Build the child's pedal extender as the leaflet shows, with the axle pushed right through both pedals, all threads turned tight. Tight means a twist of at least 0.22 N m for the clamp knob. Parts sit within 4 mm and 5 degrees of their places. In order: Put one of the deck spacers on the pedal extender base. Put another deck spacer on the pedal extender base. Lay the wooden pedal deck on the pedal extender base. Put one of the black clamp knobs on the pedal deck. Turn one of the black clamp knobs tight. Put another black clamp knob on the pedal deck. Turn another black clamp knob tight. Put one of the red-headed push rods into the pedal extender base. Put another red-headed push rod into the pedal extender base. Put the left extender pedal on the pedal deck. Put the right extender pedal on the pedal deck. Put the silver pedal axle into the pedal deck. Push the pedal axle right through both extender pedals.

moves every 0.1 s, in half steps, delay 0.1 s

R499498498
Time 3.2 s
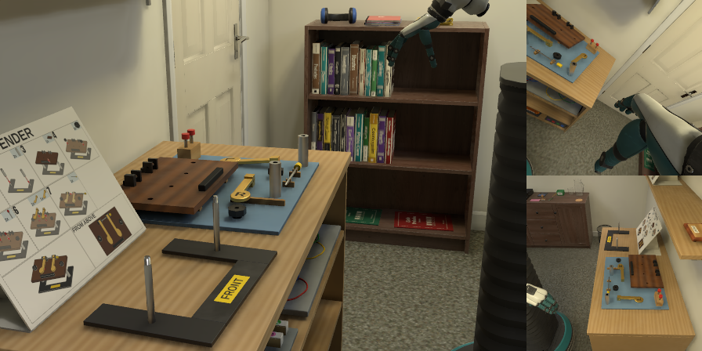C518 R603573717500600500406500533096t515488623i521606624m504606625r487607622l472604602e676475749

hold
Ri501500500r500489501l500498501
Ri502500500m501500500r500458494l502476507
Rm502500500r502437467l506446496
Rm502500500r503451448l507440468
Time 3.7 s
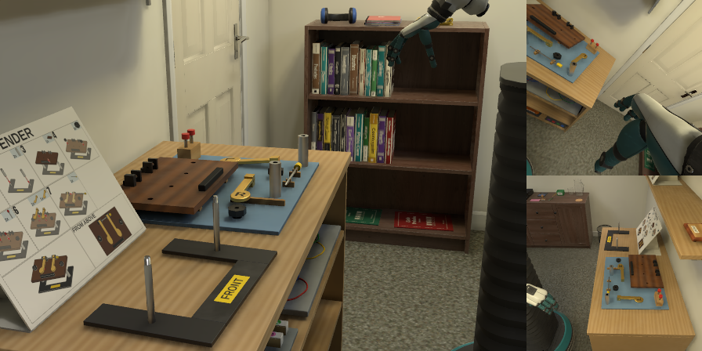C518 R603573717500600500406500533096t515488623i523605624m505606625r488560612l474575609e676475749

Ri501500500r502479458l505464455
Rl501490466
hold
Rr500500498l500501495
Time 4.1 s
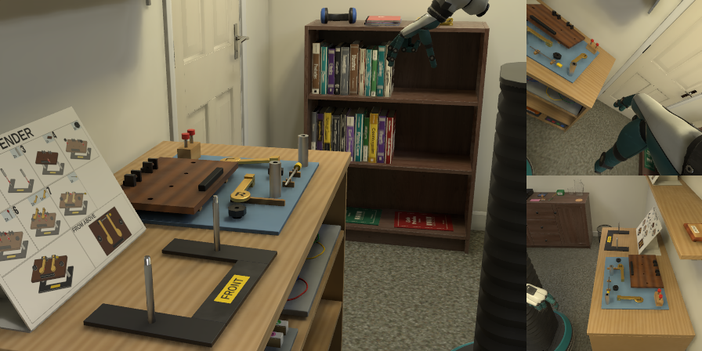C518 R603573717500600500406500533096t515488623i524605624m506606625r490539570l478538563e676475749

R499492496r500500498l500501497
R499480496r500500498l501500498e507488504
R501470496r500500498l501500499e505478504
R499470498e503476503
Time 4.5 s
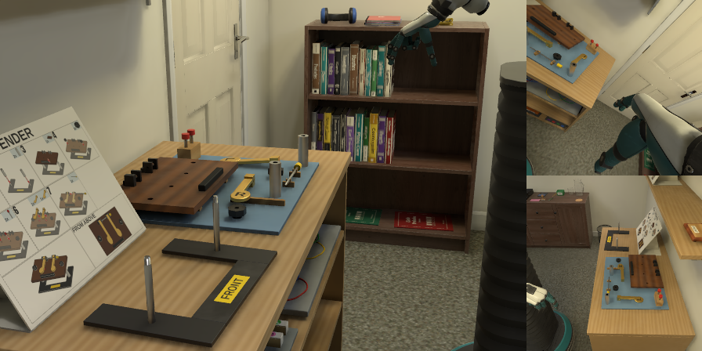C518 R603570717500600500406500533096t515488623i524605624m506606625r490539568l479539560e677472749

Re503492505
Rr500501499
hold
hold
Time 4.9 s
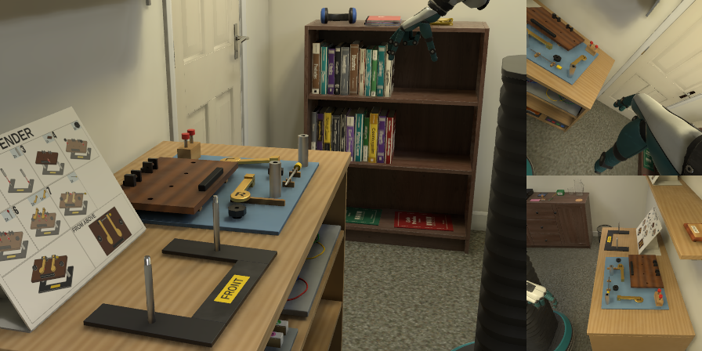C518 R603569717500600500406500533096t515488623i524605624m506606625r490540567l479539560e676470749

hold
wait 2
R500496500
R499496504502502501500
R500494508501502502500
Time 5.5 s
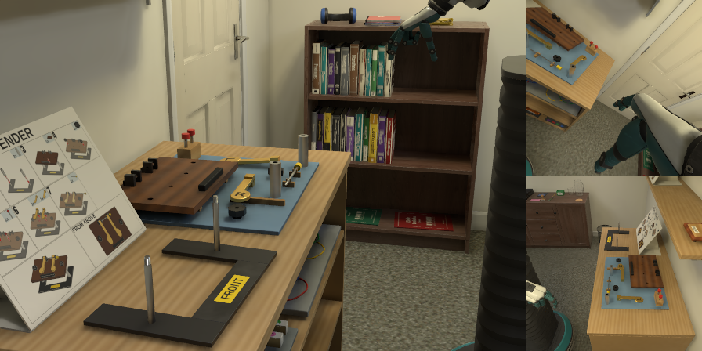C518 R603568718500600500406500533096t515488623i524605624m506606625r490540567l479539560e677471749

R498492514501502502500
R498492520503504503500
R499490525503504503500
R498490527503506505500
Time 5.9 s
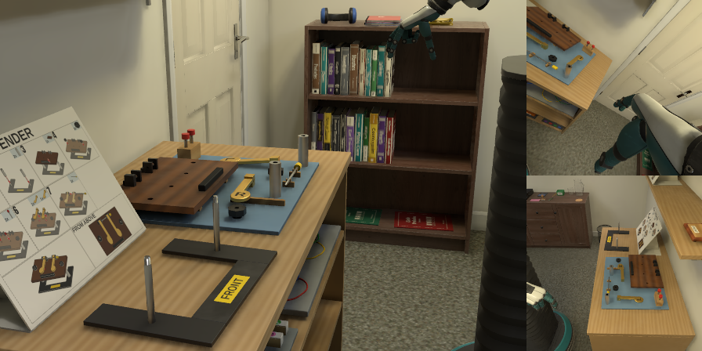C518 R603568721498600501407498535096t515488623i524605624m506606625r490540567l479539560e682474752

R499490531503506505500
R502492534503506505500
R506494537503506503500
R507496538503506503500
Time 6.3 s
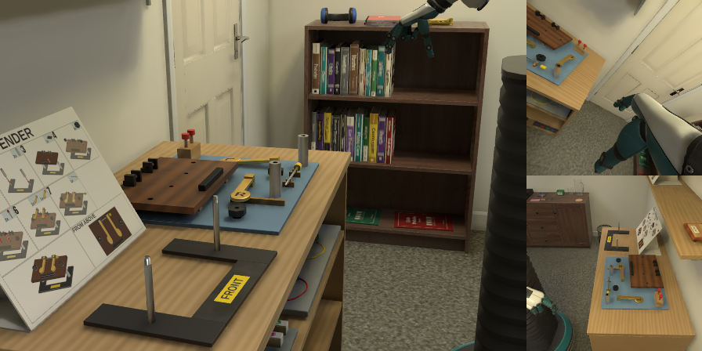C518 R603566728495600503408494539096t515488623i524605624m506606625r490540567l479539560e691482755

R509498538503508503500
R509502538501508502500
R512506537500508500500
R514510536
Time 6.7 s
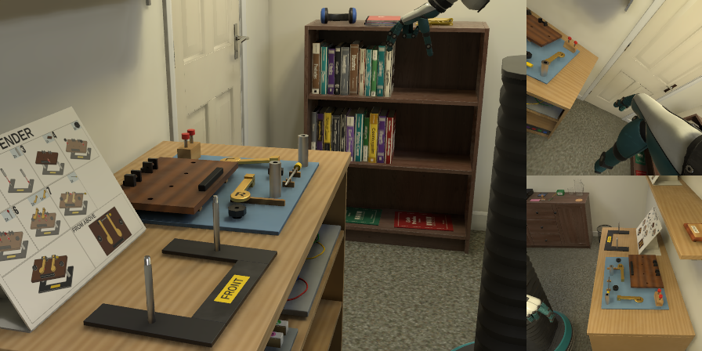C518 R605567737493600504410492543096t515488623i524605624m506606625r490540567l479539560e702495756

R516514530501504498500
R517520526499502496500
R518524524500500494500
R517530520498496491500
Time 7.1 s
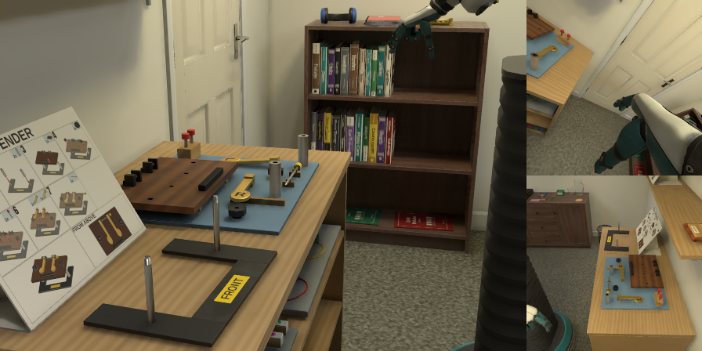C518 R609570743496600504411494545096t515488623i524605624m506606625r490540567l479539560e711513755

R519534514499492489500
R517538507500486485500e523610465
R515540498500480485500e509606463
R511540491501474484500e499592460
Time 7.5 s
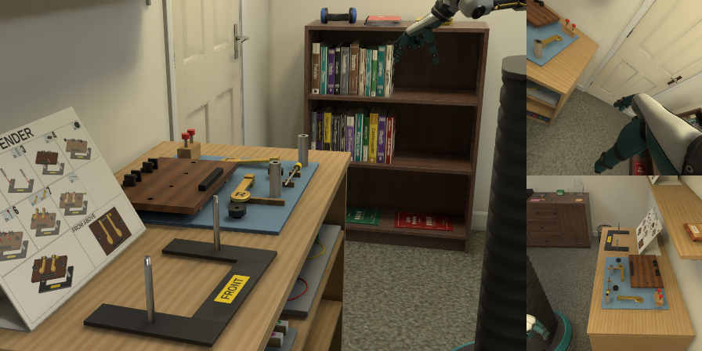C518 R614577746503600503408502539096t515488623i524605624m506606625r490540567l479539560e715534749

R507540483498468485500e492594458
R503540476496464484500e484588457
R497536468495460488500
R493534462495458490500
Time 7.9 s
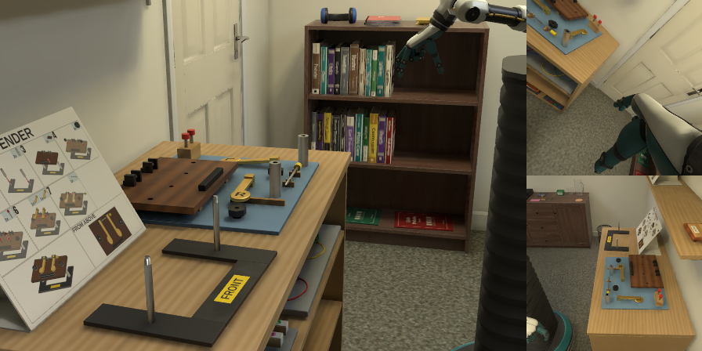C518 R616586743513599503402512518096t515488623i524605624m506606625r490540567l479539560e712553740

R490528457493456494500
R485526452495454496500
R482522449494454498500
R478516447493454502500
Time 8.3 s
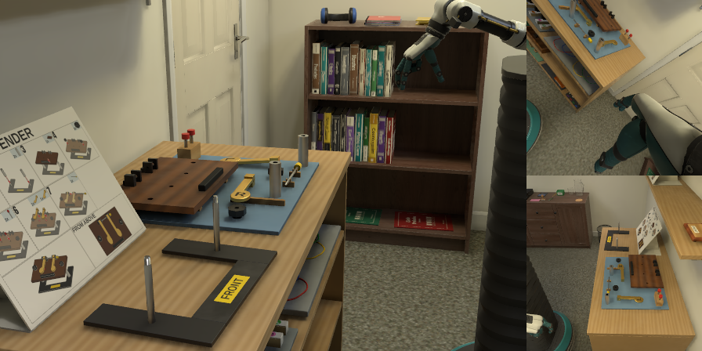C518 R614592735516599503402516487096t515488623i524605624m506606625r490540567l479539560e704567730

R478512447493456504500
R478508447494456507500
R478506449493458508500
R477502451495462509500
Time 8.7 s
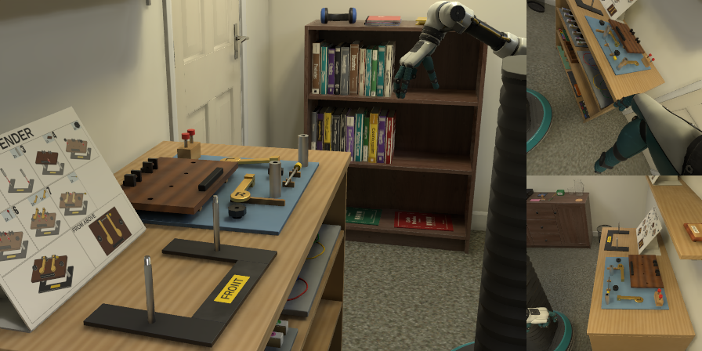C518 R610595725512599503410512458096t515488623i524605624m506606625r490540567l479539560e696574722

R478500456495466509500
R479498458495470509500
R483496466495472509500
R486496471495476509500
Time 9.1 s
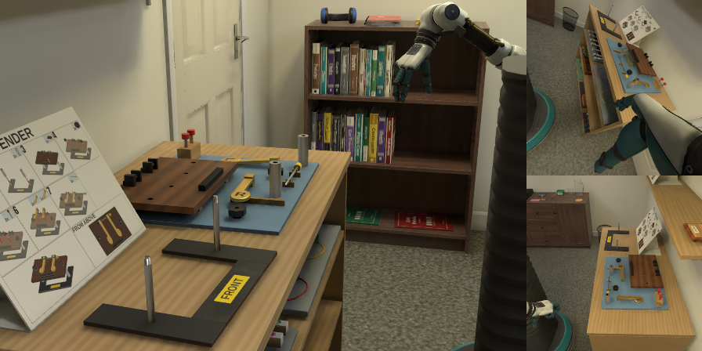C518 R606595716505600501422505438096t515488623i524605624m506606625r490540567l479539560e690579716

R489496476498482508500
R491496481498488506500
R493496488499492502500
R496496493
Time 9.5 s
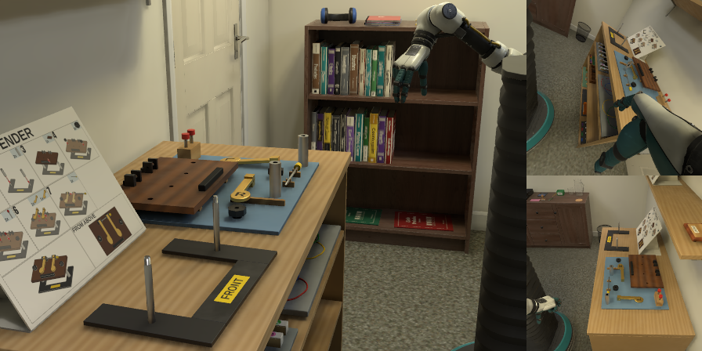C518 R603595712500600500429500429096t515488623i524605624m506606625r490540567l479539560e687580713

hold
hold
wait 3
R499496496
hold
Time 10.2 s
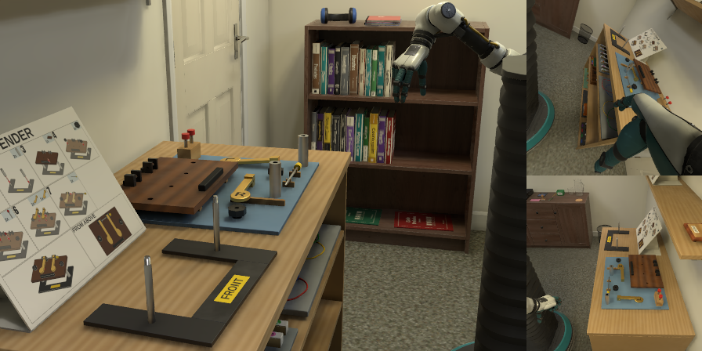C518 R603595712500600500430500428096t515488623i524605624m506606625r490540567l479539560e686580713

hold
hold
B501500501
B506502504
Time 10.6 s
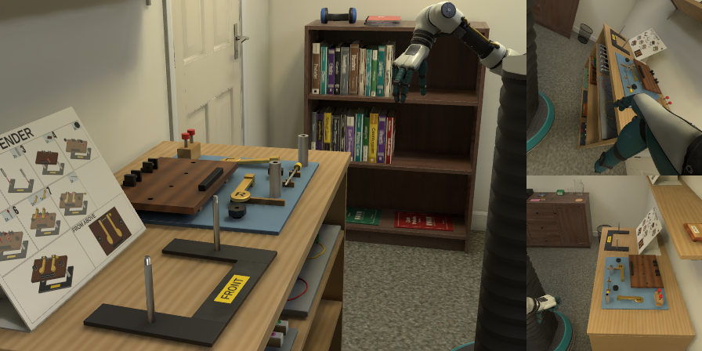C518 R603594711500600500430500428096t515488623i524605624m506606625r490540567l479539560e686581713

B514505509
R494498498500500500500 B523507515
B530510520
B536512525
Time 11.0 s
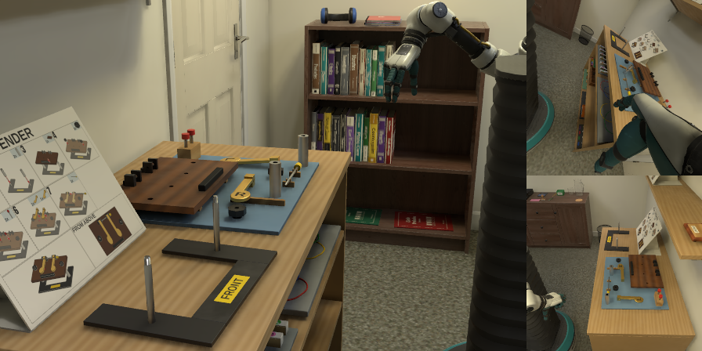C518 R591594709500600500433500426096t515488623i524605624m506606625r490540567l479539560e673581713

B541514528
B546515531
B548516532
B548516532
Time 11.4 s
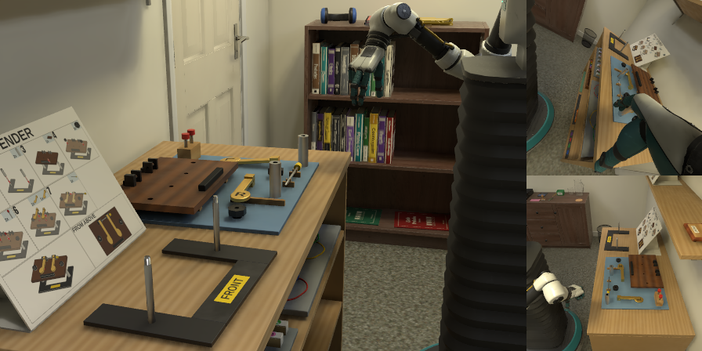C518 R564594701500600500440500420096t515488623i524605624m506606625r490540567l479539560e646580713

B545516531
B543515530
B540513527
B534511523
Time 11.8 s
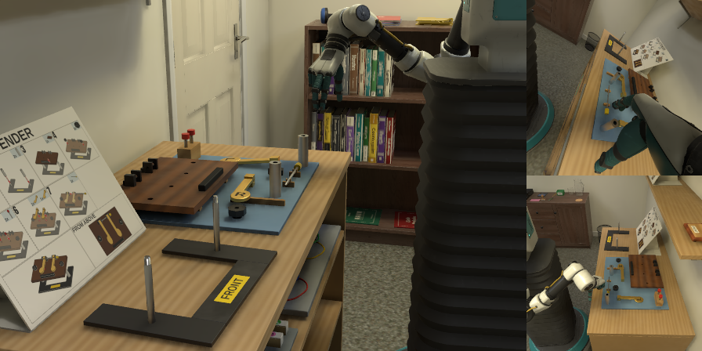C518 R539594691500600500447500415096t515488623i524605624m506606625r490540567l479539560e620580710

B528509519
B520506513
B512503507
hold
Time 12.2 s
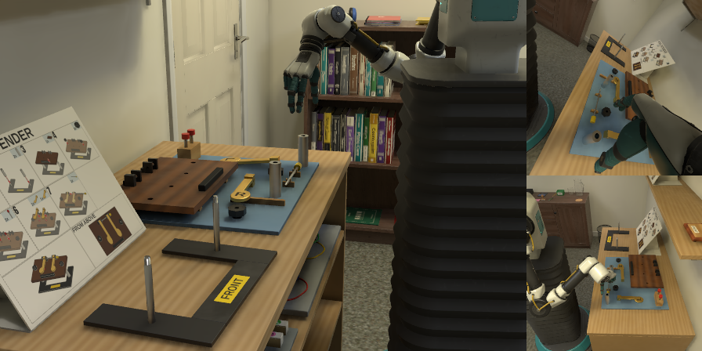C518 R526594685501600500451500413096t515488623i524605624m506606625r490540567l479539560e608580709

hold
hold
hold
hold
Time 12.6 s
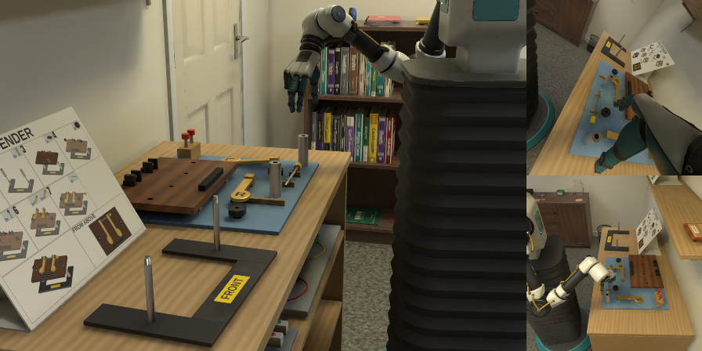C518 R527594685500600500451500413096t515488623i524605624m506606625r490540567l479539560e607580708

hold
hold
hold
hold
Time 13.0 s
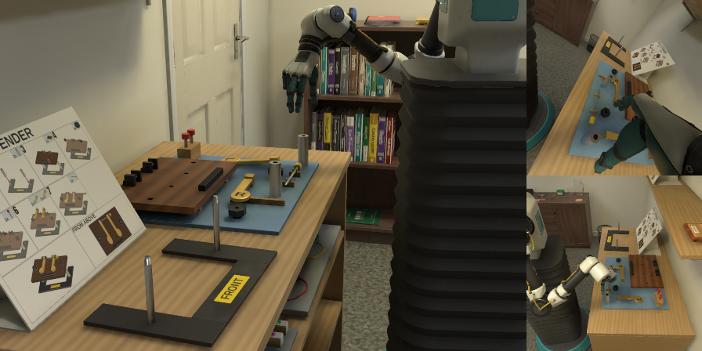C518 R527594685500600500451500413096t515488623i524605624m506606625r490540567l479539560e607580708

R501508498t500509501i500487501m500491500
R499518498t500512501i500485501m500488500
R497526497t500514501i500488500m500488500
R498526499t500512500i500489500m500488500
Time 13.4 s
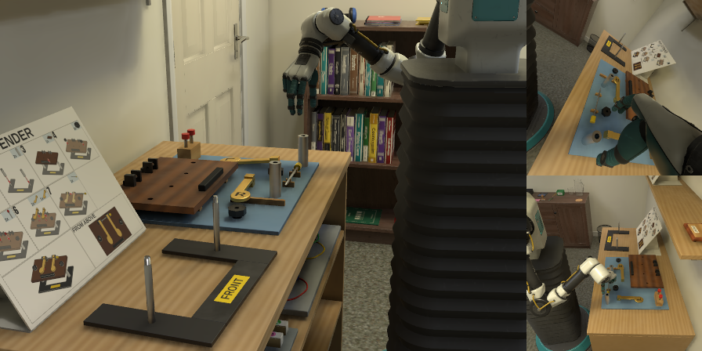C518 R527598685500600499451500413078t515500624i524591625m506595625r490540567l479539560e608581706

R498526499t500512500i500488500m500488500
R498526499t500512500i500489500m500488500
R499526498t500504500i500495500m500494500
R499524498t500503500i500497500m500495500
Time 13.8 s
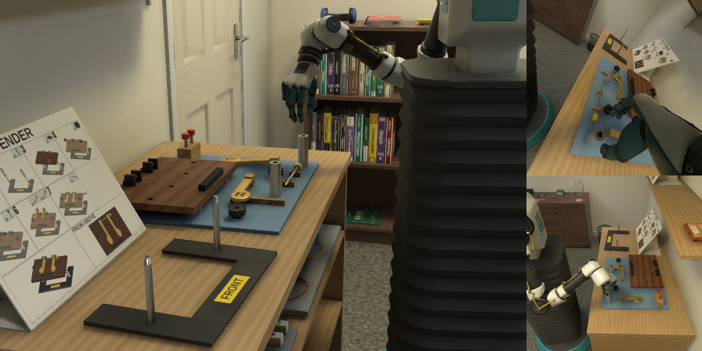C518 R526603685500600499451500413051t515513624i524578625m506581625r490540567l479539560e609583704

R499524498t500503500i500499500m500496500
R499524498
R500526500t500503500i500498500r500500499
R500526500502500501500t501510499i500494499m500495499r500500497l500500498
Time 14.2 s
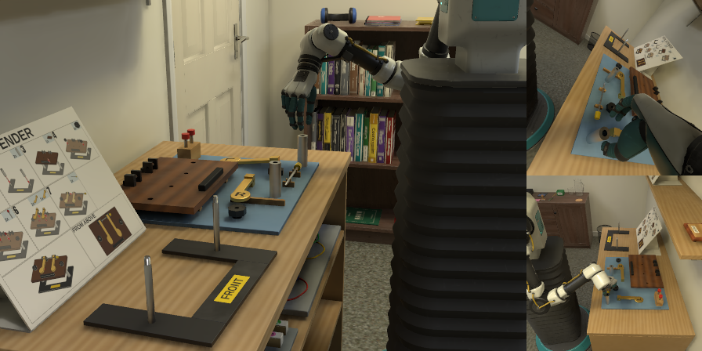C518 R526609686500600499451500413046t515516624i524577626m506577625r490540566l479539560e610584702

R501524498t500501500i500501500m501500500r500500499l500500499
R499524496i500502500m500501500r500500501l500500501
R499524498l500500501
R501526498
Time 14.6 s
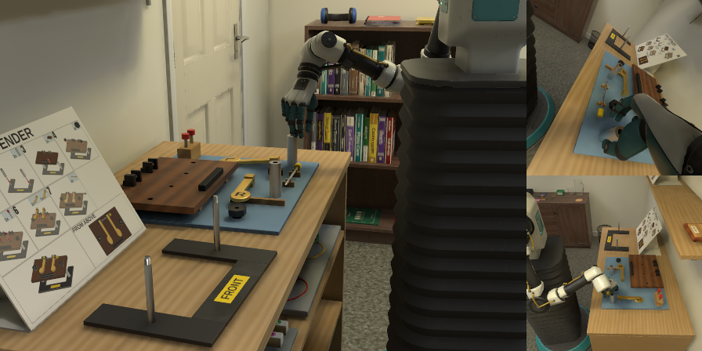C518 R526614686500600500451500413044t515518624i524576625m506577625r490540566l479539560e611585699

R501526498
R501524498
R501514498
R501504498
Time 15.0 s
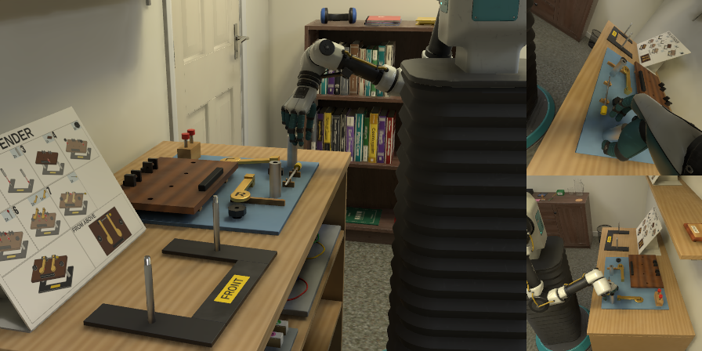C518 R526619686500600500451500413045t515517624i524576625m506577625r490540566l479539560e612585697

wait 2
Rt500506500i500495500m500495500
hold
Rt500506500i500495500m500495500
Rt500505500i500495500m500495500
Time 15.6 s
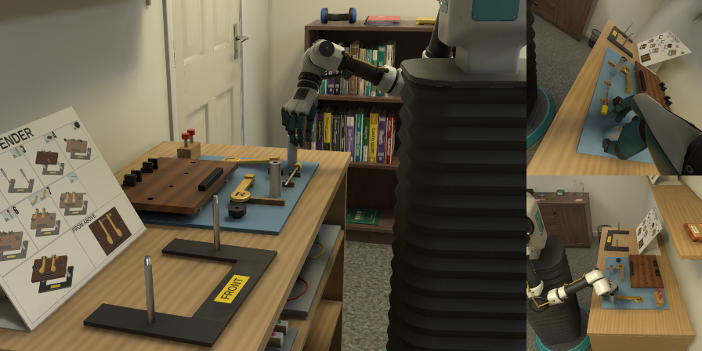C518 R526619686500600500451500413035t515522625i524572625m506572625r490540566l479539560e612585697

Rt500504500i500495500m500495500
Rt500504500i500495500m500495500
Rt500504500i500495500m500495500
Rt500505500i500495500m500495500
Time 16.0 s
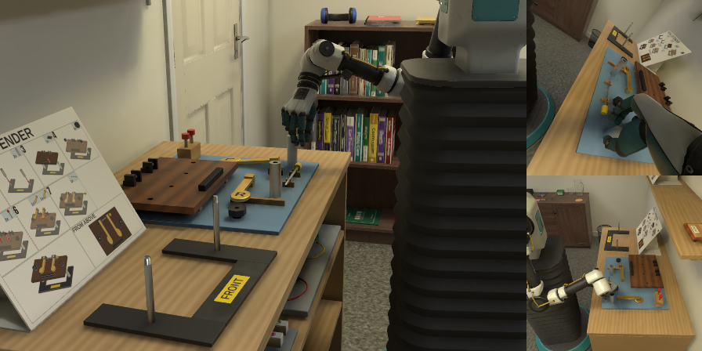C518 R526619686500600500451500413024t515527625i524566625m506566625r490540566l479539560e612585697

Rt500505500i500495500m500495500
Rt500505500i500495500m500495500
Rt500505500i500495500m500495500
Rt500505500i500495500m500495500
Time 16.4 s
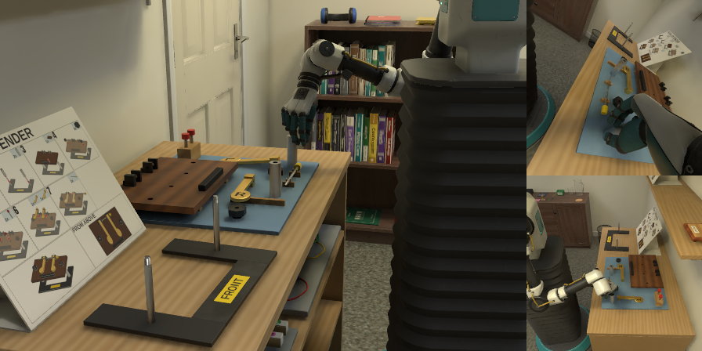C518 R526619686500600500451500413012t515533625i524560625m506560625r490540566l479539560e612585697

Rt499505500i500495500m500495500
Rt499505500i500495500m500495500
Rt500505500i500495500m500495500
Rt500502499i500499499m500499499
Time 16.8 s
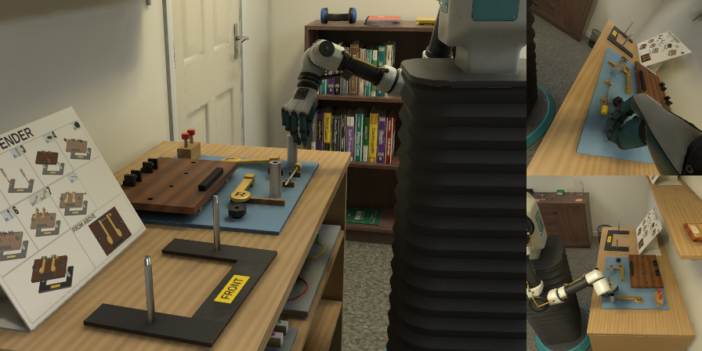C518 R526619686500600500451500413000t515539625i524553626m506554626r490540566l479539560e612585697

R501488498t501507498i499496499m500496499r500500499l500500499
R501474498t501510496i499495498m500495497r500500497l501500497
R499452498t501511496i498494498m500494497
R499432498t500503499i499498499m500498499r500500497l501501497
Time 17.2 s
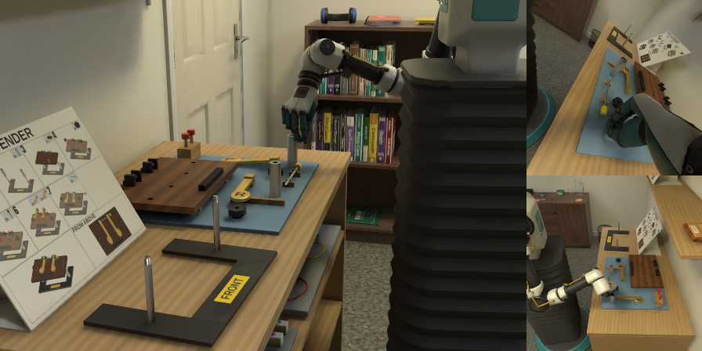C518 R526616686500600500451500413000t515543624i524551625m506551625r490540564l479539558e611585699

R499414498m500499500r500500497l500500498
R501406498l500501498
R501410498r500501498
R501422498
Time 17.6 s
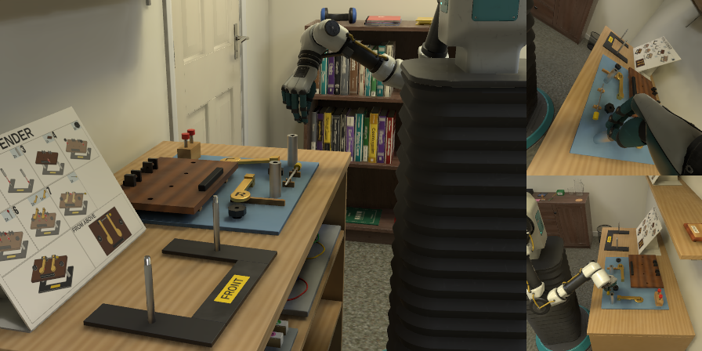C518 R526600686500600500451500413000t515542624i523551625m507551625r490540561l479540555e607581706

R501444498r500501499
hold
R499490496
hold
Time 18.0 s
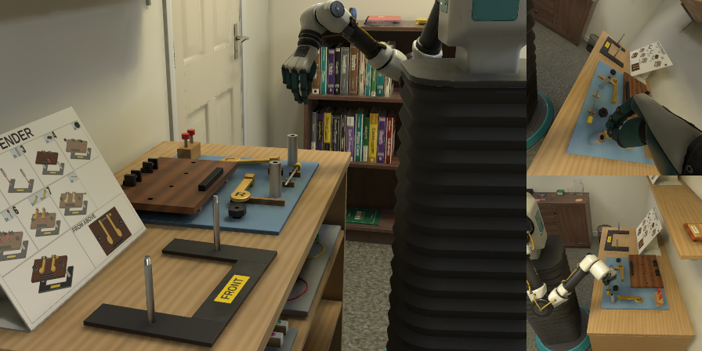C518 R526591686500600500451500413000t515542624i523551625m507551625r490541560l479540554e605579709

hold
R490516499500510500500
R481532501500518500500t500496501i501504501m500505501r500500502l500500501
R472548502500528500500t500484501i501516502m500516501r500499503l500500503
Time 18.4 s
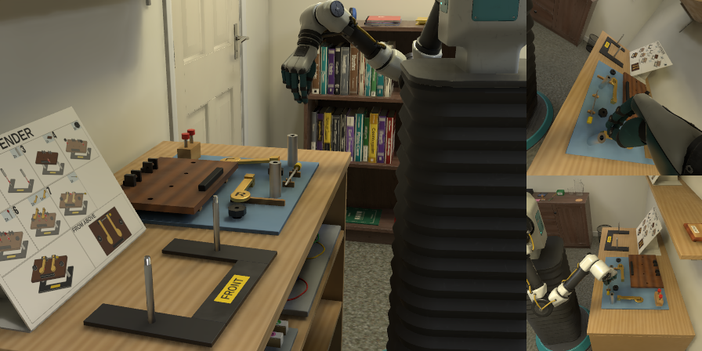C518 R525593686500600500448500415000t515542624i523551625m507551625r490541560l479540554e605581706

R468552501500530500500t500476501i501522501m501523501r500498503
R473548500500528500500t500479500i500521500m500519500r500499503
R479536500500520500500i499511498l500500502
R489518501502512501500i499504499m499504499
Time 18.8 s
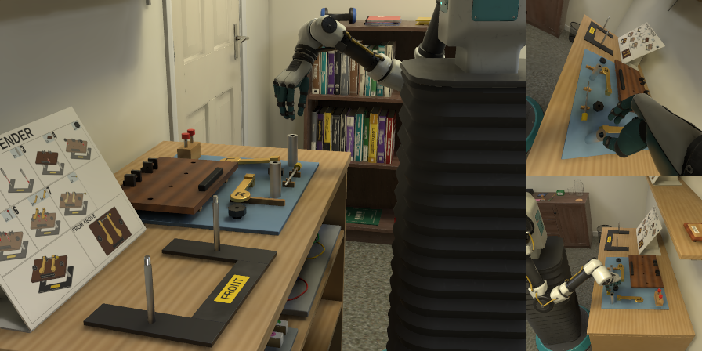C518 R519602686501600499433500426041t515519625i524575626m507575626r490539564l479540557e606584698

Rr500501501l500499501
hold
Rl500499501
hold
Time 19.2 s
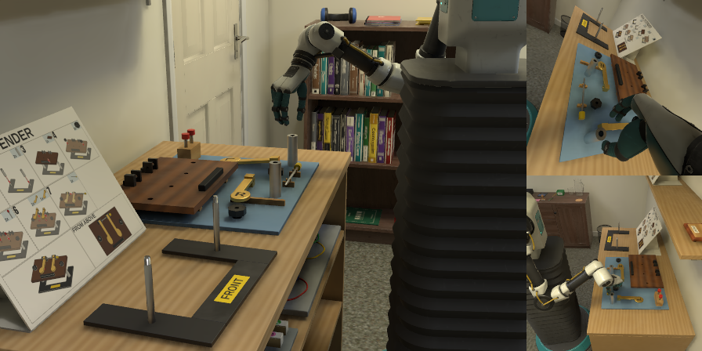C518 R518604687500600500430500428046t515516625i523577626m506577625r490540566l478539559e606585697

R501508496
R501528496
R501546498
R501556498499500502500
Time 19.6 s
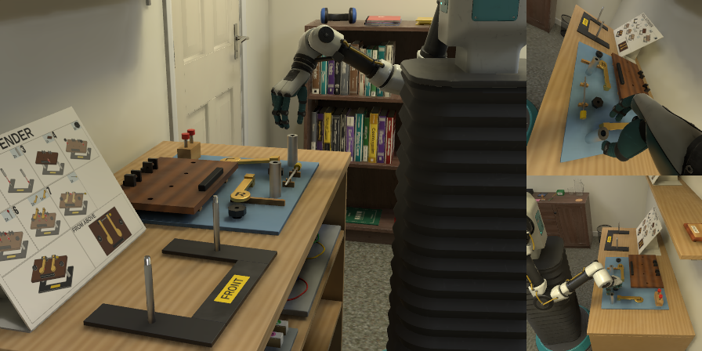C518 R518609687501600500430500428046t515516625i523577626m506577625r490540566l478539560e607585695

R501554498
R502544499
R501528498
hold
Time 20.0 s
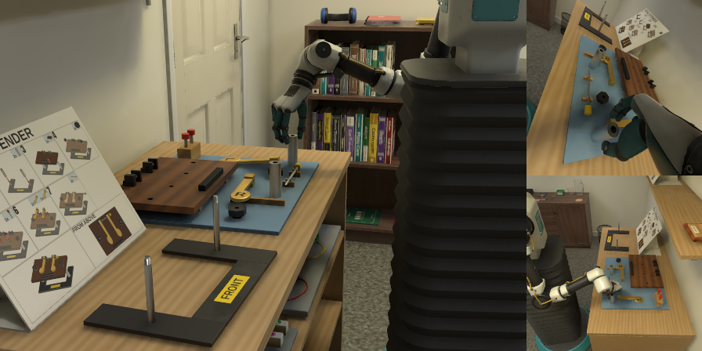C518 R519619687500600499430500428046t515516625i523577626m506577625r490540566l478539560e610586693

hold
hold
Rt500506500i500495500m500495500
hold
Rt500505500i500495500m500495500
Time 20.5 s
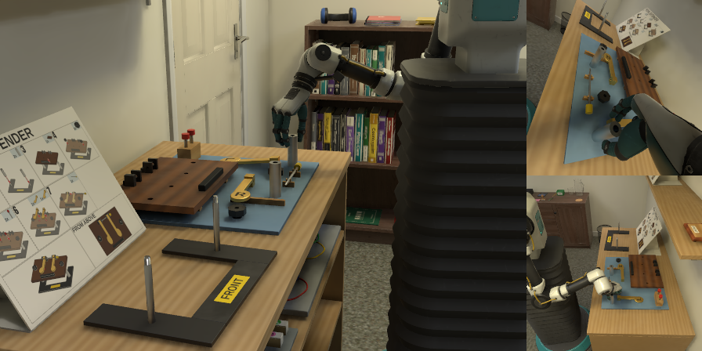C518 R519619687500600500430499428038t515520625i523573626m506573625r490540566l478539560e610586693

Rt500505500i500495500m500495500
Rt500504500i500495500m500495500
Rt500505500i500494500m500495500
Rt500505500i500494500m500495500
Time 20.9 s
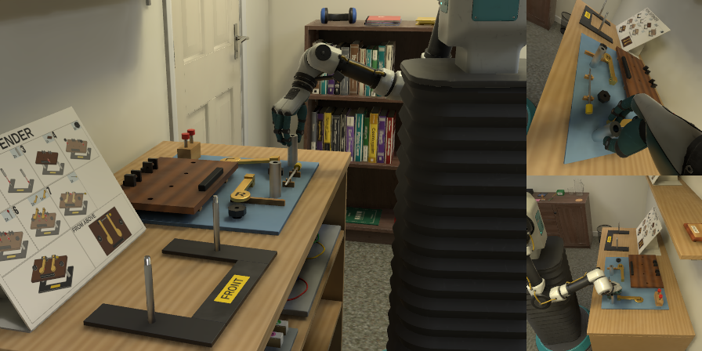C518 R519619687500600500430499428027t515525625i523567626m506567625r490540566l478539560e610586693

Rt500505500i500494500m500495500
Rt500501500i500494500m500495500
Rt500504499i500498499m500499499
Rt501510498i500498499m500498499r500500499l501500499
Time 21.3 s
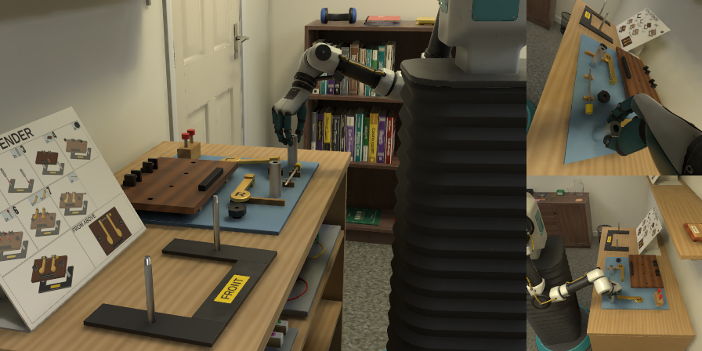C518 R519619687500600500430499428022t515526625i524561626m506563626r490540566l478539560e610586693

Rt501515496i499497498m500497498r500500497l501500497
R501494498i499495498m500495498
R501478498i499493498m500493497r500500497l501500497
R499456496r500500497
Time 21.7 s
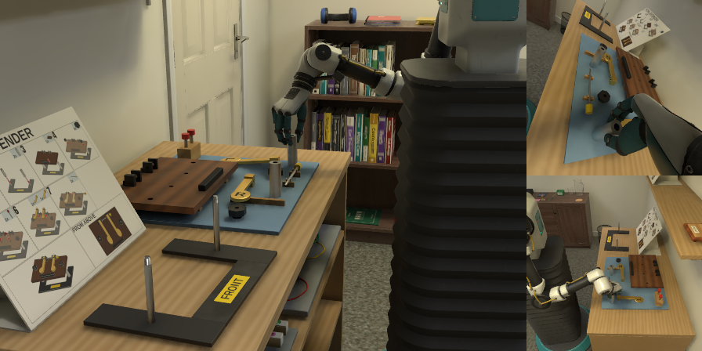C518 R519618687500600500430500428020t515529624i524563625m506565625r491540562l479539557e610586693

R493428483500504500500l501500498
R487412467500508500500m500493498r499500497l500500498
R477406445498512501500
R473414431498514501500r500501497l500500498
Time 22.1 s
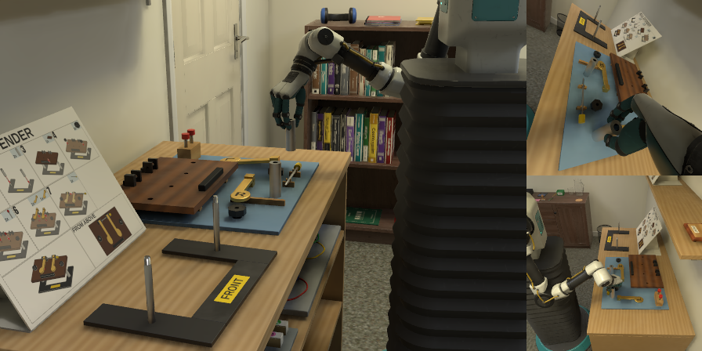C518 R516603681499600499427499432020t515529624i524562625m506564625r490540559l479539554e603587687

R471426429496516501500
R477442439498514499500
R486464464r499501499l500501499
R496484486
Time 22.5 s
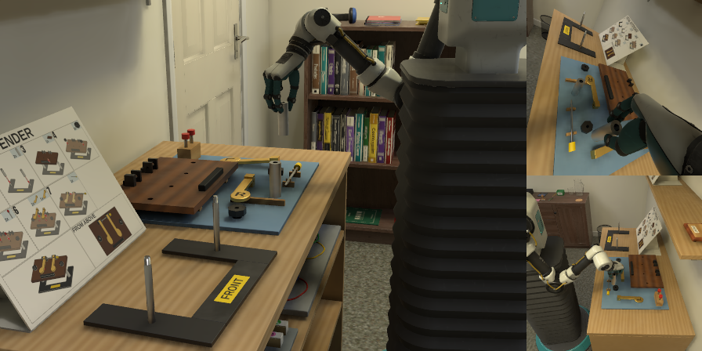C518 R511592670499600497421497438020t515528624i524562625m507564625r490541557l479539552e593585669

R501496498500500500500
Rr500501499l500501499
hold
B501503504
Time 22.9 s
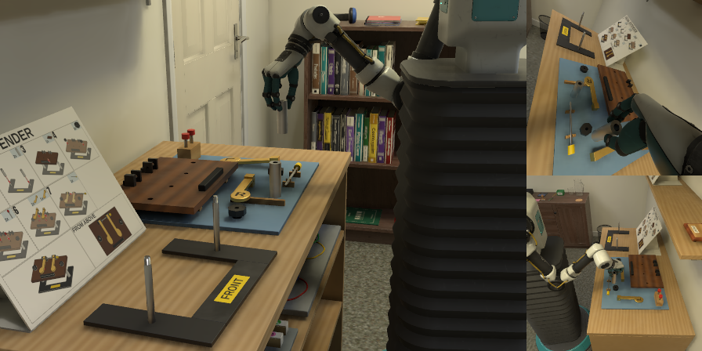C518 R511592670499600497421497438020t515528624i524562625m507564625r490542556l478541551e593585668

B504511517
R499496496 B508522534
B511532549
B513540560
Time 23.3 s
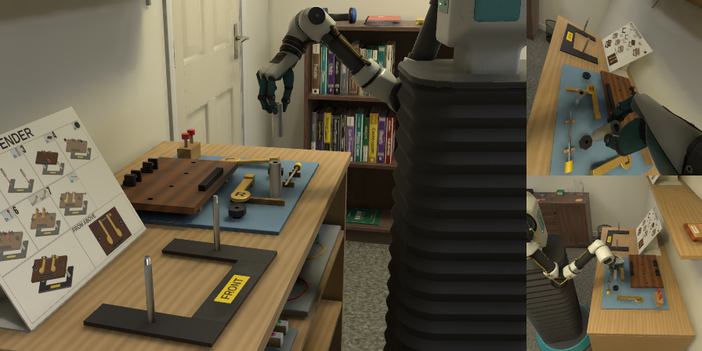C518 R505591653499600497427497432020t515528624i524562625m507564625r490542556l478541551e585585656

B513543566
B513543566
B513539561
B511532549
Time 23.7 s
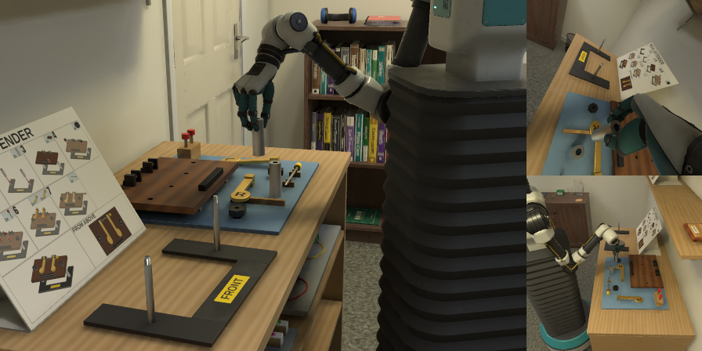C518 R495591611500600497442498419020t515528624i524562625m507564625r490542556l478541551e574585633

B507522534
B503511517
B504506511
B509511521
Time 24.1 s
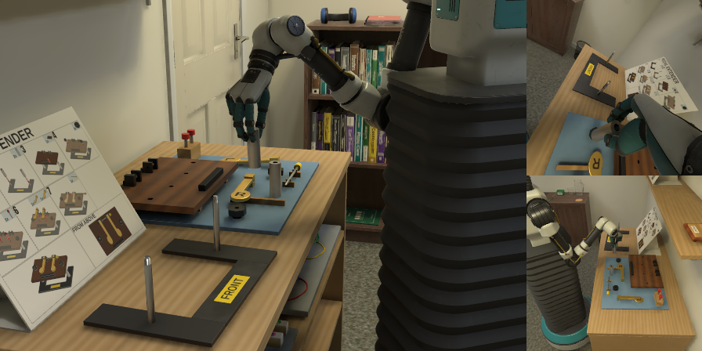C518 R494591597500600497448497415020t515528624i524562625m507564625r490542556l478541551e571585625

B517520538
B523529553
B527535562
B529537566
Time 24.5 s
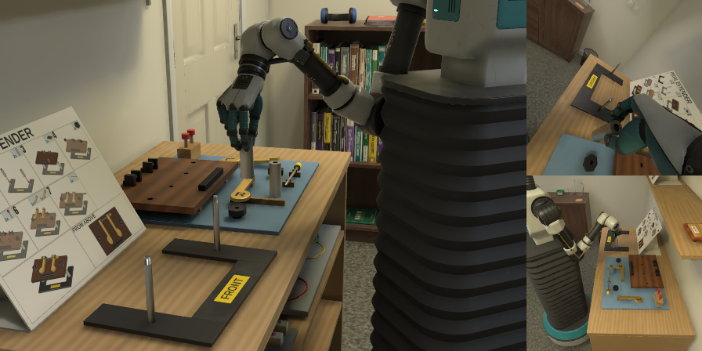C518 R489592567500600497460497408020t515528624i524562625m507564625r490542556l478541551e562585603

B528536565
B525532559
B519525545
B512516529
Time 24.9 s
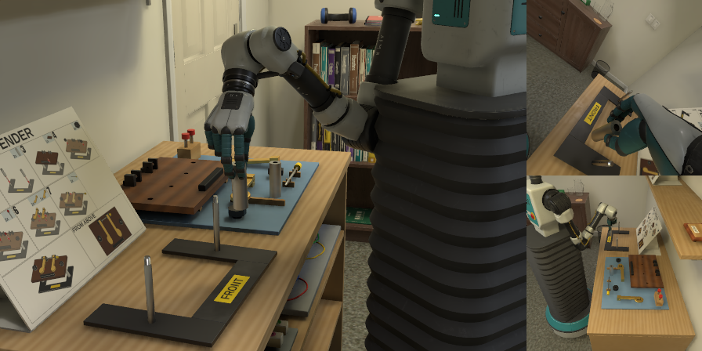C518 R489592531501600498476498403020t515528624i524562625m507564625r490542556l478541551e554585581

B505506513
hold
hold
hold
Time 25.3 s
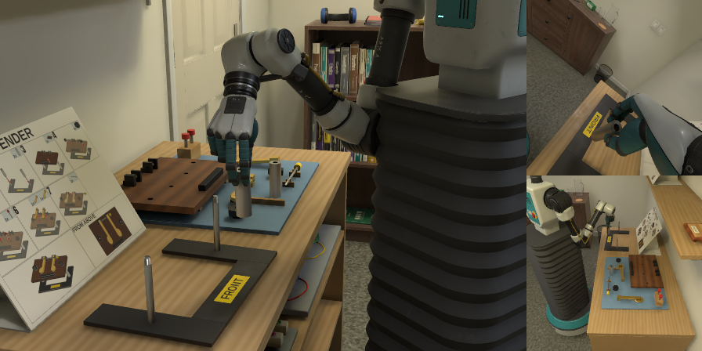C518 R490591528501600497479497402020t515528624i524562625m507564625r490542556l478541551e554585578

hold
hold
hold
hold
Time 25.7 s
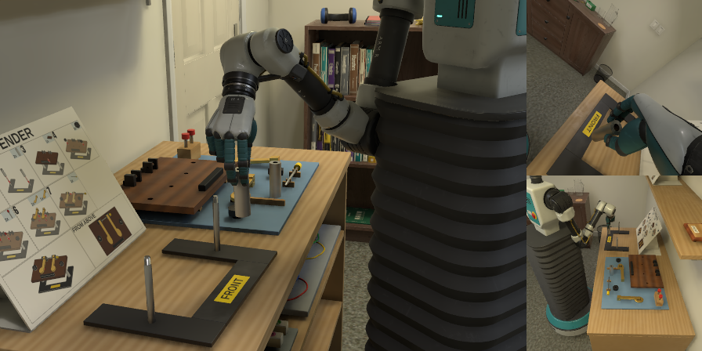C518 R490591527501600497479497402020t515528624i524562625m507564625r490542556l478541551e554585578

hold
hold
hold
R485486479500502500500
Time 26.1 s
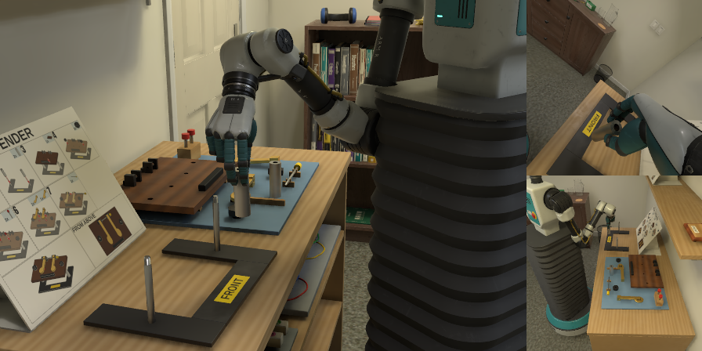C518 R490591527501600497479497402020t515528624i524562625m507564625r490542556l478541551e553585578

R465476456500504500500
R445468433498506499500t502513497m499493497r500501500l500501500
R434468422498506499500
R428474414498506501500
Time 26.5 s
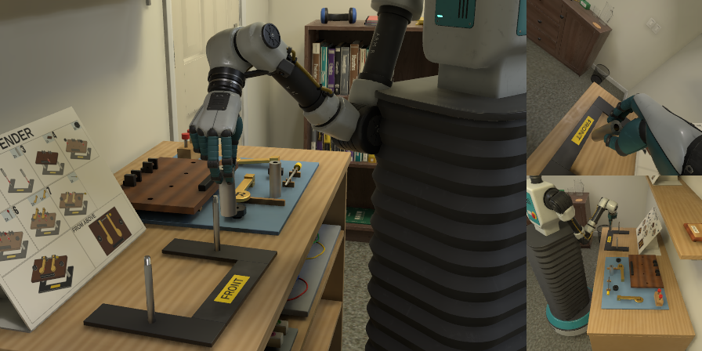C518 R480587516502600496475497403019t516528625i524562625m506564625r490543556l478542551e545580568

R428484412499508502500
R431492410499508504500
R434494407
R438494408500504506500
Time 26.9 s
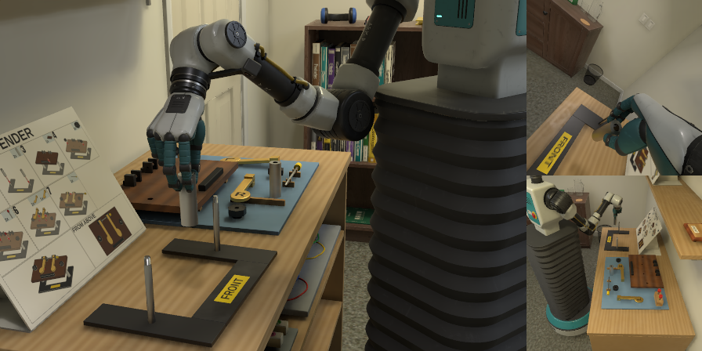C518 R466585499501600496471496404019t517529625i524562625m506564625r490543556l478542551e535569556

R445494412502504509500
R459496429t500512497
R472496448500502506500
R485496473
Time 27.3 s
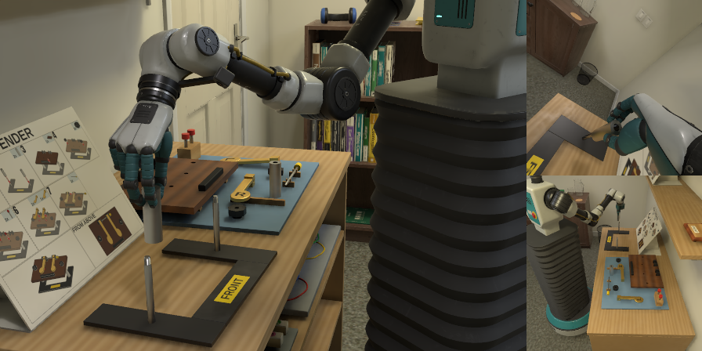C518 R456585484498600497470497405019t516528625i524562625m506564625r490543556l478542551e528558548

hold
hold
hold
Rt499513497
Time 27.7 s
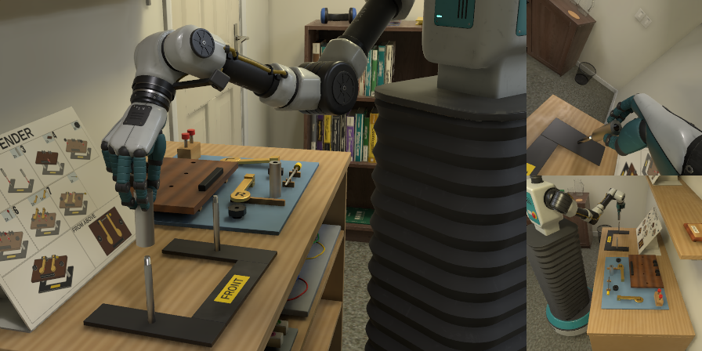C518 R455585483497600497469496405019t516528625i524562625m506564625r490543556l478542551e528557547

R502502499
R502514499501498498500
R504518499501498496500
R502514501
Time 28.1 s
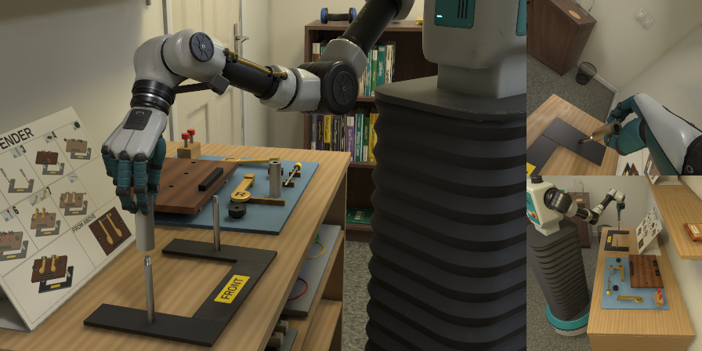C518 R455588483498600497470497405019t515528625i524561625m506564625r490543556l478542551e527557548

R502506501
R502504501
R504504499
R504504499
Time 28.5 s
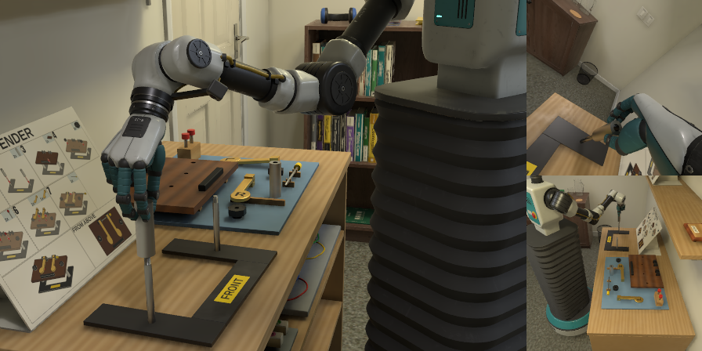C518 R455590483498600498470497405019t515528625i524561625m506564625r490543556l478542551e527557548

R504504499
R502504499
R502504499
hold
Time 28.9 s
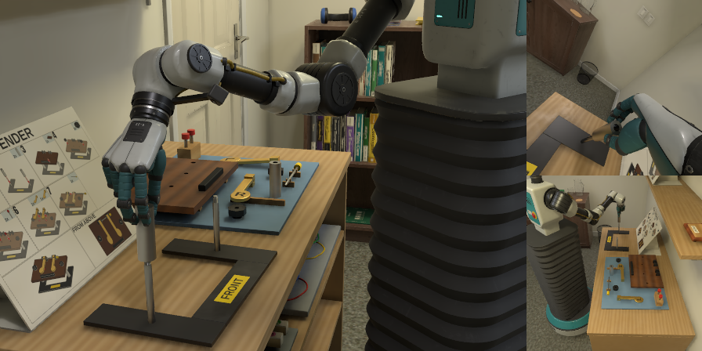C518 R455592483498600497470497405019t515528625i524561625m506564625r490543556l478542551e527558548

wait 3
R504496501
hold
R504496501
hold
hold
R504520499
R504544499
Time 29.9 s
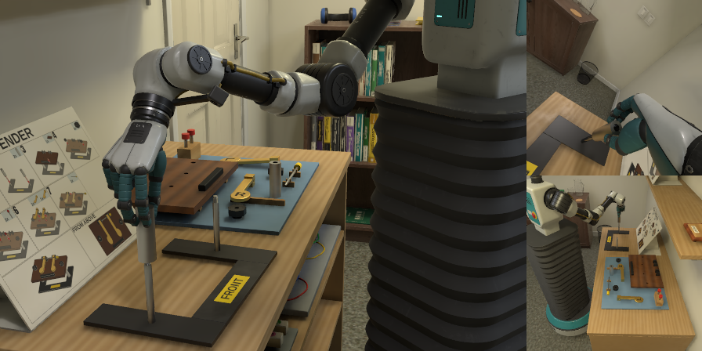C518 R455592483498600497470497405019t515528625i524561625m506564625r490543556l478542551e528558548

R504570501
R502578501
R502582501
R502574501
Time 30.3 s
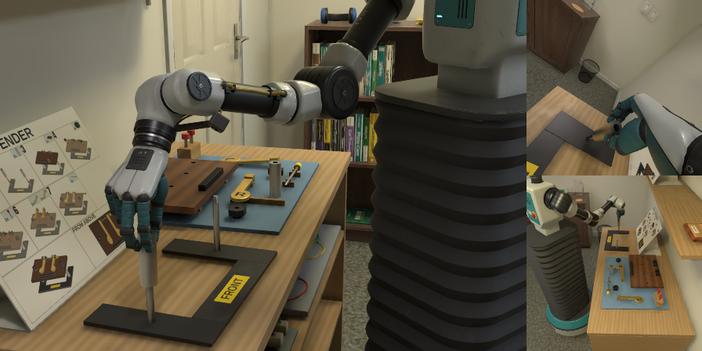C518 R455606483499600498470497405019t515528625i524561625m506564625r490543556l478542551e528560550

R504558501
R504540499
R504520499
hold
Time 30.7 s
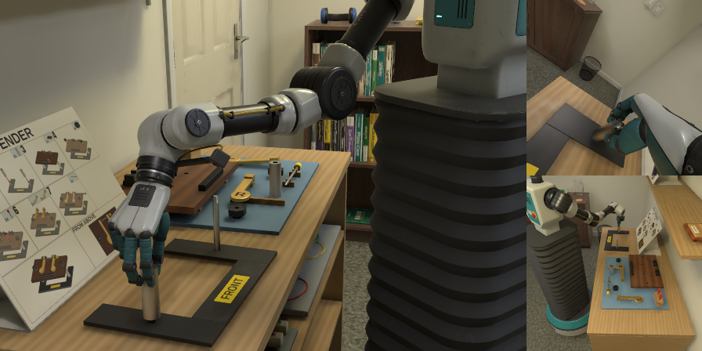C518 R455618483499600498470497405019t515529625i524561625m506564625r490543556l478542551e527560550

hold
hold
Rt500506498i499497499m501496498
Rt501500500i500499500m500499500
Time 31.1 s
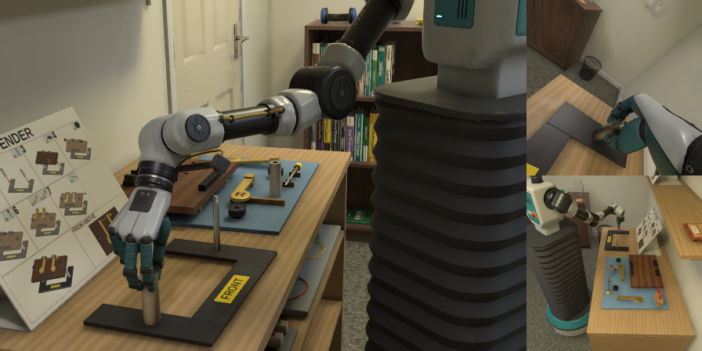C518 R455618483498600498470497405020t515529625i524562625m506565625r490543556l478542551e527560550

Rt500498500i500502500m500502500
R502496501t500496500i500504500m499504500
Rt500490500i500512500m500510500r500499502l500499501
Rt500489500i500513500m500511500r500498504l501498505
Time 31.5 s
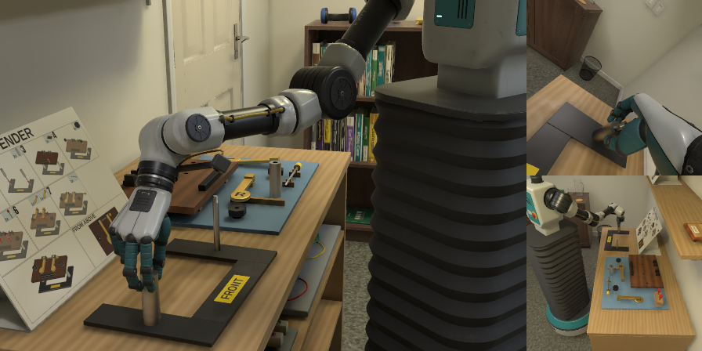C518 R455618483498600498470497405030t515523625i524567625m505570625r490543557l478542551e527560550

Rt500493500m501507500r500499503l500499503
Rr500499506l501498503
Rl501498503
Rr500499505
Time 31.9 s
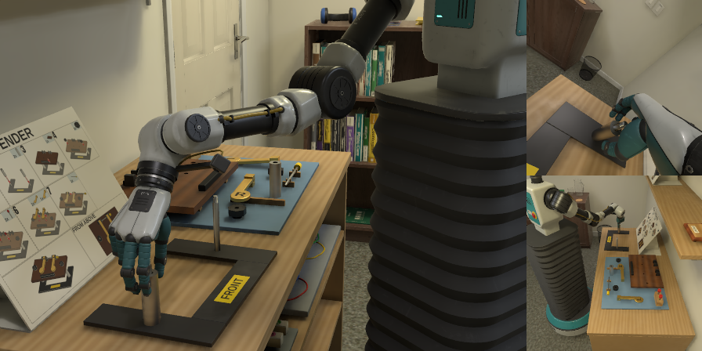C518 R455618483498600498470497405045t515516625i524576625m506577625r490540563l479539556e527559550

Rr500500502
Rr500500502l500500501
R504486499
R504468499l500501501
R504444499l500501501
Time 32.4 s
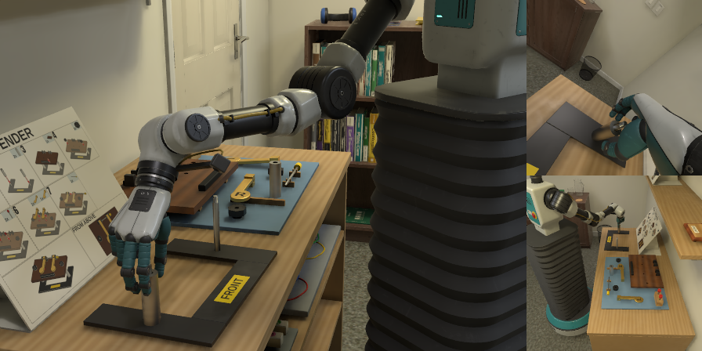C518 R455617483498600497470497405046t515516625i524577625m506577625r490540566l479538558e528560550

R502418501
R510408516500494500500
R520416544502486501500
R533442577502474499500
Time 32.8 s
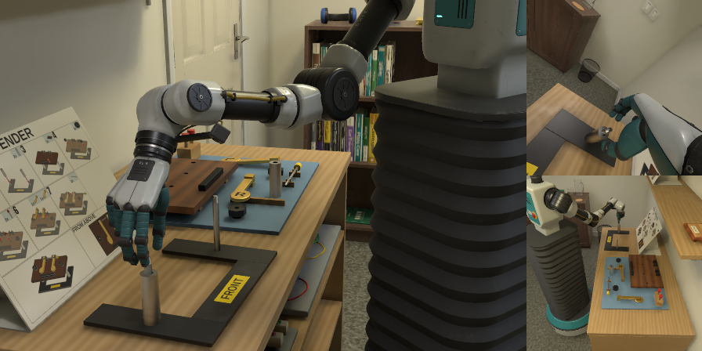C518 R456602485498600497472497404046t515516625i524577625m506577625r490540566l478539559e529562551

R542466598502466499500
R547486608501462498500
R548496611501460498500
R548498611502460499500
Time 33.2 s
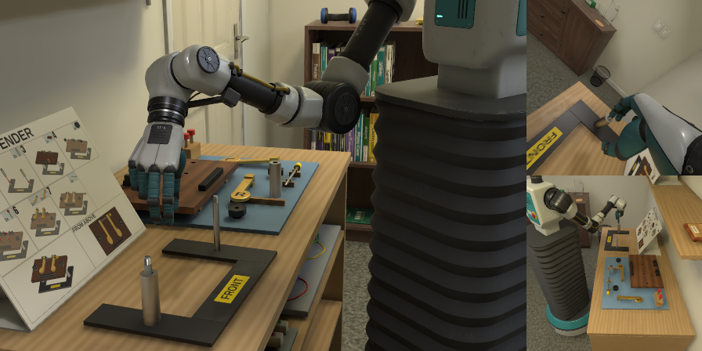C518 R464596504498600497494497400046t515516625i524577625m506577625r490540566l478539559e531572565

R549500609502460499500
R550500611502458499500
R548500611503458497500
R548500612503460497500
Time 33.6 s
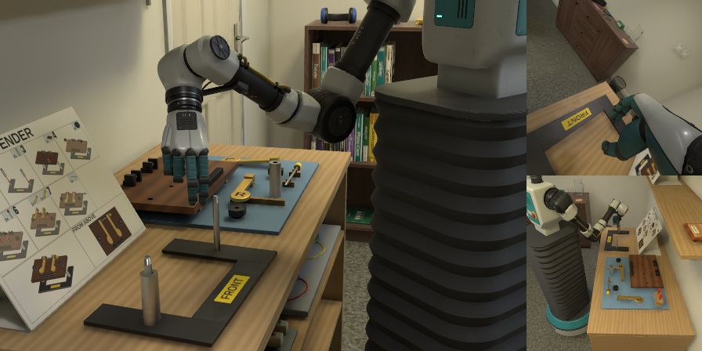C518 R473596525498600498521499402046t515516625i524577625m506577625r490540566l478539559e531578585

R548500611501460498500
R548504611501460498500
R548510611501460498500
R547518608502462499500
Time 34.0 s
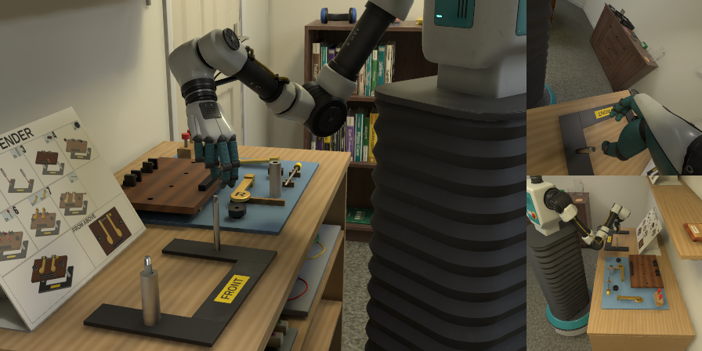C518 R482597547499600499546500411046t515516625i524577625m506577625r490540566l478539559e530577611

R546524606502462499500
R544526597501464498500
R538524582501470498500
R525516556501480498500
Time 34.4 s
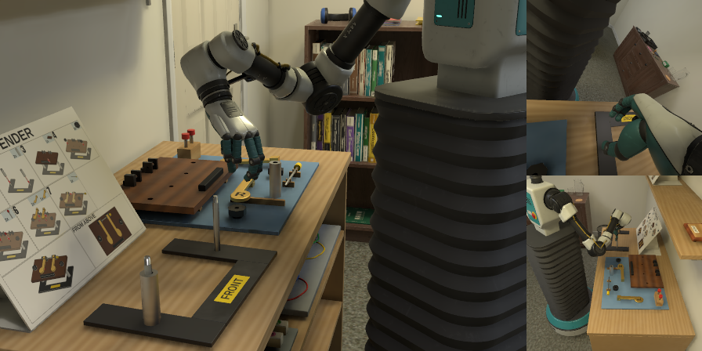C518 R491602567499600499567500425046t515516625i524577625m506577625r490540566l478539559e531569635

R512508529
hold
hold
hold
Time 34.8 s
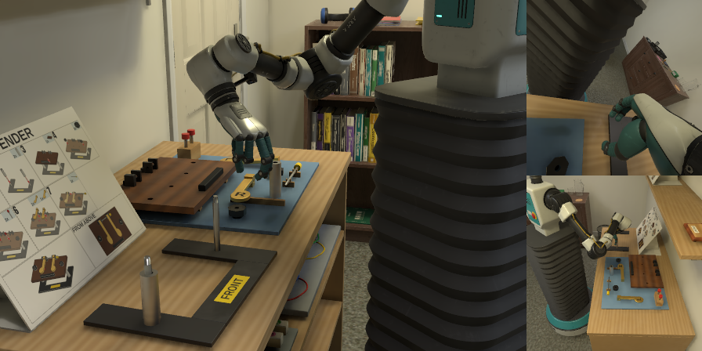C518 R493604573500600499571500430046t515516625i524577625m506577625r490540566l478539559e531566639

hold
hold
R501500498
hold
hold
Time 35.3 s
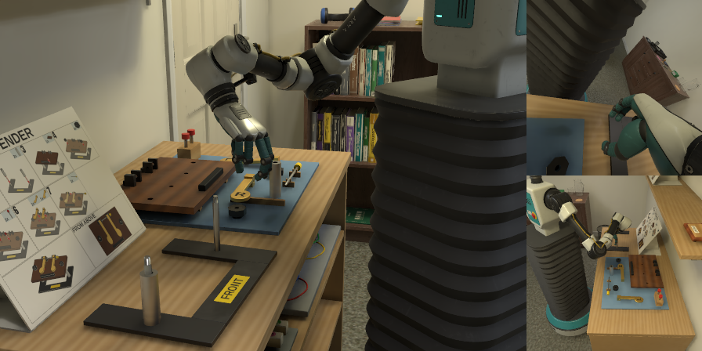C518 R493604573500600500571500430046t515516625i524577625m506577625r490540566l478539559e531566639

hold
B499499500
B495496500
B490492500
R501496502 B484487500
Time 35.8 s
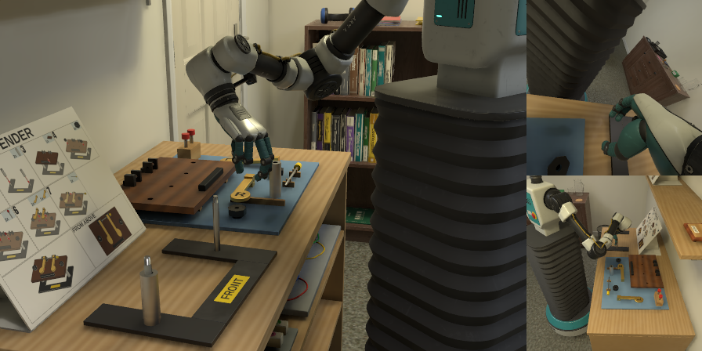C518 R493604574500600500571500430046t515516625i524577625m506577625r490540566l478539559e532566641

B479482499
B475479499
B472476499
B469474499
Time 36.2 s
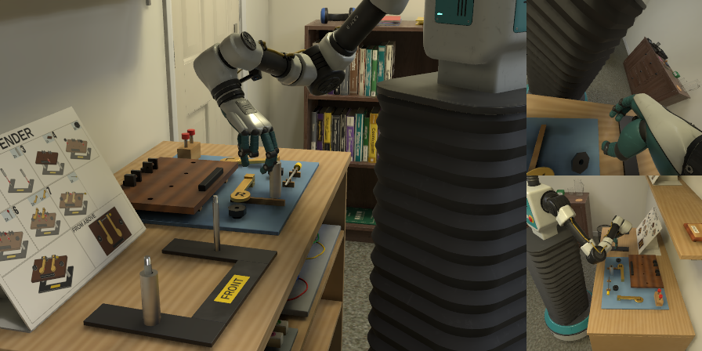C518 R496604588500600500571500430046t515516625i524577625m506577625r490540566l478539559e536566655

B467472499
B466472500
B466472500
B469473499
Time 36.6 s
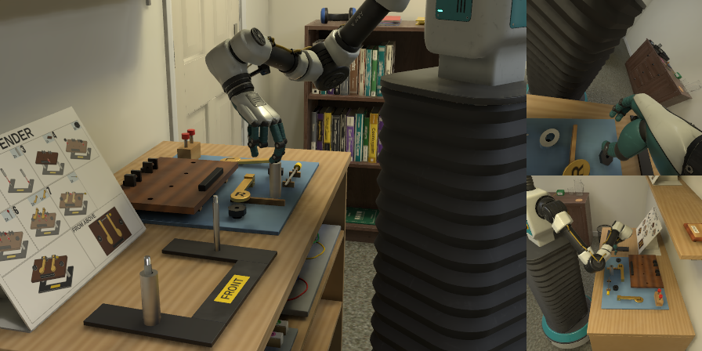C518 R502604607500600500571500429046t515516625i524577625m506577625r490540566l478539559e541566672

B470474499
B473477499
B476480500
B481484500
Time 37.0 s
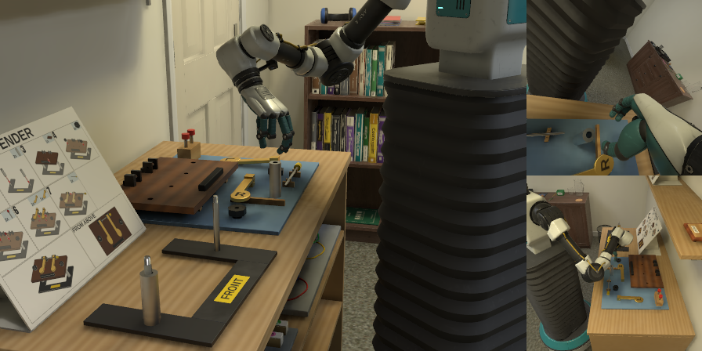C518 R506604622500600499571500429046t515516625i524577625m506577625r490540566l478539559e545567687

B486488500
B491493499
hold
hold
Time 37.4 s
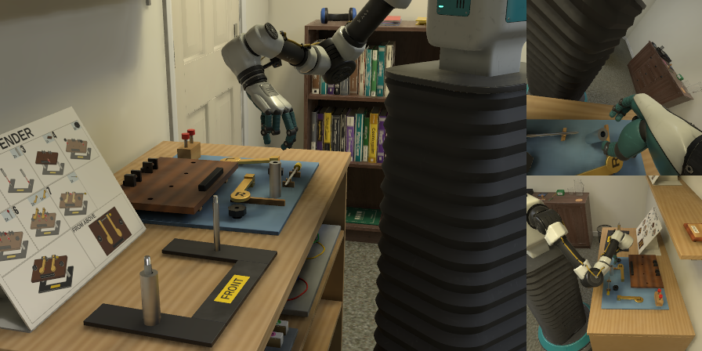C518 R507604627500600499571500429046t515516625i524577625m506577625r490540566l478539559e547567692

hold
hold
hold
hold
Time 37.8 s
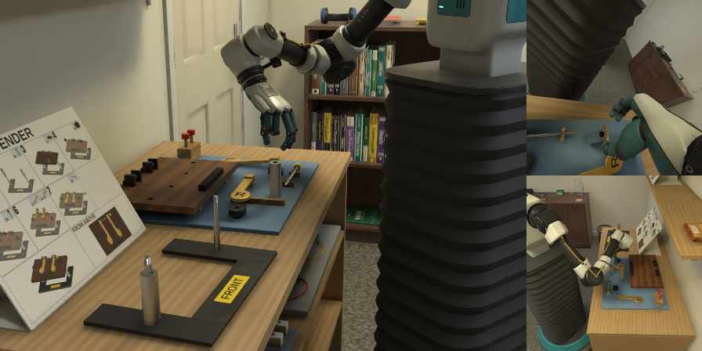C518 R507604626500600500571500429046t515516625i524577625m506577625r490540566l478539559e546566693

hold
hold
hold
R499518496
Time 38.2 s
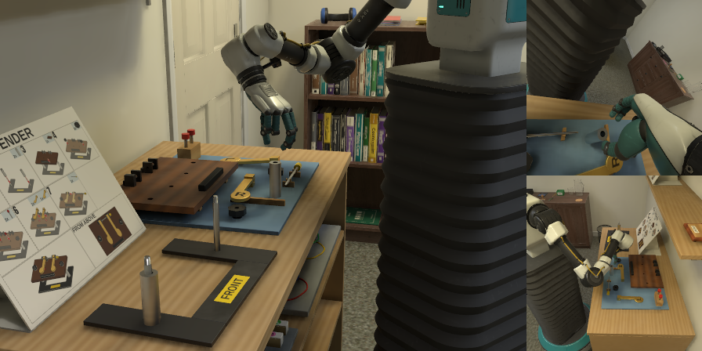C518 R507604627500600500571500429046t515516625i524577625m506577625r490540566l478539559e546566693

R500538494500498500500
R500556494
R500558494502498501500
R499550496
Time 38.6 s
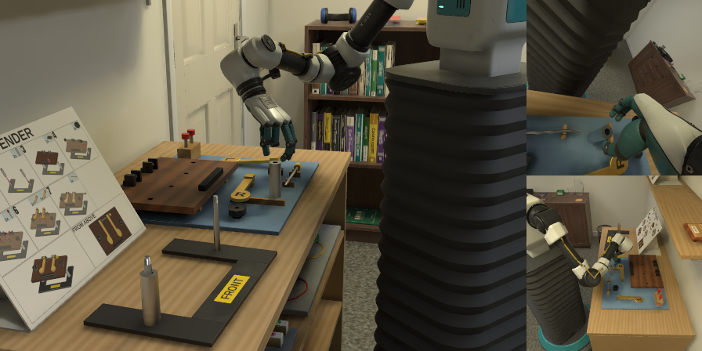C518 R507614626500600500571500430046t515516625i524577625m506577625r490540566l478539559e550573686

R501538496
R501520498500500500500
hold
R500498500
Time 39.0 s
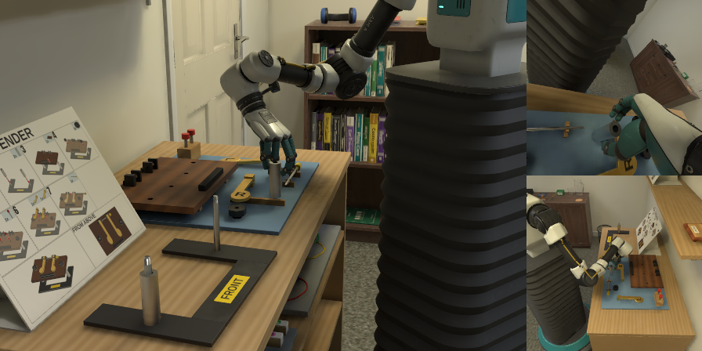C518 R507619626500600500571500430046t515516625i524577625m506577625r490540566l478539559e552575683

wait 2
Rt500506500i500495500m500495500
hold
Rt500506500i500495500m500495500
Rt500506500i500495500m500495500
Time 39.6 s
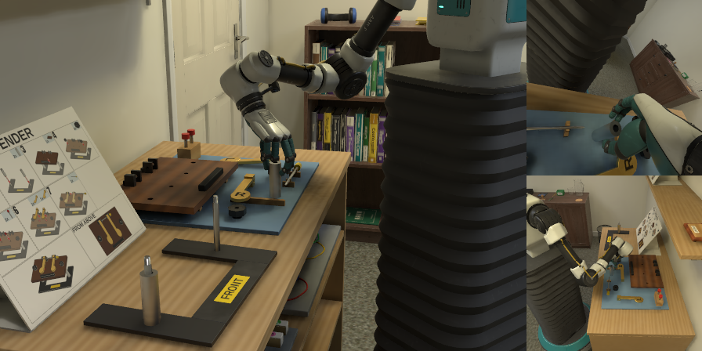C518 R507619626500600500571500430036t515521625i524572625m506572625r490540566l478539559e552575683

Rt500506500i500495500m500495500
Rt500506500i500495500m500495500
Rt500506499i500495500m500495500
Rt500506499i500495500m500495500
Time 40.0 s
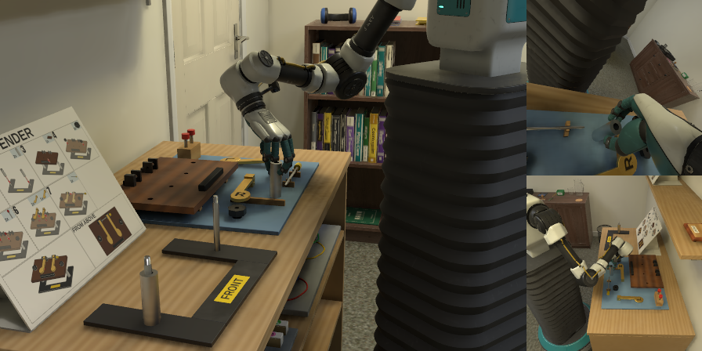C518 R507619626500600500571500430024t515528625i524566625m506566625r490540566l478539559e552575683

Rt500501500i500499500m500497500
Rt501505499i499498499m500498499r500500499
Rt501510497i499496498m500497498r500500497l501500498
Rt501514496i499495499m500496498
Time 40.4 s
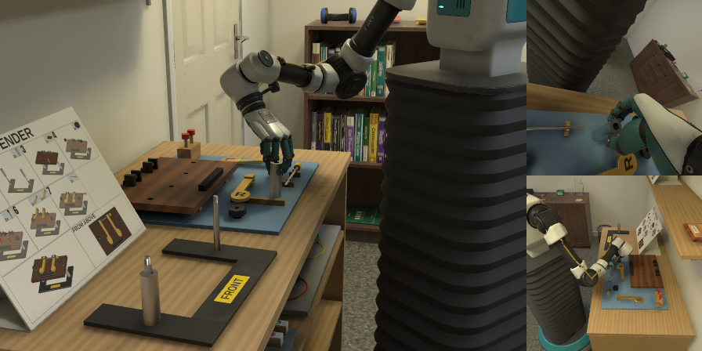C518 R507619626500600500571500430022t515528625i524565625m506564626r490540566l478539559e552575683

R502486499i499494499m500495498r500500497l501500497
R502468499r500500497
R501448498t501511497i499493498r500500497l500500498
R501434498r500500497l500500498
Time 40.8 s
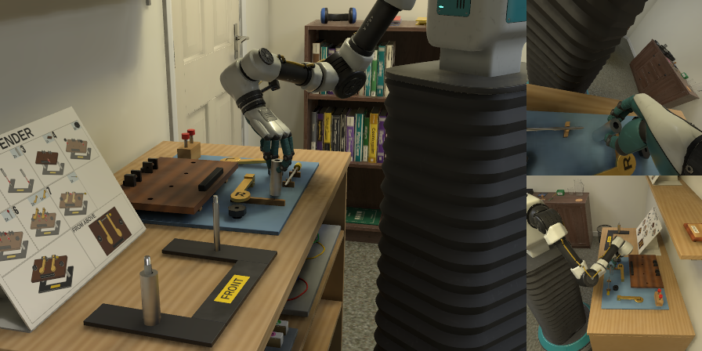C518 R507616626500600500571500430020t515530624i524565626m507565625r490540562l479539556e551573686

R501442498
R502468499m499494498r500501497l500501498
hold
R503496497
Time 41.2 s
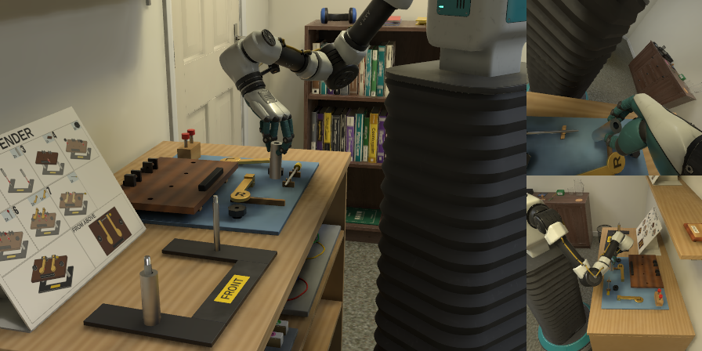C518 R507607626500600500571500430020t515530624i524565626m506564625r490541558l479540553e548570689

Rm500495498r499501498l500501498
B500500501
B502501511
Rr500502499l500501499 B505503529
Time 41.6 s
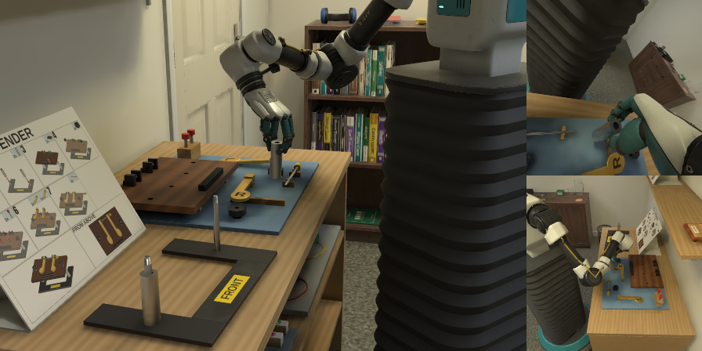C518 R507607625500600500572500430020t515530624i524565625m506564625r490542556l478541551e547570688

B508506545
B509507552
R498498493 B509506551
B507504539
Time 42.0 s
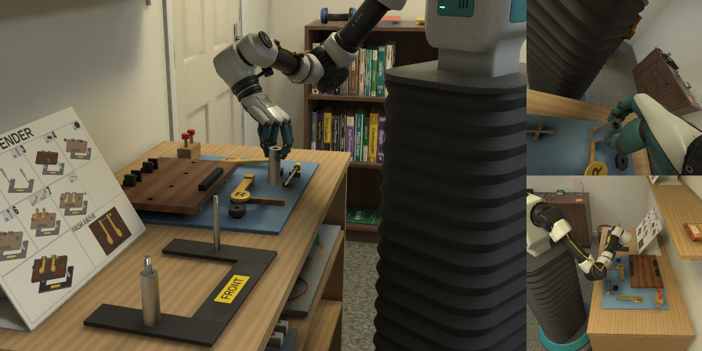C518 R505607607500600500580500440020t515530624i524565625m506564625r490543556l478542551e536570673

B503502520
hold
hold
hold
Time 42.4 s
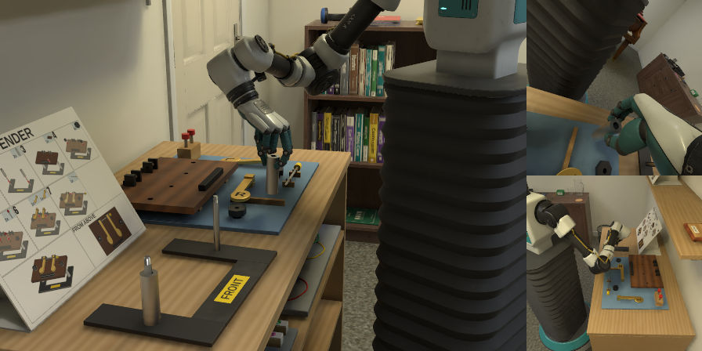C518 R505607600500600500583500445020t515530624i524565625m506564625r490543556l478542551e533569670

hold
hold
R494472486500506500500
R487442475500514500500
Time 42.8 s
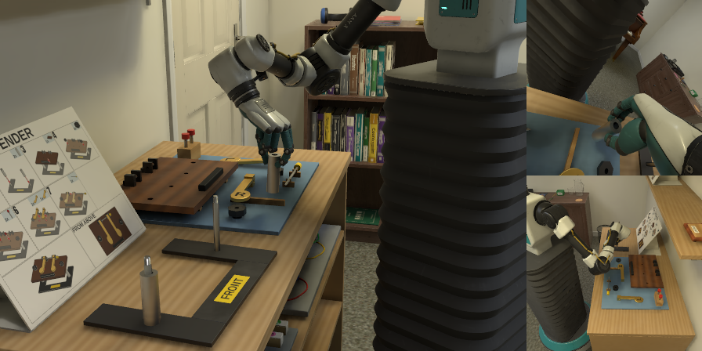C518 R505607600500600500583500444020t515530624i524565625m506564625r490543556l478542551e533569670

R480412463500522500500
R475398453501528498500
R468392438499534498500
R461402428499542498500
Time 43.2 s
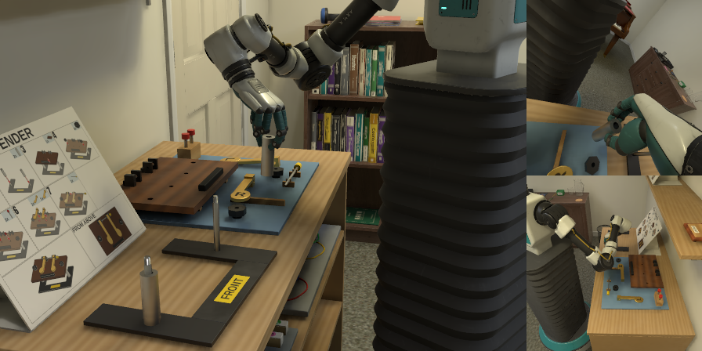C518 R500590593501600500573499432020t515530624i524565625m506564625r490543556l478542551e524565665

R452434408499552498500
R444468395499560498500
R440492386497564497500
R440502386496566499500t500511497
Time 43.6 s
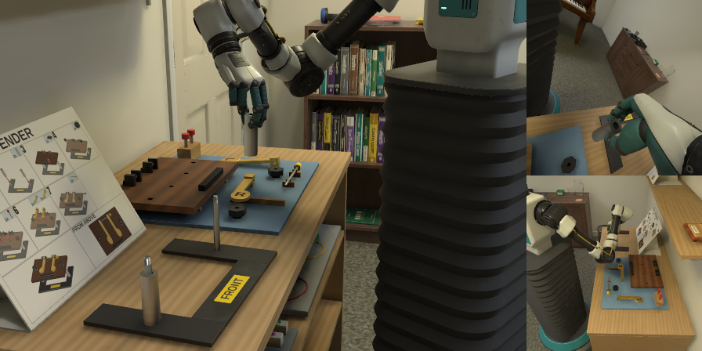C518 R490579575503600498544497410020t515530624i524565625m506564625r490543556l478542551e524569642

R446516396498562499500
R450526408498556501500
R462528430499542502500
R475522451499530504500
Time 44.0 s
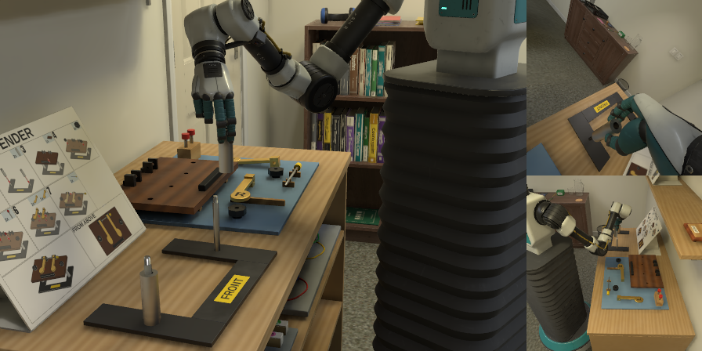C518 R479583555504600495506495400020t514530624i524565625m506564625r490543556l478542551e530572622

R487512473499518504500
hold
hold
hold
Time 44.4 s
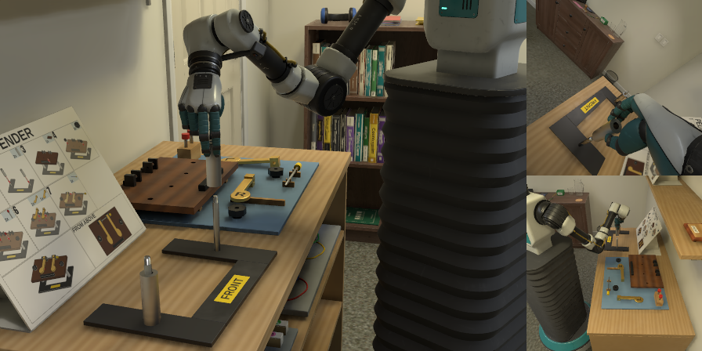C518 R476585550502600495495495400020t514530624i524565625m506564625r490543556l478542551e532572618

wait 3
R504496501
hold
R504496501
hold
hold
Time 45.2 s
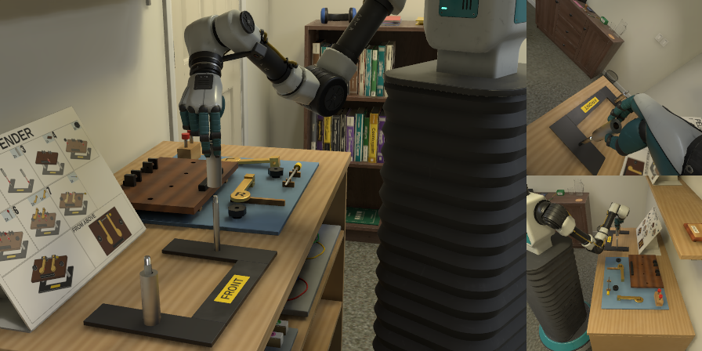C518 R476585550502600495495495400020t514530624i524565625m506564625r490543556l478542551e532572618

R506508500
R506520502499500498500
R506522502
R502512501
R504506499
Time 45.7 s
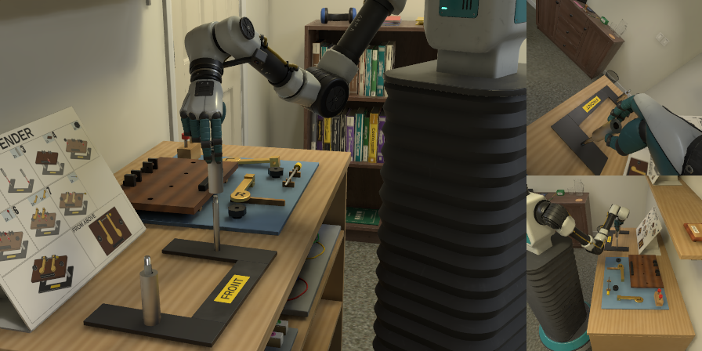C518 R477589550503600494495494400020t514530624i524565625m506564625r490543556l478542551e533573620

R504504499
R504504501
R502504501
R502504501
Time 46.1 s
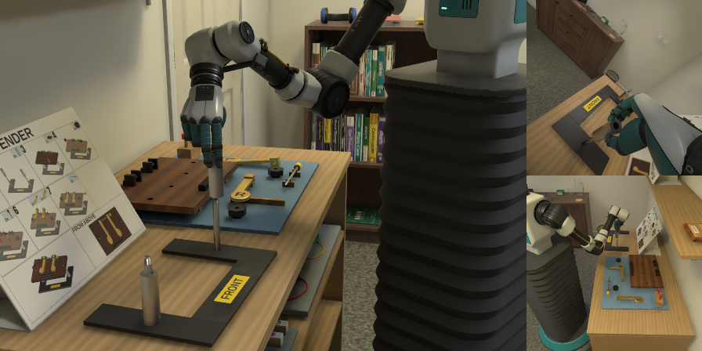C518 R477591550503600494495494400020t514530624i524565625m506564625r490543556l478542551e533574620

R502504501
hold
hold
R504496499
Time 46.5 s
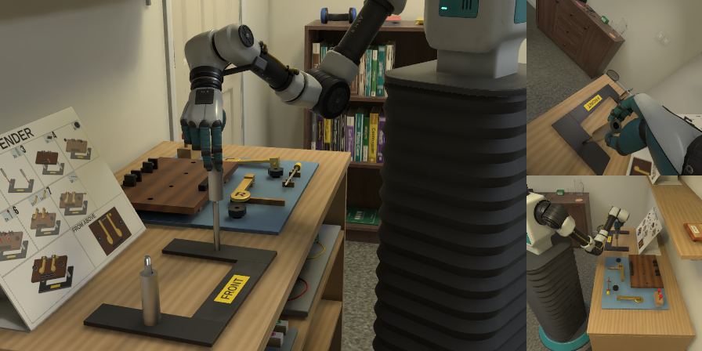C518 R477592550503600494495494400020t514530624i524565625m506564625r490543556l478542551e534574620

hold
hold
R502520501
R502546501
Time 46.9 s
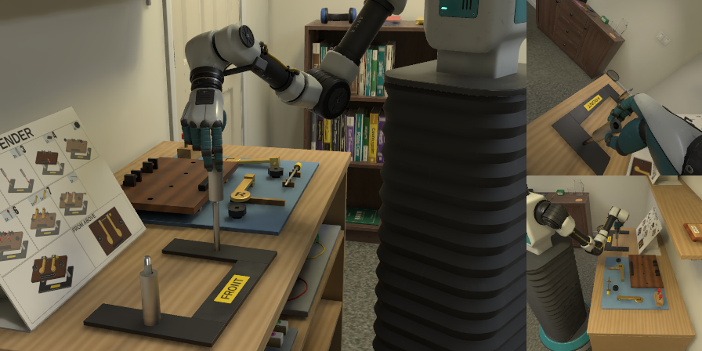C518 R477593550503600494495494400020t514530624i524565625m506564625r490543556l478542551e534574620

R502570501
R502580499
R504582499
R504574501
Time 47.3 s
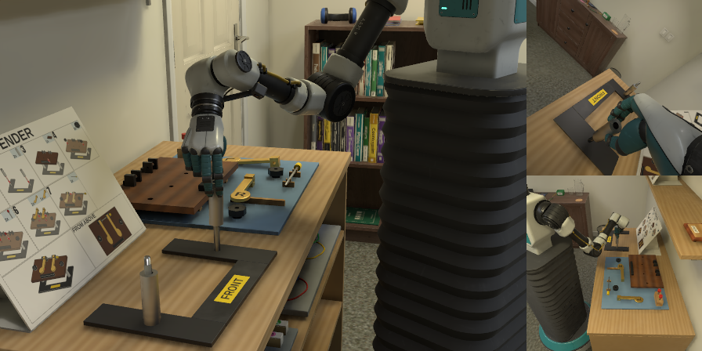C518 R477609550503600494495494400020t514530624i524565625m506564625r490543556l478542551e537577621

R504558501
R504542499
R504520499
Rt503511497i499493498
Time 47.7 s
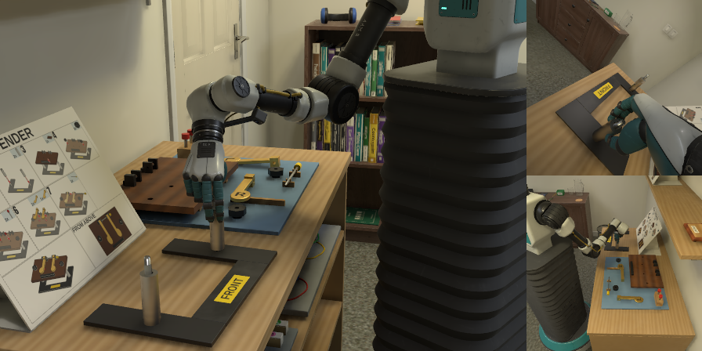C518 R477619550503600494495494400020t513530624i524565625m506564625r490543556l478542551e539578621

hold
hold
Rt501505499i499496499m500497499
Rt499500500i499500500m500500501
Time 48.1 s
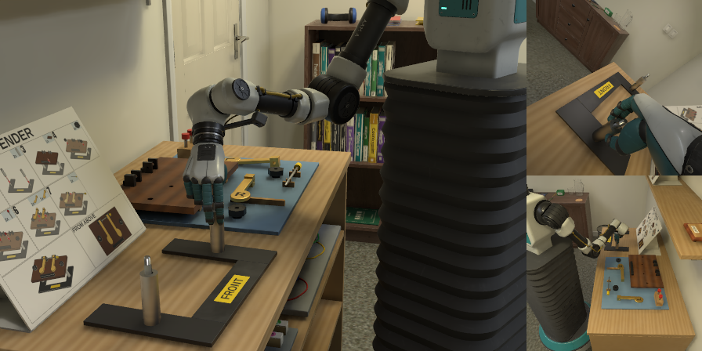C518 R476619550503600494495494400020t514529624i524565625m506564625r490543556l478542551e539578621

Rt500498500i500502500m500502500
Rt500496500i500504500m500504500
Rt501490500i500510500m500510499r500499502l500499501
Rt501489500i500510500m500512500r500496504l501497503
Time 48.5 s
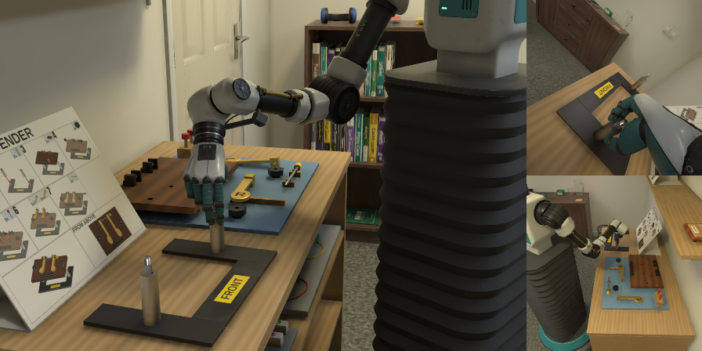C518 R477619550503600494495494400031t514524624i524570626m506570625r490543556l478542551e539578622

Rt501493500m500508500r500499505l500499504
Rm500503500r500499503l500499503
Rr500501504l501499506
Rm500499500
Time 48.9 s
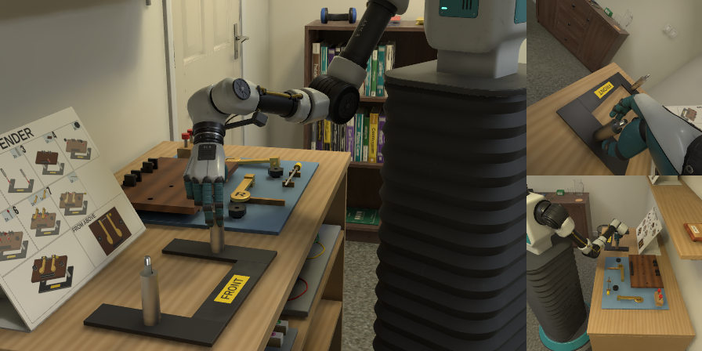C518 R477619550503600494495494400045t514517624i524577625m506577625r490541561l478539556e539578621

Rr500501503
Rr500500502
R502486501
R502470501r500499501
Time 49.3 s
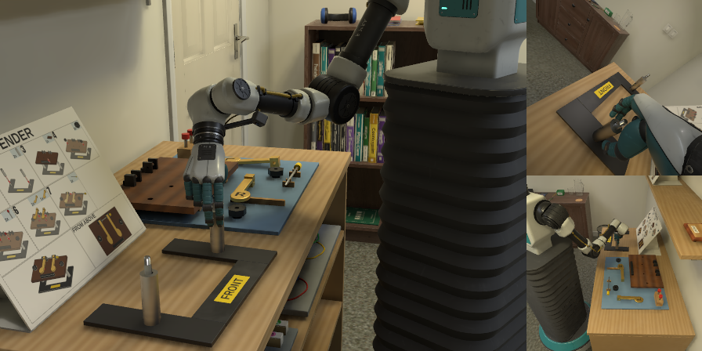C518 R477618550503600494495494400045t515517624i524577625m506577625r490541565l479539559e539578622

R502444499r500499501
R502420499
R502408499
R504412501
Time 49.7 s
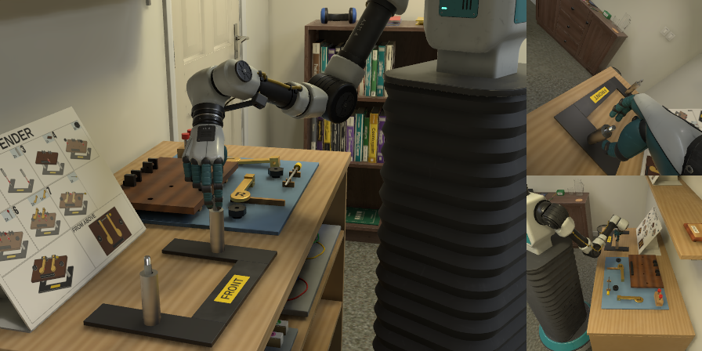C518 R477605550503600494495494400045t515517624i524577625m506577625r490540566l479539559e537576621

R504434501
hold
hold
R502498501
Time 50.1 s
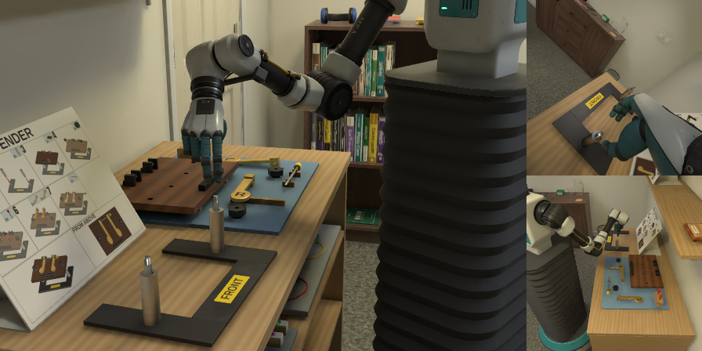C518 R477597550503600494495494400045t515517624i524577625m506577625r490540566l479539559e535575621

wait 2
R504496499
Rt501499500i500502500
Rt500493501i498509501m500490495
Rt500483501i495519501m499477480
Rt500476499i494523499m500471462
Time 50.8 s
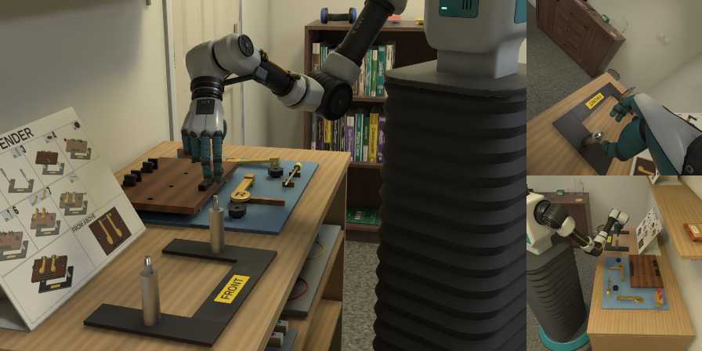C518 R477597550503600494495494400049t515512625i522583626m506569622r490540566l479539559e535575621

Rt501479498i494518497m501480459
Rm501492472
Rt500495499m500499489
Rm500499496
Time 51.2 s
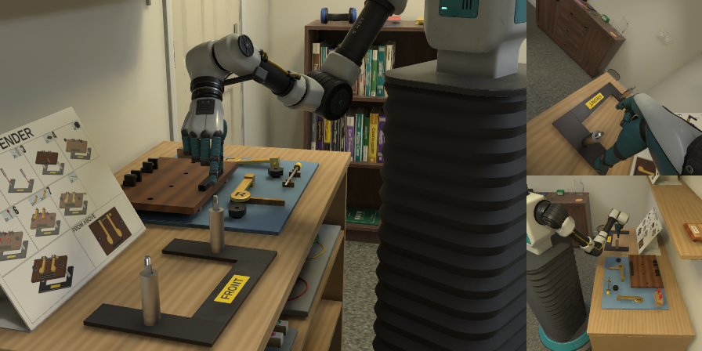C518 R477597550503600494495494400071t515489623i516605624m506544576r490540566l479539559e535575621

hold
R500498515503494503500t500512501i500489501
R497502539508482509500t500514501
R492508567513468512500t500513501i500487499
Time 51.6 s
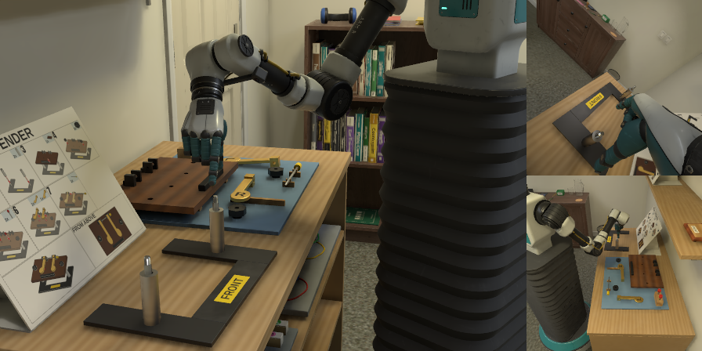C518 R476597552502600495498495400063t515493624i516598625m506543574r490540566l479539559e534575623

R492512589517456513500i499487488
R491514606519448514500i500486483
R493516613520444516500t500500497i500494489
R492516617522442517500t500505493i500498494
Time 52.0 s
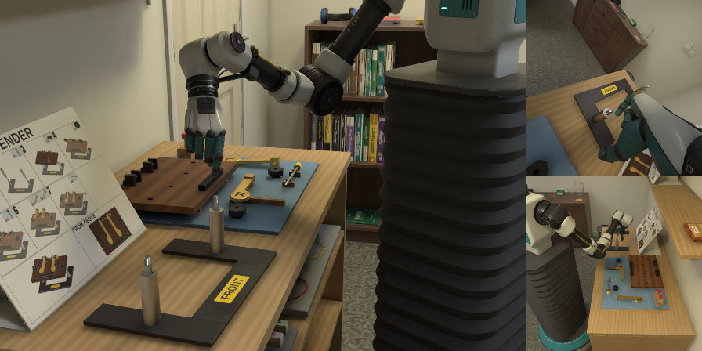C518 R474600570492600506528508404043t515504625i515579611m506543574r490540566l479539559e529573636

R495516615522442517500t500511485i500499498
R493516615522442517500t501511491i500498499
R494518617523442515500t500503502i501495498m500500498r500500498l500501499
R492518619523442515500t500498501i500500499m500501500r500500501l500501500
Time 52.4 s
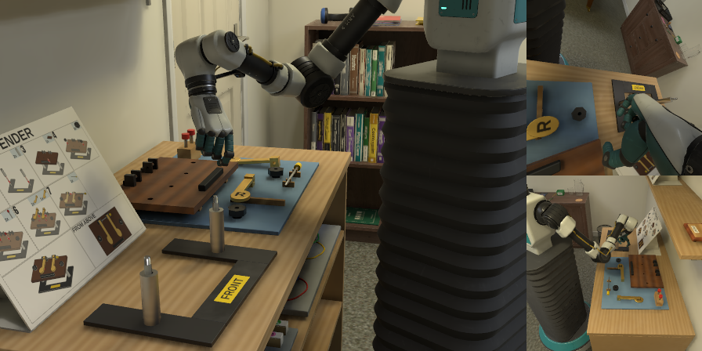C518 R471604593476596514560526424031t516515613i516578608m506543574r490540566l479539559e527571650

R493518619522442517500t500500493r500500501l500500501
R493516613520444516500t499501497i500500499m500500501r500500501l500499500
R493516607521448515500t499499497i500501500l500499500
R494514590517456512500t499499500i500499500
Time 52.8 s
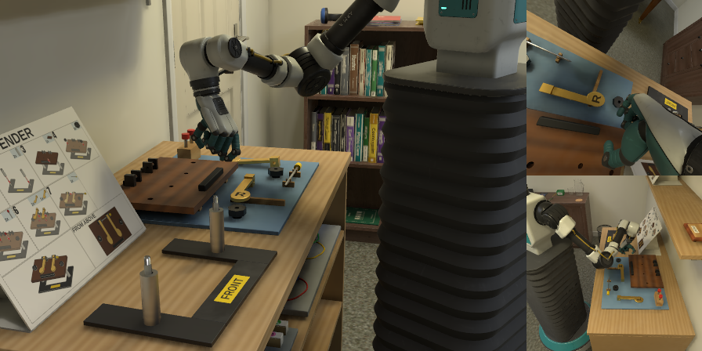C518 R469608617460590514580542457031t516514612i516577607m506544574r490540566l479539559e527566667

R496510570514466510500t500503499i500498500m500500498r500500499l500501499
R499504544508478507500t500500499i500500501m500501500r499500500l500501500
R501500519t501501496i500502500m500500501r500500501
Ri500502500m500500501r500500501
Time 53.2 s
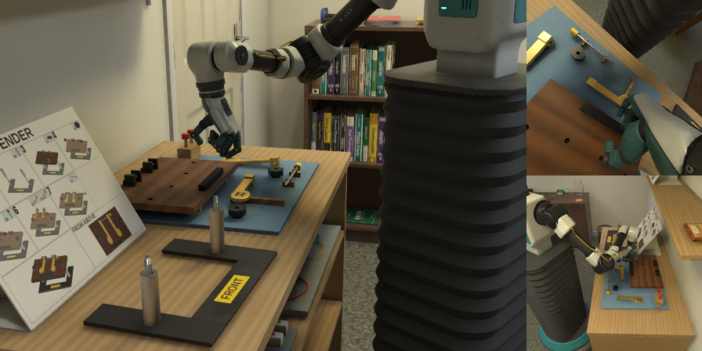C518 R468610629451587512584550478030t515515611i516577608m506544574r490540566l478539559e528562677

hold
R501498498500500500500
hold
R501502498
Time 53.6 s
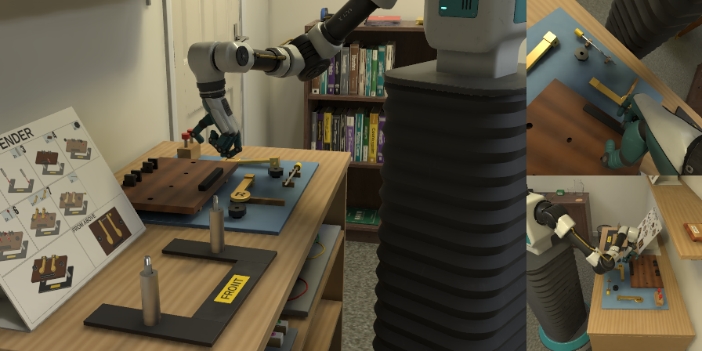C518 R468610629451587512584550479031t516515607i516578607m506544574r490540566l478539559e528562677

R501524498
R501552498502500501500
R502578499
R503588497
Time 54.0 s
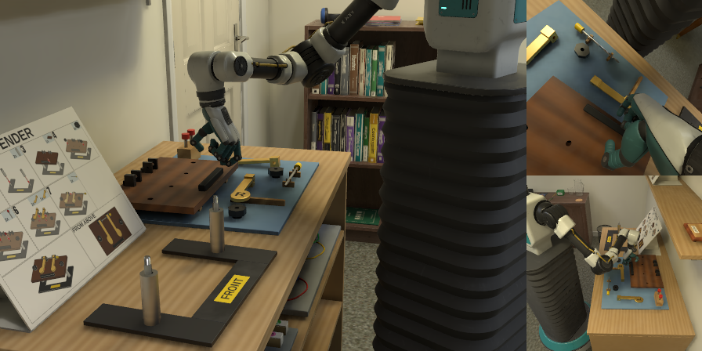C518 R467619630451587512584550479031t516515607i516578607m506544574r490540566l478539559e532568672

R502578499
R502556499
R502528499
R502512501
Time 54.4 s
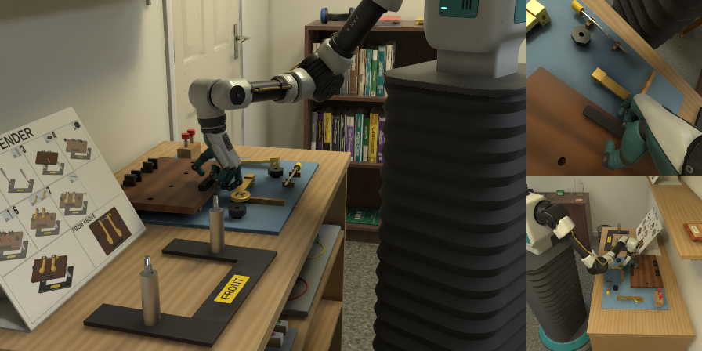C518 R468631629451586512584550479030t516515607i516576607m506544572r490540566l478539559e536573666

R500510500i500503501
Rm500500503
Ri499504501
R499512502i499505501
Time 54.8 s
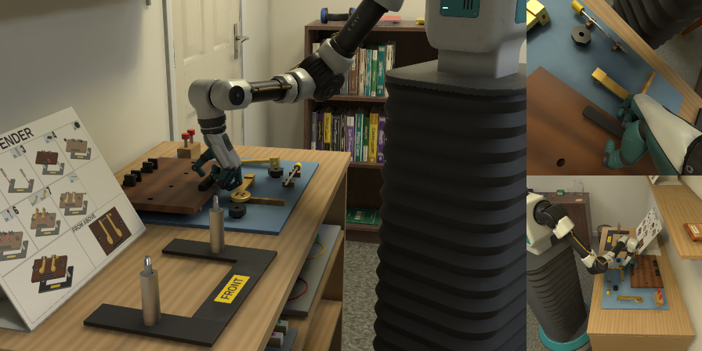C518 R468631629452587512585549479030t516515607i516576607m506544573r490540566l478539559e535573666

R499518502503502503500
R499520502i499505501m500499503
hold
Ri499506501
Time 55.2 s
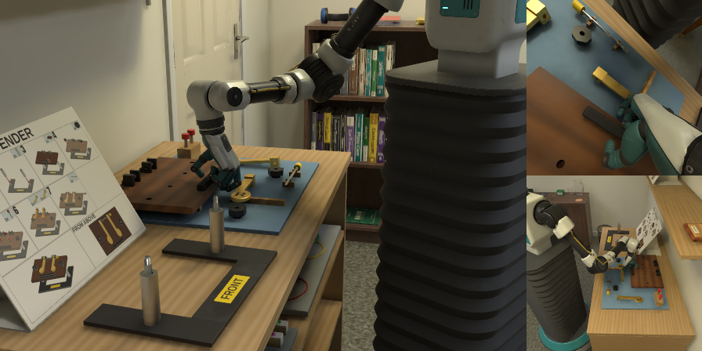C518 R467632629453587512585549479030t516515607i516577608m506544575r490540566l478539559e535573665

hold
hold
Rm500499500
Ri500503499
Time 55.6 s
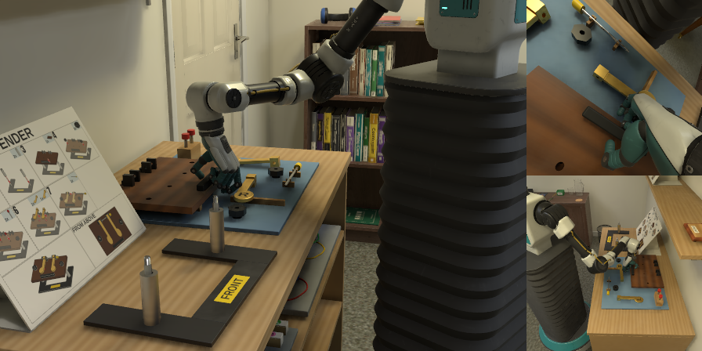C518 R467632629453587512585549479032t516515607i515580609m506543575r490540566l478539559e535573664

Ri500502499
Ri500501499
Ri500500499m499500500
Ri500499500
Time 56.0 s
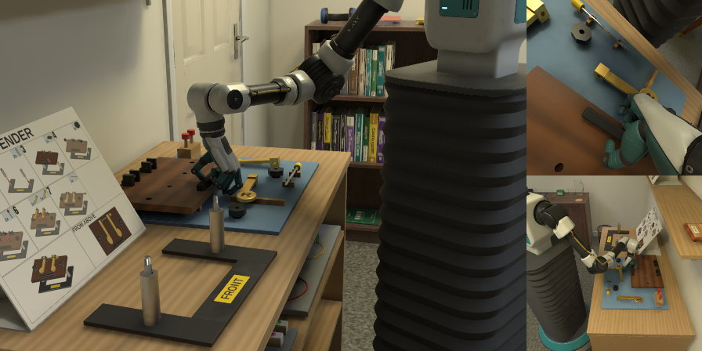C518 R467633629452587513584549479032t516515607i515581607m506543574r490540566l478539559e536574664

Ri500499500m500501500
Ri500499500
Rt500504499i501494500
Rt500505499i501494500
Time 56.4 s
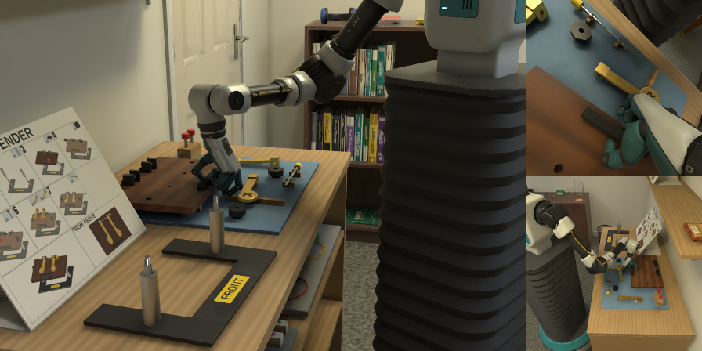C518 R467633629452586513584550479030t516516607i516579608m506543572r490540566l478539559e536574664

Rt500499500
Ri501495500
Ri500495500
Ri500495500
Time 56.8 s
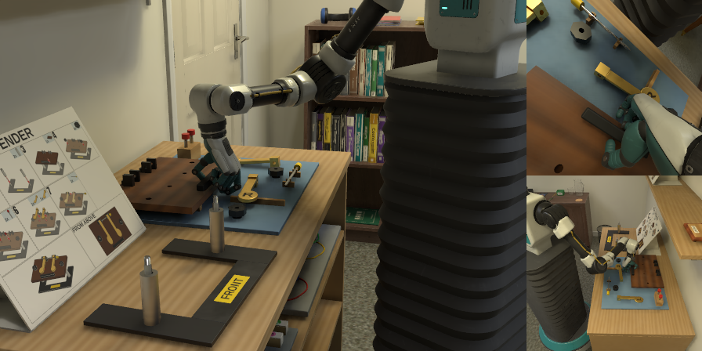C518 R467633629451586513584551479027t516515607i517571608m506543572r490540566l478539559e536574665

Ri501495500
Ri501495500
Ri501495500
Ri500495500
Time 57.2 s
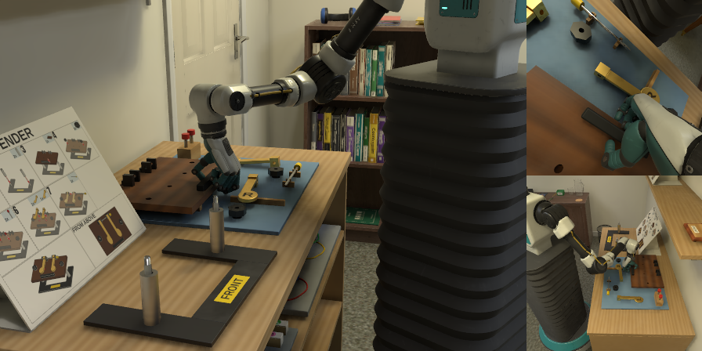C518 R468633629451586513584551479024t516515607i518565608m506543572r490540566l478539559e536574665

Rt500505499i500497498m500500501r500500499
Rm500501500r500500498l501500499
Rt500505499i501497498m500500499l501500498
Ri501496499r500500498
Rm500500499
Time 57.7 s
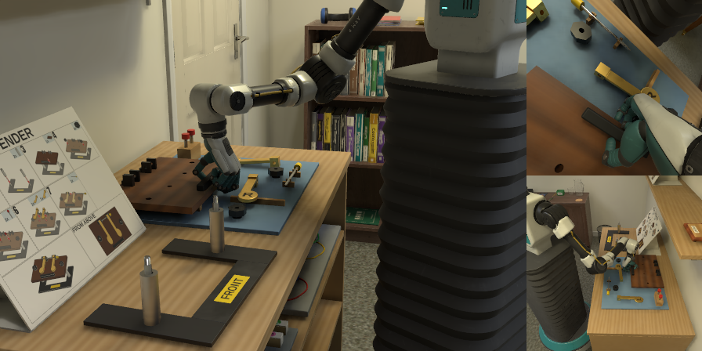C518 R467633629451586513583551479020t516519606i518565607m506543572r490540564l479540557e536574665

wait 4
R502498501502500501500
R504494499501500504500
R504486499502500507500
R507474498503500509500i501494499
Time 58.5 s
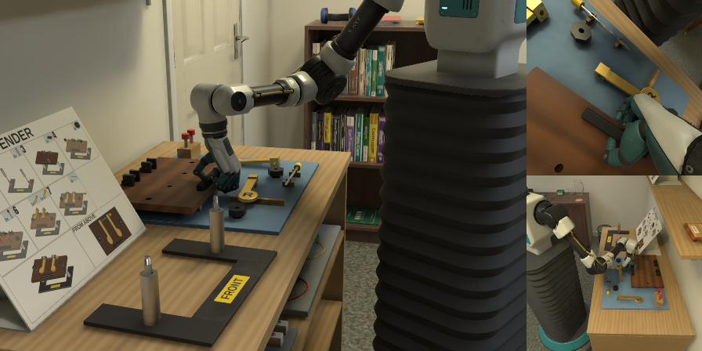C518 R468633629449585514582553479020t516519607i518565607m506544571r490540564l479539557e538574666

R511460497503500511500t500504499i501493498m500500499r500501499l500500499
R516448494503500509500
R514434496502500509500t500506497i501492496
R512428495
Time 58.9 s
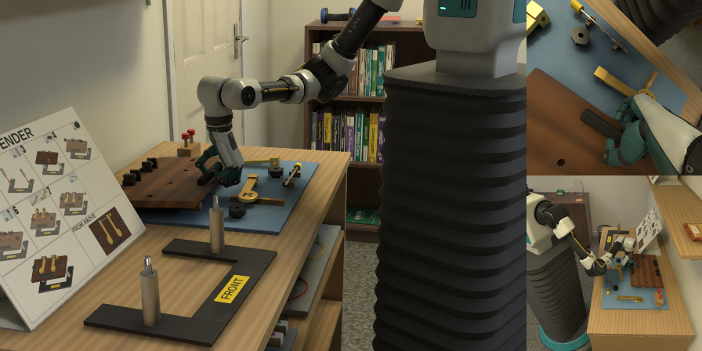C518 R469626629445582515580557480021t517518610i518565608m506544570r490541563l479540557e538573670

R521424494500498506500t500508494i501490497m500500499r500500499l500500499
R532428491t499510493
R541430487498498506500
R547438489498498506500t499512492m500500499r500500499
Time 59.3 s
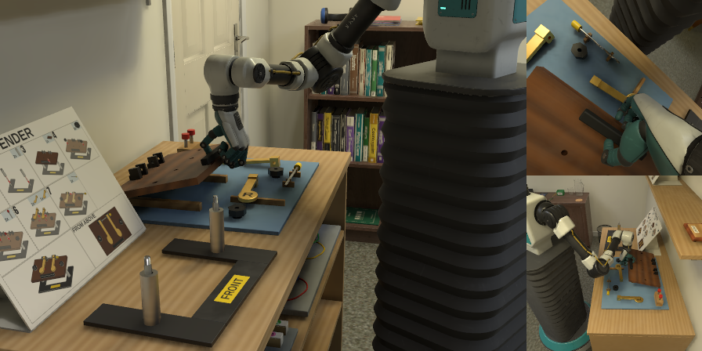C518 R473613628444582514579558481022t517518611i518566605m506544570r490541562l478540556e535566678

R547448489498498506500
R543456490498498506500t499513491i501488499m500500499l500501499
R534464489
R528470492t499514490i502487499m500500499r500501499
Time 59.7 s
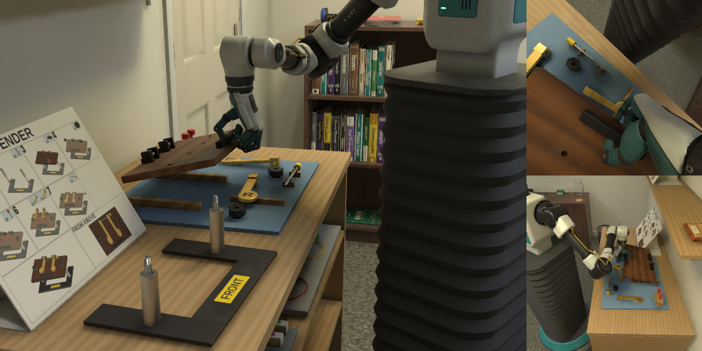C518 R482605626443582512579558481022t517518611i518566605m506544569r490541561l478540555e533560685

R519480493
R509486497500500506500t499516490i502486498m500500499r500500499l501500499
hold
hold
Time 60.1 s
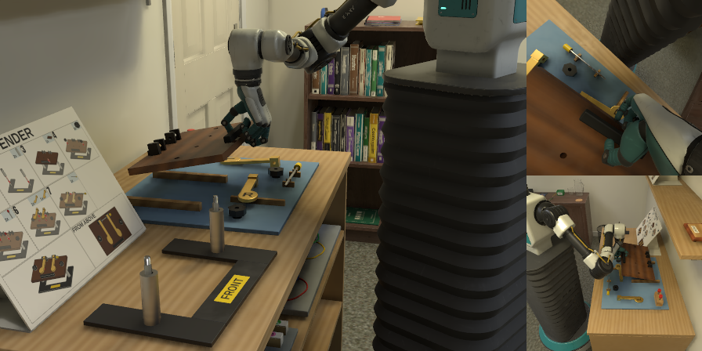C518 R485602625443582511579558481022t516518611i518566606m506544568r490541560l479540554e533558687

R503494497502500507500t500517489i502484496m500500499r499500499
R502494499502500509500
Rt500518488r500501499l500500499
hold
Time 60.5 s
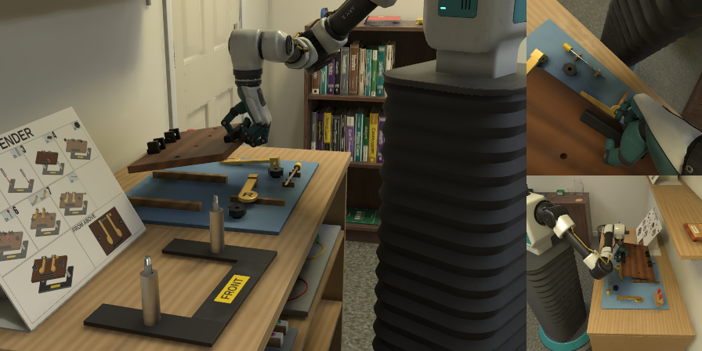C518 R484602625443581511579559481021t516519611i517566606m506544567r490541559l479540554e533558687

Rt500519488i503482496m500501499r500501499
R503492497502500507500
Rt500519488i503481494r500500499
R506490495502500509500t501520487i503479493m500500499l500501499
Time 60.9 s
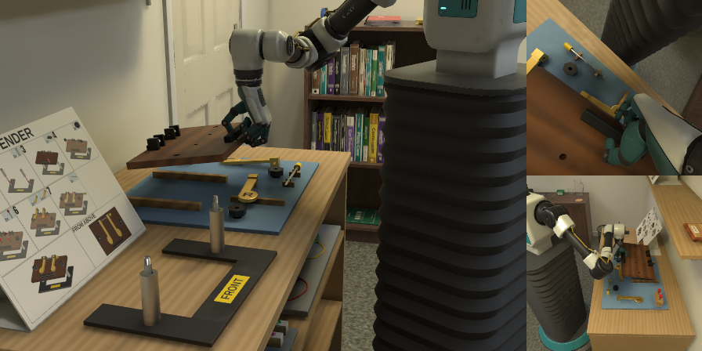C518 R484602625442581511578559481021t516520610i518567607m506545566r490542558l479540553e534559686

R509490497502500513500
R514490496504500516500
R518490495505498518500t500521486m500500499r500501499
R519490493504498520500t502521486i500478491
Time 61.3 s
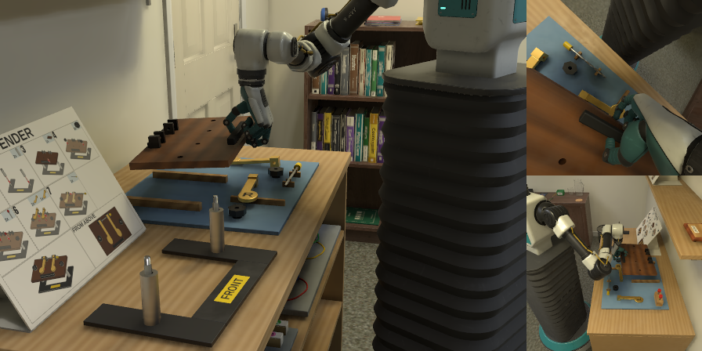C518 R486602625438578512576563481020t515521610i522567608m506545565r490542558l478541552e538564684

R521490494504500522500
R520490496504500522500t504522486i502476491m500500499l500500499
R518488497502500520500
Rt501523485i505475490r499500499
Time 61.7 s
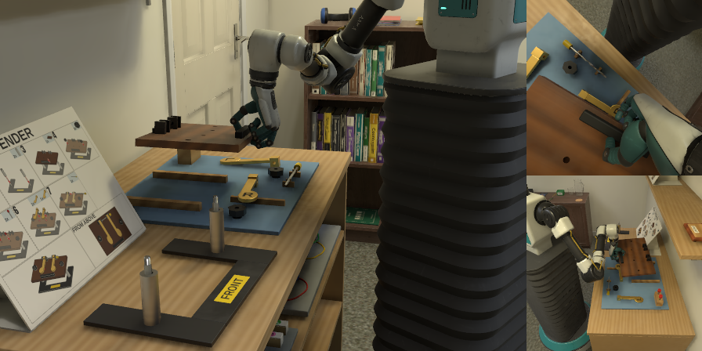C518 R489601624431571513569571483020t517521610i517568608m506545564r490543557l478541552e548573678

hold
R502494499
hold
hold
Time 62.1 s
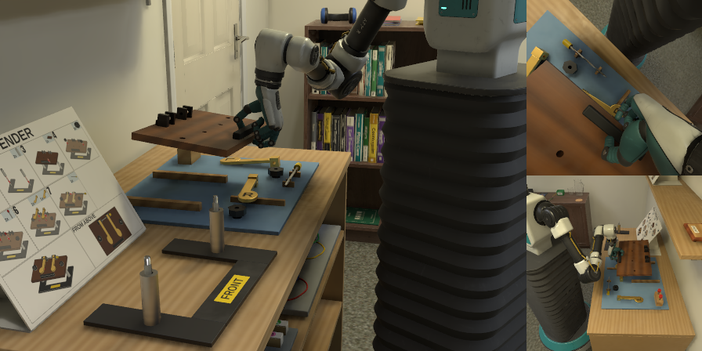C518 R489601624429569513567572483019t519522609i517568609m506545563r489543556l478541551e549574678

B501501500
B506506500
B512512500
B519518500
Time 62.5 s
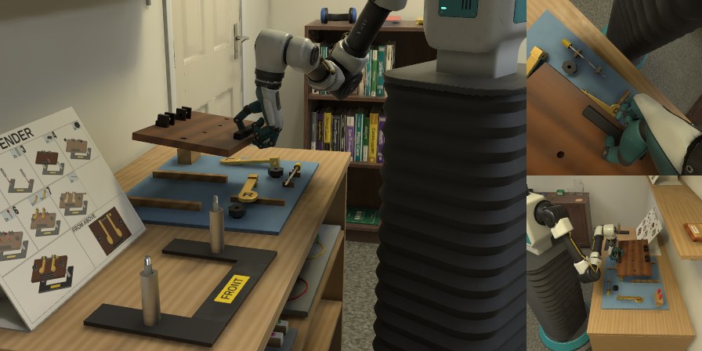C518 R489601623429569512567572483019t519522609i517568609m506545563r489543556l478541551e549574674

B525524500
R500492492505500506500 B530530499
Rt497522485i505474488m500501499 B535535499
B540539499
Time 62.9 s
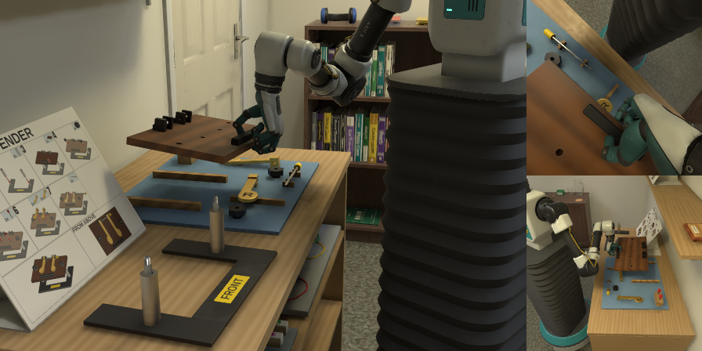C518 R489601606429569513567572483019t519522609i517568609m506545563r489543556l478541551e549575656

R502494499 B544543499
B547546499
B549548499
B550549499
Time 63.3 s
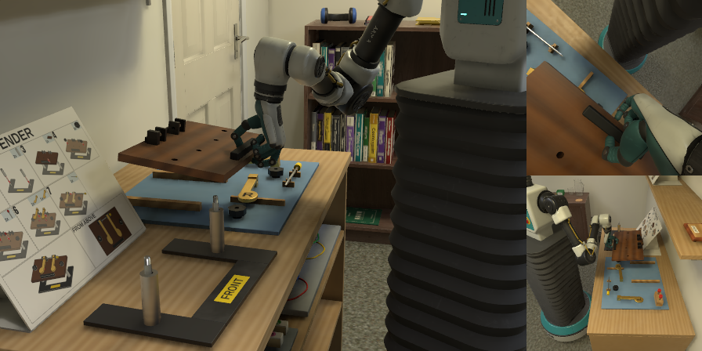C518 R489601580429569514567572483019t518523609i517568609m506546563r489543556l478541551e549575628

B551549499
B551549499
B549548499
B547546499
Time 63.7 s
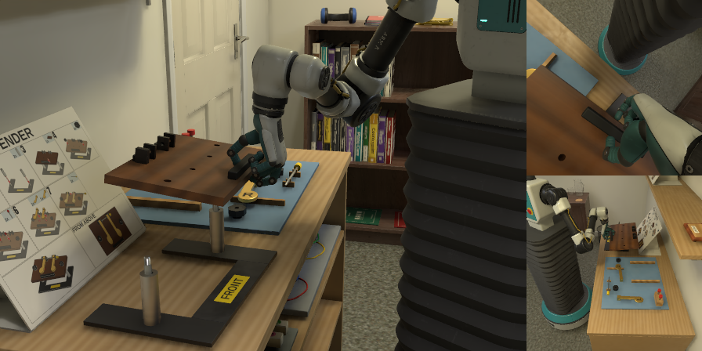C518 R489601550429569514567572484019t517523609i517568609m506546563r489543556l478541551e549575599

B545544499
B541539499
B537536499
B531531499
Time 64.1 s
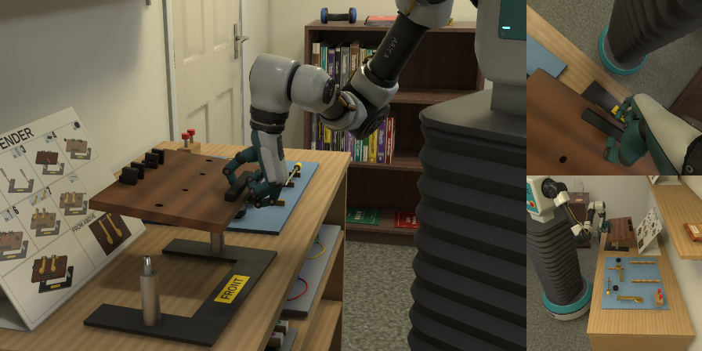C518 R488601524429569514567572483019t516523609i517568609m506546563r489543556l478541551e549575574

B526526499
B520519500
B514513500
B507507500
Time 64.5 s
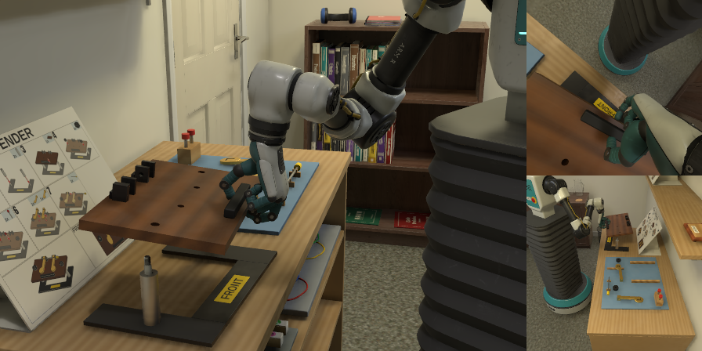C518 R488601509429569515567572484019t515523609i518568609m506546563r489543556l478541551e548574562

hold
hold
hold
hold
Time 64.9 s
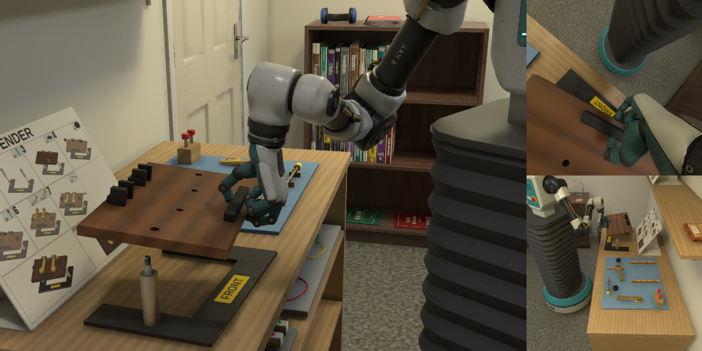C518 R488601509429569514567572483019t514523609i518568609m506546563r489543556l478541551e549575561

hold
R504492495499506502500
R504490499499512498500
R503488503498518493500
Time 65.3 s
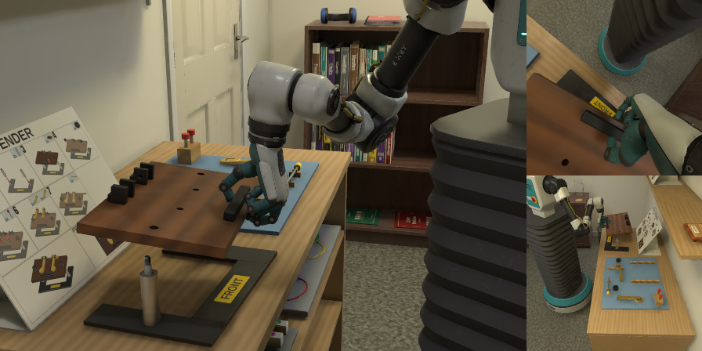C518 R488601508431570516568571481019t514523609i518568609m506546563r489543556l478541551e547574561

R503488505496518493500
R503488503495516494500
R504490501497512497500
R504490499498508499500
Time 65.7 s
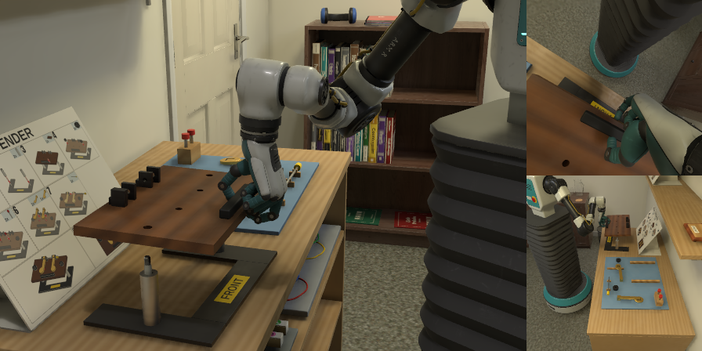C518 R489600510439576521571565472019t515523609i518568609m506546563r489543556l478541551e540566567

hold
hold
hold
hold
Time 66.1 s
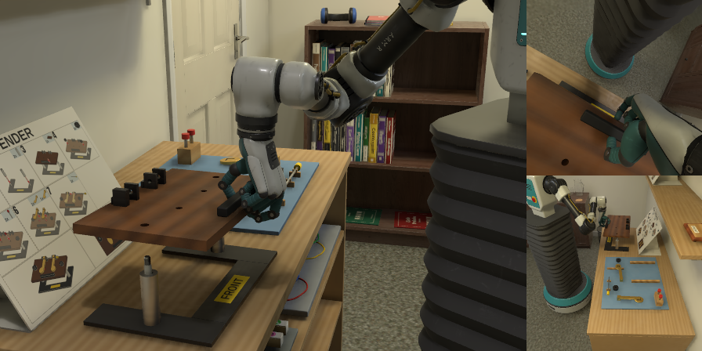C518 R489600510441578522571563469019t515523609i518568609m506546563r489543556l478541551e538564568

hold
hold
R501492498
Rt502521484i504474489
hold
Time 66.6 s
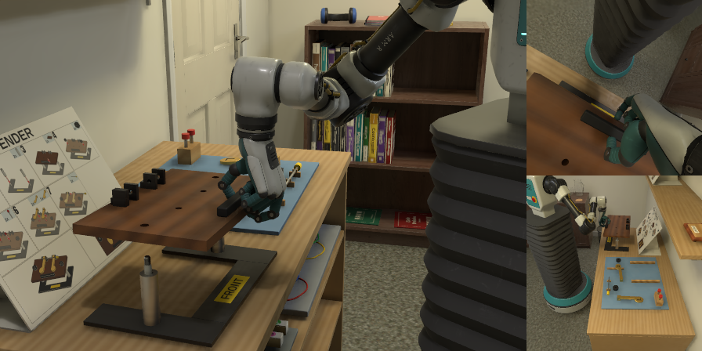C518 R489600510441578522571563469019t515523609i518568609m506546563r489543556l478541551e538564568

hold
R504500501505498506500
R506510502
R506514502
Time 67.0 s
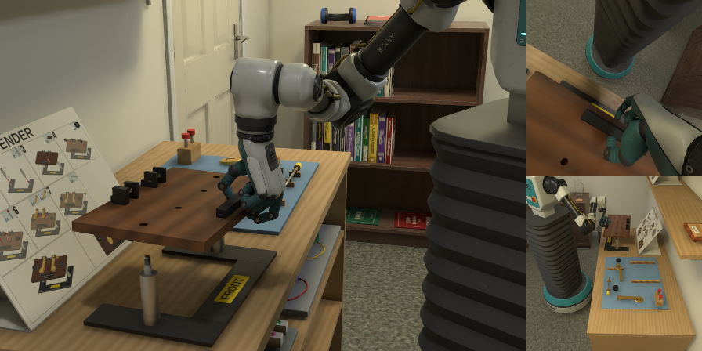C518 R489602510441578522572563470019t516524609i518569609m506546563r489543556l478541551e540567566

R506514502
R504506501504500507500
R504498499
hold
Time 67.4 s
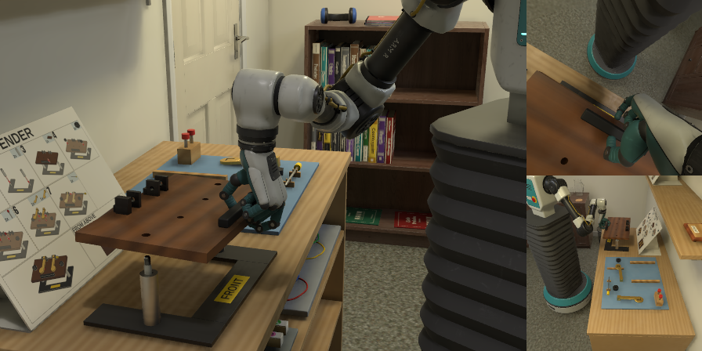C518 R489605510440577523571564471019t516524609i518569609m506546563r489543556l478541551e543570564

hold
hold
R502492499501498504500
R501492498499496502500
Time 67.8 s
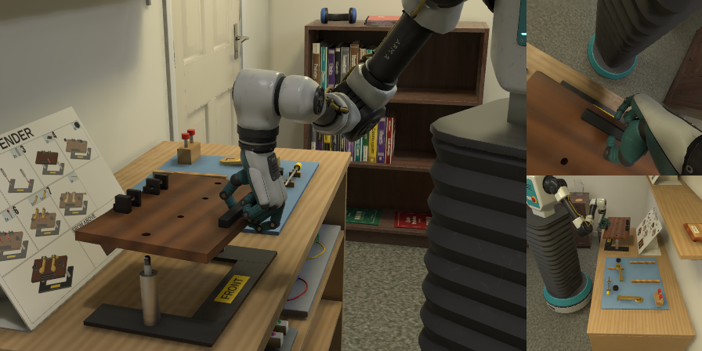C518 R489605510440577522572564471018t516524609i518569609m506546563r489543556l478541551e543570564

R500492500499496502500
R500492500499496502500
hold
hold
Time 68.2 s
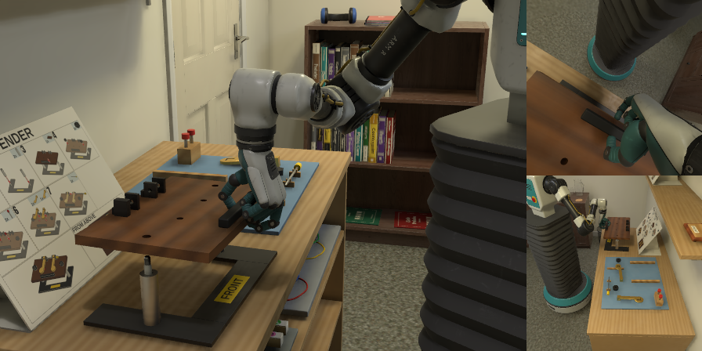C518 R489605510442579520574562472018t516524609i518569609m506546563r489543556l478541551e541567567

hold
hold
R503490497
R503490497503502505500
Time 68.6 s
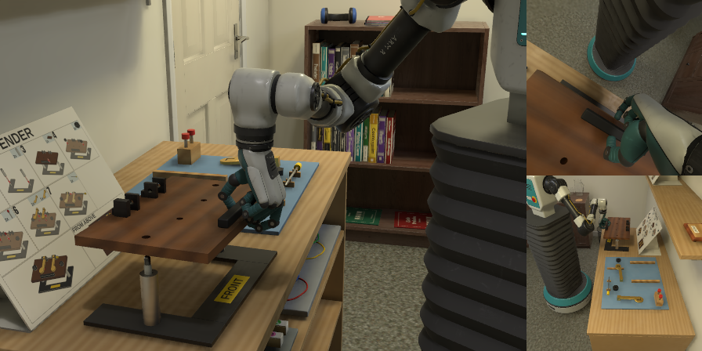C518 R489605510442579520574561472018t516524609i518569609m506546563r489543556l478541551e541567567

hold
hold
hold
R504498501
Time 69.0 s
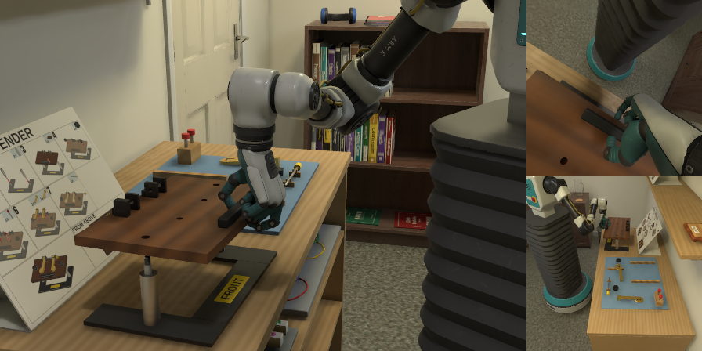C518 R489605510442579521574561472018t516524609i518569609m506546563r489543556l478541551e541568566

R504504501
R504508501
R502506499
R502506499
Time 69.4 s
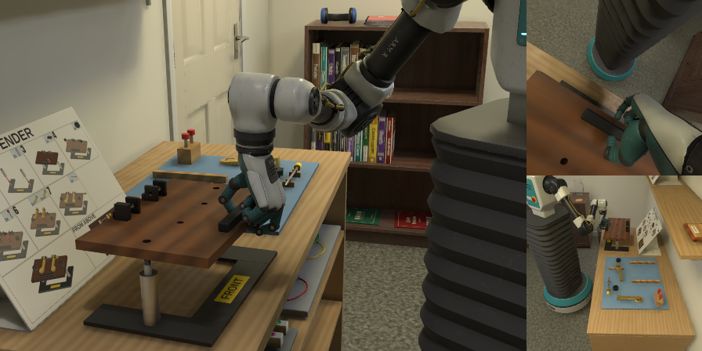C518 R489607510442579521574561472018t516524609i518569609m506546563r489543556l478541551e543570565

R502506499500500506500
R502508499
R502508499
hold
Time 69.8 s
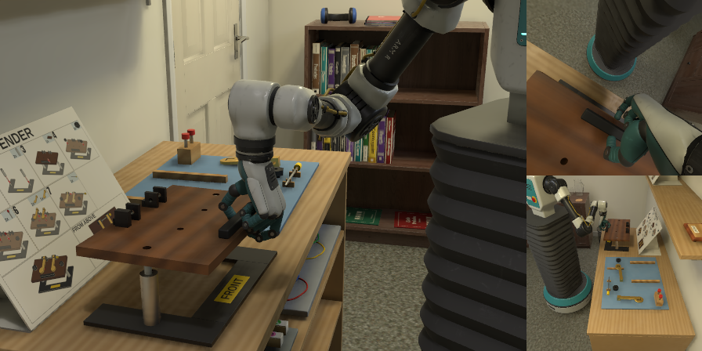C518 R489610510442579520574561472018t515524609i518569609m506546563r489543556l478541551e545571564

hold
hold
R502500499
R502508499503500505500
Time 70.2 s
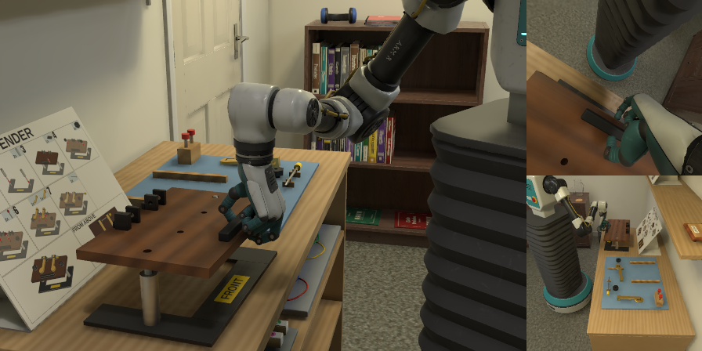C518 R489611510442579520574561472018t516524609i518569610m506546563r489543556l478541551e545572564

R505512497503502503500
R505508497503502503500
R502504499502500501500
R502500501500500500500
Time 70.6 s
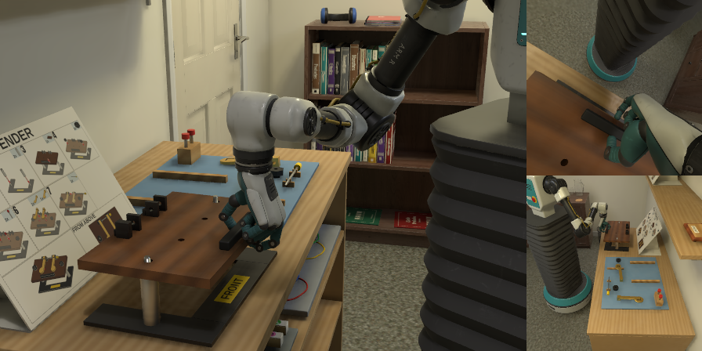C518 R489614510444580521575560472018t515524609i518569610m506546563r489543556l478541551e547574561

hold
hold
hold
R502498499501500498500t502511494i502485495
Rt500499500i500499500
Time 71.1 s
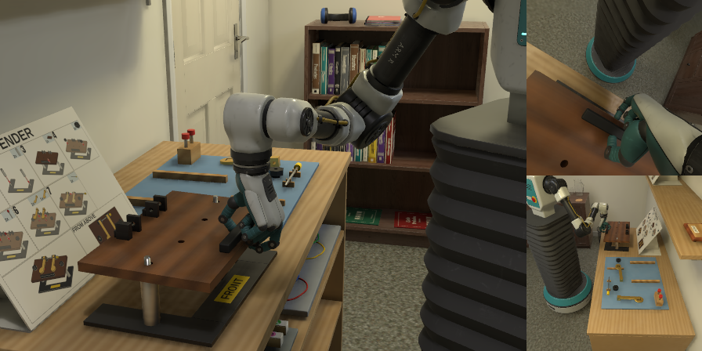C518 R489615510445581521576559472017t515525608i518569610m506546563r489543556l478541551e546573561

Rt500497500i500502500
Rt499495500i499504499
Rt499492499i499510498m500499503r500500502l500500501
Rt499489500i498511498m500498507r500498504l501498503
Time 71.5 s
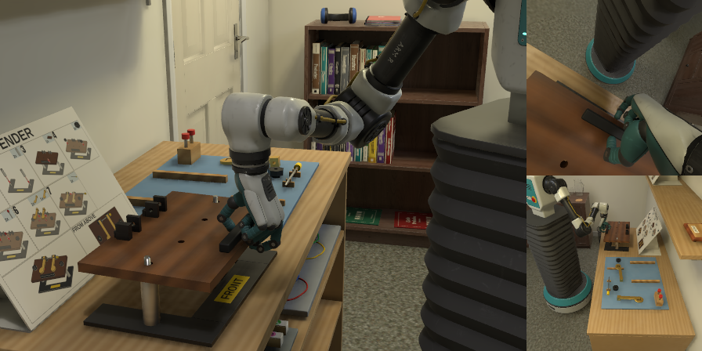C518 R489615510446581521576558472023t515521608i517572610m506545563r489543557l478541551e546573561

Rt500494499i499505498m500498507r500499503l501498505
Rt501500499m500499507r501497504l500499503
R501488498i500498500m500500505r501498504l500500502
R502470499i500499500l501500502
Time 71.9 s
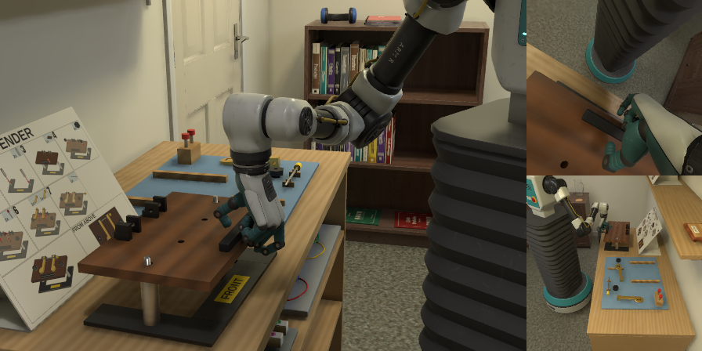C518 R489615510446581521576558472032t515514607i516579607m506543572r490540562l478539556e546573562

R501444498t501501500r500500502l501500502
R501422498m500500501r500500502
R499410498l500500502
R501412498500500500500r500501501
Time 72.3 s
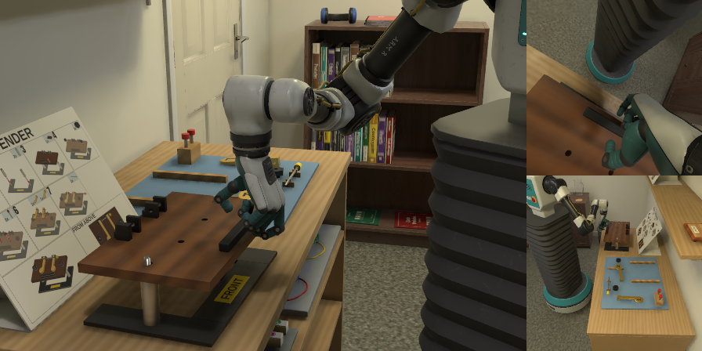C518 R489603510445581521576559472030t516516607i516579608m506543574r491539565l479539558e535561570

R501436496r500501501
R501466496l500500501
R502488494
hold
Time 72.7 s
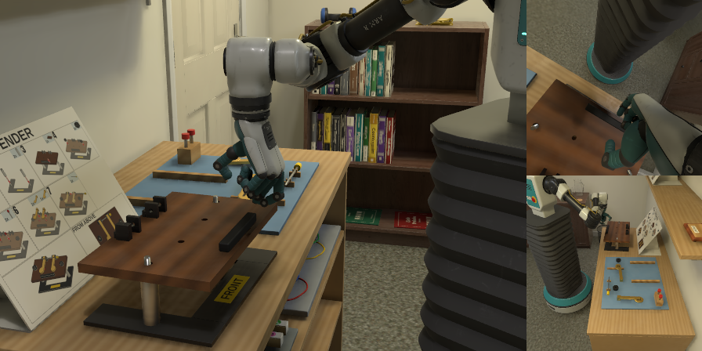C518 R489593511445581521576559472030t516516607i516579608m506543574r491540566l479539559e527547575

hold
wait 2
R501500496
R500500494
hold
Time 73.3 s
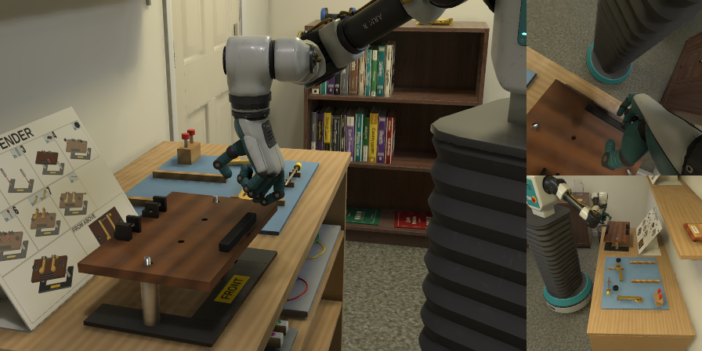C518 R489593510445581521576558472030t516516607i516579608m506543574r491540566l479539560e527549575

hold
hold
hold
Rt501498503i500503505m500500504
Rt502491512i501511514m499505523
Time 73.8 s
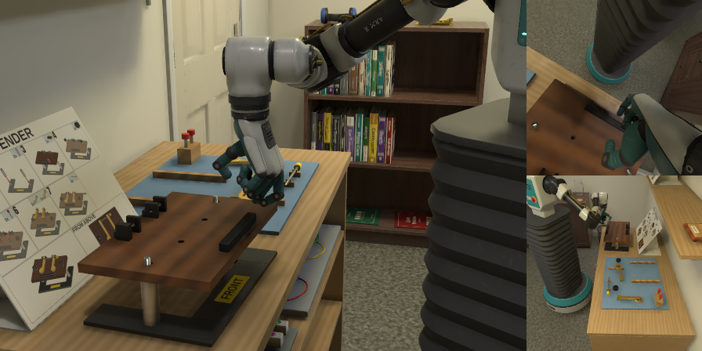C518 R489593510445581521576558472031t516515608i516580609m506543575r491540566l479539560e527550574

Rt501482516i502521516m499529544
Rt497478511i504521509m499552542
Rt499483504i506510503m501554524
Rt499491500i506504500m502532506
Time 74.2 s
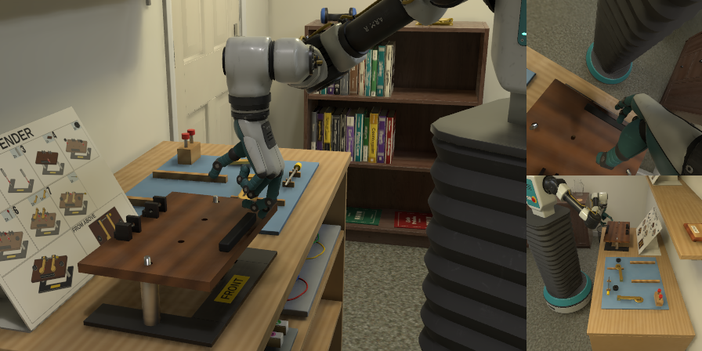C518 R489593510445581521576558472091t515491624i520604624m505591625r491540566l479539560e527550574

Rt500496499i504502500m501515500
hold
R499498498501500498500t499505501i500495501m500494500
R489500503500504492500t499516501i500486501m500488500
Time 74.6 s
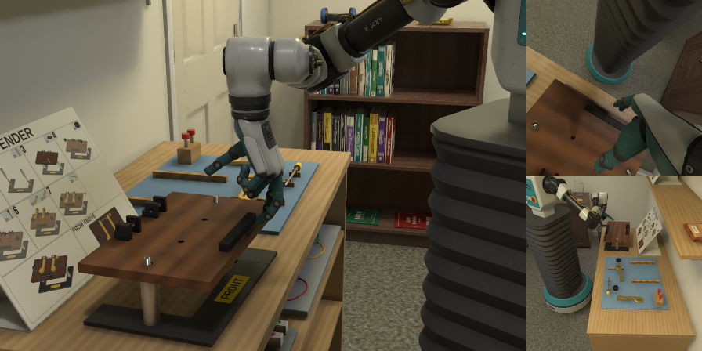C518 R489593510446581521576558472096t515489623i524604625m506603625r491540566l479539560e527549574

R475502507500506485500t500516501i500486501m500488500
R465502512499508481500t500512500i500489500m500488500
R465502512498510480500t500501500i500501500m500497500
R477500508t500512500i500494500m500493500r500500499l500500499
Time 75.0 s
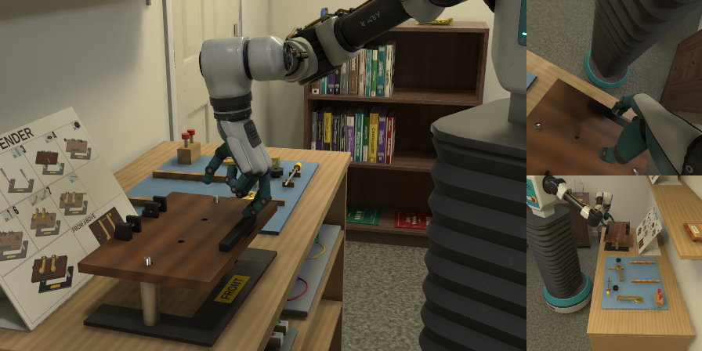C518 R483594513456587523581549467069t515505624i524590626m506589625r491540566l479539560e523544574

Rt500505500i500497500r499500500l501500500
R501496498500500500500
Rt500499500m500499500
Rt501515499i499493500m500493499r500500499l500500499
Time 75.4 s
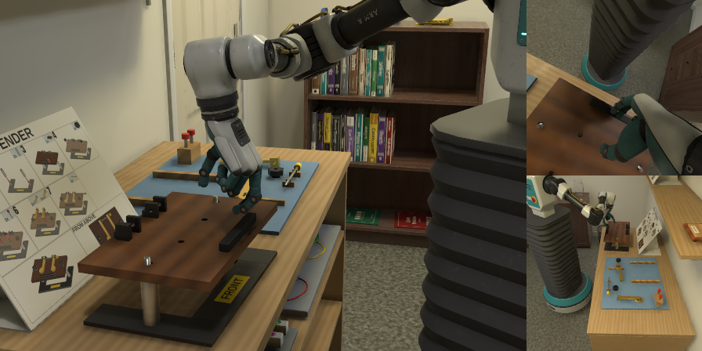C518 R482594513458588523581547466060t515511625i524586626m506584625r490540566l479539560e522544574

Rt500503500i500499500m500498500r501500500l500499500 B499498497
Rt500496500i500499500m500501500 B497493488
Rr500500501l500500501 B493486475
B490479462
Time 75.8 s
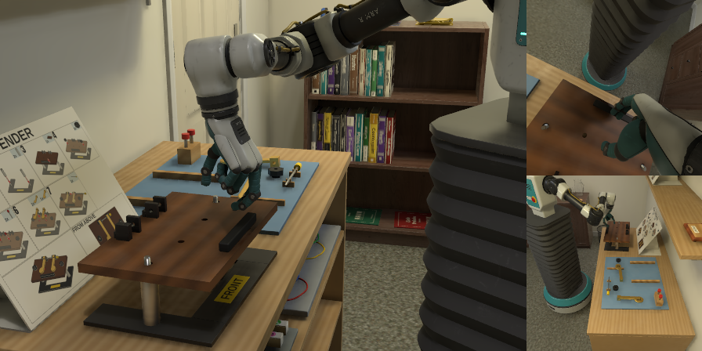C518 R482594520459588525580547463057t515512625i523584626m506583625r491540566l479539560e524543580

B487473453
B485469446
B483467443
B483467443
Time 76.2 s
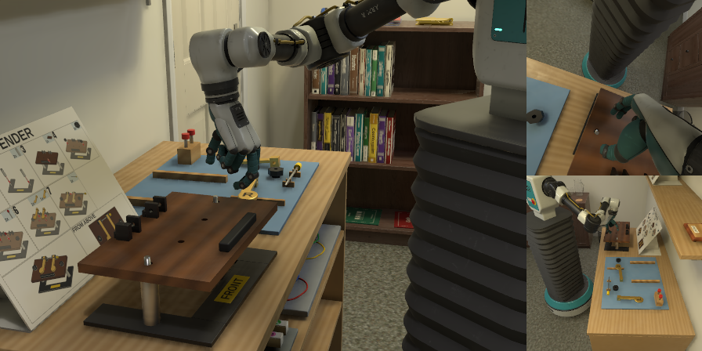C518 R483594554464588530574547451058t515510625i523584626m506583625r490540566l479539560e534543605

B485470447
R504496493 B488474454
B490480464
B494487477
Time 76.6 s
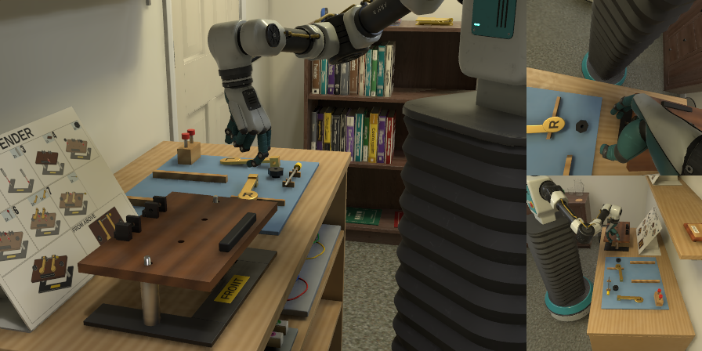C518 R490594583468588535566547442058t515510625i523584626m506583625r490540566l479539560e547544626

B497494489
B499494490
B499488480
B499478465
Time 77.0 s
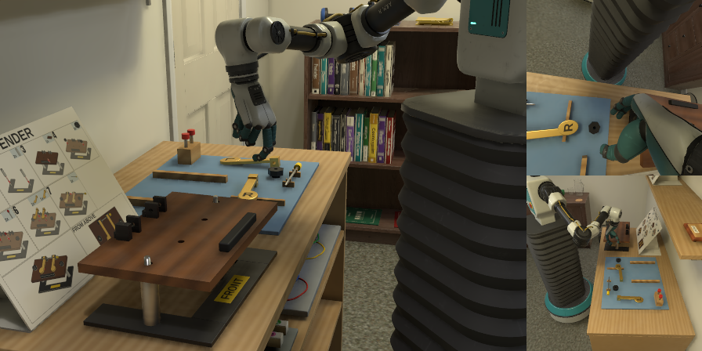C518 R492594589469588537563548439058t515510625i523584626m506583625r490540566l479539560e551544632

B498470452
B496464444
B495461439
B496461438
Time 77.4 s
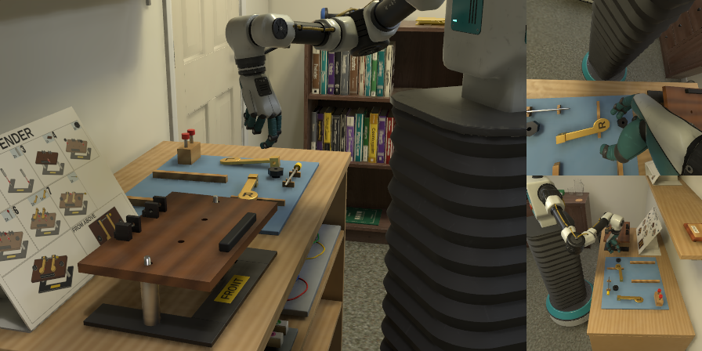C518 R499595622476588541553547430058t515510625i523584626m506583625r490540566l479539560e565544654

B497464442
B497469450
B497477463
B498486477
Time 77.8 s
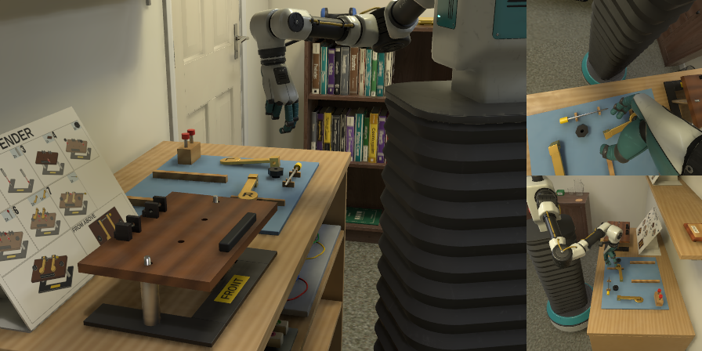C518 R511594649482588544542547422058t515510625i523584626m506583625r490540566l479539560e580544671

hold
hold
hold
hold
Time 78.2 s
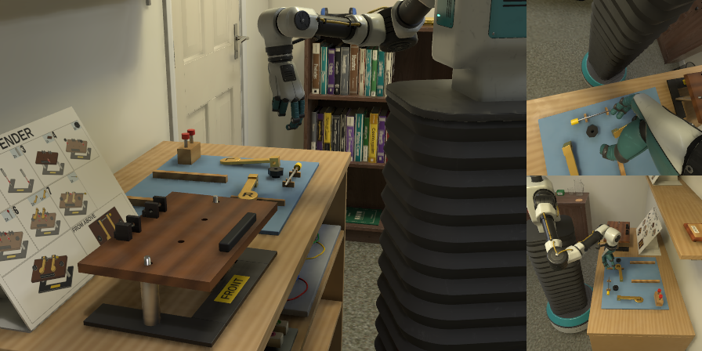C518 R513594651482588544541548422058t515510625i523584626m506583625r490540566l479539560e582544672

hold
hold
hold
hold
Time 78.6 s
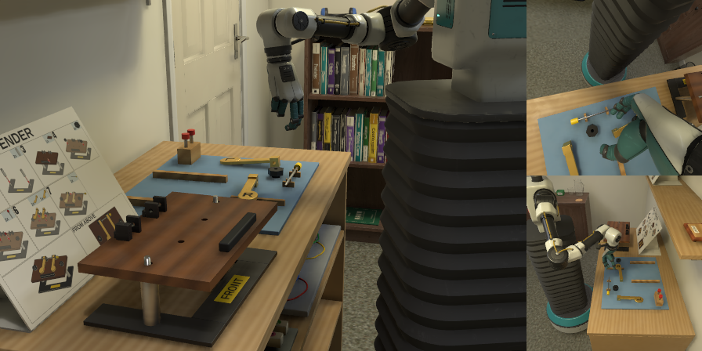C518 R513594652483588544541547422058t515510625i523584626m506583625r490540566l479539560e582544672

hold
R494510505492504498500
R492528514483508495500
R487542523473510492500
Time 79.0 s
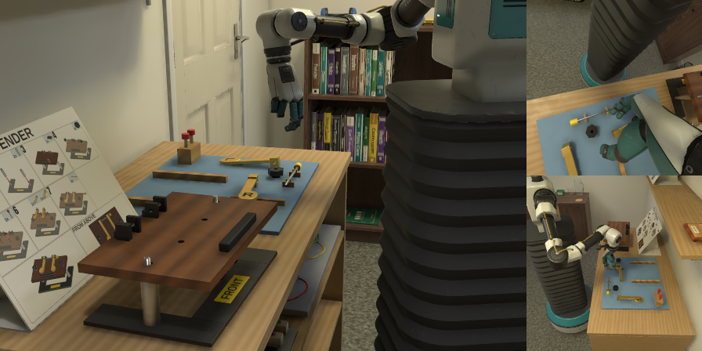C518 R512597653485590540540543419058t515510625i523584626m506583625r490540566l479539560e582544672

R486550527469512491500
R483554528467514490500
R486556527467514490500
R486554525467514492500
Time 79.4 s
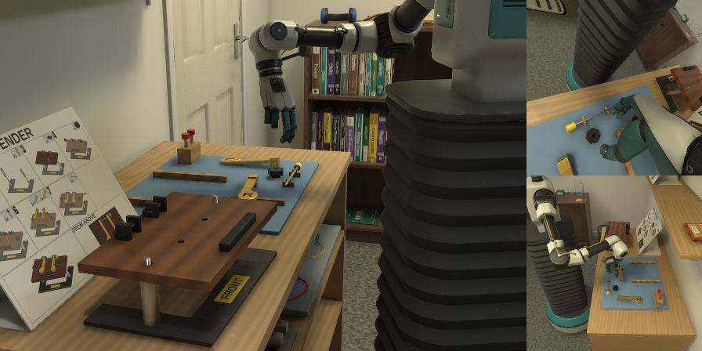C518 R509608658494598520534521408058t515510625i523584626m506583625r490540566l479539560e579550668

R488552526469514493500
R490542520475510494500
R493530515481506494500
R496514507490504497500
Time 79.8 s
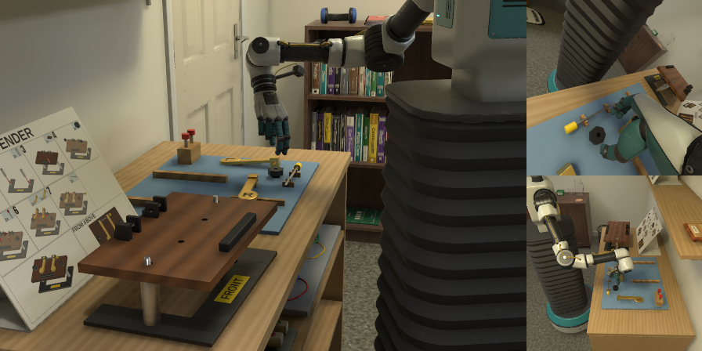C518 R507617662500600501528501404058t515510625i523584626m506583625r490540566l479539560e572556662

hold
R501496498
hold
hold
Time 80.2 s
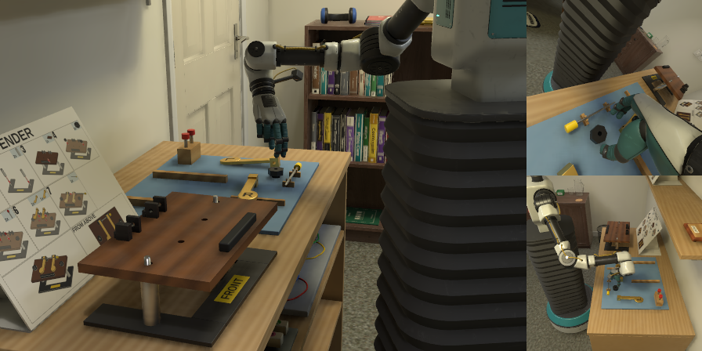C518 R507618662500600500527500404058t515510625i523584626m506583625r490540566l479539560e571557662

R502498499500500500500
R501500498
R502516499
R503534497
R503550497
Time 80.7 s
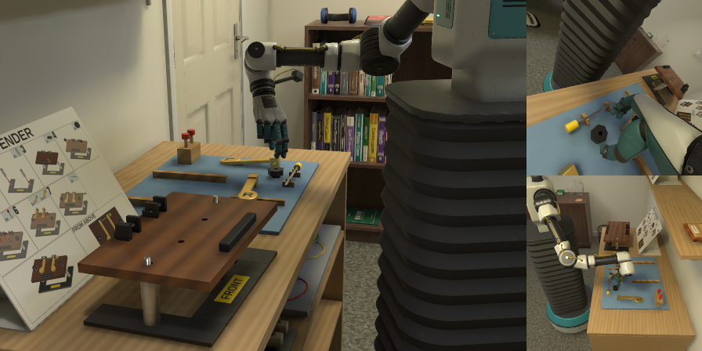C518 R507620662500600500527500404058t515510625i523584626m506583625r490540566l479539560e571558660

R501554498
R501548498
R501536498
R501518498
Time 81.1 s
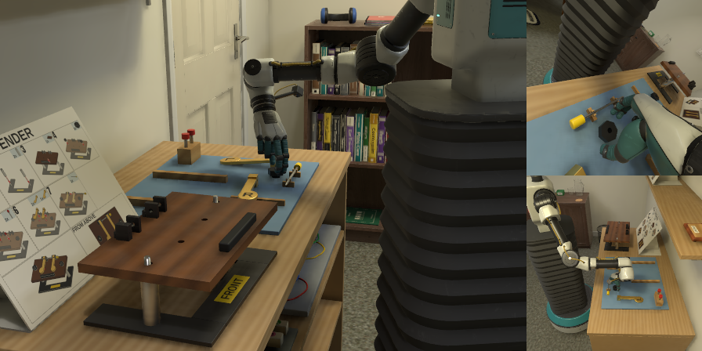C518 R507631662500600500527500404058t515510625i523584626m506583625r490540566l479539560e567563654

hold
hold
R503496497
hold
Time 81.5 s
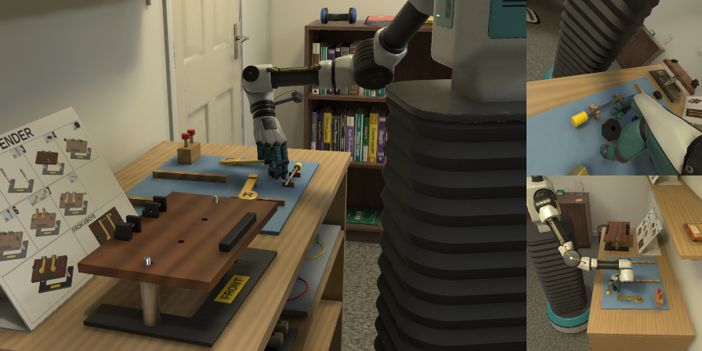C518 R507633662500600500527500404058t515510625i523584626m506583625r490540566l479539560e567563654

hold
Rt500506500i500496500m500495500
hold
Ri500496500m500495500
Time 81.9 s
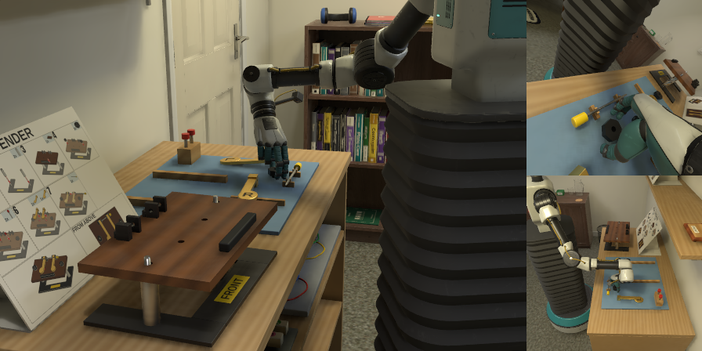C518 R508633662500600500527500404051t515514625i523581626m506580625r490540566l479539560e567563654

Rt500504500i500495500m500495500
Rt500504500i500495500m500495500
Rt500504500i500494500m500495500
Rt500504500i500494500m500495500
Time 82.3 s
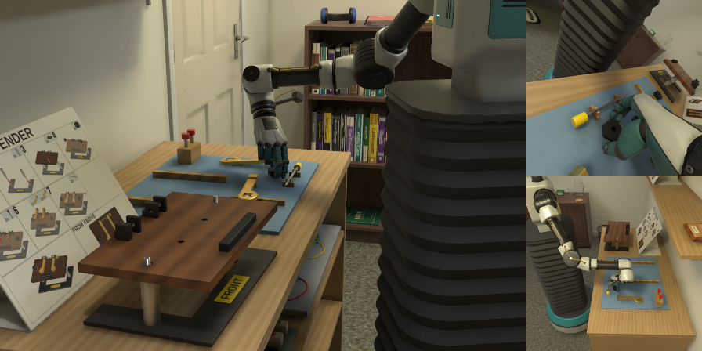C518 R508633662500600500527500404040t515519625i523575626m506574625r490540566l479539560e567563654

Rt500504500i500493500m500495500
Rt499500500i500493500m501500500
Rt500502499i500498499m500499499
Rt500508499i500497499m500497499r500500499l500500499
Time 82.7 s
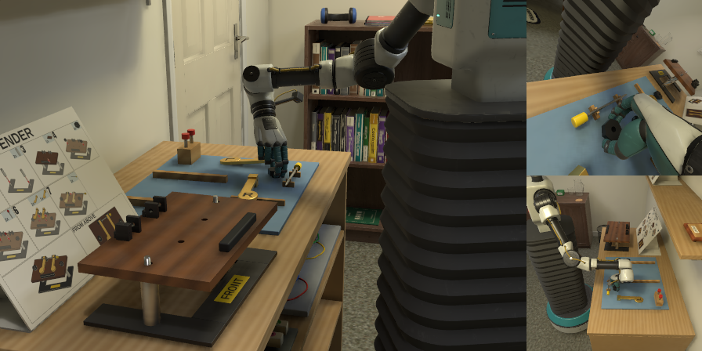C518 R508633662500600500527500404037t515519625i524569626m506571625r490540566l479539560e567563654

Rt501513498i499496499m500495499r500500497l501500497
R501486498t501513498i499494499m500495499
R501466498t501513497i499493498m500494498r500500497l501501497
R497442489500502500500r500500497l501500497
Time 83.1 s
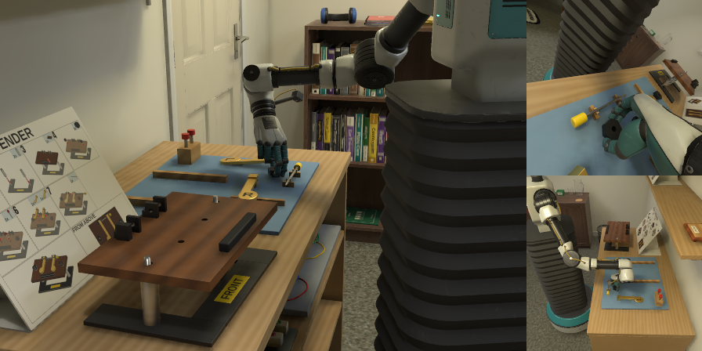C518 R507630662500600500527500404034t515521624i524570626m506571625r490540563l479539557e568562655

R488424469500508500500r500500497l500500498
R477422445500516500500t501512498r500500497l500500498
R465428423500522500500
R457438408498526499500r500501497l500501498
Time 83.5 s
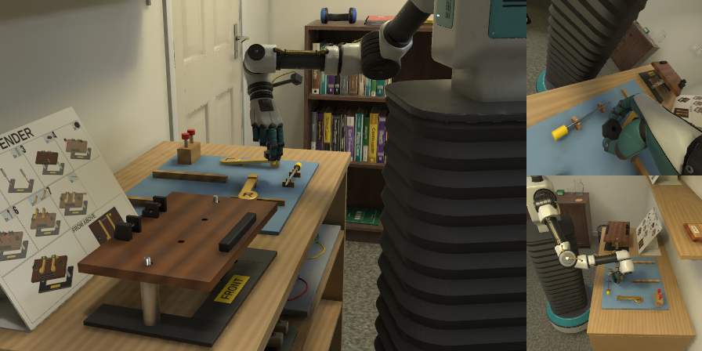C518 R503616653500600501518501402034t515521624i524570625m506570625r490540560l479540554e572559660

R454444403498528499500
R452446402498528499500
R453448400500528500500t501513498r500501498l500501498
R455448401500528500500
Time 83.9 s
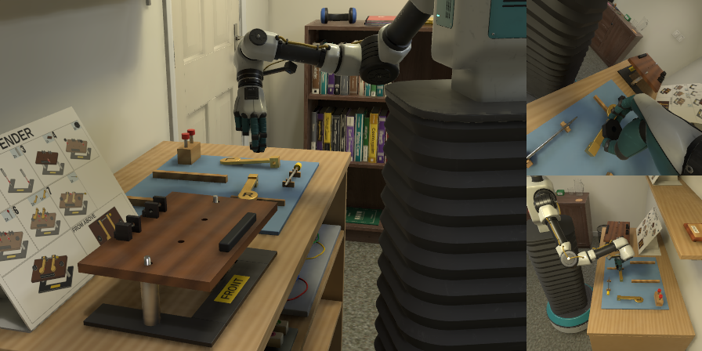C518 R494606634501600500499500400034t515521624i524570625m506570625r490541557l478541552e569563655

R454448403499528502500
R454448403499528502500r499502499
R454448403500528500500
R457450408500526500500
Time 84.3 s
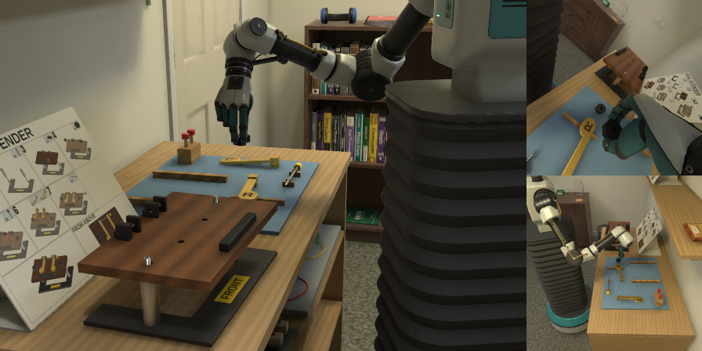C518 R484596615500600500480500402034t515521625i524570625m506570625r490543556l478541551e561571642

R463458422500522500500
R475470444499516502500
R490482472
hold
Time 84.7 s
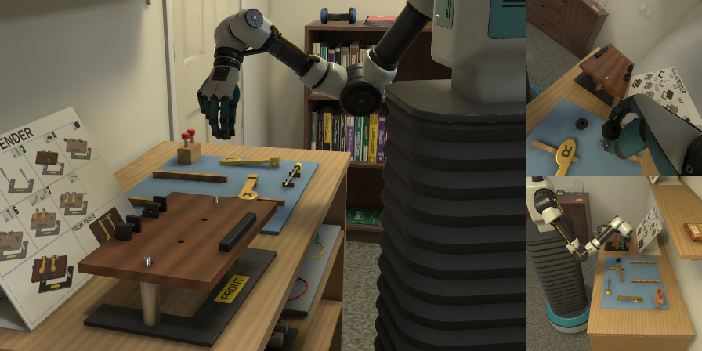C518 R479591603500600500469500405034t515521625i524570625m506570625r490543556l478541551e555575629

hold
hold
R501498498
hold
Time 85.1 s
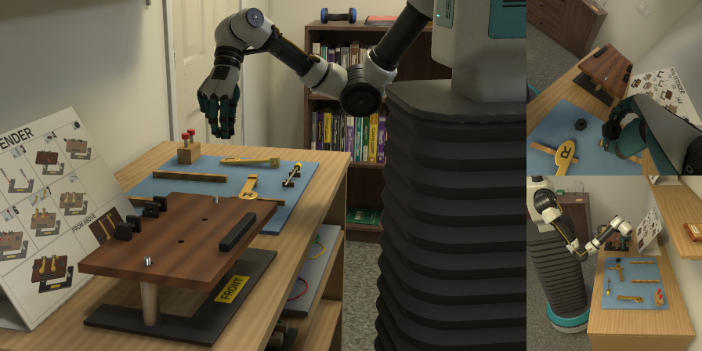C518 R479591604500600500469500405034t515521625i524570625m506570625r490543556l478541551e555575629

B501503505
B505511518
B511523535
B515533550
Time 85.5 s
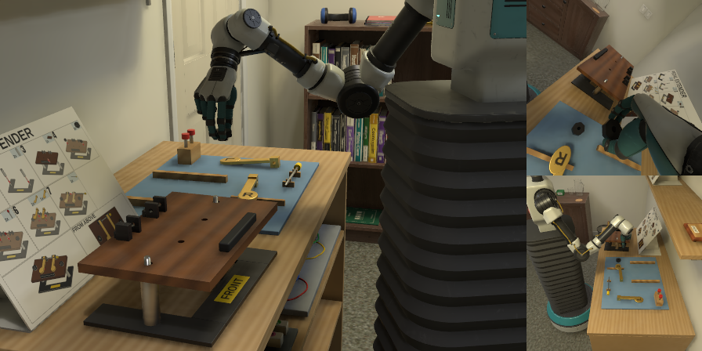C518 R476590594500600499474499404034t515521625i524570625m506570625r490543556l478541551e550575622

R494498484502500499500 B518539560
B518540561
B516537555
B512528542
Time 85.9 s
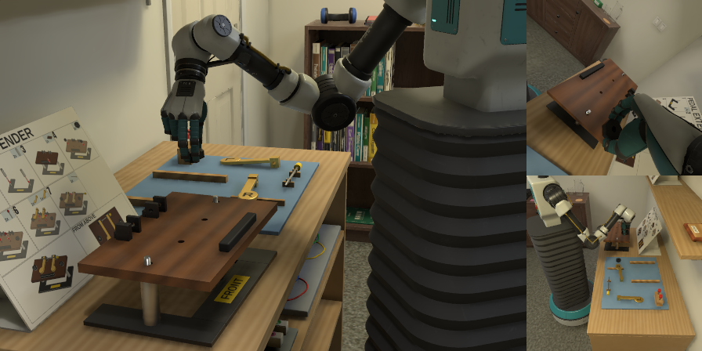C518 R464591552501600501491501400034t515521625i524570625m506570625r490543556l478541551e533575595

B508516526
B504507513
B507509517
B516517533
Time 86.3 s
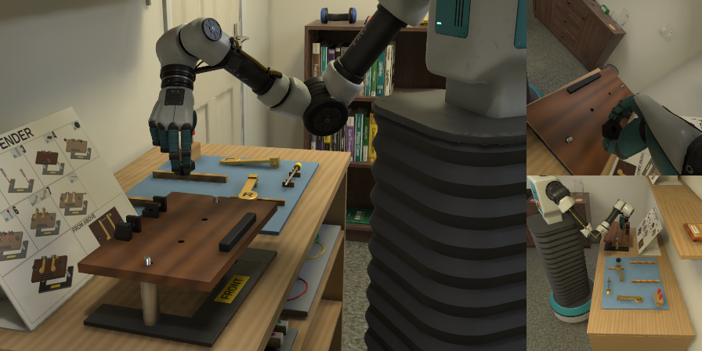C518 R463590540500600500497500400034t515521625i524570625m506570625r490543556l478541551e528574586

B524527550
B528533559
B529535562
B526532556
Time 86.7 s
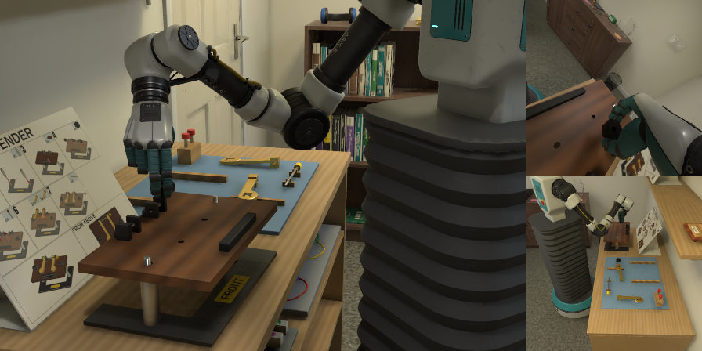C518 R456591500500600500513500401034t515521625i524570625m506570625r490543556l478541551e515575556

B520525544
B512514527
hold
hold
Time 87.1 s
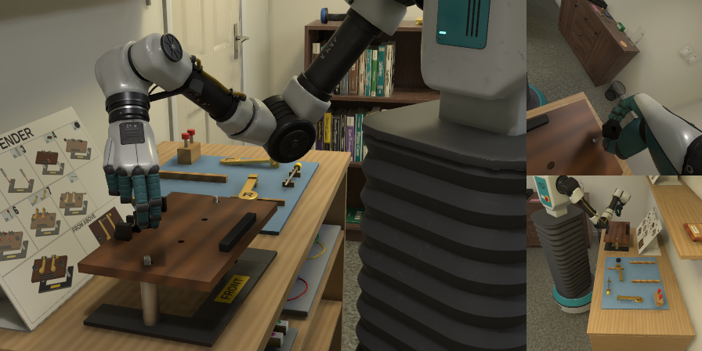C518 R457590480500600501522501402034t515521625i524570625m506570625r490543556l478541551e509574544

hold
hold
hold
R503496490
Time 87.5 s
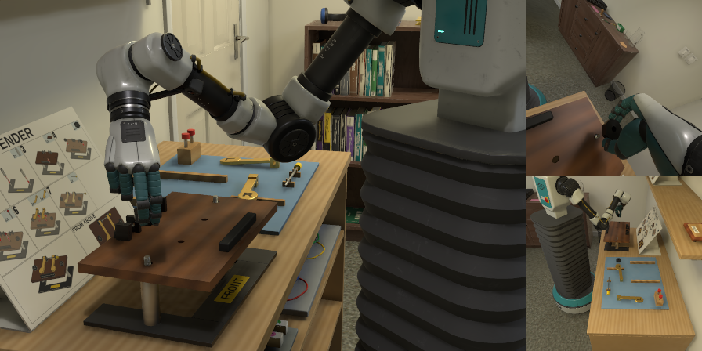C518 R456591482500600500522500402034t515521625i524570625m506570625r490543556l478541551e509575543

hold
hold
hold
hold
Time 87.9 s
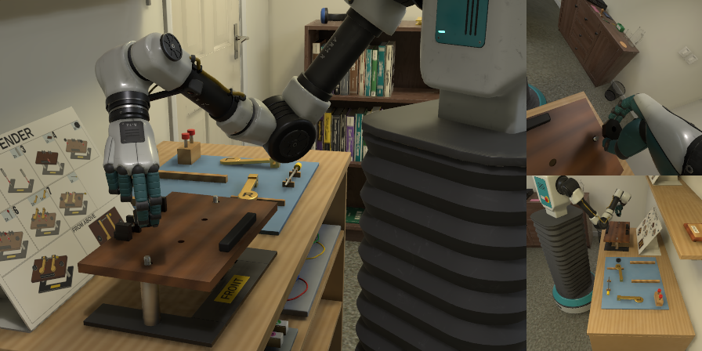C518 R456591482500600500522500402034t515521625i524570625m506570625r490543556l478541551e509575543

Rt502513497i499494499
R502508499501500502500
R499532504501500504500
R498552506502502507500
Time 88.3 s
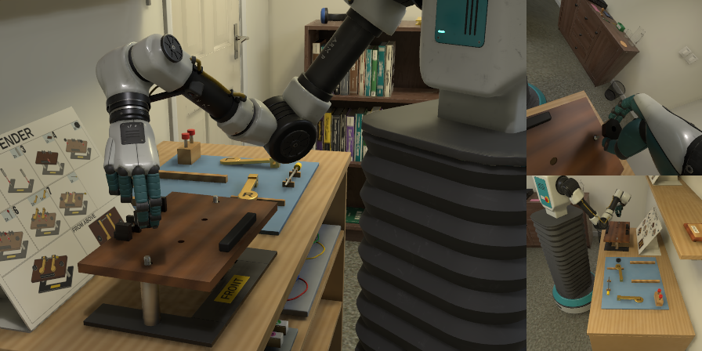C518 R456593482499600500522501402034t517522624i524570625m506570625r490543556l478541551e510575543

R500554506
R501540502501500504500
R501524502
R502512501
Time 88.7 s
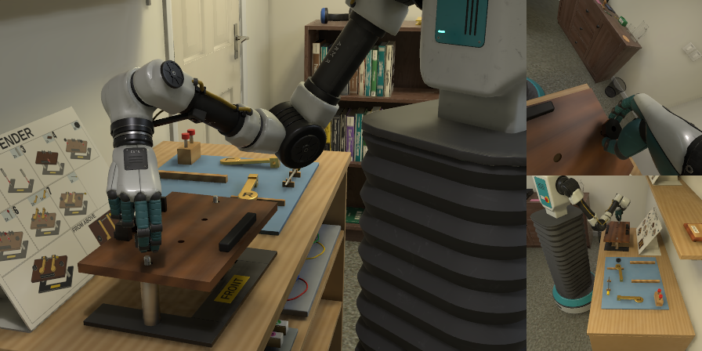C518 R455602483496600501521502402034t517522624i523570626m506570625r490543556l478541551e514578543

R502504499
R502504499
R502504499
R502506499t499512498m500494499
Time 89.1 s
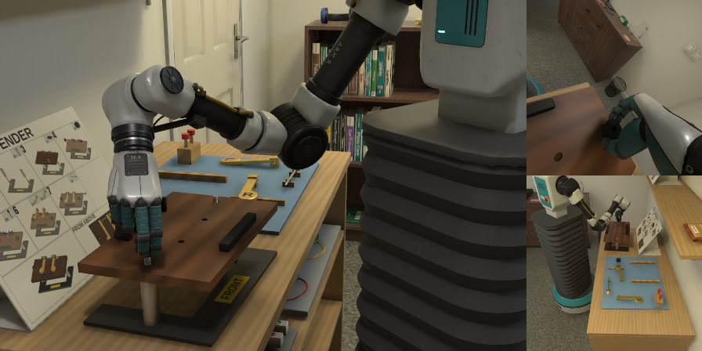C518 R455604483496600501521502402034t517522624i523570626m506570625r490543556l478541551e515578543

R502504499
R502504499500506500500
R502504499500516500500
R502506499500526500500
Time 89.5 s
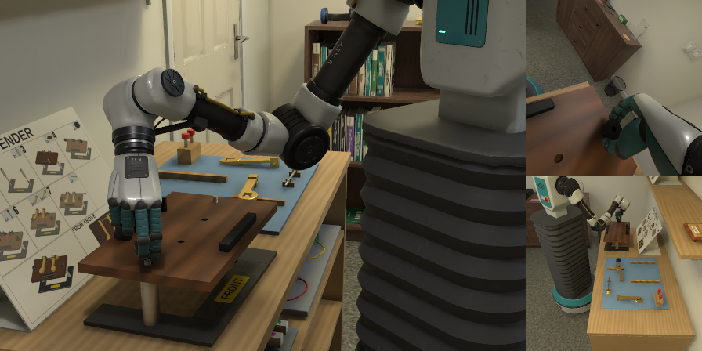C518 R456604483496600501517502402034t515521624i523570625m507570625r490543556l478541551e516579544

R502506499500534500500
R502506499500536500500
R502506501502536501500
R500504500502530499500
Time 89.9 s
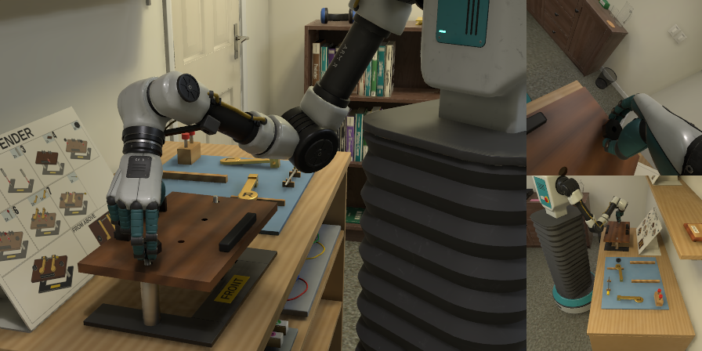C518 R456605483496600501495501400034t515521624i523570625m507570625r490543556l478541551e520581545

R500504500502518499500
hold
R502506501500502500500
Rt502513497m499494498
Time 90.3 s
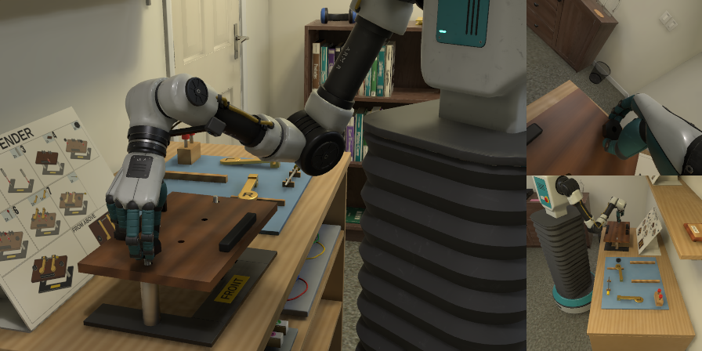C518 R456605483496600502487501401034t515521624i523570625m507570625r490543556l478541551e522582545

hold
R500502500
R500488500
R502470501
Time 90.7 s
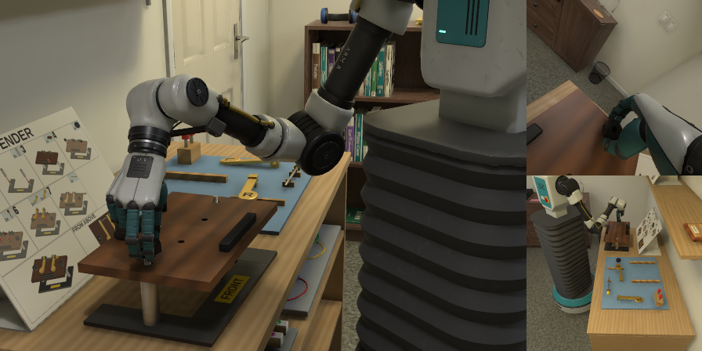C518 R456604483497600502487501401034t516521624i523570625m506570625r490543556l478541551e522582545

R502452499
R503444497
R503446497
R502454499
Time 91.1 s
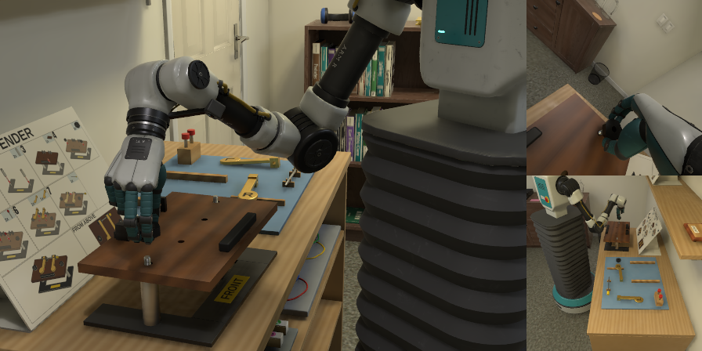C518 R456595483496600502487501401034t516521624i523570625m506570625r490543556l478541551e518580545

R500472500
R500486500
R502496499
Rt499513498
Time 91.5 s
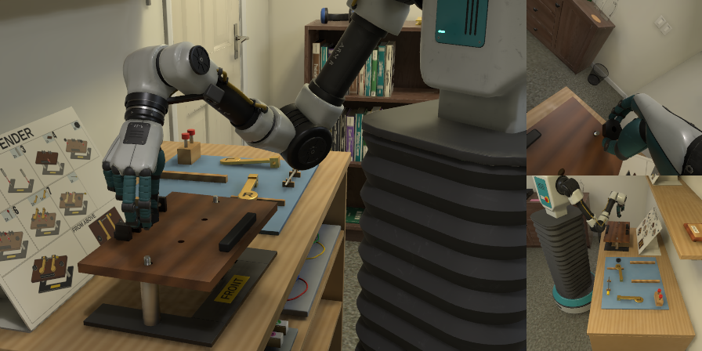C518 R455592483497600502486502401034t516521624i523570625m506570625r490543556l478541551e516579545

hold
hold
hold
R504496499
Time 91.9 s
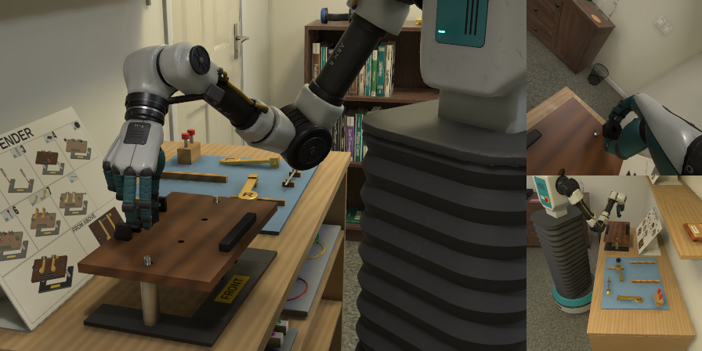C518 R456592483497600502487502401034t515521624i523570625m506570625r490543556l478541551e516579545

hold
hold
hold
R502502501500490500500
R502510501501480498500
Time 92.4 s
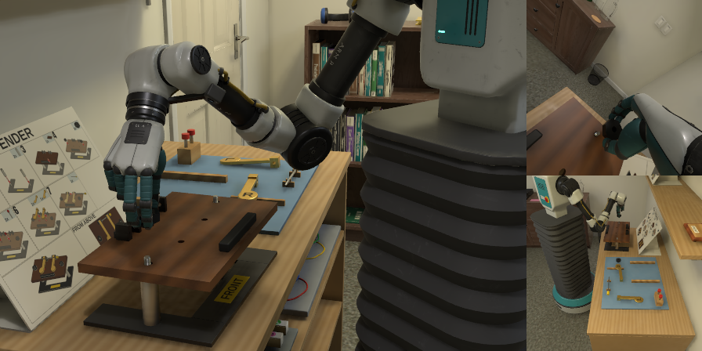C518 R456592483497600502489502401034t515521624i523570625m506570625r490543556l478541551e516579546

R500516500502472499500
R501520498502468499500
R501520496501466498500
R501522496501468498500
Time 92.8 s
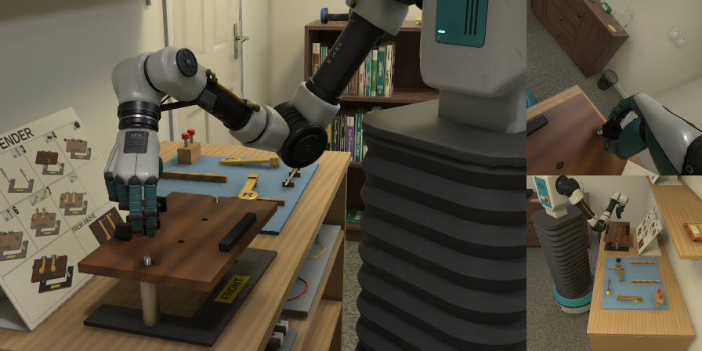C518 R456596483497600502509503400034t515521624i523570625m506570625r490543556l478541551e514577544

R502526499500476500500
R502530501500486500500
R502524501
R502514499
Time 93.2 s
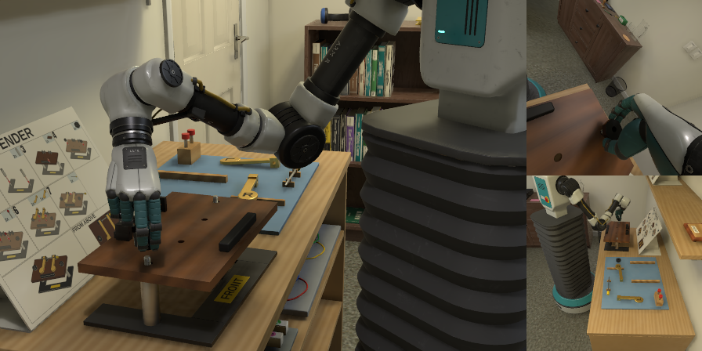C518 R456602483498600502521503402034t515521624i523570625m506570625r490543556l478541551e513577543

R502506499
R502504499
R502504499
R502504499
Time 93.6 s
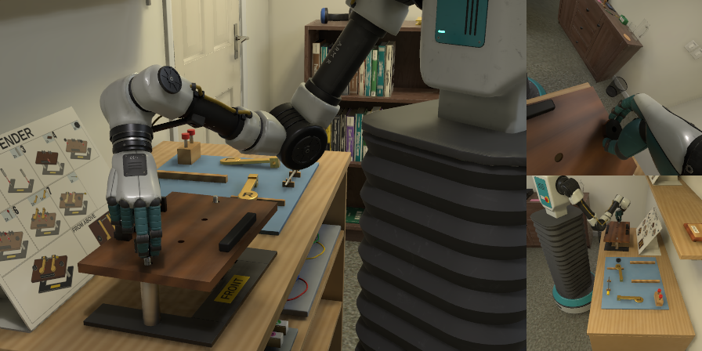C518 R456604483498600502521503402034t515521624i523570625m506570625r490543556l478541551e514578542

R502504499
R502504499
R502504499500510500500
R502504499500522500500
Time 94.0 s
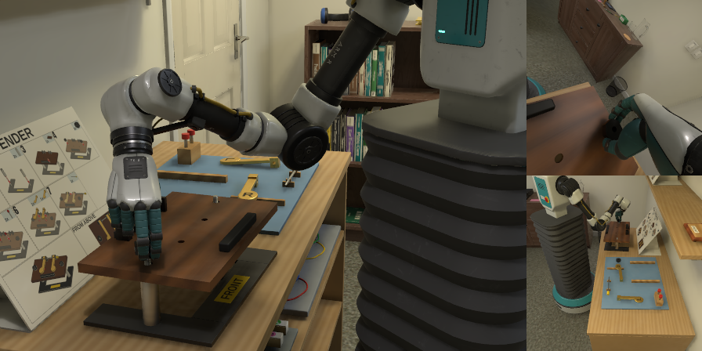C518 R456605483498600502519502402034t515521624i523569625m506570625r490543556l478541551e515578542

R502504499500532500500
R502506501500536500500
R502504501502536501500
R502504501502534499500
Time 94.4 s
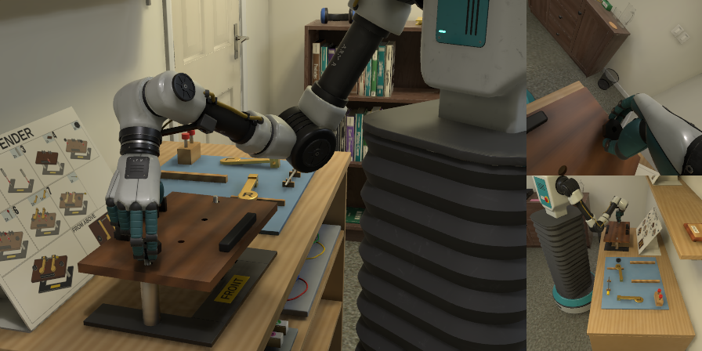C518 R456605483498600502497502400034t515521624i523570625m506570625r490543556l478541551e519580544

R502504501501524498500
R502504501
hold
hold
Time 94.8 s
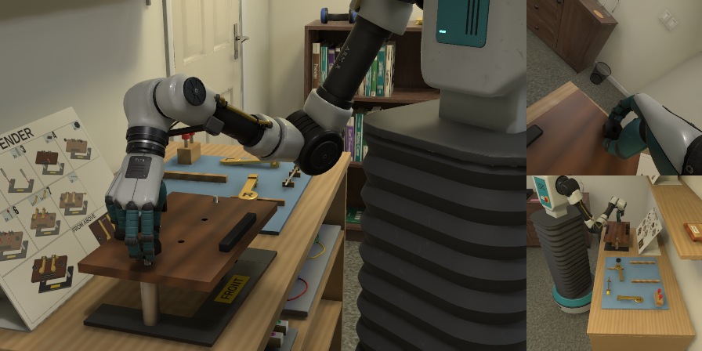C518 R456605483499600502487502401034t514521624i523570625m506570625r490543556l478541551e521581544

R501498498500500500500
hold
hold
Rt502513497m501494498
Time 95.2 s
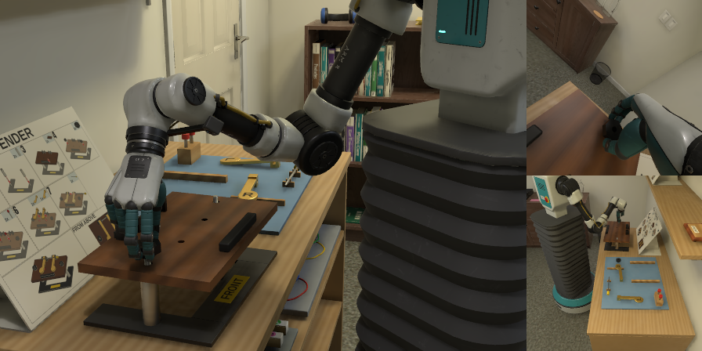C518 R456604483498600502487502401034t515521624i523570625m506570625r490543556l478541551e521581544

R502496499
hold
hold
R501498498
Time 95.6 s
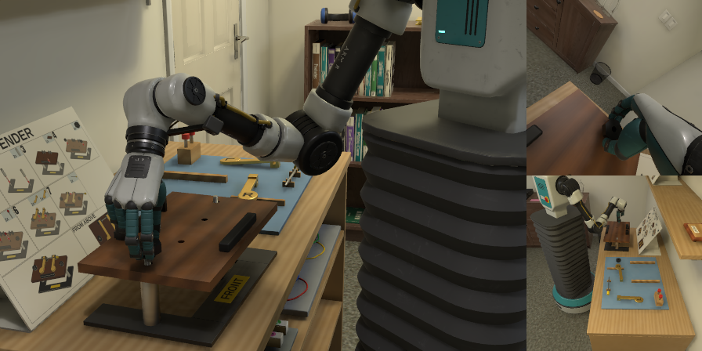C518 R456604483499600502487502401034t516521624i523570625m507570625r490543556l478541551e521581544

Rt501512498
Rt500506499i500497499m500497499
Rt499500500i500501500m500501500
Rt500498500i500503500m500503500
Rt500496500i500504500m500504500
Rt500490500i500512500m500510500r500498502l500499501
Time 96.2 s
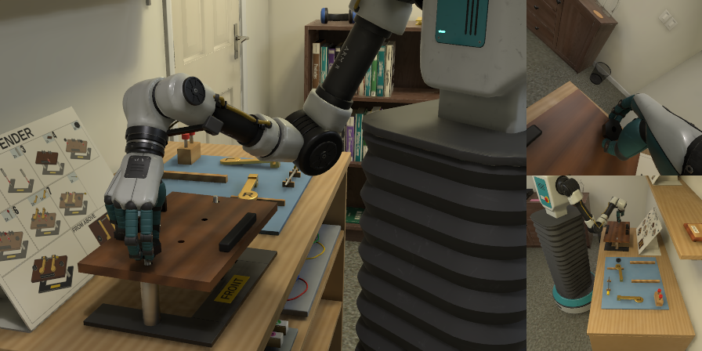C518 R455604483499600502487502401038t516519624i524572625m507572625r490543556l478541551e521581544

Rt500492500i500510500r500499504l500499503
Rt500496500r500497505l501497504
Rr500499506l501499505
Rm499501501r500500504
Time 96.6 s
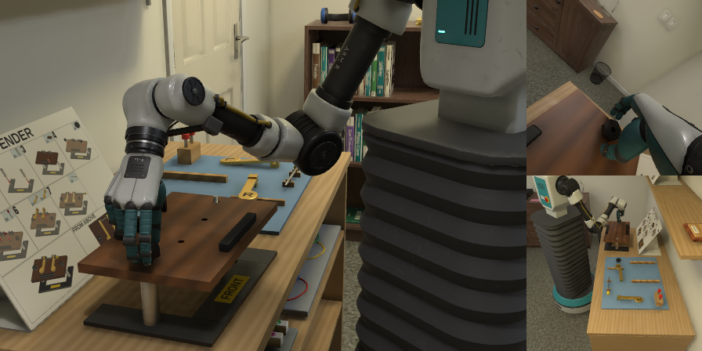C518 R455605483499600502487502401056t515511624i524582625m507581625r490540560l478539555e521581544

Rr500500504l500500502
R497498510r500500502l500500502
R486500525497500497500r500500502
R475502536l501500502
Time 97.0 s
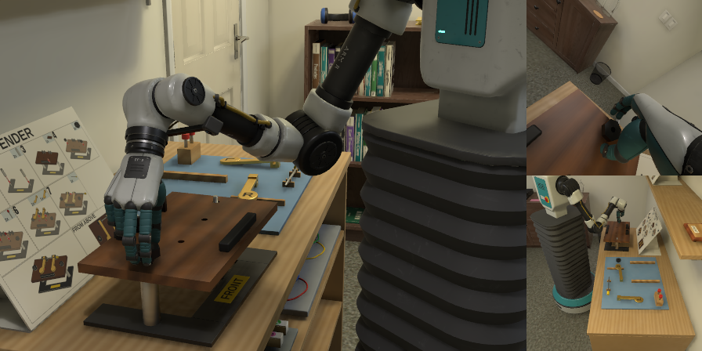C518 R455605484499600502487502401056t515511624i524582625m506582626r490540565l478539558e520580547

R465500540
R472500544i500497500
R488498555i499492500
R510500557i499489500
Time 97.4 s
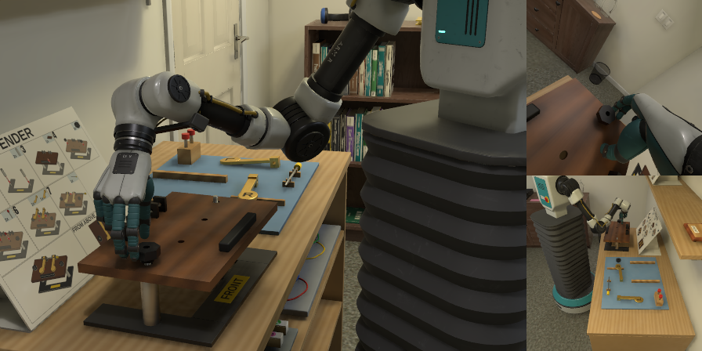C518 R449605491500600500486500401060t515511624i524591625m506582626r490541566l479539559e515575558

R534498548i501487500
R558498524i501492500
R573496501i501498500
R568498483i500503500
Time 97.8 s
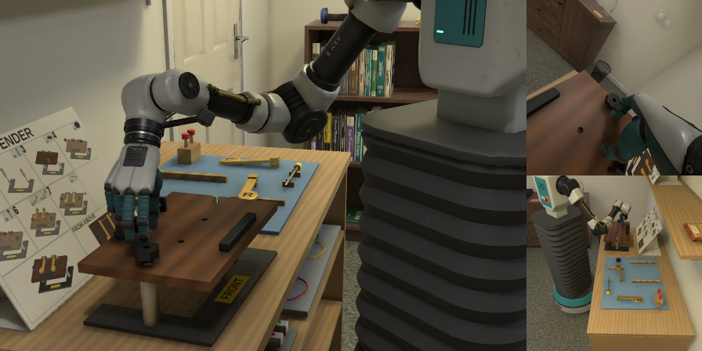C518 R455605500500600500486500401053t515511624i523578625m505581626r490541566l479539560e520573571

R555500469i500504500
R529502452i500504500m502505500
R505502441m502506500
R482500442
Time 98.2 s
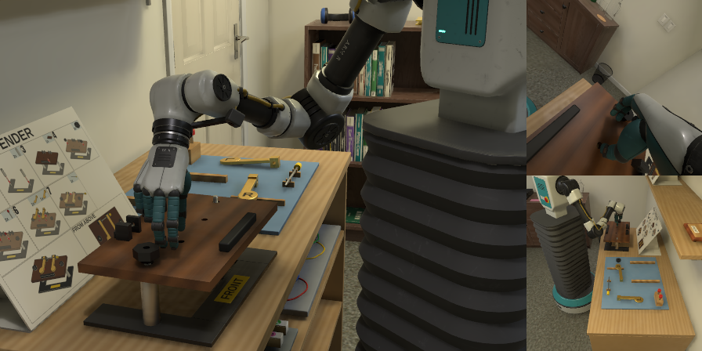C518 R464605494500600500486500401054t516512624i523582625m507578625r490541566l479539560e526579562

R461500457m500506501
R449498476m499505501
R443498495
R447498511m498498500
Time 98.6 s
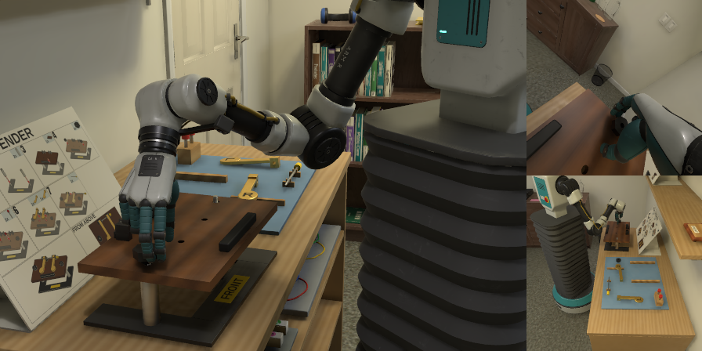C518 R457605486500600500487500401058t516512624i523582625m508588626r490541566l479539560e520580551

R455498526m499497500
R469498541i499495500m499497499
R488498555i499492500m500497499
R512498556i500489501m500498500
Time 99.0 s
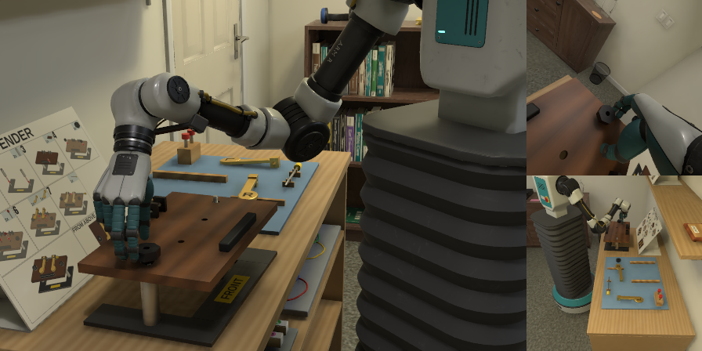C518 R449605491500600500486500401060t515511624i523590625m506584625r490541566l479539560e515575558

R534498546i501489500
R556498523i502493500
R573496501
R568496481i500503500
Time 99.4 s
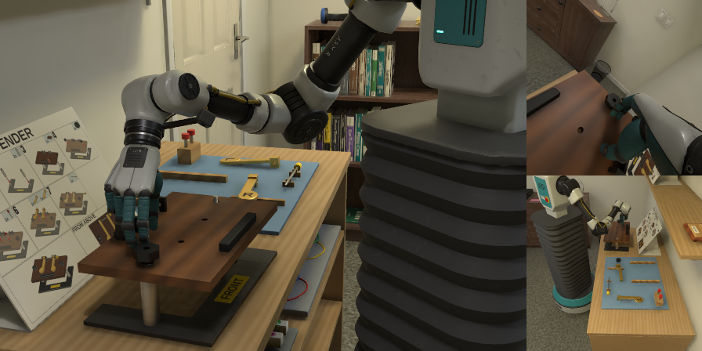C518 R455606500500600500486500401053t515511624i524578625m506582625r490541566l479539560e520573570

R555500469i500504500
R530502455i500504500m501505500
R505502443m501506501
R481500444
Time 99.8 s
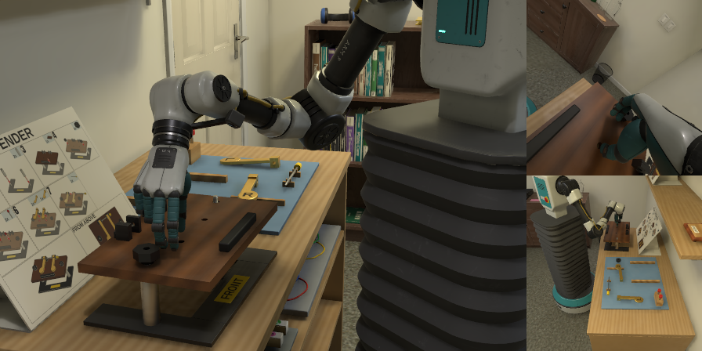C518 R464605494500600500486500401054t516512624i524582625m506578625r490541566l479539560e526579562

R461500455m500506501
R449498476m499505500
R443498495
R446498513m498499500
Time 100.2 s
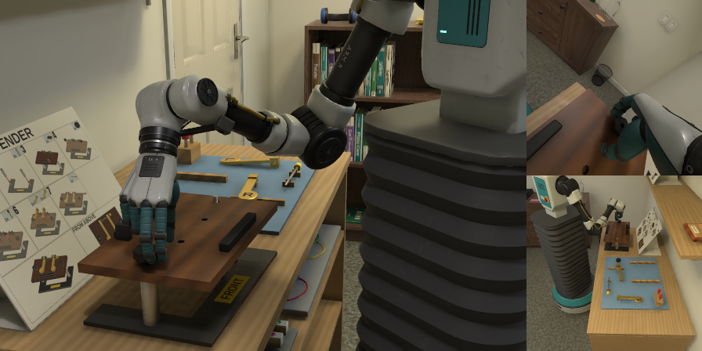C518 R458606486500600500487500401058t516512624i524582625m508587626r490541566l479539560e520580551

R453498525m499497500
R467498540m500497500
R485498556i498492500m500497500
R509498559i499488501
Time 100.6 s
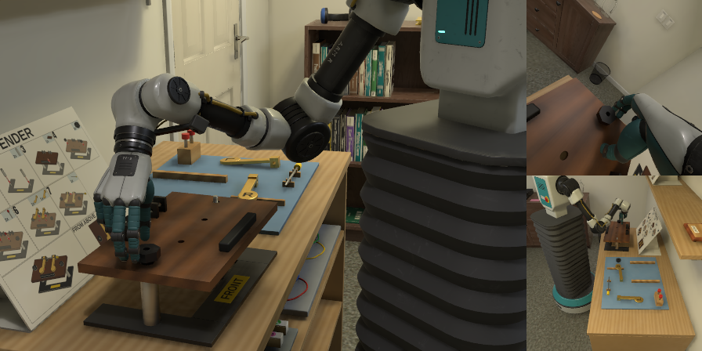C518 R449606491500600500486500401061t515511624i524591625m506584625r490541566l479539560e515576558

R532498547i501486501
R556498523
R571496500i501498500
R568496483i500503500
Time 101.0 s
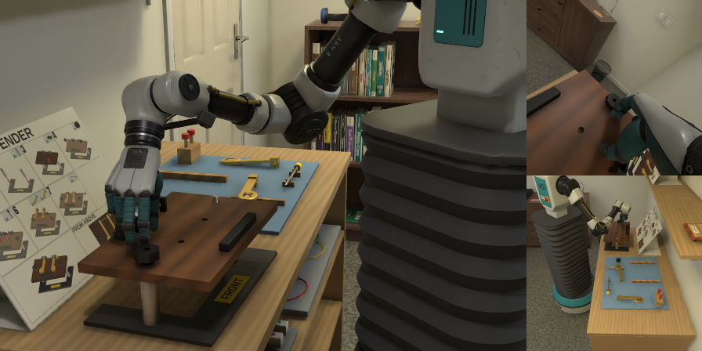C518 R455606500500600500486500401054t515511624i523578626m505582625r490541566l479539560e520573570

R555500469i500504500
R528502454
R505502441m501505501
R479500444m501506501
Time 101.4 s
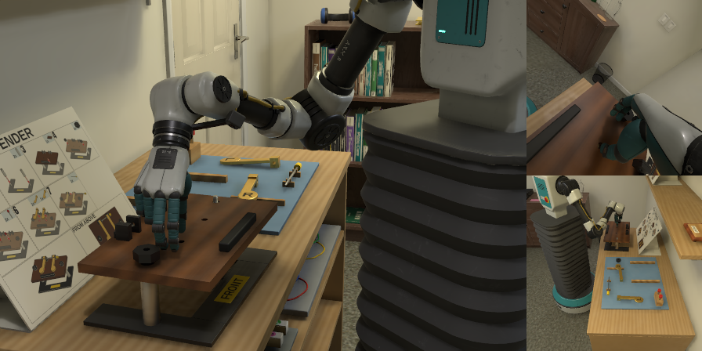C518 R465606494500600500486500401054t516512624i523581626m506579625r490541566l479539560e526579562

R461500457m500506501
R448498478m500505500
R443498495m498502500
R447498511m498498500
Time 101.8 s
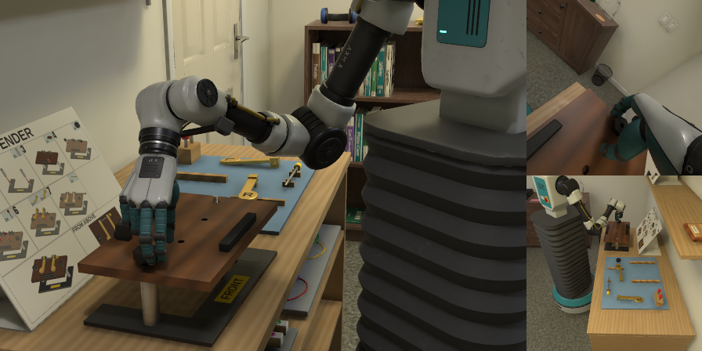C518 R458606486500600500487500401058t516512624i523582626m508587626r490541566l479539560e521580551

R453498525m498496499
R466498542m500497499
R485498558i499492500m500498500
R509498559i500489499
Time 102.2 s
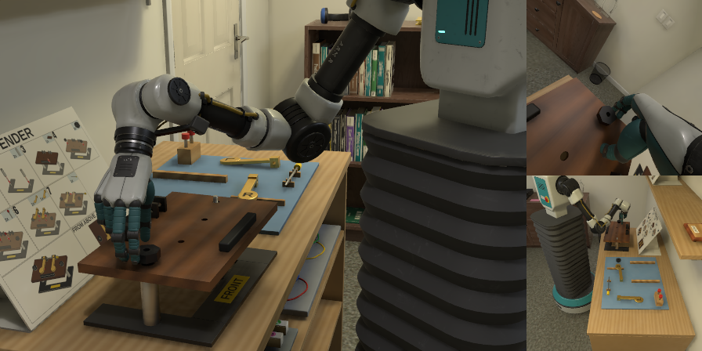C518 R449606491500600500486500401061t516511624i523591625m506584625r490541566l479539560e515576558

R532498547i501487499m500499500
R556496523
R571496500i501499500
R568498483i501503501
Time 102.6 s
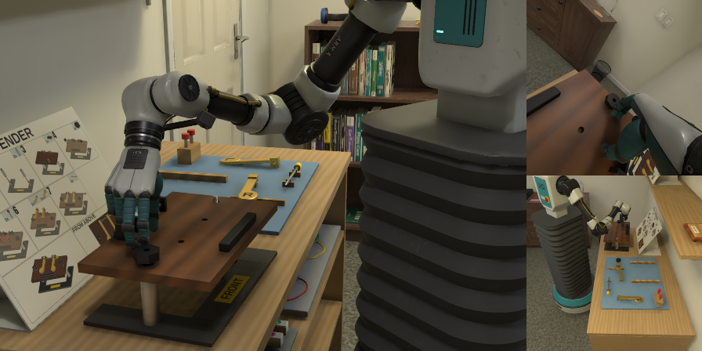C518 R455606500500600500486500401054t515511624i523578624m506582625r490541566l479539560e520573570

R555500471
R528502456i500503501m501504501
R505502443
R479500444m501503501
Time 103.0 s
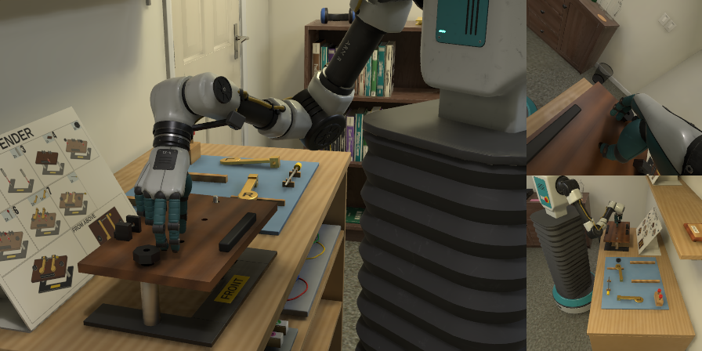C518 R465606494500600500486500401055t516512624i524582626m507581625r490541566l479539560e526579562

R461498457m500504501
R448498478
R443498495m498501500
R446498513m498498500
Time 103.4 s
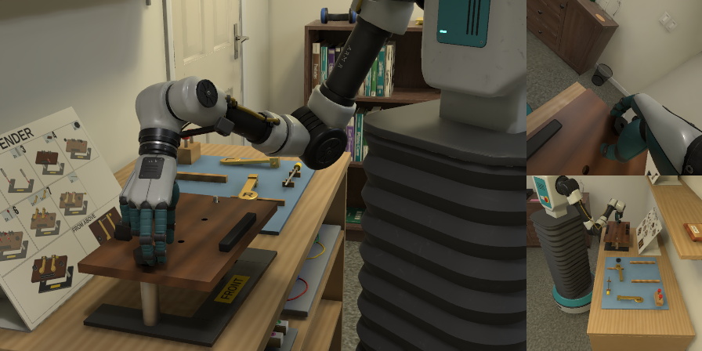C518 R458606486500600500487500401058t516512624i524582626m508587626r490541566l479539560e521580551

R452498527m498496499
R466498542
R485498556i499492499m500498499
R509498559i499489500
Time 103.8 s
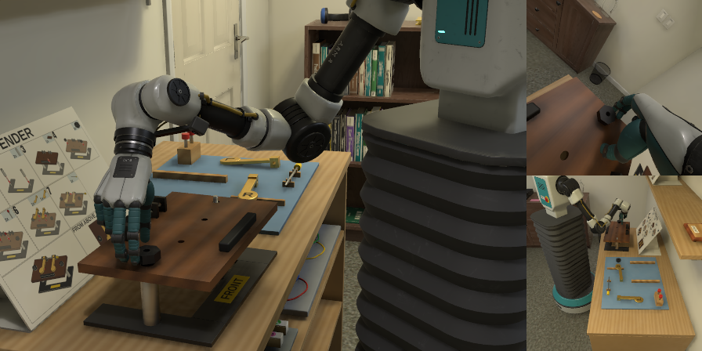C518 R449606491500600500487500401061t516511624i523591625m506583625r490541566l479539560e516576557

R533498550i501487500
R557496526i502492500
R573496501
R568496483i500503500
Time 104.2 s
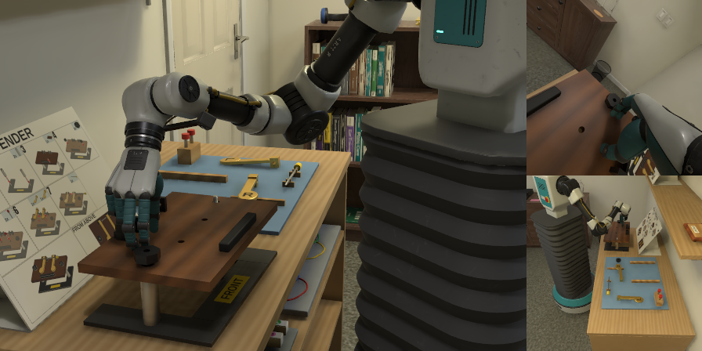C518 R455606500500600500486500401054t515511624i524578625m506582625r490541566l479539560e520573570

R553500470m501501501
R528502456i500504500m501504501
R503500442m501503501
R492498450m500505501
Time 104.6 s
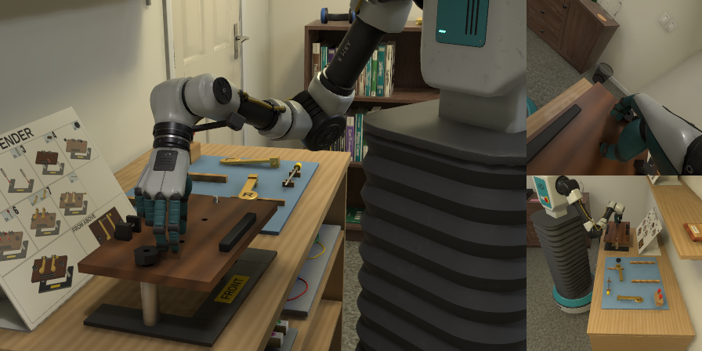C518 R465606494500600500486500401055t516512624i523582625m507581625r490541566l479539560e526580561

R492498470
hold
R498498499500500500500
Rm499500500
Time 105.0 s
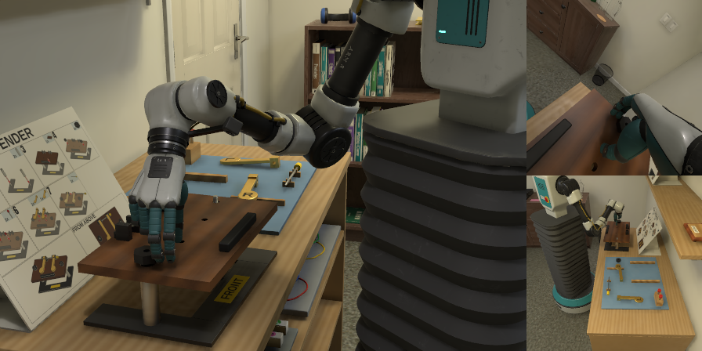C518 R463606488500600500487500401057t516512624i524582625m507584626r490541566l479539560e526581556

hold
R493498494500498500500t499505500i500495500
R465500477500484500500
R443502462500468500500t500505500i500495500
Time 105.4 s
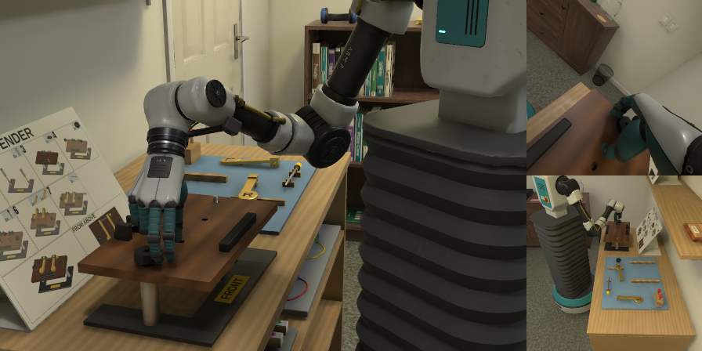C518 R462607488500600500488500401054t515514624i524580625m507585626r490541566l479539560e524581553

R453500467500460500500t500504500i500495500
R479498481500458500500t500504500
R499496496500458500500i500496500
R504496499500462500500t500503500i500496500
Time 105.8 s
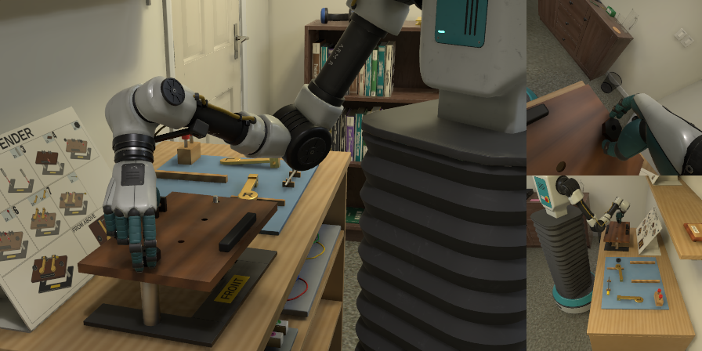C518 R454607483501600500515500401045t515519624i524574625m506584626r490541566l479539560e514578543

R506496500500474500500t500499500i500496500
Ri500496500
R502496499i500496500
Ri500501500
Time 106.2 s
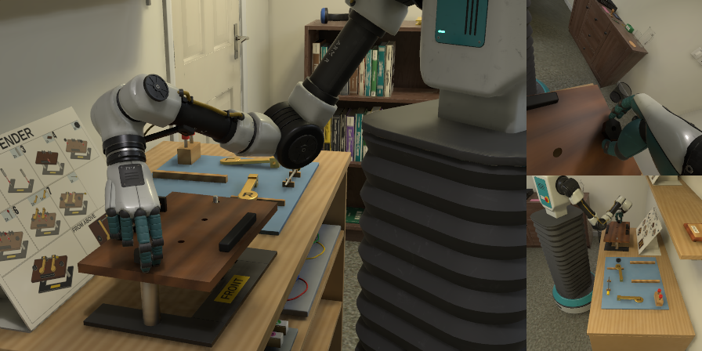C518 R455607483501600500530500405044t515518625i524570625m506584626r490541566l479539560e512577541

Rt501518496i499493498m500491498r500500499l500500499
R500496500499504502500t503534490i498485496m500483496r500500497l500500497
R502496501499516502500t504542484i498479493m500480494
R501496496499526502500t503538485i497478493m500487496r500500497l501501497
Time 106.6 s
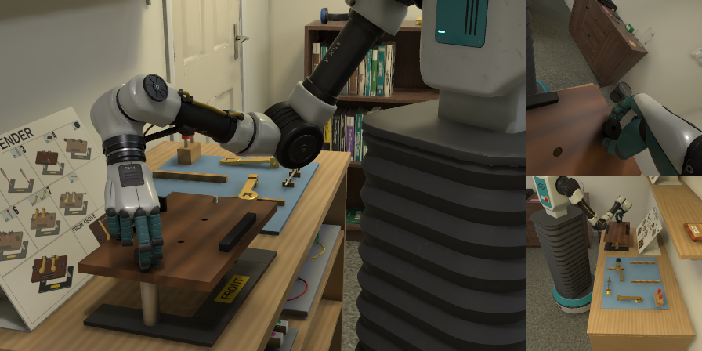C518 R455607483500600500528500404033t516523624i524570625m506572623r490541564l479539558e513577542

R502496494500534500500t504540483i496473491m499487496r500500497
R502496494500536500500m499486496l501501498
R499496496500536500500t507540483r500500497l500500498
R497496495500536500500l500500498
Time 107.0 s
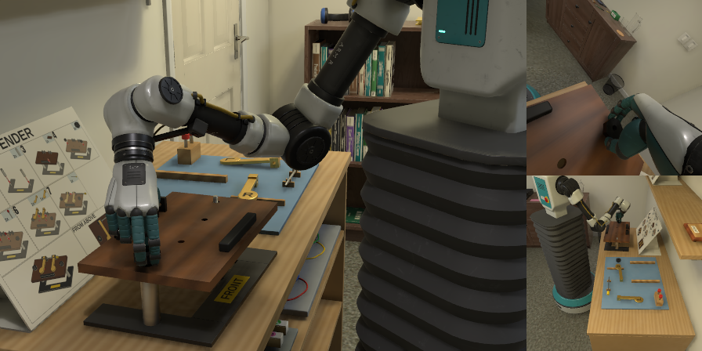C518 R455607483501600500506500400031t511524624i525568625m506572623r490541561l479540555e517579545

R497496497499536502500t510541482r500501497l500500498
R497496497499538502500
R497496497499538502500t511541482r500501498l500501498
R497496497500538500500
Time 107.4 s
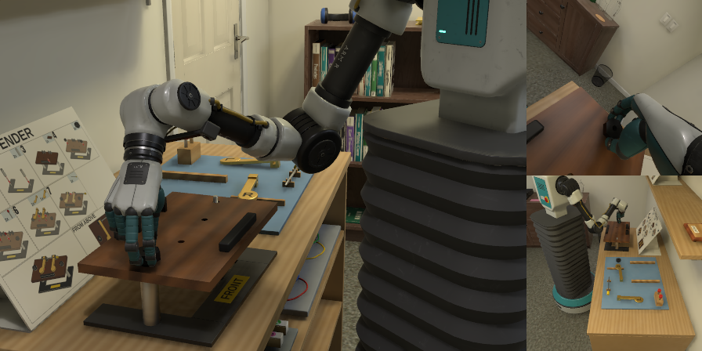C518 R455607483501600500483500402031t511524624i525568625m506572623r490541558l479540552e522582546

R497496497502536501500
R497496497501536502500t512541482r499501499l500501499
R497496497501538502500
R496496499499538502500
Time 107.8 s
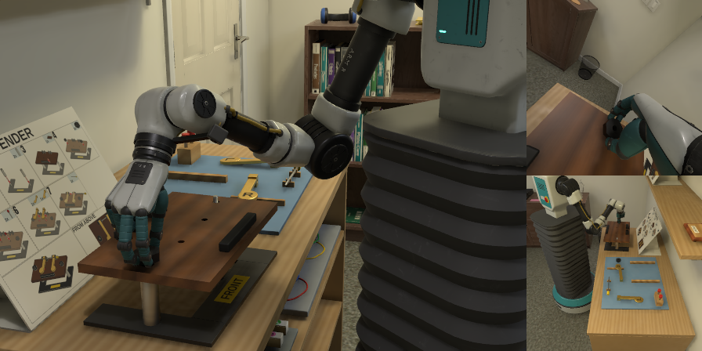C518 R456607483501600500461500408031t511524624i525568625m506572624r490542556l478542551e528584543

R496496499500538500500t514541482r500501500
R496496499502538501500
R494496500502540501500
R496496501501536502500t515541482
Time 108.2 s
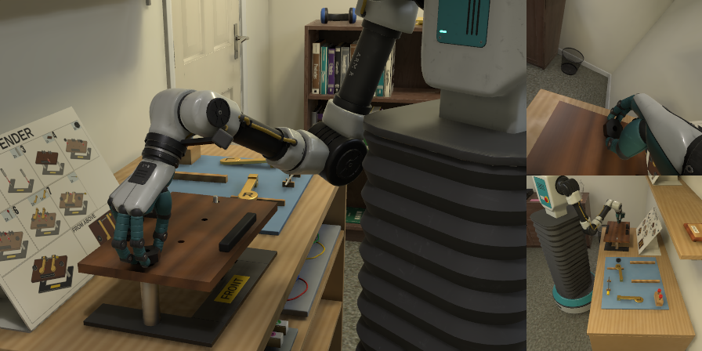C518 R456607483501600500440501420030t510524624i525567625m506572624r490543556l478542550e533586538

R495496503501524502500
Rt517541482i495476491m499485495
hold
hold
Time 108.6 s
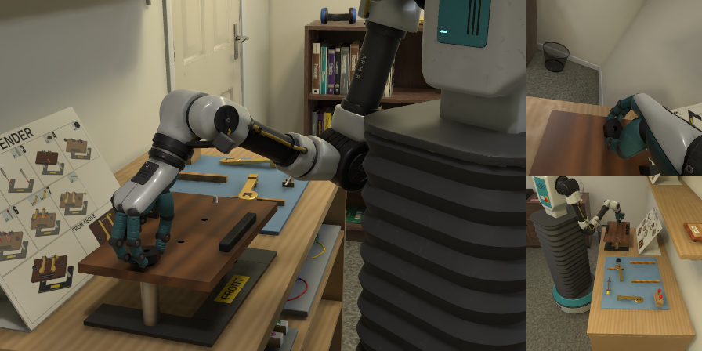C518 R456607483501600500431500428030t511524624i527566625m507572624r490543556l478542550e536587536

R501498498500500500500t517542481i494476490
hold
hold
hold
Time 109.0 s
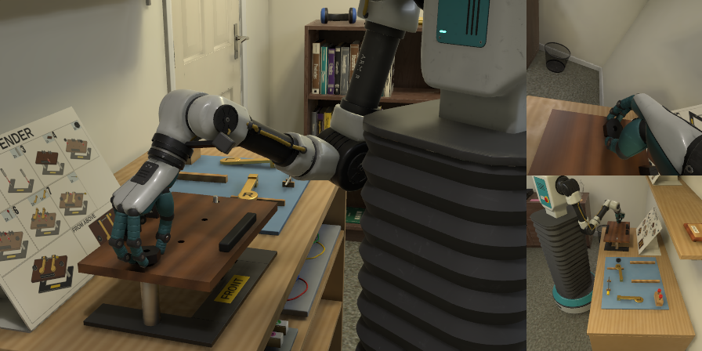C518 R456607483501600499432500427030t512525624i526566625m507572624r490543556l478542550e536587536

Rt517541481i494475490
R501498498500500500500
hold
hold
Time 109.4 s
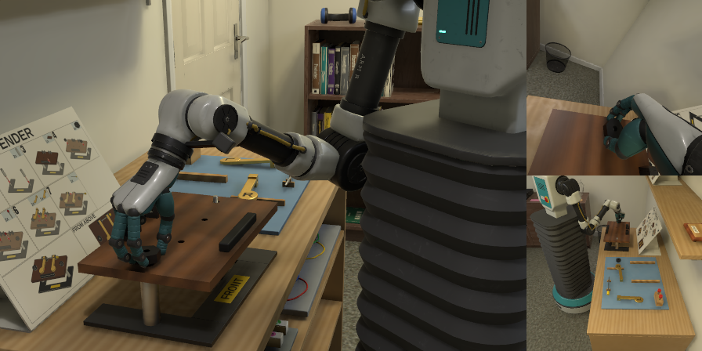C518 R456607483501600499433500426029t515525624i526566625m506572624r490543556l478542550e535587537

hold
R501498498500500500500
hold
hold
hold
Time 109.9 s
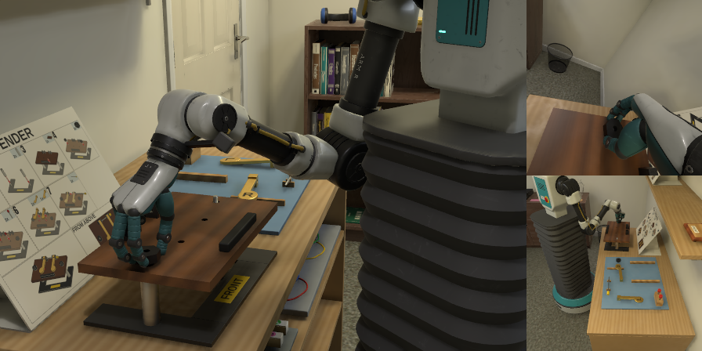C518 R456607483501600499434500425029t516525624i526566625m506572624r490543556l478542550e535587537

R501498498500504500500t512532488i495481493m499489496
R498496499502508501500t504511498i498493499m500496499
R496496501502514501500t500499500i500501500m500501500
R495496503t500497500i500503500m500503500
Rt501496499i500505499m500505500
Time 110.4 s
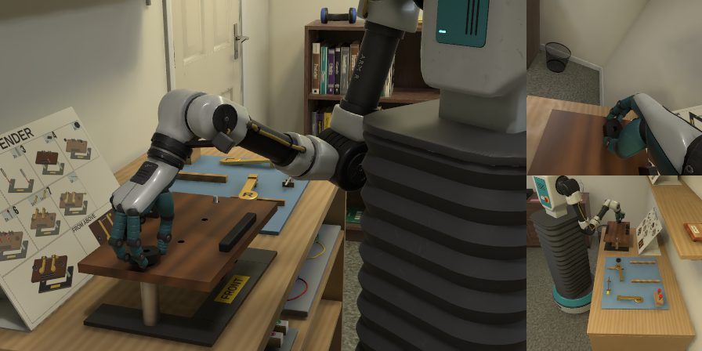C518 R455607483501600500431500428034t515522624i527568626m506573624r490543556l478542550e536587536

Rt501485499i499517499m500516501r500498503l500498504
Ri498518499m500512501r500497504l500499503
Rt499492501i497512500m500504501r500498506l501498505
R503496497t499500500i498501500m500497500l501499503
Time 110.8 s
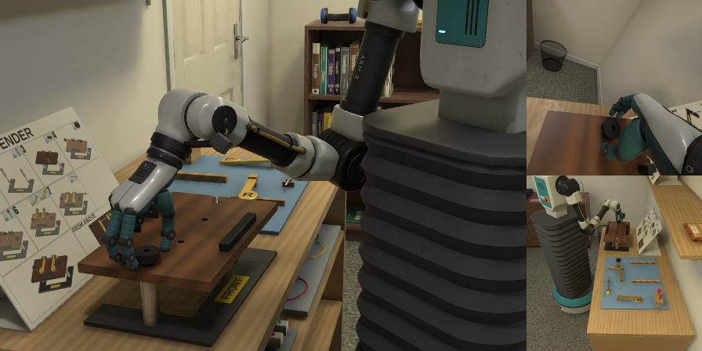C518 R455607483501600500430500429063t516508624i525585625m506587625r490540560l478540554e536587536

R503486497t500502500
R502474499t500502500r500500502l500500502
R502458499r500500502
R501448498r500500502l500500502
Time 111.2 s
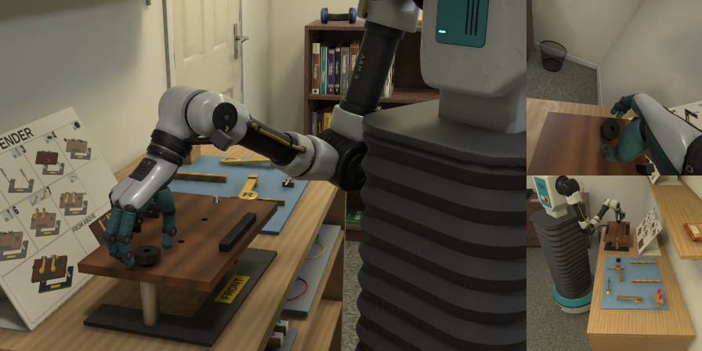C518 R455604483500600500430500429059t515510624i524584625m506583625r490540564l478539557e534587535

R501446498r500500502
R502450499l501500502
R502468499
hold
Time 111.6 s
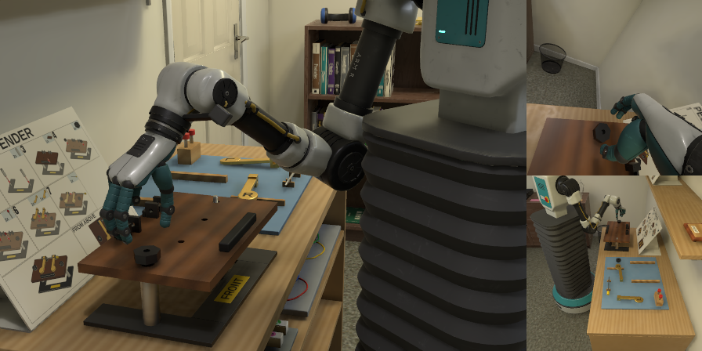C518 R455595483500600500429500429059t515510624i524584625m506583625r490540566l479539559e531585534

hold
hold
R502496499 B499499496
B496495484
R502496501 B493491467
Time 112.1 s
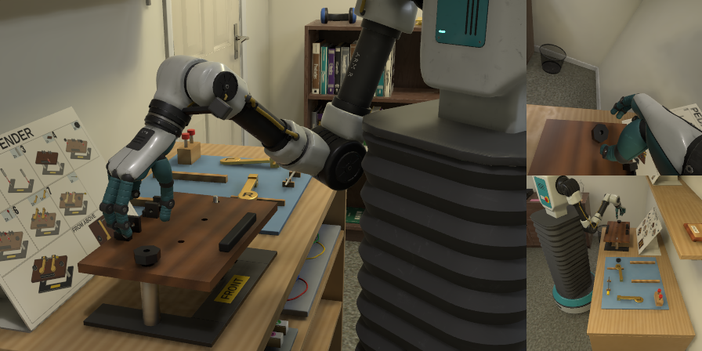C518 R455594484501600500429501430059t515510624i524584625m506583625r490540566l479539560e531585536

B489487451
B486484440
B484482434
B484482433
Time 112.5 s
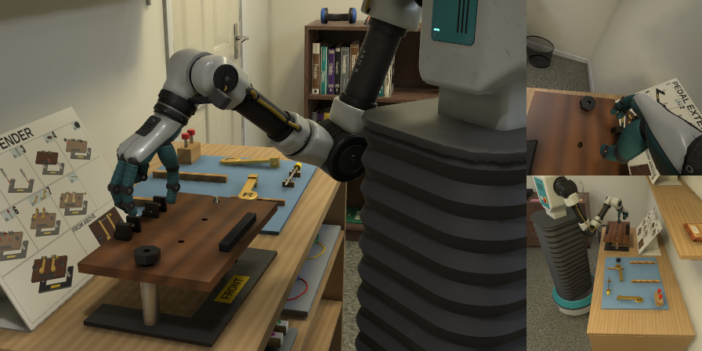C518 R454594512501600500419501441059t515510624i524584625m506583625r490540566l479539560e539585553

B485484436
B488486446
B491489459
B495494477
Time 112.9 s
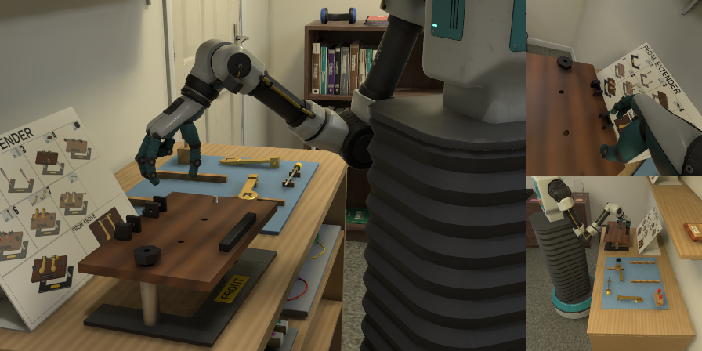C518 R460594544500600500410500456059t515510624i524584625m506583625r490540566l479539560e549585567

hold
hold
hold
hold
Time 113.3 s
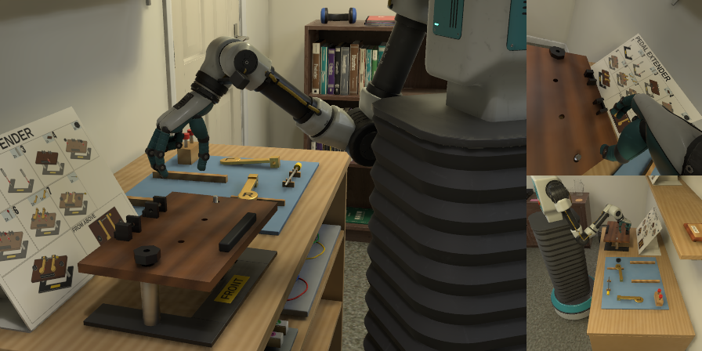C518 R461594548500600500409500459059t515510624i524584625m506583625r490540566l479539560e550585568

hold
hold
hold
hold
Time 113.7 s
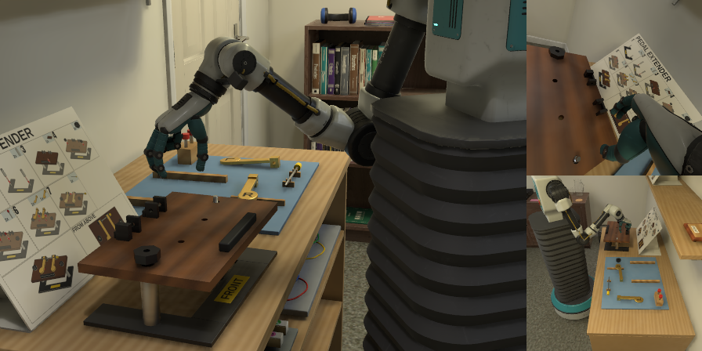C518 R461594548501600500409500459059t515510624i524584625m506583625r490540566l479539560e550585569

hold
R509498513500484500500
R518498530500466500500
R527498550500448500500
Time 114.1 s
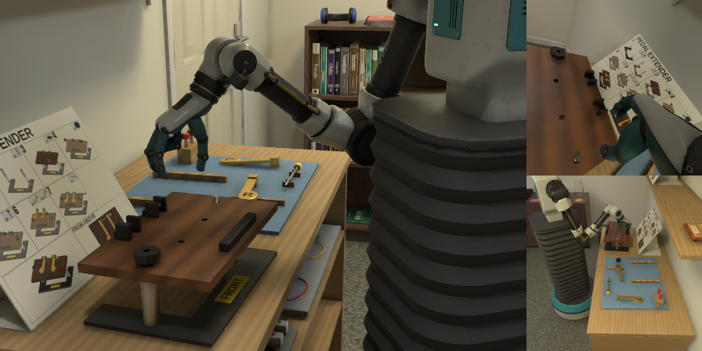C518 R462594549501600500412501453059t515510624i524584625m506583625r490540566l479539560e550584578

R533496558500438500500
R537496563500430500500
R539496564500426500500
R539498564498426499500
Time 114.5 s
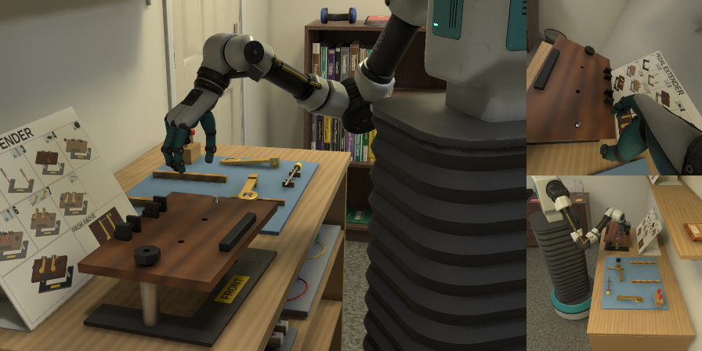C518 R468594561500600501439501421059t515510624i524584625m506583625r490540566l479539560e551568612

R537496565498426499500
R536498567498426499500
R536502567498424499500
R536528567498424499500
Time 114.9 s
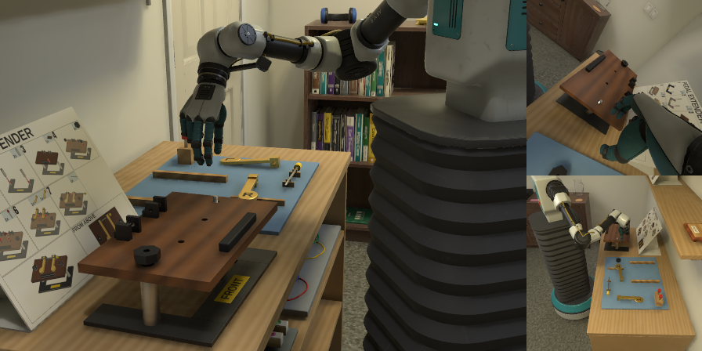C518 R475595575499600501485501401059t515510624i524584625m506583625r490540566l479539560e549548629

R537556565498426499500
R535582558500432500500
R529590550501442498500
R524582539501454498500
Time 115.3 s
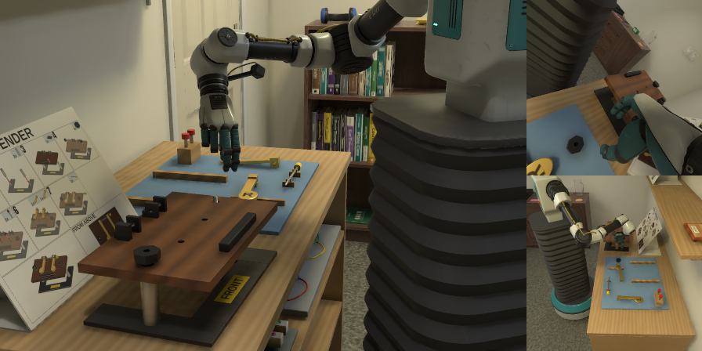C518 R482607587499600500532500405059t515510624i524584625m506583625r490540566l479539560e548555623

R517562528501466498500
R512536516502480501500
hold
hold
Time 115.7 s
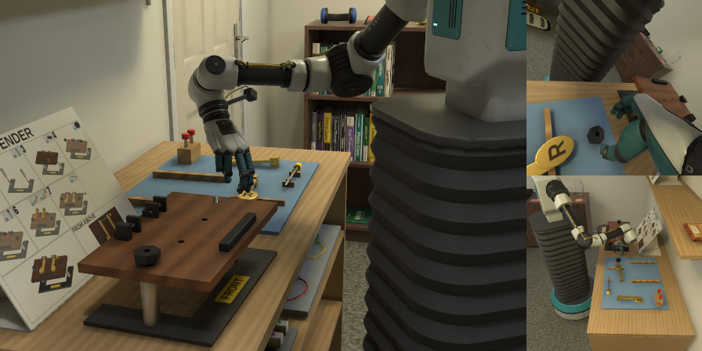C518 R484618592499600499551500414059t515510624i524584625m506583625r490540566l479539560e547561618

hold
R502518501501500498500
R502538501
R502554501
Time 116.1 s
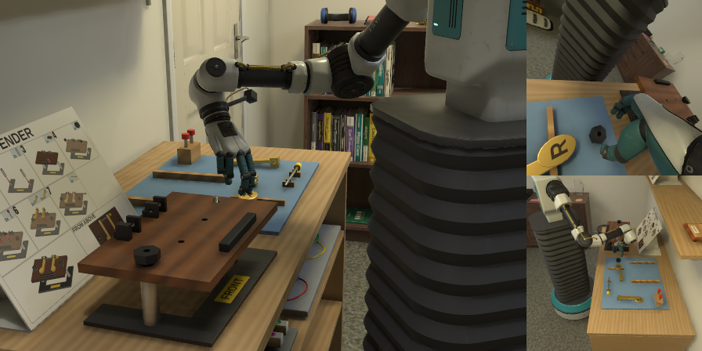C518 R485620593500600500551500414059t515510624i524584625m506583625r490540566l479539560e547564615

R500556500
R502548499502500501500
R502536499
R501518498
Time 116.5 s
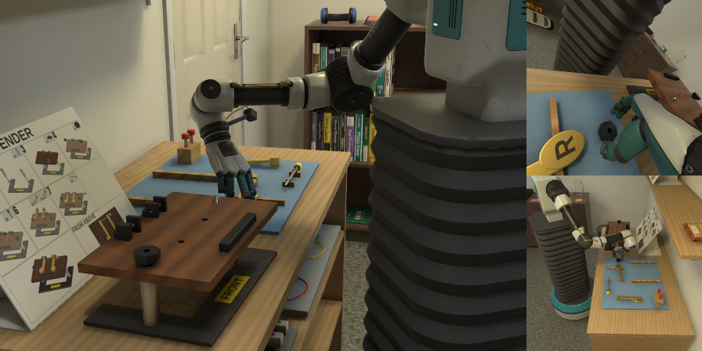C518 R485631593500600500551500414059t515510624i524584625m506583625r490540566l479539560e547568609

R501506498
hold
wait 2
Rt500505500i500494500m500495500
hold
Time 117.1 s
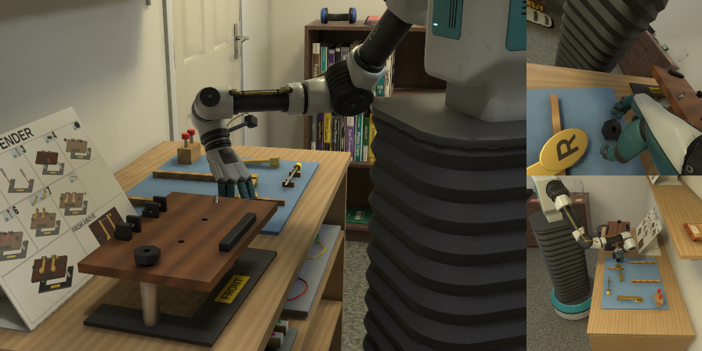C518 R485633593500600500551500414058t515510624i524584625m506583625r490540566l479539560e546569608

Rt500505500i500495500m500495500
Rt500504500i500495500m500496500
Rt500504500i500495500m500496500
Rt500504500m500496500
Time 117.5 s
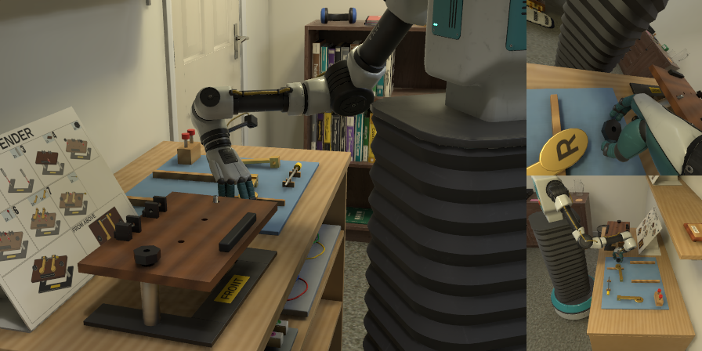C518 R485633593500600500551500414045t515516624i524576625m506576625r490540566l479539560e546569608

Rt500504500i500496500m500496500
Rt500504500i500496500m500496500
Rt500504500i500496500m500496500
Rt500501500i500496500m500496500
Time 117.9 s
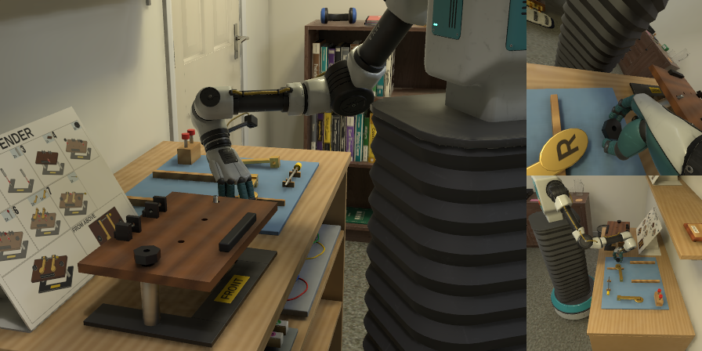C518 R485633593500600500551500414035t515520625i524570625m506571625r490540566l479539560e546569609

Ri500501500m500499500
Rt500506499i499500500m500499499r500500499l500500499
Rt501511498i499498500m500497499r500500497l500500497
Rt501512497i499495499m500495498
R501486498t500510498r500500497l501500497
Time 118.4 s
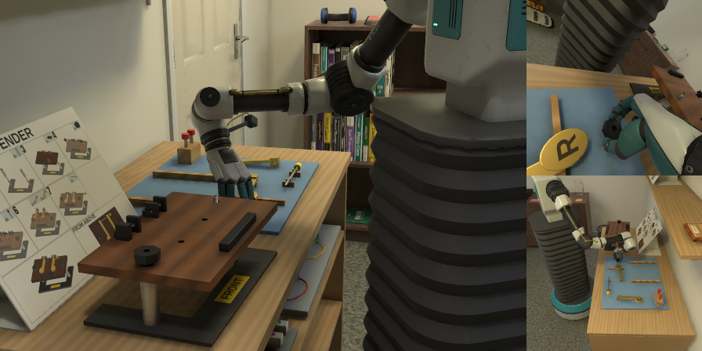C518 R485633593500600501551500414034t516523624i523571625m506572625r490540564l479539557e546569609

R501468498t500510498i500494498m500493498r500500497
R499444489500502500500i500494499l501501498
R497426476500508500500r500500497l500500498
R495418455500518500500
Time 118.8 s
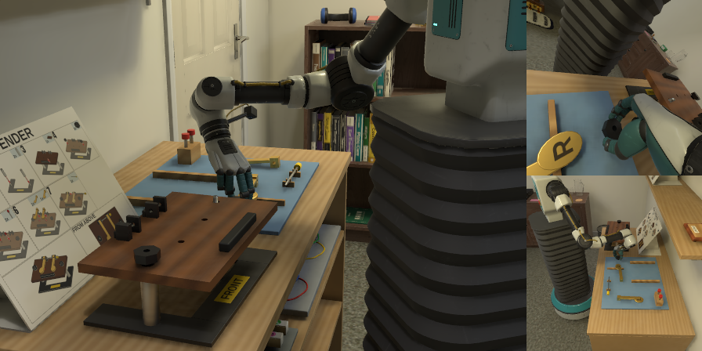C518 R484624591500600501549501413033t515522624i524570625m507571625r490540560l479540555e547565613

R490418430500526500500t500511498i499495499r500501497l500500498
R486424414498532499500
R484430407498534499500
R485434406498534499500t501511498r500501498l500501499
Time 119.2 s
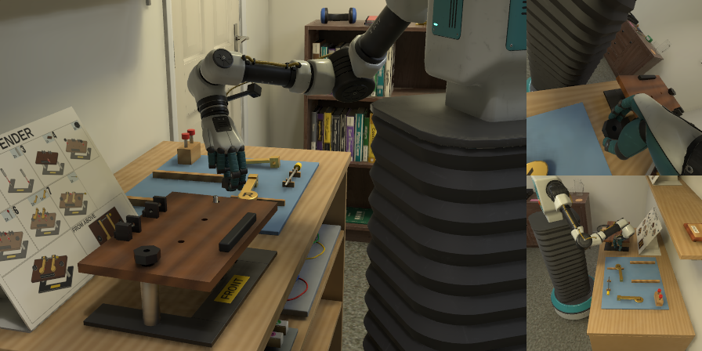C518 R482609576500600501531501405033t515522624i524570625m507571625r490541558l479540553e548563616

R485436406500536500500
R484436407500536500500
R483436409500534500500r499501499l500501499
R486444421498528499500
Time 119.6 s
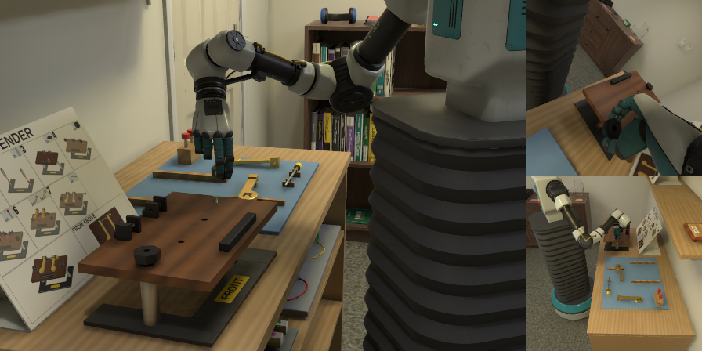C518 R479597558500600501507501400033t515522624i524570625m507571625r490542556l478541552e545569607

R490456436498524499500
R494470458500516500500
hold
hold
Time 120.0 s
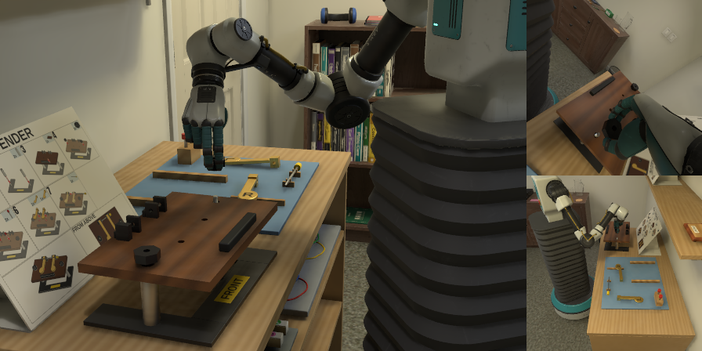C518 R477591549501600500496500400033t515522624i524570625m507571625r489542556l478542551e543574598

R502498499
hold
R501502496
R502524499499500502500
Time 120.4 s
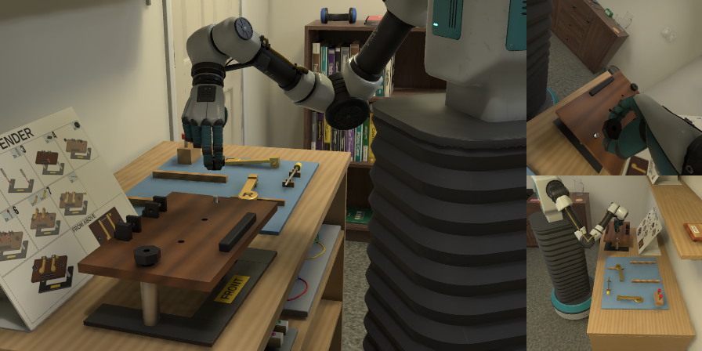C518 R477591549501600500496500400033t515522624i524570625m507571625r489542556l478542551e543574598

R502548501
R502556501
R502548499
R501530498
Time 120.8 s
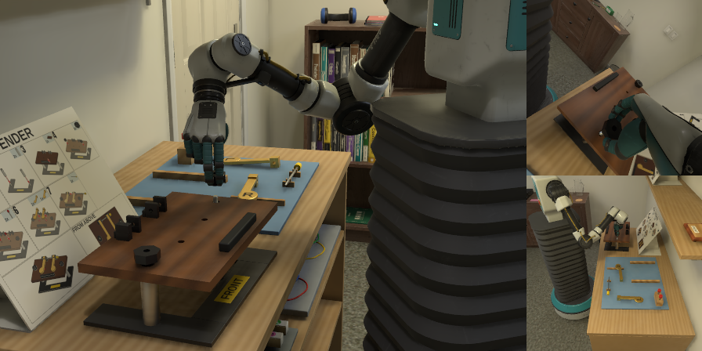C518 R477601550500600500496500400033t515522624i524570625m507571625r489542556l478542551e547577595

R501516498
R501508498
R502506499
R502504499
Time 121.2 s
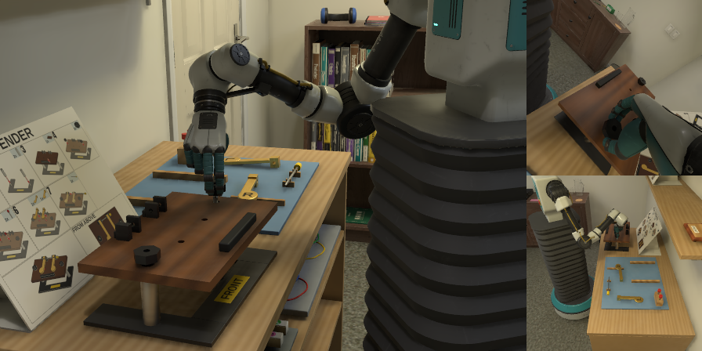C518 R477604550500600500496500400033t515522624i524570625m507571625r489542556l478542551e548578594

R501504498
R501504498
R501506498500504500500
R501504498500512500500
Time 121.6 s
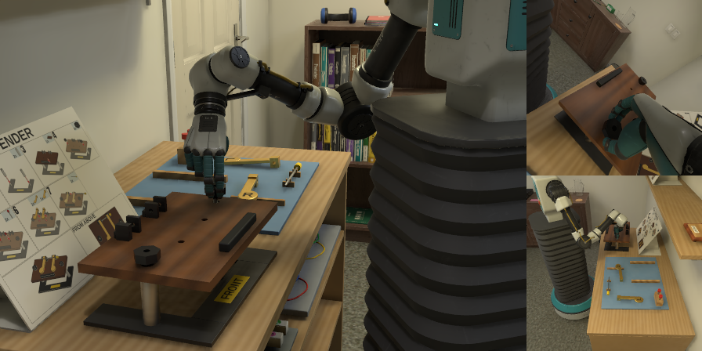C518 R477605550500600500495500400033t515522624i524570625m507571625r489542556l478542551e548578594

R501502498500522500500
R502498499501530502500
R502498499501536502500
R502498499500536500500
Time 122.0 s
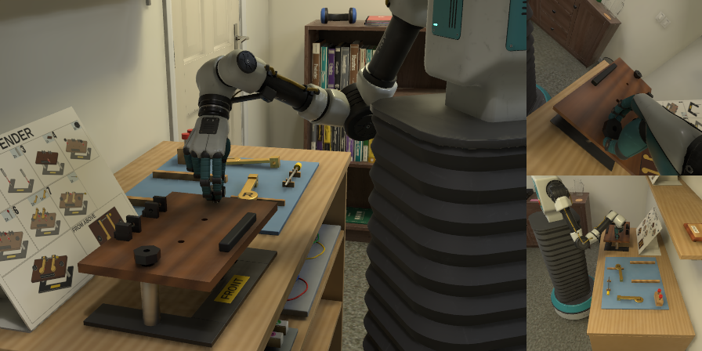C518 R477606550499600500477500403033t515523624i524570625m507571625r489542556l478542551e553579595

R502498499500534500500
R502498499500522500500
hold
hold
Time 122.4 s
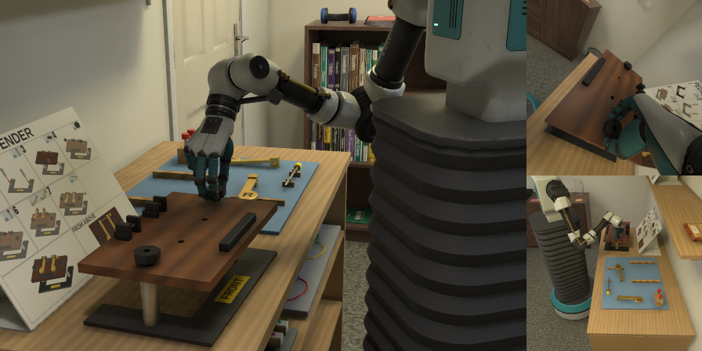C518 R477606550499600500462499408033t514523624i524570625m507572625r489542556l478542551e557580595

hold
Rt501505499i500497499m500496499
Rt499500500i500499500m500499500
Rt500498500i500502500m500502500
Rt500496500i500504500m500504500
Rt501489500i500511500m500510500r500499502l500499501
Rt501491500i500511500m500510500r500498506l500500503
Ri500507500m500505500r500500505l500499503
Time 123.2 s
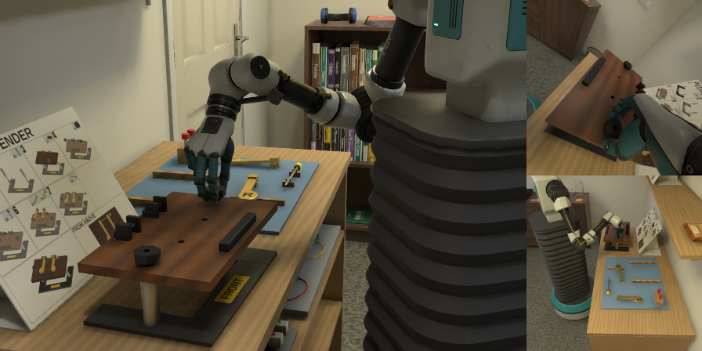C518 R477606550499600500462500408049t515515624i524578625m507580625r490541557l478541552e557580595

Rr500500503l501498505
Rr500500502l501498504
Rr500500502l500500503
R496496505r500500502l501500502
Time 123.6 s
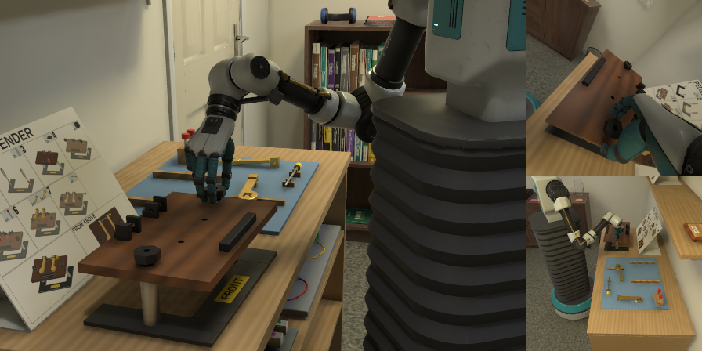C518 R477606550499600500462500408056t515512624i524582625m507582625r490541562l478539557e557580595

R492492520r500500502
R485492535501502498500r500500502l501500501
R477494543l500500501
R481498549500500500500i499497500r500500501
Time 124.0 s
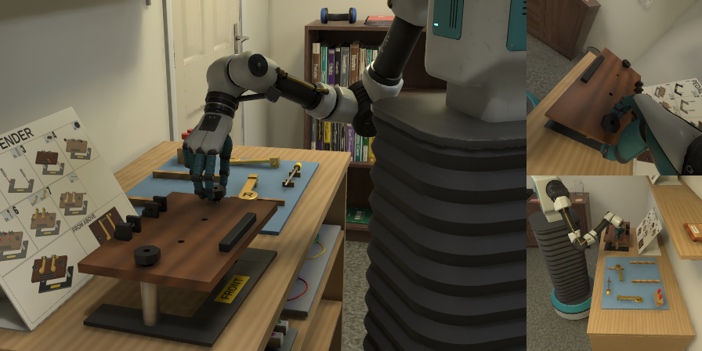C518 R475605554500600500461500408058t515511624i525587625m507582625r490541565l479539559e554576602

R498498556i498492500r500499501
R522500553i499489500
R543498538i501487500
R559498512
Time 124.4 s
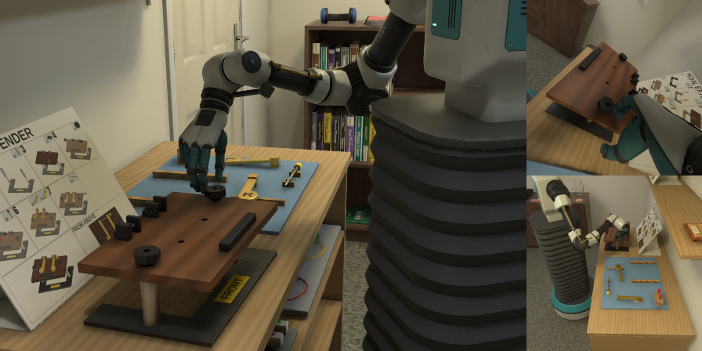C518 R475605565500600500461500408056t515511624i522583625m507582625r490540566l478539559e557565618

R570498483
R563498465i501502501
R547500454i500504500
R519502449m501505500
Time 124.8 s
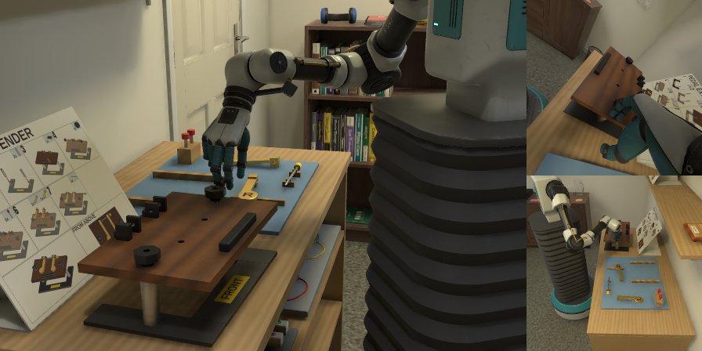C518 R487605562499600500461499408053t515511624i524580625m506578625r490540566l478539559e565562622

R490502443i500502500m501506501
R467500450m500506501
R452500465m500506501
R445498488
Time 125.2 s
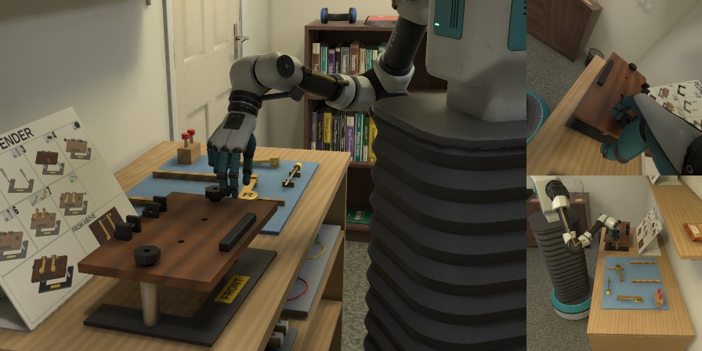C518 R485605553500600499462499408056t515512624i524582625m508582625r490540566l478539559e562577604

R444498506m498502500
R449498522m498499500
R458498535m498497500
R475498547m500497500
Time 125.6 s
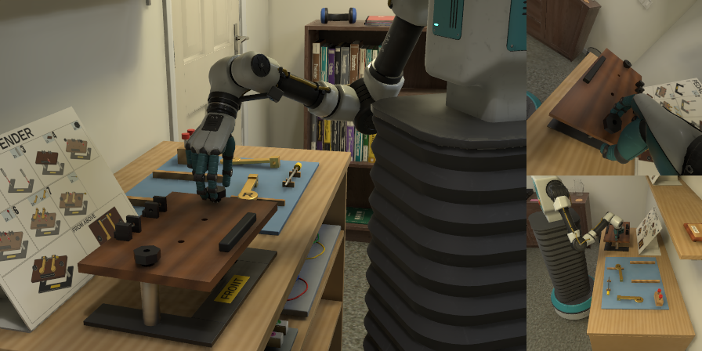C518 R475605554500600499462500408060t515512624i525587625m506586626r490540566l478539559e554576603

R498500556i498492500m500497500
R522500553i499489500
R543498536i500488500
R558498509i501492500
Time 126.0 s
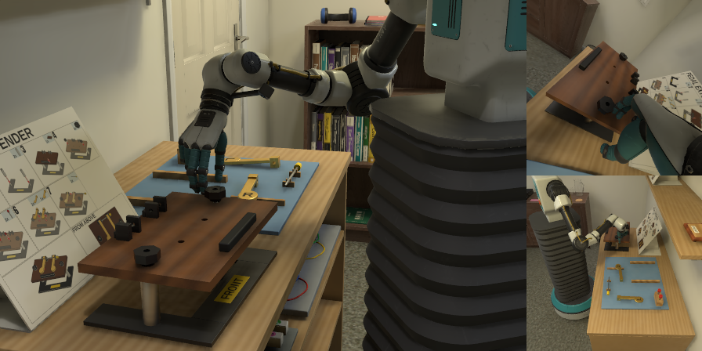C518 R475606565500600500461500408056t515511624i522582625m506583626r490540566l478539559e557565618

R570498483i502497500
R563498465i501502500
R549500454i501504500
R520502448i500504500m502506500
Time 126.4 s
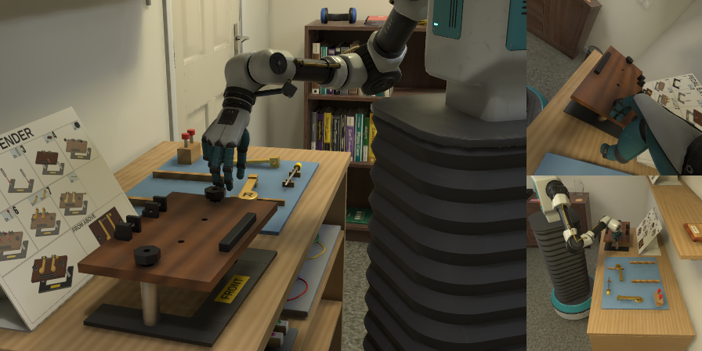C518 R487605562499600500461499408052t515512624i524579625m505577625r490540566l478539559e565562622

R492502443
R467502448m501506500
R452500467m500506501
R445498488m500505501
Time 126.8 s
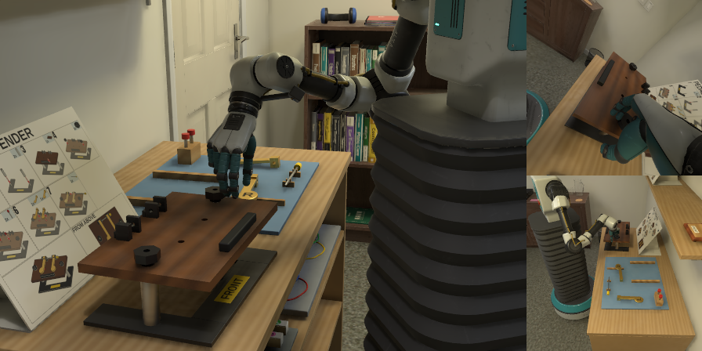C518 R485606553500600499462499408055t515512624i524582625m508582625r490540566l478539559e562577604

R443498508m499502501
R449498522m498499500
R459498534m498497500
R476498545m499497499
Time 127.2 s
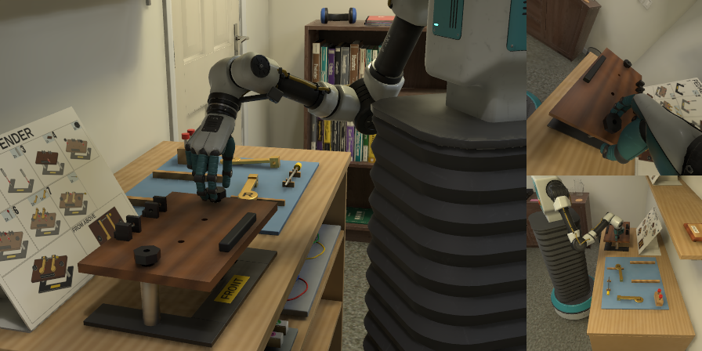C518 R475606554500600499462500408060t515511624i525587625m507586626r490540566l478539559e554576602

R500500556i499493500m500497499
R522500553i499490500m500498500
R543498538i500488500
R558498509i501492500
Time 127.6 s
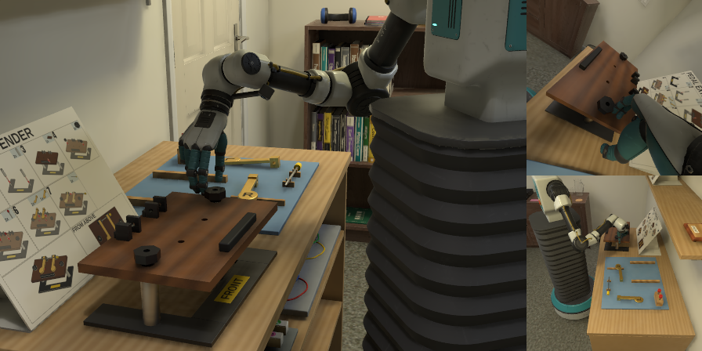C518 R475606565500600500461500408056t515511624i522583625m506583625r490540566l478539559e557565617

R570498483
R563498465i501502500
R549500454i501504500
R522502448m502506501
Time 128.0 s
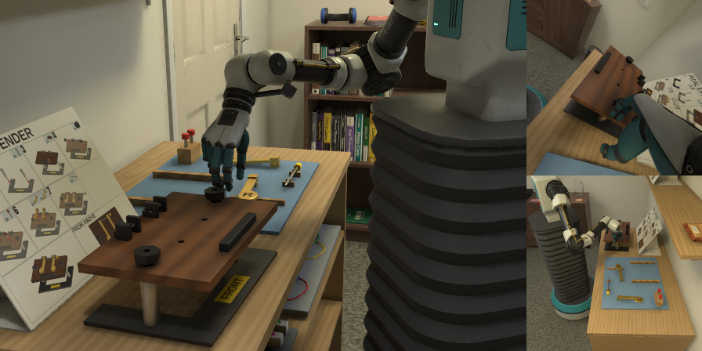C518 R487606562499600500461499408052t515511624i524579625m505577625r490540566l478539559e565563621

R492502443m502507501
R467502448
R452500467m500506500
R445498488m499505500
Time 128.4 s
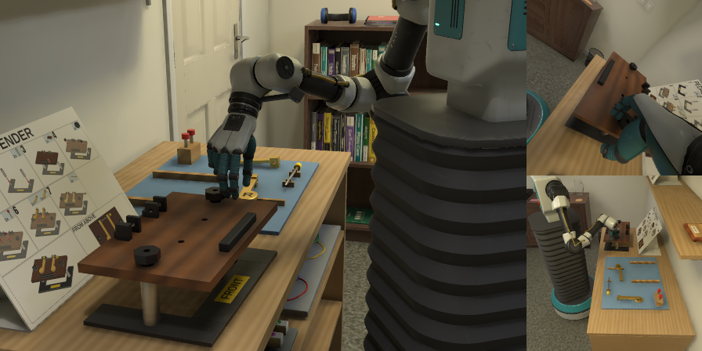C518 R485606553500600499462499408055t515512624i524582625m508582625r490540566l478539559e562577603

R444498506
R452498521m498499500
R461498534m499497500
R475498547i498497500m500496500
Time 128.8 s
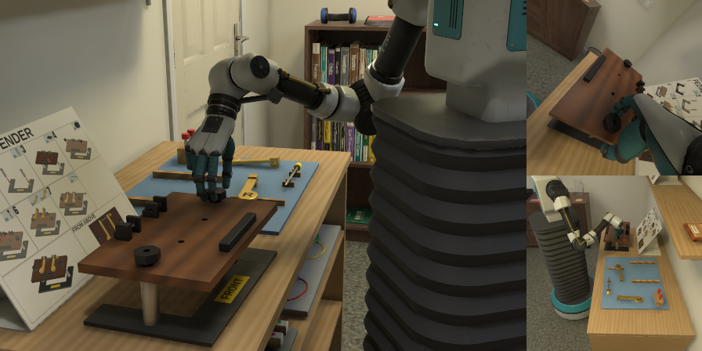C518 R475606554500600499462499408060t515512624i525587625m506586625r490540566l478539559e555576602

R498498556i498493500
R522500553i499490501m500498500
R542500535i500488501
R558498509i501491500
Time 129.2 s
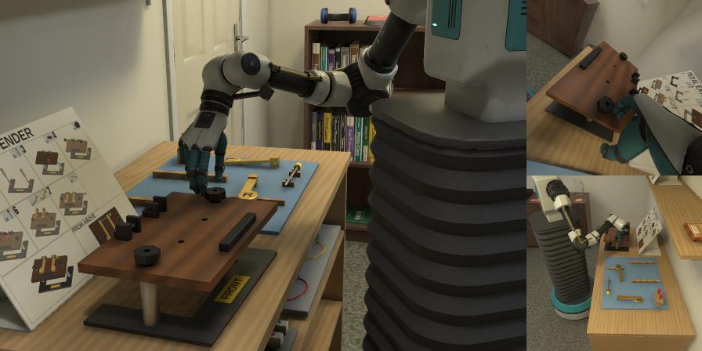C518 R474607565500600500461500408057t515511624i522583625m507583625r490540566l478539559e557566617

R572496484
R565496465i501502500
R549500454i501504500
R520502448i501504500
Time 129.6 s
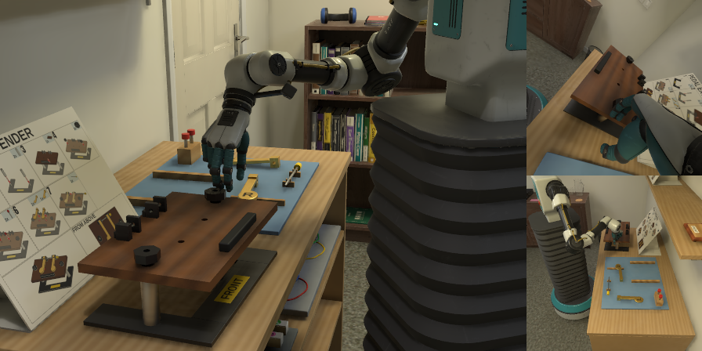C518 R487606562499600500461499408052t515511624i523579625m506578624r490540566l478539559e565563621

R492502443m501506501
R467502450i500501500m501507501
R450500464m500507501
R445500488
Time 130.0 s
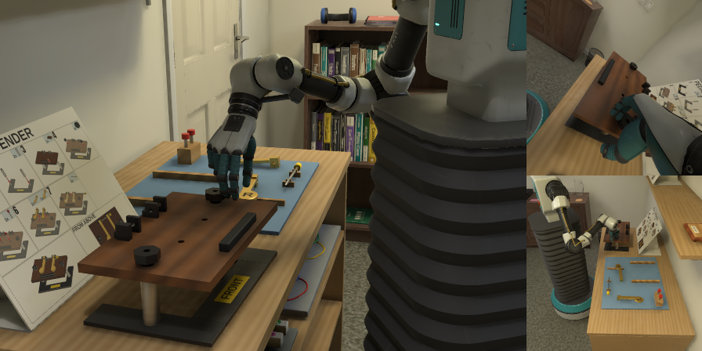C518 R485607553500600499462499408055t515512624i524582625m508582625r490540566l478539559e562577603

R444500506
R451498523m498499500
R461498534m498497500
R478498546m499497500
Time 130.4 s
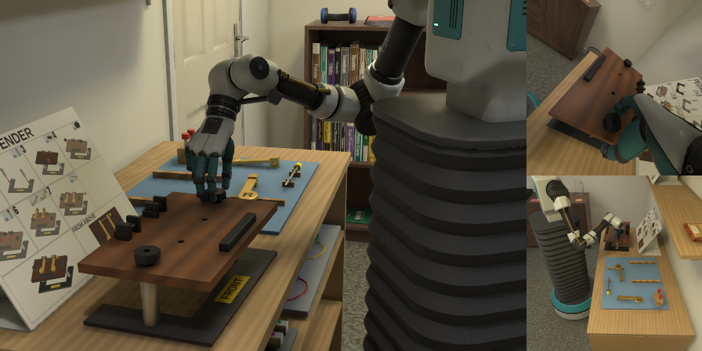C518 R475607554500600499462500408060t515512624i525587625m506586626r490540566l478539559e555576602

R498498556i498493500
R522498553i498489500m501498499
R540498539i499484500
R561498514i501481501m500499500
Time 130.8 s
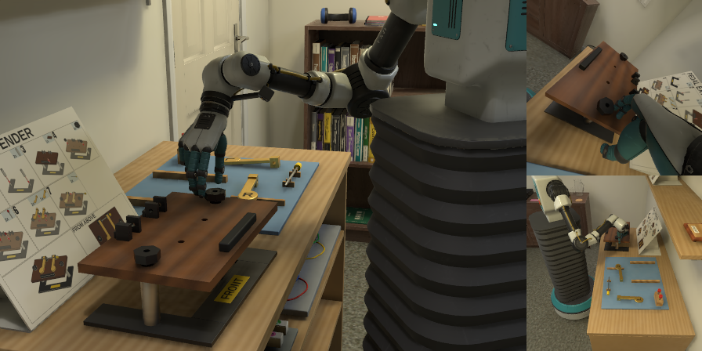C518 R474607564499600500461500408059t515511624i521588625m506583625r490540566l478539559e557566616

R575498487i501490500
R567496466i501499500
R549500454i501505500
R520502448i501506500m502504500
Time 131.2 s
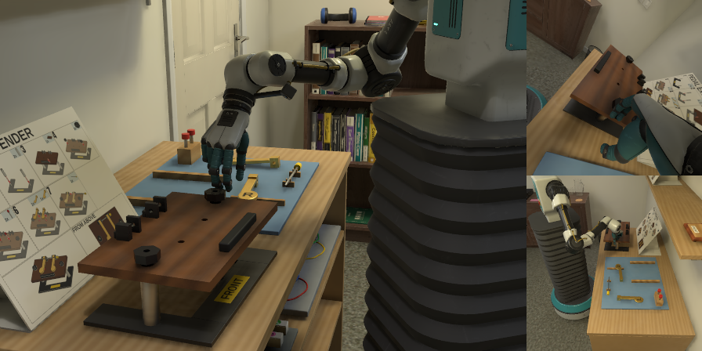C518 R487606563499600500461499408051t515512624i523577625m505578625r490540566l478539559e565563621

R492504443m502507501
R480500450m501507501
R482500470m500508501
R491498489
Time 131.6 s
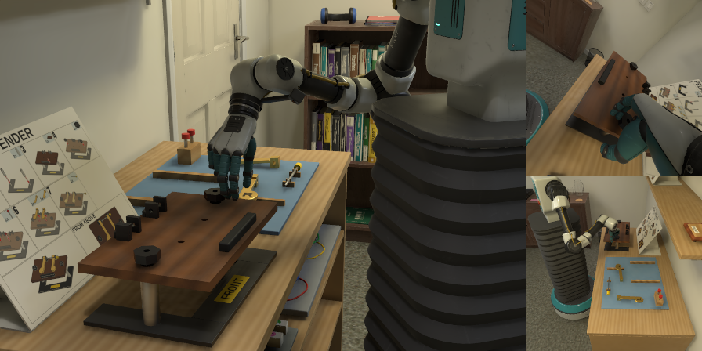C518 R486607553500600499461499408056t515512624i523582625m507583625r490540566l478539559e565576605

hold
Rm499500500
Rm499498500
hold
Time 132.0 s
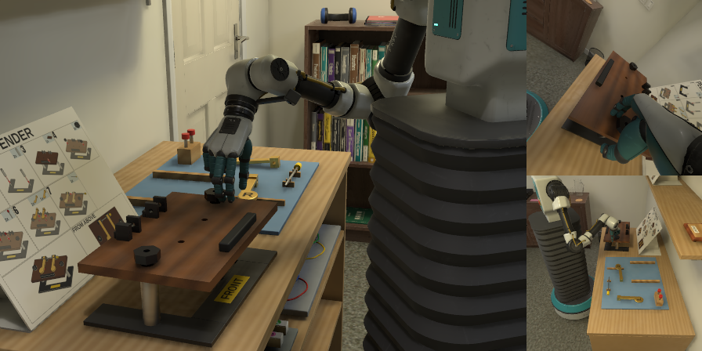C518 R486607553500600500462500408058t515512624i523582625m507587625r490540566l478539559e564576605

R482498490500492500500t500505500i500495500m499500500
R448500480501478498500
R436500477501464498500t500505500i500495500
R458498481500458500500t500504500i500495500
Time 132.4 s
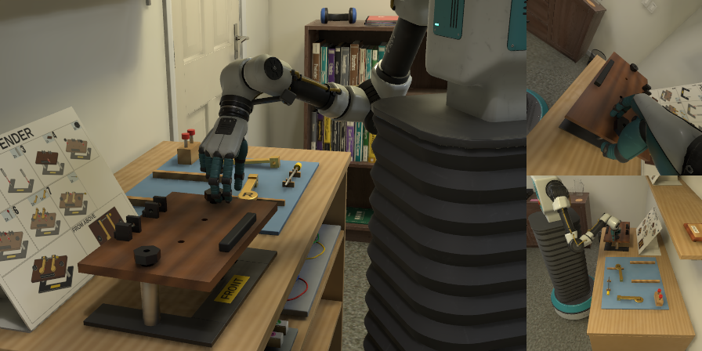C518 R480607551500600500470500404052t515515624i523577625m506587625r490540566l478539559e554579595

R488496492500458500500t500503500
R502496499500458500500t500503500i500496500
R504496499500466500500t500498500i500496500
Ri500496500
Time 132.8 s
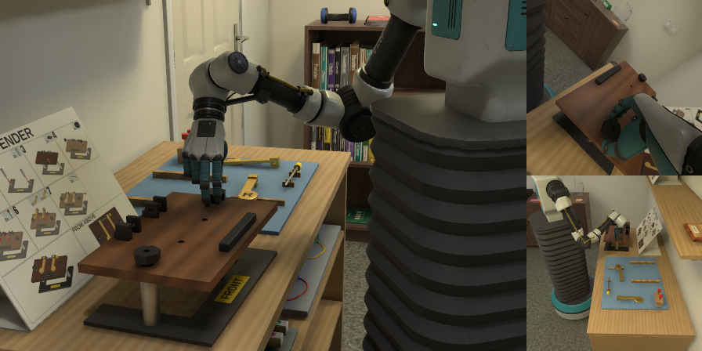C518 R476607549501600500499500400046t516518624i523572625m506587625r490540566l478539559e547579591

R501496496500494500500i500496500
Ri500496500
Rt500505500i500499500m500497500
Rt501518497i499493498m500491499r500501498l501500498
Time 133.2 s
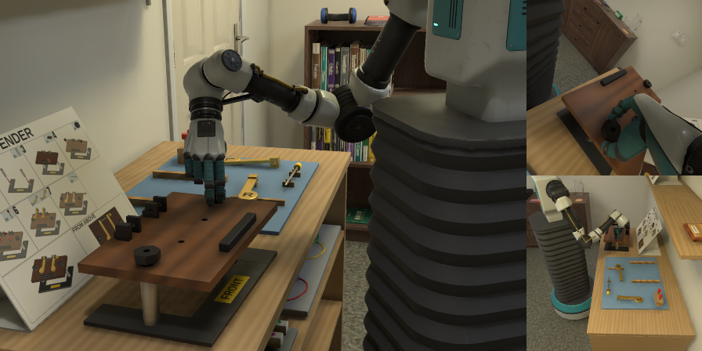C518 R477607549500600500504500400047t515516624i524569625m506587625r490540566l478539559e546579591

R502498501502508501500t502533491i498486496m500484497r500500497
R501498498500520500500t504540485i498480493m500481495r500500497l501500497
R501496496500530500500t505537486i498479493r500500497
R502496494500536500500t507541484i497473491m500488497r500500497l501500498
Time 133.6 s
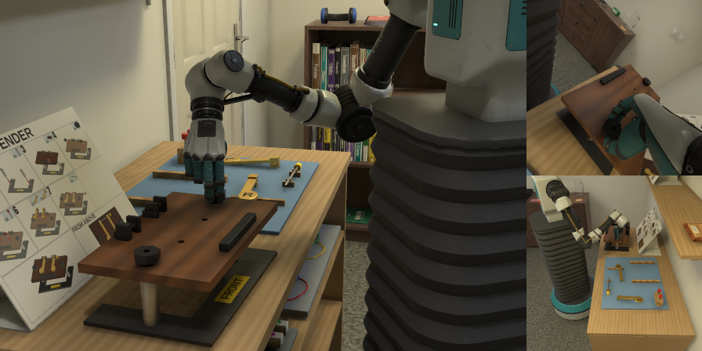C518 R477607550501600500496500400033t513523623i524569625m506572623r490540563l479539557e549579593

R500496494499536502500r500500497l500500498
R500496494499536502500t511540484r500500497l500500498
R499498496500536500500t513542483l500500498
R499498496500538500500r500501497l500501498
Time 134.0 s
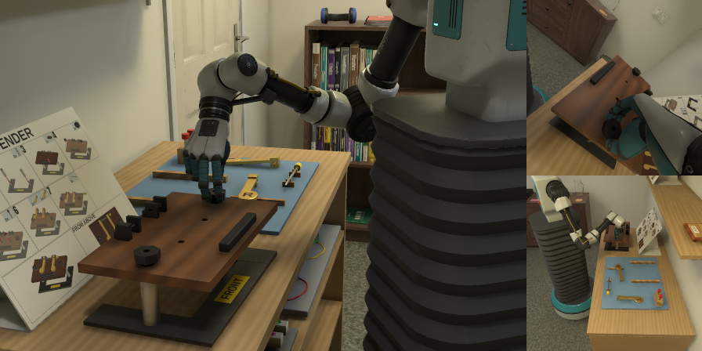C518 R477607550500600500473500404031t509523624i528566625m507571623r490540559l479539554e554580594

R497498497502538501500t515542482l500501498
R497498497502536501500
R497498497500536500500t516541482i493476490m498487495r500501499l500501499
R497498497499538502500
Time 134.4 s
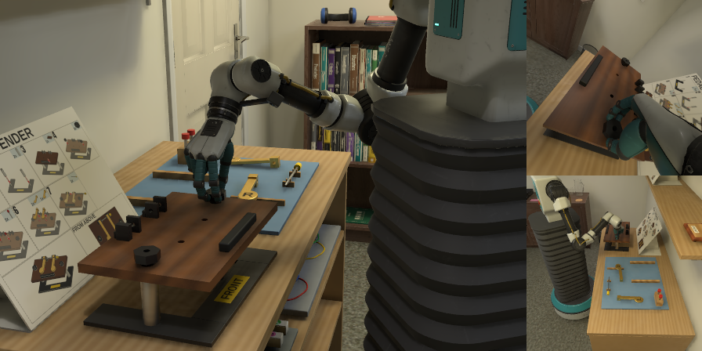C518 R477607549501600500451500413029t510524623i528565625m507572623r490541557l478540552e559582592

R494496498499538502500
R497496497502538501500t517540482i491476490r500502499l500501499
R497496497502538501500
R496496499502540501500
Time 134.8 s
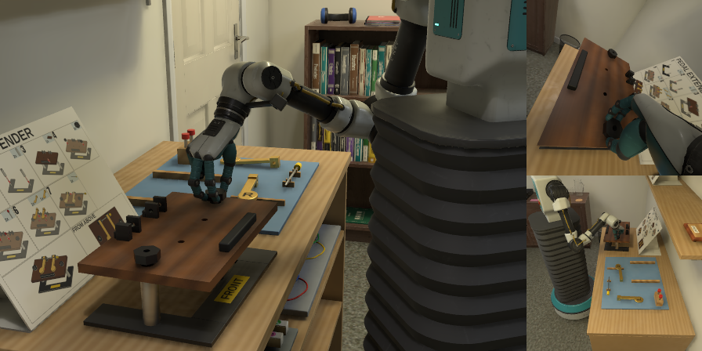C518 R477607549501600500432500427029t511525623i528564625m506572623r490543556l478542551e564585586

R494496500500540500500t517540482
R493496502500538500500
R493496502502532501500
hold
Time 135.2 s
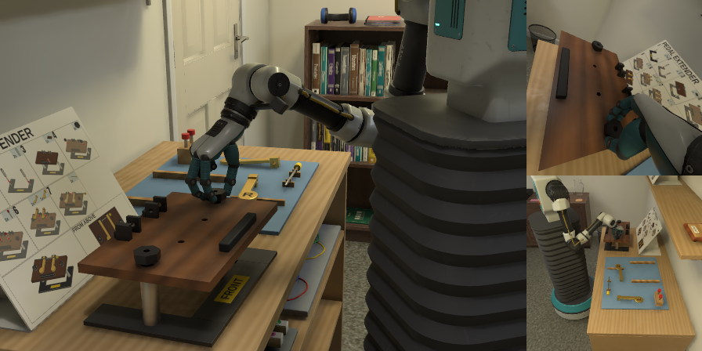C518 R477607549501600499417500444029t512525624i527564625m506573624r490543556l478542551e568587578

hold
Rt518540482m499485495
hold
R499498498500500500500i493475489
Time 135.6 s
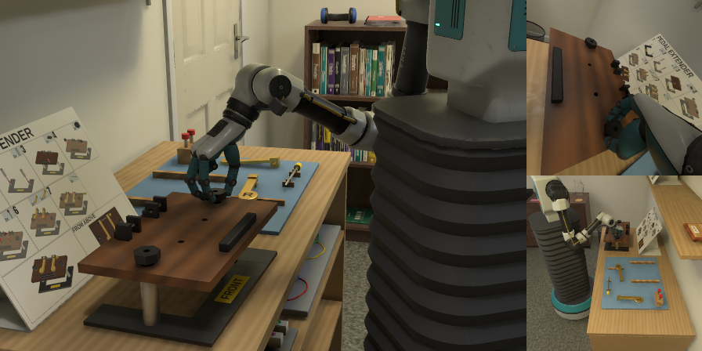C518 R477607549501600499415501447029t513525624i527564625m506573624r490543556l478542550e568588577

hold
hold
Ri496475490
R499498498500500500500
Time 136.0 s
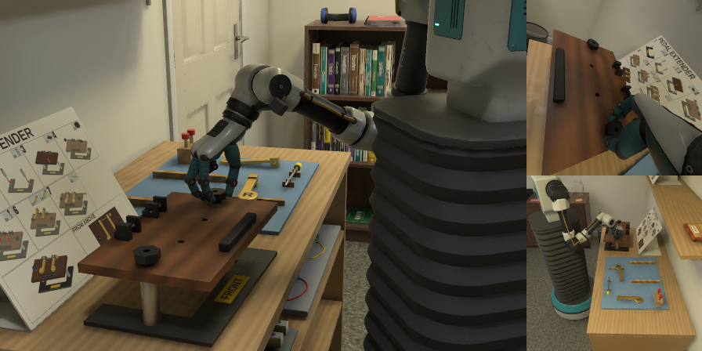C518 R478607548501600499416500446029t515525624i524565625m505573623r490543556l478542551e568588577

hold
Rt491520490i498477491m501484495
Rt490505500
Rt489506499i496480492m500488496
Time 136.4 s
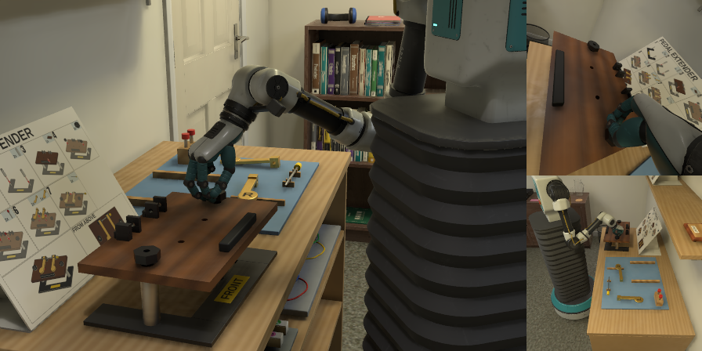C518 R476607547501600498416500445000t533558611i525556624m506565622r490543556l478542550e568588577

Rt487509496i493481493m499486495
Rt487511494m499485494
Ri492481493m500484494
Rt491510493
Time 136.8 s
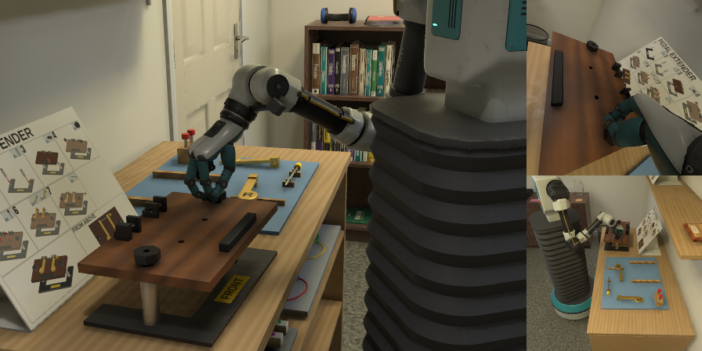C518 R476607547501600498416500445000t533556613i525555625m505565623r490543556l478542550e568588577

R507498512504506501500t489499500i494491497m500492497r500499502l500499501
R504498516504510501500t482476507i494516503m500506500r500499503l501498505
R504498516t488460508i498529504m500516501r500498508l501499506
Rt490454508i499524502m500516501r500499505l501498507
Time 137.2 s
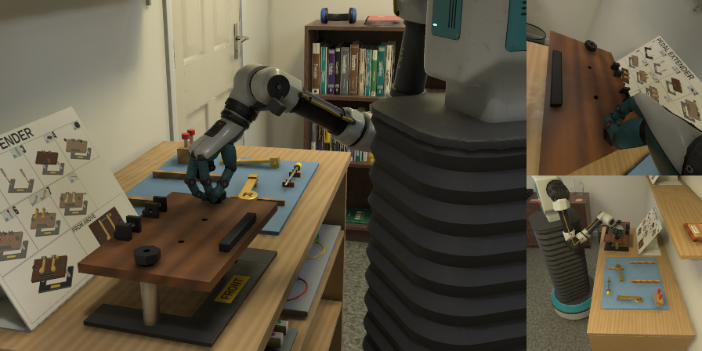C518 R477606547500600498414499448002t530549614i524563628m506569624r490542558l478540554e568588576

R500504513504502499500t485457506i499518499
R498504506t484472502i499507498m500503500r500500502
R497480497t494496501i500506498l500500501
R499456498500502500500t500506502r500500502
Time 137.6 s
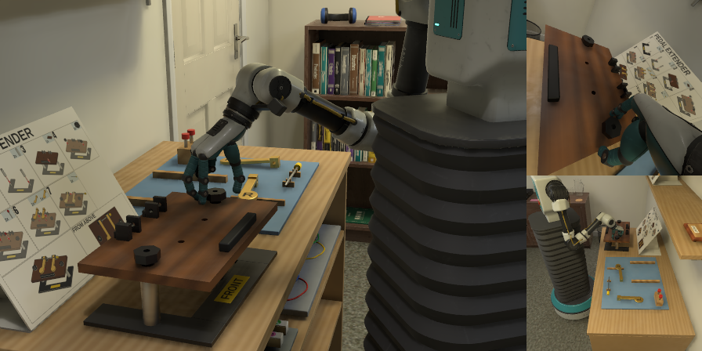C518 R477607550501600500414500450066t514502622i523583629m507583625r490541564l479539559e568588577

R493440517500508500500t502508502
R482438545500514500500i500499498r500499501
R468458578500522500500i500497498
R459482601500528500500t500501500r500499501
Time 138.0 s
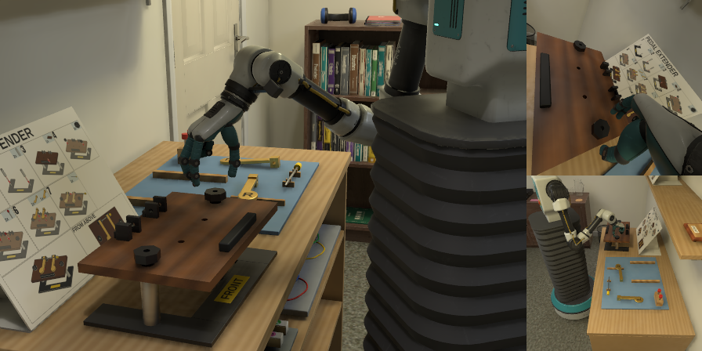C518 R474596555500600500411500455059t516510624i523584627m507582625r490541565l479539560e562583591

R454500611500532500500t499502500
R454504611500534500500
R455506608500534500500
R455506608500534500500
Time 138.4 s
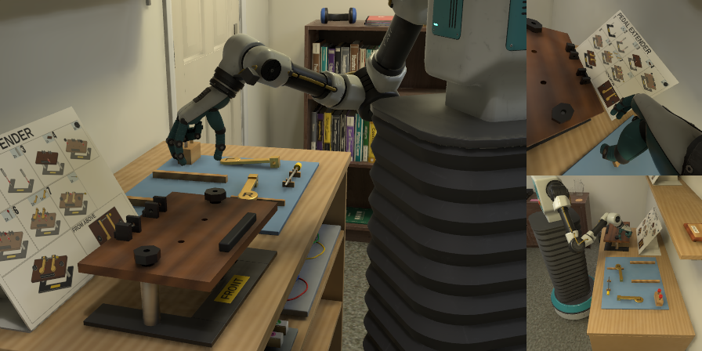C518 R465596578501600500403501476056t515511624i523583626m507582625r490540566l479539560e559566617

R455506610502534501500
R452506611501534502500
R454508611501534502500
R454506611500532500500
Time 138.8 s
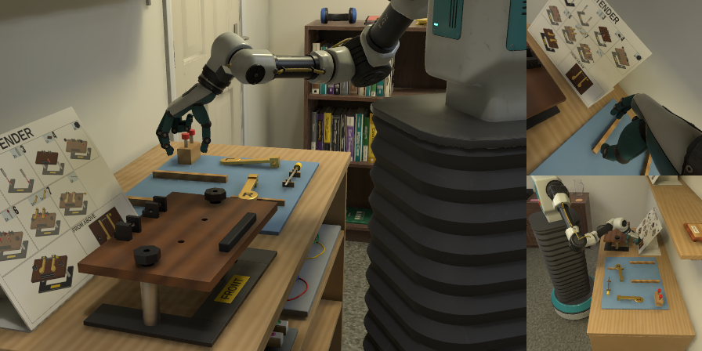C518 R456598600501600499400501499056t515512624i523583626m507582625r490540566l479539560e556553627

R455504610502532501500
R455506610502534501500
R455508608502534501500
R455506610502534501500
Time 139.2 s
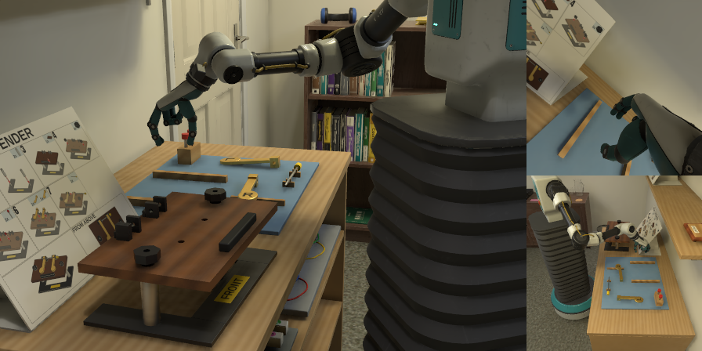C518 R447600622501600499402501521056t515512624i523583626m507582625r490540566l479539560e550553626

R454506611502532501500
R455506608502532501500
R462506591502528501500
R470504572502524501500
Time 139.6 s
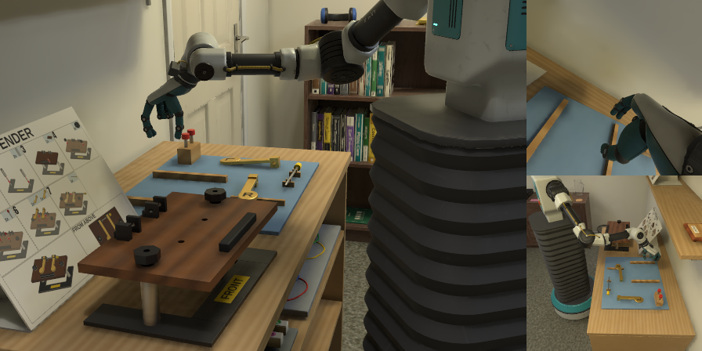C518 R438602645500600499409501543056t515512624i523583626m507582625r490540566l479539560e538555618

R484502541
hold
hold
R504496495502500501500
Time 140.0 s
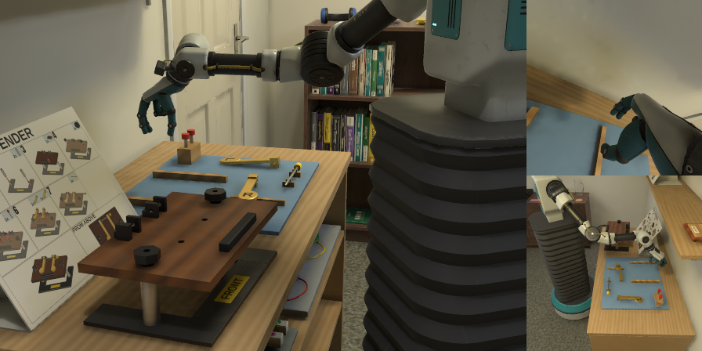C518 R434602652500600499413501550056t515512624i523583626m507582625r490540566l479539560e533554615

hold
hold
B499499500
B497495500
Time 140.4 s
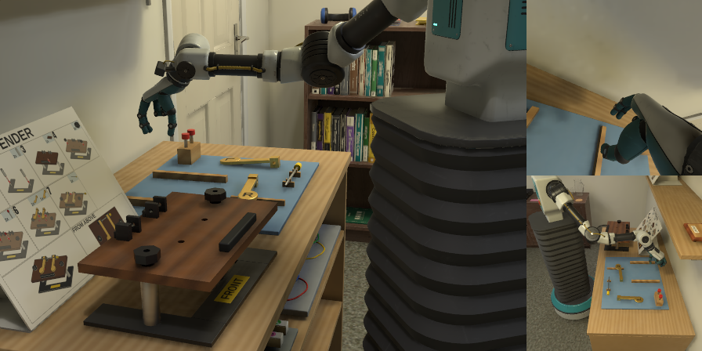C518 R434603652500600500413500550056t515512624i523583626m507582625r490540566l479539560e533554615

B495490500
B492485500
B489480500
B486476500
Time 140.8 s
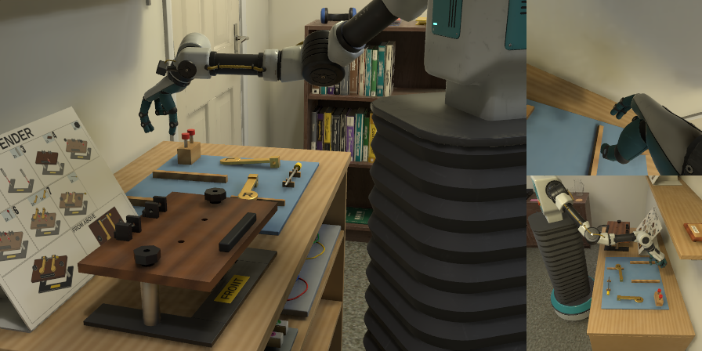C518 R436603657500600500413500550056t515512624i523583626m507582625r490540566l479539560e535554622

B484473500
B483470500
B482467500
B480465500
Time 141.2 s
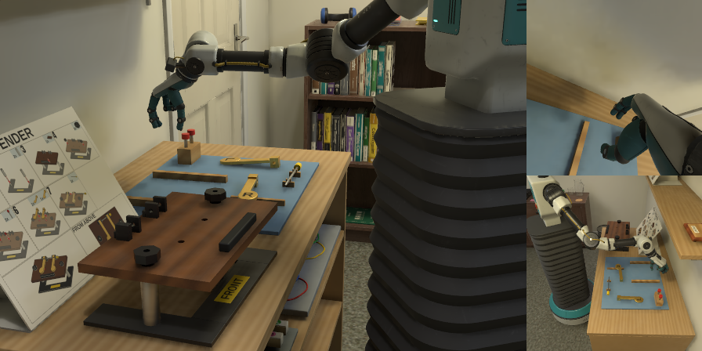C518 R439603671500600500413500550056t515512624i523583626m507582625r490540566l479539560e538554636

B479465500
B480466500
B481466500
B482467500
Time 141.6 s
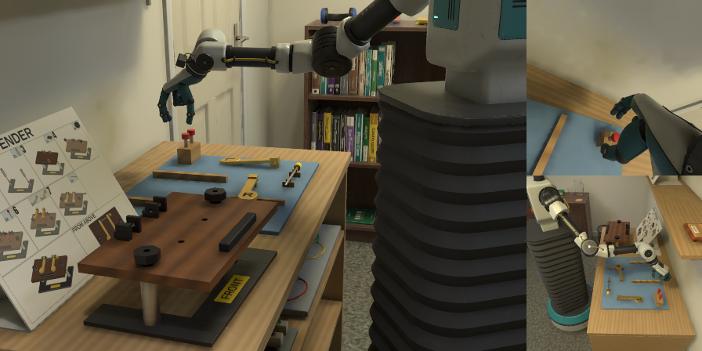C518 R444603688500600499413500550056t515512624i523583626m507582625r490540566l479539560e543554653

B483470500
B484473500
B487477500
R502494494 B489480500
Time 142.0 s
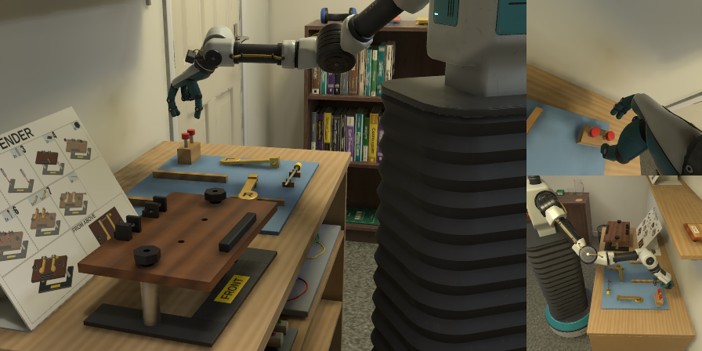C518 R447603702500600499413500550056t515512624i523583626m507582625r490540566l479539560e546555666

B492486500
B495491500
hold
hold
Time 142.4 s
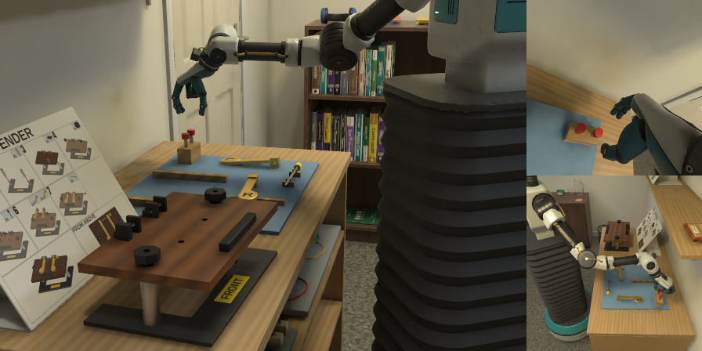C518 R449602708500600499413500550056t515512624i523583626m507582625r490540566l479539560e548555671

hold
hold
hold
hold
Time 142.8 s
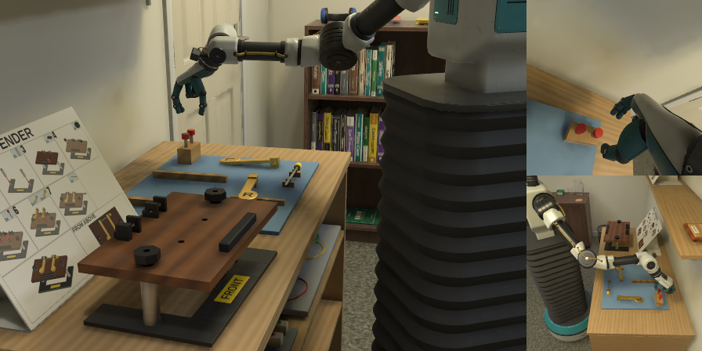C518 R449602707500600500413500550056t515512624i523583626m507582625r490540566l479539560e547554670

hold
hold
hold
R501506496t500505501i501496500m500495501
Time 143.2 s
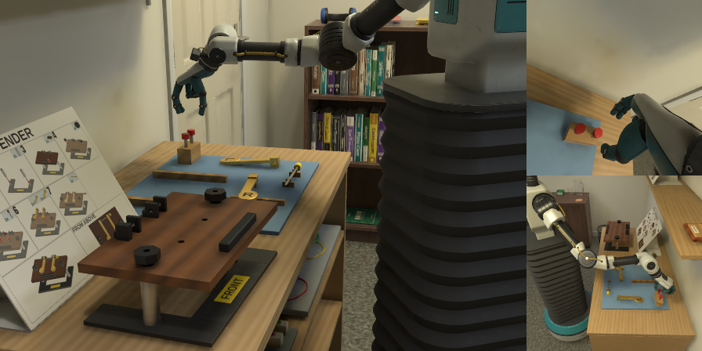C518 R449603707500600499413500550056t515512624i523583626m507582625r490540566l479539560e547554670

R499518496
R500526494t500505500i500495500m500495500
R500526494t500504500i500495500m500495500
R501524496t500504500i500495500
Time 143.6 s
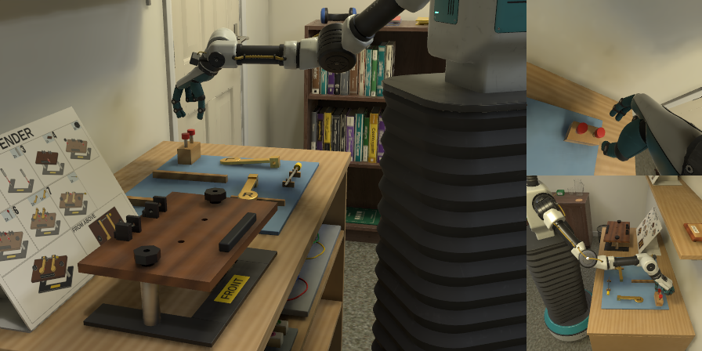C518 R448607707500600499413501550045t515517624i524578626m507577626r490540566l479539560e546556668

R501524496t500505499m500497499
R501524496502500501500t501516497i499492499m500492498r500501498l500500498
R501524496t500501500i500499500m500499500r499500500l501500500
R501524496t500496501m500502501l500500501
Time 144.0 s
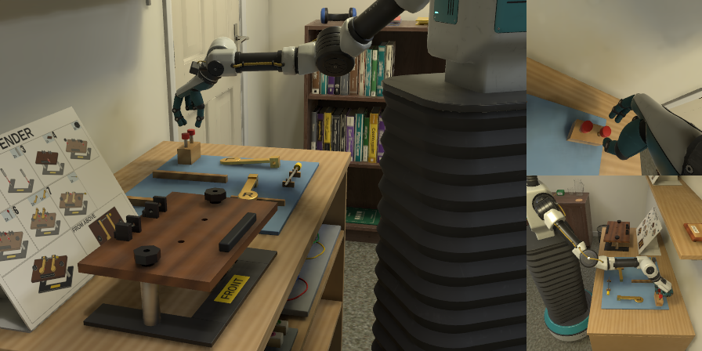C518 R448612707500600500413500550027t515528623i523570625m507570624r490540565l479539559e544558665

R503522497r500500501l500500501
R503512497
hold
hold
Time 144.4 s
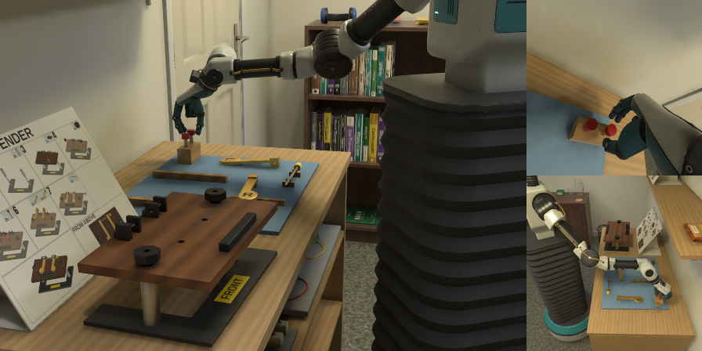C518 R448617706500600500413500550037t515521624i524573626m507573626r490540566l478539560e543558663

R502496499
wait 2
R503496497t500506500i500494500m500494500
hold
Rt500506500i500494500m500494500
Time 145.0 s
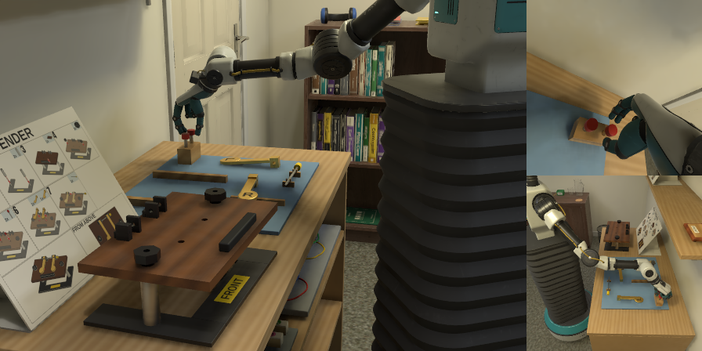C518 R448617706500600500413500550029t515525625i524568626m507569626r490540566l478539560e543558663

Rt500505500i500494500m500494500
Rt500504500i500494500m500494500
Rt500504500i500494500m500494500
Rt500502500i500494500m500494500
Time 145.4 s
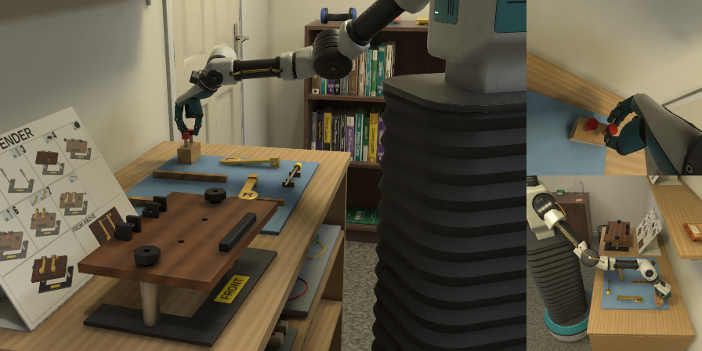C518 R448617706500600500413500550018t515529625i524561626m507562626r490540566l478539560e543558663

Rt500499500i500494500m500499500
Ri500493499m500500499
Rt500507498i499498499m500496498
Rt501514497i499498499m499494498r500500498l500500498
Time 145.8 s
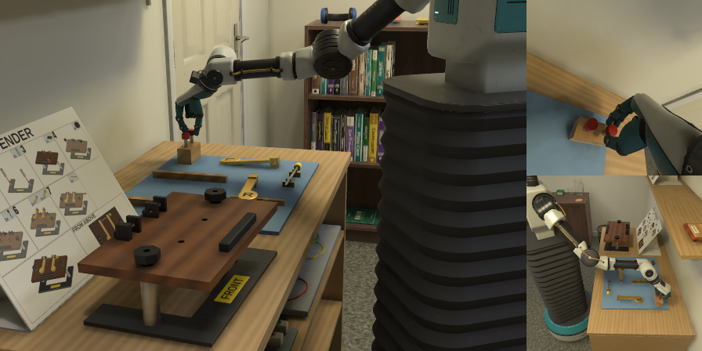C518 R448617706500600500413500550016t515528625i524556626m507561625r490540566l478539560e543558663

Rt501513497r500500497l501500497
R503484497t501511497i499497498r500500497
R502464499t501509498i499496498r500500497l501501497
R502434499r500500497
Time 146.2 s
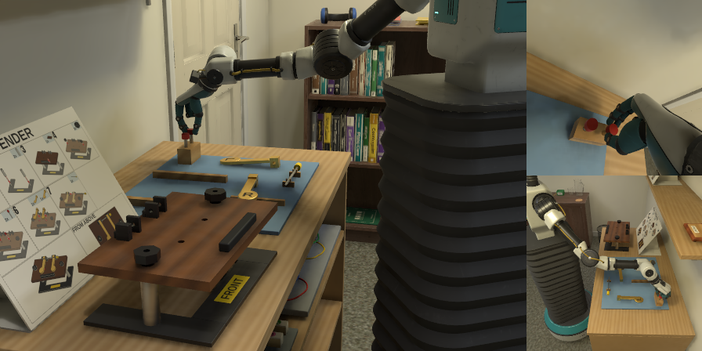C518 R448615706500600500413500550014t515530624i524558625m506561626r490540562l479539556e544558664

R504406499
R505390485500496500500t500510497m500493497r500500497l500500498
R510390461498490499500t500512497i499495499l500500498
R513396435498484499500m500492497r500501497l500500498
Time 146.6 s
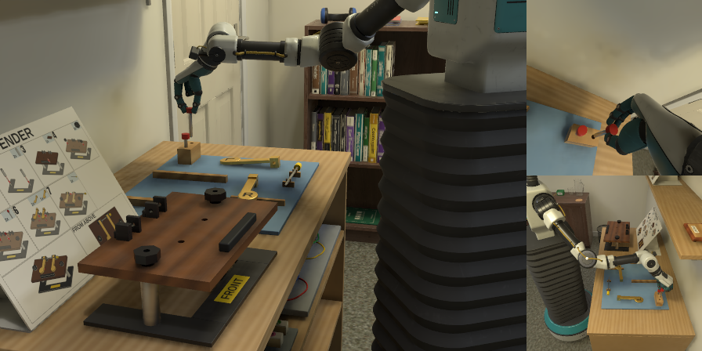C518 R448596704500600500412500547014t515530625i524558625m506561626r490540559l479540553e549553672

R516404419497480497500t501513496i499494498l500501498
R517412409497476497500
R519418403497474497500i499495498r499501499
R519430395497472497500
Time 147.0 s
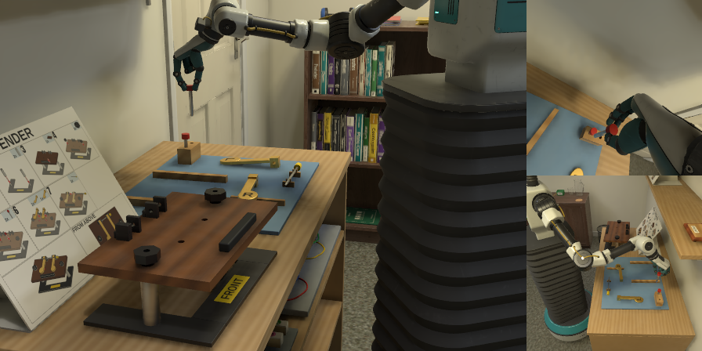C518 R451579687501600499406501534014t515530624i524557625m506561626r490541557l479541552e553547680

R520444391497472497500
R520460385497472495500m500492496r500501499l500501499
R522476379497470495500
R518488376497468495500
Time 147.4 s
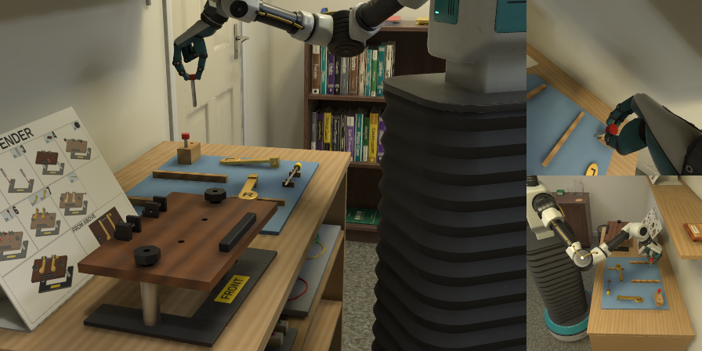C518 R455571665504600499401504515014t515530624i524557625m506560626r490542556l478542551e552550677

R520494377497468497500
R520496377497468497500
R522496379499468496500
R520500377499468496500
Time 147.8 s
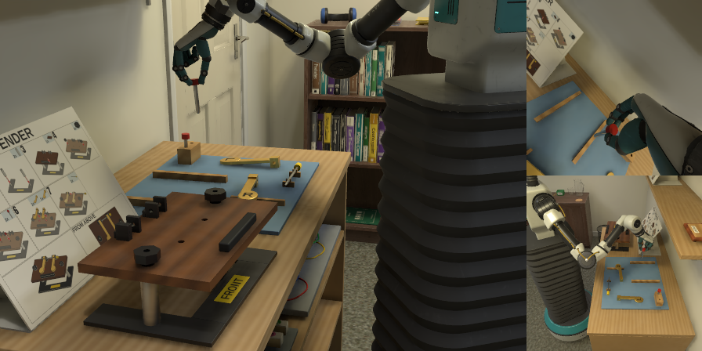C518 R459571641506600498400506493014t515530624i524557625m506560626r490542556l478542551e547562662

R520504377499470496500
R520514377499470496500
R522520379499470496500
R522530384499470496500
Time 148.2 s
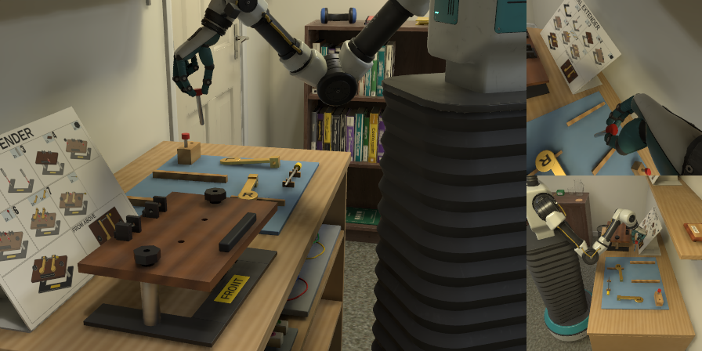C518 R463573617509600500404509473014t515530624i524557625m506560626r490542556l478542551e542573636

R521538387499472496500
R518540397501474498500
R516534411501476498500
R513524437501484498500
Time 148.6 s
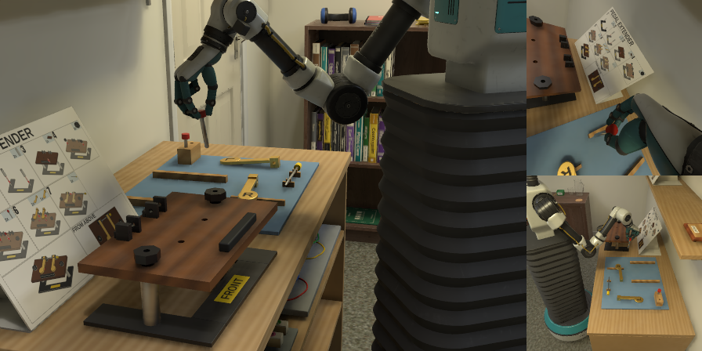C518 R466581597511599502411511456014t515530624i524557625m506560626r490542556l478542551e545577613

R507510469
hold
hold
hold
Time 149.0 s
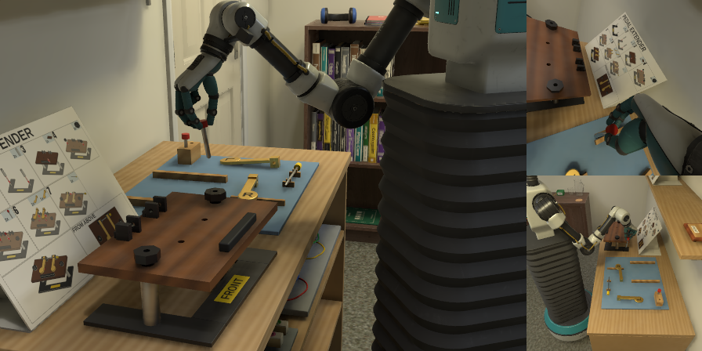C518 R467583593512599502413512453014t515530624i524557625m506560626r490542556l478542551e546577610

Rt500512497r500501500
B501501504
B504505516
B508510533
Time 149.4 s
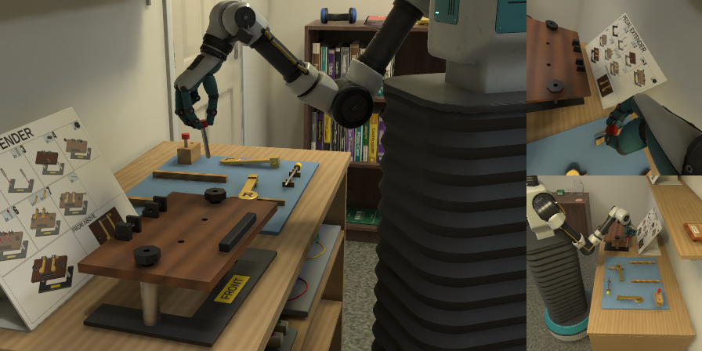C518 R467583590512599502413511451014t515530625i524557625m506560625r490543556l478542551e545577607

B512515549
B514519560
B515522567
B515521566
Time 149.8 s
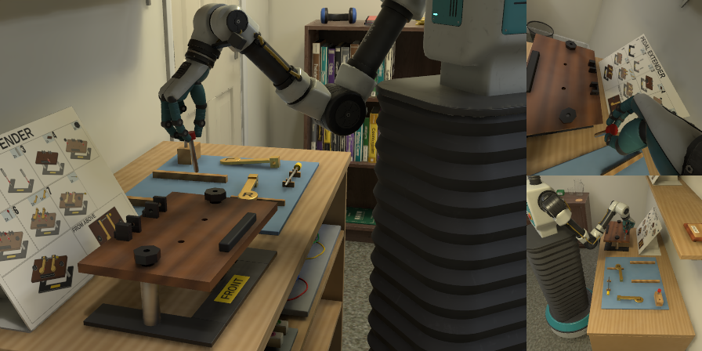C518 R462583558511599504423512438014t515530625i524557625m506560625r490543556l478542551e537577588

B514519562
B512516552
B508511536
B504506518
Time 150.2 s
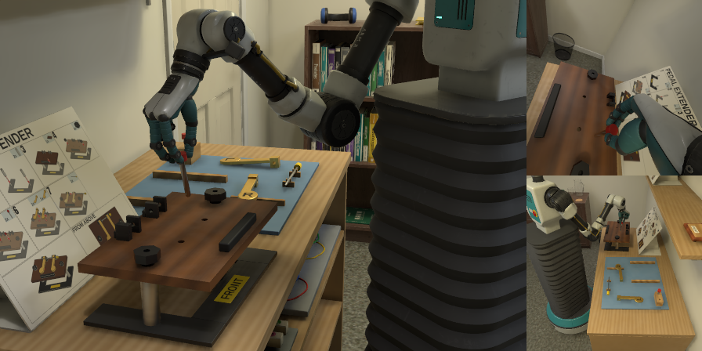C518 R463583528511599506433512427014t515530625i524557625m506560625r490543556l478542551e532578571

hold
hold
hold
hold
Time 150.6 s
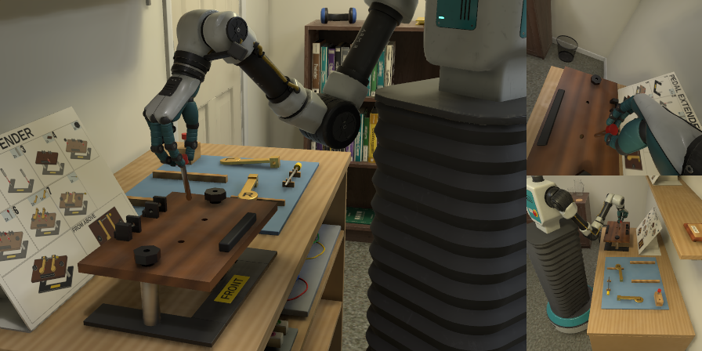C518 R464583528511599506434511426014t515530625i524557625m506560625r490543556l478542551e532578570

hold
hold
hold
hold
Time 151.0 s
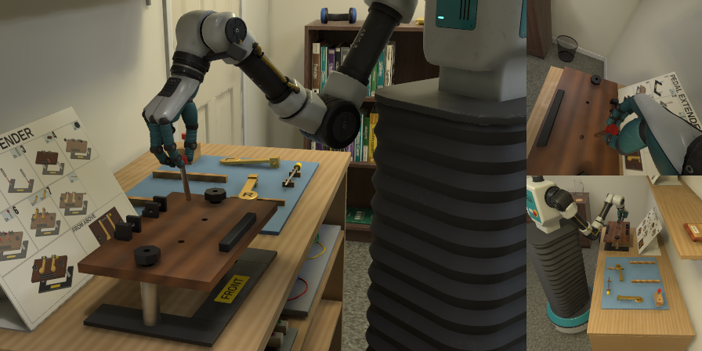C518 R464583527511599506434512426014t515530625i524557625m506560625r490543556l478542551e532577569

R505498485499492502500
R505500468496484505500
R509500450496476507500
R509500442493472508500
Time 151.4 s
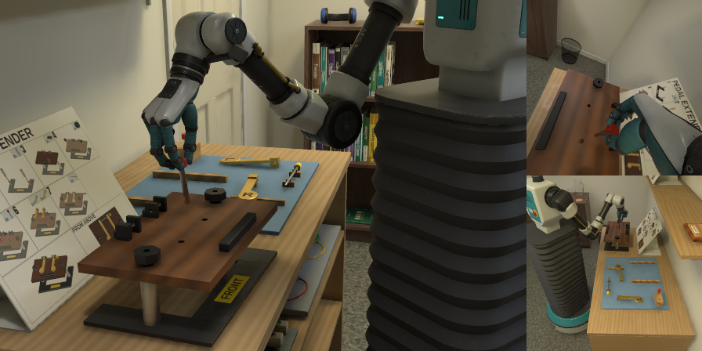C518 R464584522508600505441509420014t515530625i524557625m506560625r490543556l478542551e533577566

R509500436493468508500
R508502438493468508500
R510500440493470508500
R509500448495474509500
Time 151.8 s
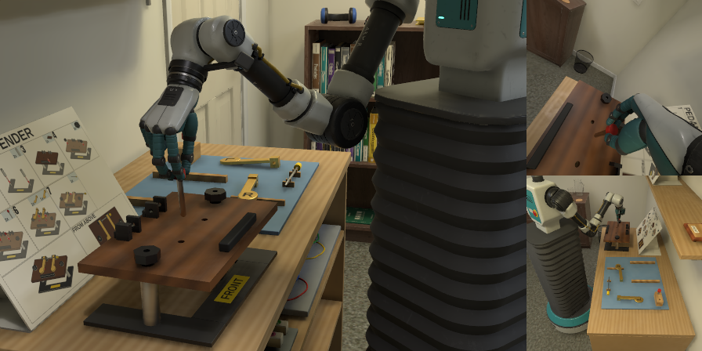C518 R465584510501600502459502409014t515530625i524557625m506560625r490543556l478542551e535575559

R508500459496480507500
R505498470496484505500
R503496482
Rt501513497i499496499m500491496
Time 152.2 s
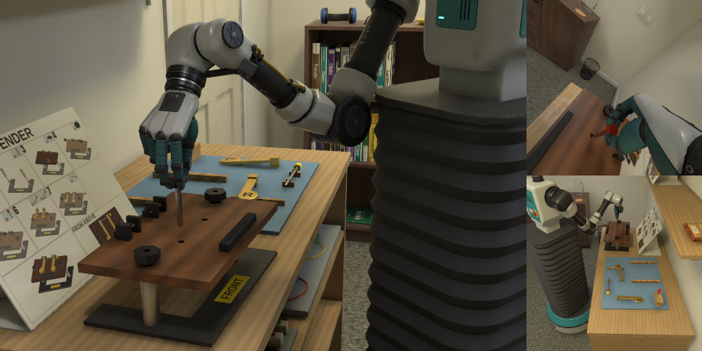C518 R465585503498600500470499405014t515530625i524557625m506560625r490543556l478542551e535573555

R504498499
hold
hold
hold
R502512499
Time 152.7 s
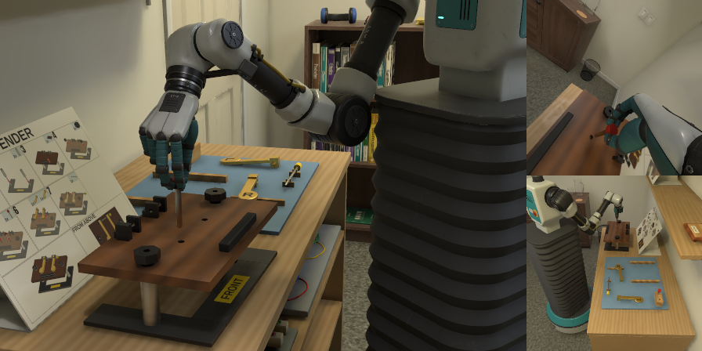C518 R466585503498600499469499405014t515530625i524557626m507560625r490543556l478542551e535573555

R502528499
R502528501
R502514501
R502506499
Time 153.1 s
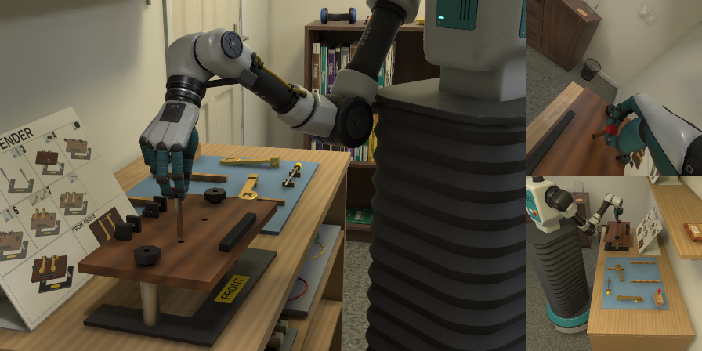C518 R465590503498600500469499405014t515530625i524557626m507560625r490543556l478542551e536575557

R504504499
R504504499
R504504499
R502506499
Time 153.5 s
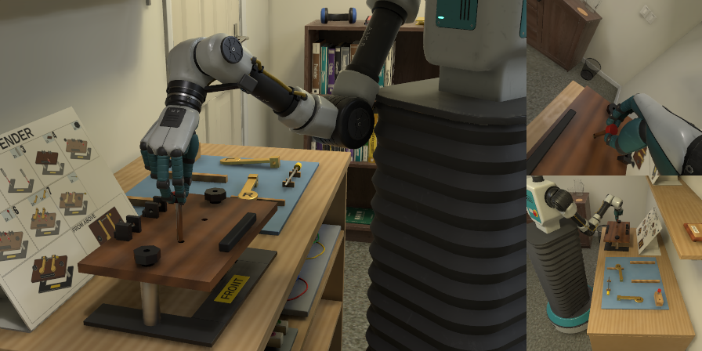C518 R466591503498600499469499405014t515530625i524557626m507560625r490543556l478542551e537575557

R502506499
hold
R502498501
hold
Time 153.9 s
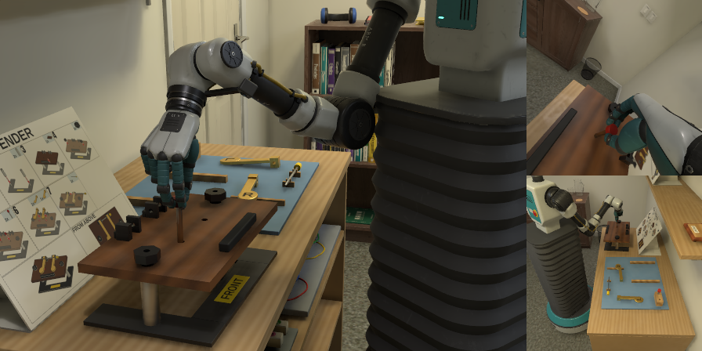C518 R466593503498600500469499405014t515530625i524557626m507560625r490543556l478542551e537575557

hold
hold
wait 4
R504518499
R504540499
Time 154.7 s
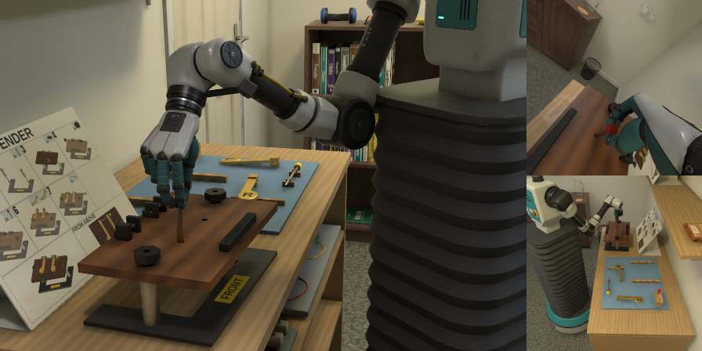C518 R465594503497600499469499405014t515530625i524557626m507560625r490543556l478542551e538576558

R504558501
R502560501
R502552501
R504538499
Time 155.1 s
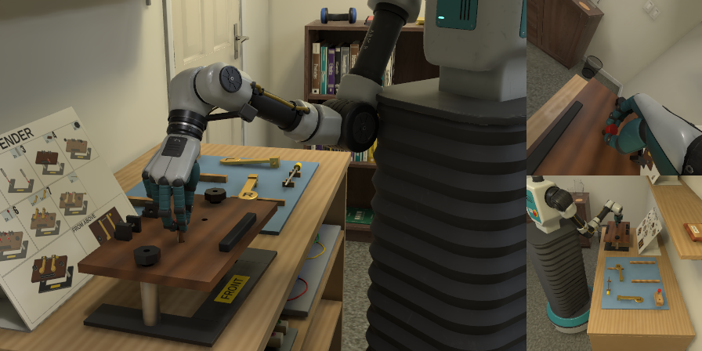C518 R466606503498600500469499405014t515530625i524557626m507560625r490543556l478542551e540578560

R504518499
hold
hold
Rt502513496i499497499m499491496
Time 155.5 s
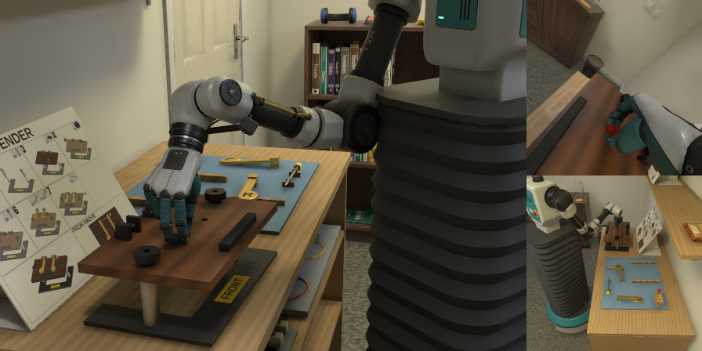C518 R466608503498600500469499405014t515530625i524557626m507560625r490543556l478542551e541578561

hold
Rt501507498i499498499m500495498
Rt499500500i500499500m501500500
Rt499498500i500502500m500502500
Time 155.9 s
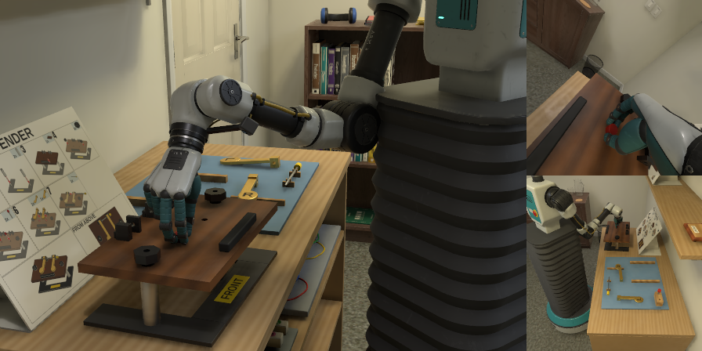C518 R466608503498600499469499405015t516529625i524558626m507561626r490543556l478542551e541578561

Rt499496500i500504500m500504500
Rt500491499i501513499m500510499r500499502l500499501
Rt500490500i500514500m500512500r500500504l501497503
Rt500495500m499508500r500499504l500499504
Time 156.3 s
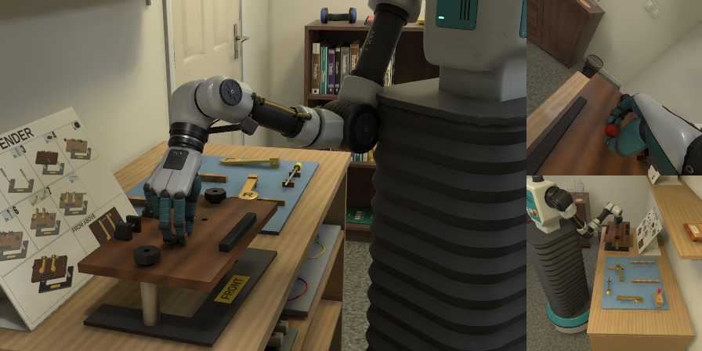C518 R466608503498600499469499405034t515521624i525569625m507571625r490542558l478540552e541578561

Ri499504500r500497504l500499503
Rt500501500r500497504l501499505
Rr500498504l501499504
Rr500500502l501500504
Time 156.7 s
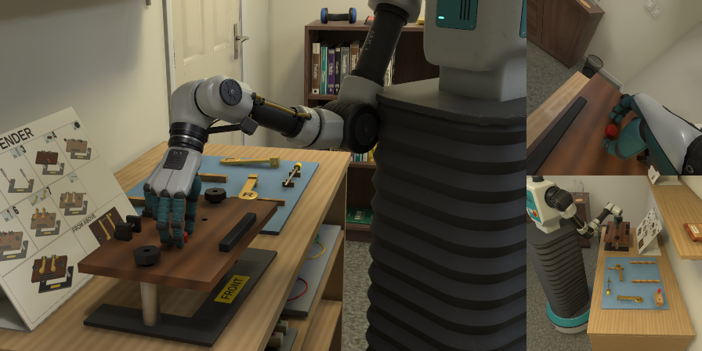C518 R466608503498600499469499405039t515520625i524573625m506574625r490539564l479539558e541578561

Rr500500502
R502488501r500501501l500500501
R502470501r500501501
R502448499
R502434499r500500501
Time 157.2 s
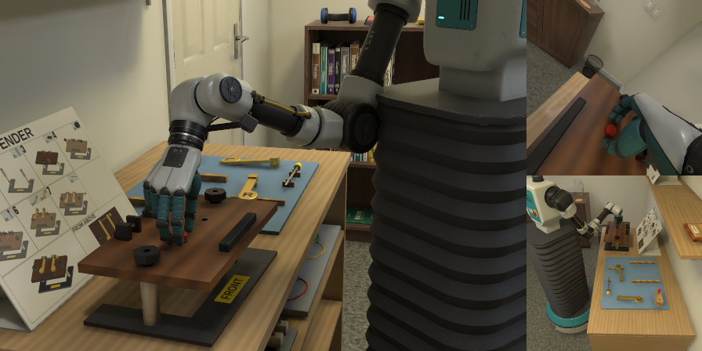C518 R466605503498600499469499405039t515520625i524573625m506574625r490540565l479539560e540578560

R502442499
R502466499
hold
hold
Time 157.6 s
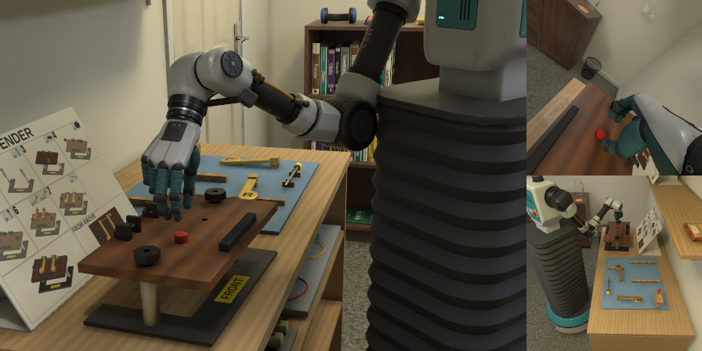C518 R466596503497600499469499405039t515520625i524573625m506574625r490540566l479539560e538576558

hold
B500500496
B499498484
B497496467
B496494452
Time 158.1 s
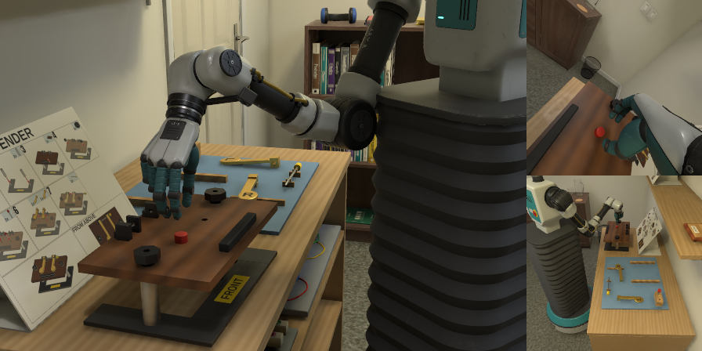C518 R464596507498600500466499406039t515520625i524573625m506574625r490540566l479539560e539576562

B495493440
B495493434
B495493434
B495493438
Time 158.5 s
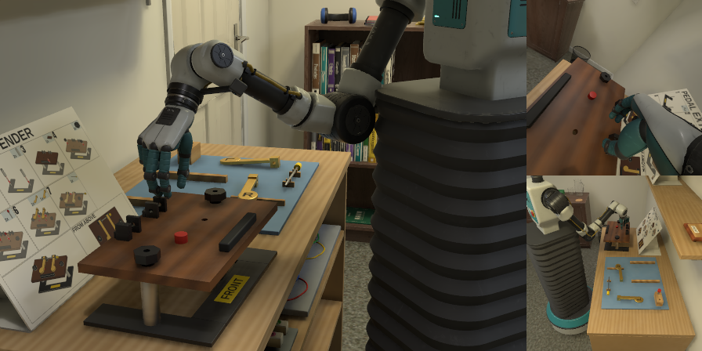C518 R458596536498600500450499413039t515520625i524573625m506574625r490540566l479539560e541576577

B496494449
B497496462
B498498480
hold
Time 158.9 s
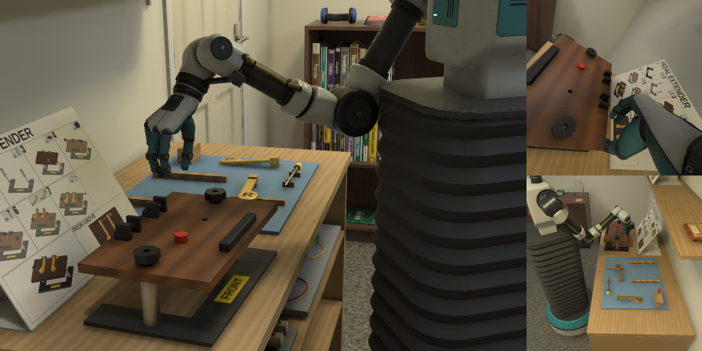C518 R457596558498600500439499421039t515520625i524573625m506574625r490540566l479539560e544576585

hold
hold
hold
hold
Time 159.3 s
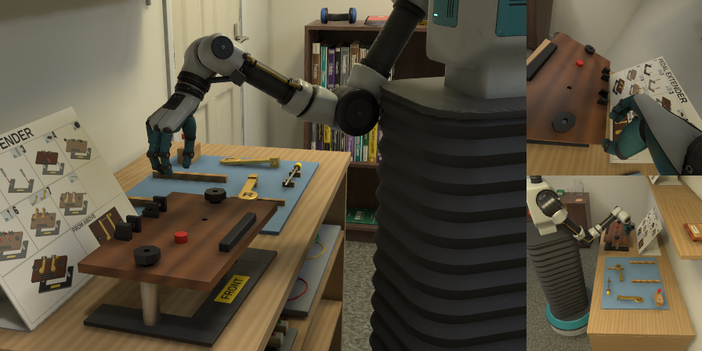C518 R457596558498600500439499421039t515520625i524573625m506574625r490540566l479539560e544576585

hold
hold
hold
R501498525500508500500
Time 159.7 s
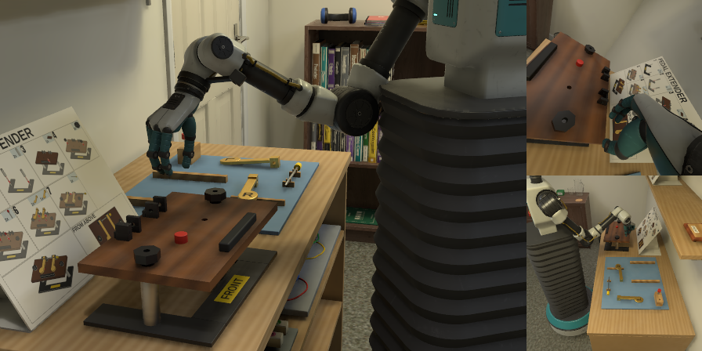C518 R457596558498600500439499421039t515520625i524573625m506574625r490540566l479539560e544576585

R497500558500518500500
R494500590500526500500
R492500604500530500500
R493502613500534500500
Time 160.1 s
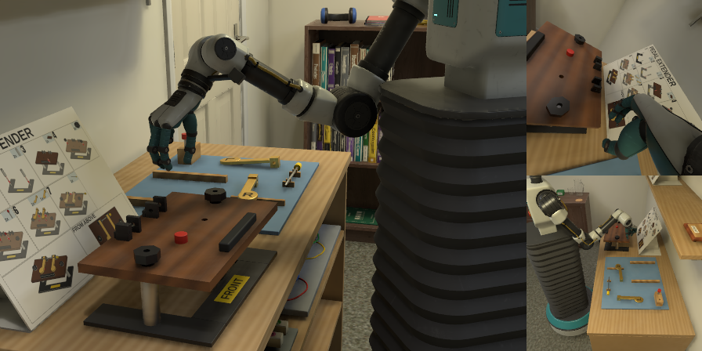C518 R456597574498600501427499432039t515520625i524573625m506574625r490540566l479539560e545579598

R493502613498534499500
R491502612500534500500
R491502612500534500500
R493502613500534500500
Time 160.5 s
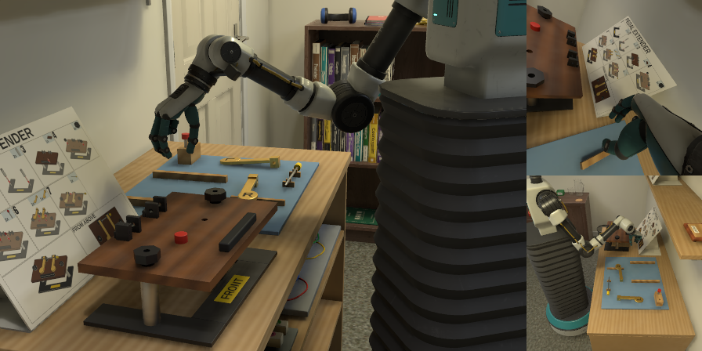C518 R454598597498600500413499451039t515520625i524573625m506574625r490540566l479539560e548580618

R493502613500534500500
R493502613500534500500
R491502614500536500500
R491502614500536500500
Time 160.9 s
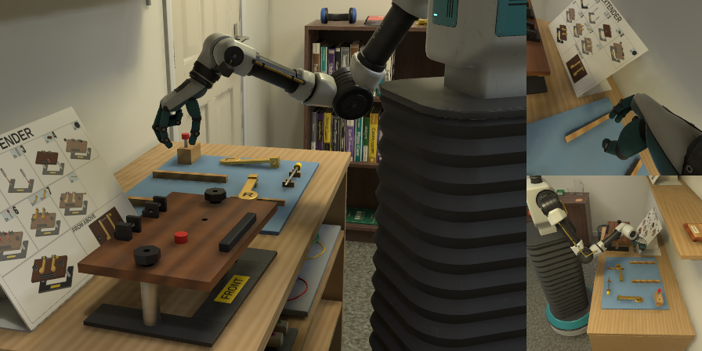C518 R452599620499600500404499473039t515520625i524573625m506574625r490540566l479539560e551575637

R491502612500534500500
R493502615500534500500
R493500615500534500500
R493502615502534501500
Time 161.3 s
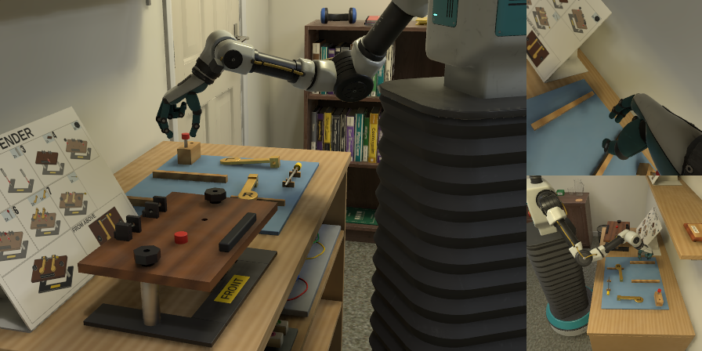C518 R450600643499600500400499496039t515520625i524573625m506574625r490540566l479539560e553567651

R491502612502534501500
R491502612500536500500
R491502612500536500500
R491502614500534500500
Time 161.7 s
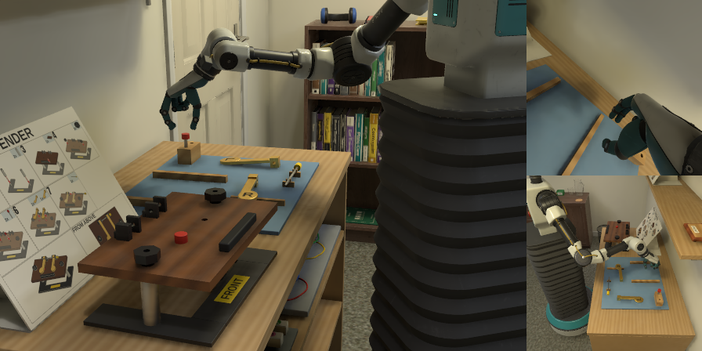C518 R448601665500600500402500520039t515520625i524573625m506574625r490540566l479539560e553561659

R491502614502534501500
R492500610502534501500
R493500600500532500500
R494500582501526498500
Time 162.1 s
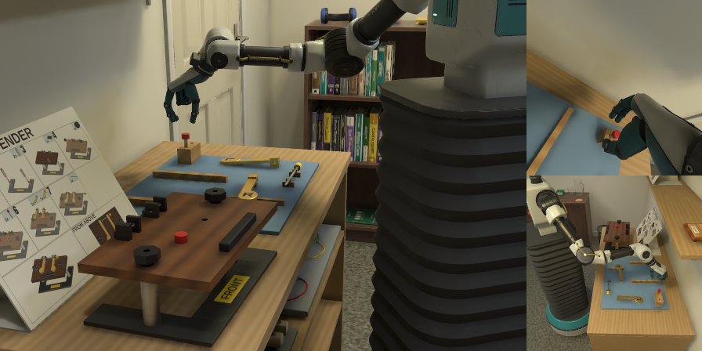C518 R446602687500600499409500541039t515520625i524573625m506574625r490540566l479539560e548556660

R496500561502518499500
R499498531502510501500
R502496509
hold
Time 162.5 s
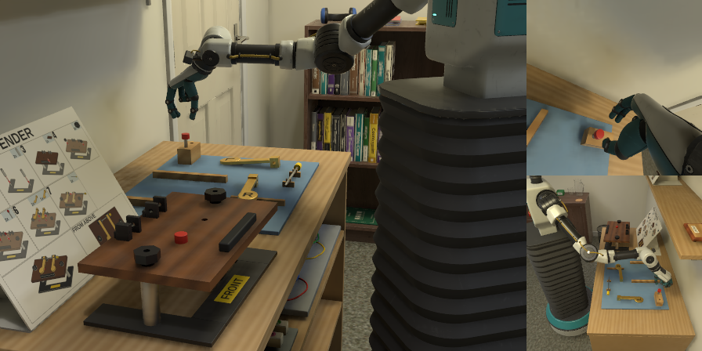C518 R445603696500600499413500549039t515520625i524573625m506574625r490540566l479539560e544554659

hold
R502516499
R501536498502500501500
R501552498
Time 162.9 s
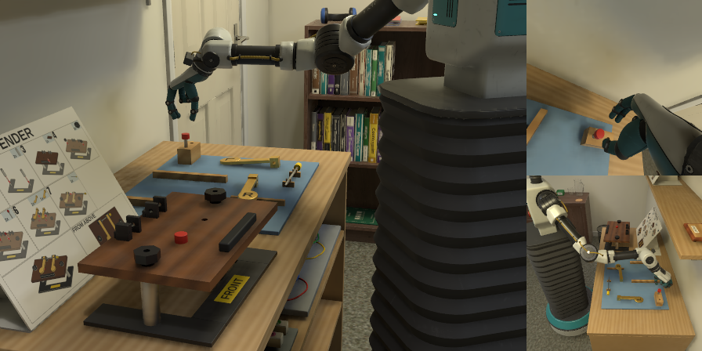C518 R445606696500600500413500549039t515520625i524573625m506574625r490540566l479539560e543556657

R501552498
R502546499
R503532497
R503516497
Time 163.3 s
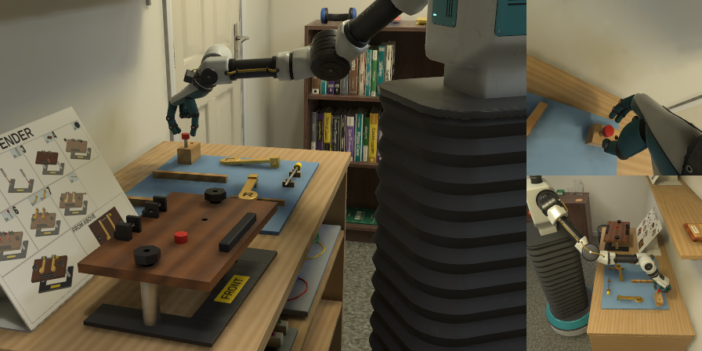C518 R445616696500600500413500549039t515520625i524573625m506574625r490540566l479539560e541558653

hold
hold
hold
Rt500506500i500495500m500495500
hold
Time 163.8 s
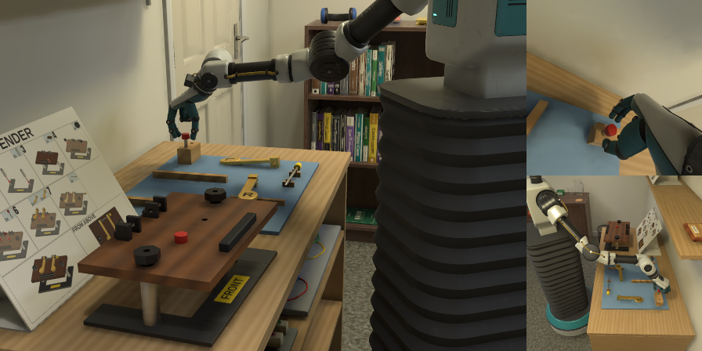C518 R445617696500600500413500549036t515521625i524572625m506572625r490540566l479539560e540558652

Rt500506500i500495500m500495500
Rt500505500i500495500m500495500
Rt500505500i500495500m500495500
Rt500505500i500495500m500495500
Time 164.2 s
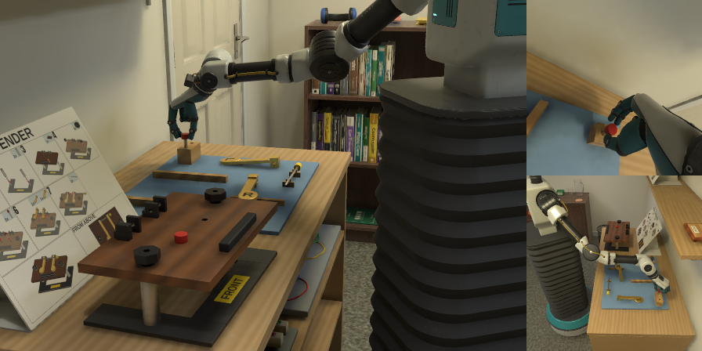C518 R445617696500600500413500549022t515528625i524565625m506565625r490540566l479539560e540558652

Rt500500499i500495500m500495500
Ri500495500m500495500
Rt500499500i500495500m500495500
Rm500494500
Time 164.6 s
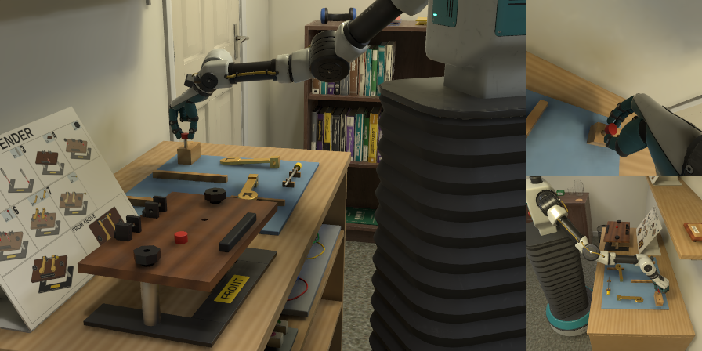C518 R445617696500600500413500549018t515527624i524559626m506560626r490540566l479539560e540558652

Rt500503499i500499499m500499499
Rt501509498i499499499m500499499r500500499l500500499
Rt501513497i499497499m500497498r500500497l501500497
Rt501512497i499495499m500495498
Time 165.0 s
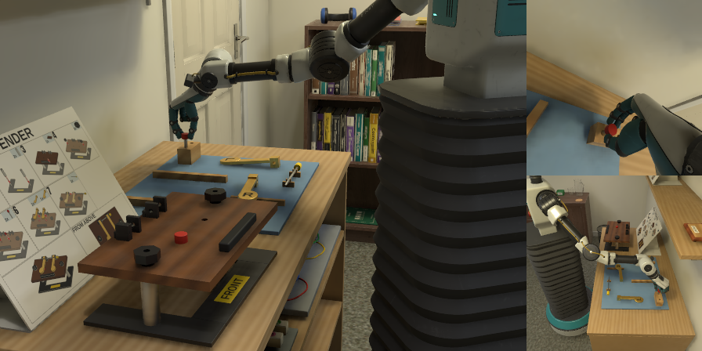C518 R445617696500600500413500549015t516529624i524560625m506559626r490540565l479539558e540558652

R503484497t500511497i499493498m500494497r500500497l501501497
R503466497t500511497m500493497r500500497l501500497
R502440499r500500497l500500498
R502416499r500500497l500500498
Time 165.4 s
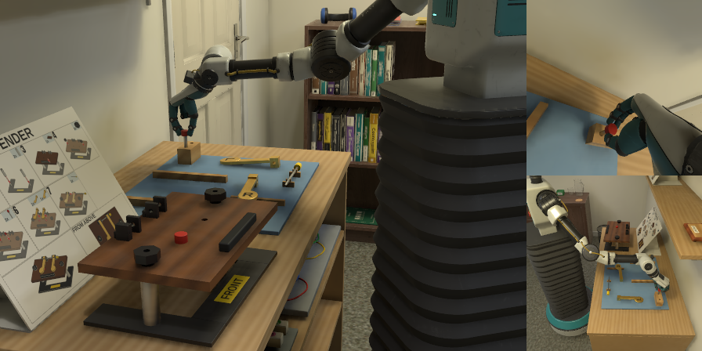C518 R445612696500600500413500549015t515529624i524559625m507559625r491540561l479539555e542557655

R510406482500496500500
R520412454499490498500m499494498r500501497l500501498
R531434424499482496500
R539456405499476496500
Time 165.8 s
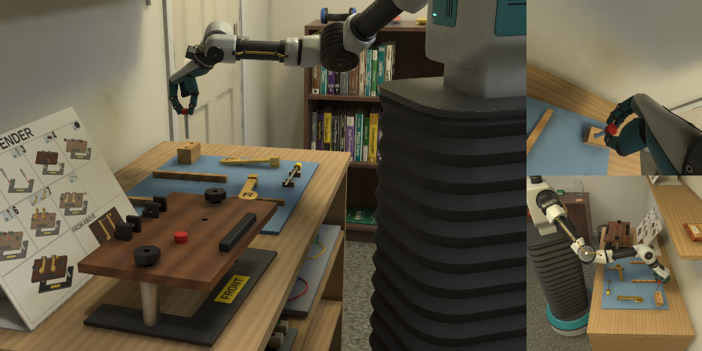C518 R448596689500600501410500544015t515529624i524559625m506559626r491541558l479540553e550553664

R544474394498472493500r499501499l500501499
R545480390498472493500
R544482390498472493500
R543484392498472493500r500501499l500501499
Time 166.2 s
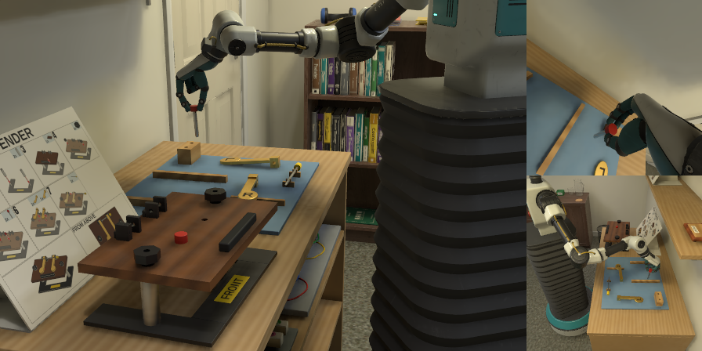C518 R456592668504600501404504527014t515529624i524559625m506559626r490541557l478541552e559549671

R543484392496472493500
R544484390497470495500
R544484390497470495500
R544484390497472495500
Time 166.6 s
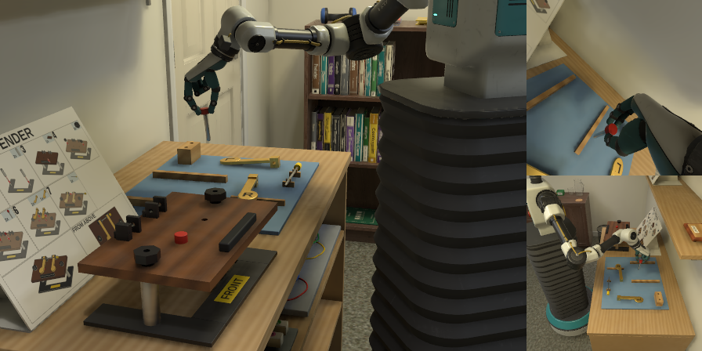C518 R465589647507600501401507507014t515529624i524559625m506559626r490542556l478542551e562550671

R541482391498472493500
R540482393498472493500
R536484402497474495500
R532486414499478496500
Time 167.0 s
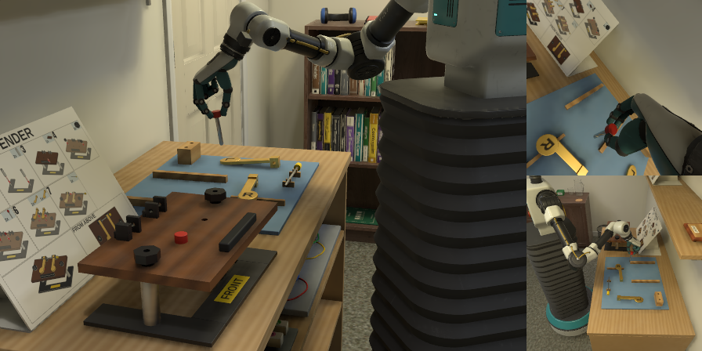C518 R473586627511599502401511489014t515529624i524559625m506559626r490542556l478542551e561563661

R523490438499484496500
hold
R503496490
hold
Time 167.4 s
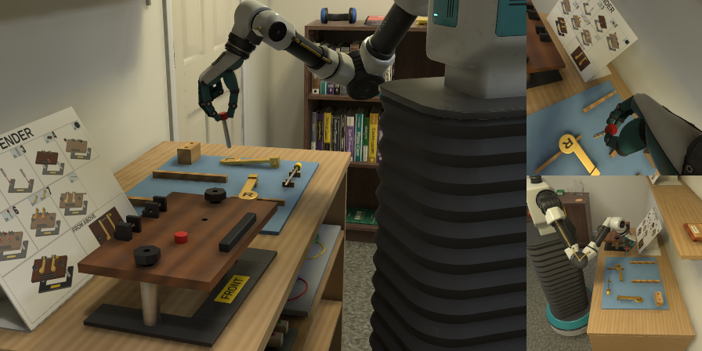C518 R476585619512599502402513482014t515529624i524559625m506559626r490542556l478542551e560569652

hold
hold
hold
R499498496
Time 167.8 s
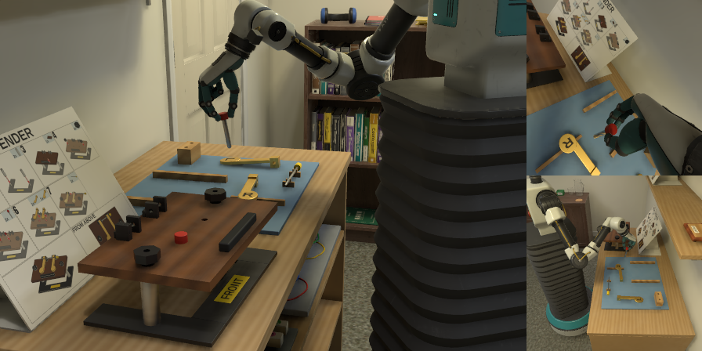C518 R476585620512599502402513482014t515529624i524559625m506559626r490542556l478542551e559569652

R497498495
hold
hold
hold
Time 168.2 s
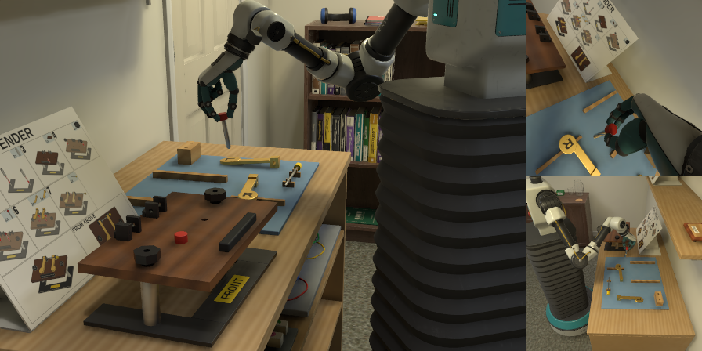C518 R476585619513599502402513482014t515529624i524559625m506559626r490542556l478542551e559570651

B501503500
B506511500
B512522501
R498496487502500501500 B518534501
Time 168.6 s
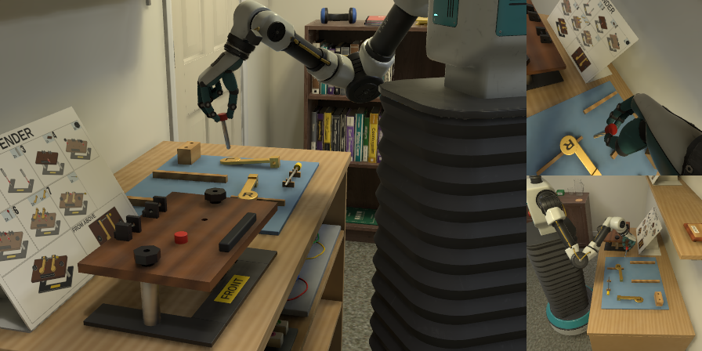C518 R475585616512599502402512482014t515529624i524559625m506559626r490542556l478542551e558570646

B524544502
B527550502
B529555502
B530556502
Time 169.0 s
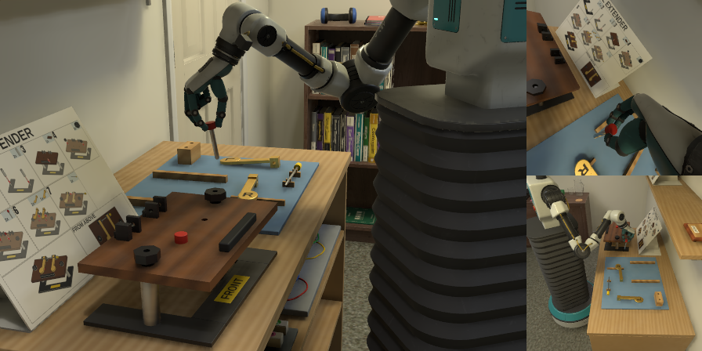C518 R469585590512599502402512482014t515529624i524559625m506559626r490542556l478542551e552571622

B529553502
B526549501
B522542501
B517533501
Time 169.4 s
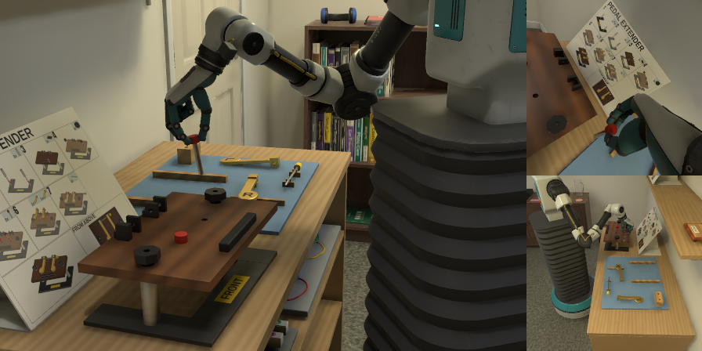C518 R463585566512599503403513481014t515529624i524559625m506559626r490542556l478542551e547570600

B512521501
B506510500
hold
hold
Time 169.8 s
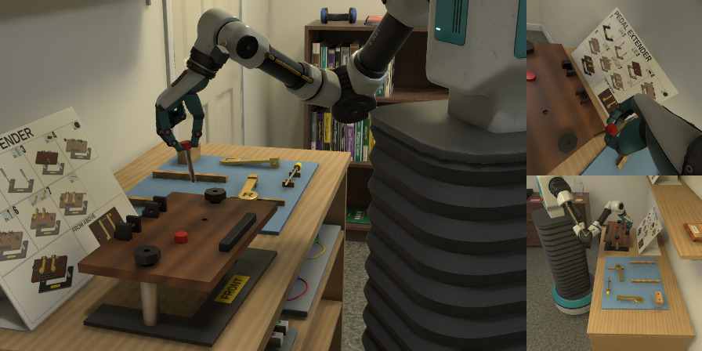C518 R462585560512599503403513481014t515529624i524559625m506559626r490542556l478542551e545570594

hold
hold
hold
hold
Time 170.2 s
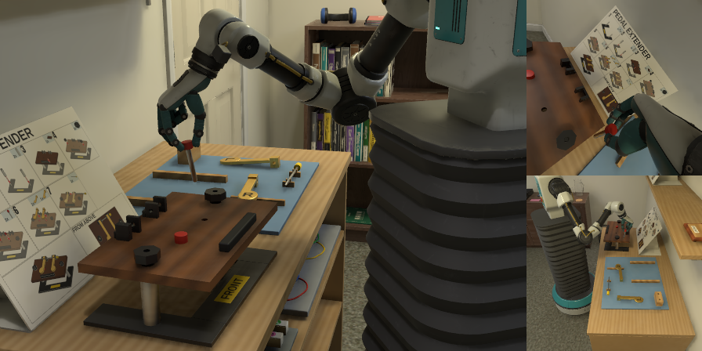C518 R462585560512599502403512481014t515529624i524559625m506559626r490542556l478542551e545570593

hold
Rt499511497m500494497r500501500
hold
hold
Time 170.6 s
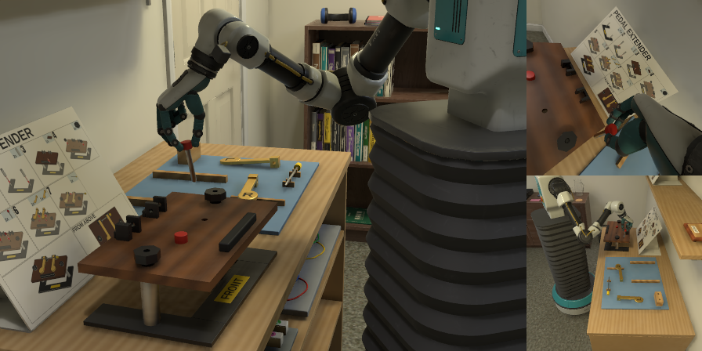C518 R462585560512599503403512481014t515529624i524558625m506559626r490543556l478542551e545570593

R507482475499490502500
R516466453498480506500
R523460430497470510500
R528468421497464511500
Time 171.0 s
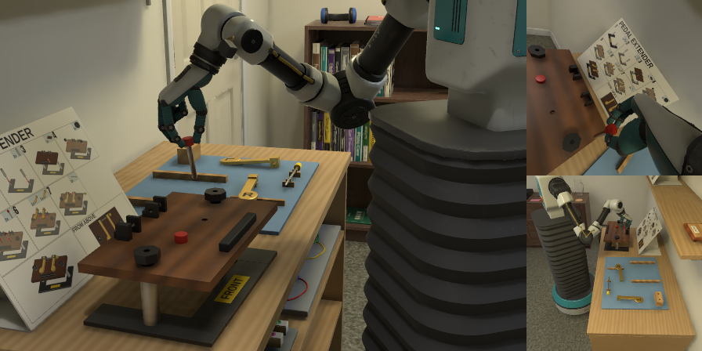C518 R464581553508600503405509470014t514529624i524558625m506559625r490543556l478542551e544573589

R530482415497460511500
R530494415497460511500
R529510417495462509500
R527522423495464509500
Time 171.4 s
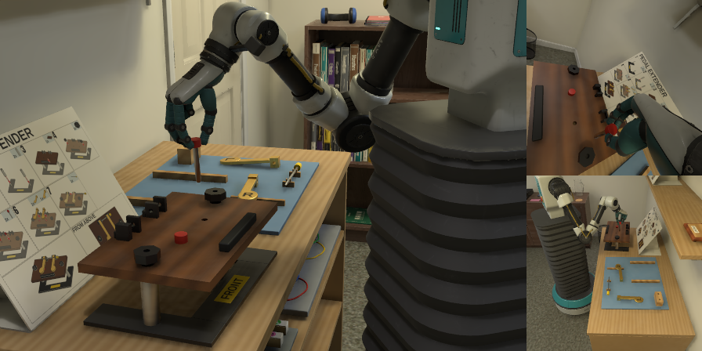C518 R470580537500600501416501446014t514529624i524558625m506559625r490543556l478542551e546582571

R523528436496470507500
R518524453496478505500
R510514474
hold
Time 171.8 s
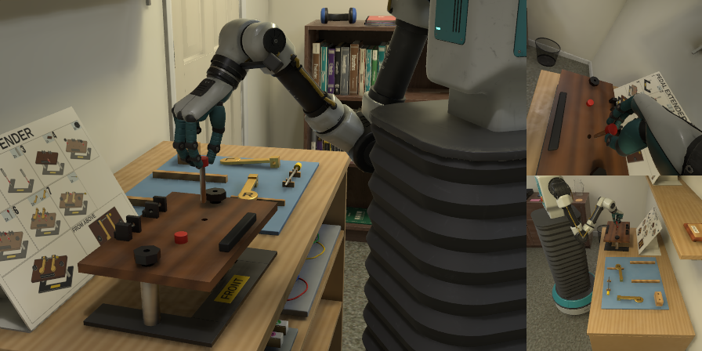C518 R473585527496600498426496433014t514529624i524558625m506559625r490543556l478542551e551586559

hold
hold
Rt501512497
R501500496
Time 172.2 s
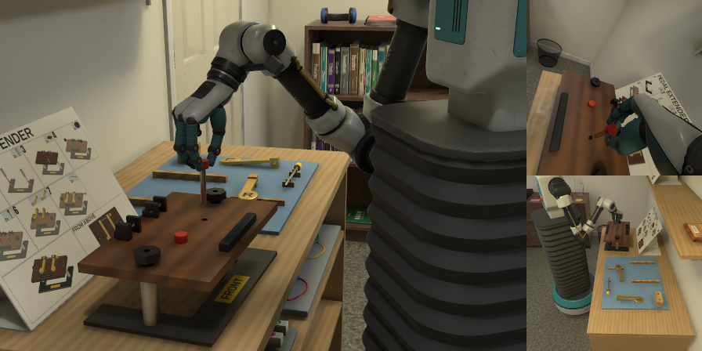C518 R473585527496600498426496433014t514529624i524558625m506559625r490543556l478542551e551586559

R501514496500498500500
R501528496
R501528498
R501516498
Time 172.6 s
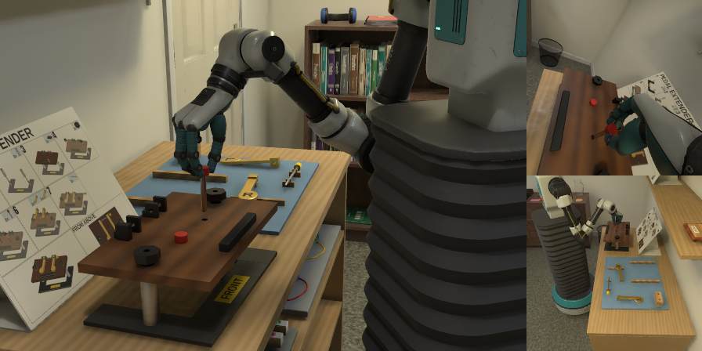C518 R473589527497600498426496432014t515529624i524558625m506559625r490543556l478542551e554587559

R501508496
R501506496
R501506496
R501504498
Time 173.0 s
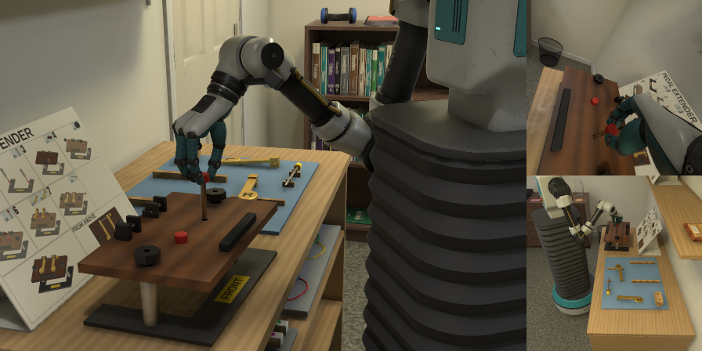C518 R473591527497600498426496432014t515529624i524558625m506559625r490543556l478542551e555587558

R501506498
R501506498
hold
hold
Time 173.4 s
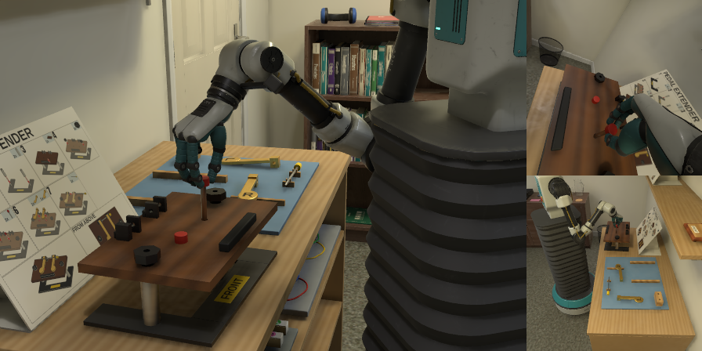C518 R473593527497600498426496432014t515529624i524558625m506559625r490543556l478542551e556587559

R501498498
hold
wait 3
R501518496
R501540496
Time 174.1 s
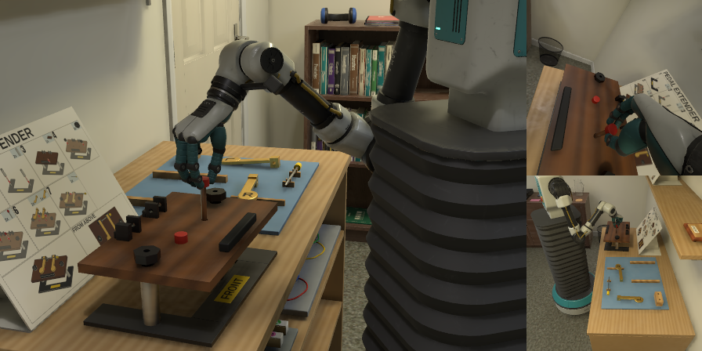C518 R473593527496600498426496432014t515529624i524558625m506559625r490543556l478542551e557587559

R503560497
R502560499
R502554499500500500500
R501538498
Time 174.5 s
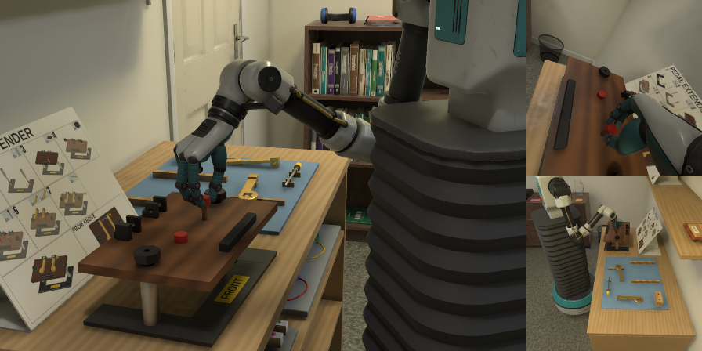C518 R473604527497600498426496432014t515529624i524558625m506559625r490543556l478542551e563588558

R501520498
hold
hold
Rt501509498i499496499m500496498
Rt500503499i500499499m500498499
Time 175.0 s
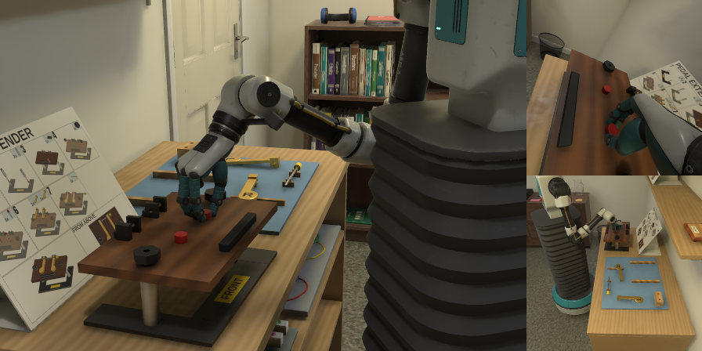C518 R473608527497600498426496432014t515529624i524558625m506559625r490543556l478542551e564588558

Rt500499500i500501500m500501500
Rt500497500i500503500m500503500
Rt500495500i500505500m500505500
Rt500486500i501516499m500516499r500499502l500498504
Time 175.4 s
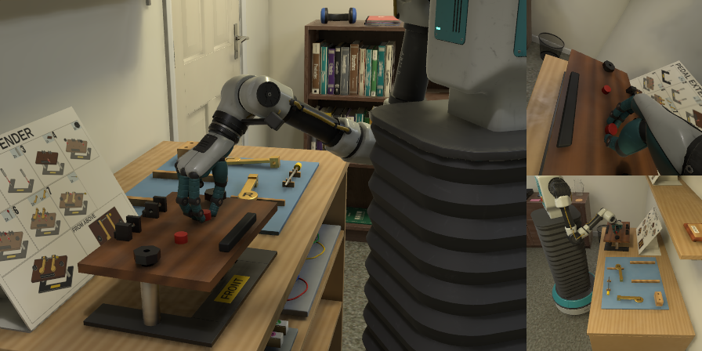C518 R473608527497600498426496432019t515527624i524561625m506561626r490543556l478542551e564588558

Rt500486500i500513500m500513500r500498506l500499503
Rt500487500i499508500m500508500r500499504l501498505
Rl500500503
Rt501496500r500500502l500500503
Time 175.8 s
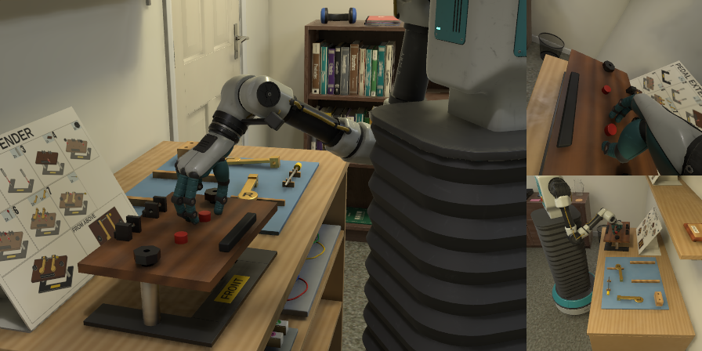C518 R473608527497600498426496432047t515513624i524575625m506575625r490541561l478540555e564588558

Rt501499500l500500502
Rt501500500r500500502
R501494498t500502500r500500502l500500501
R501480498r500500502
R499460498t500505500l501500501
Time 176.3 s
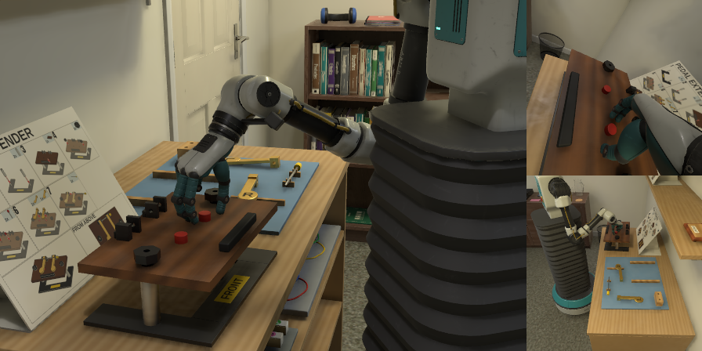C518 R473608527497600498426496432048t515512624i523575625m506575625r490541564l478540558e563588558

R499442498t500506500r500499501
R501436498t500506500r500499501
R501454498r500499501l500499501
hold
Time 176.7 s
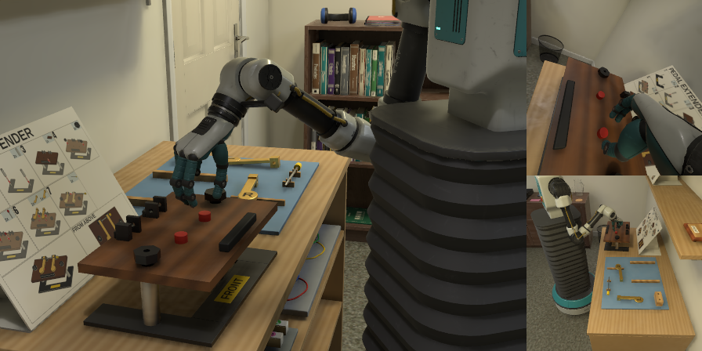C518 R473597527496600498426496432041t515518624i523575625m506575625r490540565l479540559e559588559

hold
hold
hold
B498496496
B495488489
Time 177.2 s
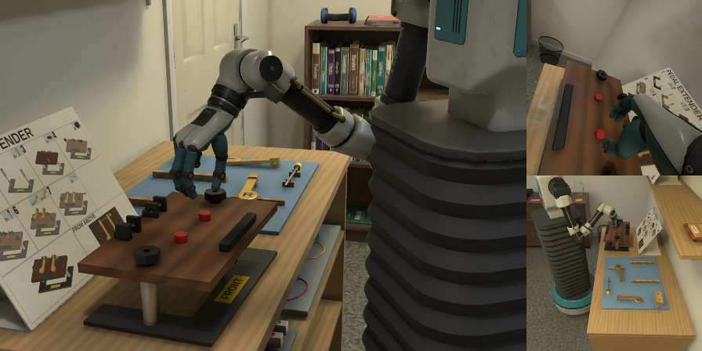C518 R473597527497600498426496433040t515519624i523575625m506575625r490540566l479539560e559588559

B491479482
B488472477
B485467472
B484464469
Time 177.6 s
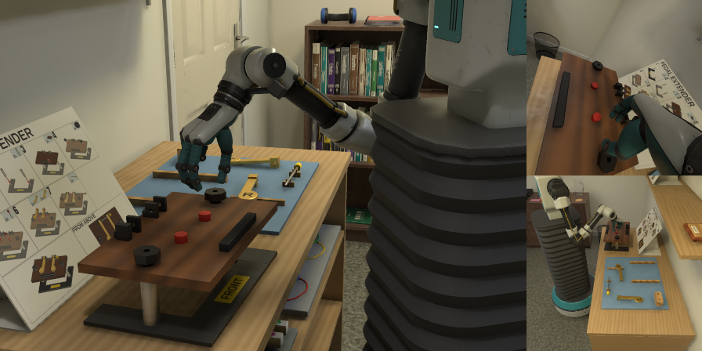C518 R476597544497600499423497437040t515519624i523575625m506575625r490540566l479539560e564588574

B484464468
R502496494 B484466470
B486470473
B489476478
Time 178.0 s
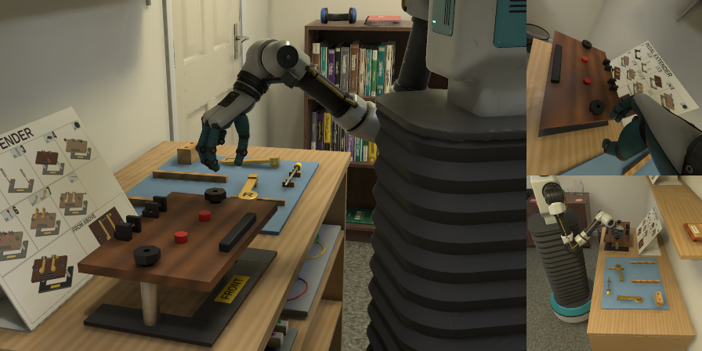C518 R483597570496600498417496444040t515519624i523575625m506575625r490540566l479539560e573588590

B492482484
B496491493
hold
hold
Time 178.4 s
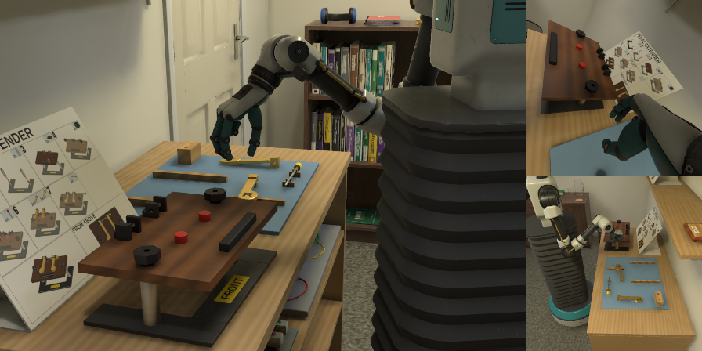C518 R487596581496600498415496447040t515519624i523575625m506575625r490540566l479539560e576588594

hold
hold
hold
hold
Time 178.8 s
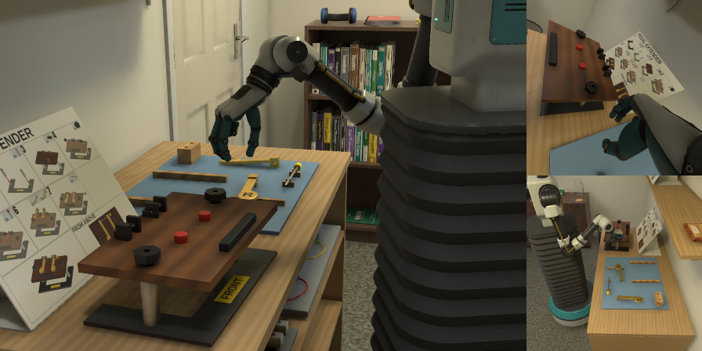C518 R486597580496600499415496447040t515519624i523575625m506575625r490540566l479539560e576588596

hold
hold
R501504523502518501500
R502510555502536501500
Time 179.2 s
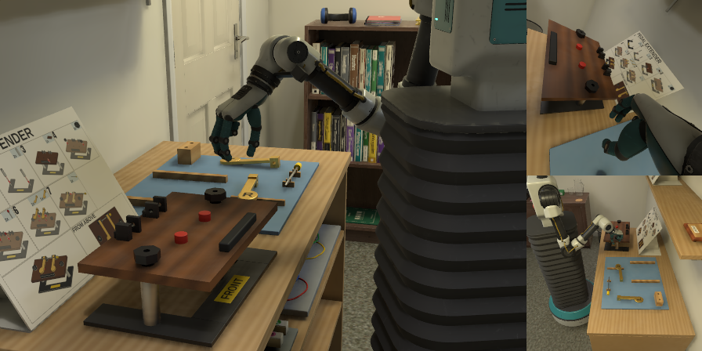C518 R486597581496600499415496448040t515519624i523575625m506575625r490540566l479539560e577588597

R503516587502554499500
R502520605502566499500
R503524616504574499500
R502524618504576501500
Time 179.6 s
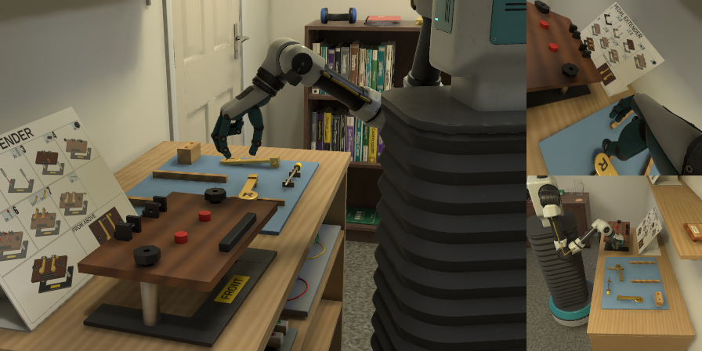C518 R487600599497600501401498484040t515519624i523575625m506575625r490540566l479539560e585584611

R502522620504578499500
R501524621504578499500
R502524620505578497500
R502524620503578497500
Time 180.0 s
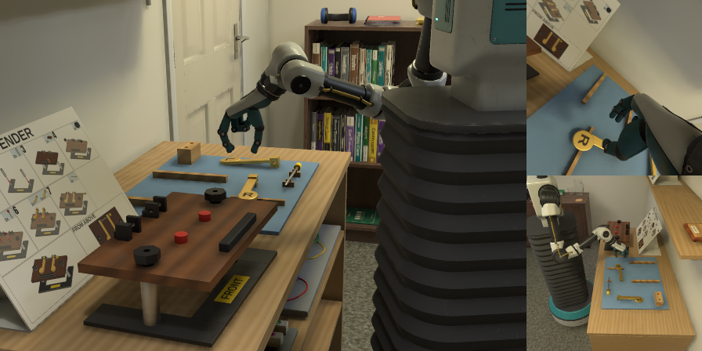C518 R487606623499600504406498535040t515519624i523575625m506575625r490540566l479539560e587579623

R501524621503578497500
R501524621503578497500
R501524621503578497500
R501524621503578497500
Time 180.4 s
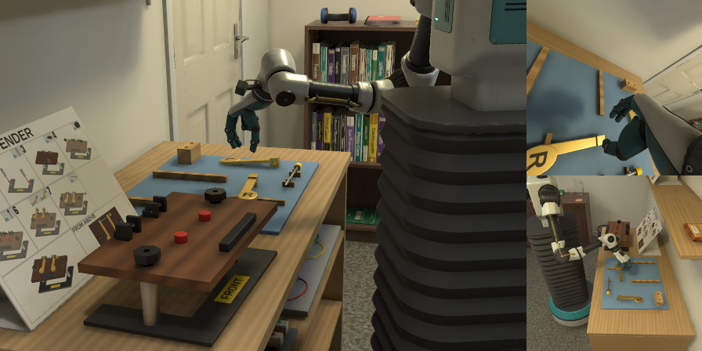C518 R488611647504600504437499577040t515519624i523575625m506575625r490540566l479539560e581574629

R501524621501578496500
R502522620501576496500
R503520614501574496500
R504520606501568496500
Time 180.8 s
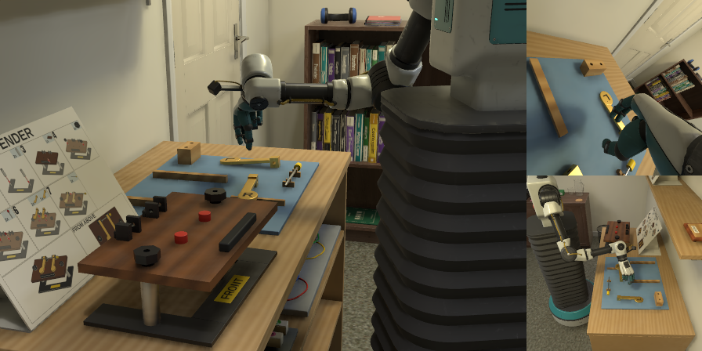C518 R488616671507600501484500599040t515519624i523575625m506575625r490540566l479539560e567571630

R502516584501556496500
R502510561501542496500
R502504530501522498500
R502500509500508500500
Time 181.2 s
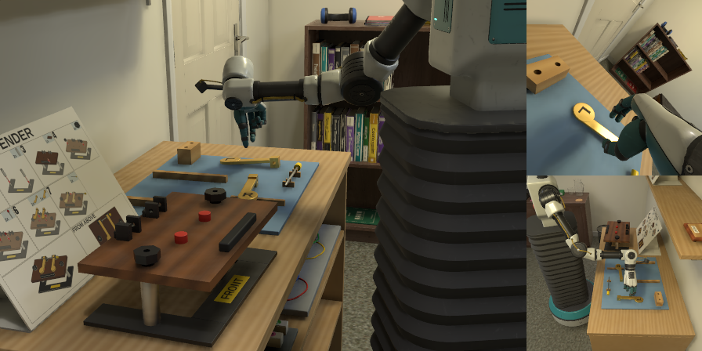C518 R488619687509600498519500598040t515519624i523575625m506575625r490540566l479539560e553566629

hold
hold
hold
hold
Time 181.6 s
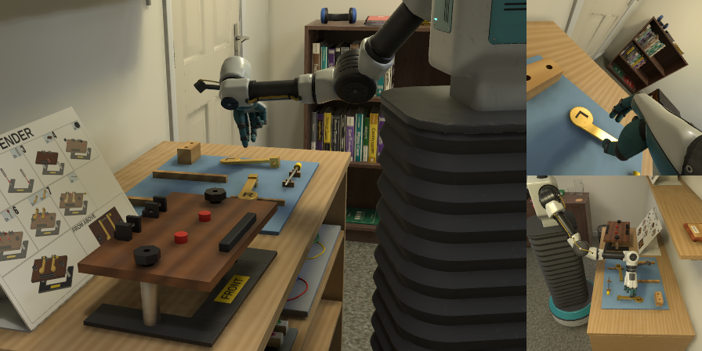C518 R488619688509600498520500598040t515519624i523575625m506575625r490540566l479539560e553566628

R502496499
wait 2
R502516499
R502536499501500498500
R503552497
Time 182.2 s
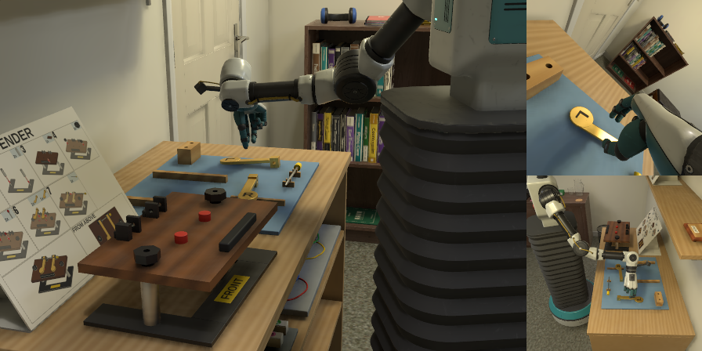C518 R489623688510600498520500598040t515519624i523575625m506575625r490540566l479539560e552567627

R501552496
R502544499
R502534499
R502516499
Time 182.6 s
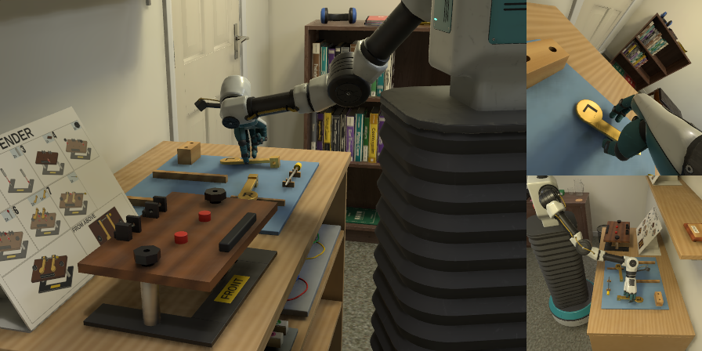C518 R489633688510599498520500598040t515519624i523575625m506575625r490540566l479539560e548567623

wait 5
R502496499
hold
hold
hold
Rt500504500i500496500m500495500
hold
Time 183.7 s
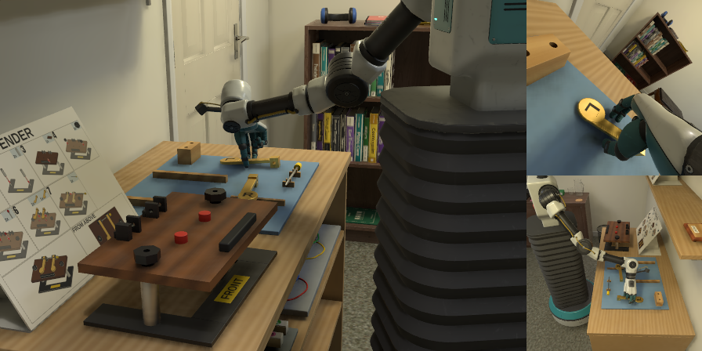C518 R489634688510599498520500598040t515520624i523574625m506575625r490540566l479539560e548567623

Rt500504500i500496500m500495500
Rt500503500i500496500m500495500
Rt500503500i500496500m500495500
Rt500503500i500496500m500495500
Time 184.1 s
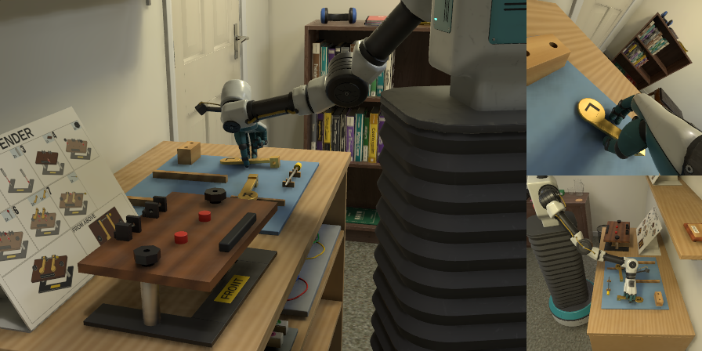C518 R489634688510599498520500598029t515524624i523569625m506567626r490540566l479539560e548567623

Rt500504500i500496500m500495500
Ri500496500m500495500
Rt500499500i500495500m500495500
Ri500495500
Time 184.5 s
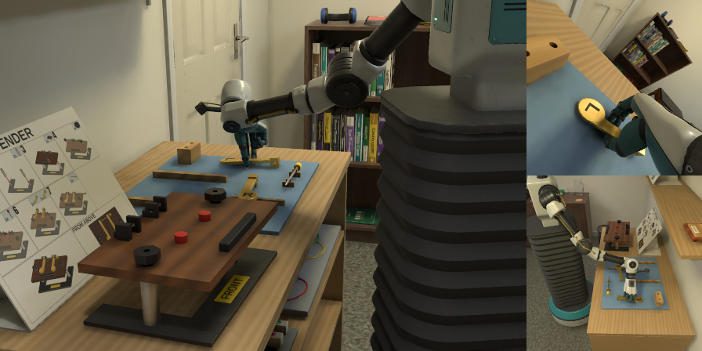C518 R489634688510599498520500598021t515527624i523564625m506562626r490540566l479539560e548567623

Ri500495500m500500499
Rt500501500i500499500m500498499
Rt500509499i500497499m500495498r500500499l500500499
Rt501516496i499494497m500491497r500500497l501500497
Rt501521494i498490496m500489495
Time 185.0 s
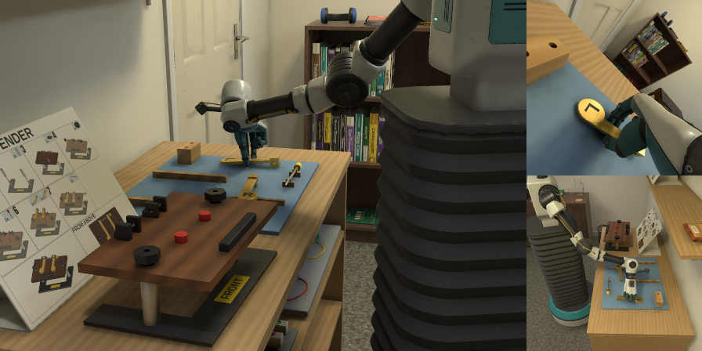C518 R489634688510599498520500598018t515527624i524560625m506560625r490540565l478539559e548567623

Rr500500497l501501497
R502484499m499488495r500500497l501500497
R502464499i499490497r500500497l500500498
R500440487502494501500r500500497l500500498
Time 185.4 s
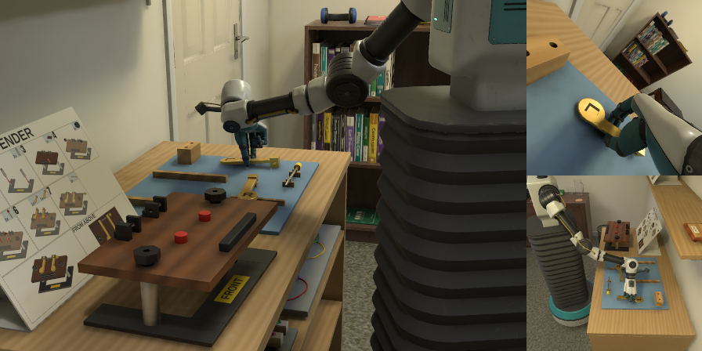C518 R489633688510599498520500598017t515528624i523560625m506559625r491540561l479539555e549567624

R494426465504480501500
R490426436503464503500t502520494r500501498l500501498
R486442408503448503500
R482458386505436504500
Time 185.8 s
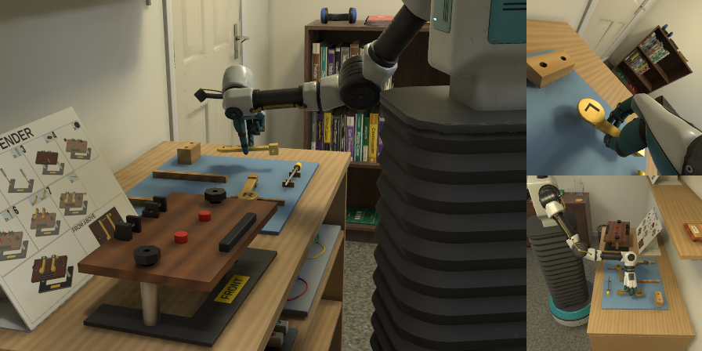C518 R487620680509600502504498600017t516527624i524559625m506559626r491540558l479540553e561571627

R478468372507428504500r499501498l500501499
R477468370507424504500
R475468367505422506500
R476468365504420507500r500502499l500501499
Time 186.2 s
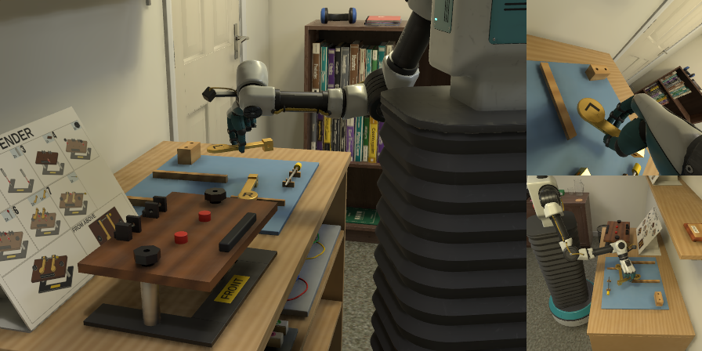C518 R483614656504599510456493590017t516527624i524559625m506559626r490541557l478541552e574578621

R476468365504420507500
R475466367503422509500
R473466367502422509500
R475468367500422508500
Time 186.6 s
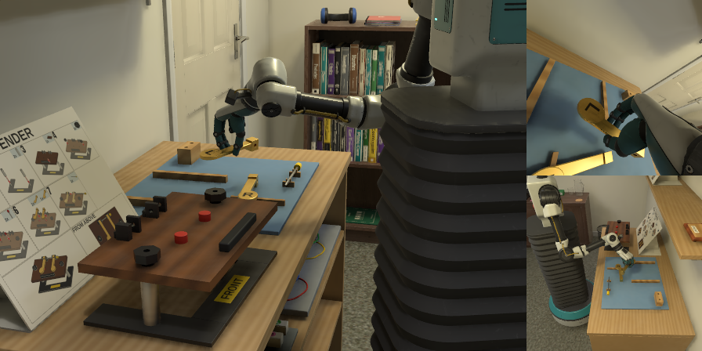C518 R478609630493599512417487555017t516527624i524559625m506559626r490543556l478542551e580584610

R473468369497420510500
R473468369497420510500
R472466370497422510500
R473466369495422509500
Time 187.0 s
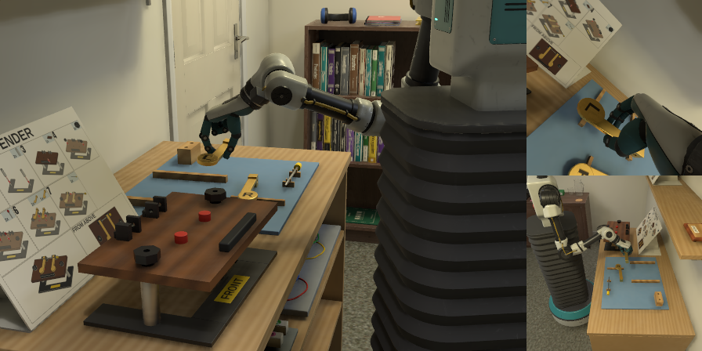C518 R472604605483598505402483506017t516527624i524559625m506559626r490543556l478542551e579587600

R471466366493420508500
R471466366491420508500
R470466370491420508500
R472468377492424506500
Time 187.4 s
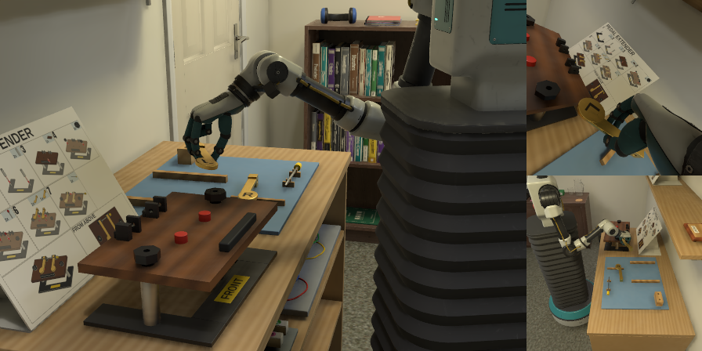C518 R467598579479597492413478456017t516527624i524559625m506559626r490543556l478542551e568587592

R475470390492434506500t500521493i498492497
R480474413493448504500
R489482447495468503500
hold
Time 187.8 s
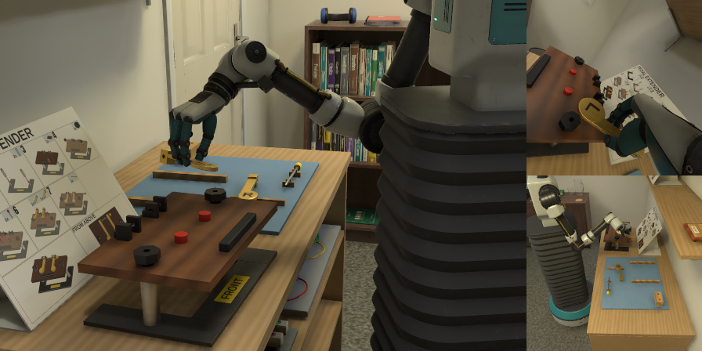C518 R463594559482596480439473426017t516528624i523560625m506559626r490543556l478542551e556584585

hold
hold
R502494499498500499500
hold
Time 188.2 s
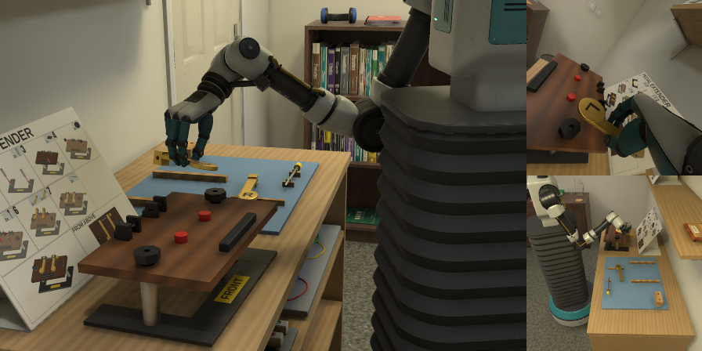C518 R462593558483596478441472424017t516528624i523560625m506559626r490543556l478542551e556584585

hold
hold
hold
B500500501
B501501509
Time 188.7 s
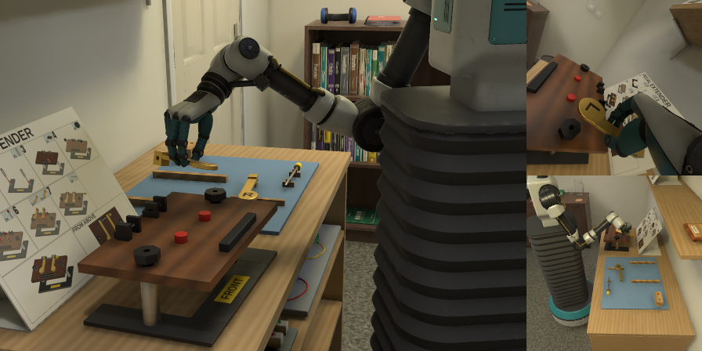C518 R462593558483596478441472424017t516528624i523560625m506559626r490543556l478542551e556584586

B502502524
R501496496 B503504541
B503505555
B504506564
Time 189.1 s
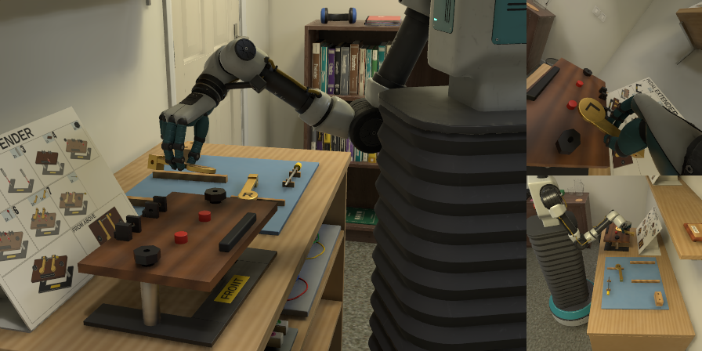C518 R460593546485596476448472420017t516527624i523559625m506559626r490543556l478542551e550584579

B504507567
B504507565
R502494499 B504506559
B503504548
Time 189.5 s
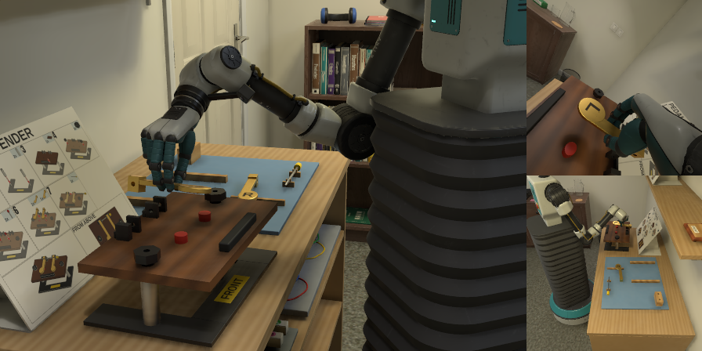C518 R460593517490596474464472411017t516528624i523560625m506559626r490543556l478542551e541584567

B502503532
B501502515
hold
hold
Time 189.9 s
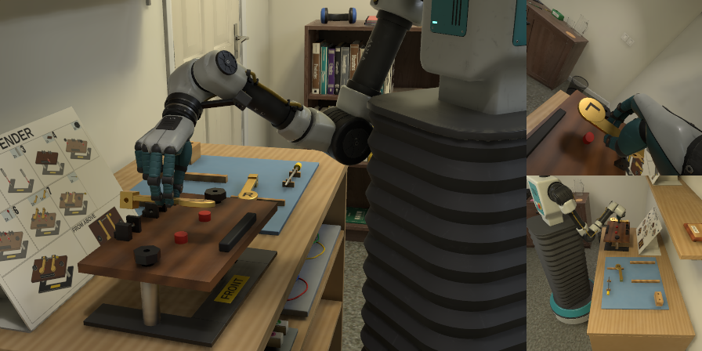C518 R461593505492596473471472408017t516528624i523560625m506559626r490543556l478542551e539584564

hold
hold
hold
R502508494499498504500
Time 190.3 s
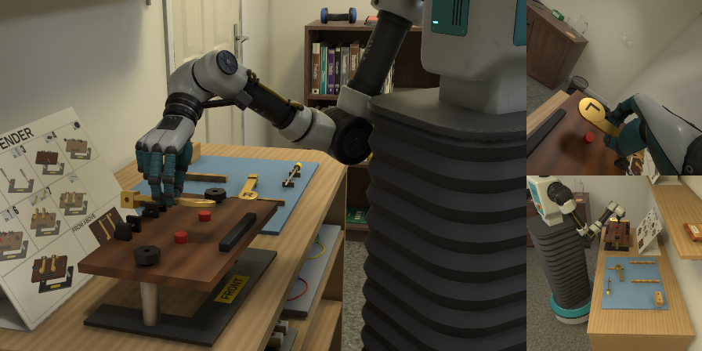C518 R461593505492596473471472408017t516528624i523560625m506559626r490543556l478542551e539583563

R500520494498496506500
R502528494499496504500
R501524498
R503514503502500501500t500520494i500492498m499488494
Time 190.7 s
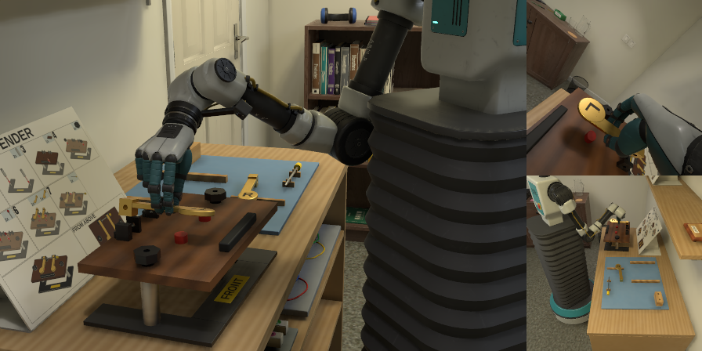C518 R461598504490596472474471408017t516528624i523560625m506559626r490543556l478542551e540584564

R505502510504500499500
R507496512507500498500
R507496511509500497500
R504498501518500495500
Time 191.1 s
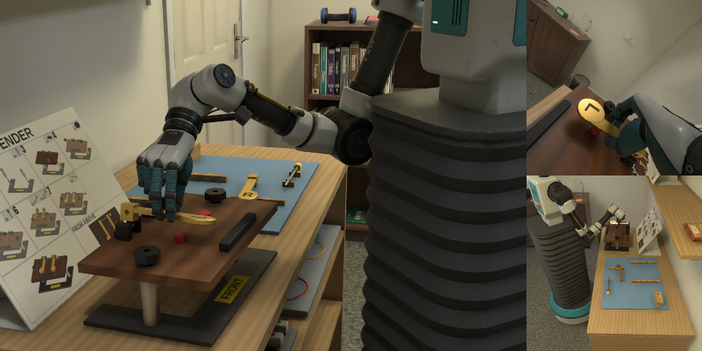C518 R461600506491597476474474407017t515527624i524559626m505559626r490543556l478542551e540584564

R500498492525500493500
R498500487530500490500
R500500487530500490500
R499504489521500494500
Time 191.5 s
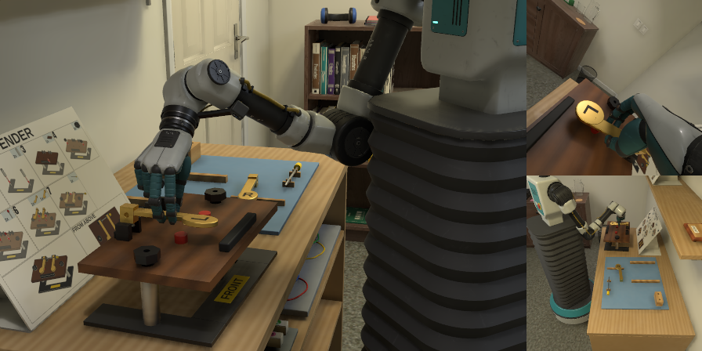C518 R461601506497600492473491404017t514527624i524559626m505559626r490543556l478542551e537581553

R501508490
hold
R503500497
R502496499
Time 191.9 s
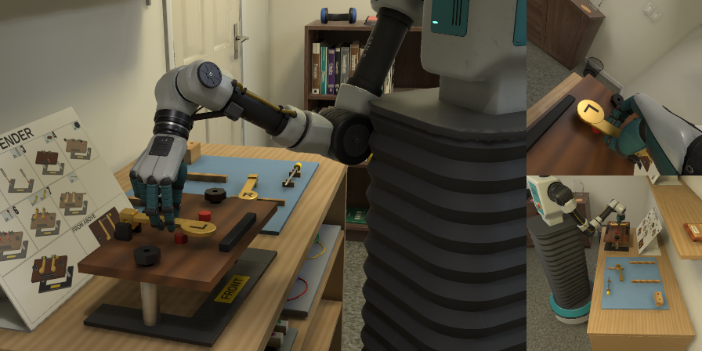C518 R461603505499600498473498404017t514527624i524559626m505559626r490543556l478542551e537580550

hold
Rt502521494i498493497
hold
hold
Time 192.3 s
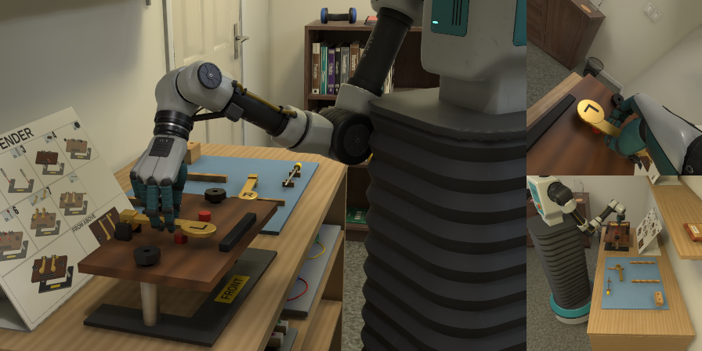C518 R461603504499600498473498404017t515527624i524559626m505559626r490543556l478542551e537580550

R502498499498502499500
R502502499497504497500
R502506499495504494500
R500506500495504494500
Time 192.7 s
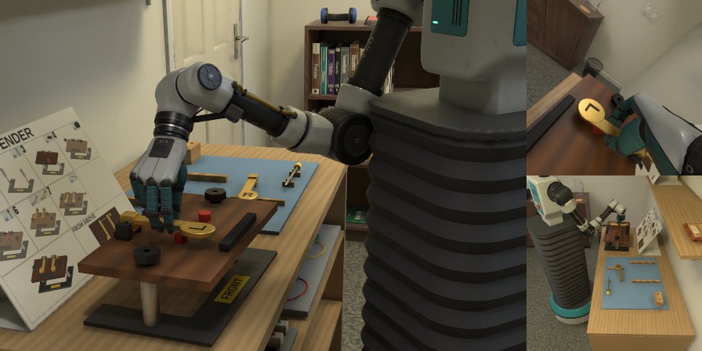C518 R461604504500600497471497404017t515528624i524560625m505559626r490543556l478542551e537580551

R498504501497504495500
R498502501
R498498499
R501496498499500502500
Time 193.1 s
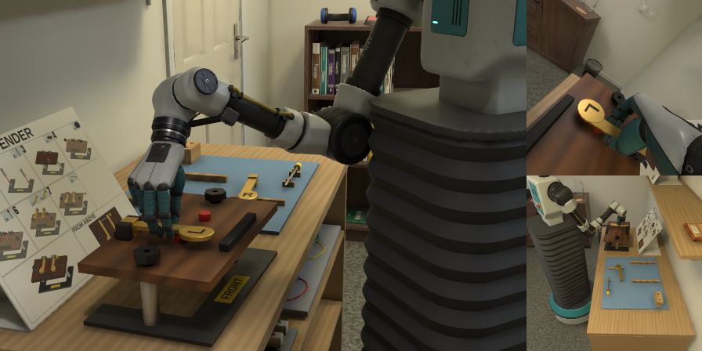C518 R460606504503600495469496405017t515528624i524560625m505559626r490543556l478542551e536580552

R502494499
hold
hold
Rt501510498i499496499m500493497
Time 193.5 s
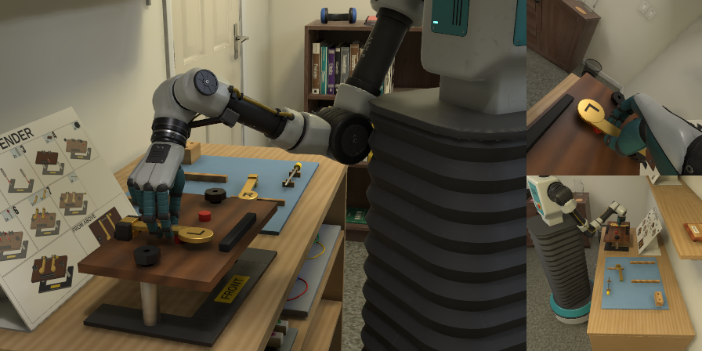C518 R460606504502600495469496405017t515528624i524560625m505559626r490543556l478542551e536580552

R502496499t499500500i500500501m500499500
Rt500498500i500502500m500502500
Rt500497500i500504500m500504500
Rt500491499i500512499m500514499r500499502l500499501
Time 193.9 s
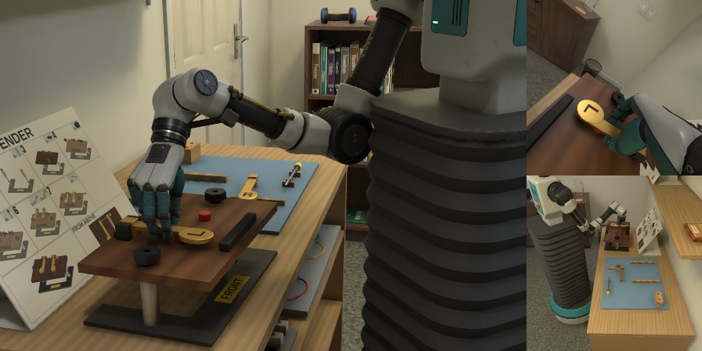C518 R460606504502600495469496405021t515525625i523561626m505561626r490543556l478542551e536580552

Rt500490499i500513499m500514499r500497503l501498505
Rt500496500i500509500r500498506l500499503
Rt500501500m501503500r500499504l501499505
Rl500499504
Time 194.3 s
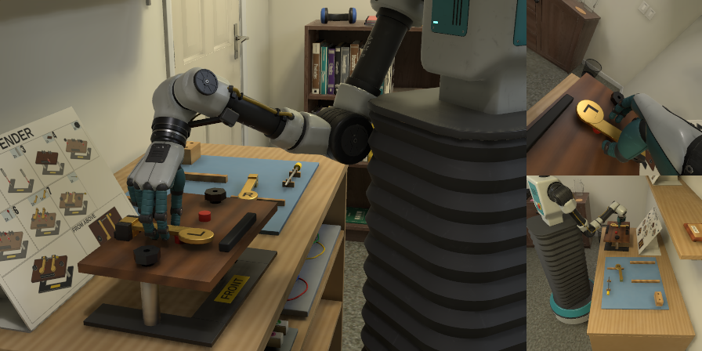C518 R460606504502600495469496405043t515517624i524574625m506575625r490540561l478541555e536580552

Rr500500502
R502486501r500500502l500499502
R502470501r500500502l501500501
R502448499r500500502l501500501
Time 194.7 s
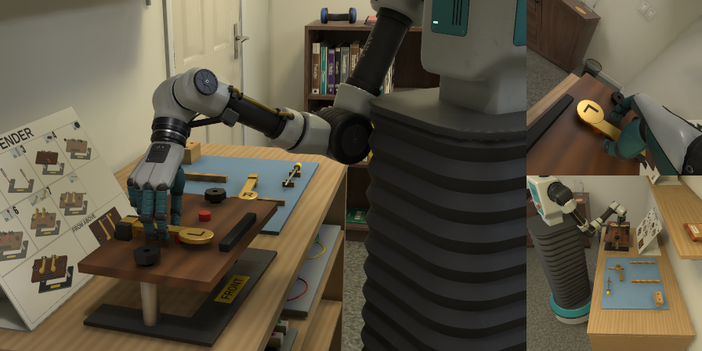C518 R460605504502600495469496405041t515519624i524574626m506575625r490540563l478539559e536580552

R502434499r500500502
R502442499r500500502
R502468499
R502488499
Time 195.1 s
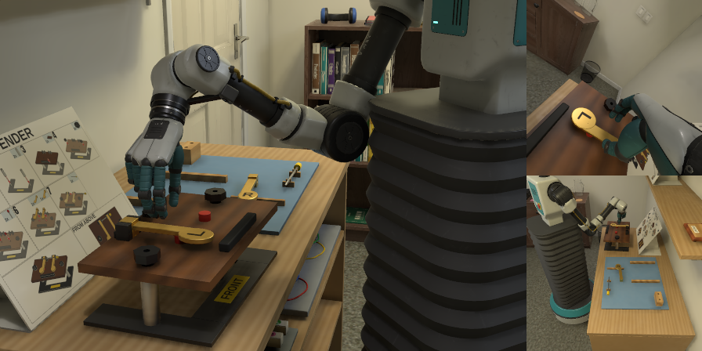C518 R460595504502600495469496405041t515519624i524574626m507575625r490540566l479539559e533578550

hold
hold
hold
B498497491
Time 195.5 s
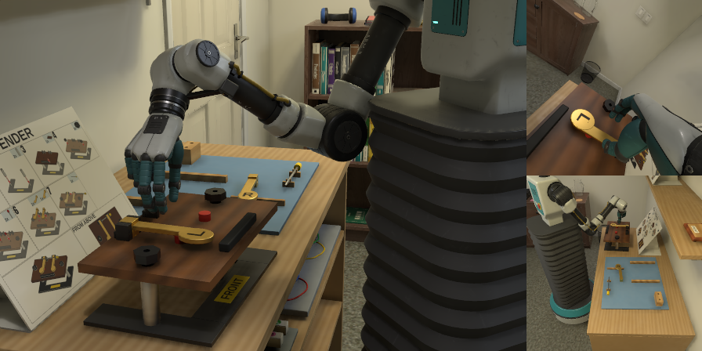C518 R460594504502600495469496405041t515519624i524574626m507575625r490540566l479539559e533578550

B495493475
B491488458
B488483445
B486480436
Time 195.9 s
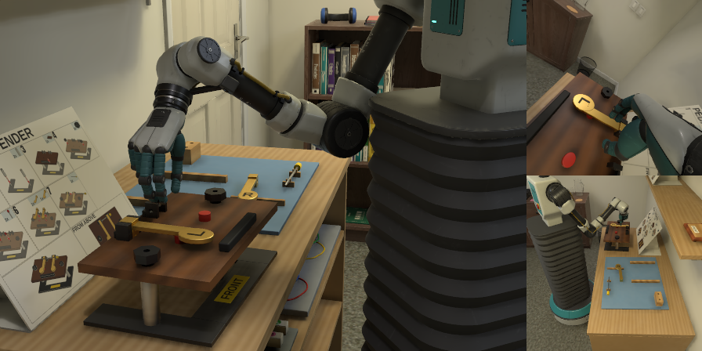C518 R459594524502600495459496409041t515519624i524574626m507575625r490540566l479539559e537578563

B486480433
B486481434
B487483442
B490487454
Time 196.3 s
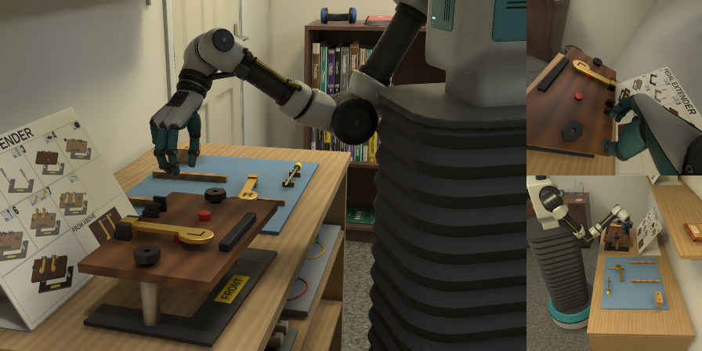C518 R462594560501600494442496418041t515519624i524574626m507575625r490540566l479539559e546578582

B494491469
B497496486
hold
hold
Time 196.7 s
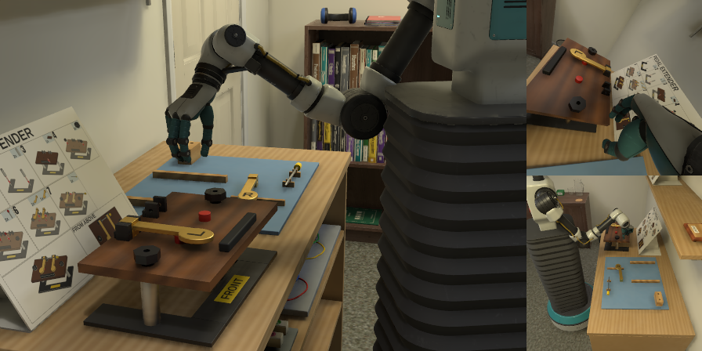C518 R465594570500600494438496422041t515519624i524574626m507575625r490540566l479539559e549578587

hold
hold
hold
hold
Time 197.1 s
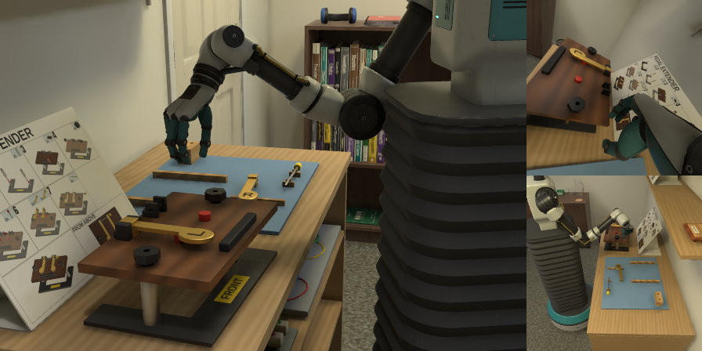C518 R464594570500600495438496422041t515519624i524574626m507575625r490540566l479539559e549578587

hold
hold
R511506520500512500500
R522516544502524501500
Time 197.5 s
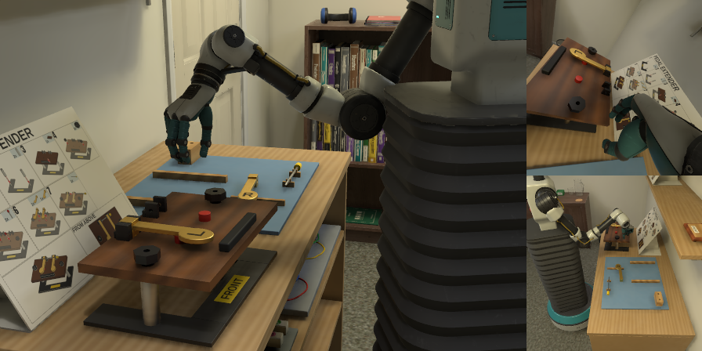C518 R465594571500600494436496423041t515519624i524574626m507575625r490540566l479539559e550579588

R535528571502538499500
R540532583502546499500
R543536592502550499500
R545538595502552499500
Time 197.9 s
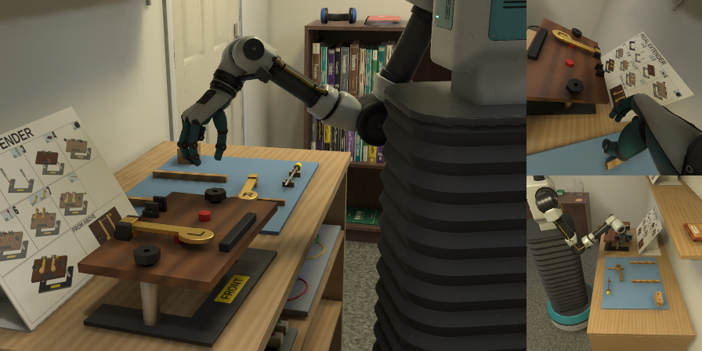C518 R472601587500600496417497445041t515519624i524574626m507575625r490540566l479539559e563585599

R546538597502554499500
R546538597502554499500
R546540597504554499500
R544540597504554499500
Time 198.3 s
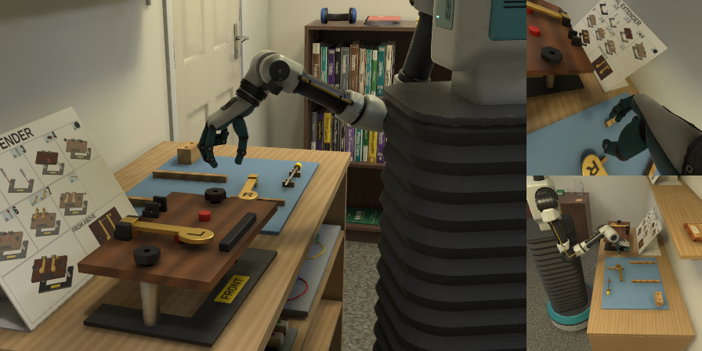C518 R481609607500600497402499479041t515519624i524574626m507575625r490540566l479539559e580586614

R540536589502550501500
R537532580502544501500
R529526565502536499500
R522518546502526499500
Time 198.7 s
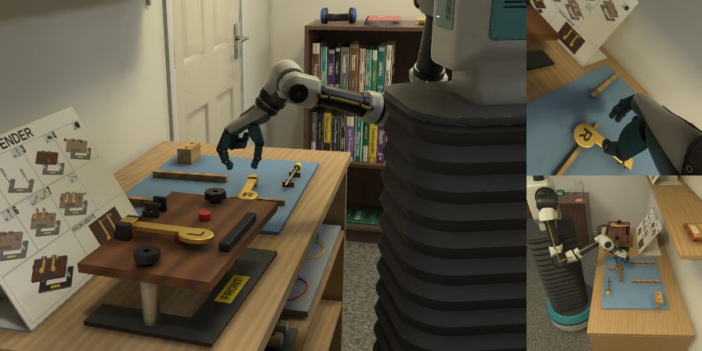C518 R488616623499600499400499509041t515519624i524574626m507575625r490540566l479539559e591583626

R511508524502514499500
hold
hold
R499498498500500500500
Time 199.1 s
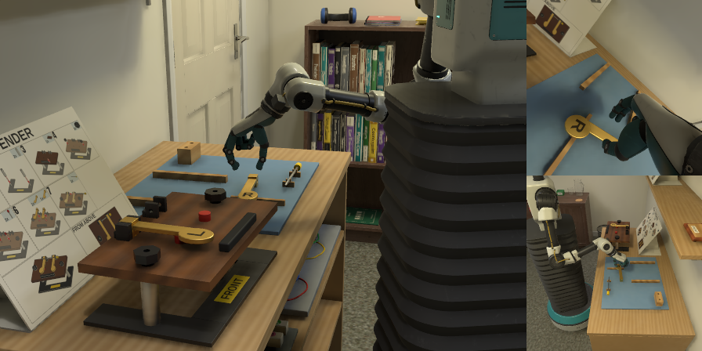C518 R490617627499600499401499516041t515519624i524574626m507575625r490540566l479539559e593582628

hold
hold
R499518498
R497538497
R497554497
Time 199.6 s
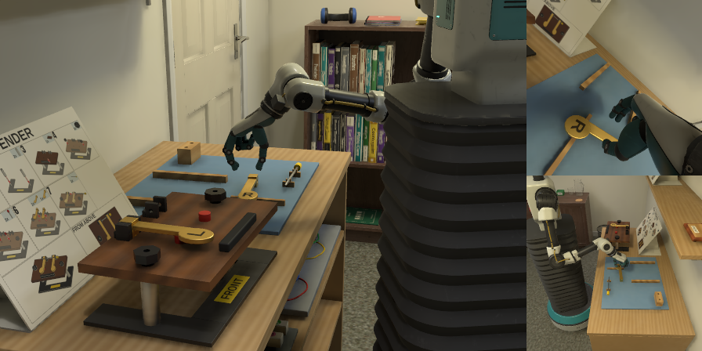C518 R489620627499600499401500516041t515519624i524574626m507575625r490540566l479539559e593583626

R497556497
R498548499
R499536498
R499518498
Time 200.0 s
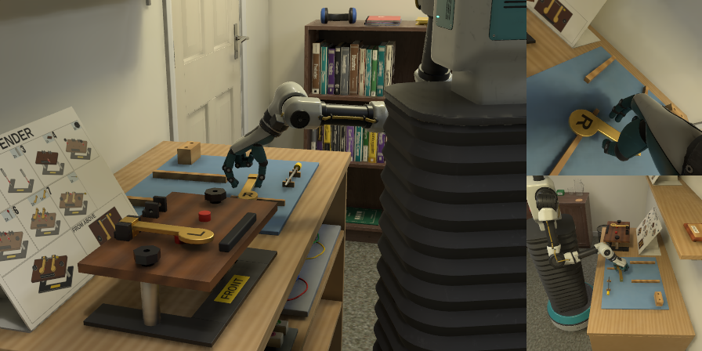C518 R489630627500600499401500516041t515519624i524574626m507575625r490540566l479539559e593584622

hold
R500498500
hold
R501498498
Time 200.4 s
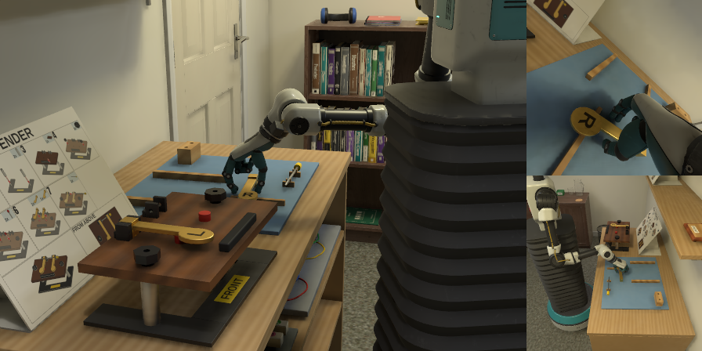C518 R489632627499600499401499516041t515519624i524574626m507575625r490540566l479539559e593585621

hold
Rt500505500i500494500m500495500
hold
Ri500494500m500495500
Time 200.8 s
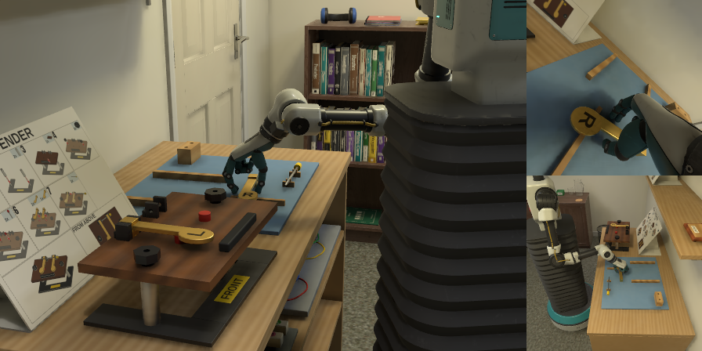C518 R489632627499600499401499516035t515521624i524571626m507572625r490540566l479539559e593585621

Rt500504500i500494500m500495500
Ri500494500m500495500
Rt500503500i500494500m500495500
Rt500504500i500494500m500495500
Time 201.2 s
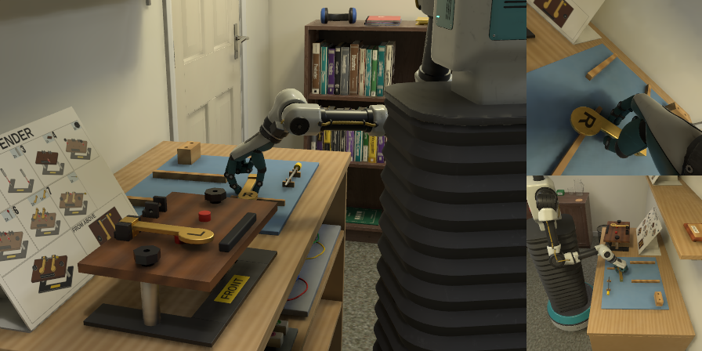C518 R489632627499600499401499516024t515526624i524564626m506566625r490540566l479539559e593585621

Rt500504500i500494500m500495500
Rt500499500i500499499m500495500
Rm500497500
Rt501509498i499493498m500497498r500500499
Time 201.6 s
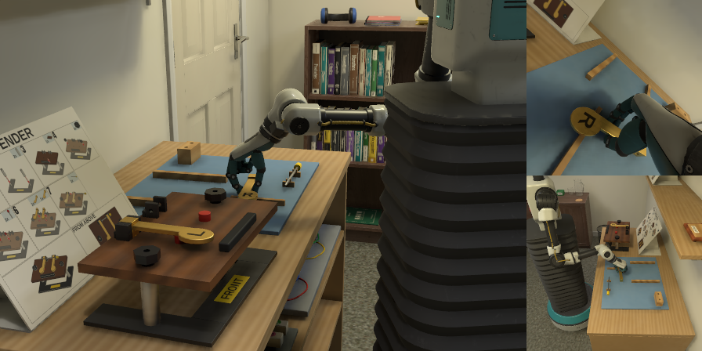C518 R489632627499600499401499516020t515526625i524561626m507561626r490540566l479539559e593585621

Rt501518496i499490498m499495497r500500497l500500497
R501494498t502523494i498488497m499492496
R501478498i498488496r500500497l501500497
R499456496t502521493i497487495m500491496r500500497l501501498
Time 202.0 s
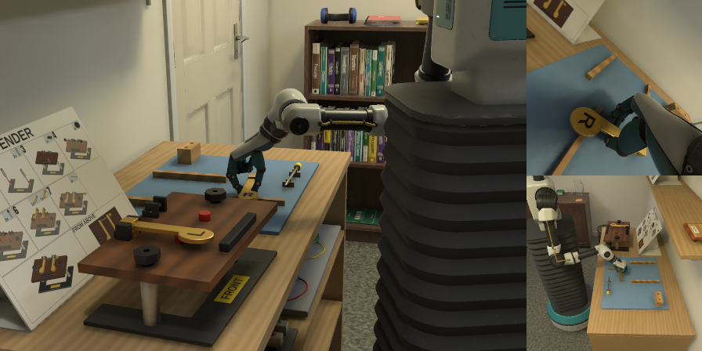C518 R489632627500600499401500516017t515528625i524560626m506561625r490540563l479539557e593585622

R494428477499488504500r500500497l501501498
R490412455496474505500r500500497l500500498
R483416424495454509500r500500497l500500498
R479428398494438513500
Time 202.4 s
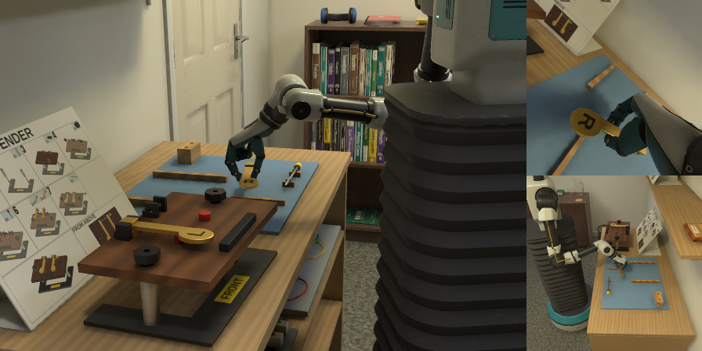C518 R488619621497600498400497505017t515528624i523559626m507560625r490540560l479540554e592584624

R475440382493430515500r500501498l500501498
R473440381491428516500
R473442381491426516500
R474442384491426516500i499488496r499501499l500501499
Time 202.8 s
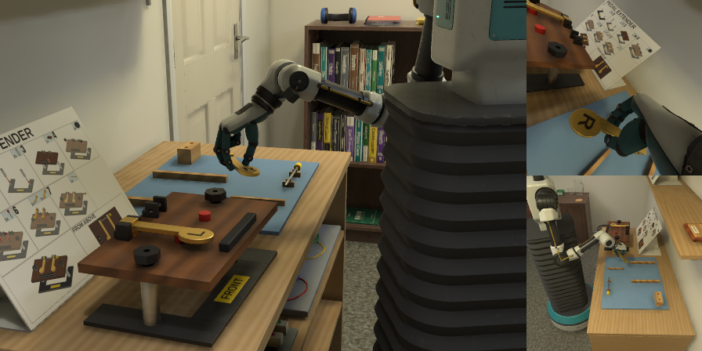C518 R483608599490599490409487460017t514528624i523559626m507560625r491541557l479541552e583586617

R474442384491428516500
R473444388492430514500
R477450401492440512500r500502499
R482460421495452511500
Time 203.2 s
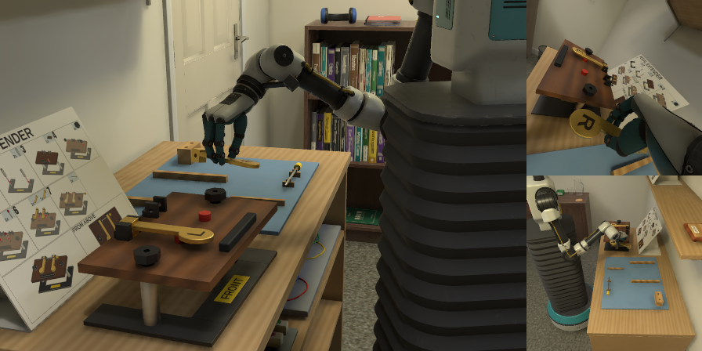C518 R477598577487597480440476424017t514528624i525559626m507560625r490542557l478542551e568586605

R491474453496472505500
R498486479
hold
hold
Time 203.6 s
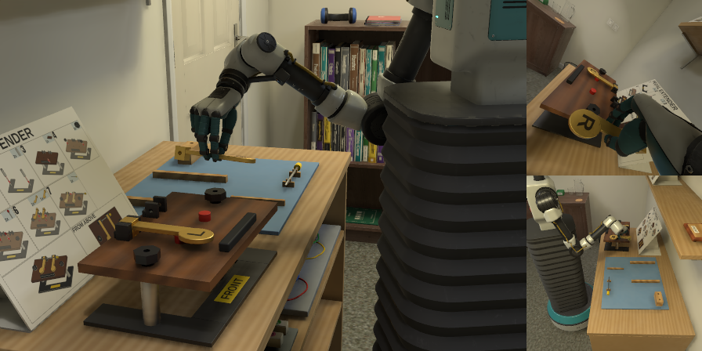C518 R475594569488596476455473415017t514528624i525559626m507560625r490543556l478542551e563584601

hold
Rt504522493i497488496
hold
R501496498
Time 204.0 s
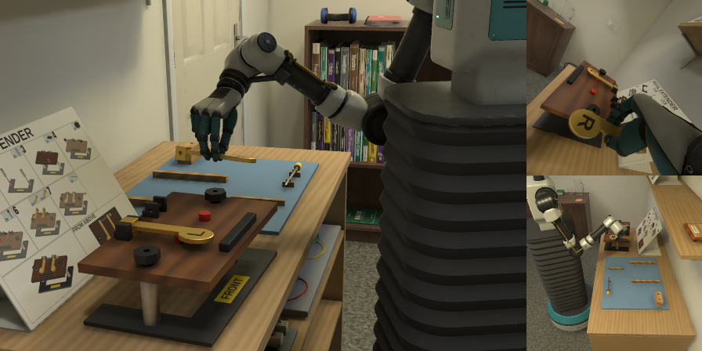C518 R475594569488596476454473415017t515528624i525559626m507560625r490543556l478542551e563585601

R501498498
hold
hold
hold
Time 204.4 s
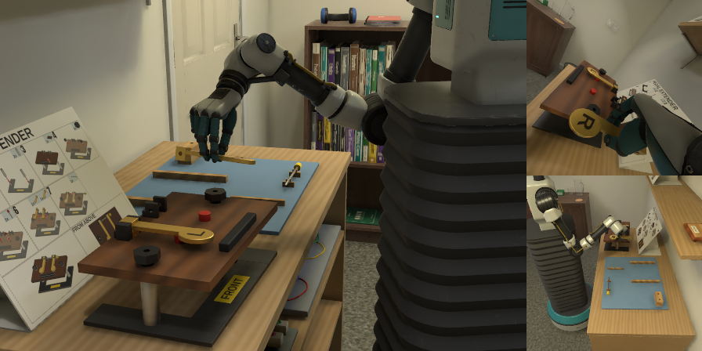C518 R475594569488596475454473415017t515528624i524559626m507560625r490543556l478542551e563585601

B502503505
B506512519
B512524537
B516532550
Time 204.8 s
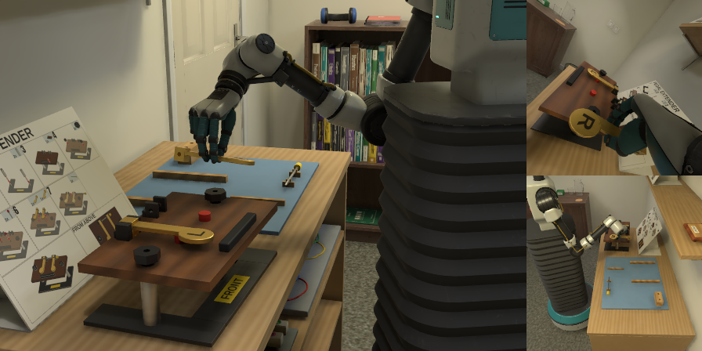C518 R474594562488596474457472414017t515528624i524559626m507560625r490543556l478542551e558585594

B517534553
B514529545
B509518528
hold
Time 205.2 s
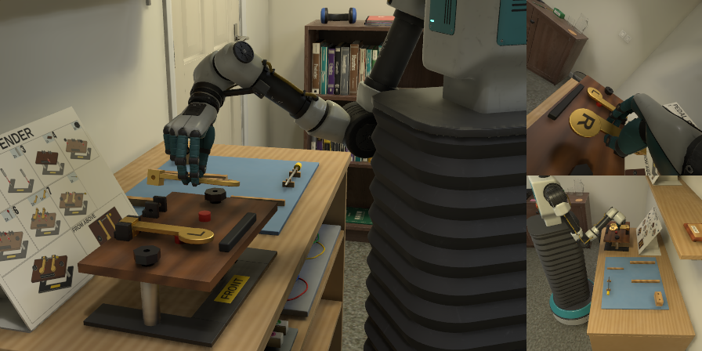C518 R467595527493596474470473408017t515528624i524559626m507560625r490543556l478542551e548585577

hold
hold
hold
hold
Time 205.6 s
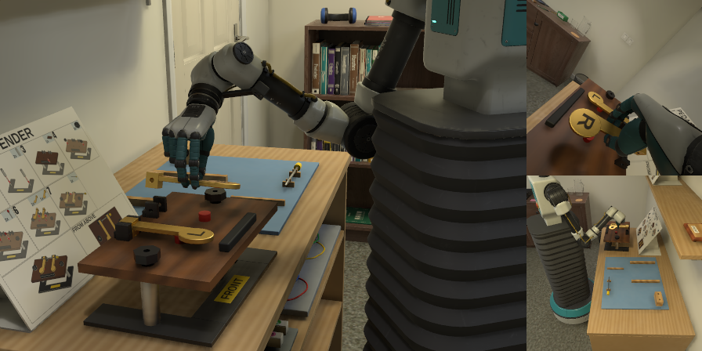C518 R468594530492596473471472409017t515528624i524559626m507560625r490543556l478542551e548585577

hold
hold
hold
hold
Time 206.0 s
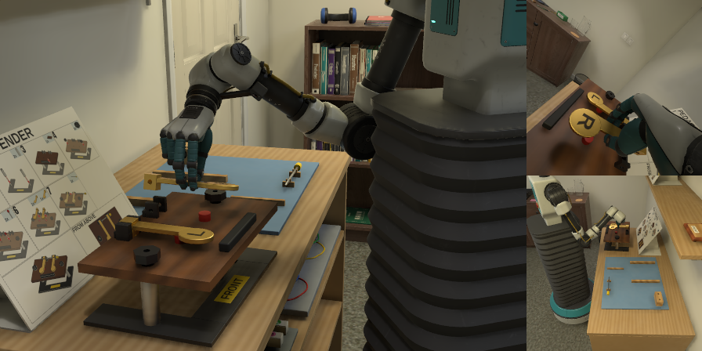C518 R468594528492596474471473408017t515528624i524559626m507560625r490543556l478542551e548584577

hold
hold
R506506495496504499500
R508516494494506498500
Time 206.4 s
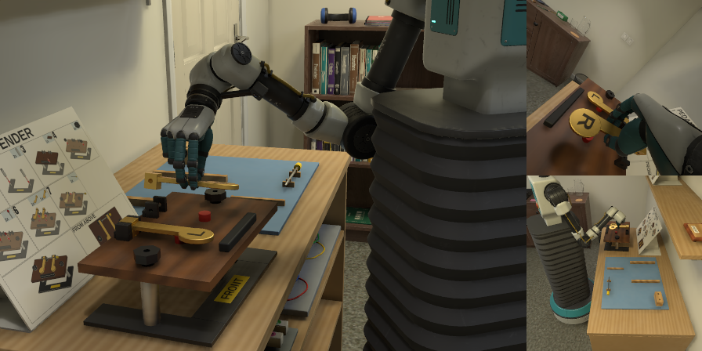C518 R468594529492596473470472409017t515528624i524559626m507560625r490543556l478542551e549585577

R509524498494506498500
R506522500
R505514506502502501500
R506506508506500500500
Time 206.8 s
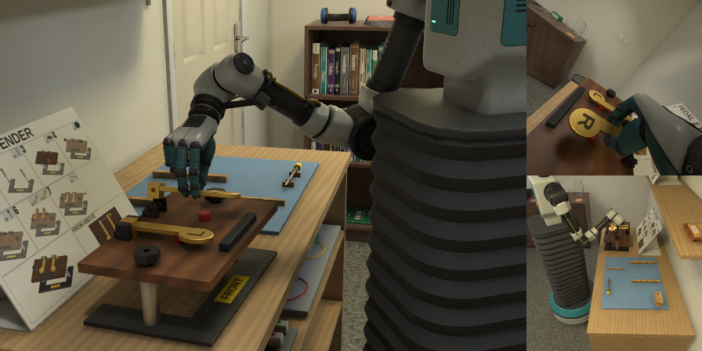C518 R469599528492595471467470411017t515528624i524559626m507560625r490543556l478542551e552586578

R505498510509500498500
R506496508509500497500
R501496502518500495500
R500500494525500493500t506522493
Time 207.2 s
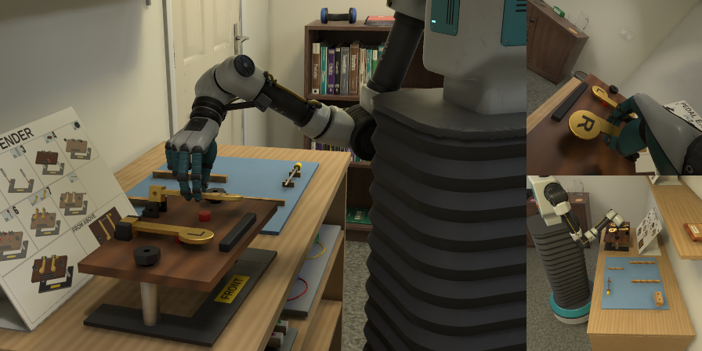C518 R470600531494597476466475409017t514528624i524559626m507561625r490543556l478542551e551586576

R497500489530500490500
R498502487530500490500
R500504487521500494500
R501510490
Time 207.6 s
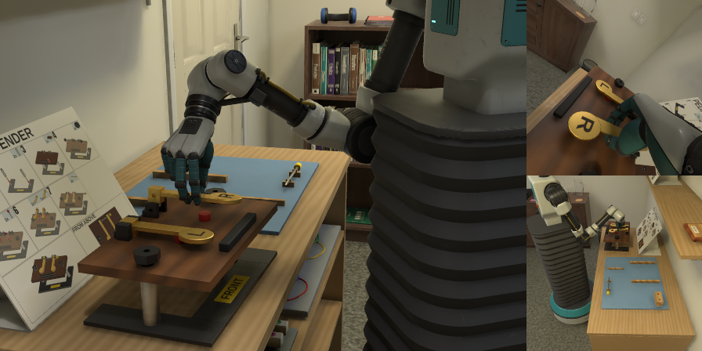C518 R469602529500600495466495406017t515528624i524559626m507561625r490543556l478542551e547583562

hold
hold
hold
hold
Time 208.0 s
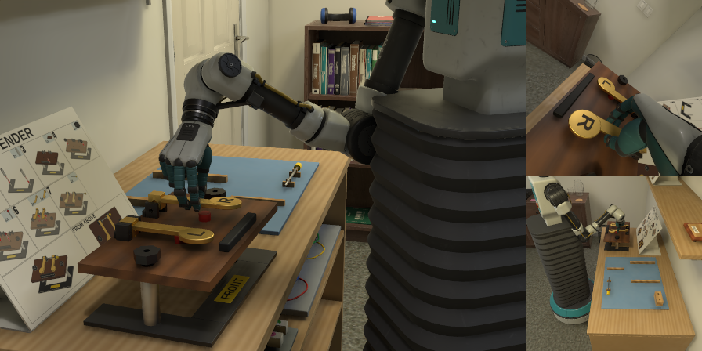C518 R469604529500600497466497406017t515528624i524559626m507560625r490543556l478542551e547583562

R501500496500502500500
R501504496501504498500
R501508498499506498500
R501506498
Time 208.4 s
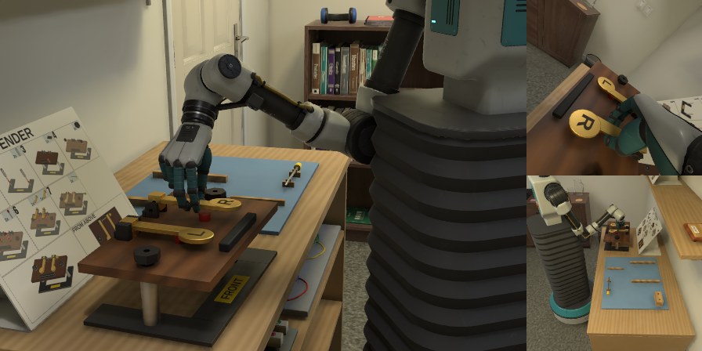C518 R469605528501600496464497407017t515528624i524559626m507560625r490543556l478542551e548583561

R500504500
R498500499500502500500
hold
R500496500
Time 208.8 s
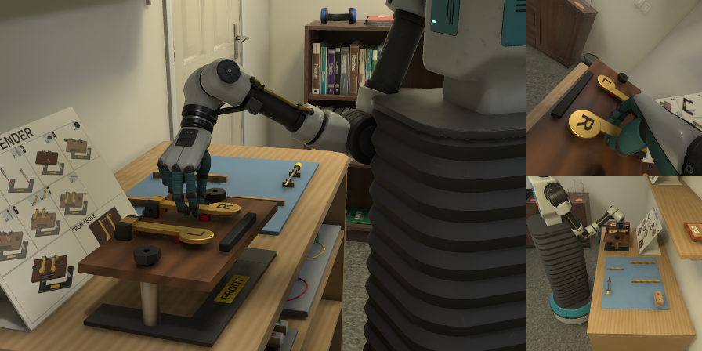C518 R468606528502600496463497407017t515528624i524559626m507560625r490543556l478542551e548583562

hold
hold
R502498499t503512497i499494498m499495498
Rt501500500i500499500m500499500
R502496499t500498500i500502500m500502500
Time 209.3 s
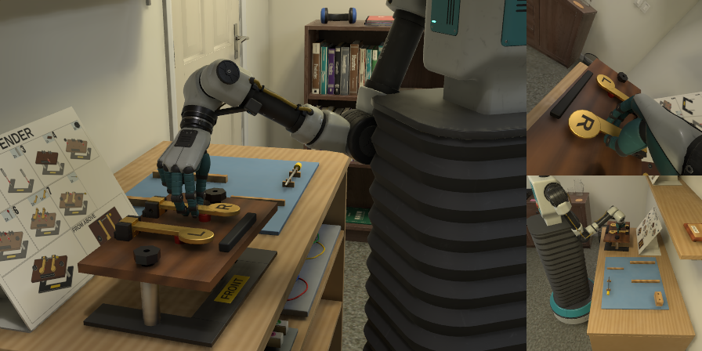C518 R468607528502600496463496407018t515527625i525560626m507561626r490543556l478542551e548584562

Rt500496500i500504500m500504500
Rt500491499i500514499m500511499r500499502l500499501
Rt500492500i499513499r500500504l500499503
Rt500498500i499508499r500499504l500499503
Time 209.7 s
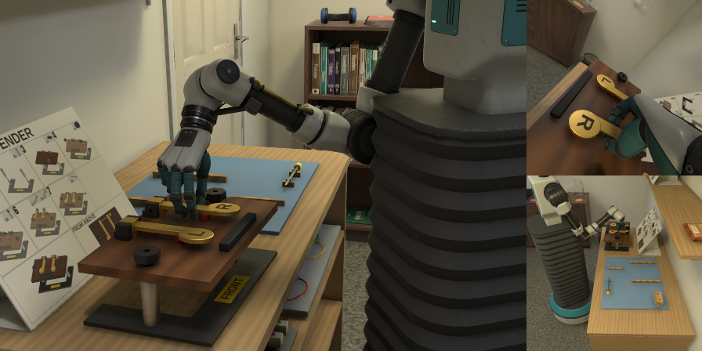C518 R468606528502600496462497407037t515519624i525571626m507571625r490542558l478541552e548584562

Rr500498506l501499505
Ri500499500l500500503
Rm499500501r500500503l500500503
R502488499t500501500r500500502
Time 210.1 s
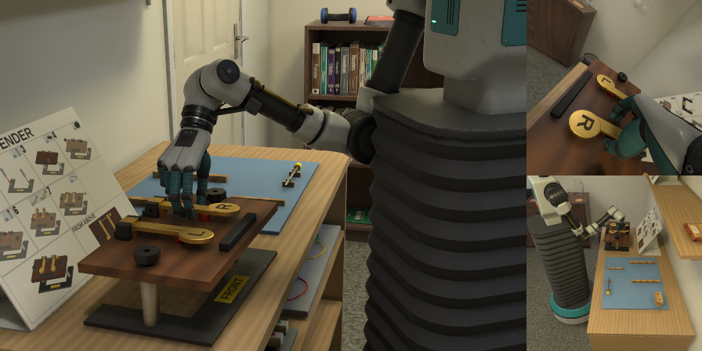C518 R468606528502600496462497407037t515520624i524573625m507573625r490541564l478540557e548584562

R502470499r500500502
R501448498l500500501
R501434498
R501442498
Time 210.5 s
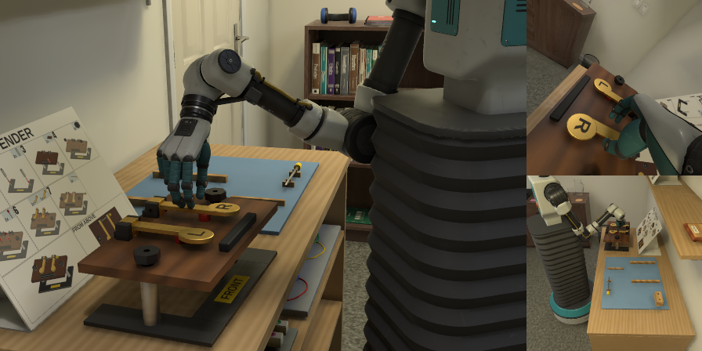C518 R468598528501600496462496407037t515521624i524572625m506573626r490541566l478540558e545582561

R502468499l501499501
hold
hold
hold
B500499497
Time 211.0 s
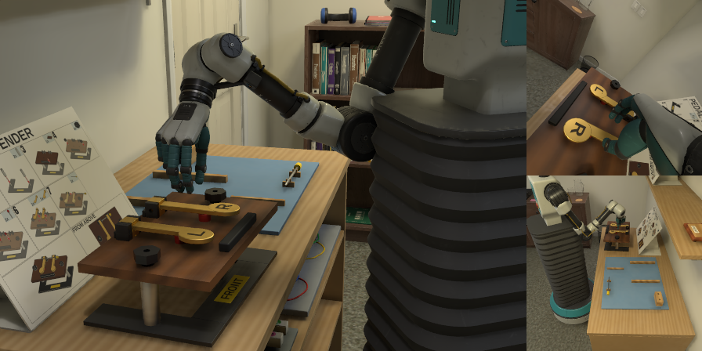C518 R468594529502600496462497407037t515521624i524572625m506573626r490541566l479539559e544582560

B499496487
B497491472
B495487458
B494483446
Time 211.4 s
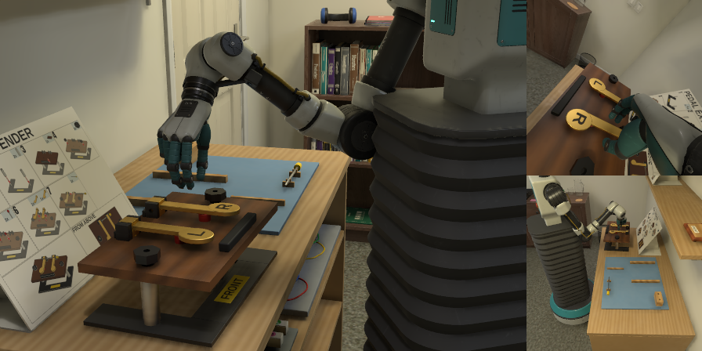C518 R468595541501600496456497410036t515521624i524572625m506573626r490541566l479539559e546582568

B493480437
R502496501 B492478430
B491477426
B491477426
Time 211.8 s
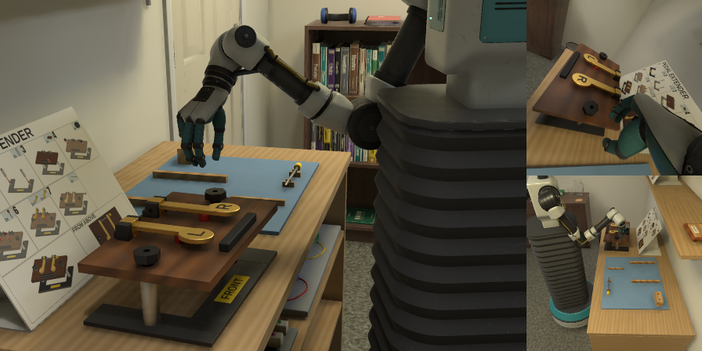C518 R474594575501600495439497421036t515521624i524572625m506573626r490541566l479539559e556582585

B492478428
B493480434
B494483443
B495486454
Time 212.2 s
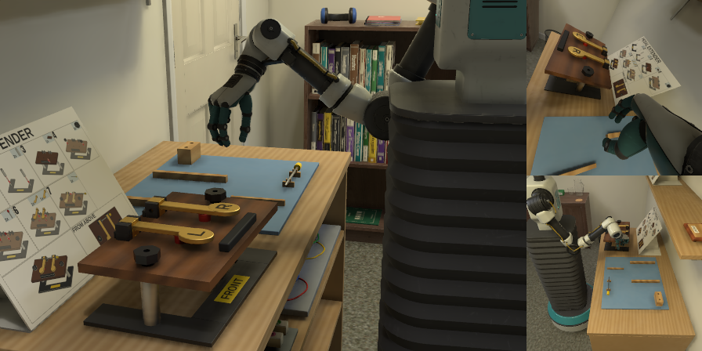C518 R486594607499600495424496435036t515521624i524572625m506573626r490541566l479539559e568582600

B496490468
B498494482
hold
hold
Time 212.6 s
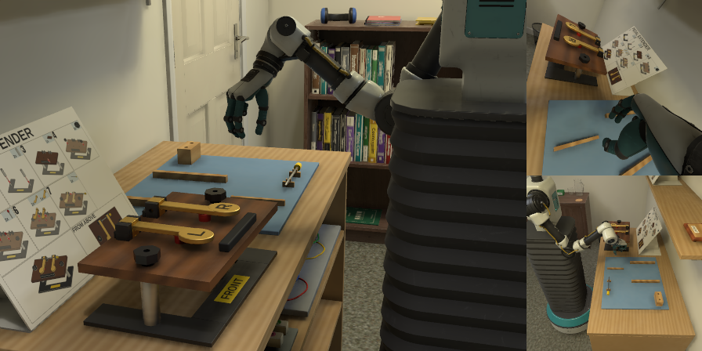C518 R491594616499600495420496440036t515521624i524572625m506573626r490541566l479539559e572582604

hold
hold
hold
hold
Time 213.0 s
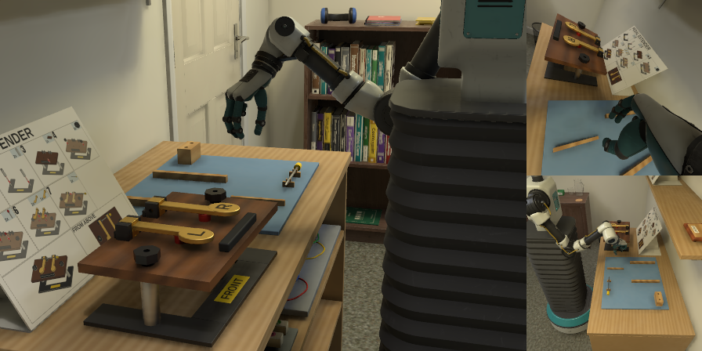C518 R491594616499600495420497440036t515521624i524572625m506573626r490541566l479539559e572582604

hold
hold
hold
R512506516500508500500t500501500i500499500m500499500
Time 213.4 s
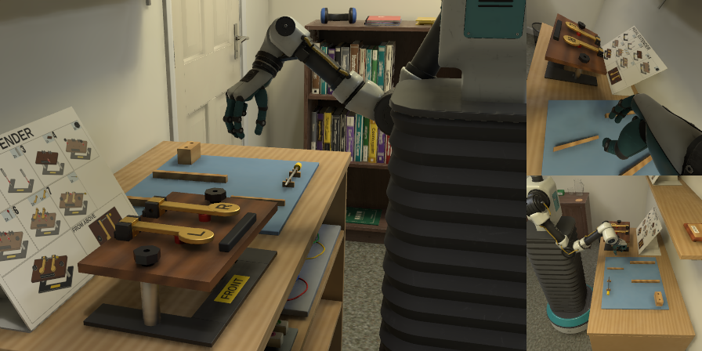C518 R491594616499600495420497440036t515521624i524572625m506573626r490541566l479539559e572582604

R524514539500518500500
R537522559502528499500
R541526571502534499500
R544532576502538499500
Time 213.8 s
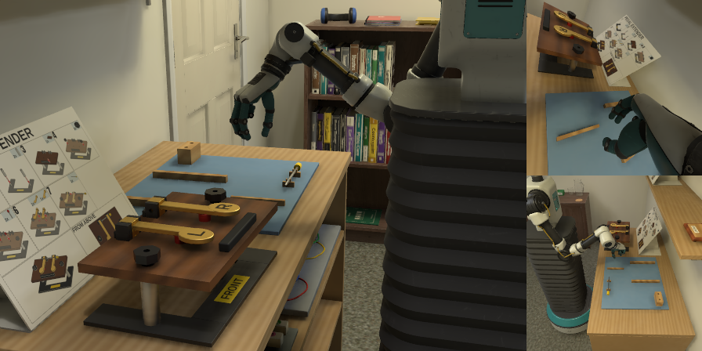C518 R497599626499600496411498454035t515522624i524572625m506572626r490541566l479539559e582585613

R544532576502538499500
R544532576502538499500
R544532576502538499500
R544532576502536501500
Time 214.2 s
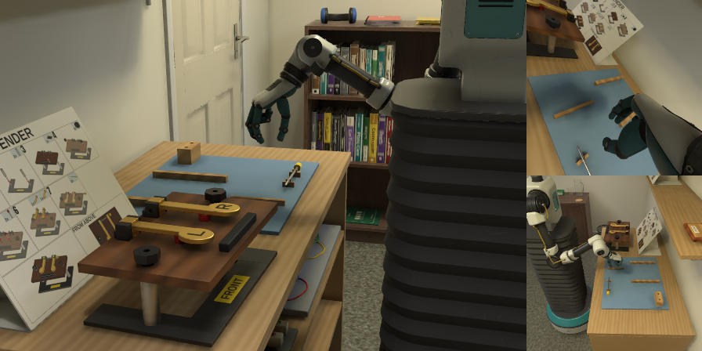C518 R505606642500600497402499478035t515522624i524571625m506572626r490541566l479539559e598585625

R545532578502536501500
R545532578502538499500
R544532576502538499500
R541530571502536499500
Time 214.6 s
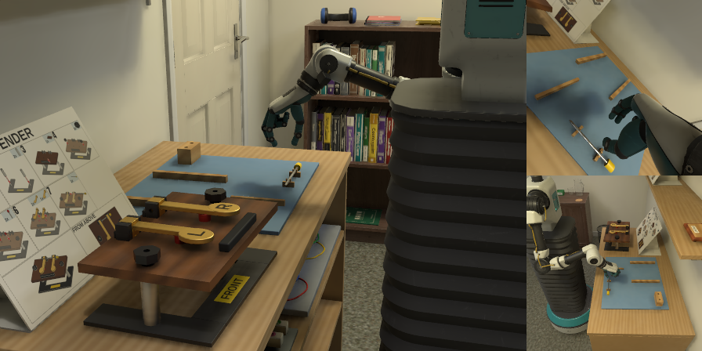C518 R514612658499600498400500504035t515522624i524571625m506572626r490541566l479539559e613581636

R538528568502532499500
R531522555502526499500
R523516540502520499500
R512506522502512499500
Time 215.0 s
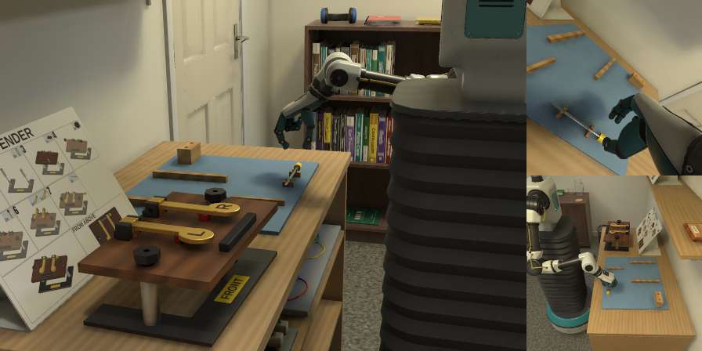C518 R521617669500600499402500522035t515522624i524571625m506572626r490541566l479539559e621576642

R504502507
hold
hold
hold
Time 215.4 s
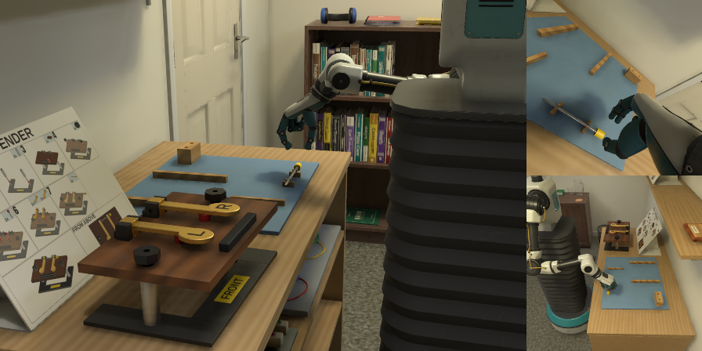C518 R522618671500600500403500524035t515522624i524571625m506572626r490541566l479539559e621576642

R497516497
R496536499
R497552497
R496556499501500502500
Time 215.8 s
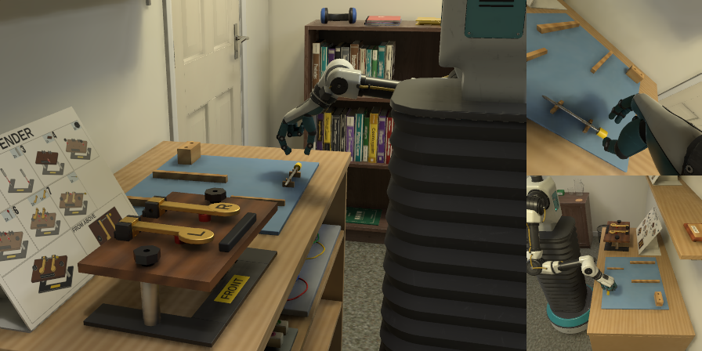C518 R521624671501600500403501524035t515522624i524571625m506572626r490541566l479539559e620578639

R499548498
R499536498
R501518498
hold
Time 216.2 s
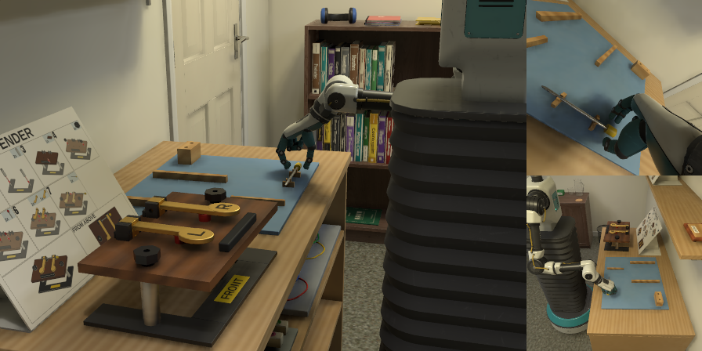C518 R521632671499600500403499524035t515522624i524571625m506572626r490541566l479539559e619581635

hold
hold
R499498498t500505500i500495500m500494500
hold
Rt500505500i500495500m500494500
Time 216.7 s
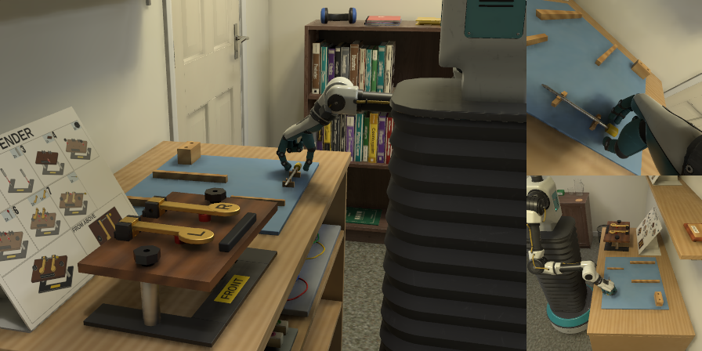C518 R521633671499600500403499524027t516526624i524568625m506567626r490541566l479539559e619581635

Rt499504500i500495500m500494500
Rt499504500i500495500m500494500
Rt500504500i500495500m500494500
Rt500505500i500495500m500494500
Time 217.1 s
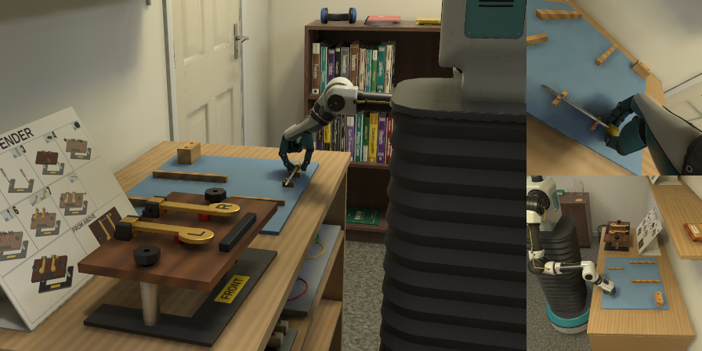C518 R521633671499600500403499524016t515530625i524562626m506560626r490541566l479539559e619581635

Rt500499500i500495500m500499499
Ri500494500
Rt500507498i499498499m500496498
Rt501513497i499498498m500494498r500500498l500500498
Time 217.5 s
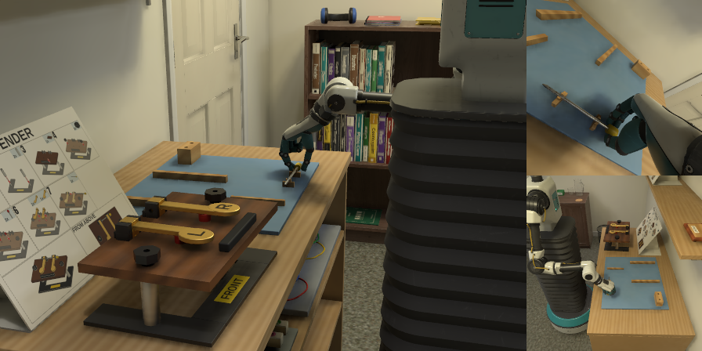C518 R521633671499600500403499524015t515529625i524558626m506559625r490541566l479539559e619581635

Rt501516496i499497498m500493498r500500497
R500494500i499495498l501500497
R500476500t501513496m499492497r500500497
R498454499r500500497l501501498
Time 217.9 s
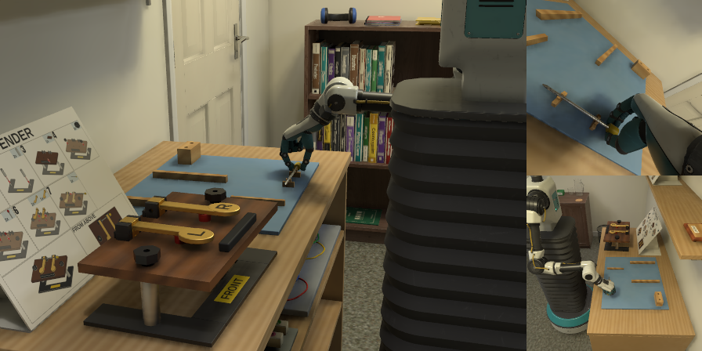C518 R521631671500600500403499524013t515531624i524559625m506559626r490541562l479539556e619580635

R489426501500504500500r500500497l500500498
R479406508501508498500
R464392514501514498500m500493497r500500497l500500498
R454394520501518498500
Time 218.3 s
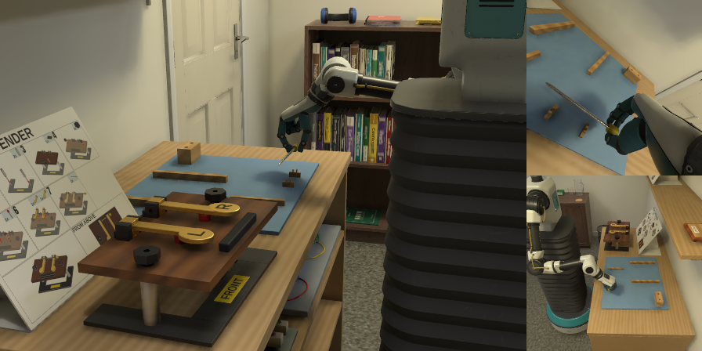C518 R518615673500600501404500529013t515531624i524559625m506558626r490540559l479540554e616578641

R454406520499520498500
R462424516501516498500r500501498l500501498
R477452508500510500500
R491480502
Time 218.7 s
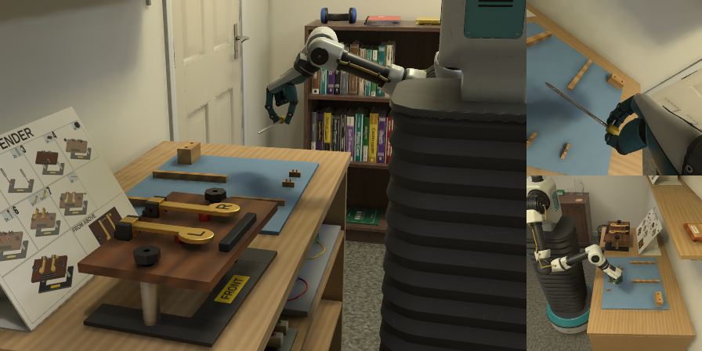C518 R510600676501600500408501540013t515531624i524559625m506558626r490541557l478541552e605577644

Rr499501499l500501499
hold
hold
B500503501
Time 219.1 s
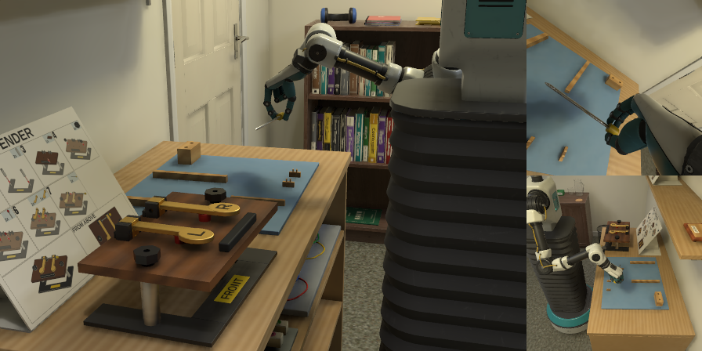C518 R510600676501600500408500540013t515531624i524559625m506558626r490542556l478542551e605577644

B501510503
B502521506
B503532510
B503543514
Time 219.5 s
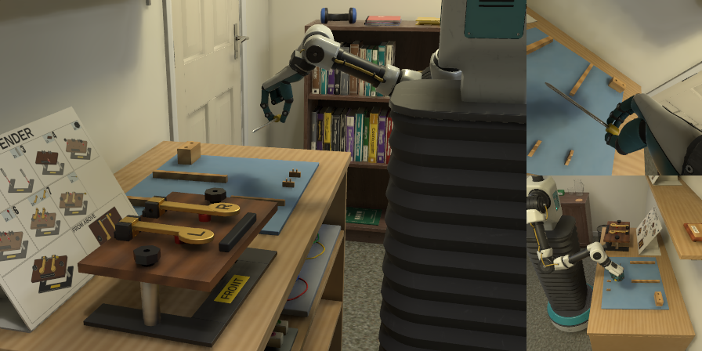C518 R506600668500600500408500538013t515531624i524559625m506558626r490542556l478542551e600577636

B504552516
B505558518
B505564520
B505567521
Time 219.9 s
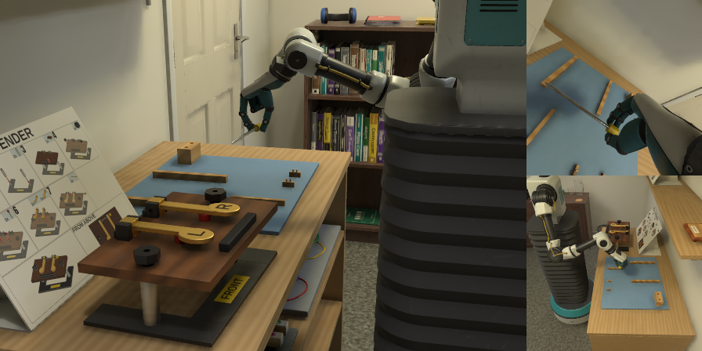C518 R491600639501600500406500533013t515531624i524559625m506558626r490542556l478542551e588577613

B505567521
Rt501512497m500492497r500501500 B504566521
B504563520
B504558519
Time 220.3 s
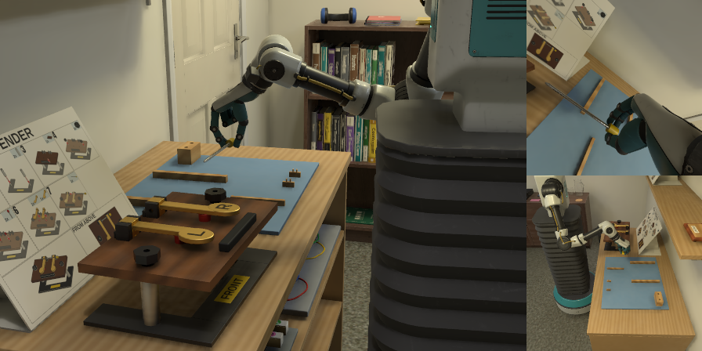C518 R477600605501600501404501527013t515531625i524559625m507558626r490543556l478542551e576577586

B504552516
B503542513
B503534511
B502522507
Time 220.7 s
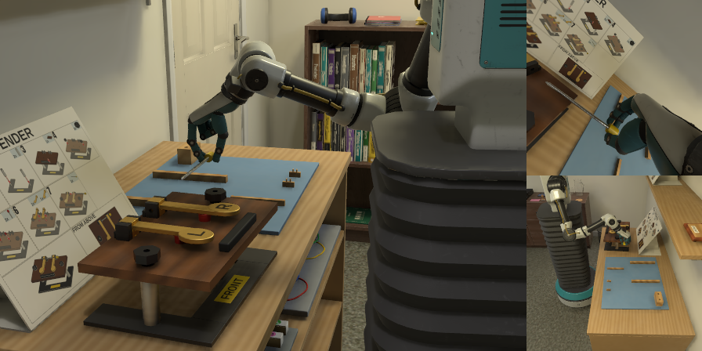C518 R469600582501600501403501523013t515531625i524559625m507558626r490543556l478542551e568576567

B501511503
hold
hold
hold
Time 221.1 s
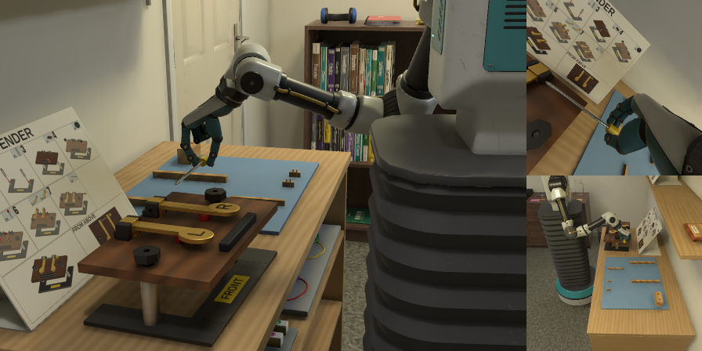C518 R468600579501600500403501523013t515531625i524559625m507558626r490543556l478542551e567576564

hold
Ri499496499m499492496
hold
hold
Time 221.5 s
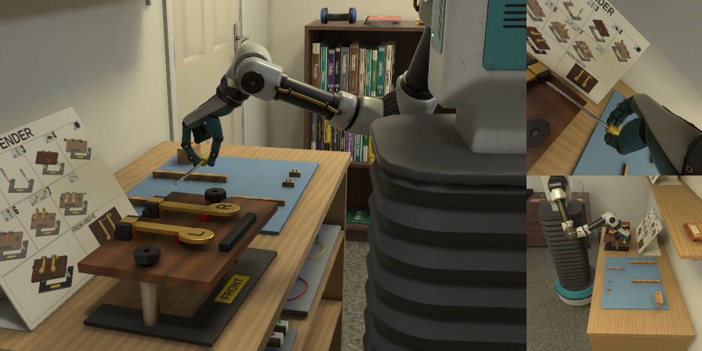C518 R468600579501600500403500523013t516531625i524559625m506557625r490543556l478542551e567577564

hold
R485512500500502500500
R471526498499504502500
R474538496
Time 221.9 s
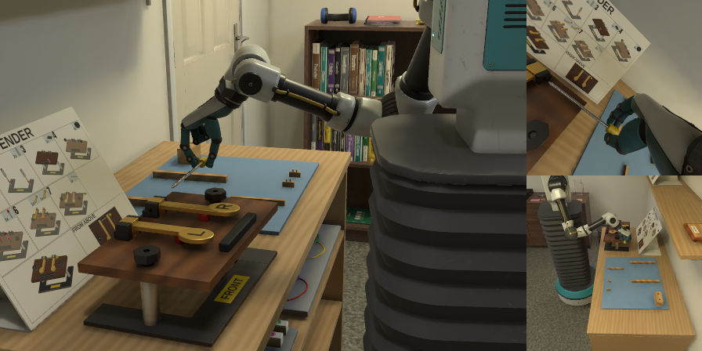C518 R466602579500600500403500524013t516531625i524559625m506557625r490543556l478542551e564578561

R489538497500502500500t499513497
R501526498
R502510499
hold
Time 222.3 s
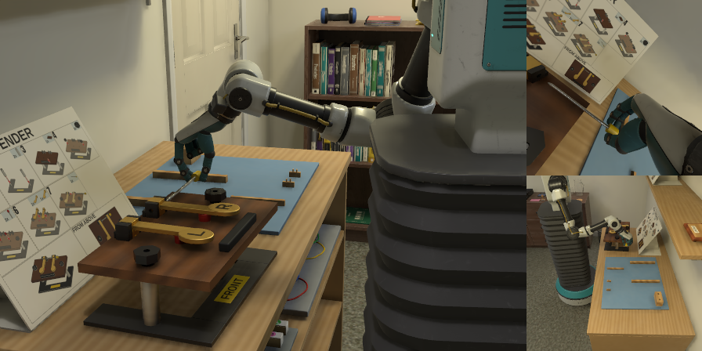C518 R464608579500600500403500525013t515531625i524559625m506557625r490543556l478542551e564580558

hold
R501496498498498501500
R501496498495498503500
hold
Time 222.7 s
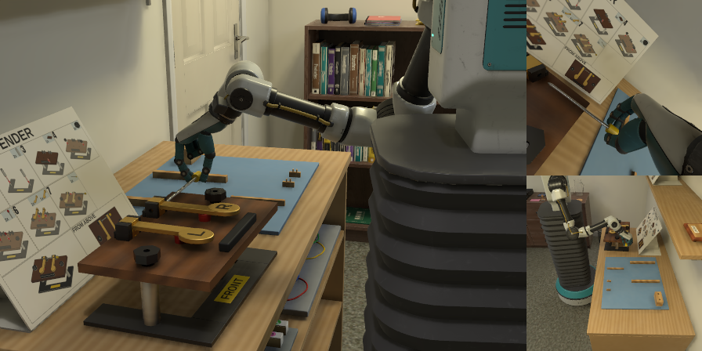C518 R464608579500600498403500524013t515531625i524559625m506557625r490543556l478542551e564579559

R501496498
hold
hold
R499496498498498499500
R499498498496498501500
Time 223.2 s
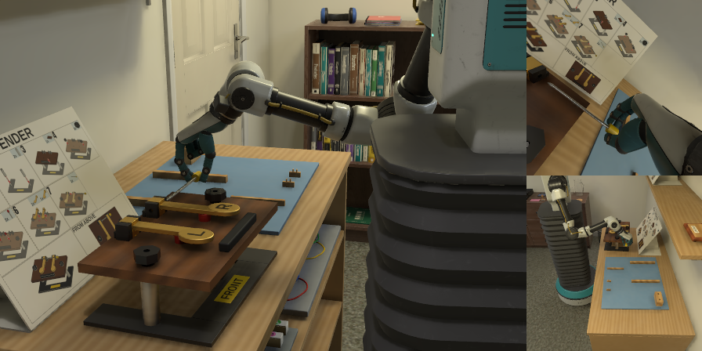C518 R464608579499600497403500524013t515531625i524559625m506557625r490543556l478542551e564579560

R500498500496498501500
hold
hold
Rt498513496i500496499
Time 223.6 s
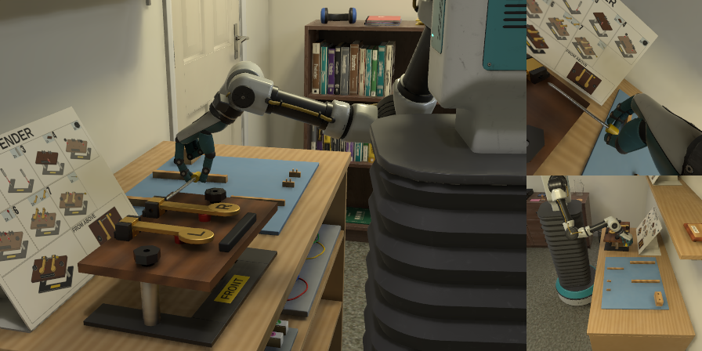C518 R464608579499600495403500523013t515531625i524559625m506557625r490543556l478542551e565578561

hold
R499496496
R498498491
R497498489
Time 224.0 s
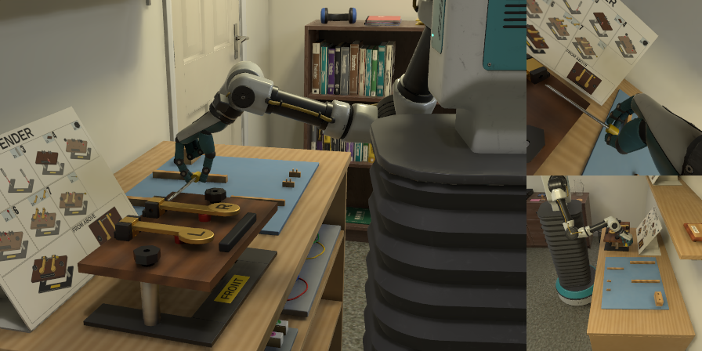C518 R464608579499600495403500523013t514531625i524559626m506557625r490543556l478542551e565578560

R498498487
R496496486
R496496486
R496496486
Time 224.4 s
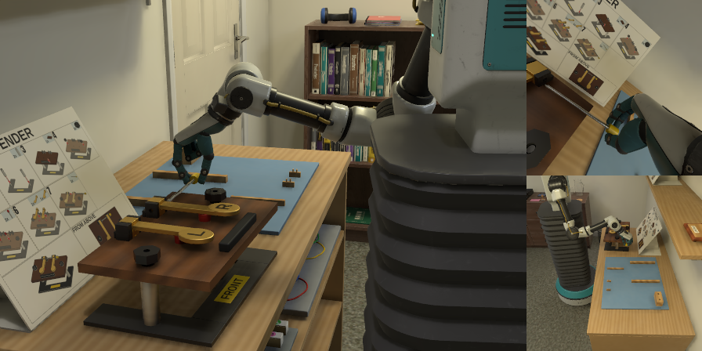C518 R463608576499600495403500523013t514531625i524559626m506557625r490543556l478542551e563579558

R498498485
R498496487
hold
R499496496t502513496i499497499
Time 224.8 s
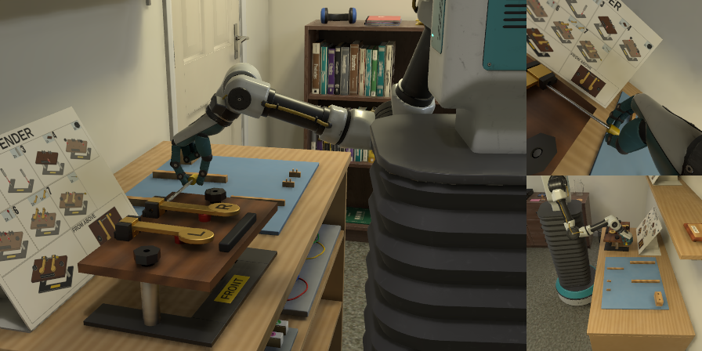C518 R463608575499600495403500523012t513531625i524558625m506558625r490543556l478542551e563580556

hold
hold
R496496484
R493496475
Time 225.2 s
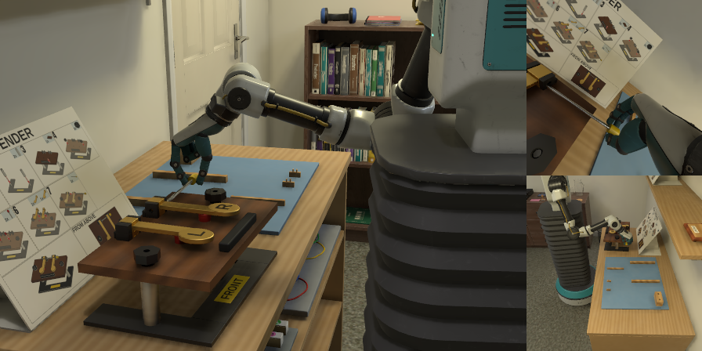C518 R462609574499600495403500523012t513531624i524558625m506558625r490543556l478542551e562581555

R491496466
R491496468t502504499i499497499m500499500
R490498470
R492498470t500496503i501498501m500500503r500498510l501497509
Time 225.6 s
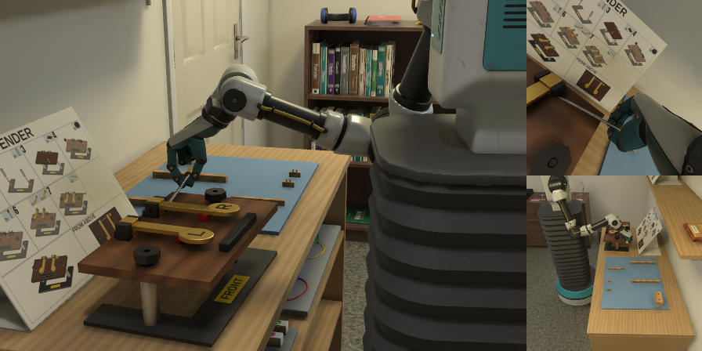C518 R460608568499600495403500523000t516542622i523554624m506552623r490543556l478542551e559583549

R492498470t499497502i501504501
R493496469t499499502m500499501
R491496468t500503501
R491496468t500504500
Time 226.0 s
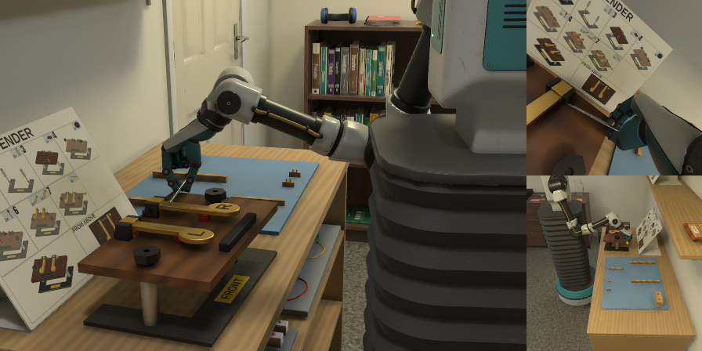C518 R459609562499600495403500523000t515539625i524558625m506551625r490541566l479539560e557584542

R490496470t501502499i500499500
R492496470t501505497i500497499m500497498r500500499l500501499
R492498470t501509496i499495498m500495497r500500497l501500497
R493498469t501507497i499497499l501500497
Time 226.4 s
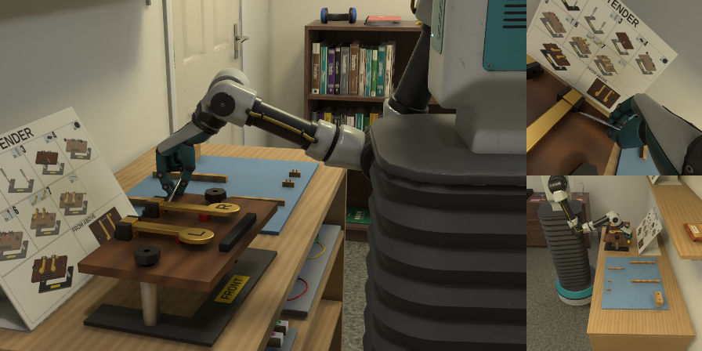C518 R457609557499600495403500523000t516543623i523556624m506551624r490541565l479539558e554585536

R491496468t500502499i500500501m500498499r500500497l501500497
R491496468t499500500i500501501m500498500r500500497l500500497
R491498468t500501500r500500497l500501498
R493498469t499500502i500496501m500500501r500500504l500500504
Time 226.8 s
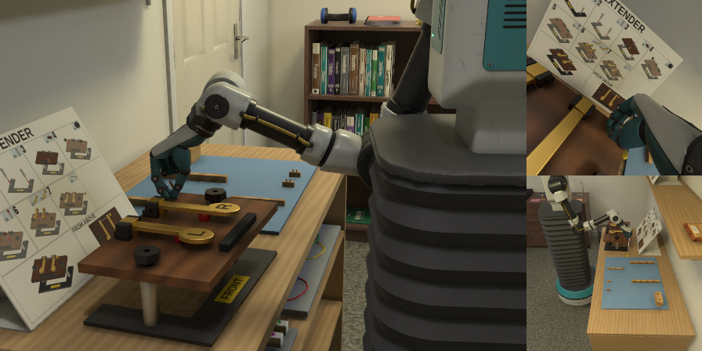C518 R455609551499600495403500523000t516542623i523556625m507550625r490541561l479539555e552585529

R495496475t499501501
R498498485i500495500
R499498496t500504499i500497499m500498499r500500501
Rt500507497i499497498m499496498r500500499l500500499
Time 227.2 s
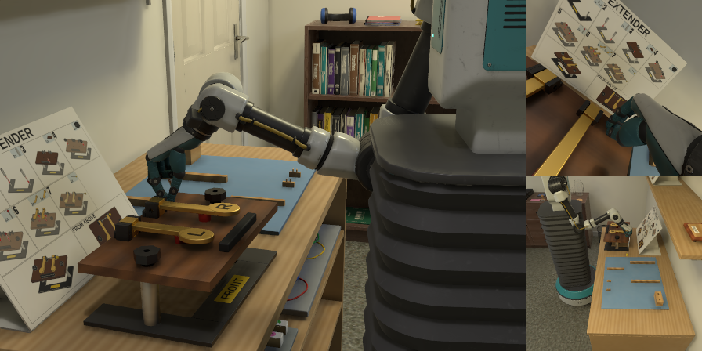C518 R454608548499600495403500523000t515542625i524552626m507551625r490541565l479539559e551585526

Rt500504499i500499499m500498499r500500497l500500497
Rt500504499i500498499
R502494501i500498499m500499499r500500498
R507482512t500497500i500504500m500505500r500500501l501500500
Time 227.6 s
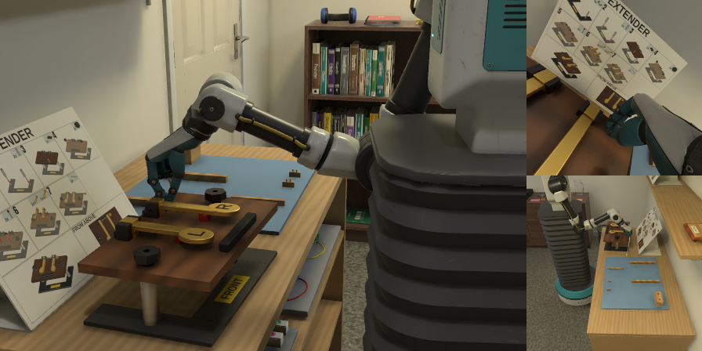C518 R454608548499600495403500523000t516542625i524552625m507551625r490541563l479539556e551585526

R513468527t499487500i500512500m501514500r500500502l501500502
R524458547t499481500i501515501m500515500l500500502
R532456560t500484500i500515500m500515500r500500502l500500502
R538458570m499509500r500500502
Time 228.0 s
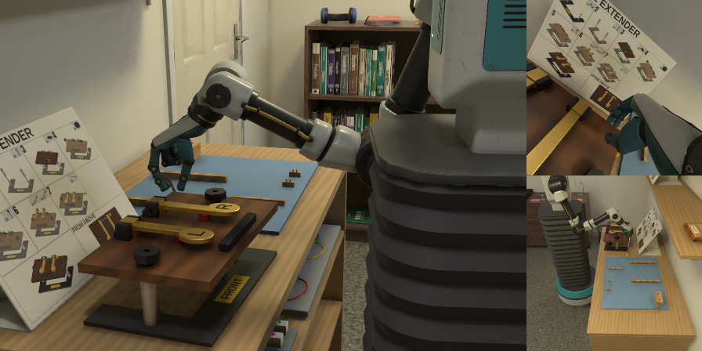C518 R458602556499600495403500523026t515526625i524567626m507567625r490540565l479539559e553584537

R541464573t500496500l500500501
R540468575
R539470570
R533474558
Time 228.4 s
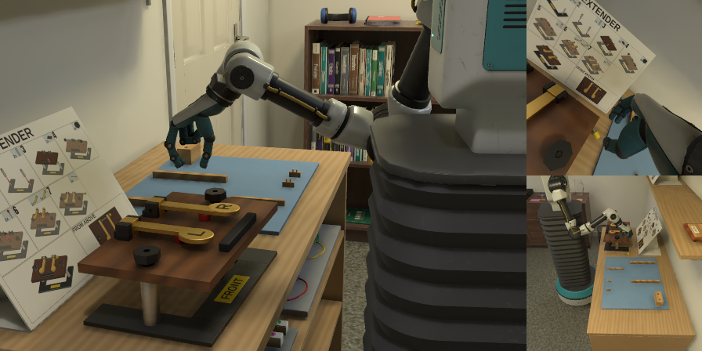C518 R465596571499600495403500523034t515522625i524571625m506571625r490540566l479539559e563579559

R525480541
R515488521
R505494506
hold
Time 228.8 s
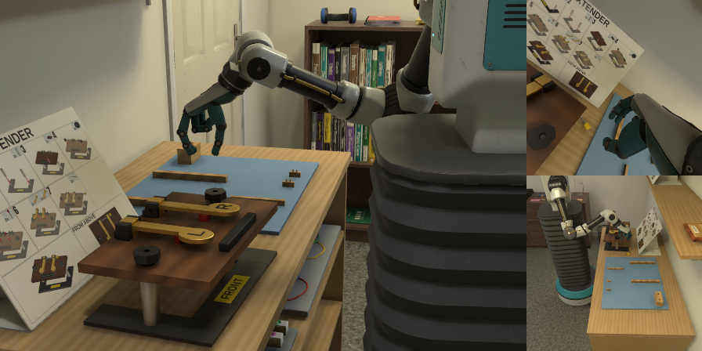C518 R469593577499600495403500523034t515522625i524571625m506571625r490540566l479539559e568574569

hold
hold
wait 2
R500496500
hold
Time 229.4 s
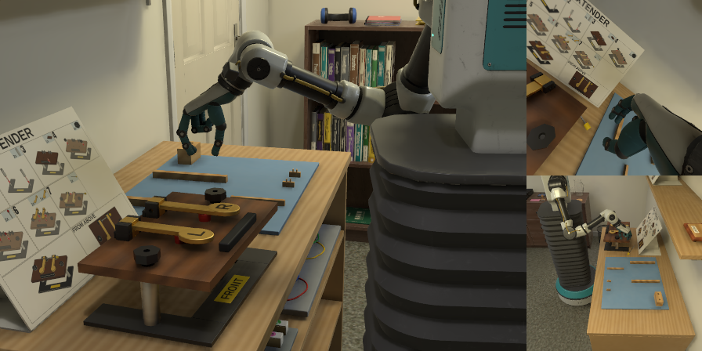C518 R469594577499600495403500523034t515522625i524571625m506571625r490540566l479539559e568574569

hold
R499500498500502500500
R490518499500510500500
R482538499499518502500
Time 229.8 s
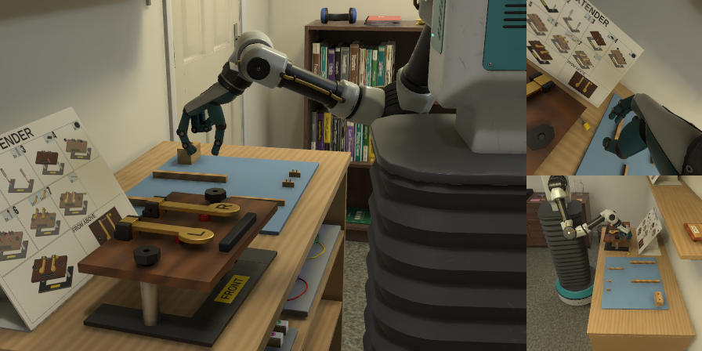C518 R469594578499600495403500524034t515522625i524571625m506571625r490540566l479539559e567574568

R473556498498526501500
R471564500498530501500
R469570499498532501500
R471574498498530501500
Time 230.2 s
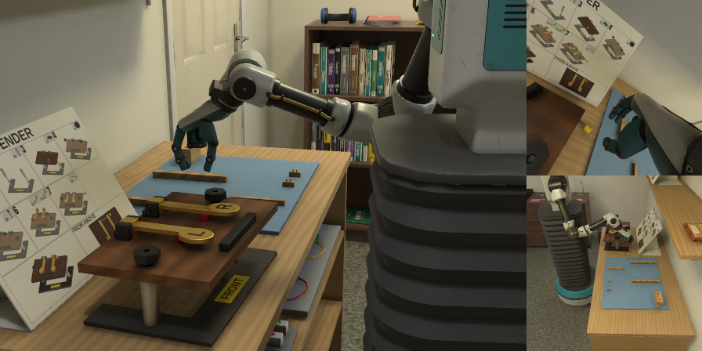C518 R463605578497600493409500540034t515522625i524571625m506571625r490540566l479539559e562581555

R473578494499526502500
R478582489499520502500
R486586485500512500500
R494584486502506501500
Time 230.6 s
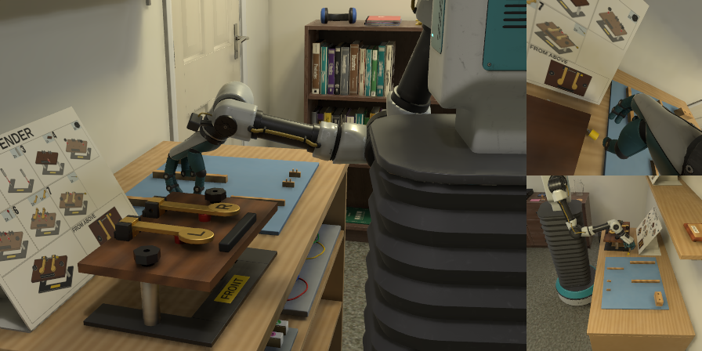C518 R458622577495600492416500555034t515522625i524571625m506571625r490540566l479539559e557584544

R497568489
R500554492
R501532496
R502516499
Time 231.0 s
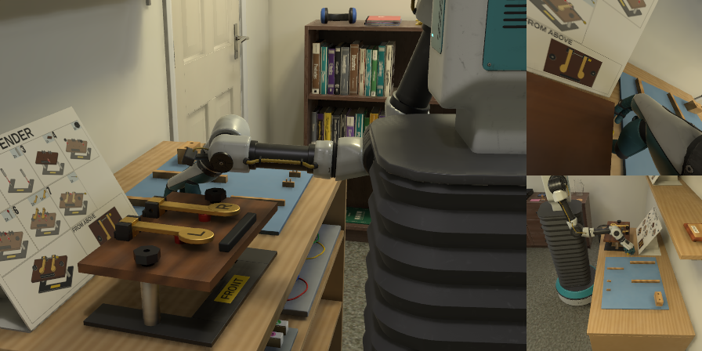C518 R457635575495600493417500556034t515522625i524571625m506571625r490540566l479539559e557584541

R501504498
R501500498
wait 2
Rt500507500i500495500m500496501
hold
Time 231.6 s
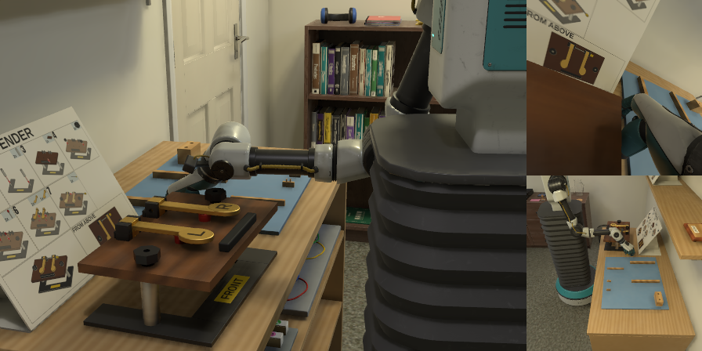C518 R457636575495600493417499556034t515522625i524571625m506571625r490540566l479539559e556584540

Rt500506500i500495500m500495500
Rt500505500i500495500m500494500
Rt500504500i500495500m500495500
Rt500505500i500495500m500495500
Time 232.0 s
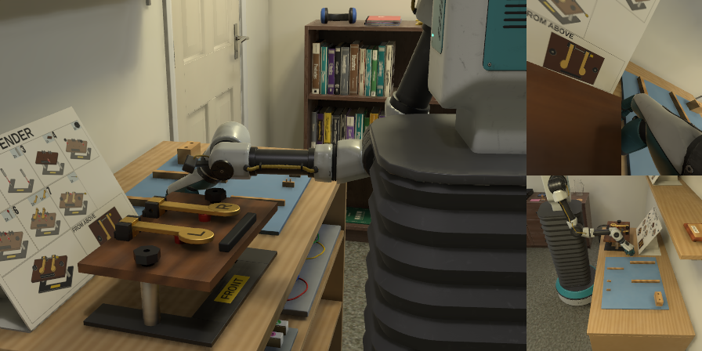C518 R457636575495600494417499556019t515531625i524564625m506565625r490540566l479539559e556584540

Rt500505500m500495500
Rt500500499i499500500m500495500
Rt500504498i499497499m500499499
Rt501509497i499495498m500498498r500500498l500500499
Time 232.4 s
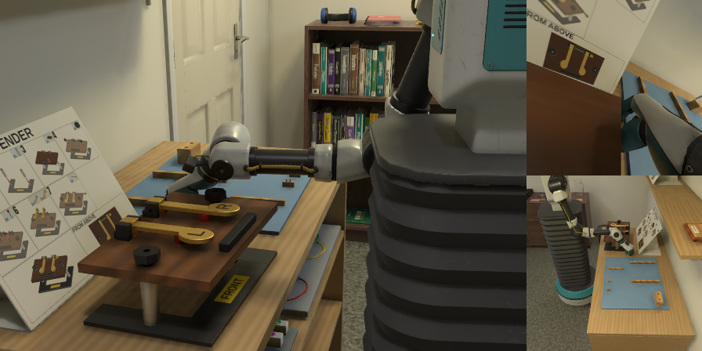C518 R457636575495600494417499556016t515531625i524563626m506561626r490540566l479539559e556584540

Rt501513496i499494498m500497498r500500497l501500497
Rt501513497m500495499r500500497
Ri499494499m500495499r500500497l501501497
Ri499493498r500500497
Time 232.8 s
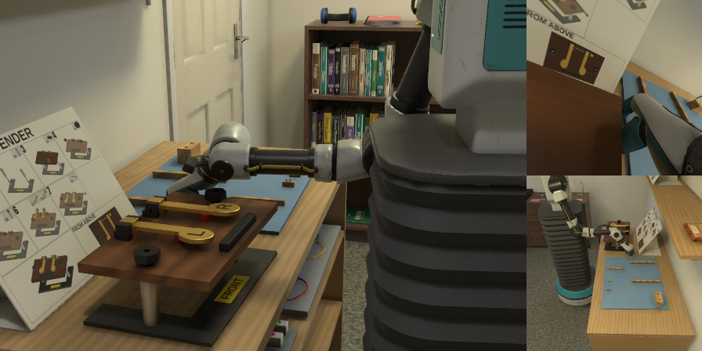C518 R457636575495600493417499556013t515533624i523562625m506562625r490540563l479539557e556584540

Rr500500497l500500498
Rr500500497l500500498
hold
Rr500501497l500501498
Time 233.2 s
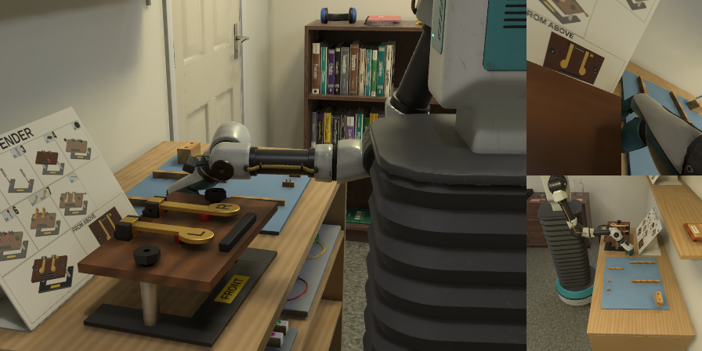C518 R457636575495600493417499556013t515533624i523562625m507562625r490540559l479540554e556584540

hold
R502496499
R502480499r499501499l500501499
R500460500
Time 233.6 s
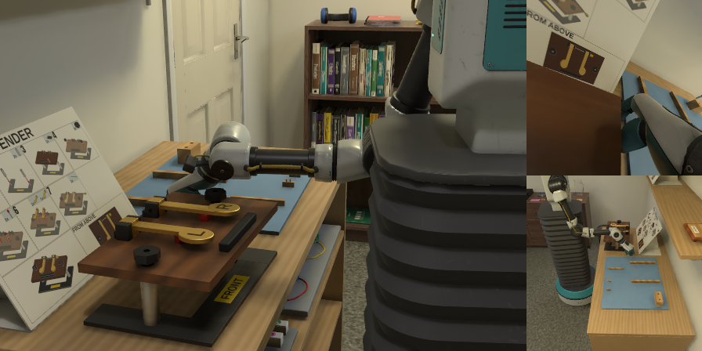C518 R458636575495600493417500556013t515533624i523562625m507562625r490541557l478541552e557584541

R496432505
R497418510r500501499l500501499
R498410512
R499412510
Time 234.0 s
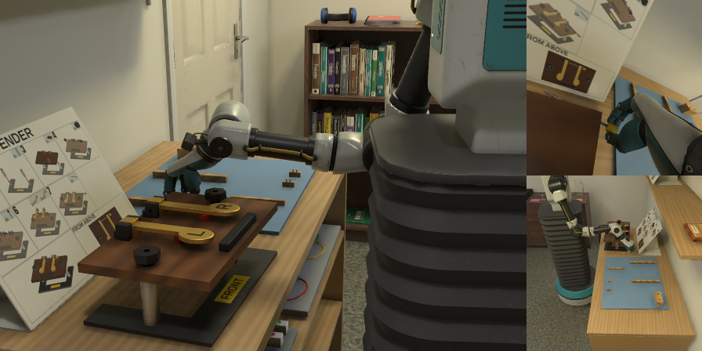C518 R457622577495600493417499556013t515533624i523562625m507562625r490543556l478542551e557583544

R500412508
R502412509498498499500
R507420506498492499500
R515434507498484499500
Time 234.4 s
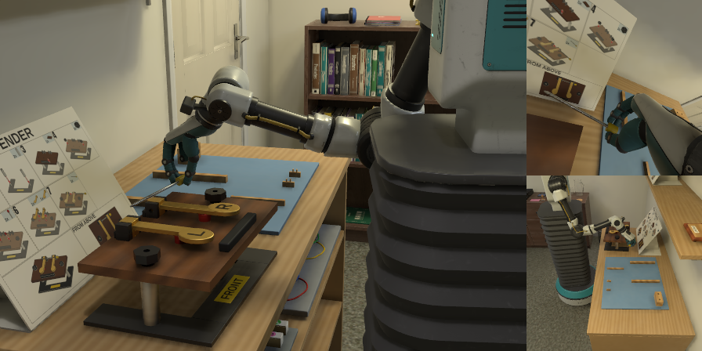C518 R457605579495600493416500554013t515533624i523562625m507562625r490543556l478542551e555581551

R520462502498478501500
R523486501498474501500
R523502499496472501500
R523504499496470501500
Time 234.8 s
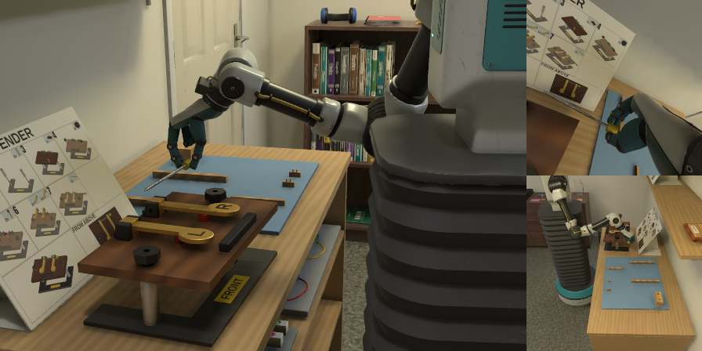C518 R461602580496599490408500539013t515533624i523562625m507562625r490543556l478542551e561578560

R519504499496474501500
R515502498498480501500
R509498498498488501500
hold
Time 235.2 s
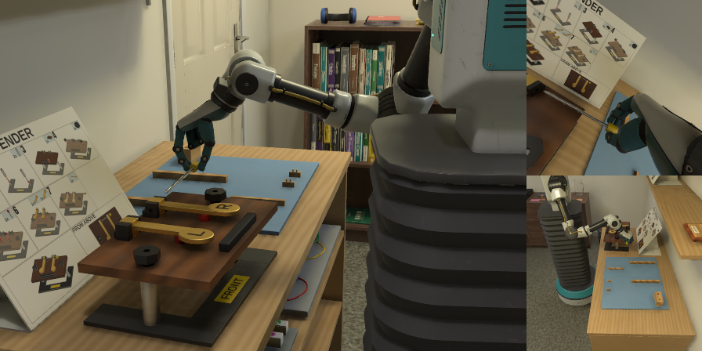C518 R465603580497599488403500526013t515533624i523562625m507562625r490543556l478542551e566575567

R501496498
Ri500494498m499494497
hold
R501504498500502500500
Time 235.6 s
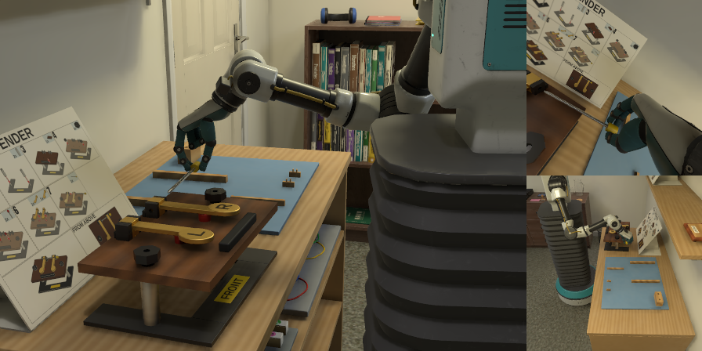C518 R465603580497599487403500525013t515533625i524562625m506561625r490543556l478542551e567574567

R502514494498506501500
R500522492498508501500
R501526490498508501500
R499520489498506501500
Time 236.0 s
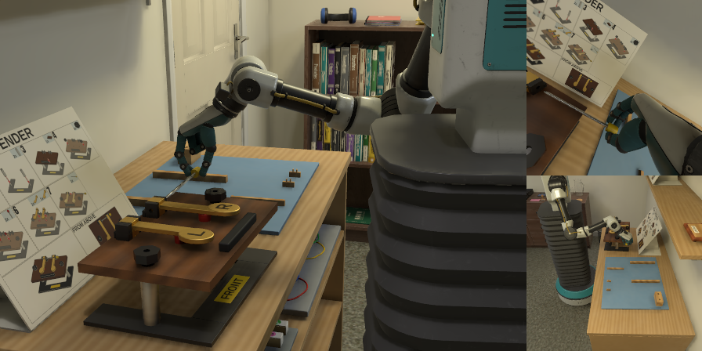C518 R464607579496599486404500529013t515533625i524561625m506561625r490543556l478542551e567576565

R498510487
R498500487
R498496491
R499496496
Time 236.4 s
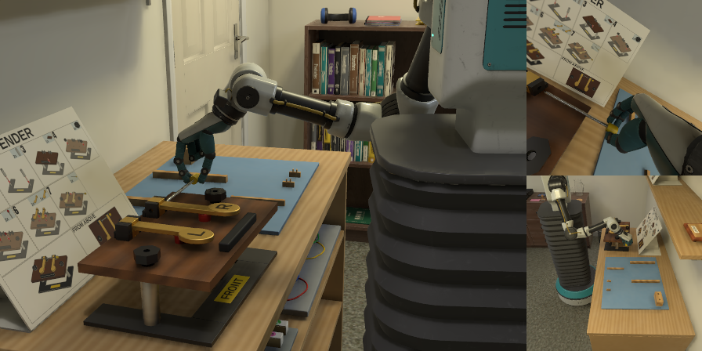C518 R464608577495599485405500531013t515533625i524561625m506561625r490543556l478542551e567578562

hold
hold
R501496498498498501500
hold
R501496498496498501500
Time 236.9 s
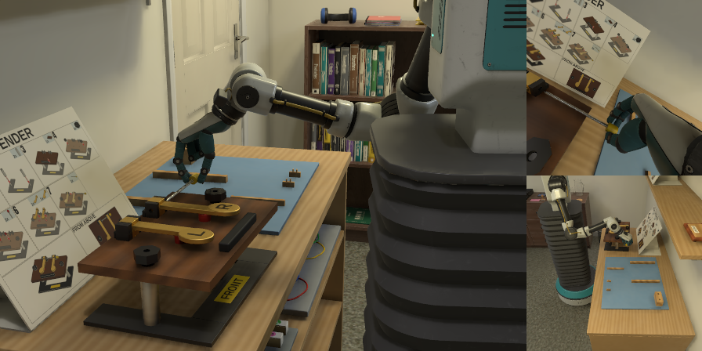C518 R464608577495599484405500530013t515533625i524561625m506561625r490543556l478542551e567577563

R499496496
hold
hold
hold
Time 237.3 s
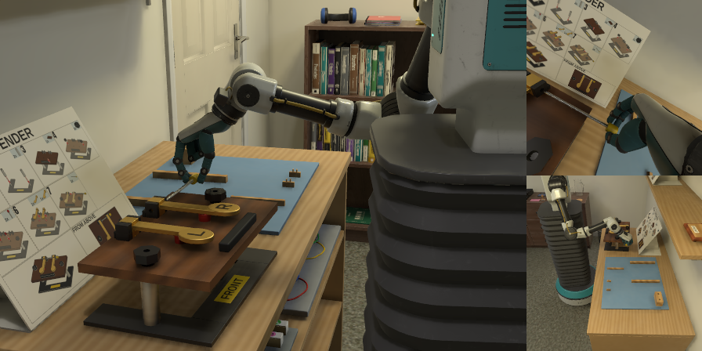C518 R464608576495598483404500530013t515533625i524561625m506561625r490543556l478542551e567577563

R501496496498498501500
R501496496497498503500
R501496496t502512496m500495498
R500496492
R499496489
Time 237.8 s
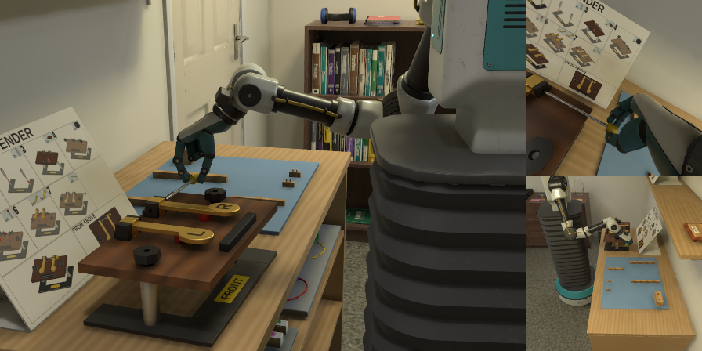C518 R464608576494598481404499529013t515533624i524562625m506561625r490543556l478542551e568577564

R497498489
hold
R499496496
hold
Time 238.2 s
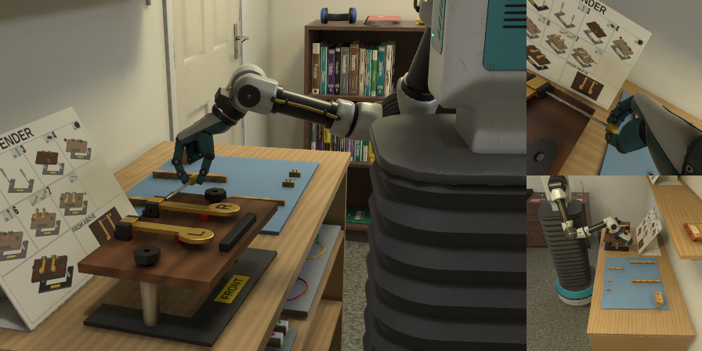C518 R463608575494598481404500529013t515533624i524562625m506561625r490543556l478542551e567578563

hold
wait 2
R498498491
R496498486498500499500
R493498481
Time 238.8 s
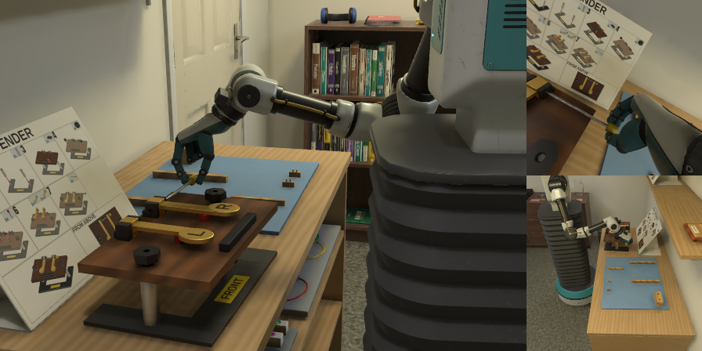C518 R463608574494598481404500529013t515533624i524562625m506561625r490543556l478542551e567578562

R495498482
R495498482
R495496482
hold
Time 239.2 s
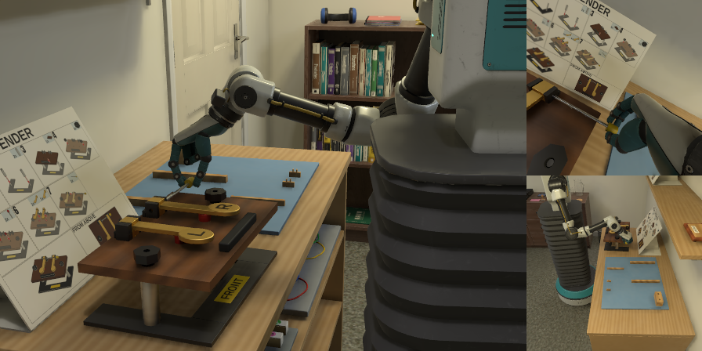C518 R462608570494598480404500529013t515533624i524562625m506561625r490543556l478542551e565580558

hold
hold
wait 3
R498496487
R493496475
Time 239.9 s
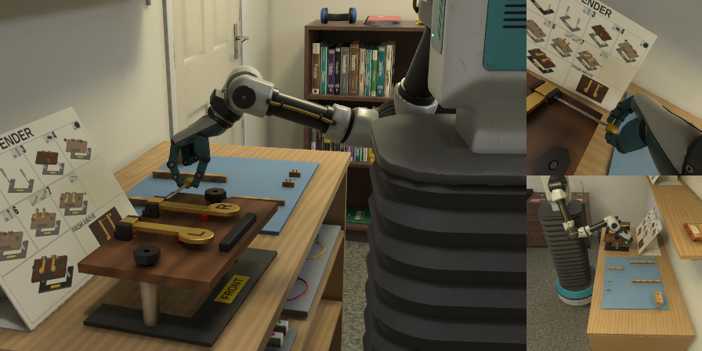C518 R462608570494598480404500529013t515533624i524562625m506561625r490543556l478542551e564580557

R491496466
R491496466
R491496468
R491496468
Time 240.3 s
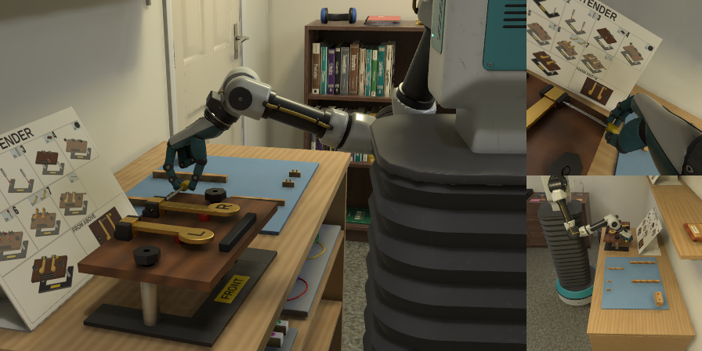C518 R460608564494598480404500529013t515533624i524562625m506561625r490543556l478542551e562582550

R491498468
R490498470
R491496468
R491496468
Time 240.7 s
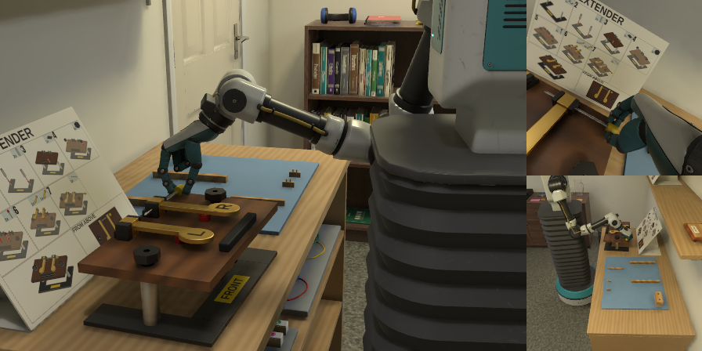C518 R458608558494598480404500529013t515533624i524562625m506561625r490543556l478542551e559584544

R493496469
R493498469
R491496468
R491496468
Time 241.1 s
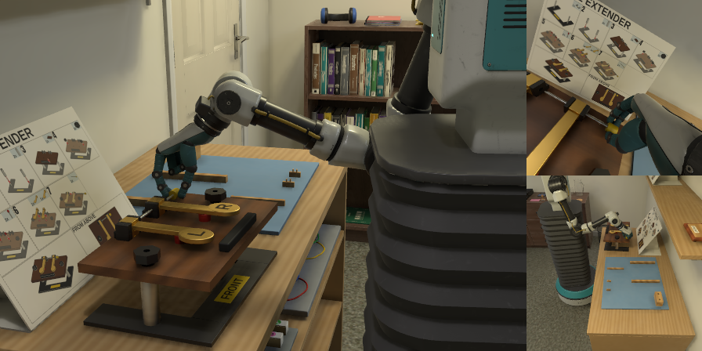C518 R456608552494598480404500529013t515533624i524562625m506561625r490543556l478542551e556585537

R491496468
R493498469
R491496468
R492496470
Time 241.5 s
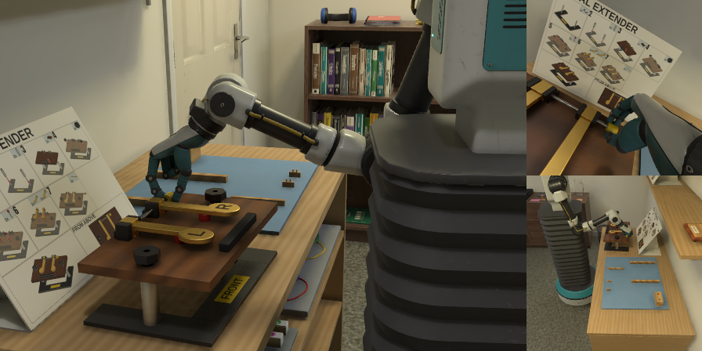C518 R454608547494598480404500529013t515533624i524562625m506561625r490543556l478542551e554585530

R496498480
R499498489
hold
hold
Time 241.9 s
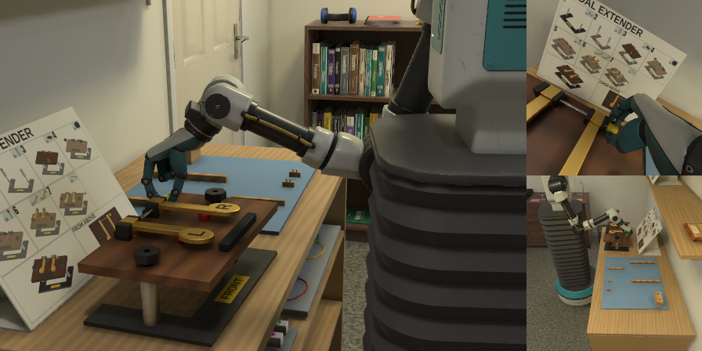C518 R453608543494598480404500529013t515533624i524562625m506561625r490543556l478542551e553585527

Rt501506498i499497499m500498499
R501498498t500499500i500499500m500499500
Rt500498500i500502500m500502500
Rt500497500i500504500m500504500
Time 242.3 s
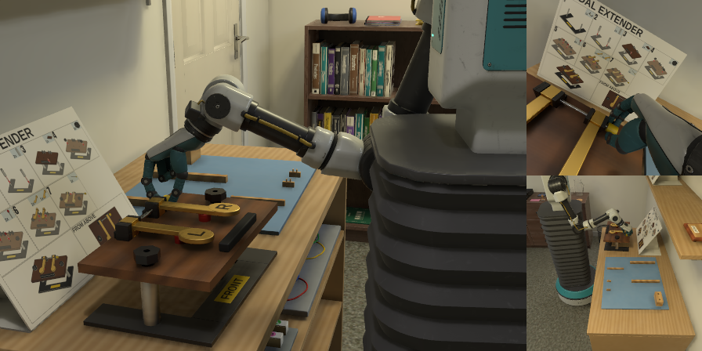C518 R453608543494598480404500529016t515531624i524562625m506562625r490543556l478542551e553585527

hold
Rm500501500
Rt500499500i501502500
hold
Ri501502500
hold
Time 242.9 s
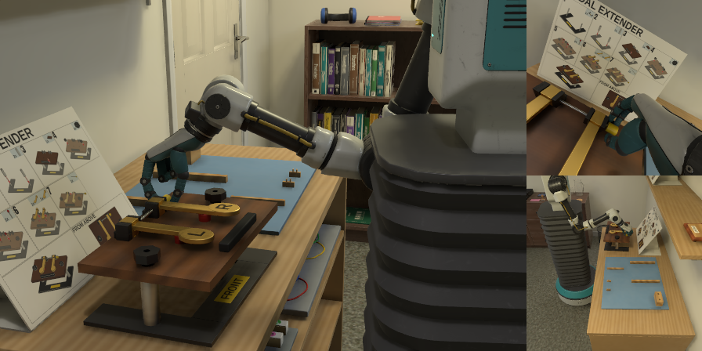C518 R453608544494598480404500529021t515529624i525566625m506564625r490543556l478542551e553585527

R501496498504500499500
R501494498509500497500
R501494498512502495500
R502494501512502495500t500499500i499499500r500499502l500499501
R502496501514502496500m500501500r500497503l501498505
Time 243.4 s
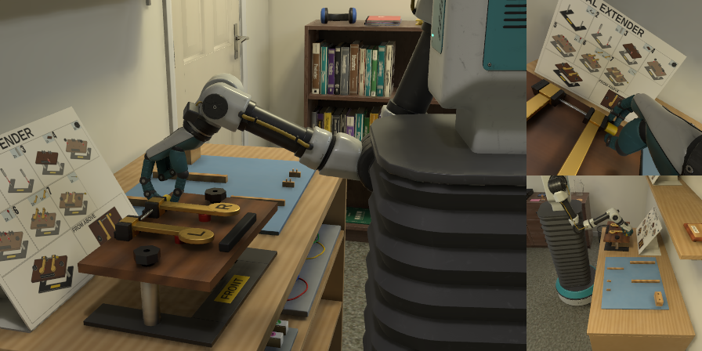C518 R453608544496599486404501529022t515529624i525567625m506564625r490543556l478542551e551585524

R501494502516500496500r500498506l500499503
R502494501514500496500r500499504l501499505
R501494502514502496500l500500503
R505496510512502495500r500500502
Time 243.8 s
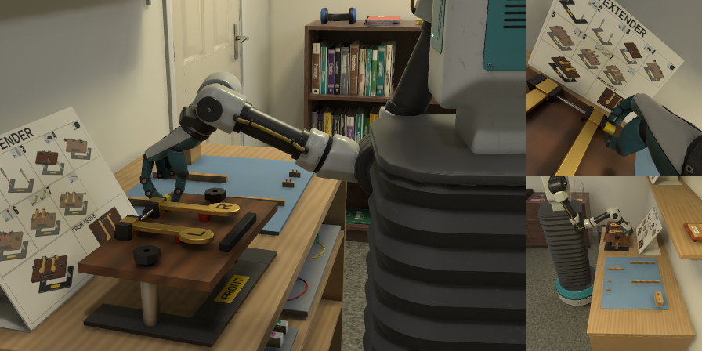C518 R454607545499600495405500530023t515528624i524566625m506565625r490540562l478540556e550585521

R510496522r500500502l500500502
R518498524504500499500r500500502
R527498514r500500502
R525496499r500500502l501499501
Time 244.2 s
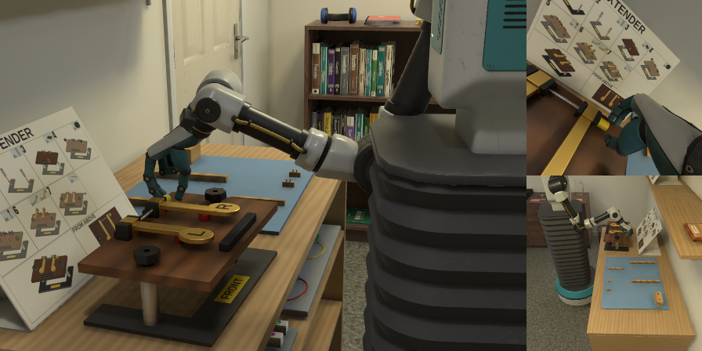C518 R456607549501600500405501531023t515528624i524566625m506565625r490540564l478540558e552585523

R514496488
R501496482
R497498482
R495498488
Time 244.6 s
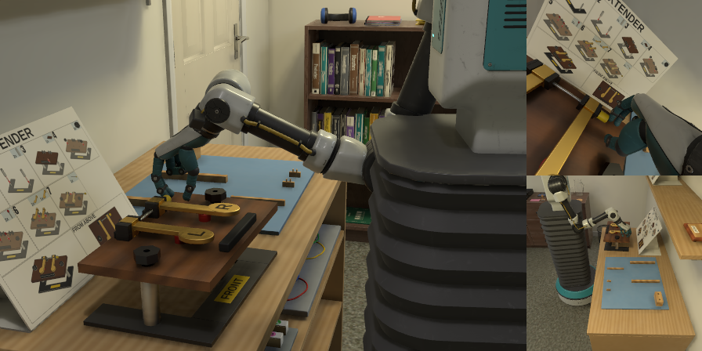C518 R458607547500600500405500531023t515528624i524566625m506565625r490540566l479539559e553586520

R498498493
hold
Rm500500501
hold
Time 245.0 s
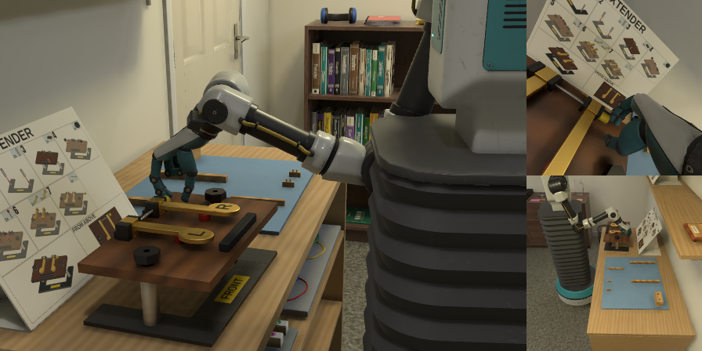C518 R458607547501600500405500531022t515528624i523566625m506566625r490540566l479539559e553586520

Ri500501501
hold
hold
Ri501500500
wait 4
R504476507t500492500i501508500m500508500
R509452519t500481500i501522499m500519499
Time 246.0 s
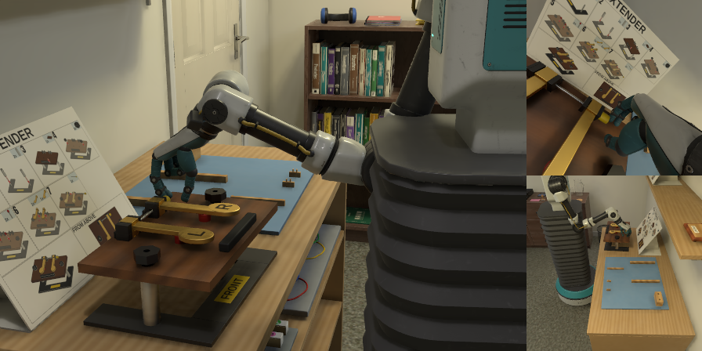C518 R458607547501600500405501531023t515528624i524566626m506566626r490540566l479539559e552586520

R516424530i501522499m500517500
R522414532i499510500
R525418528i499500500m500503500
R524430524
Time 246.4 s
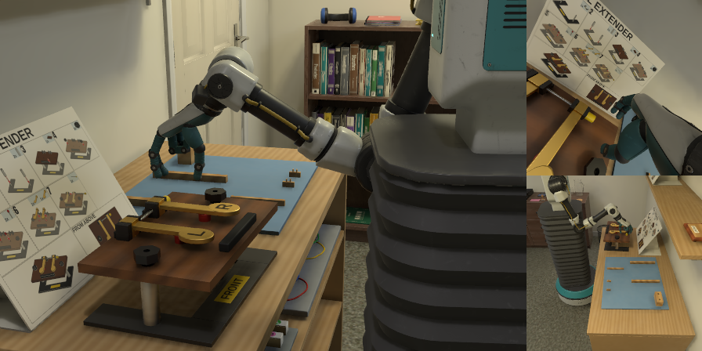C518 R461593553500600500405500531061t515510624i524587625m506584626r490540566l479539559e550584529

R517458513i500498500
hold
R501496498
hold
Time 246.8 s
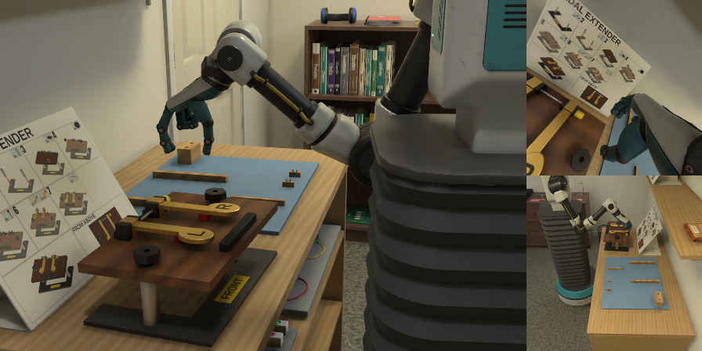C518 R464586555500600500405500531060t515509624i524584625m506584625r490540566l479539559e549584533

hold
hold
hold
hold
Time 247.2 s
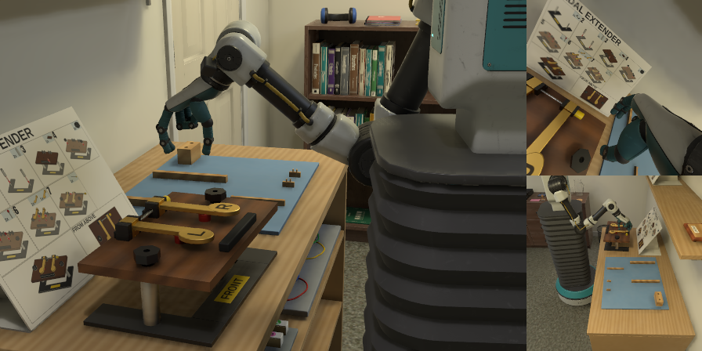C518 R463586555501600500405500531060t515509624i524584625m506584625r490540566l479539559e549584533

hold
hold
hold
hold
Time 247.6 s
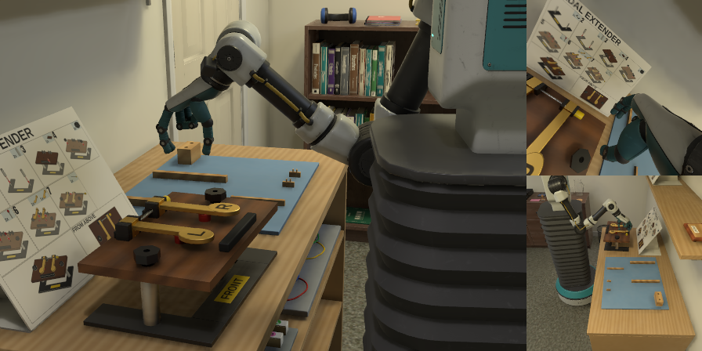C518 R463586555500600500405500531060t515509624i524584625m506584625r490540566l479539559e549584533

done
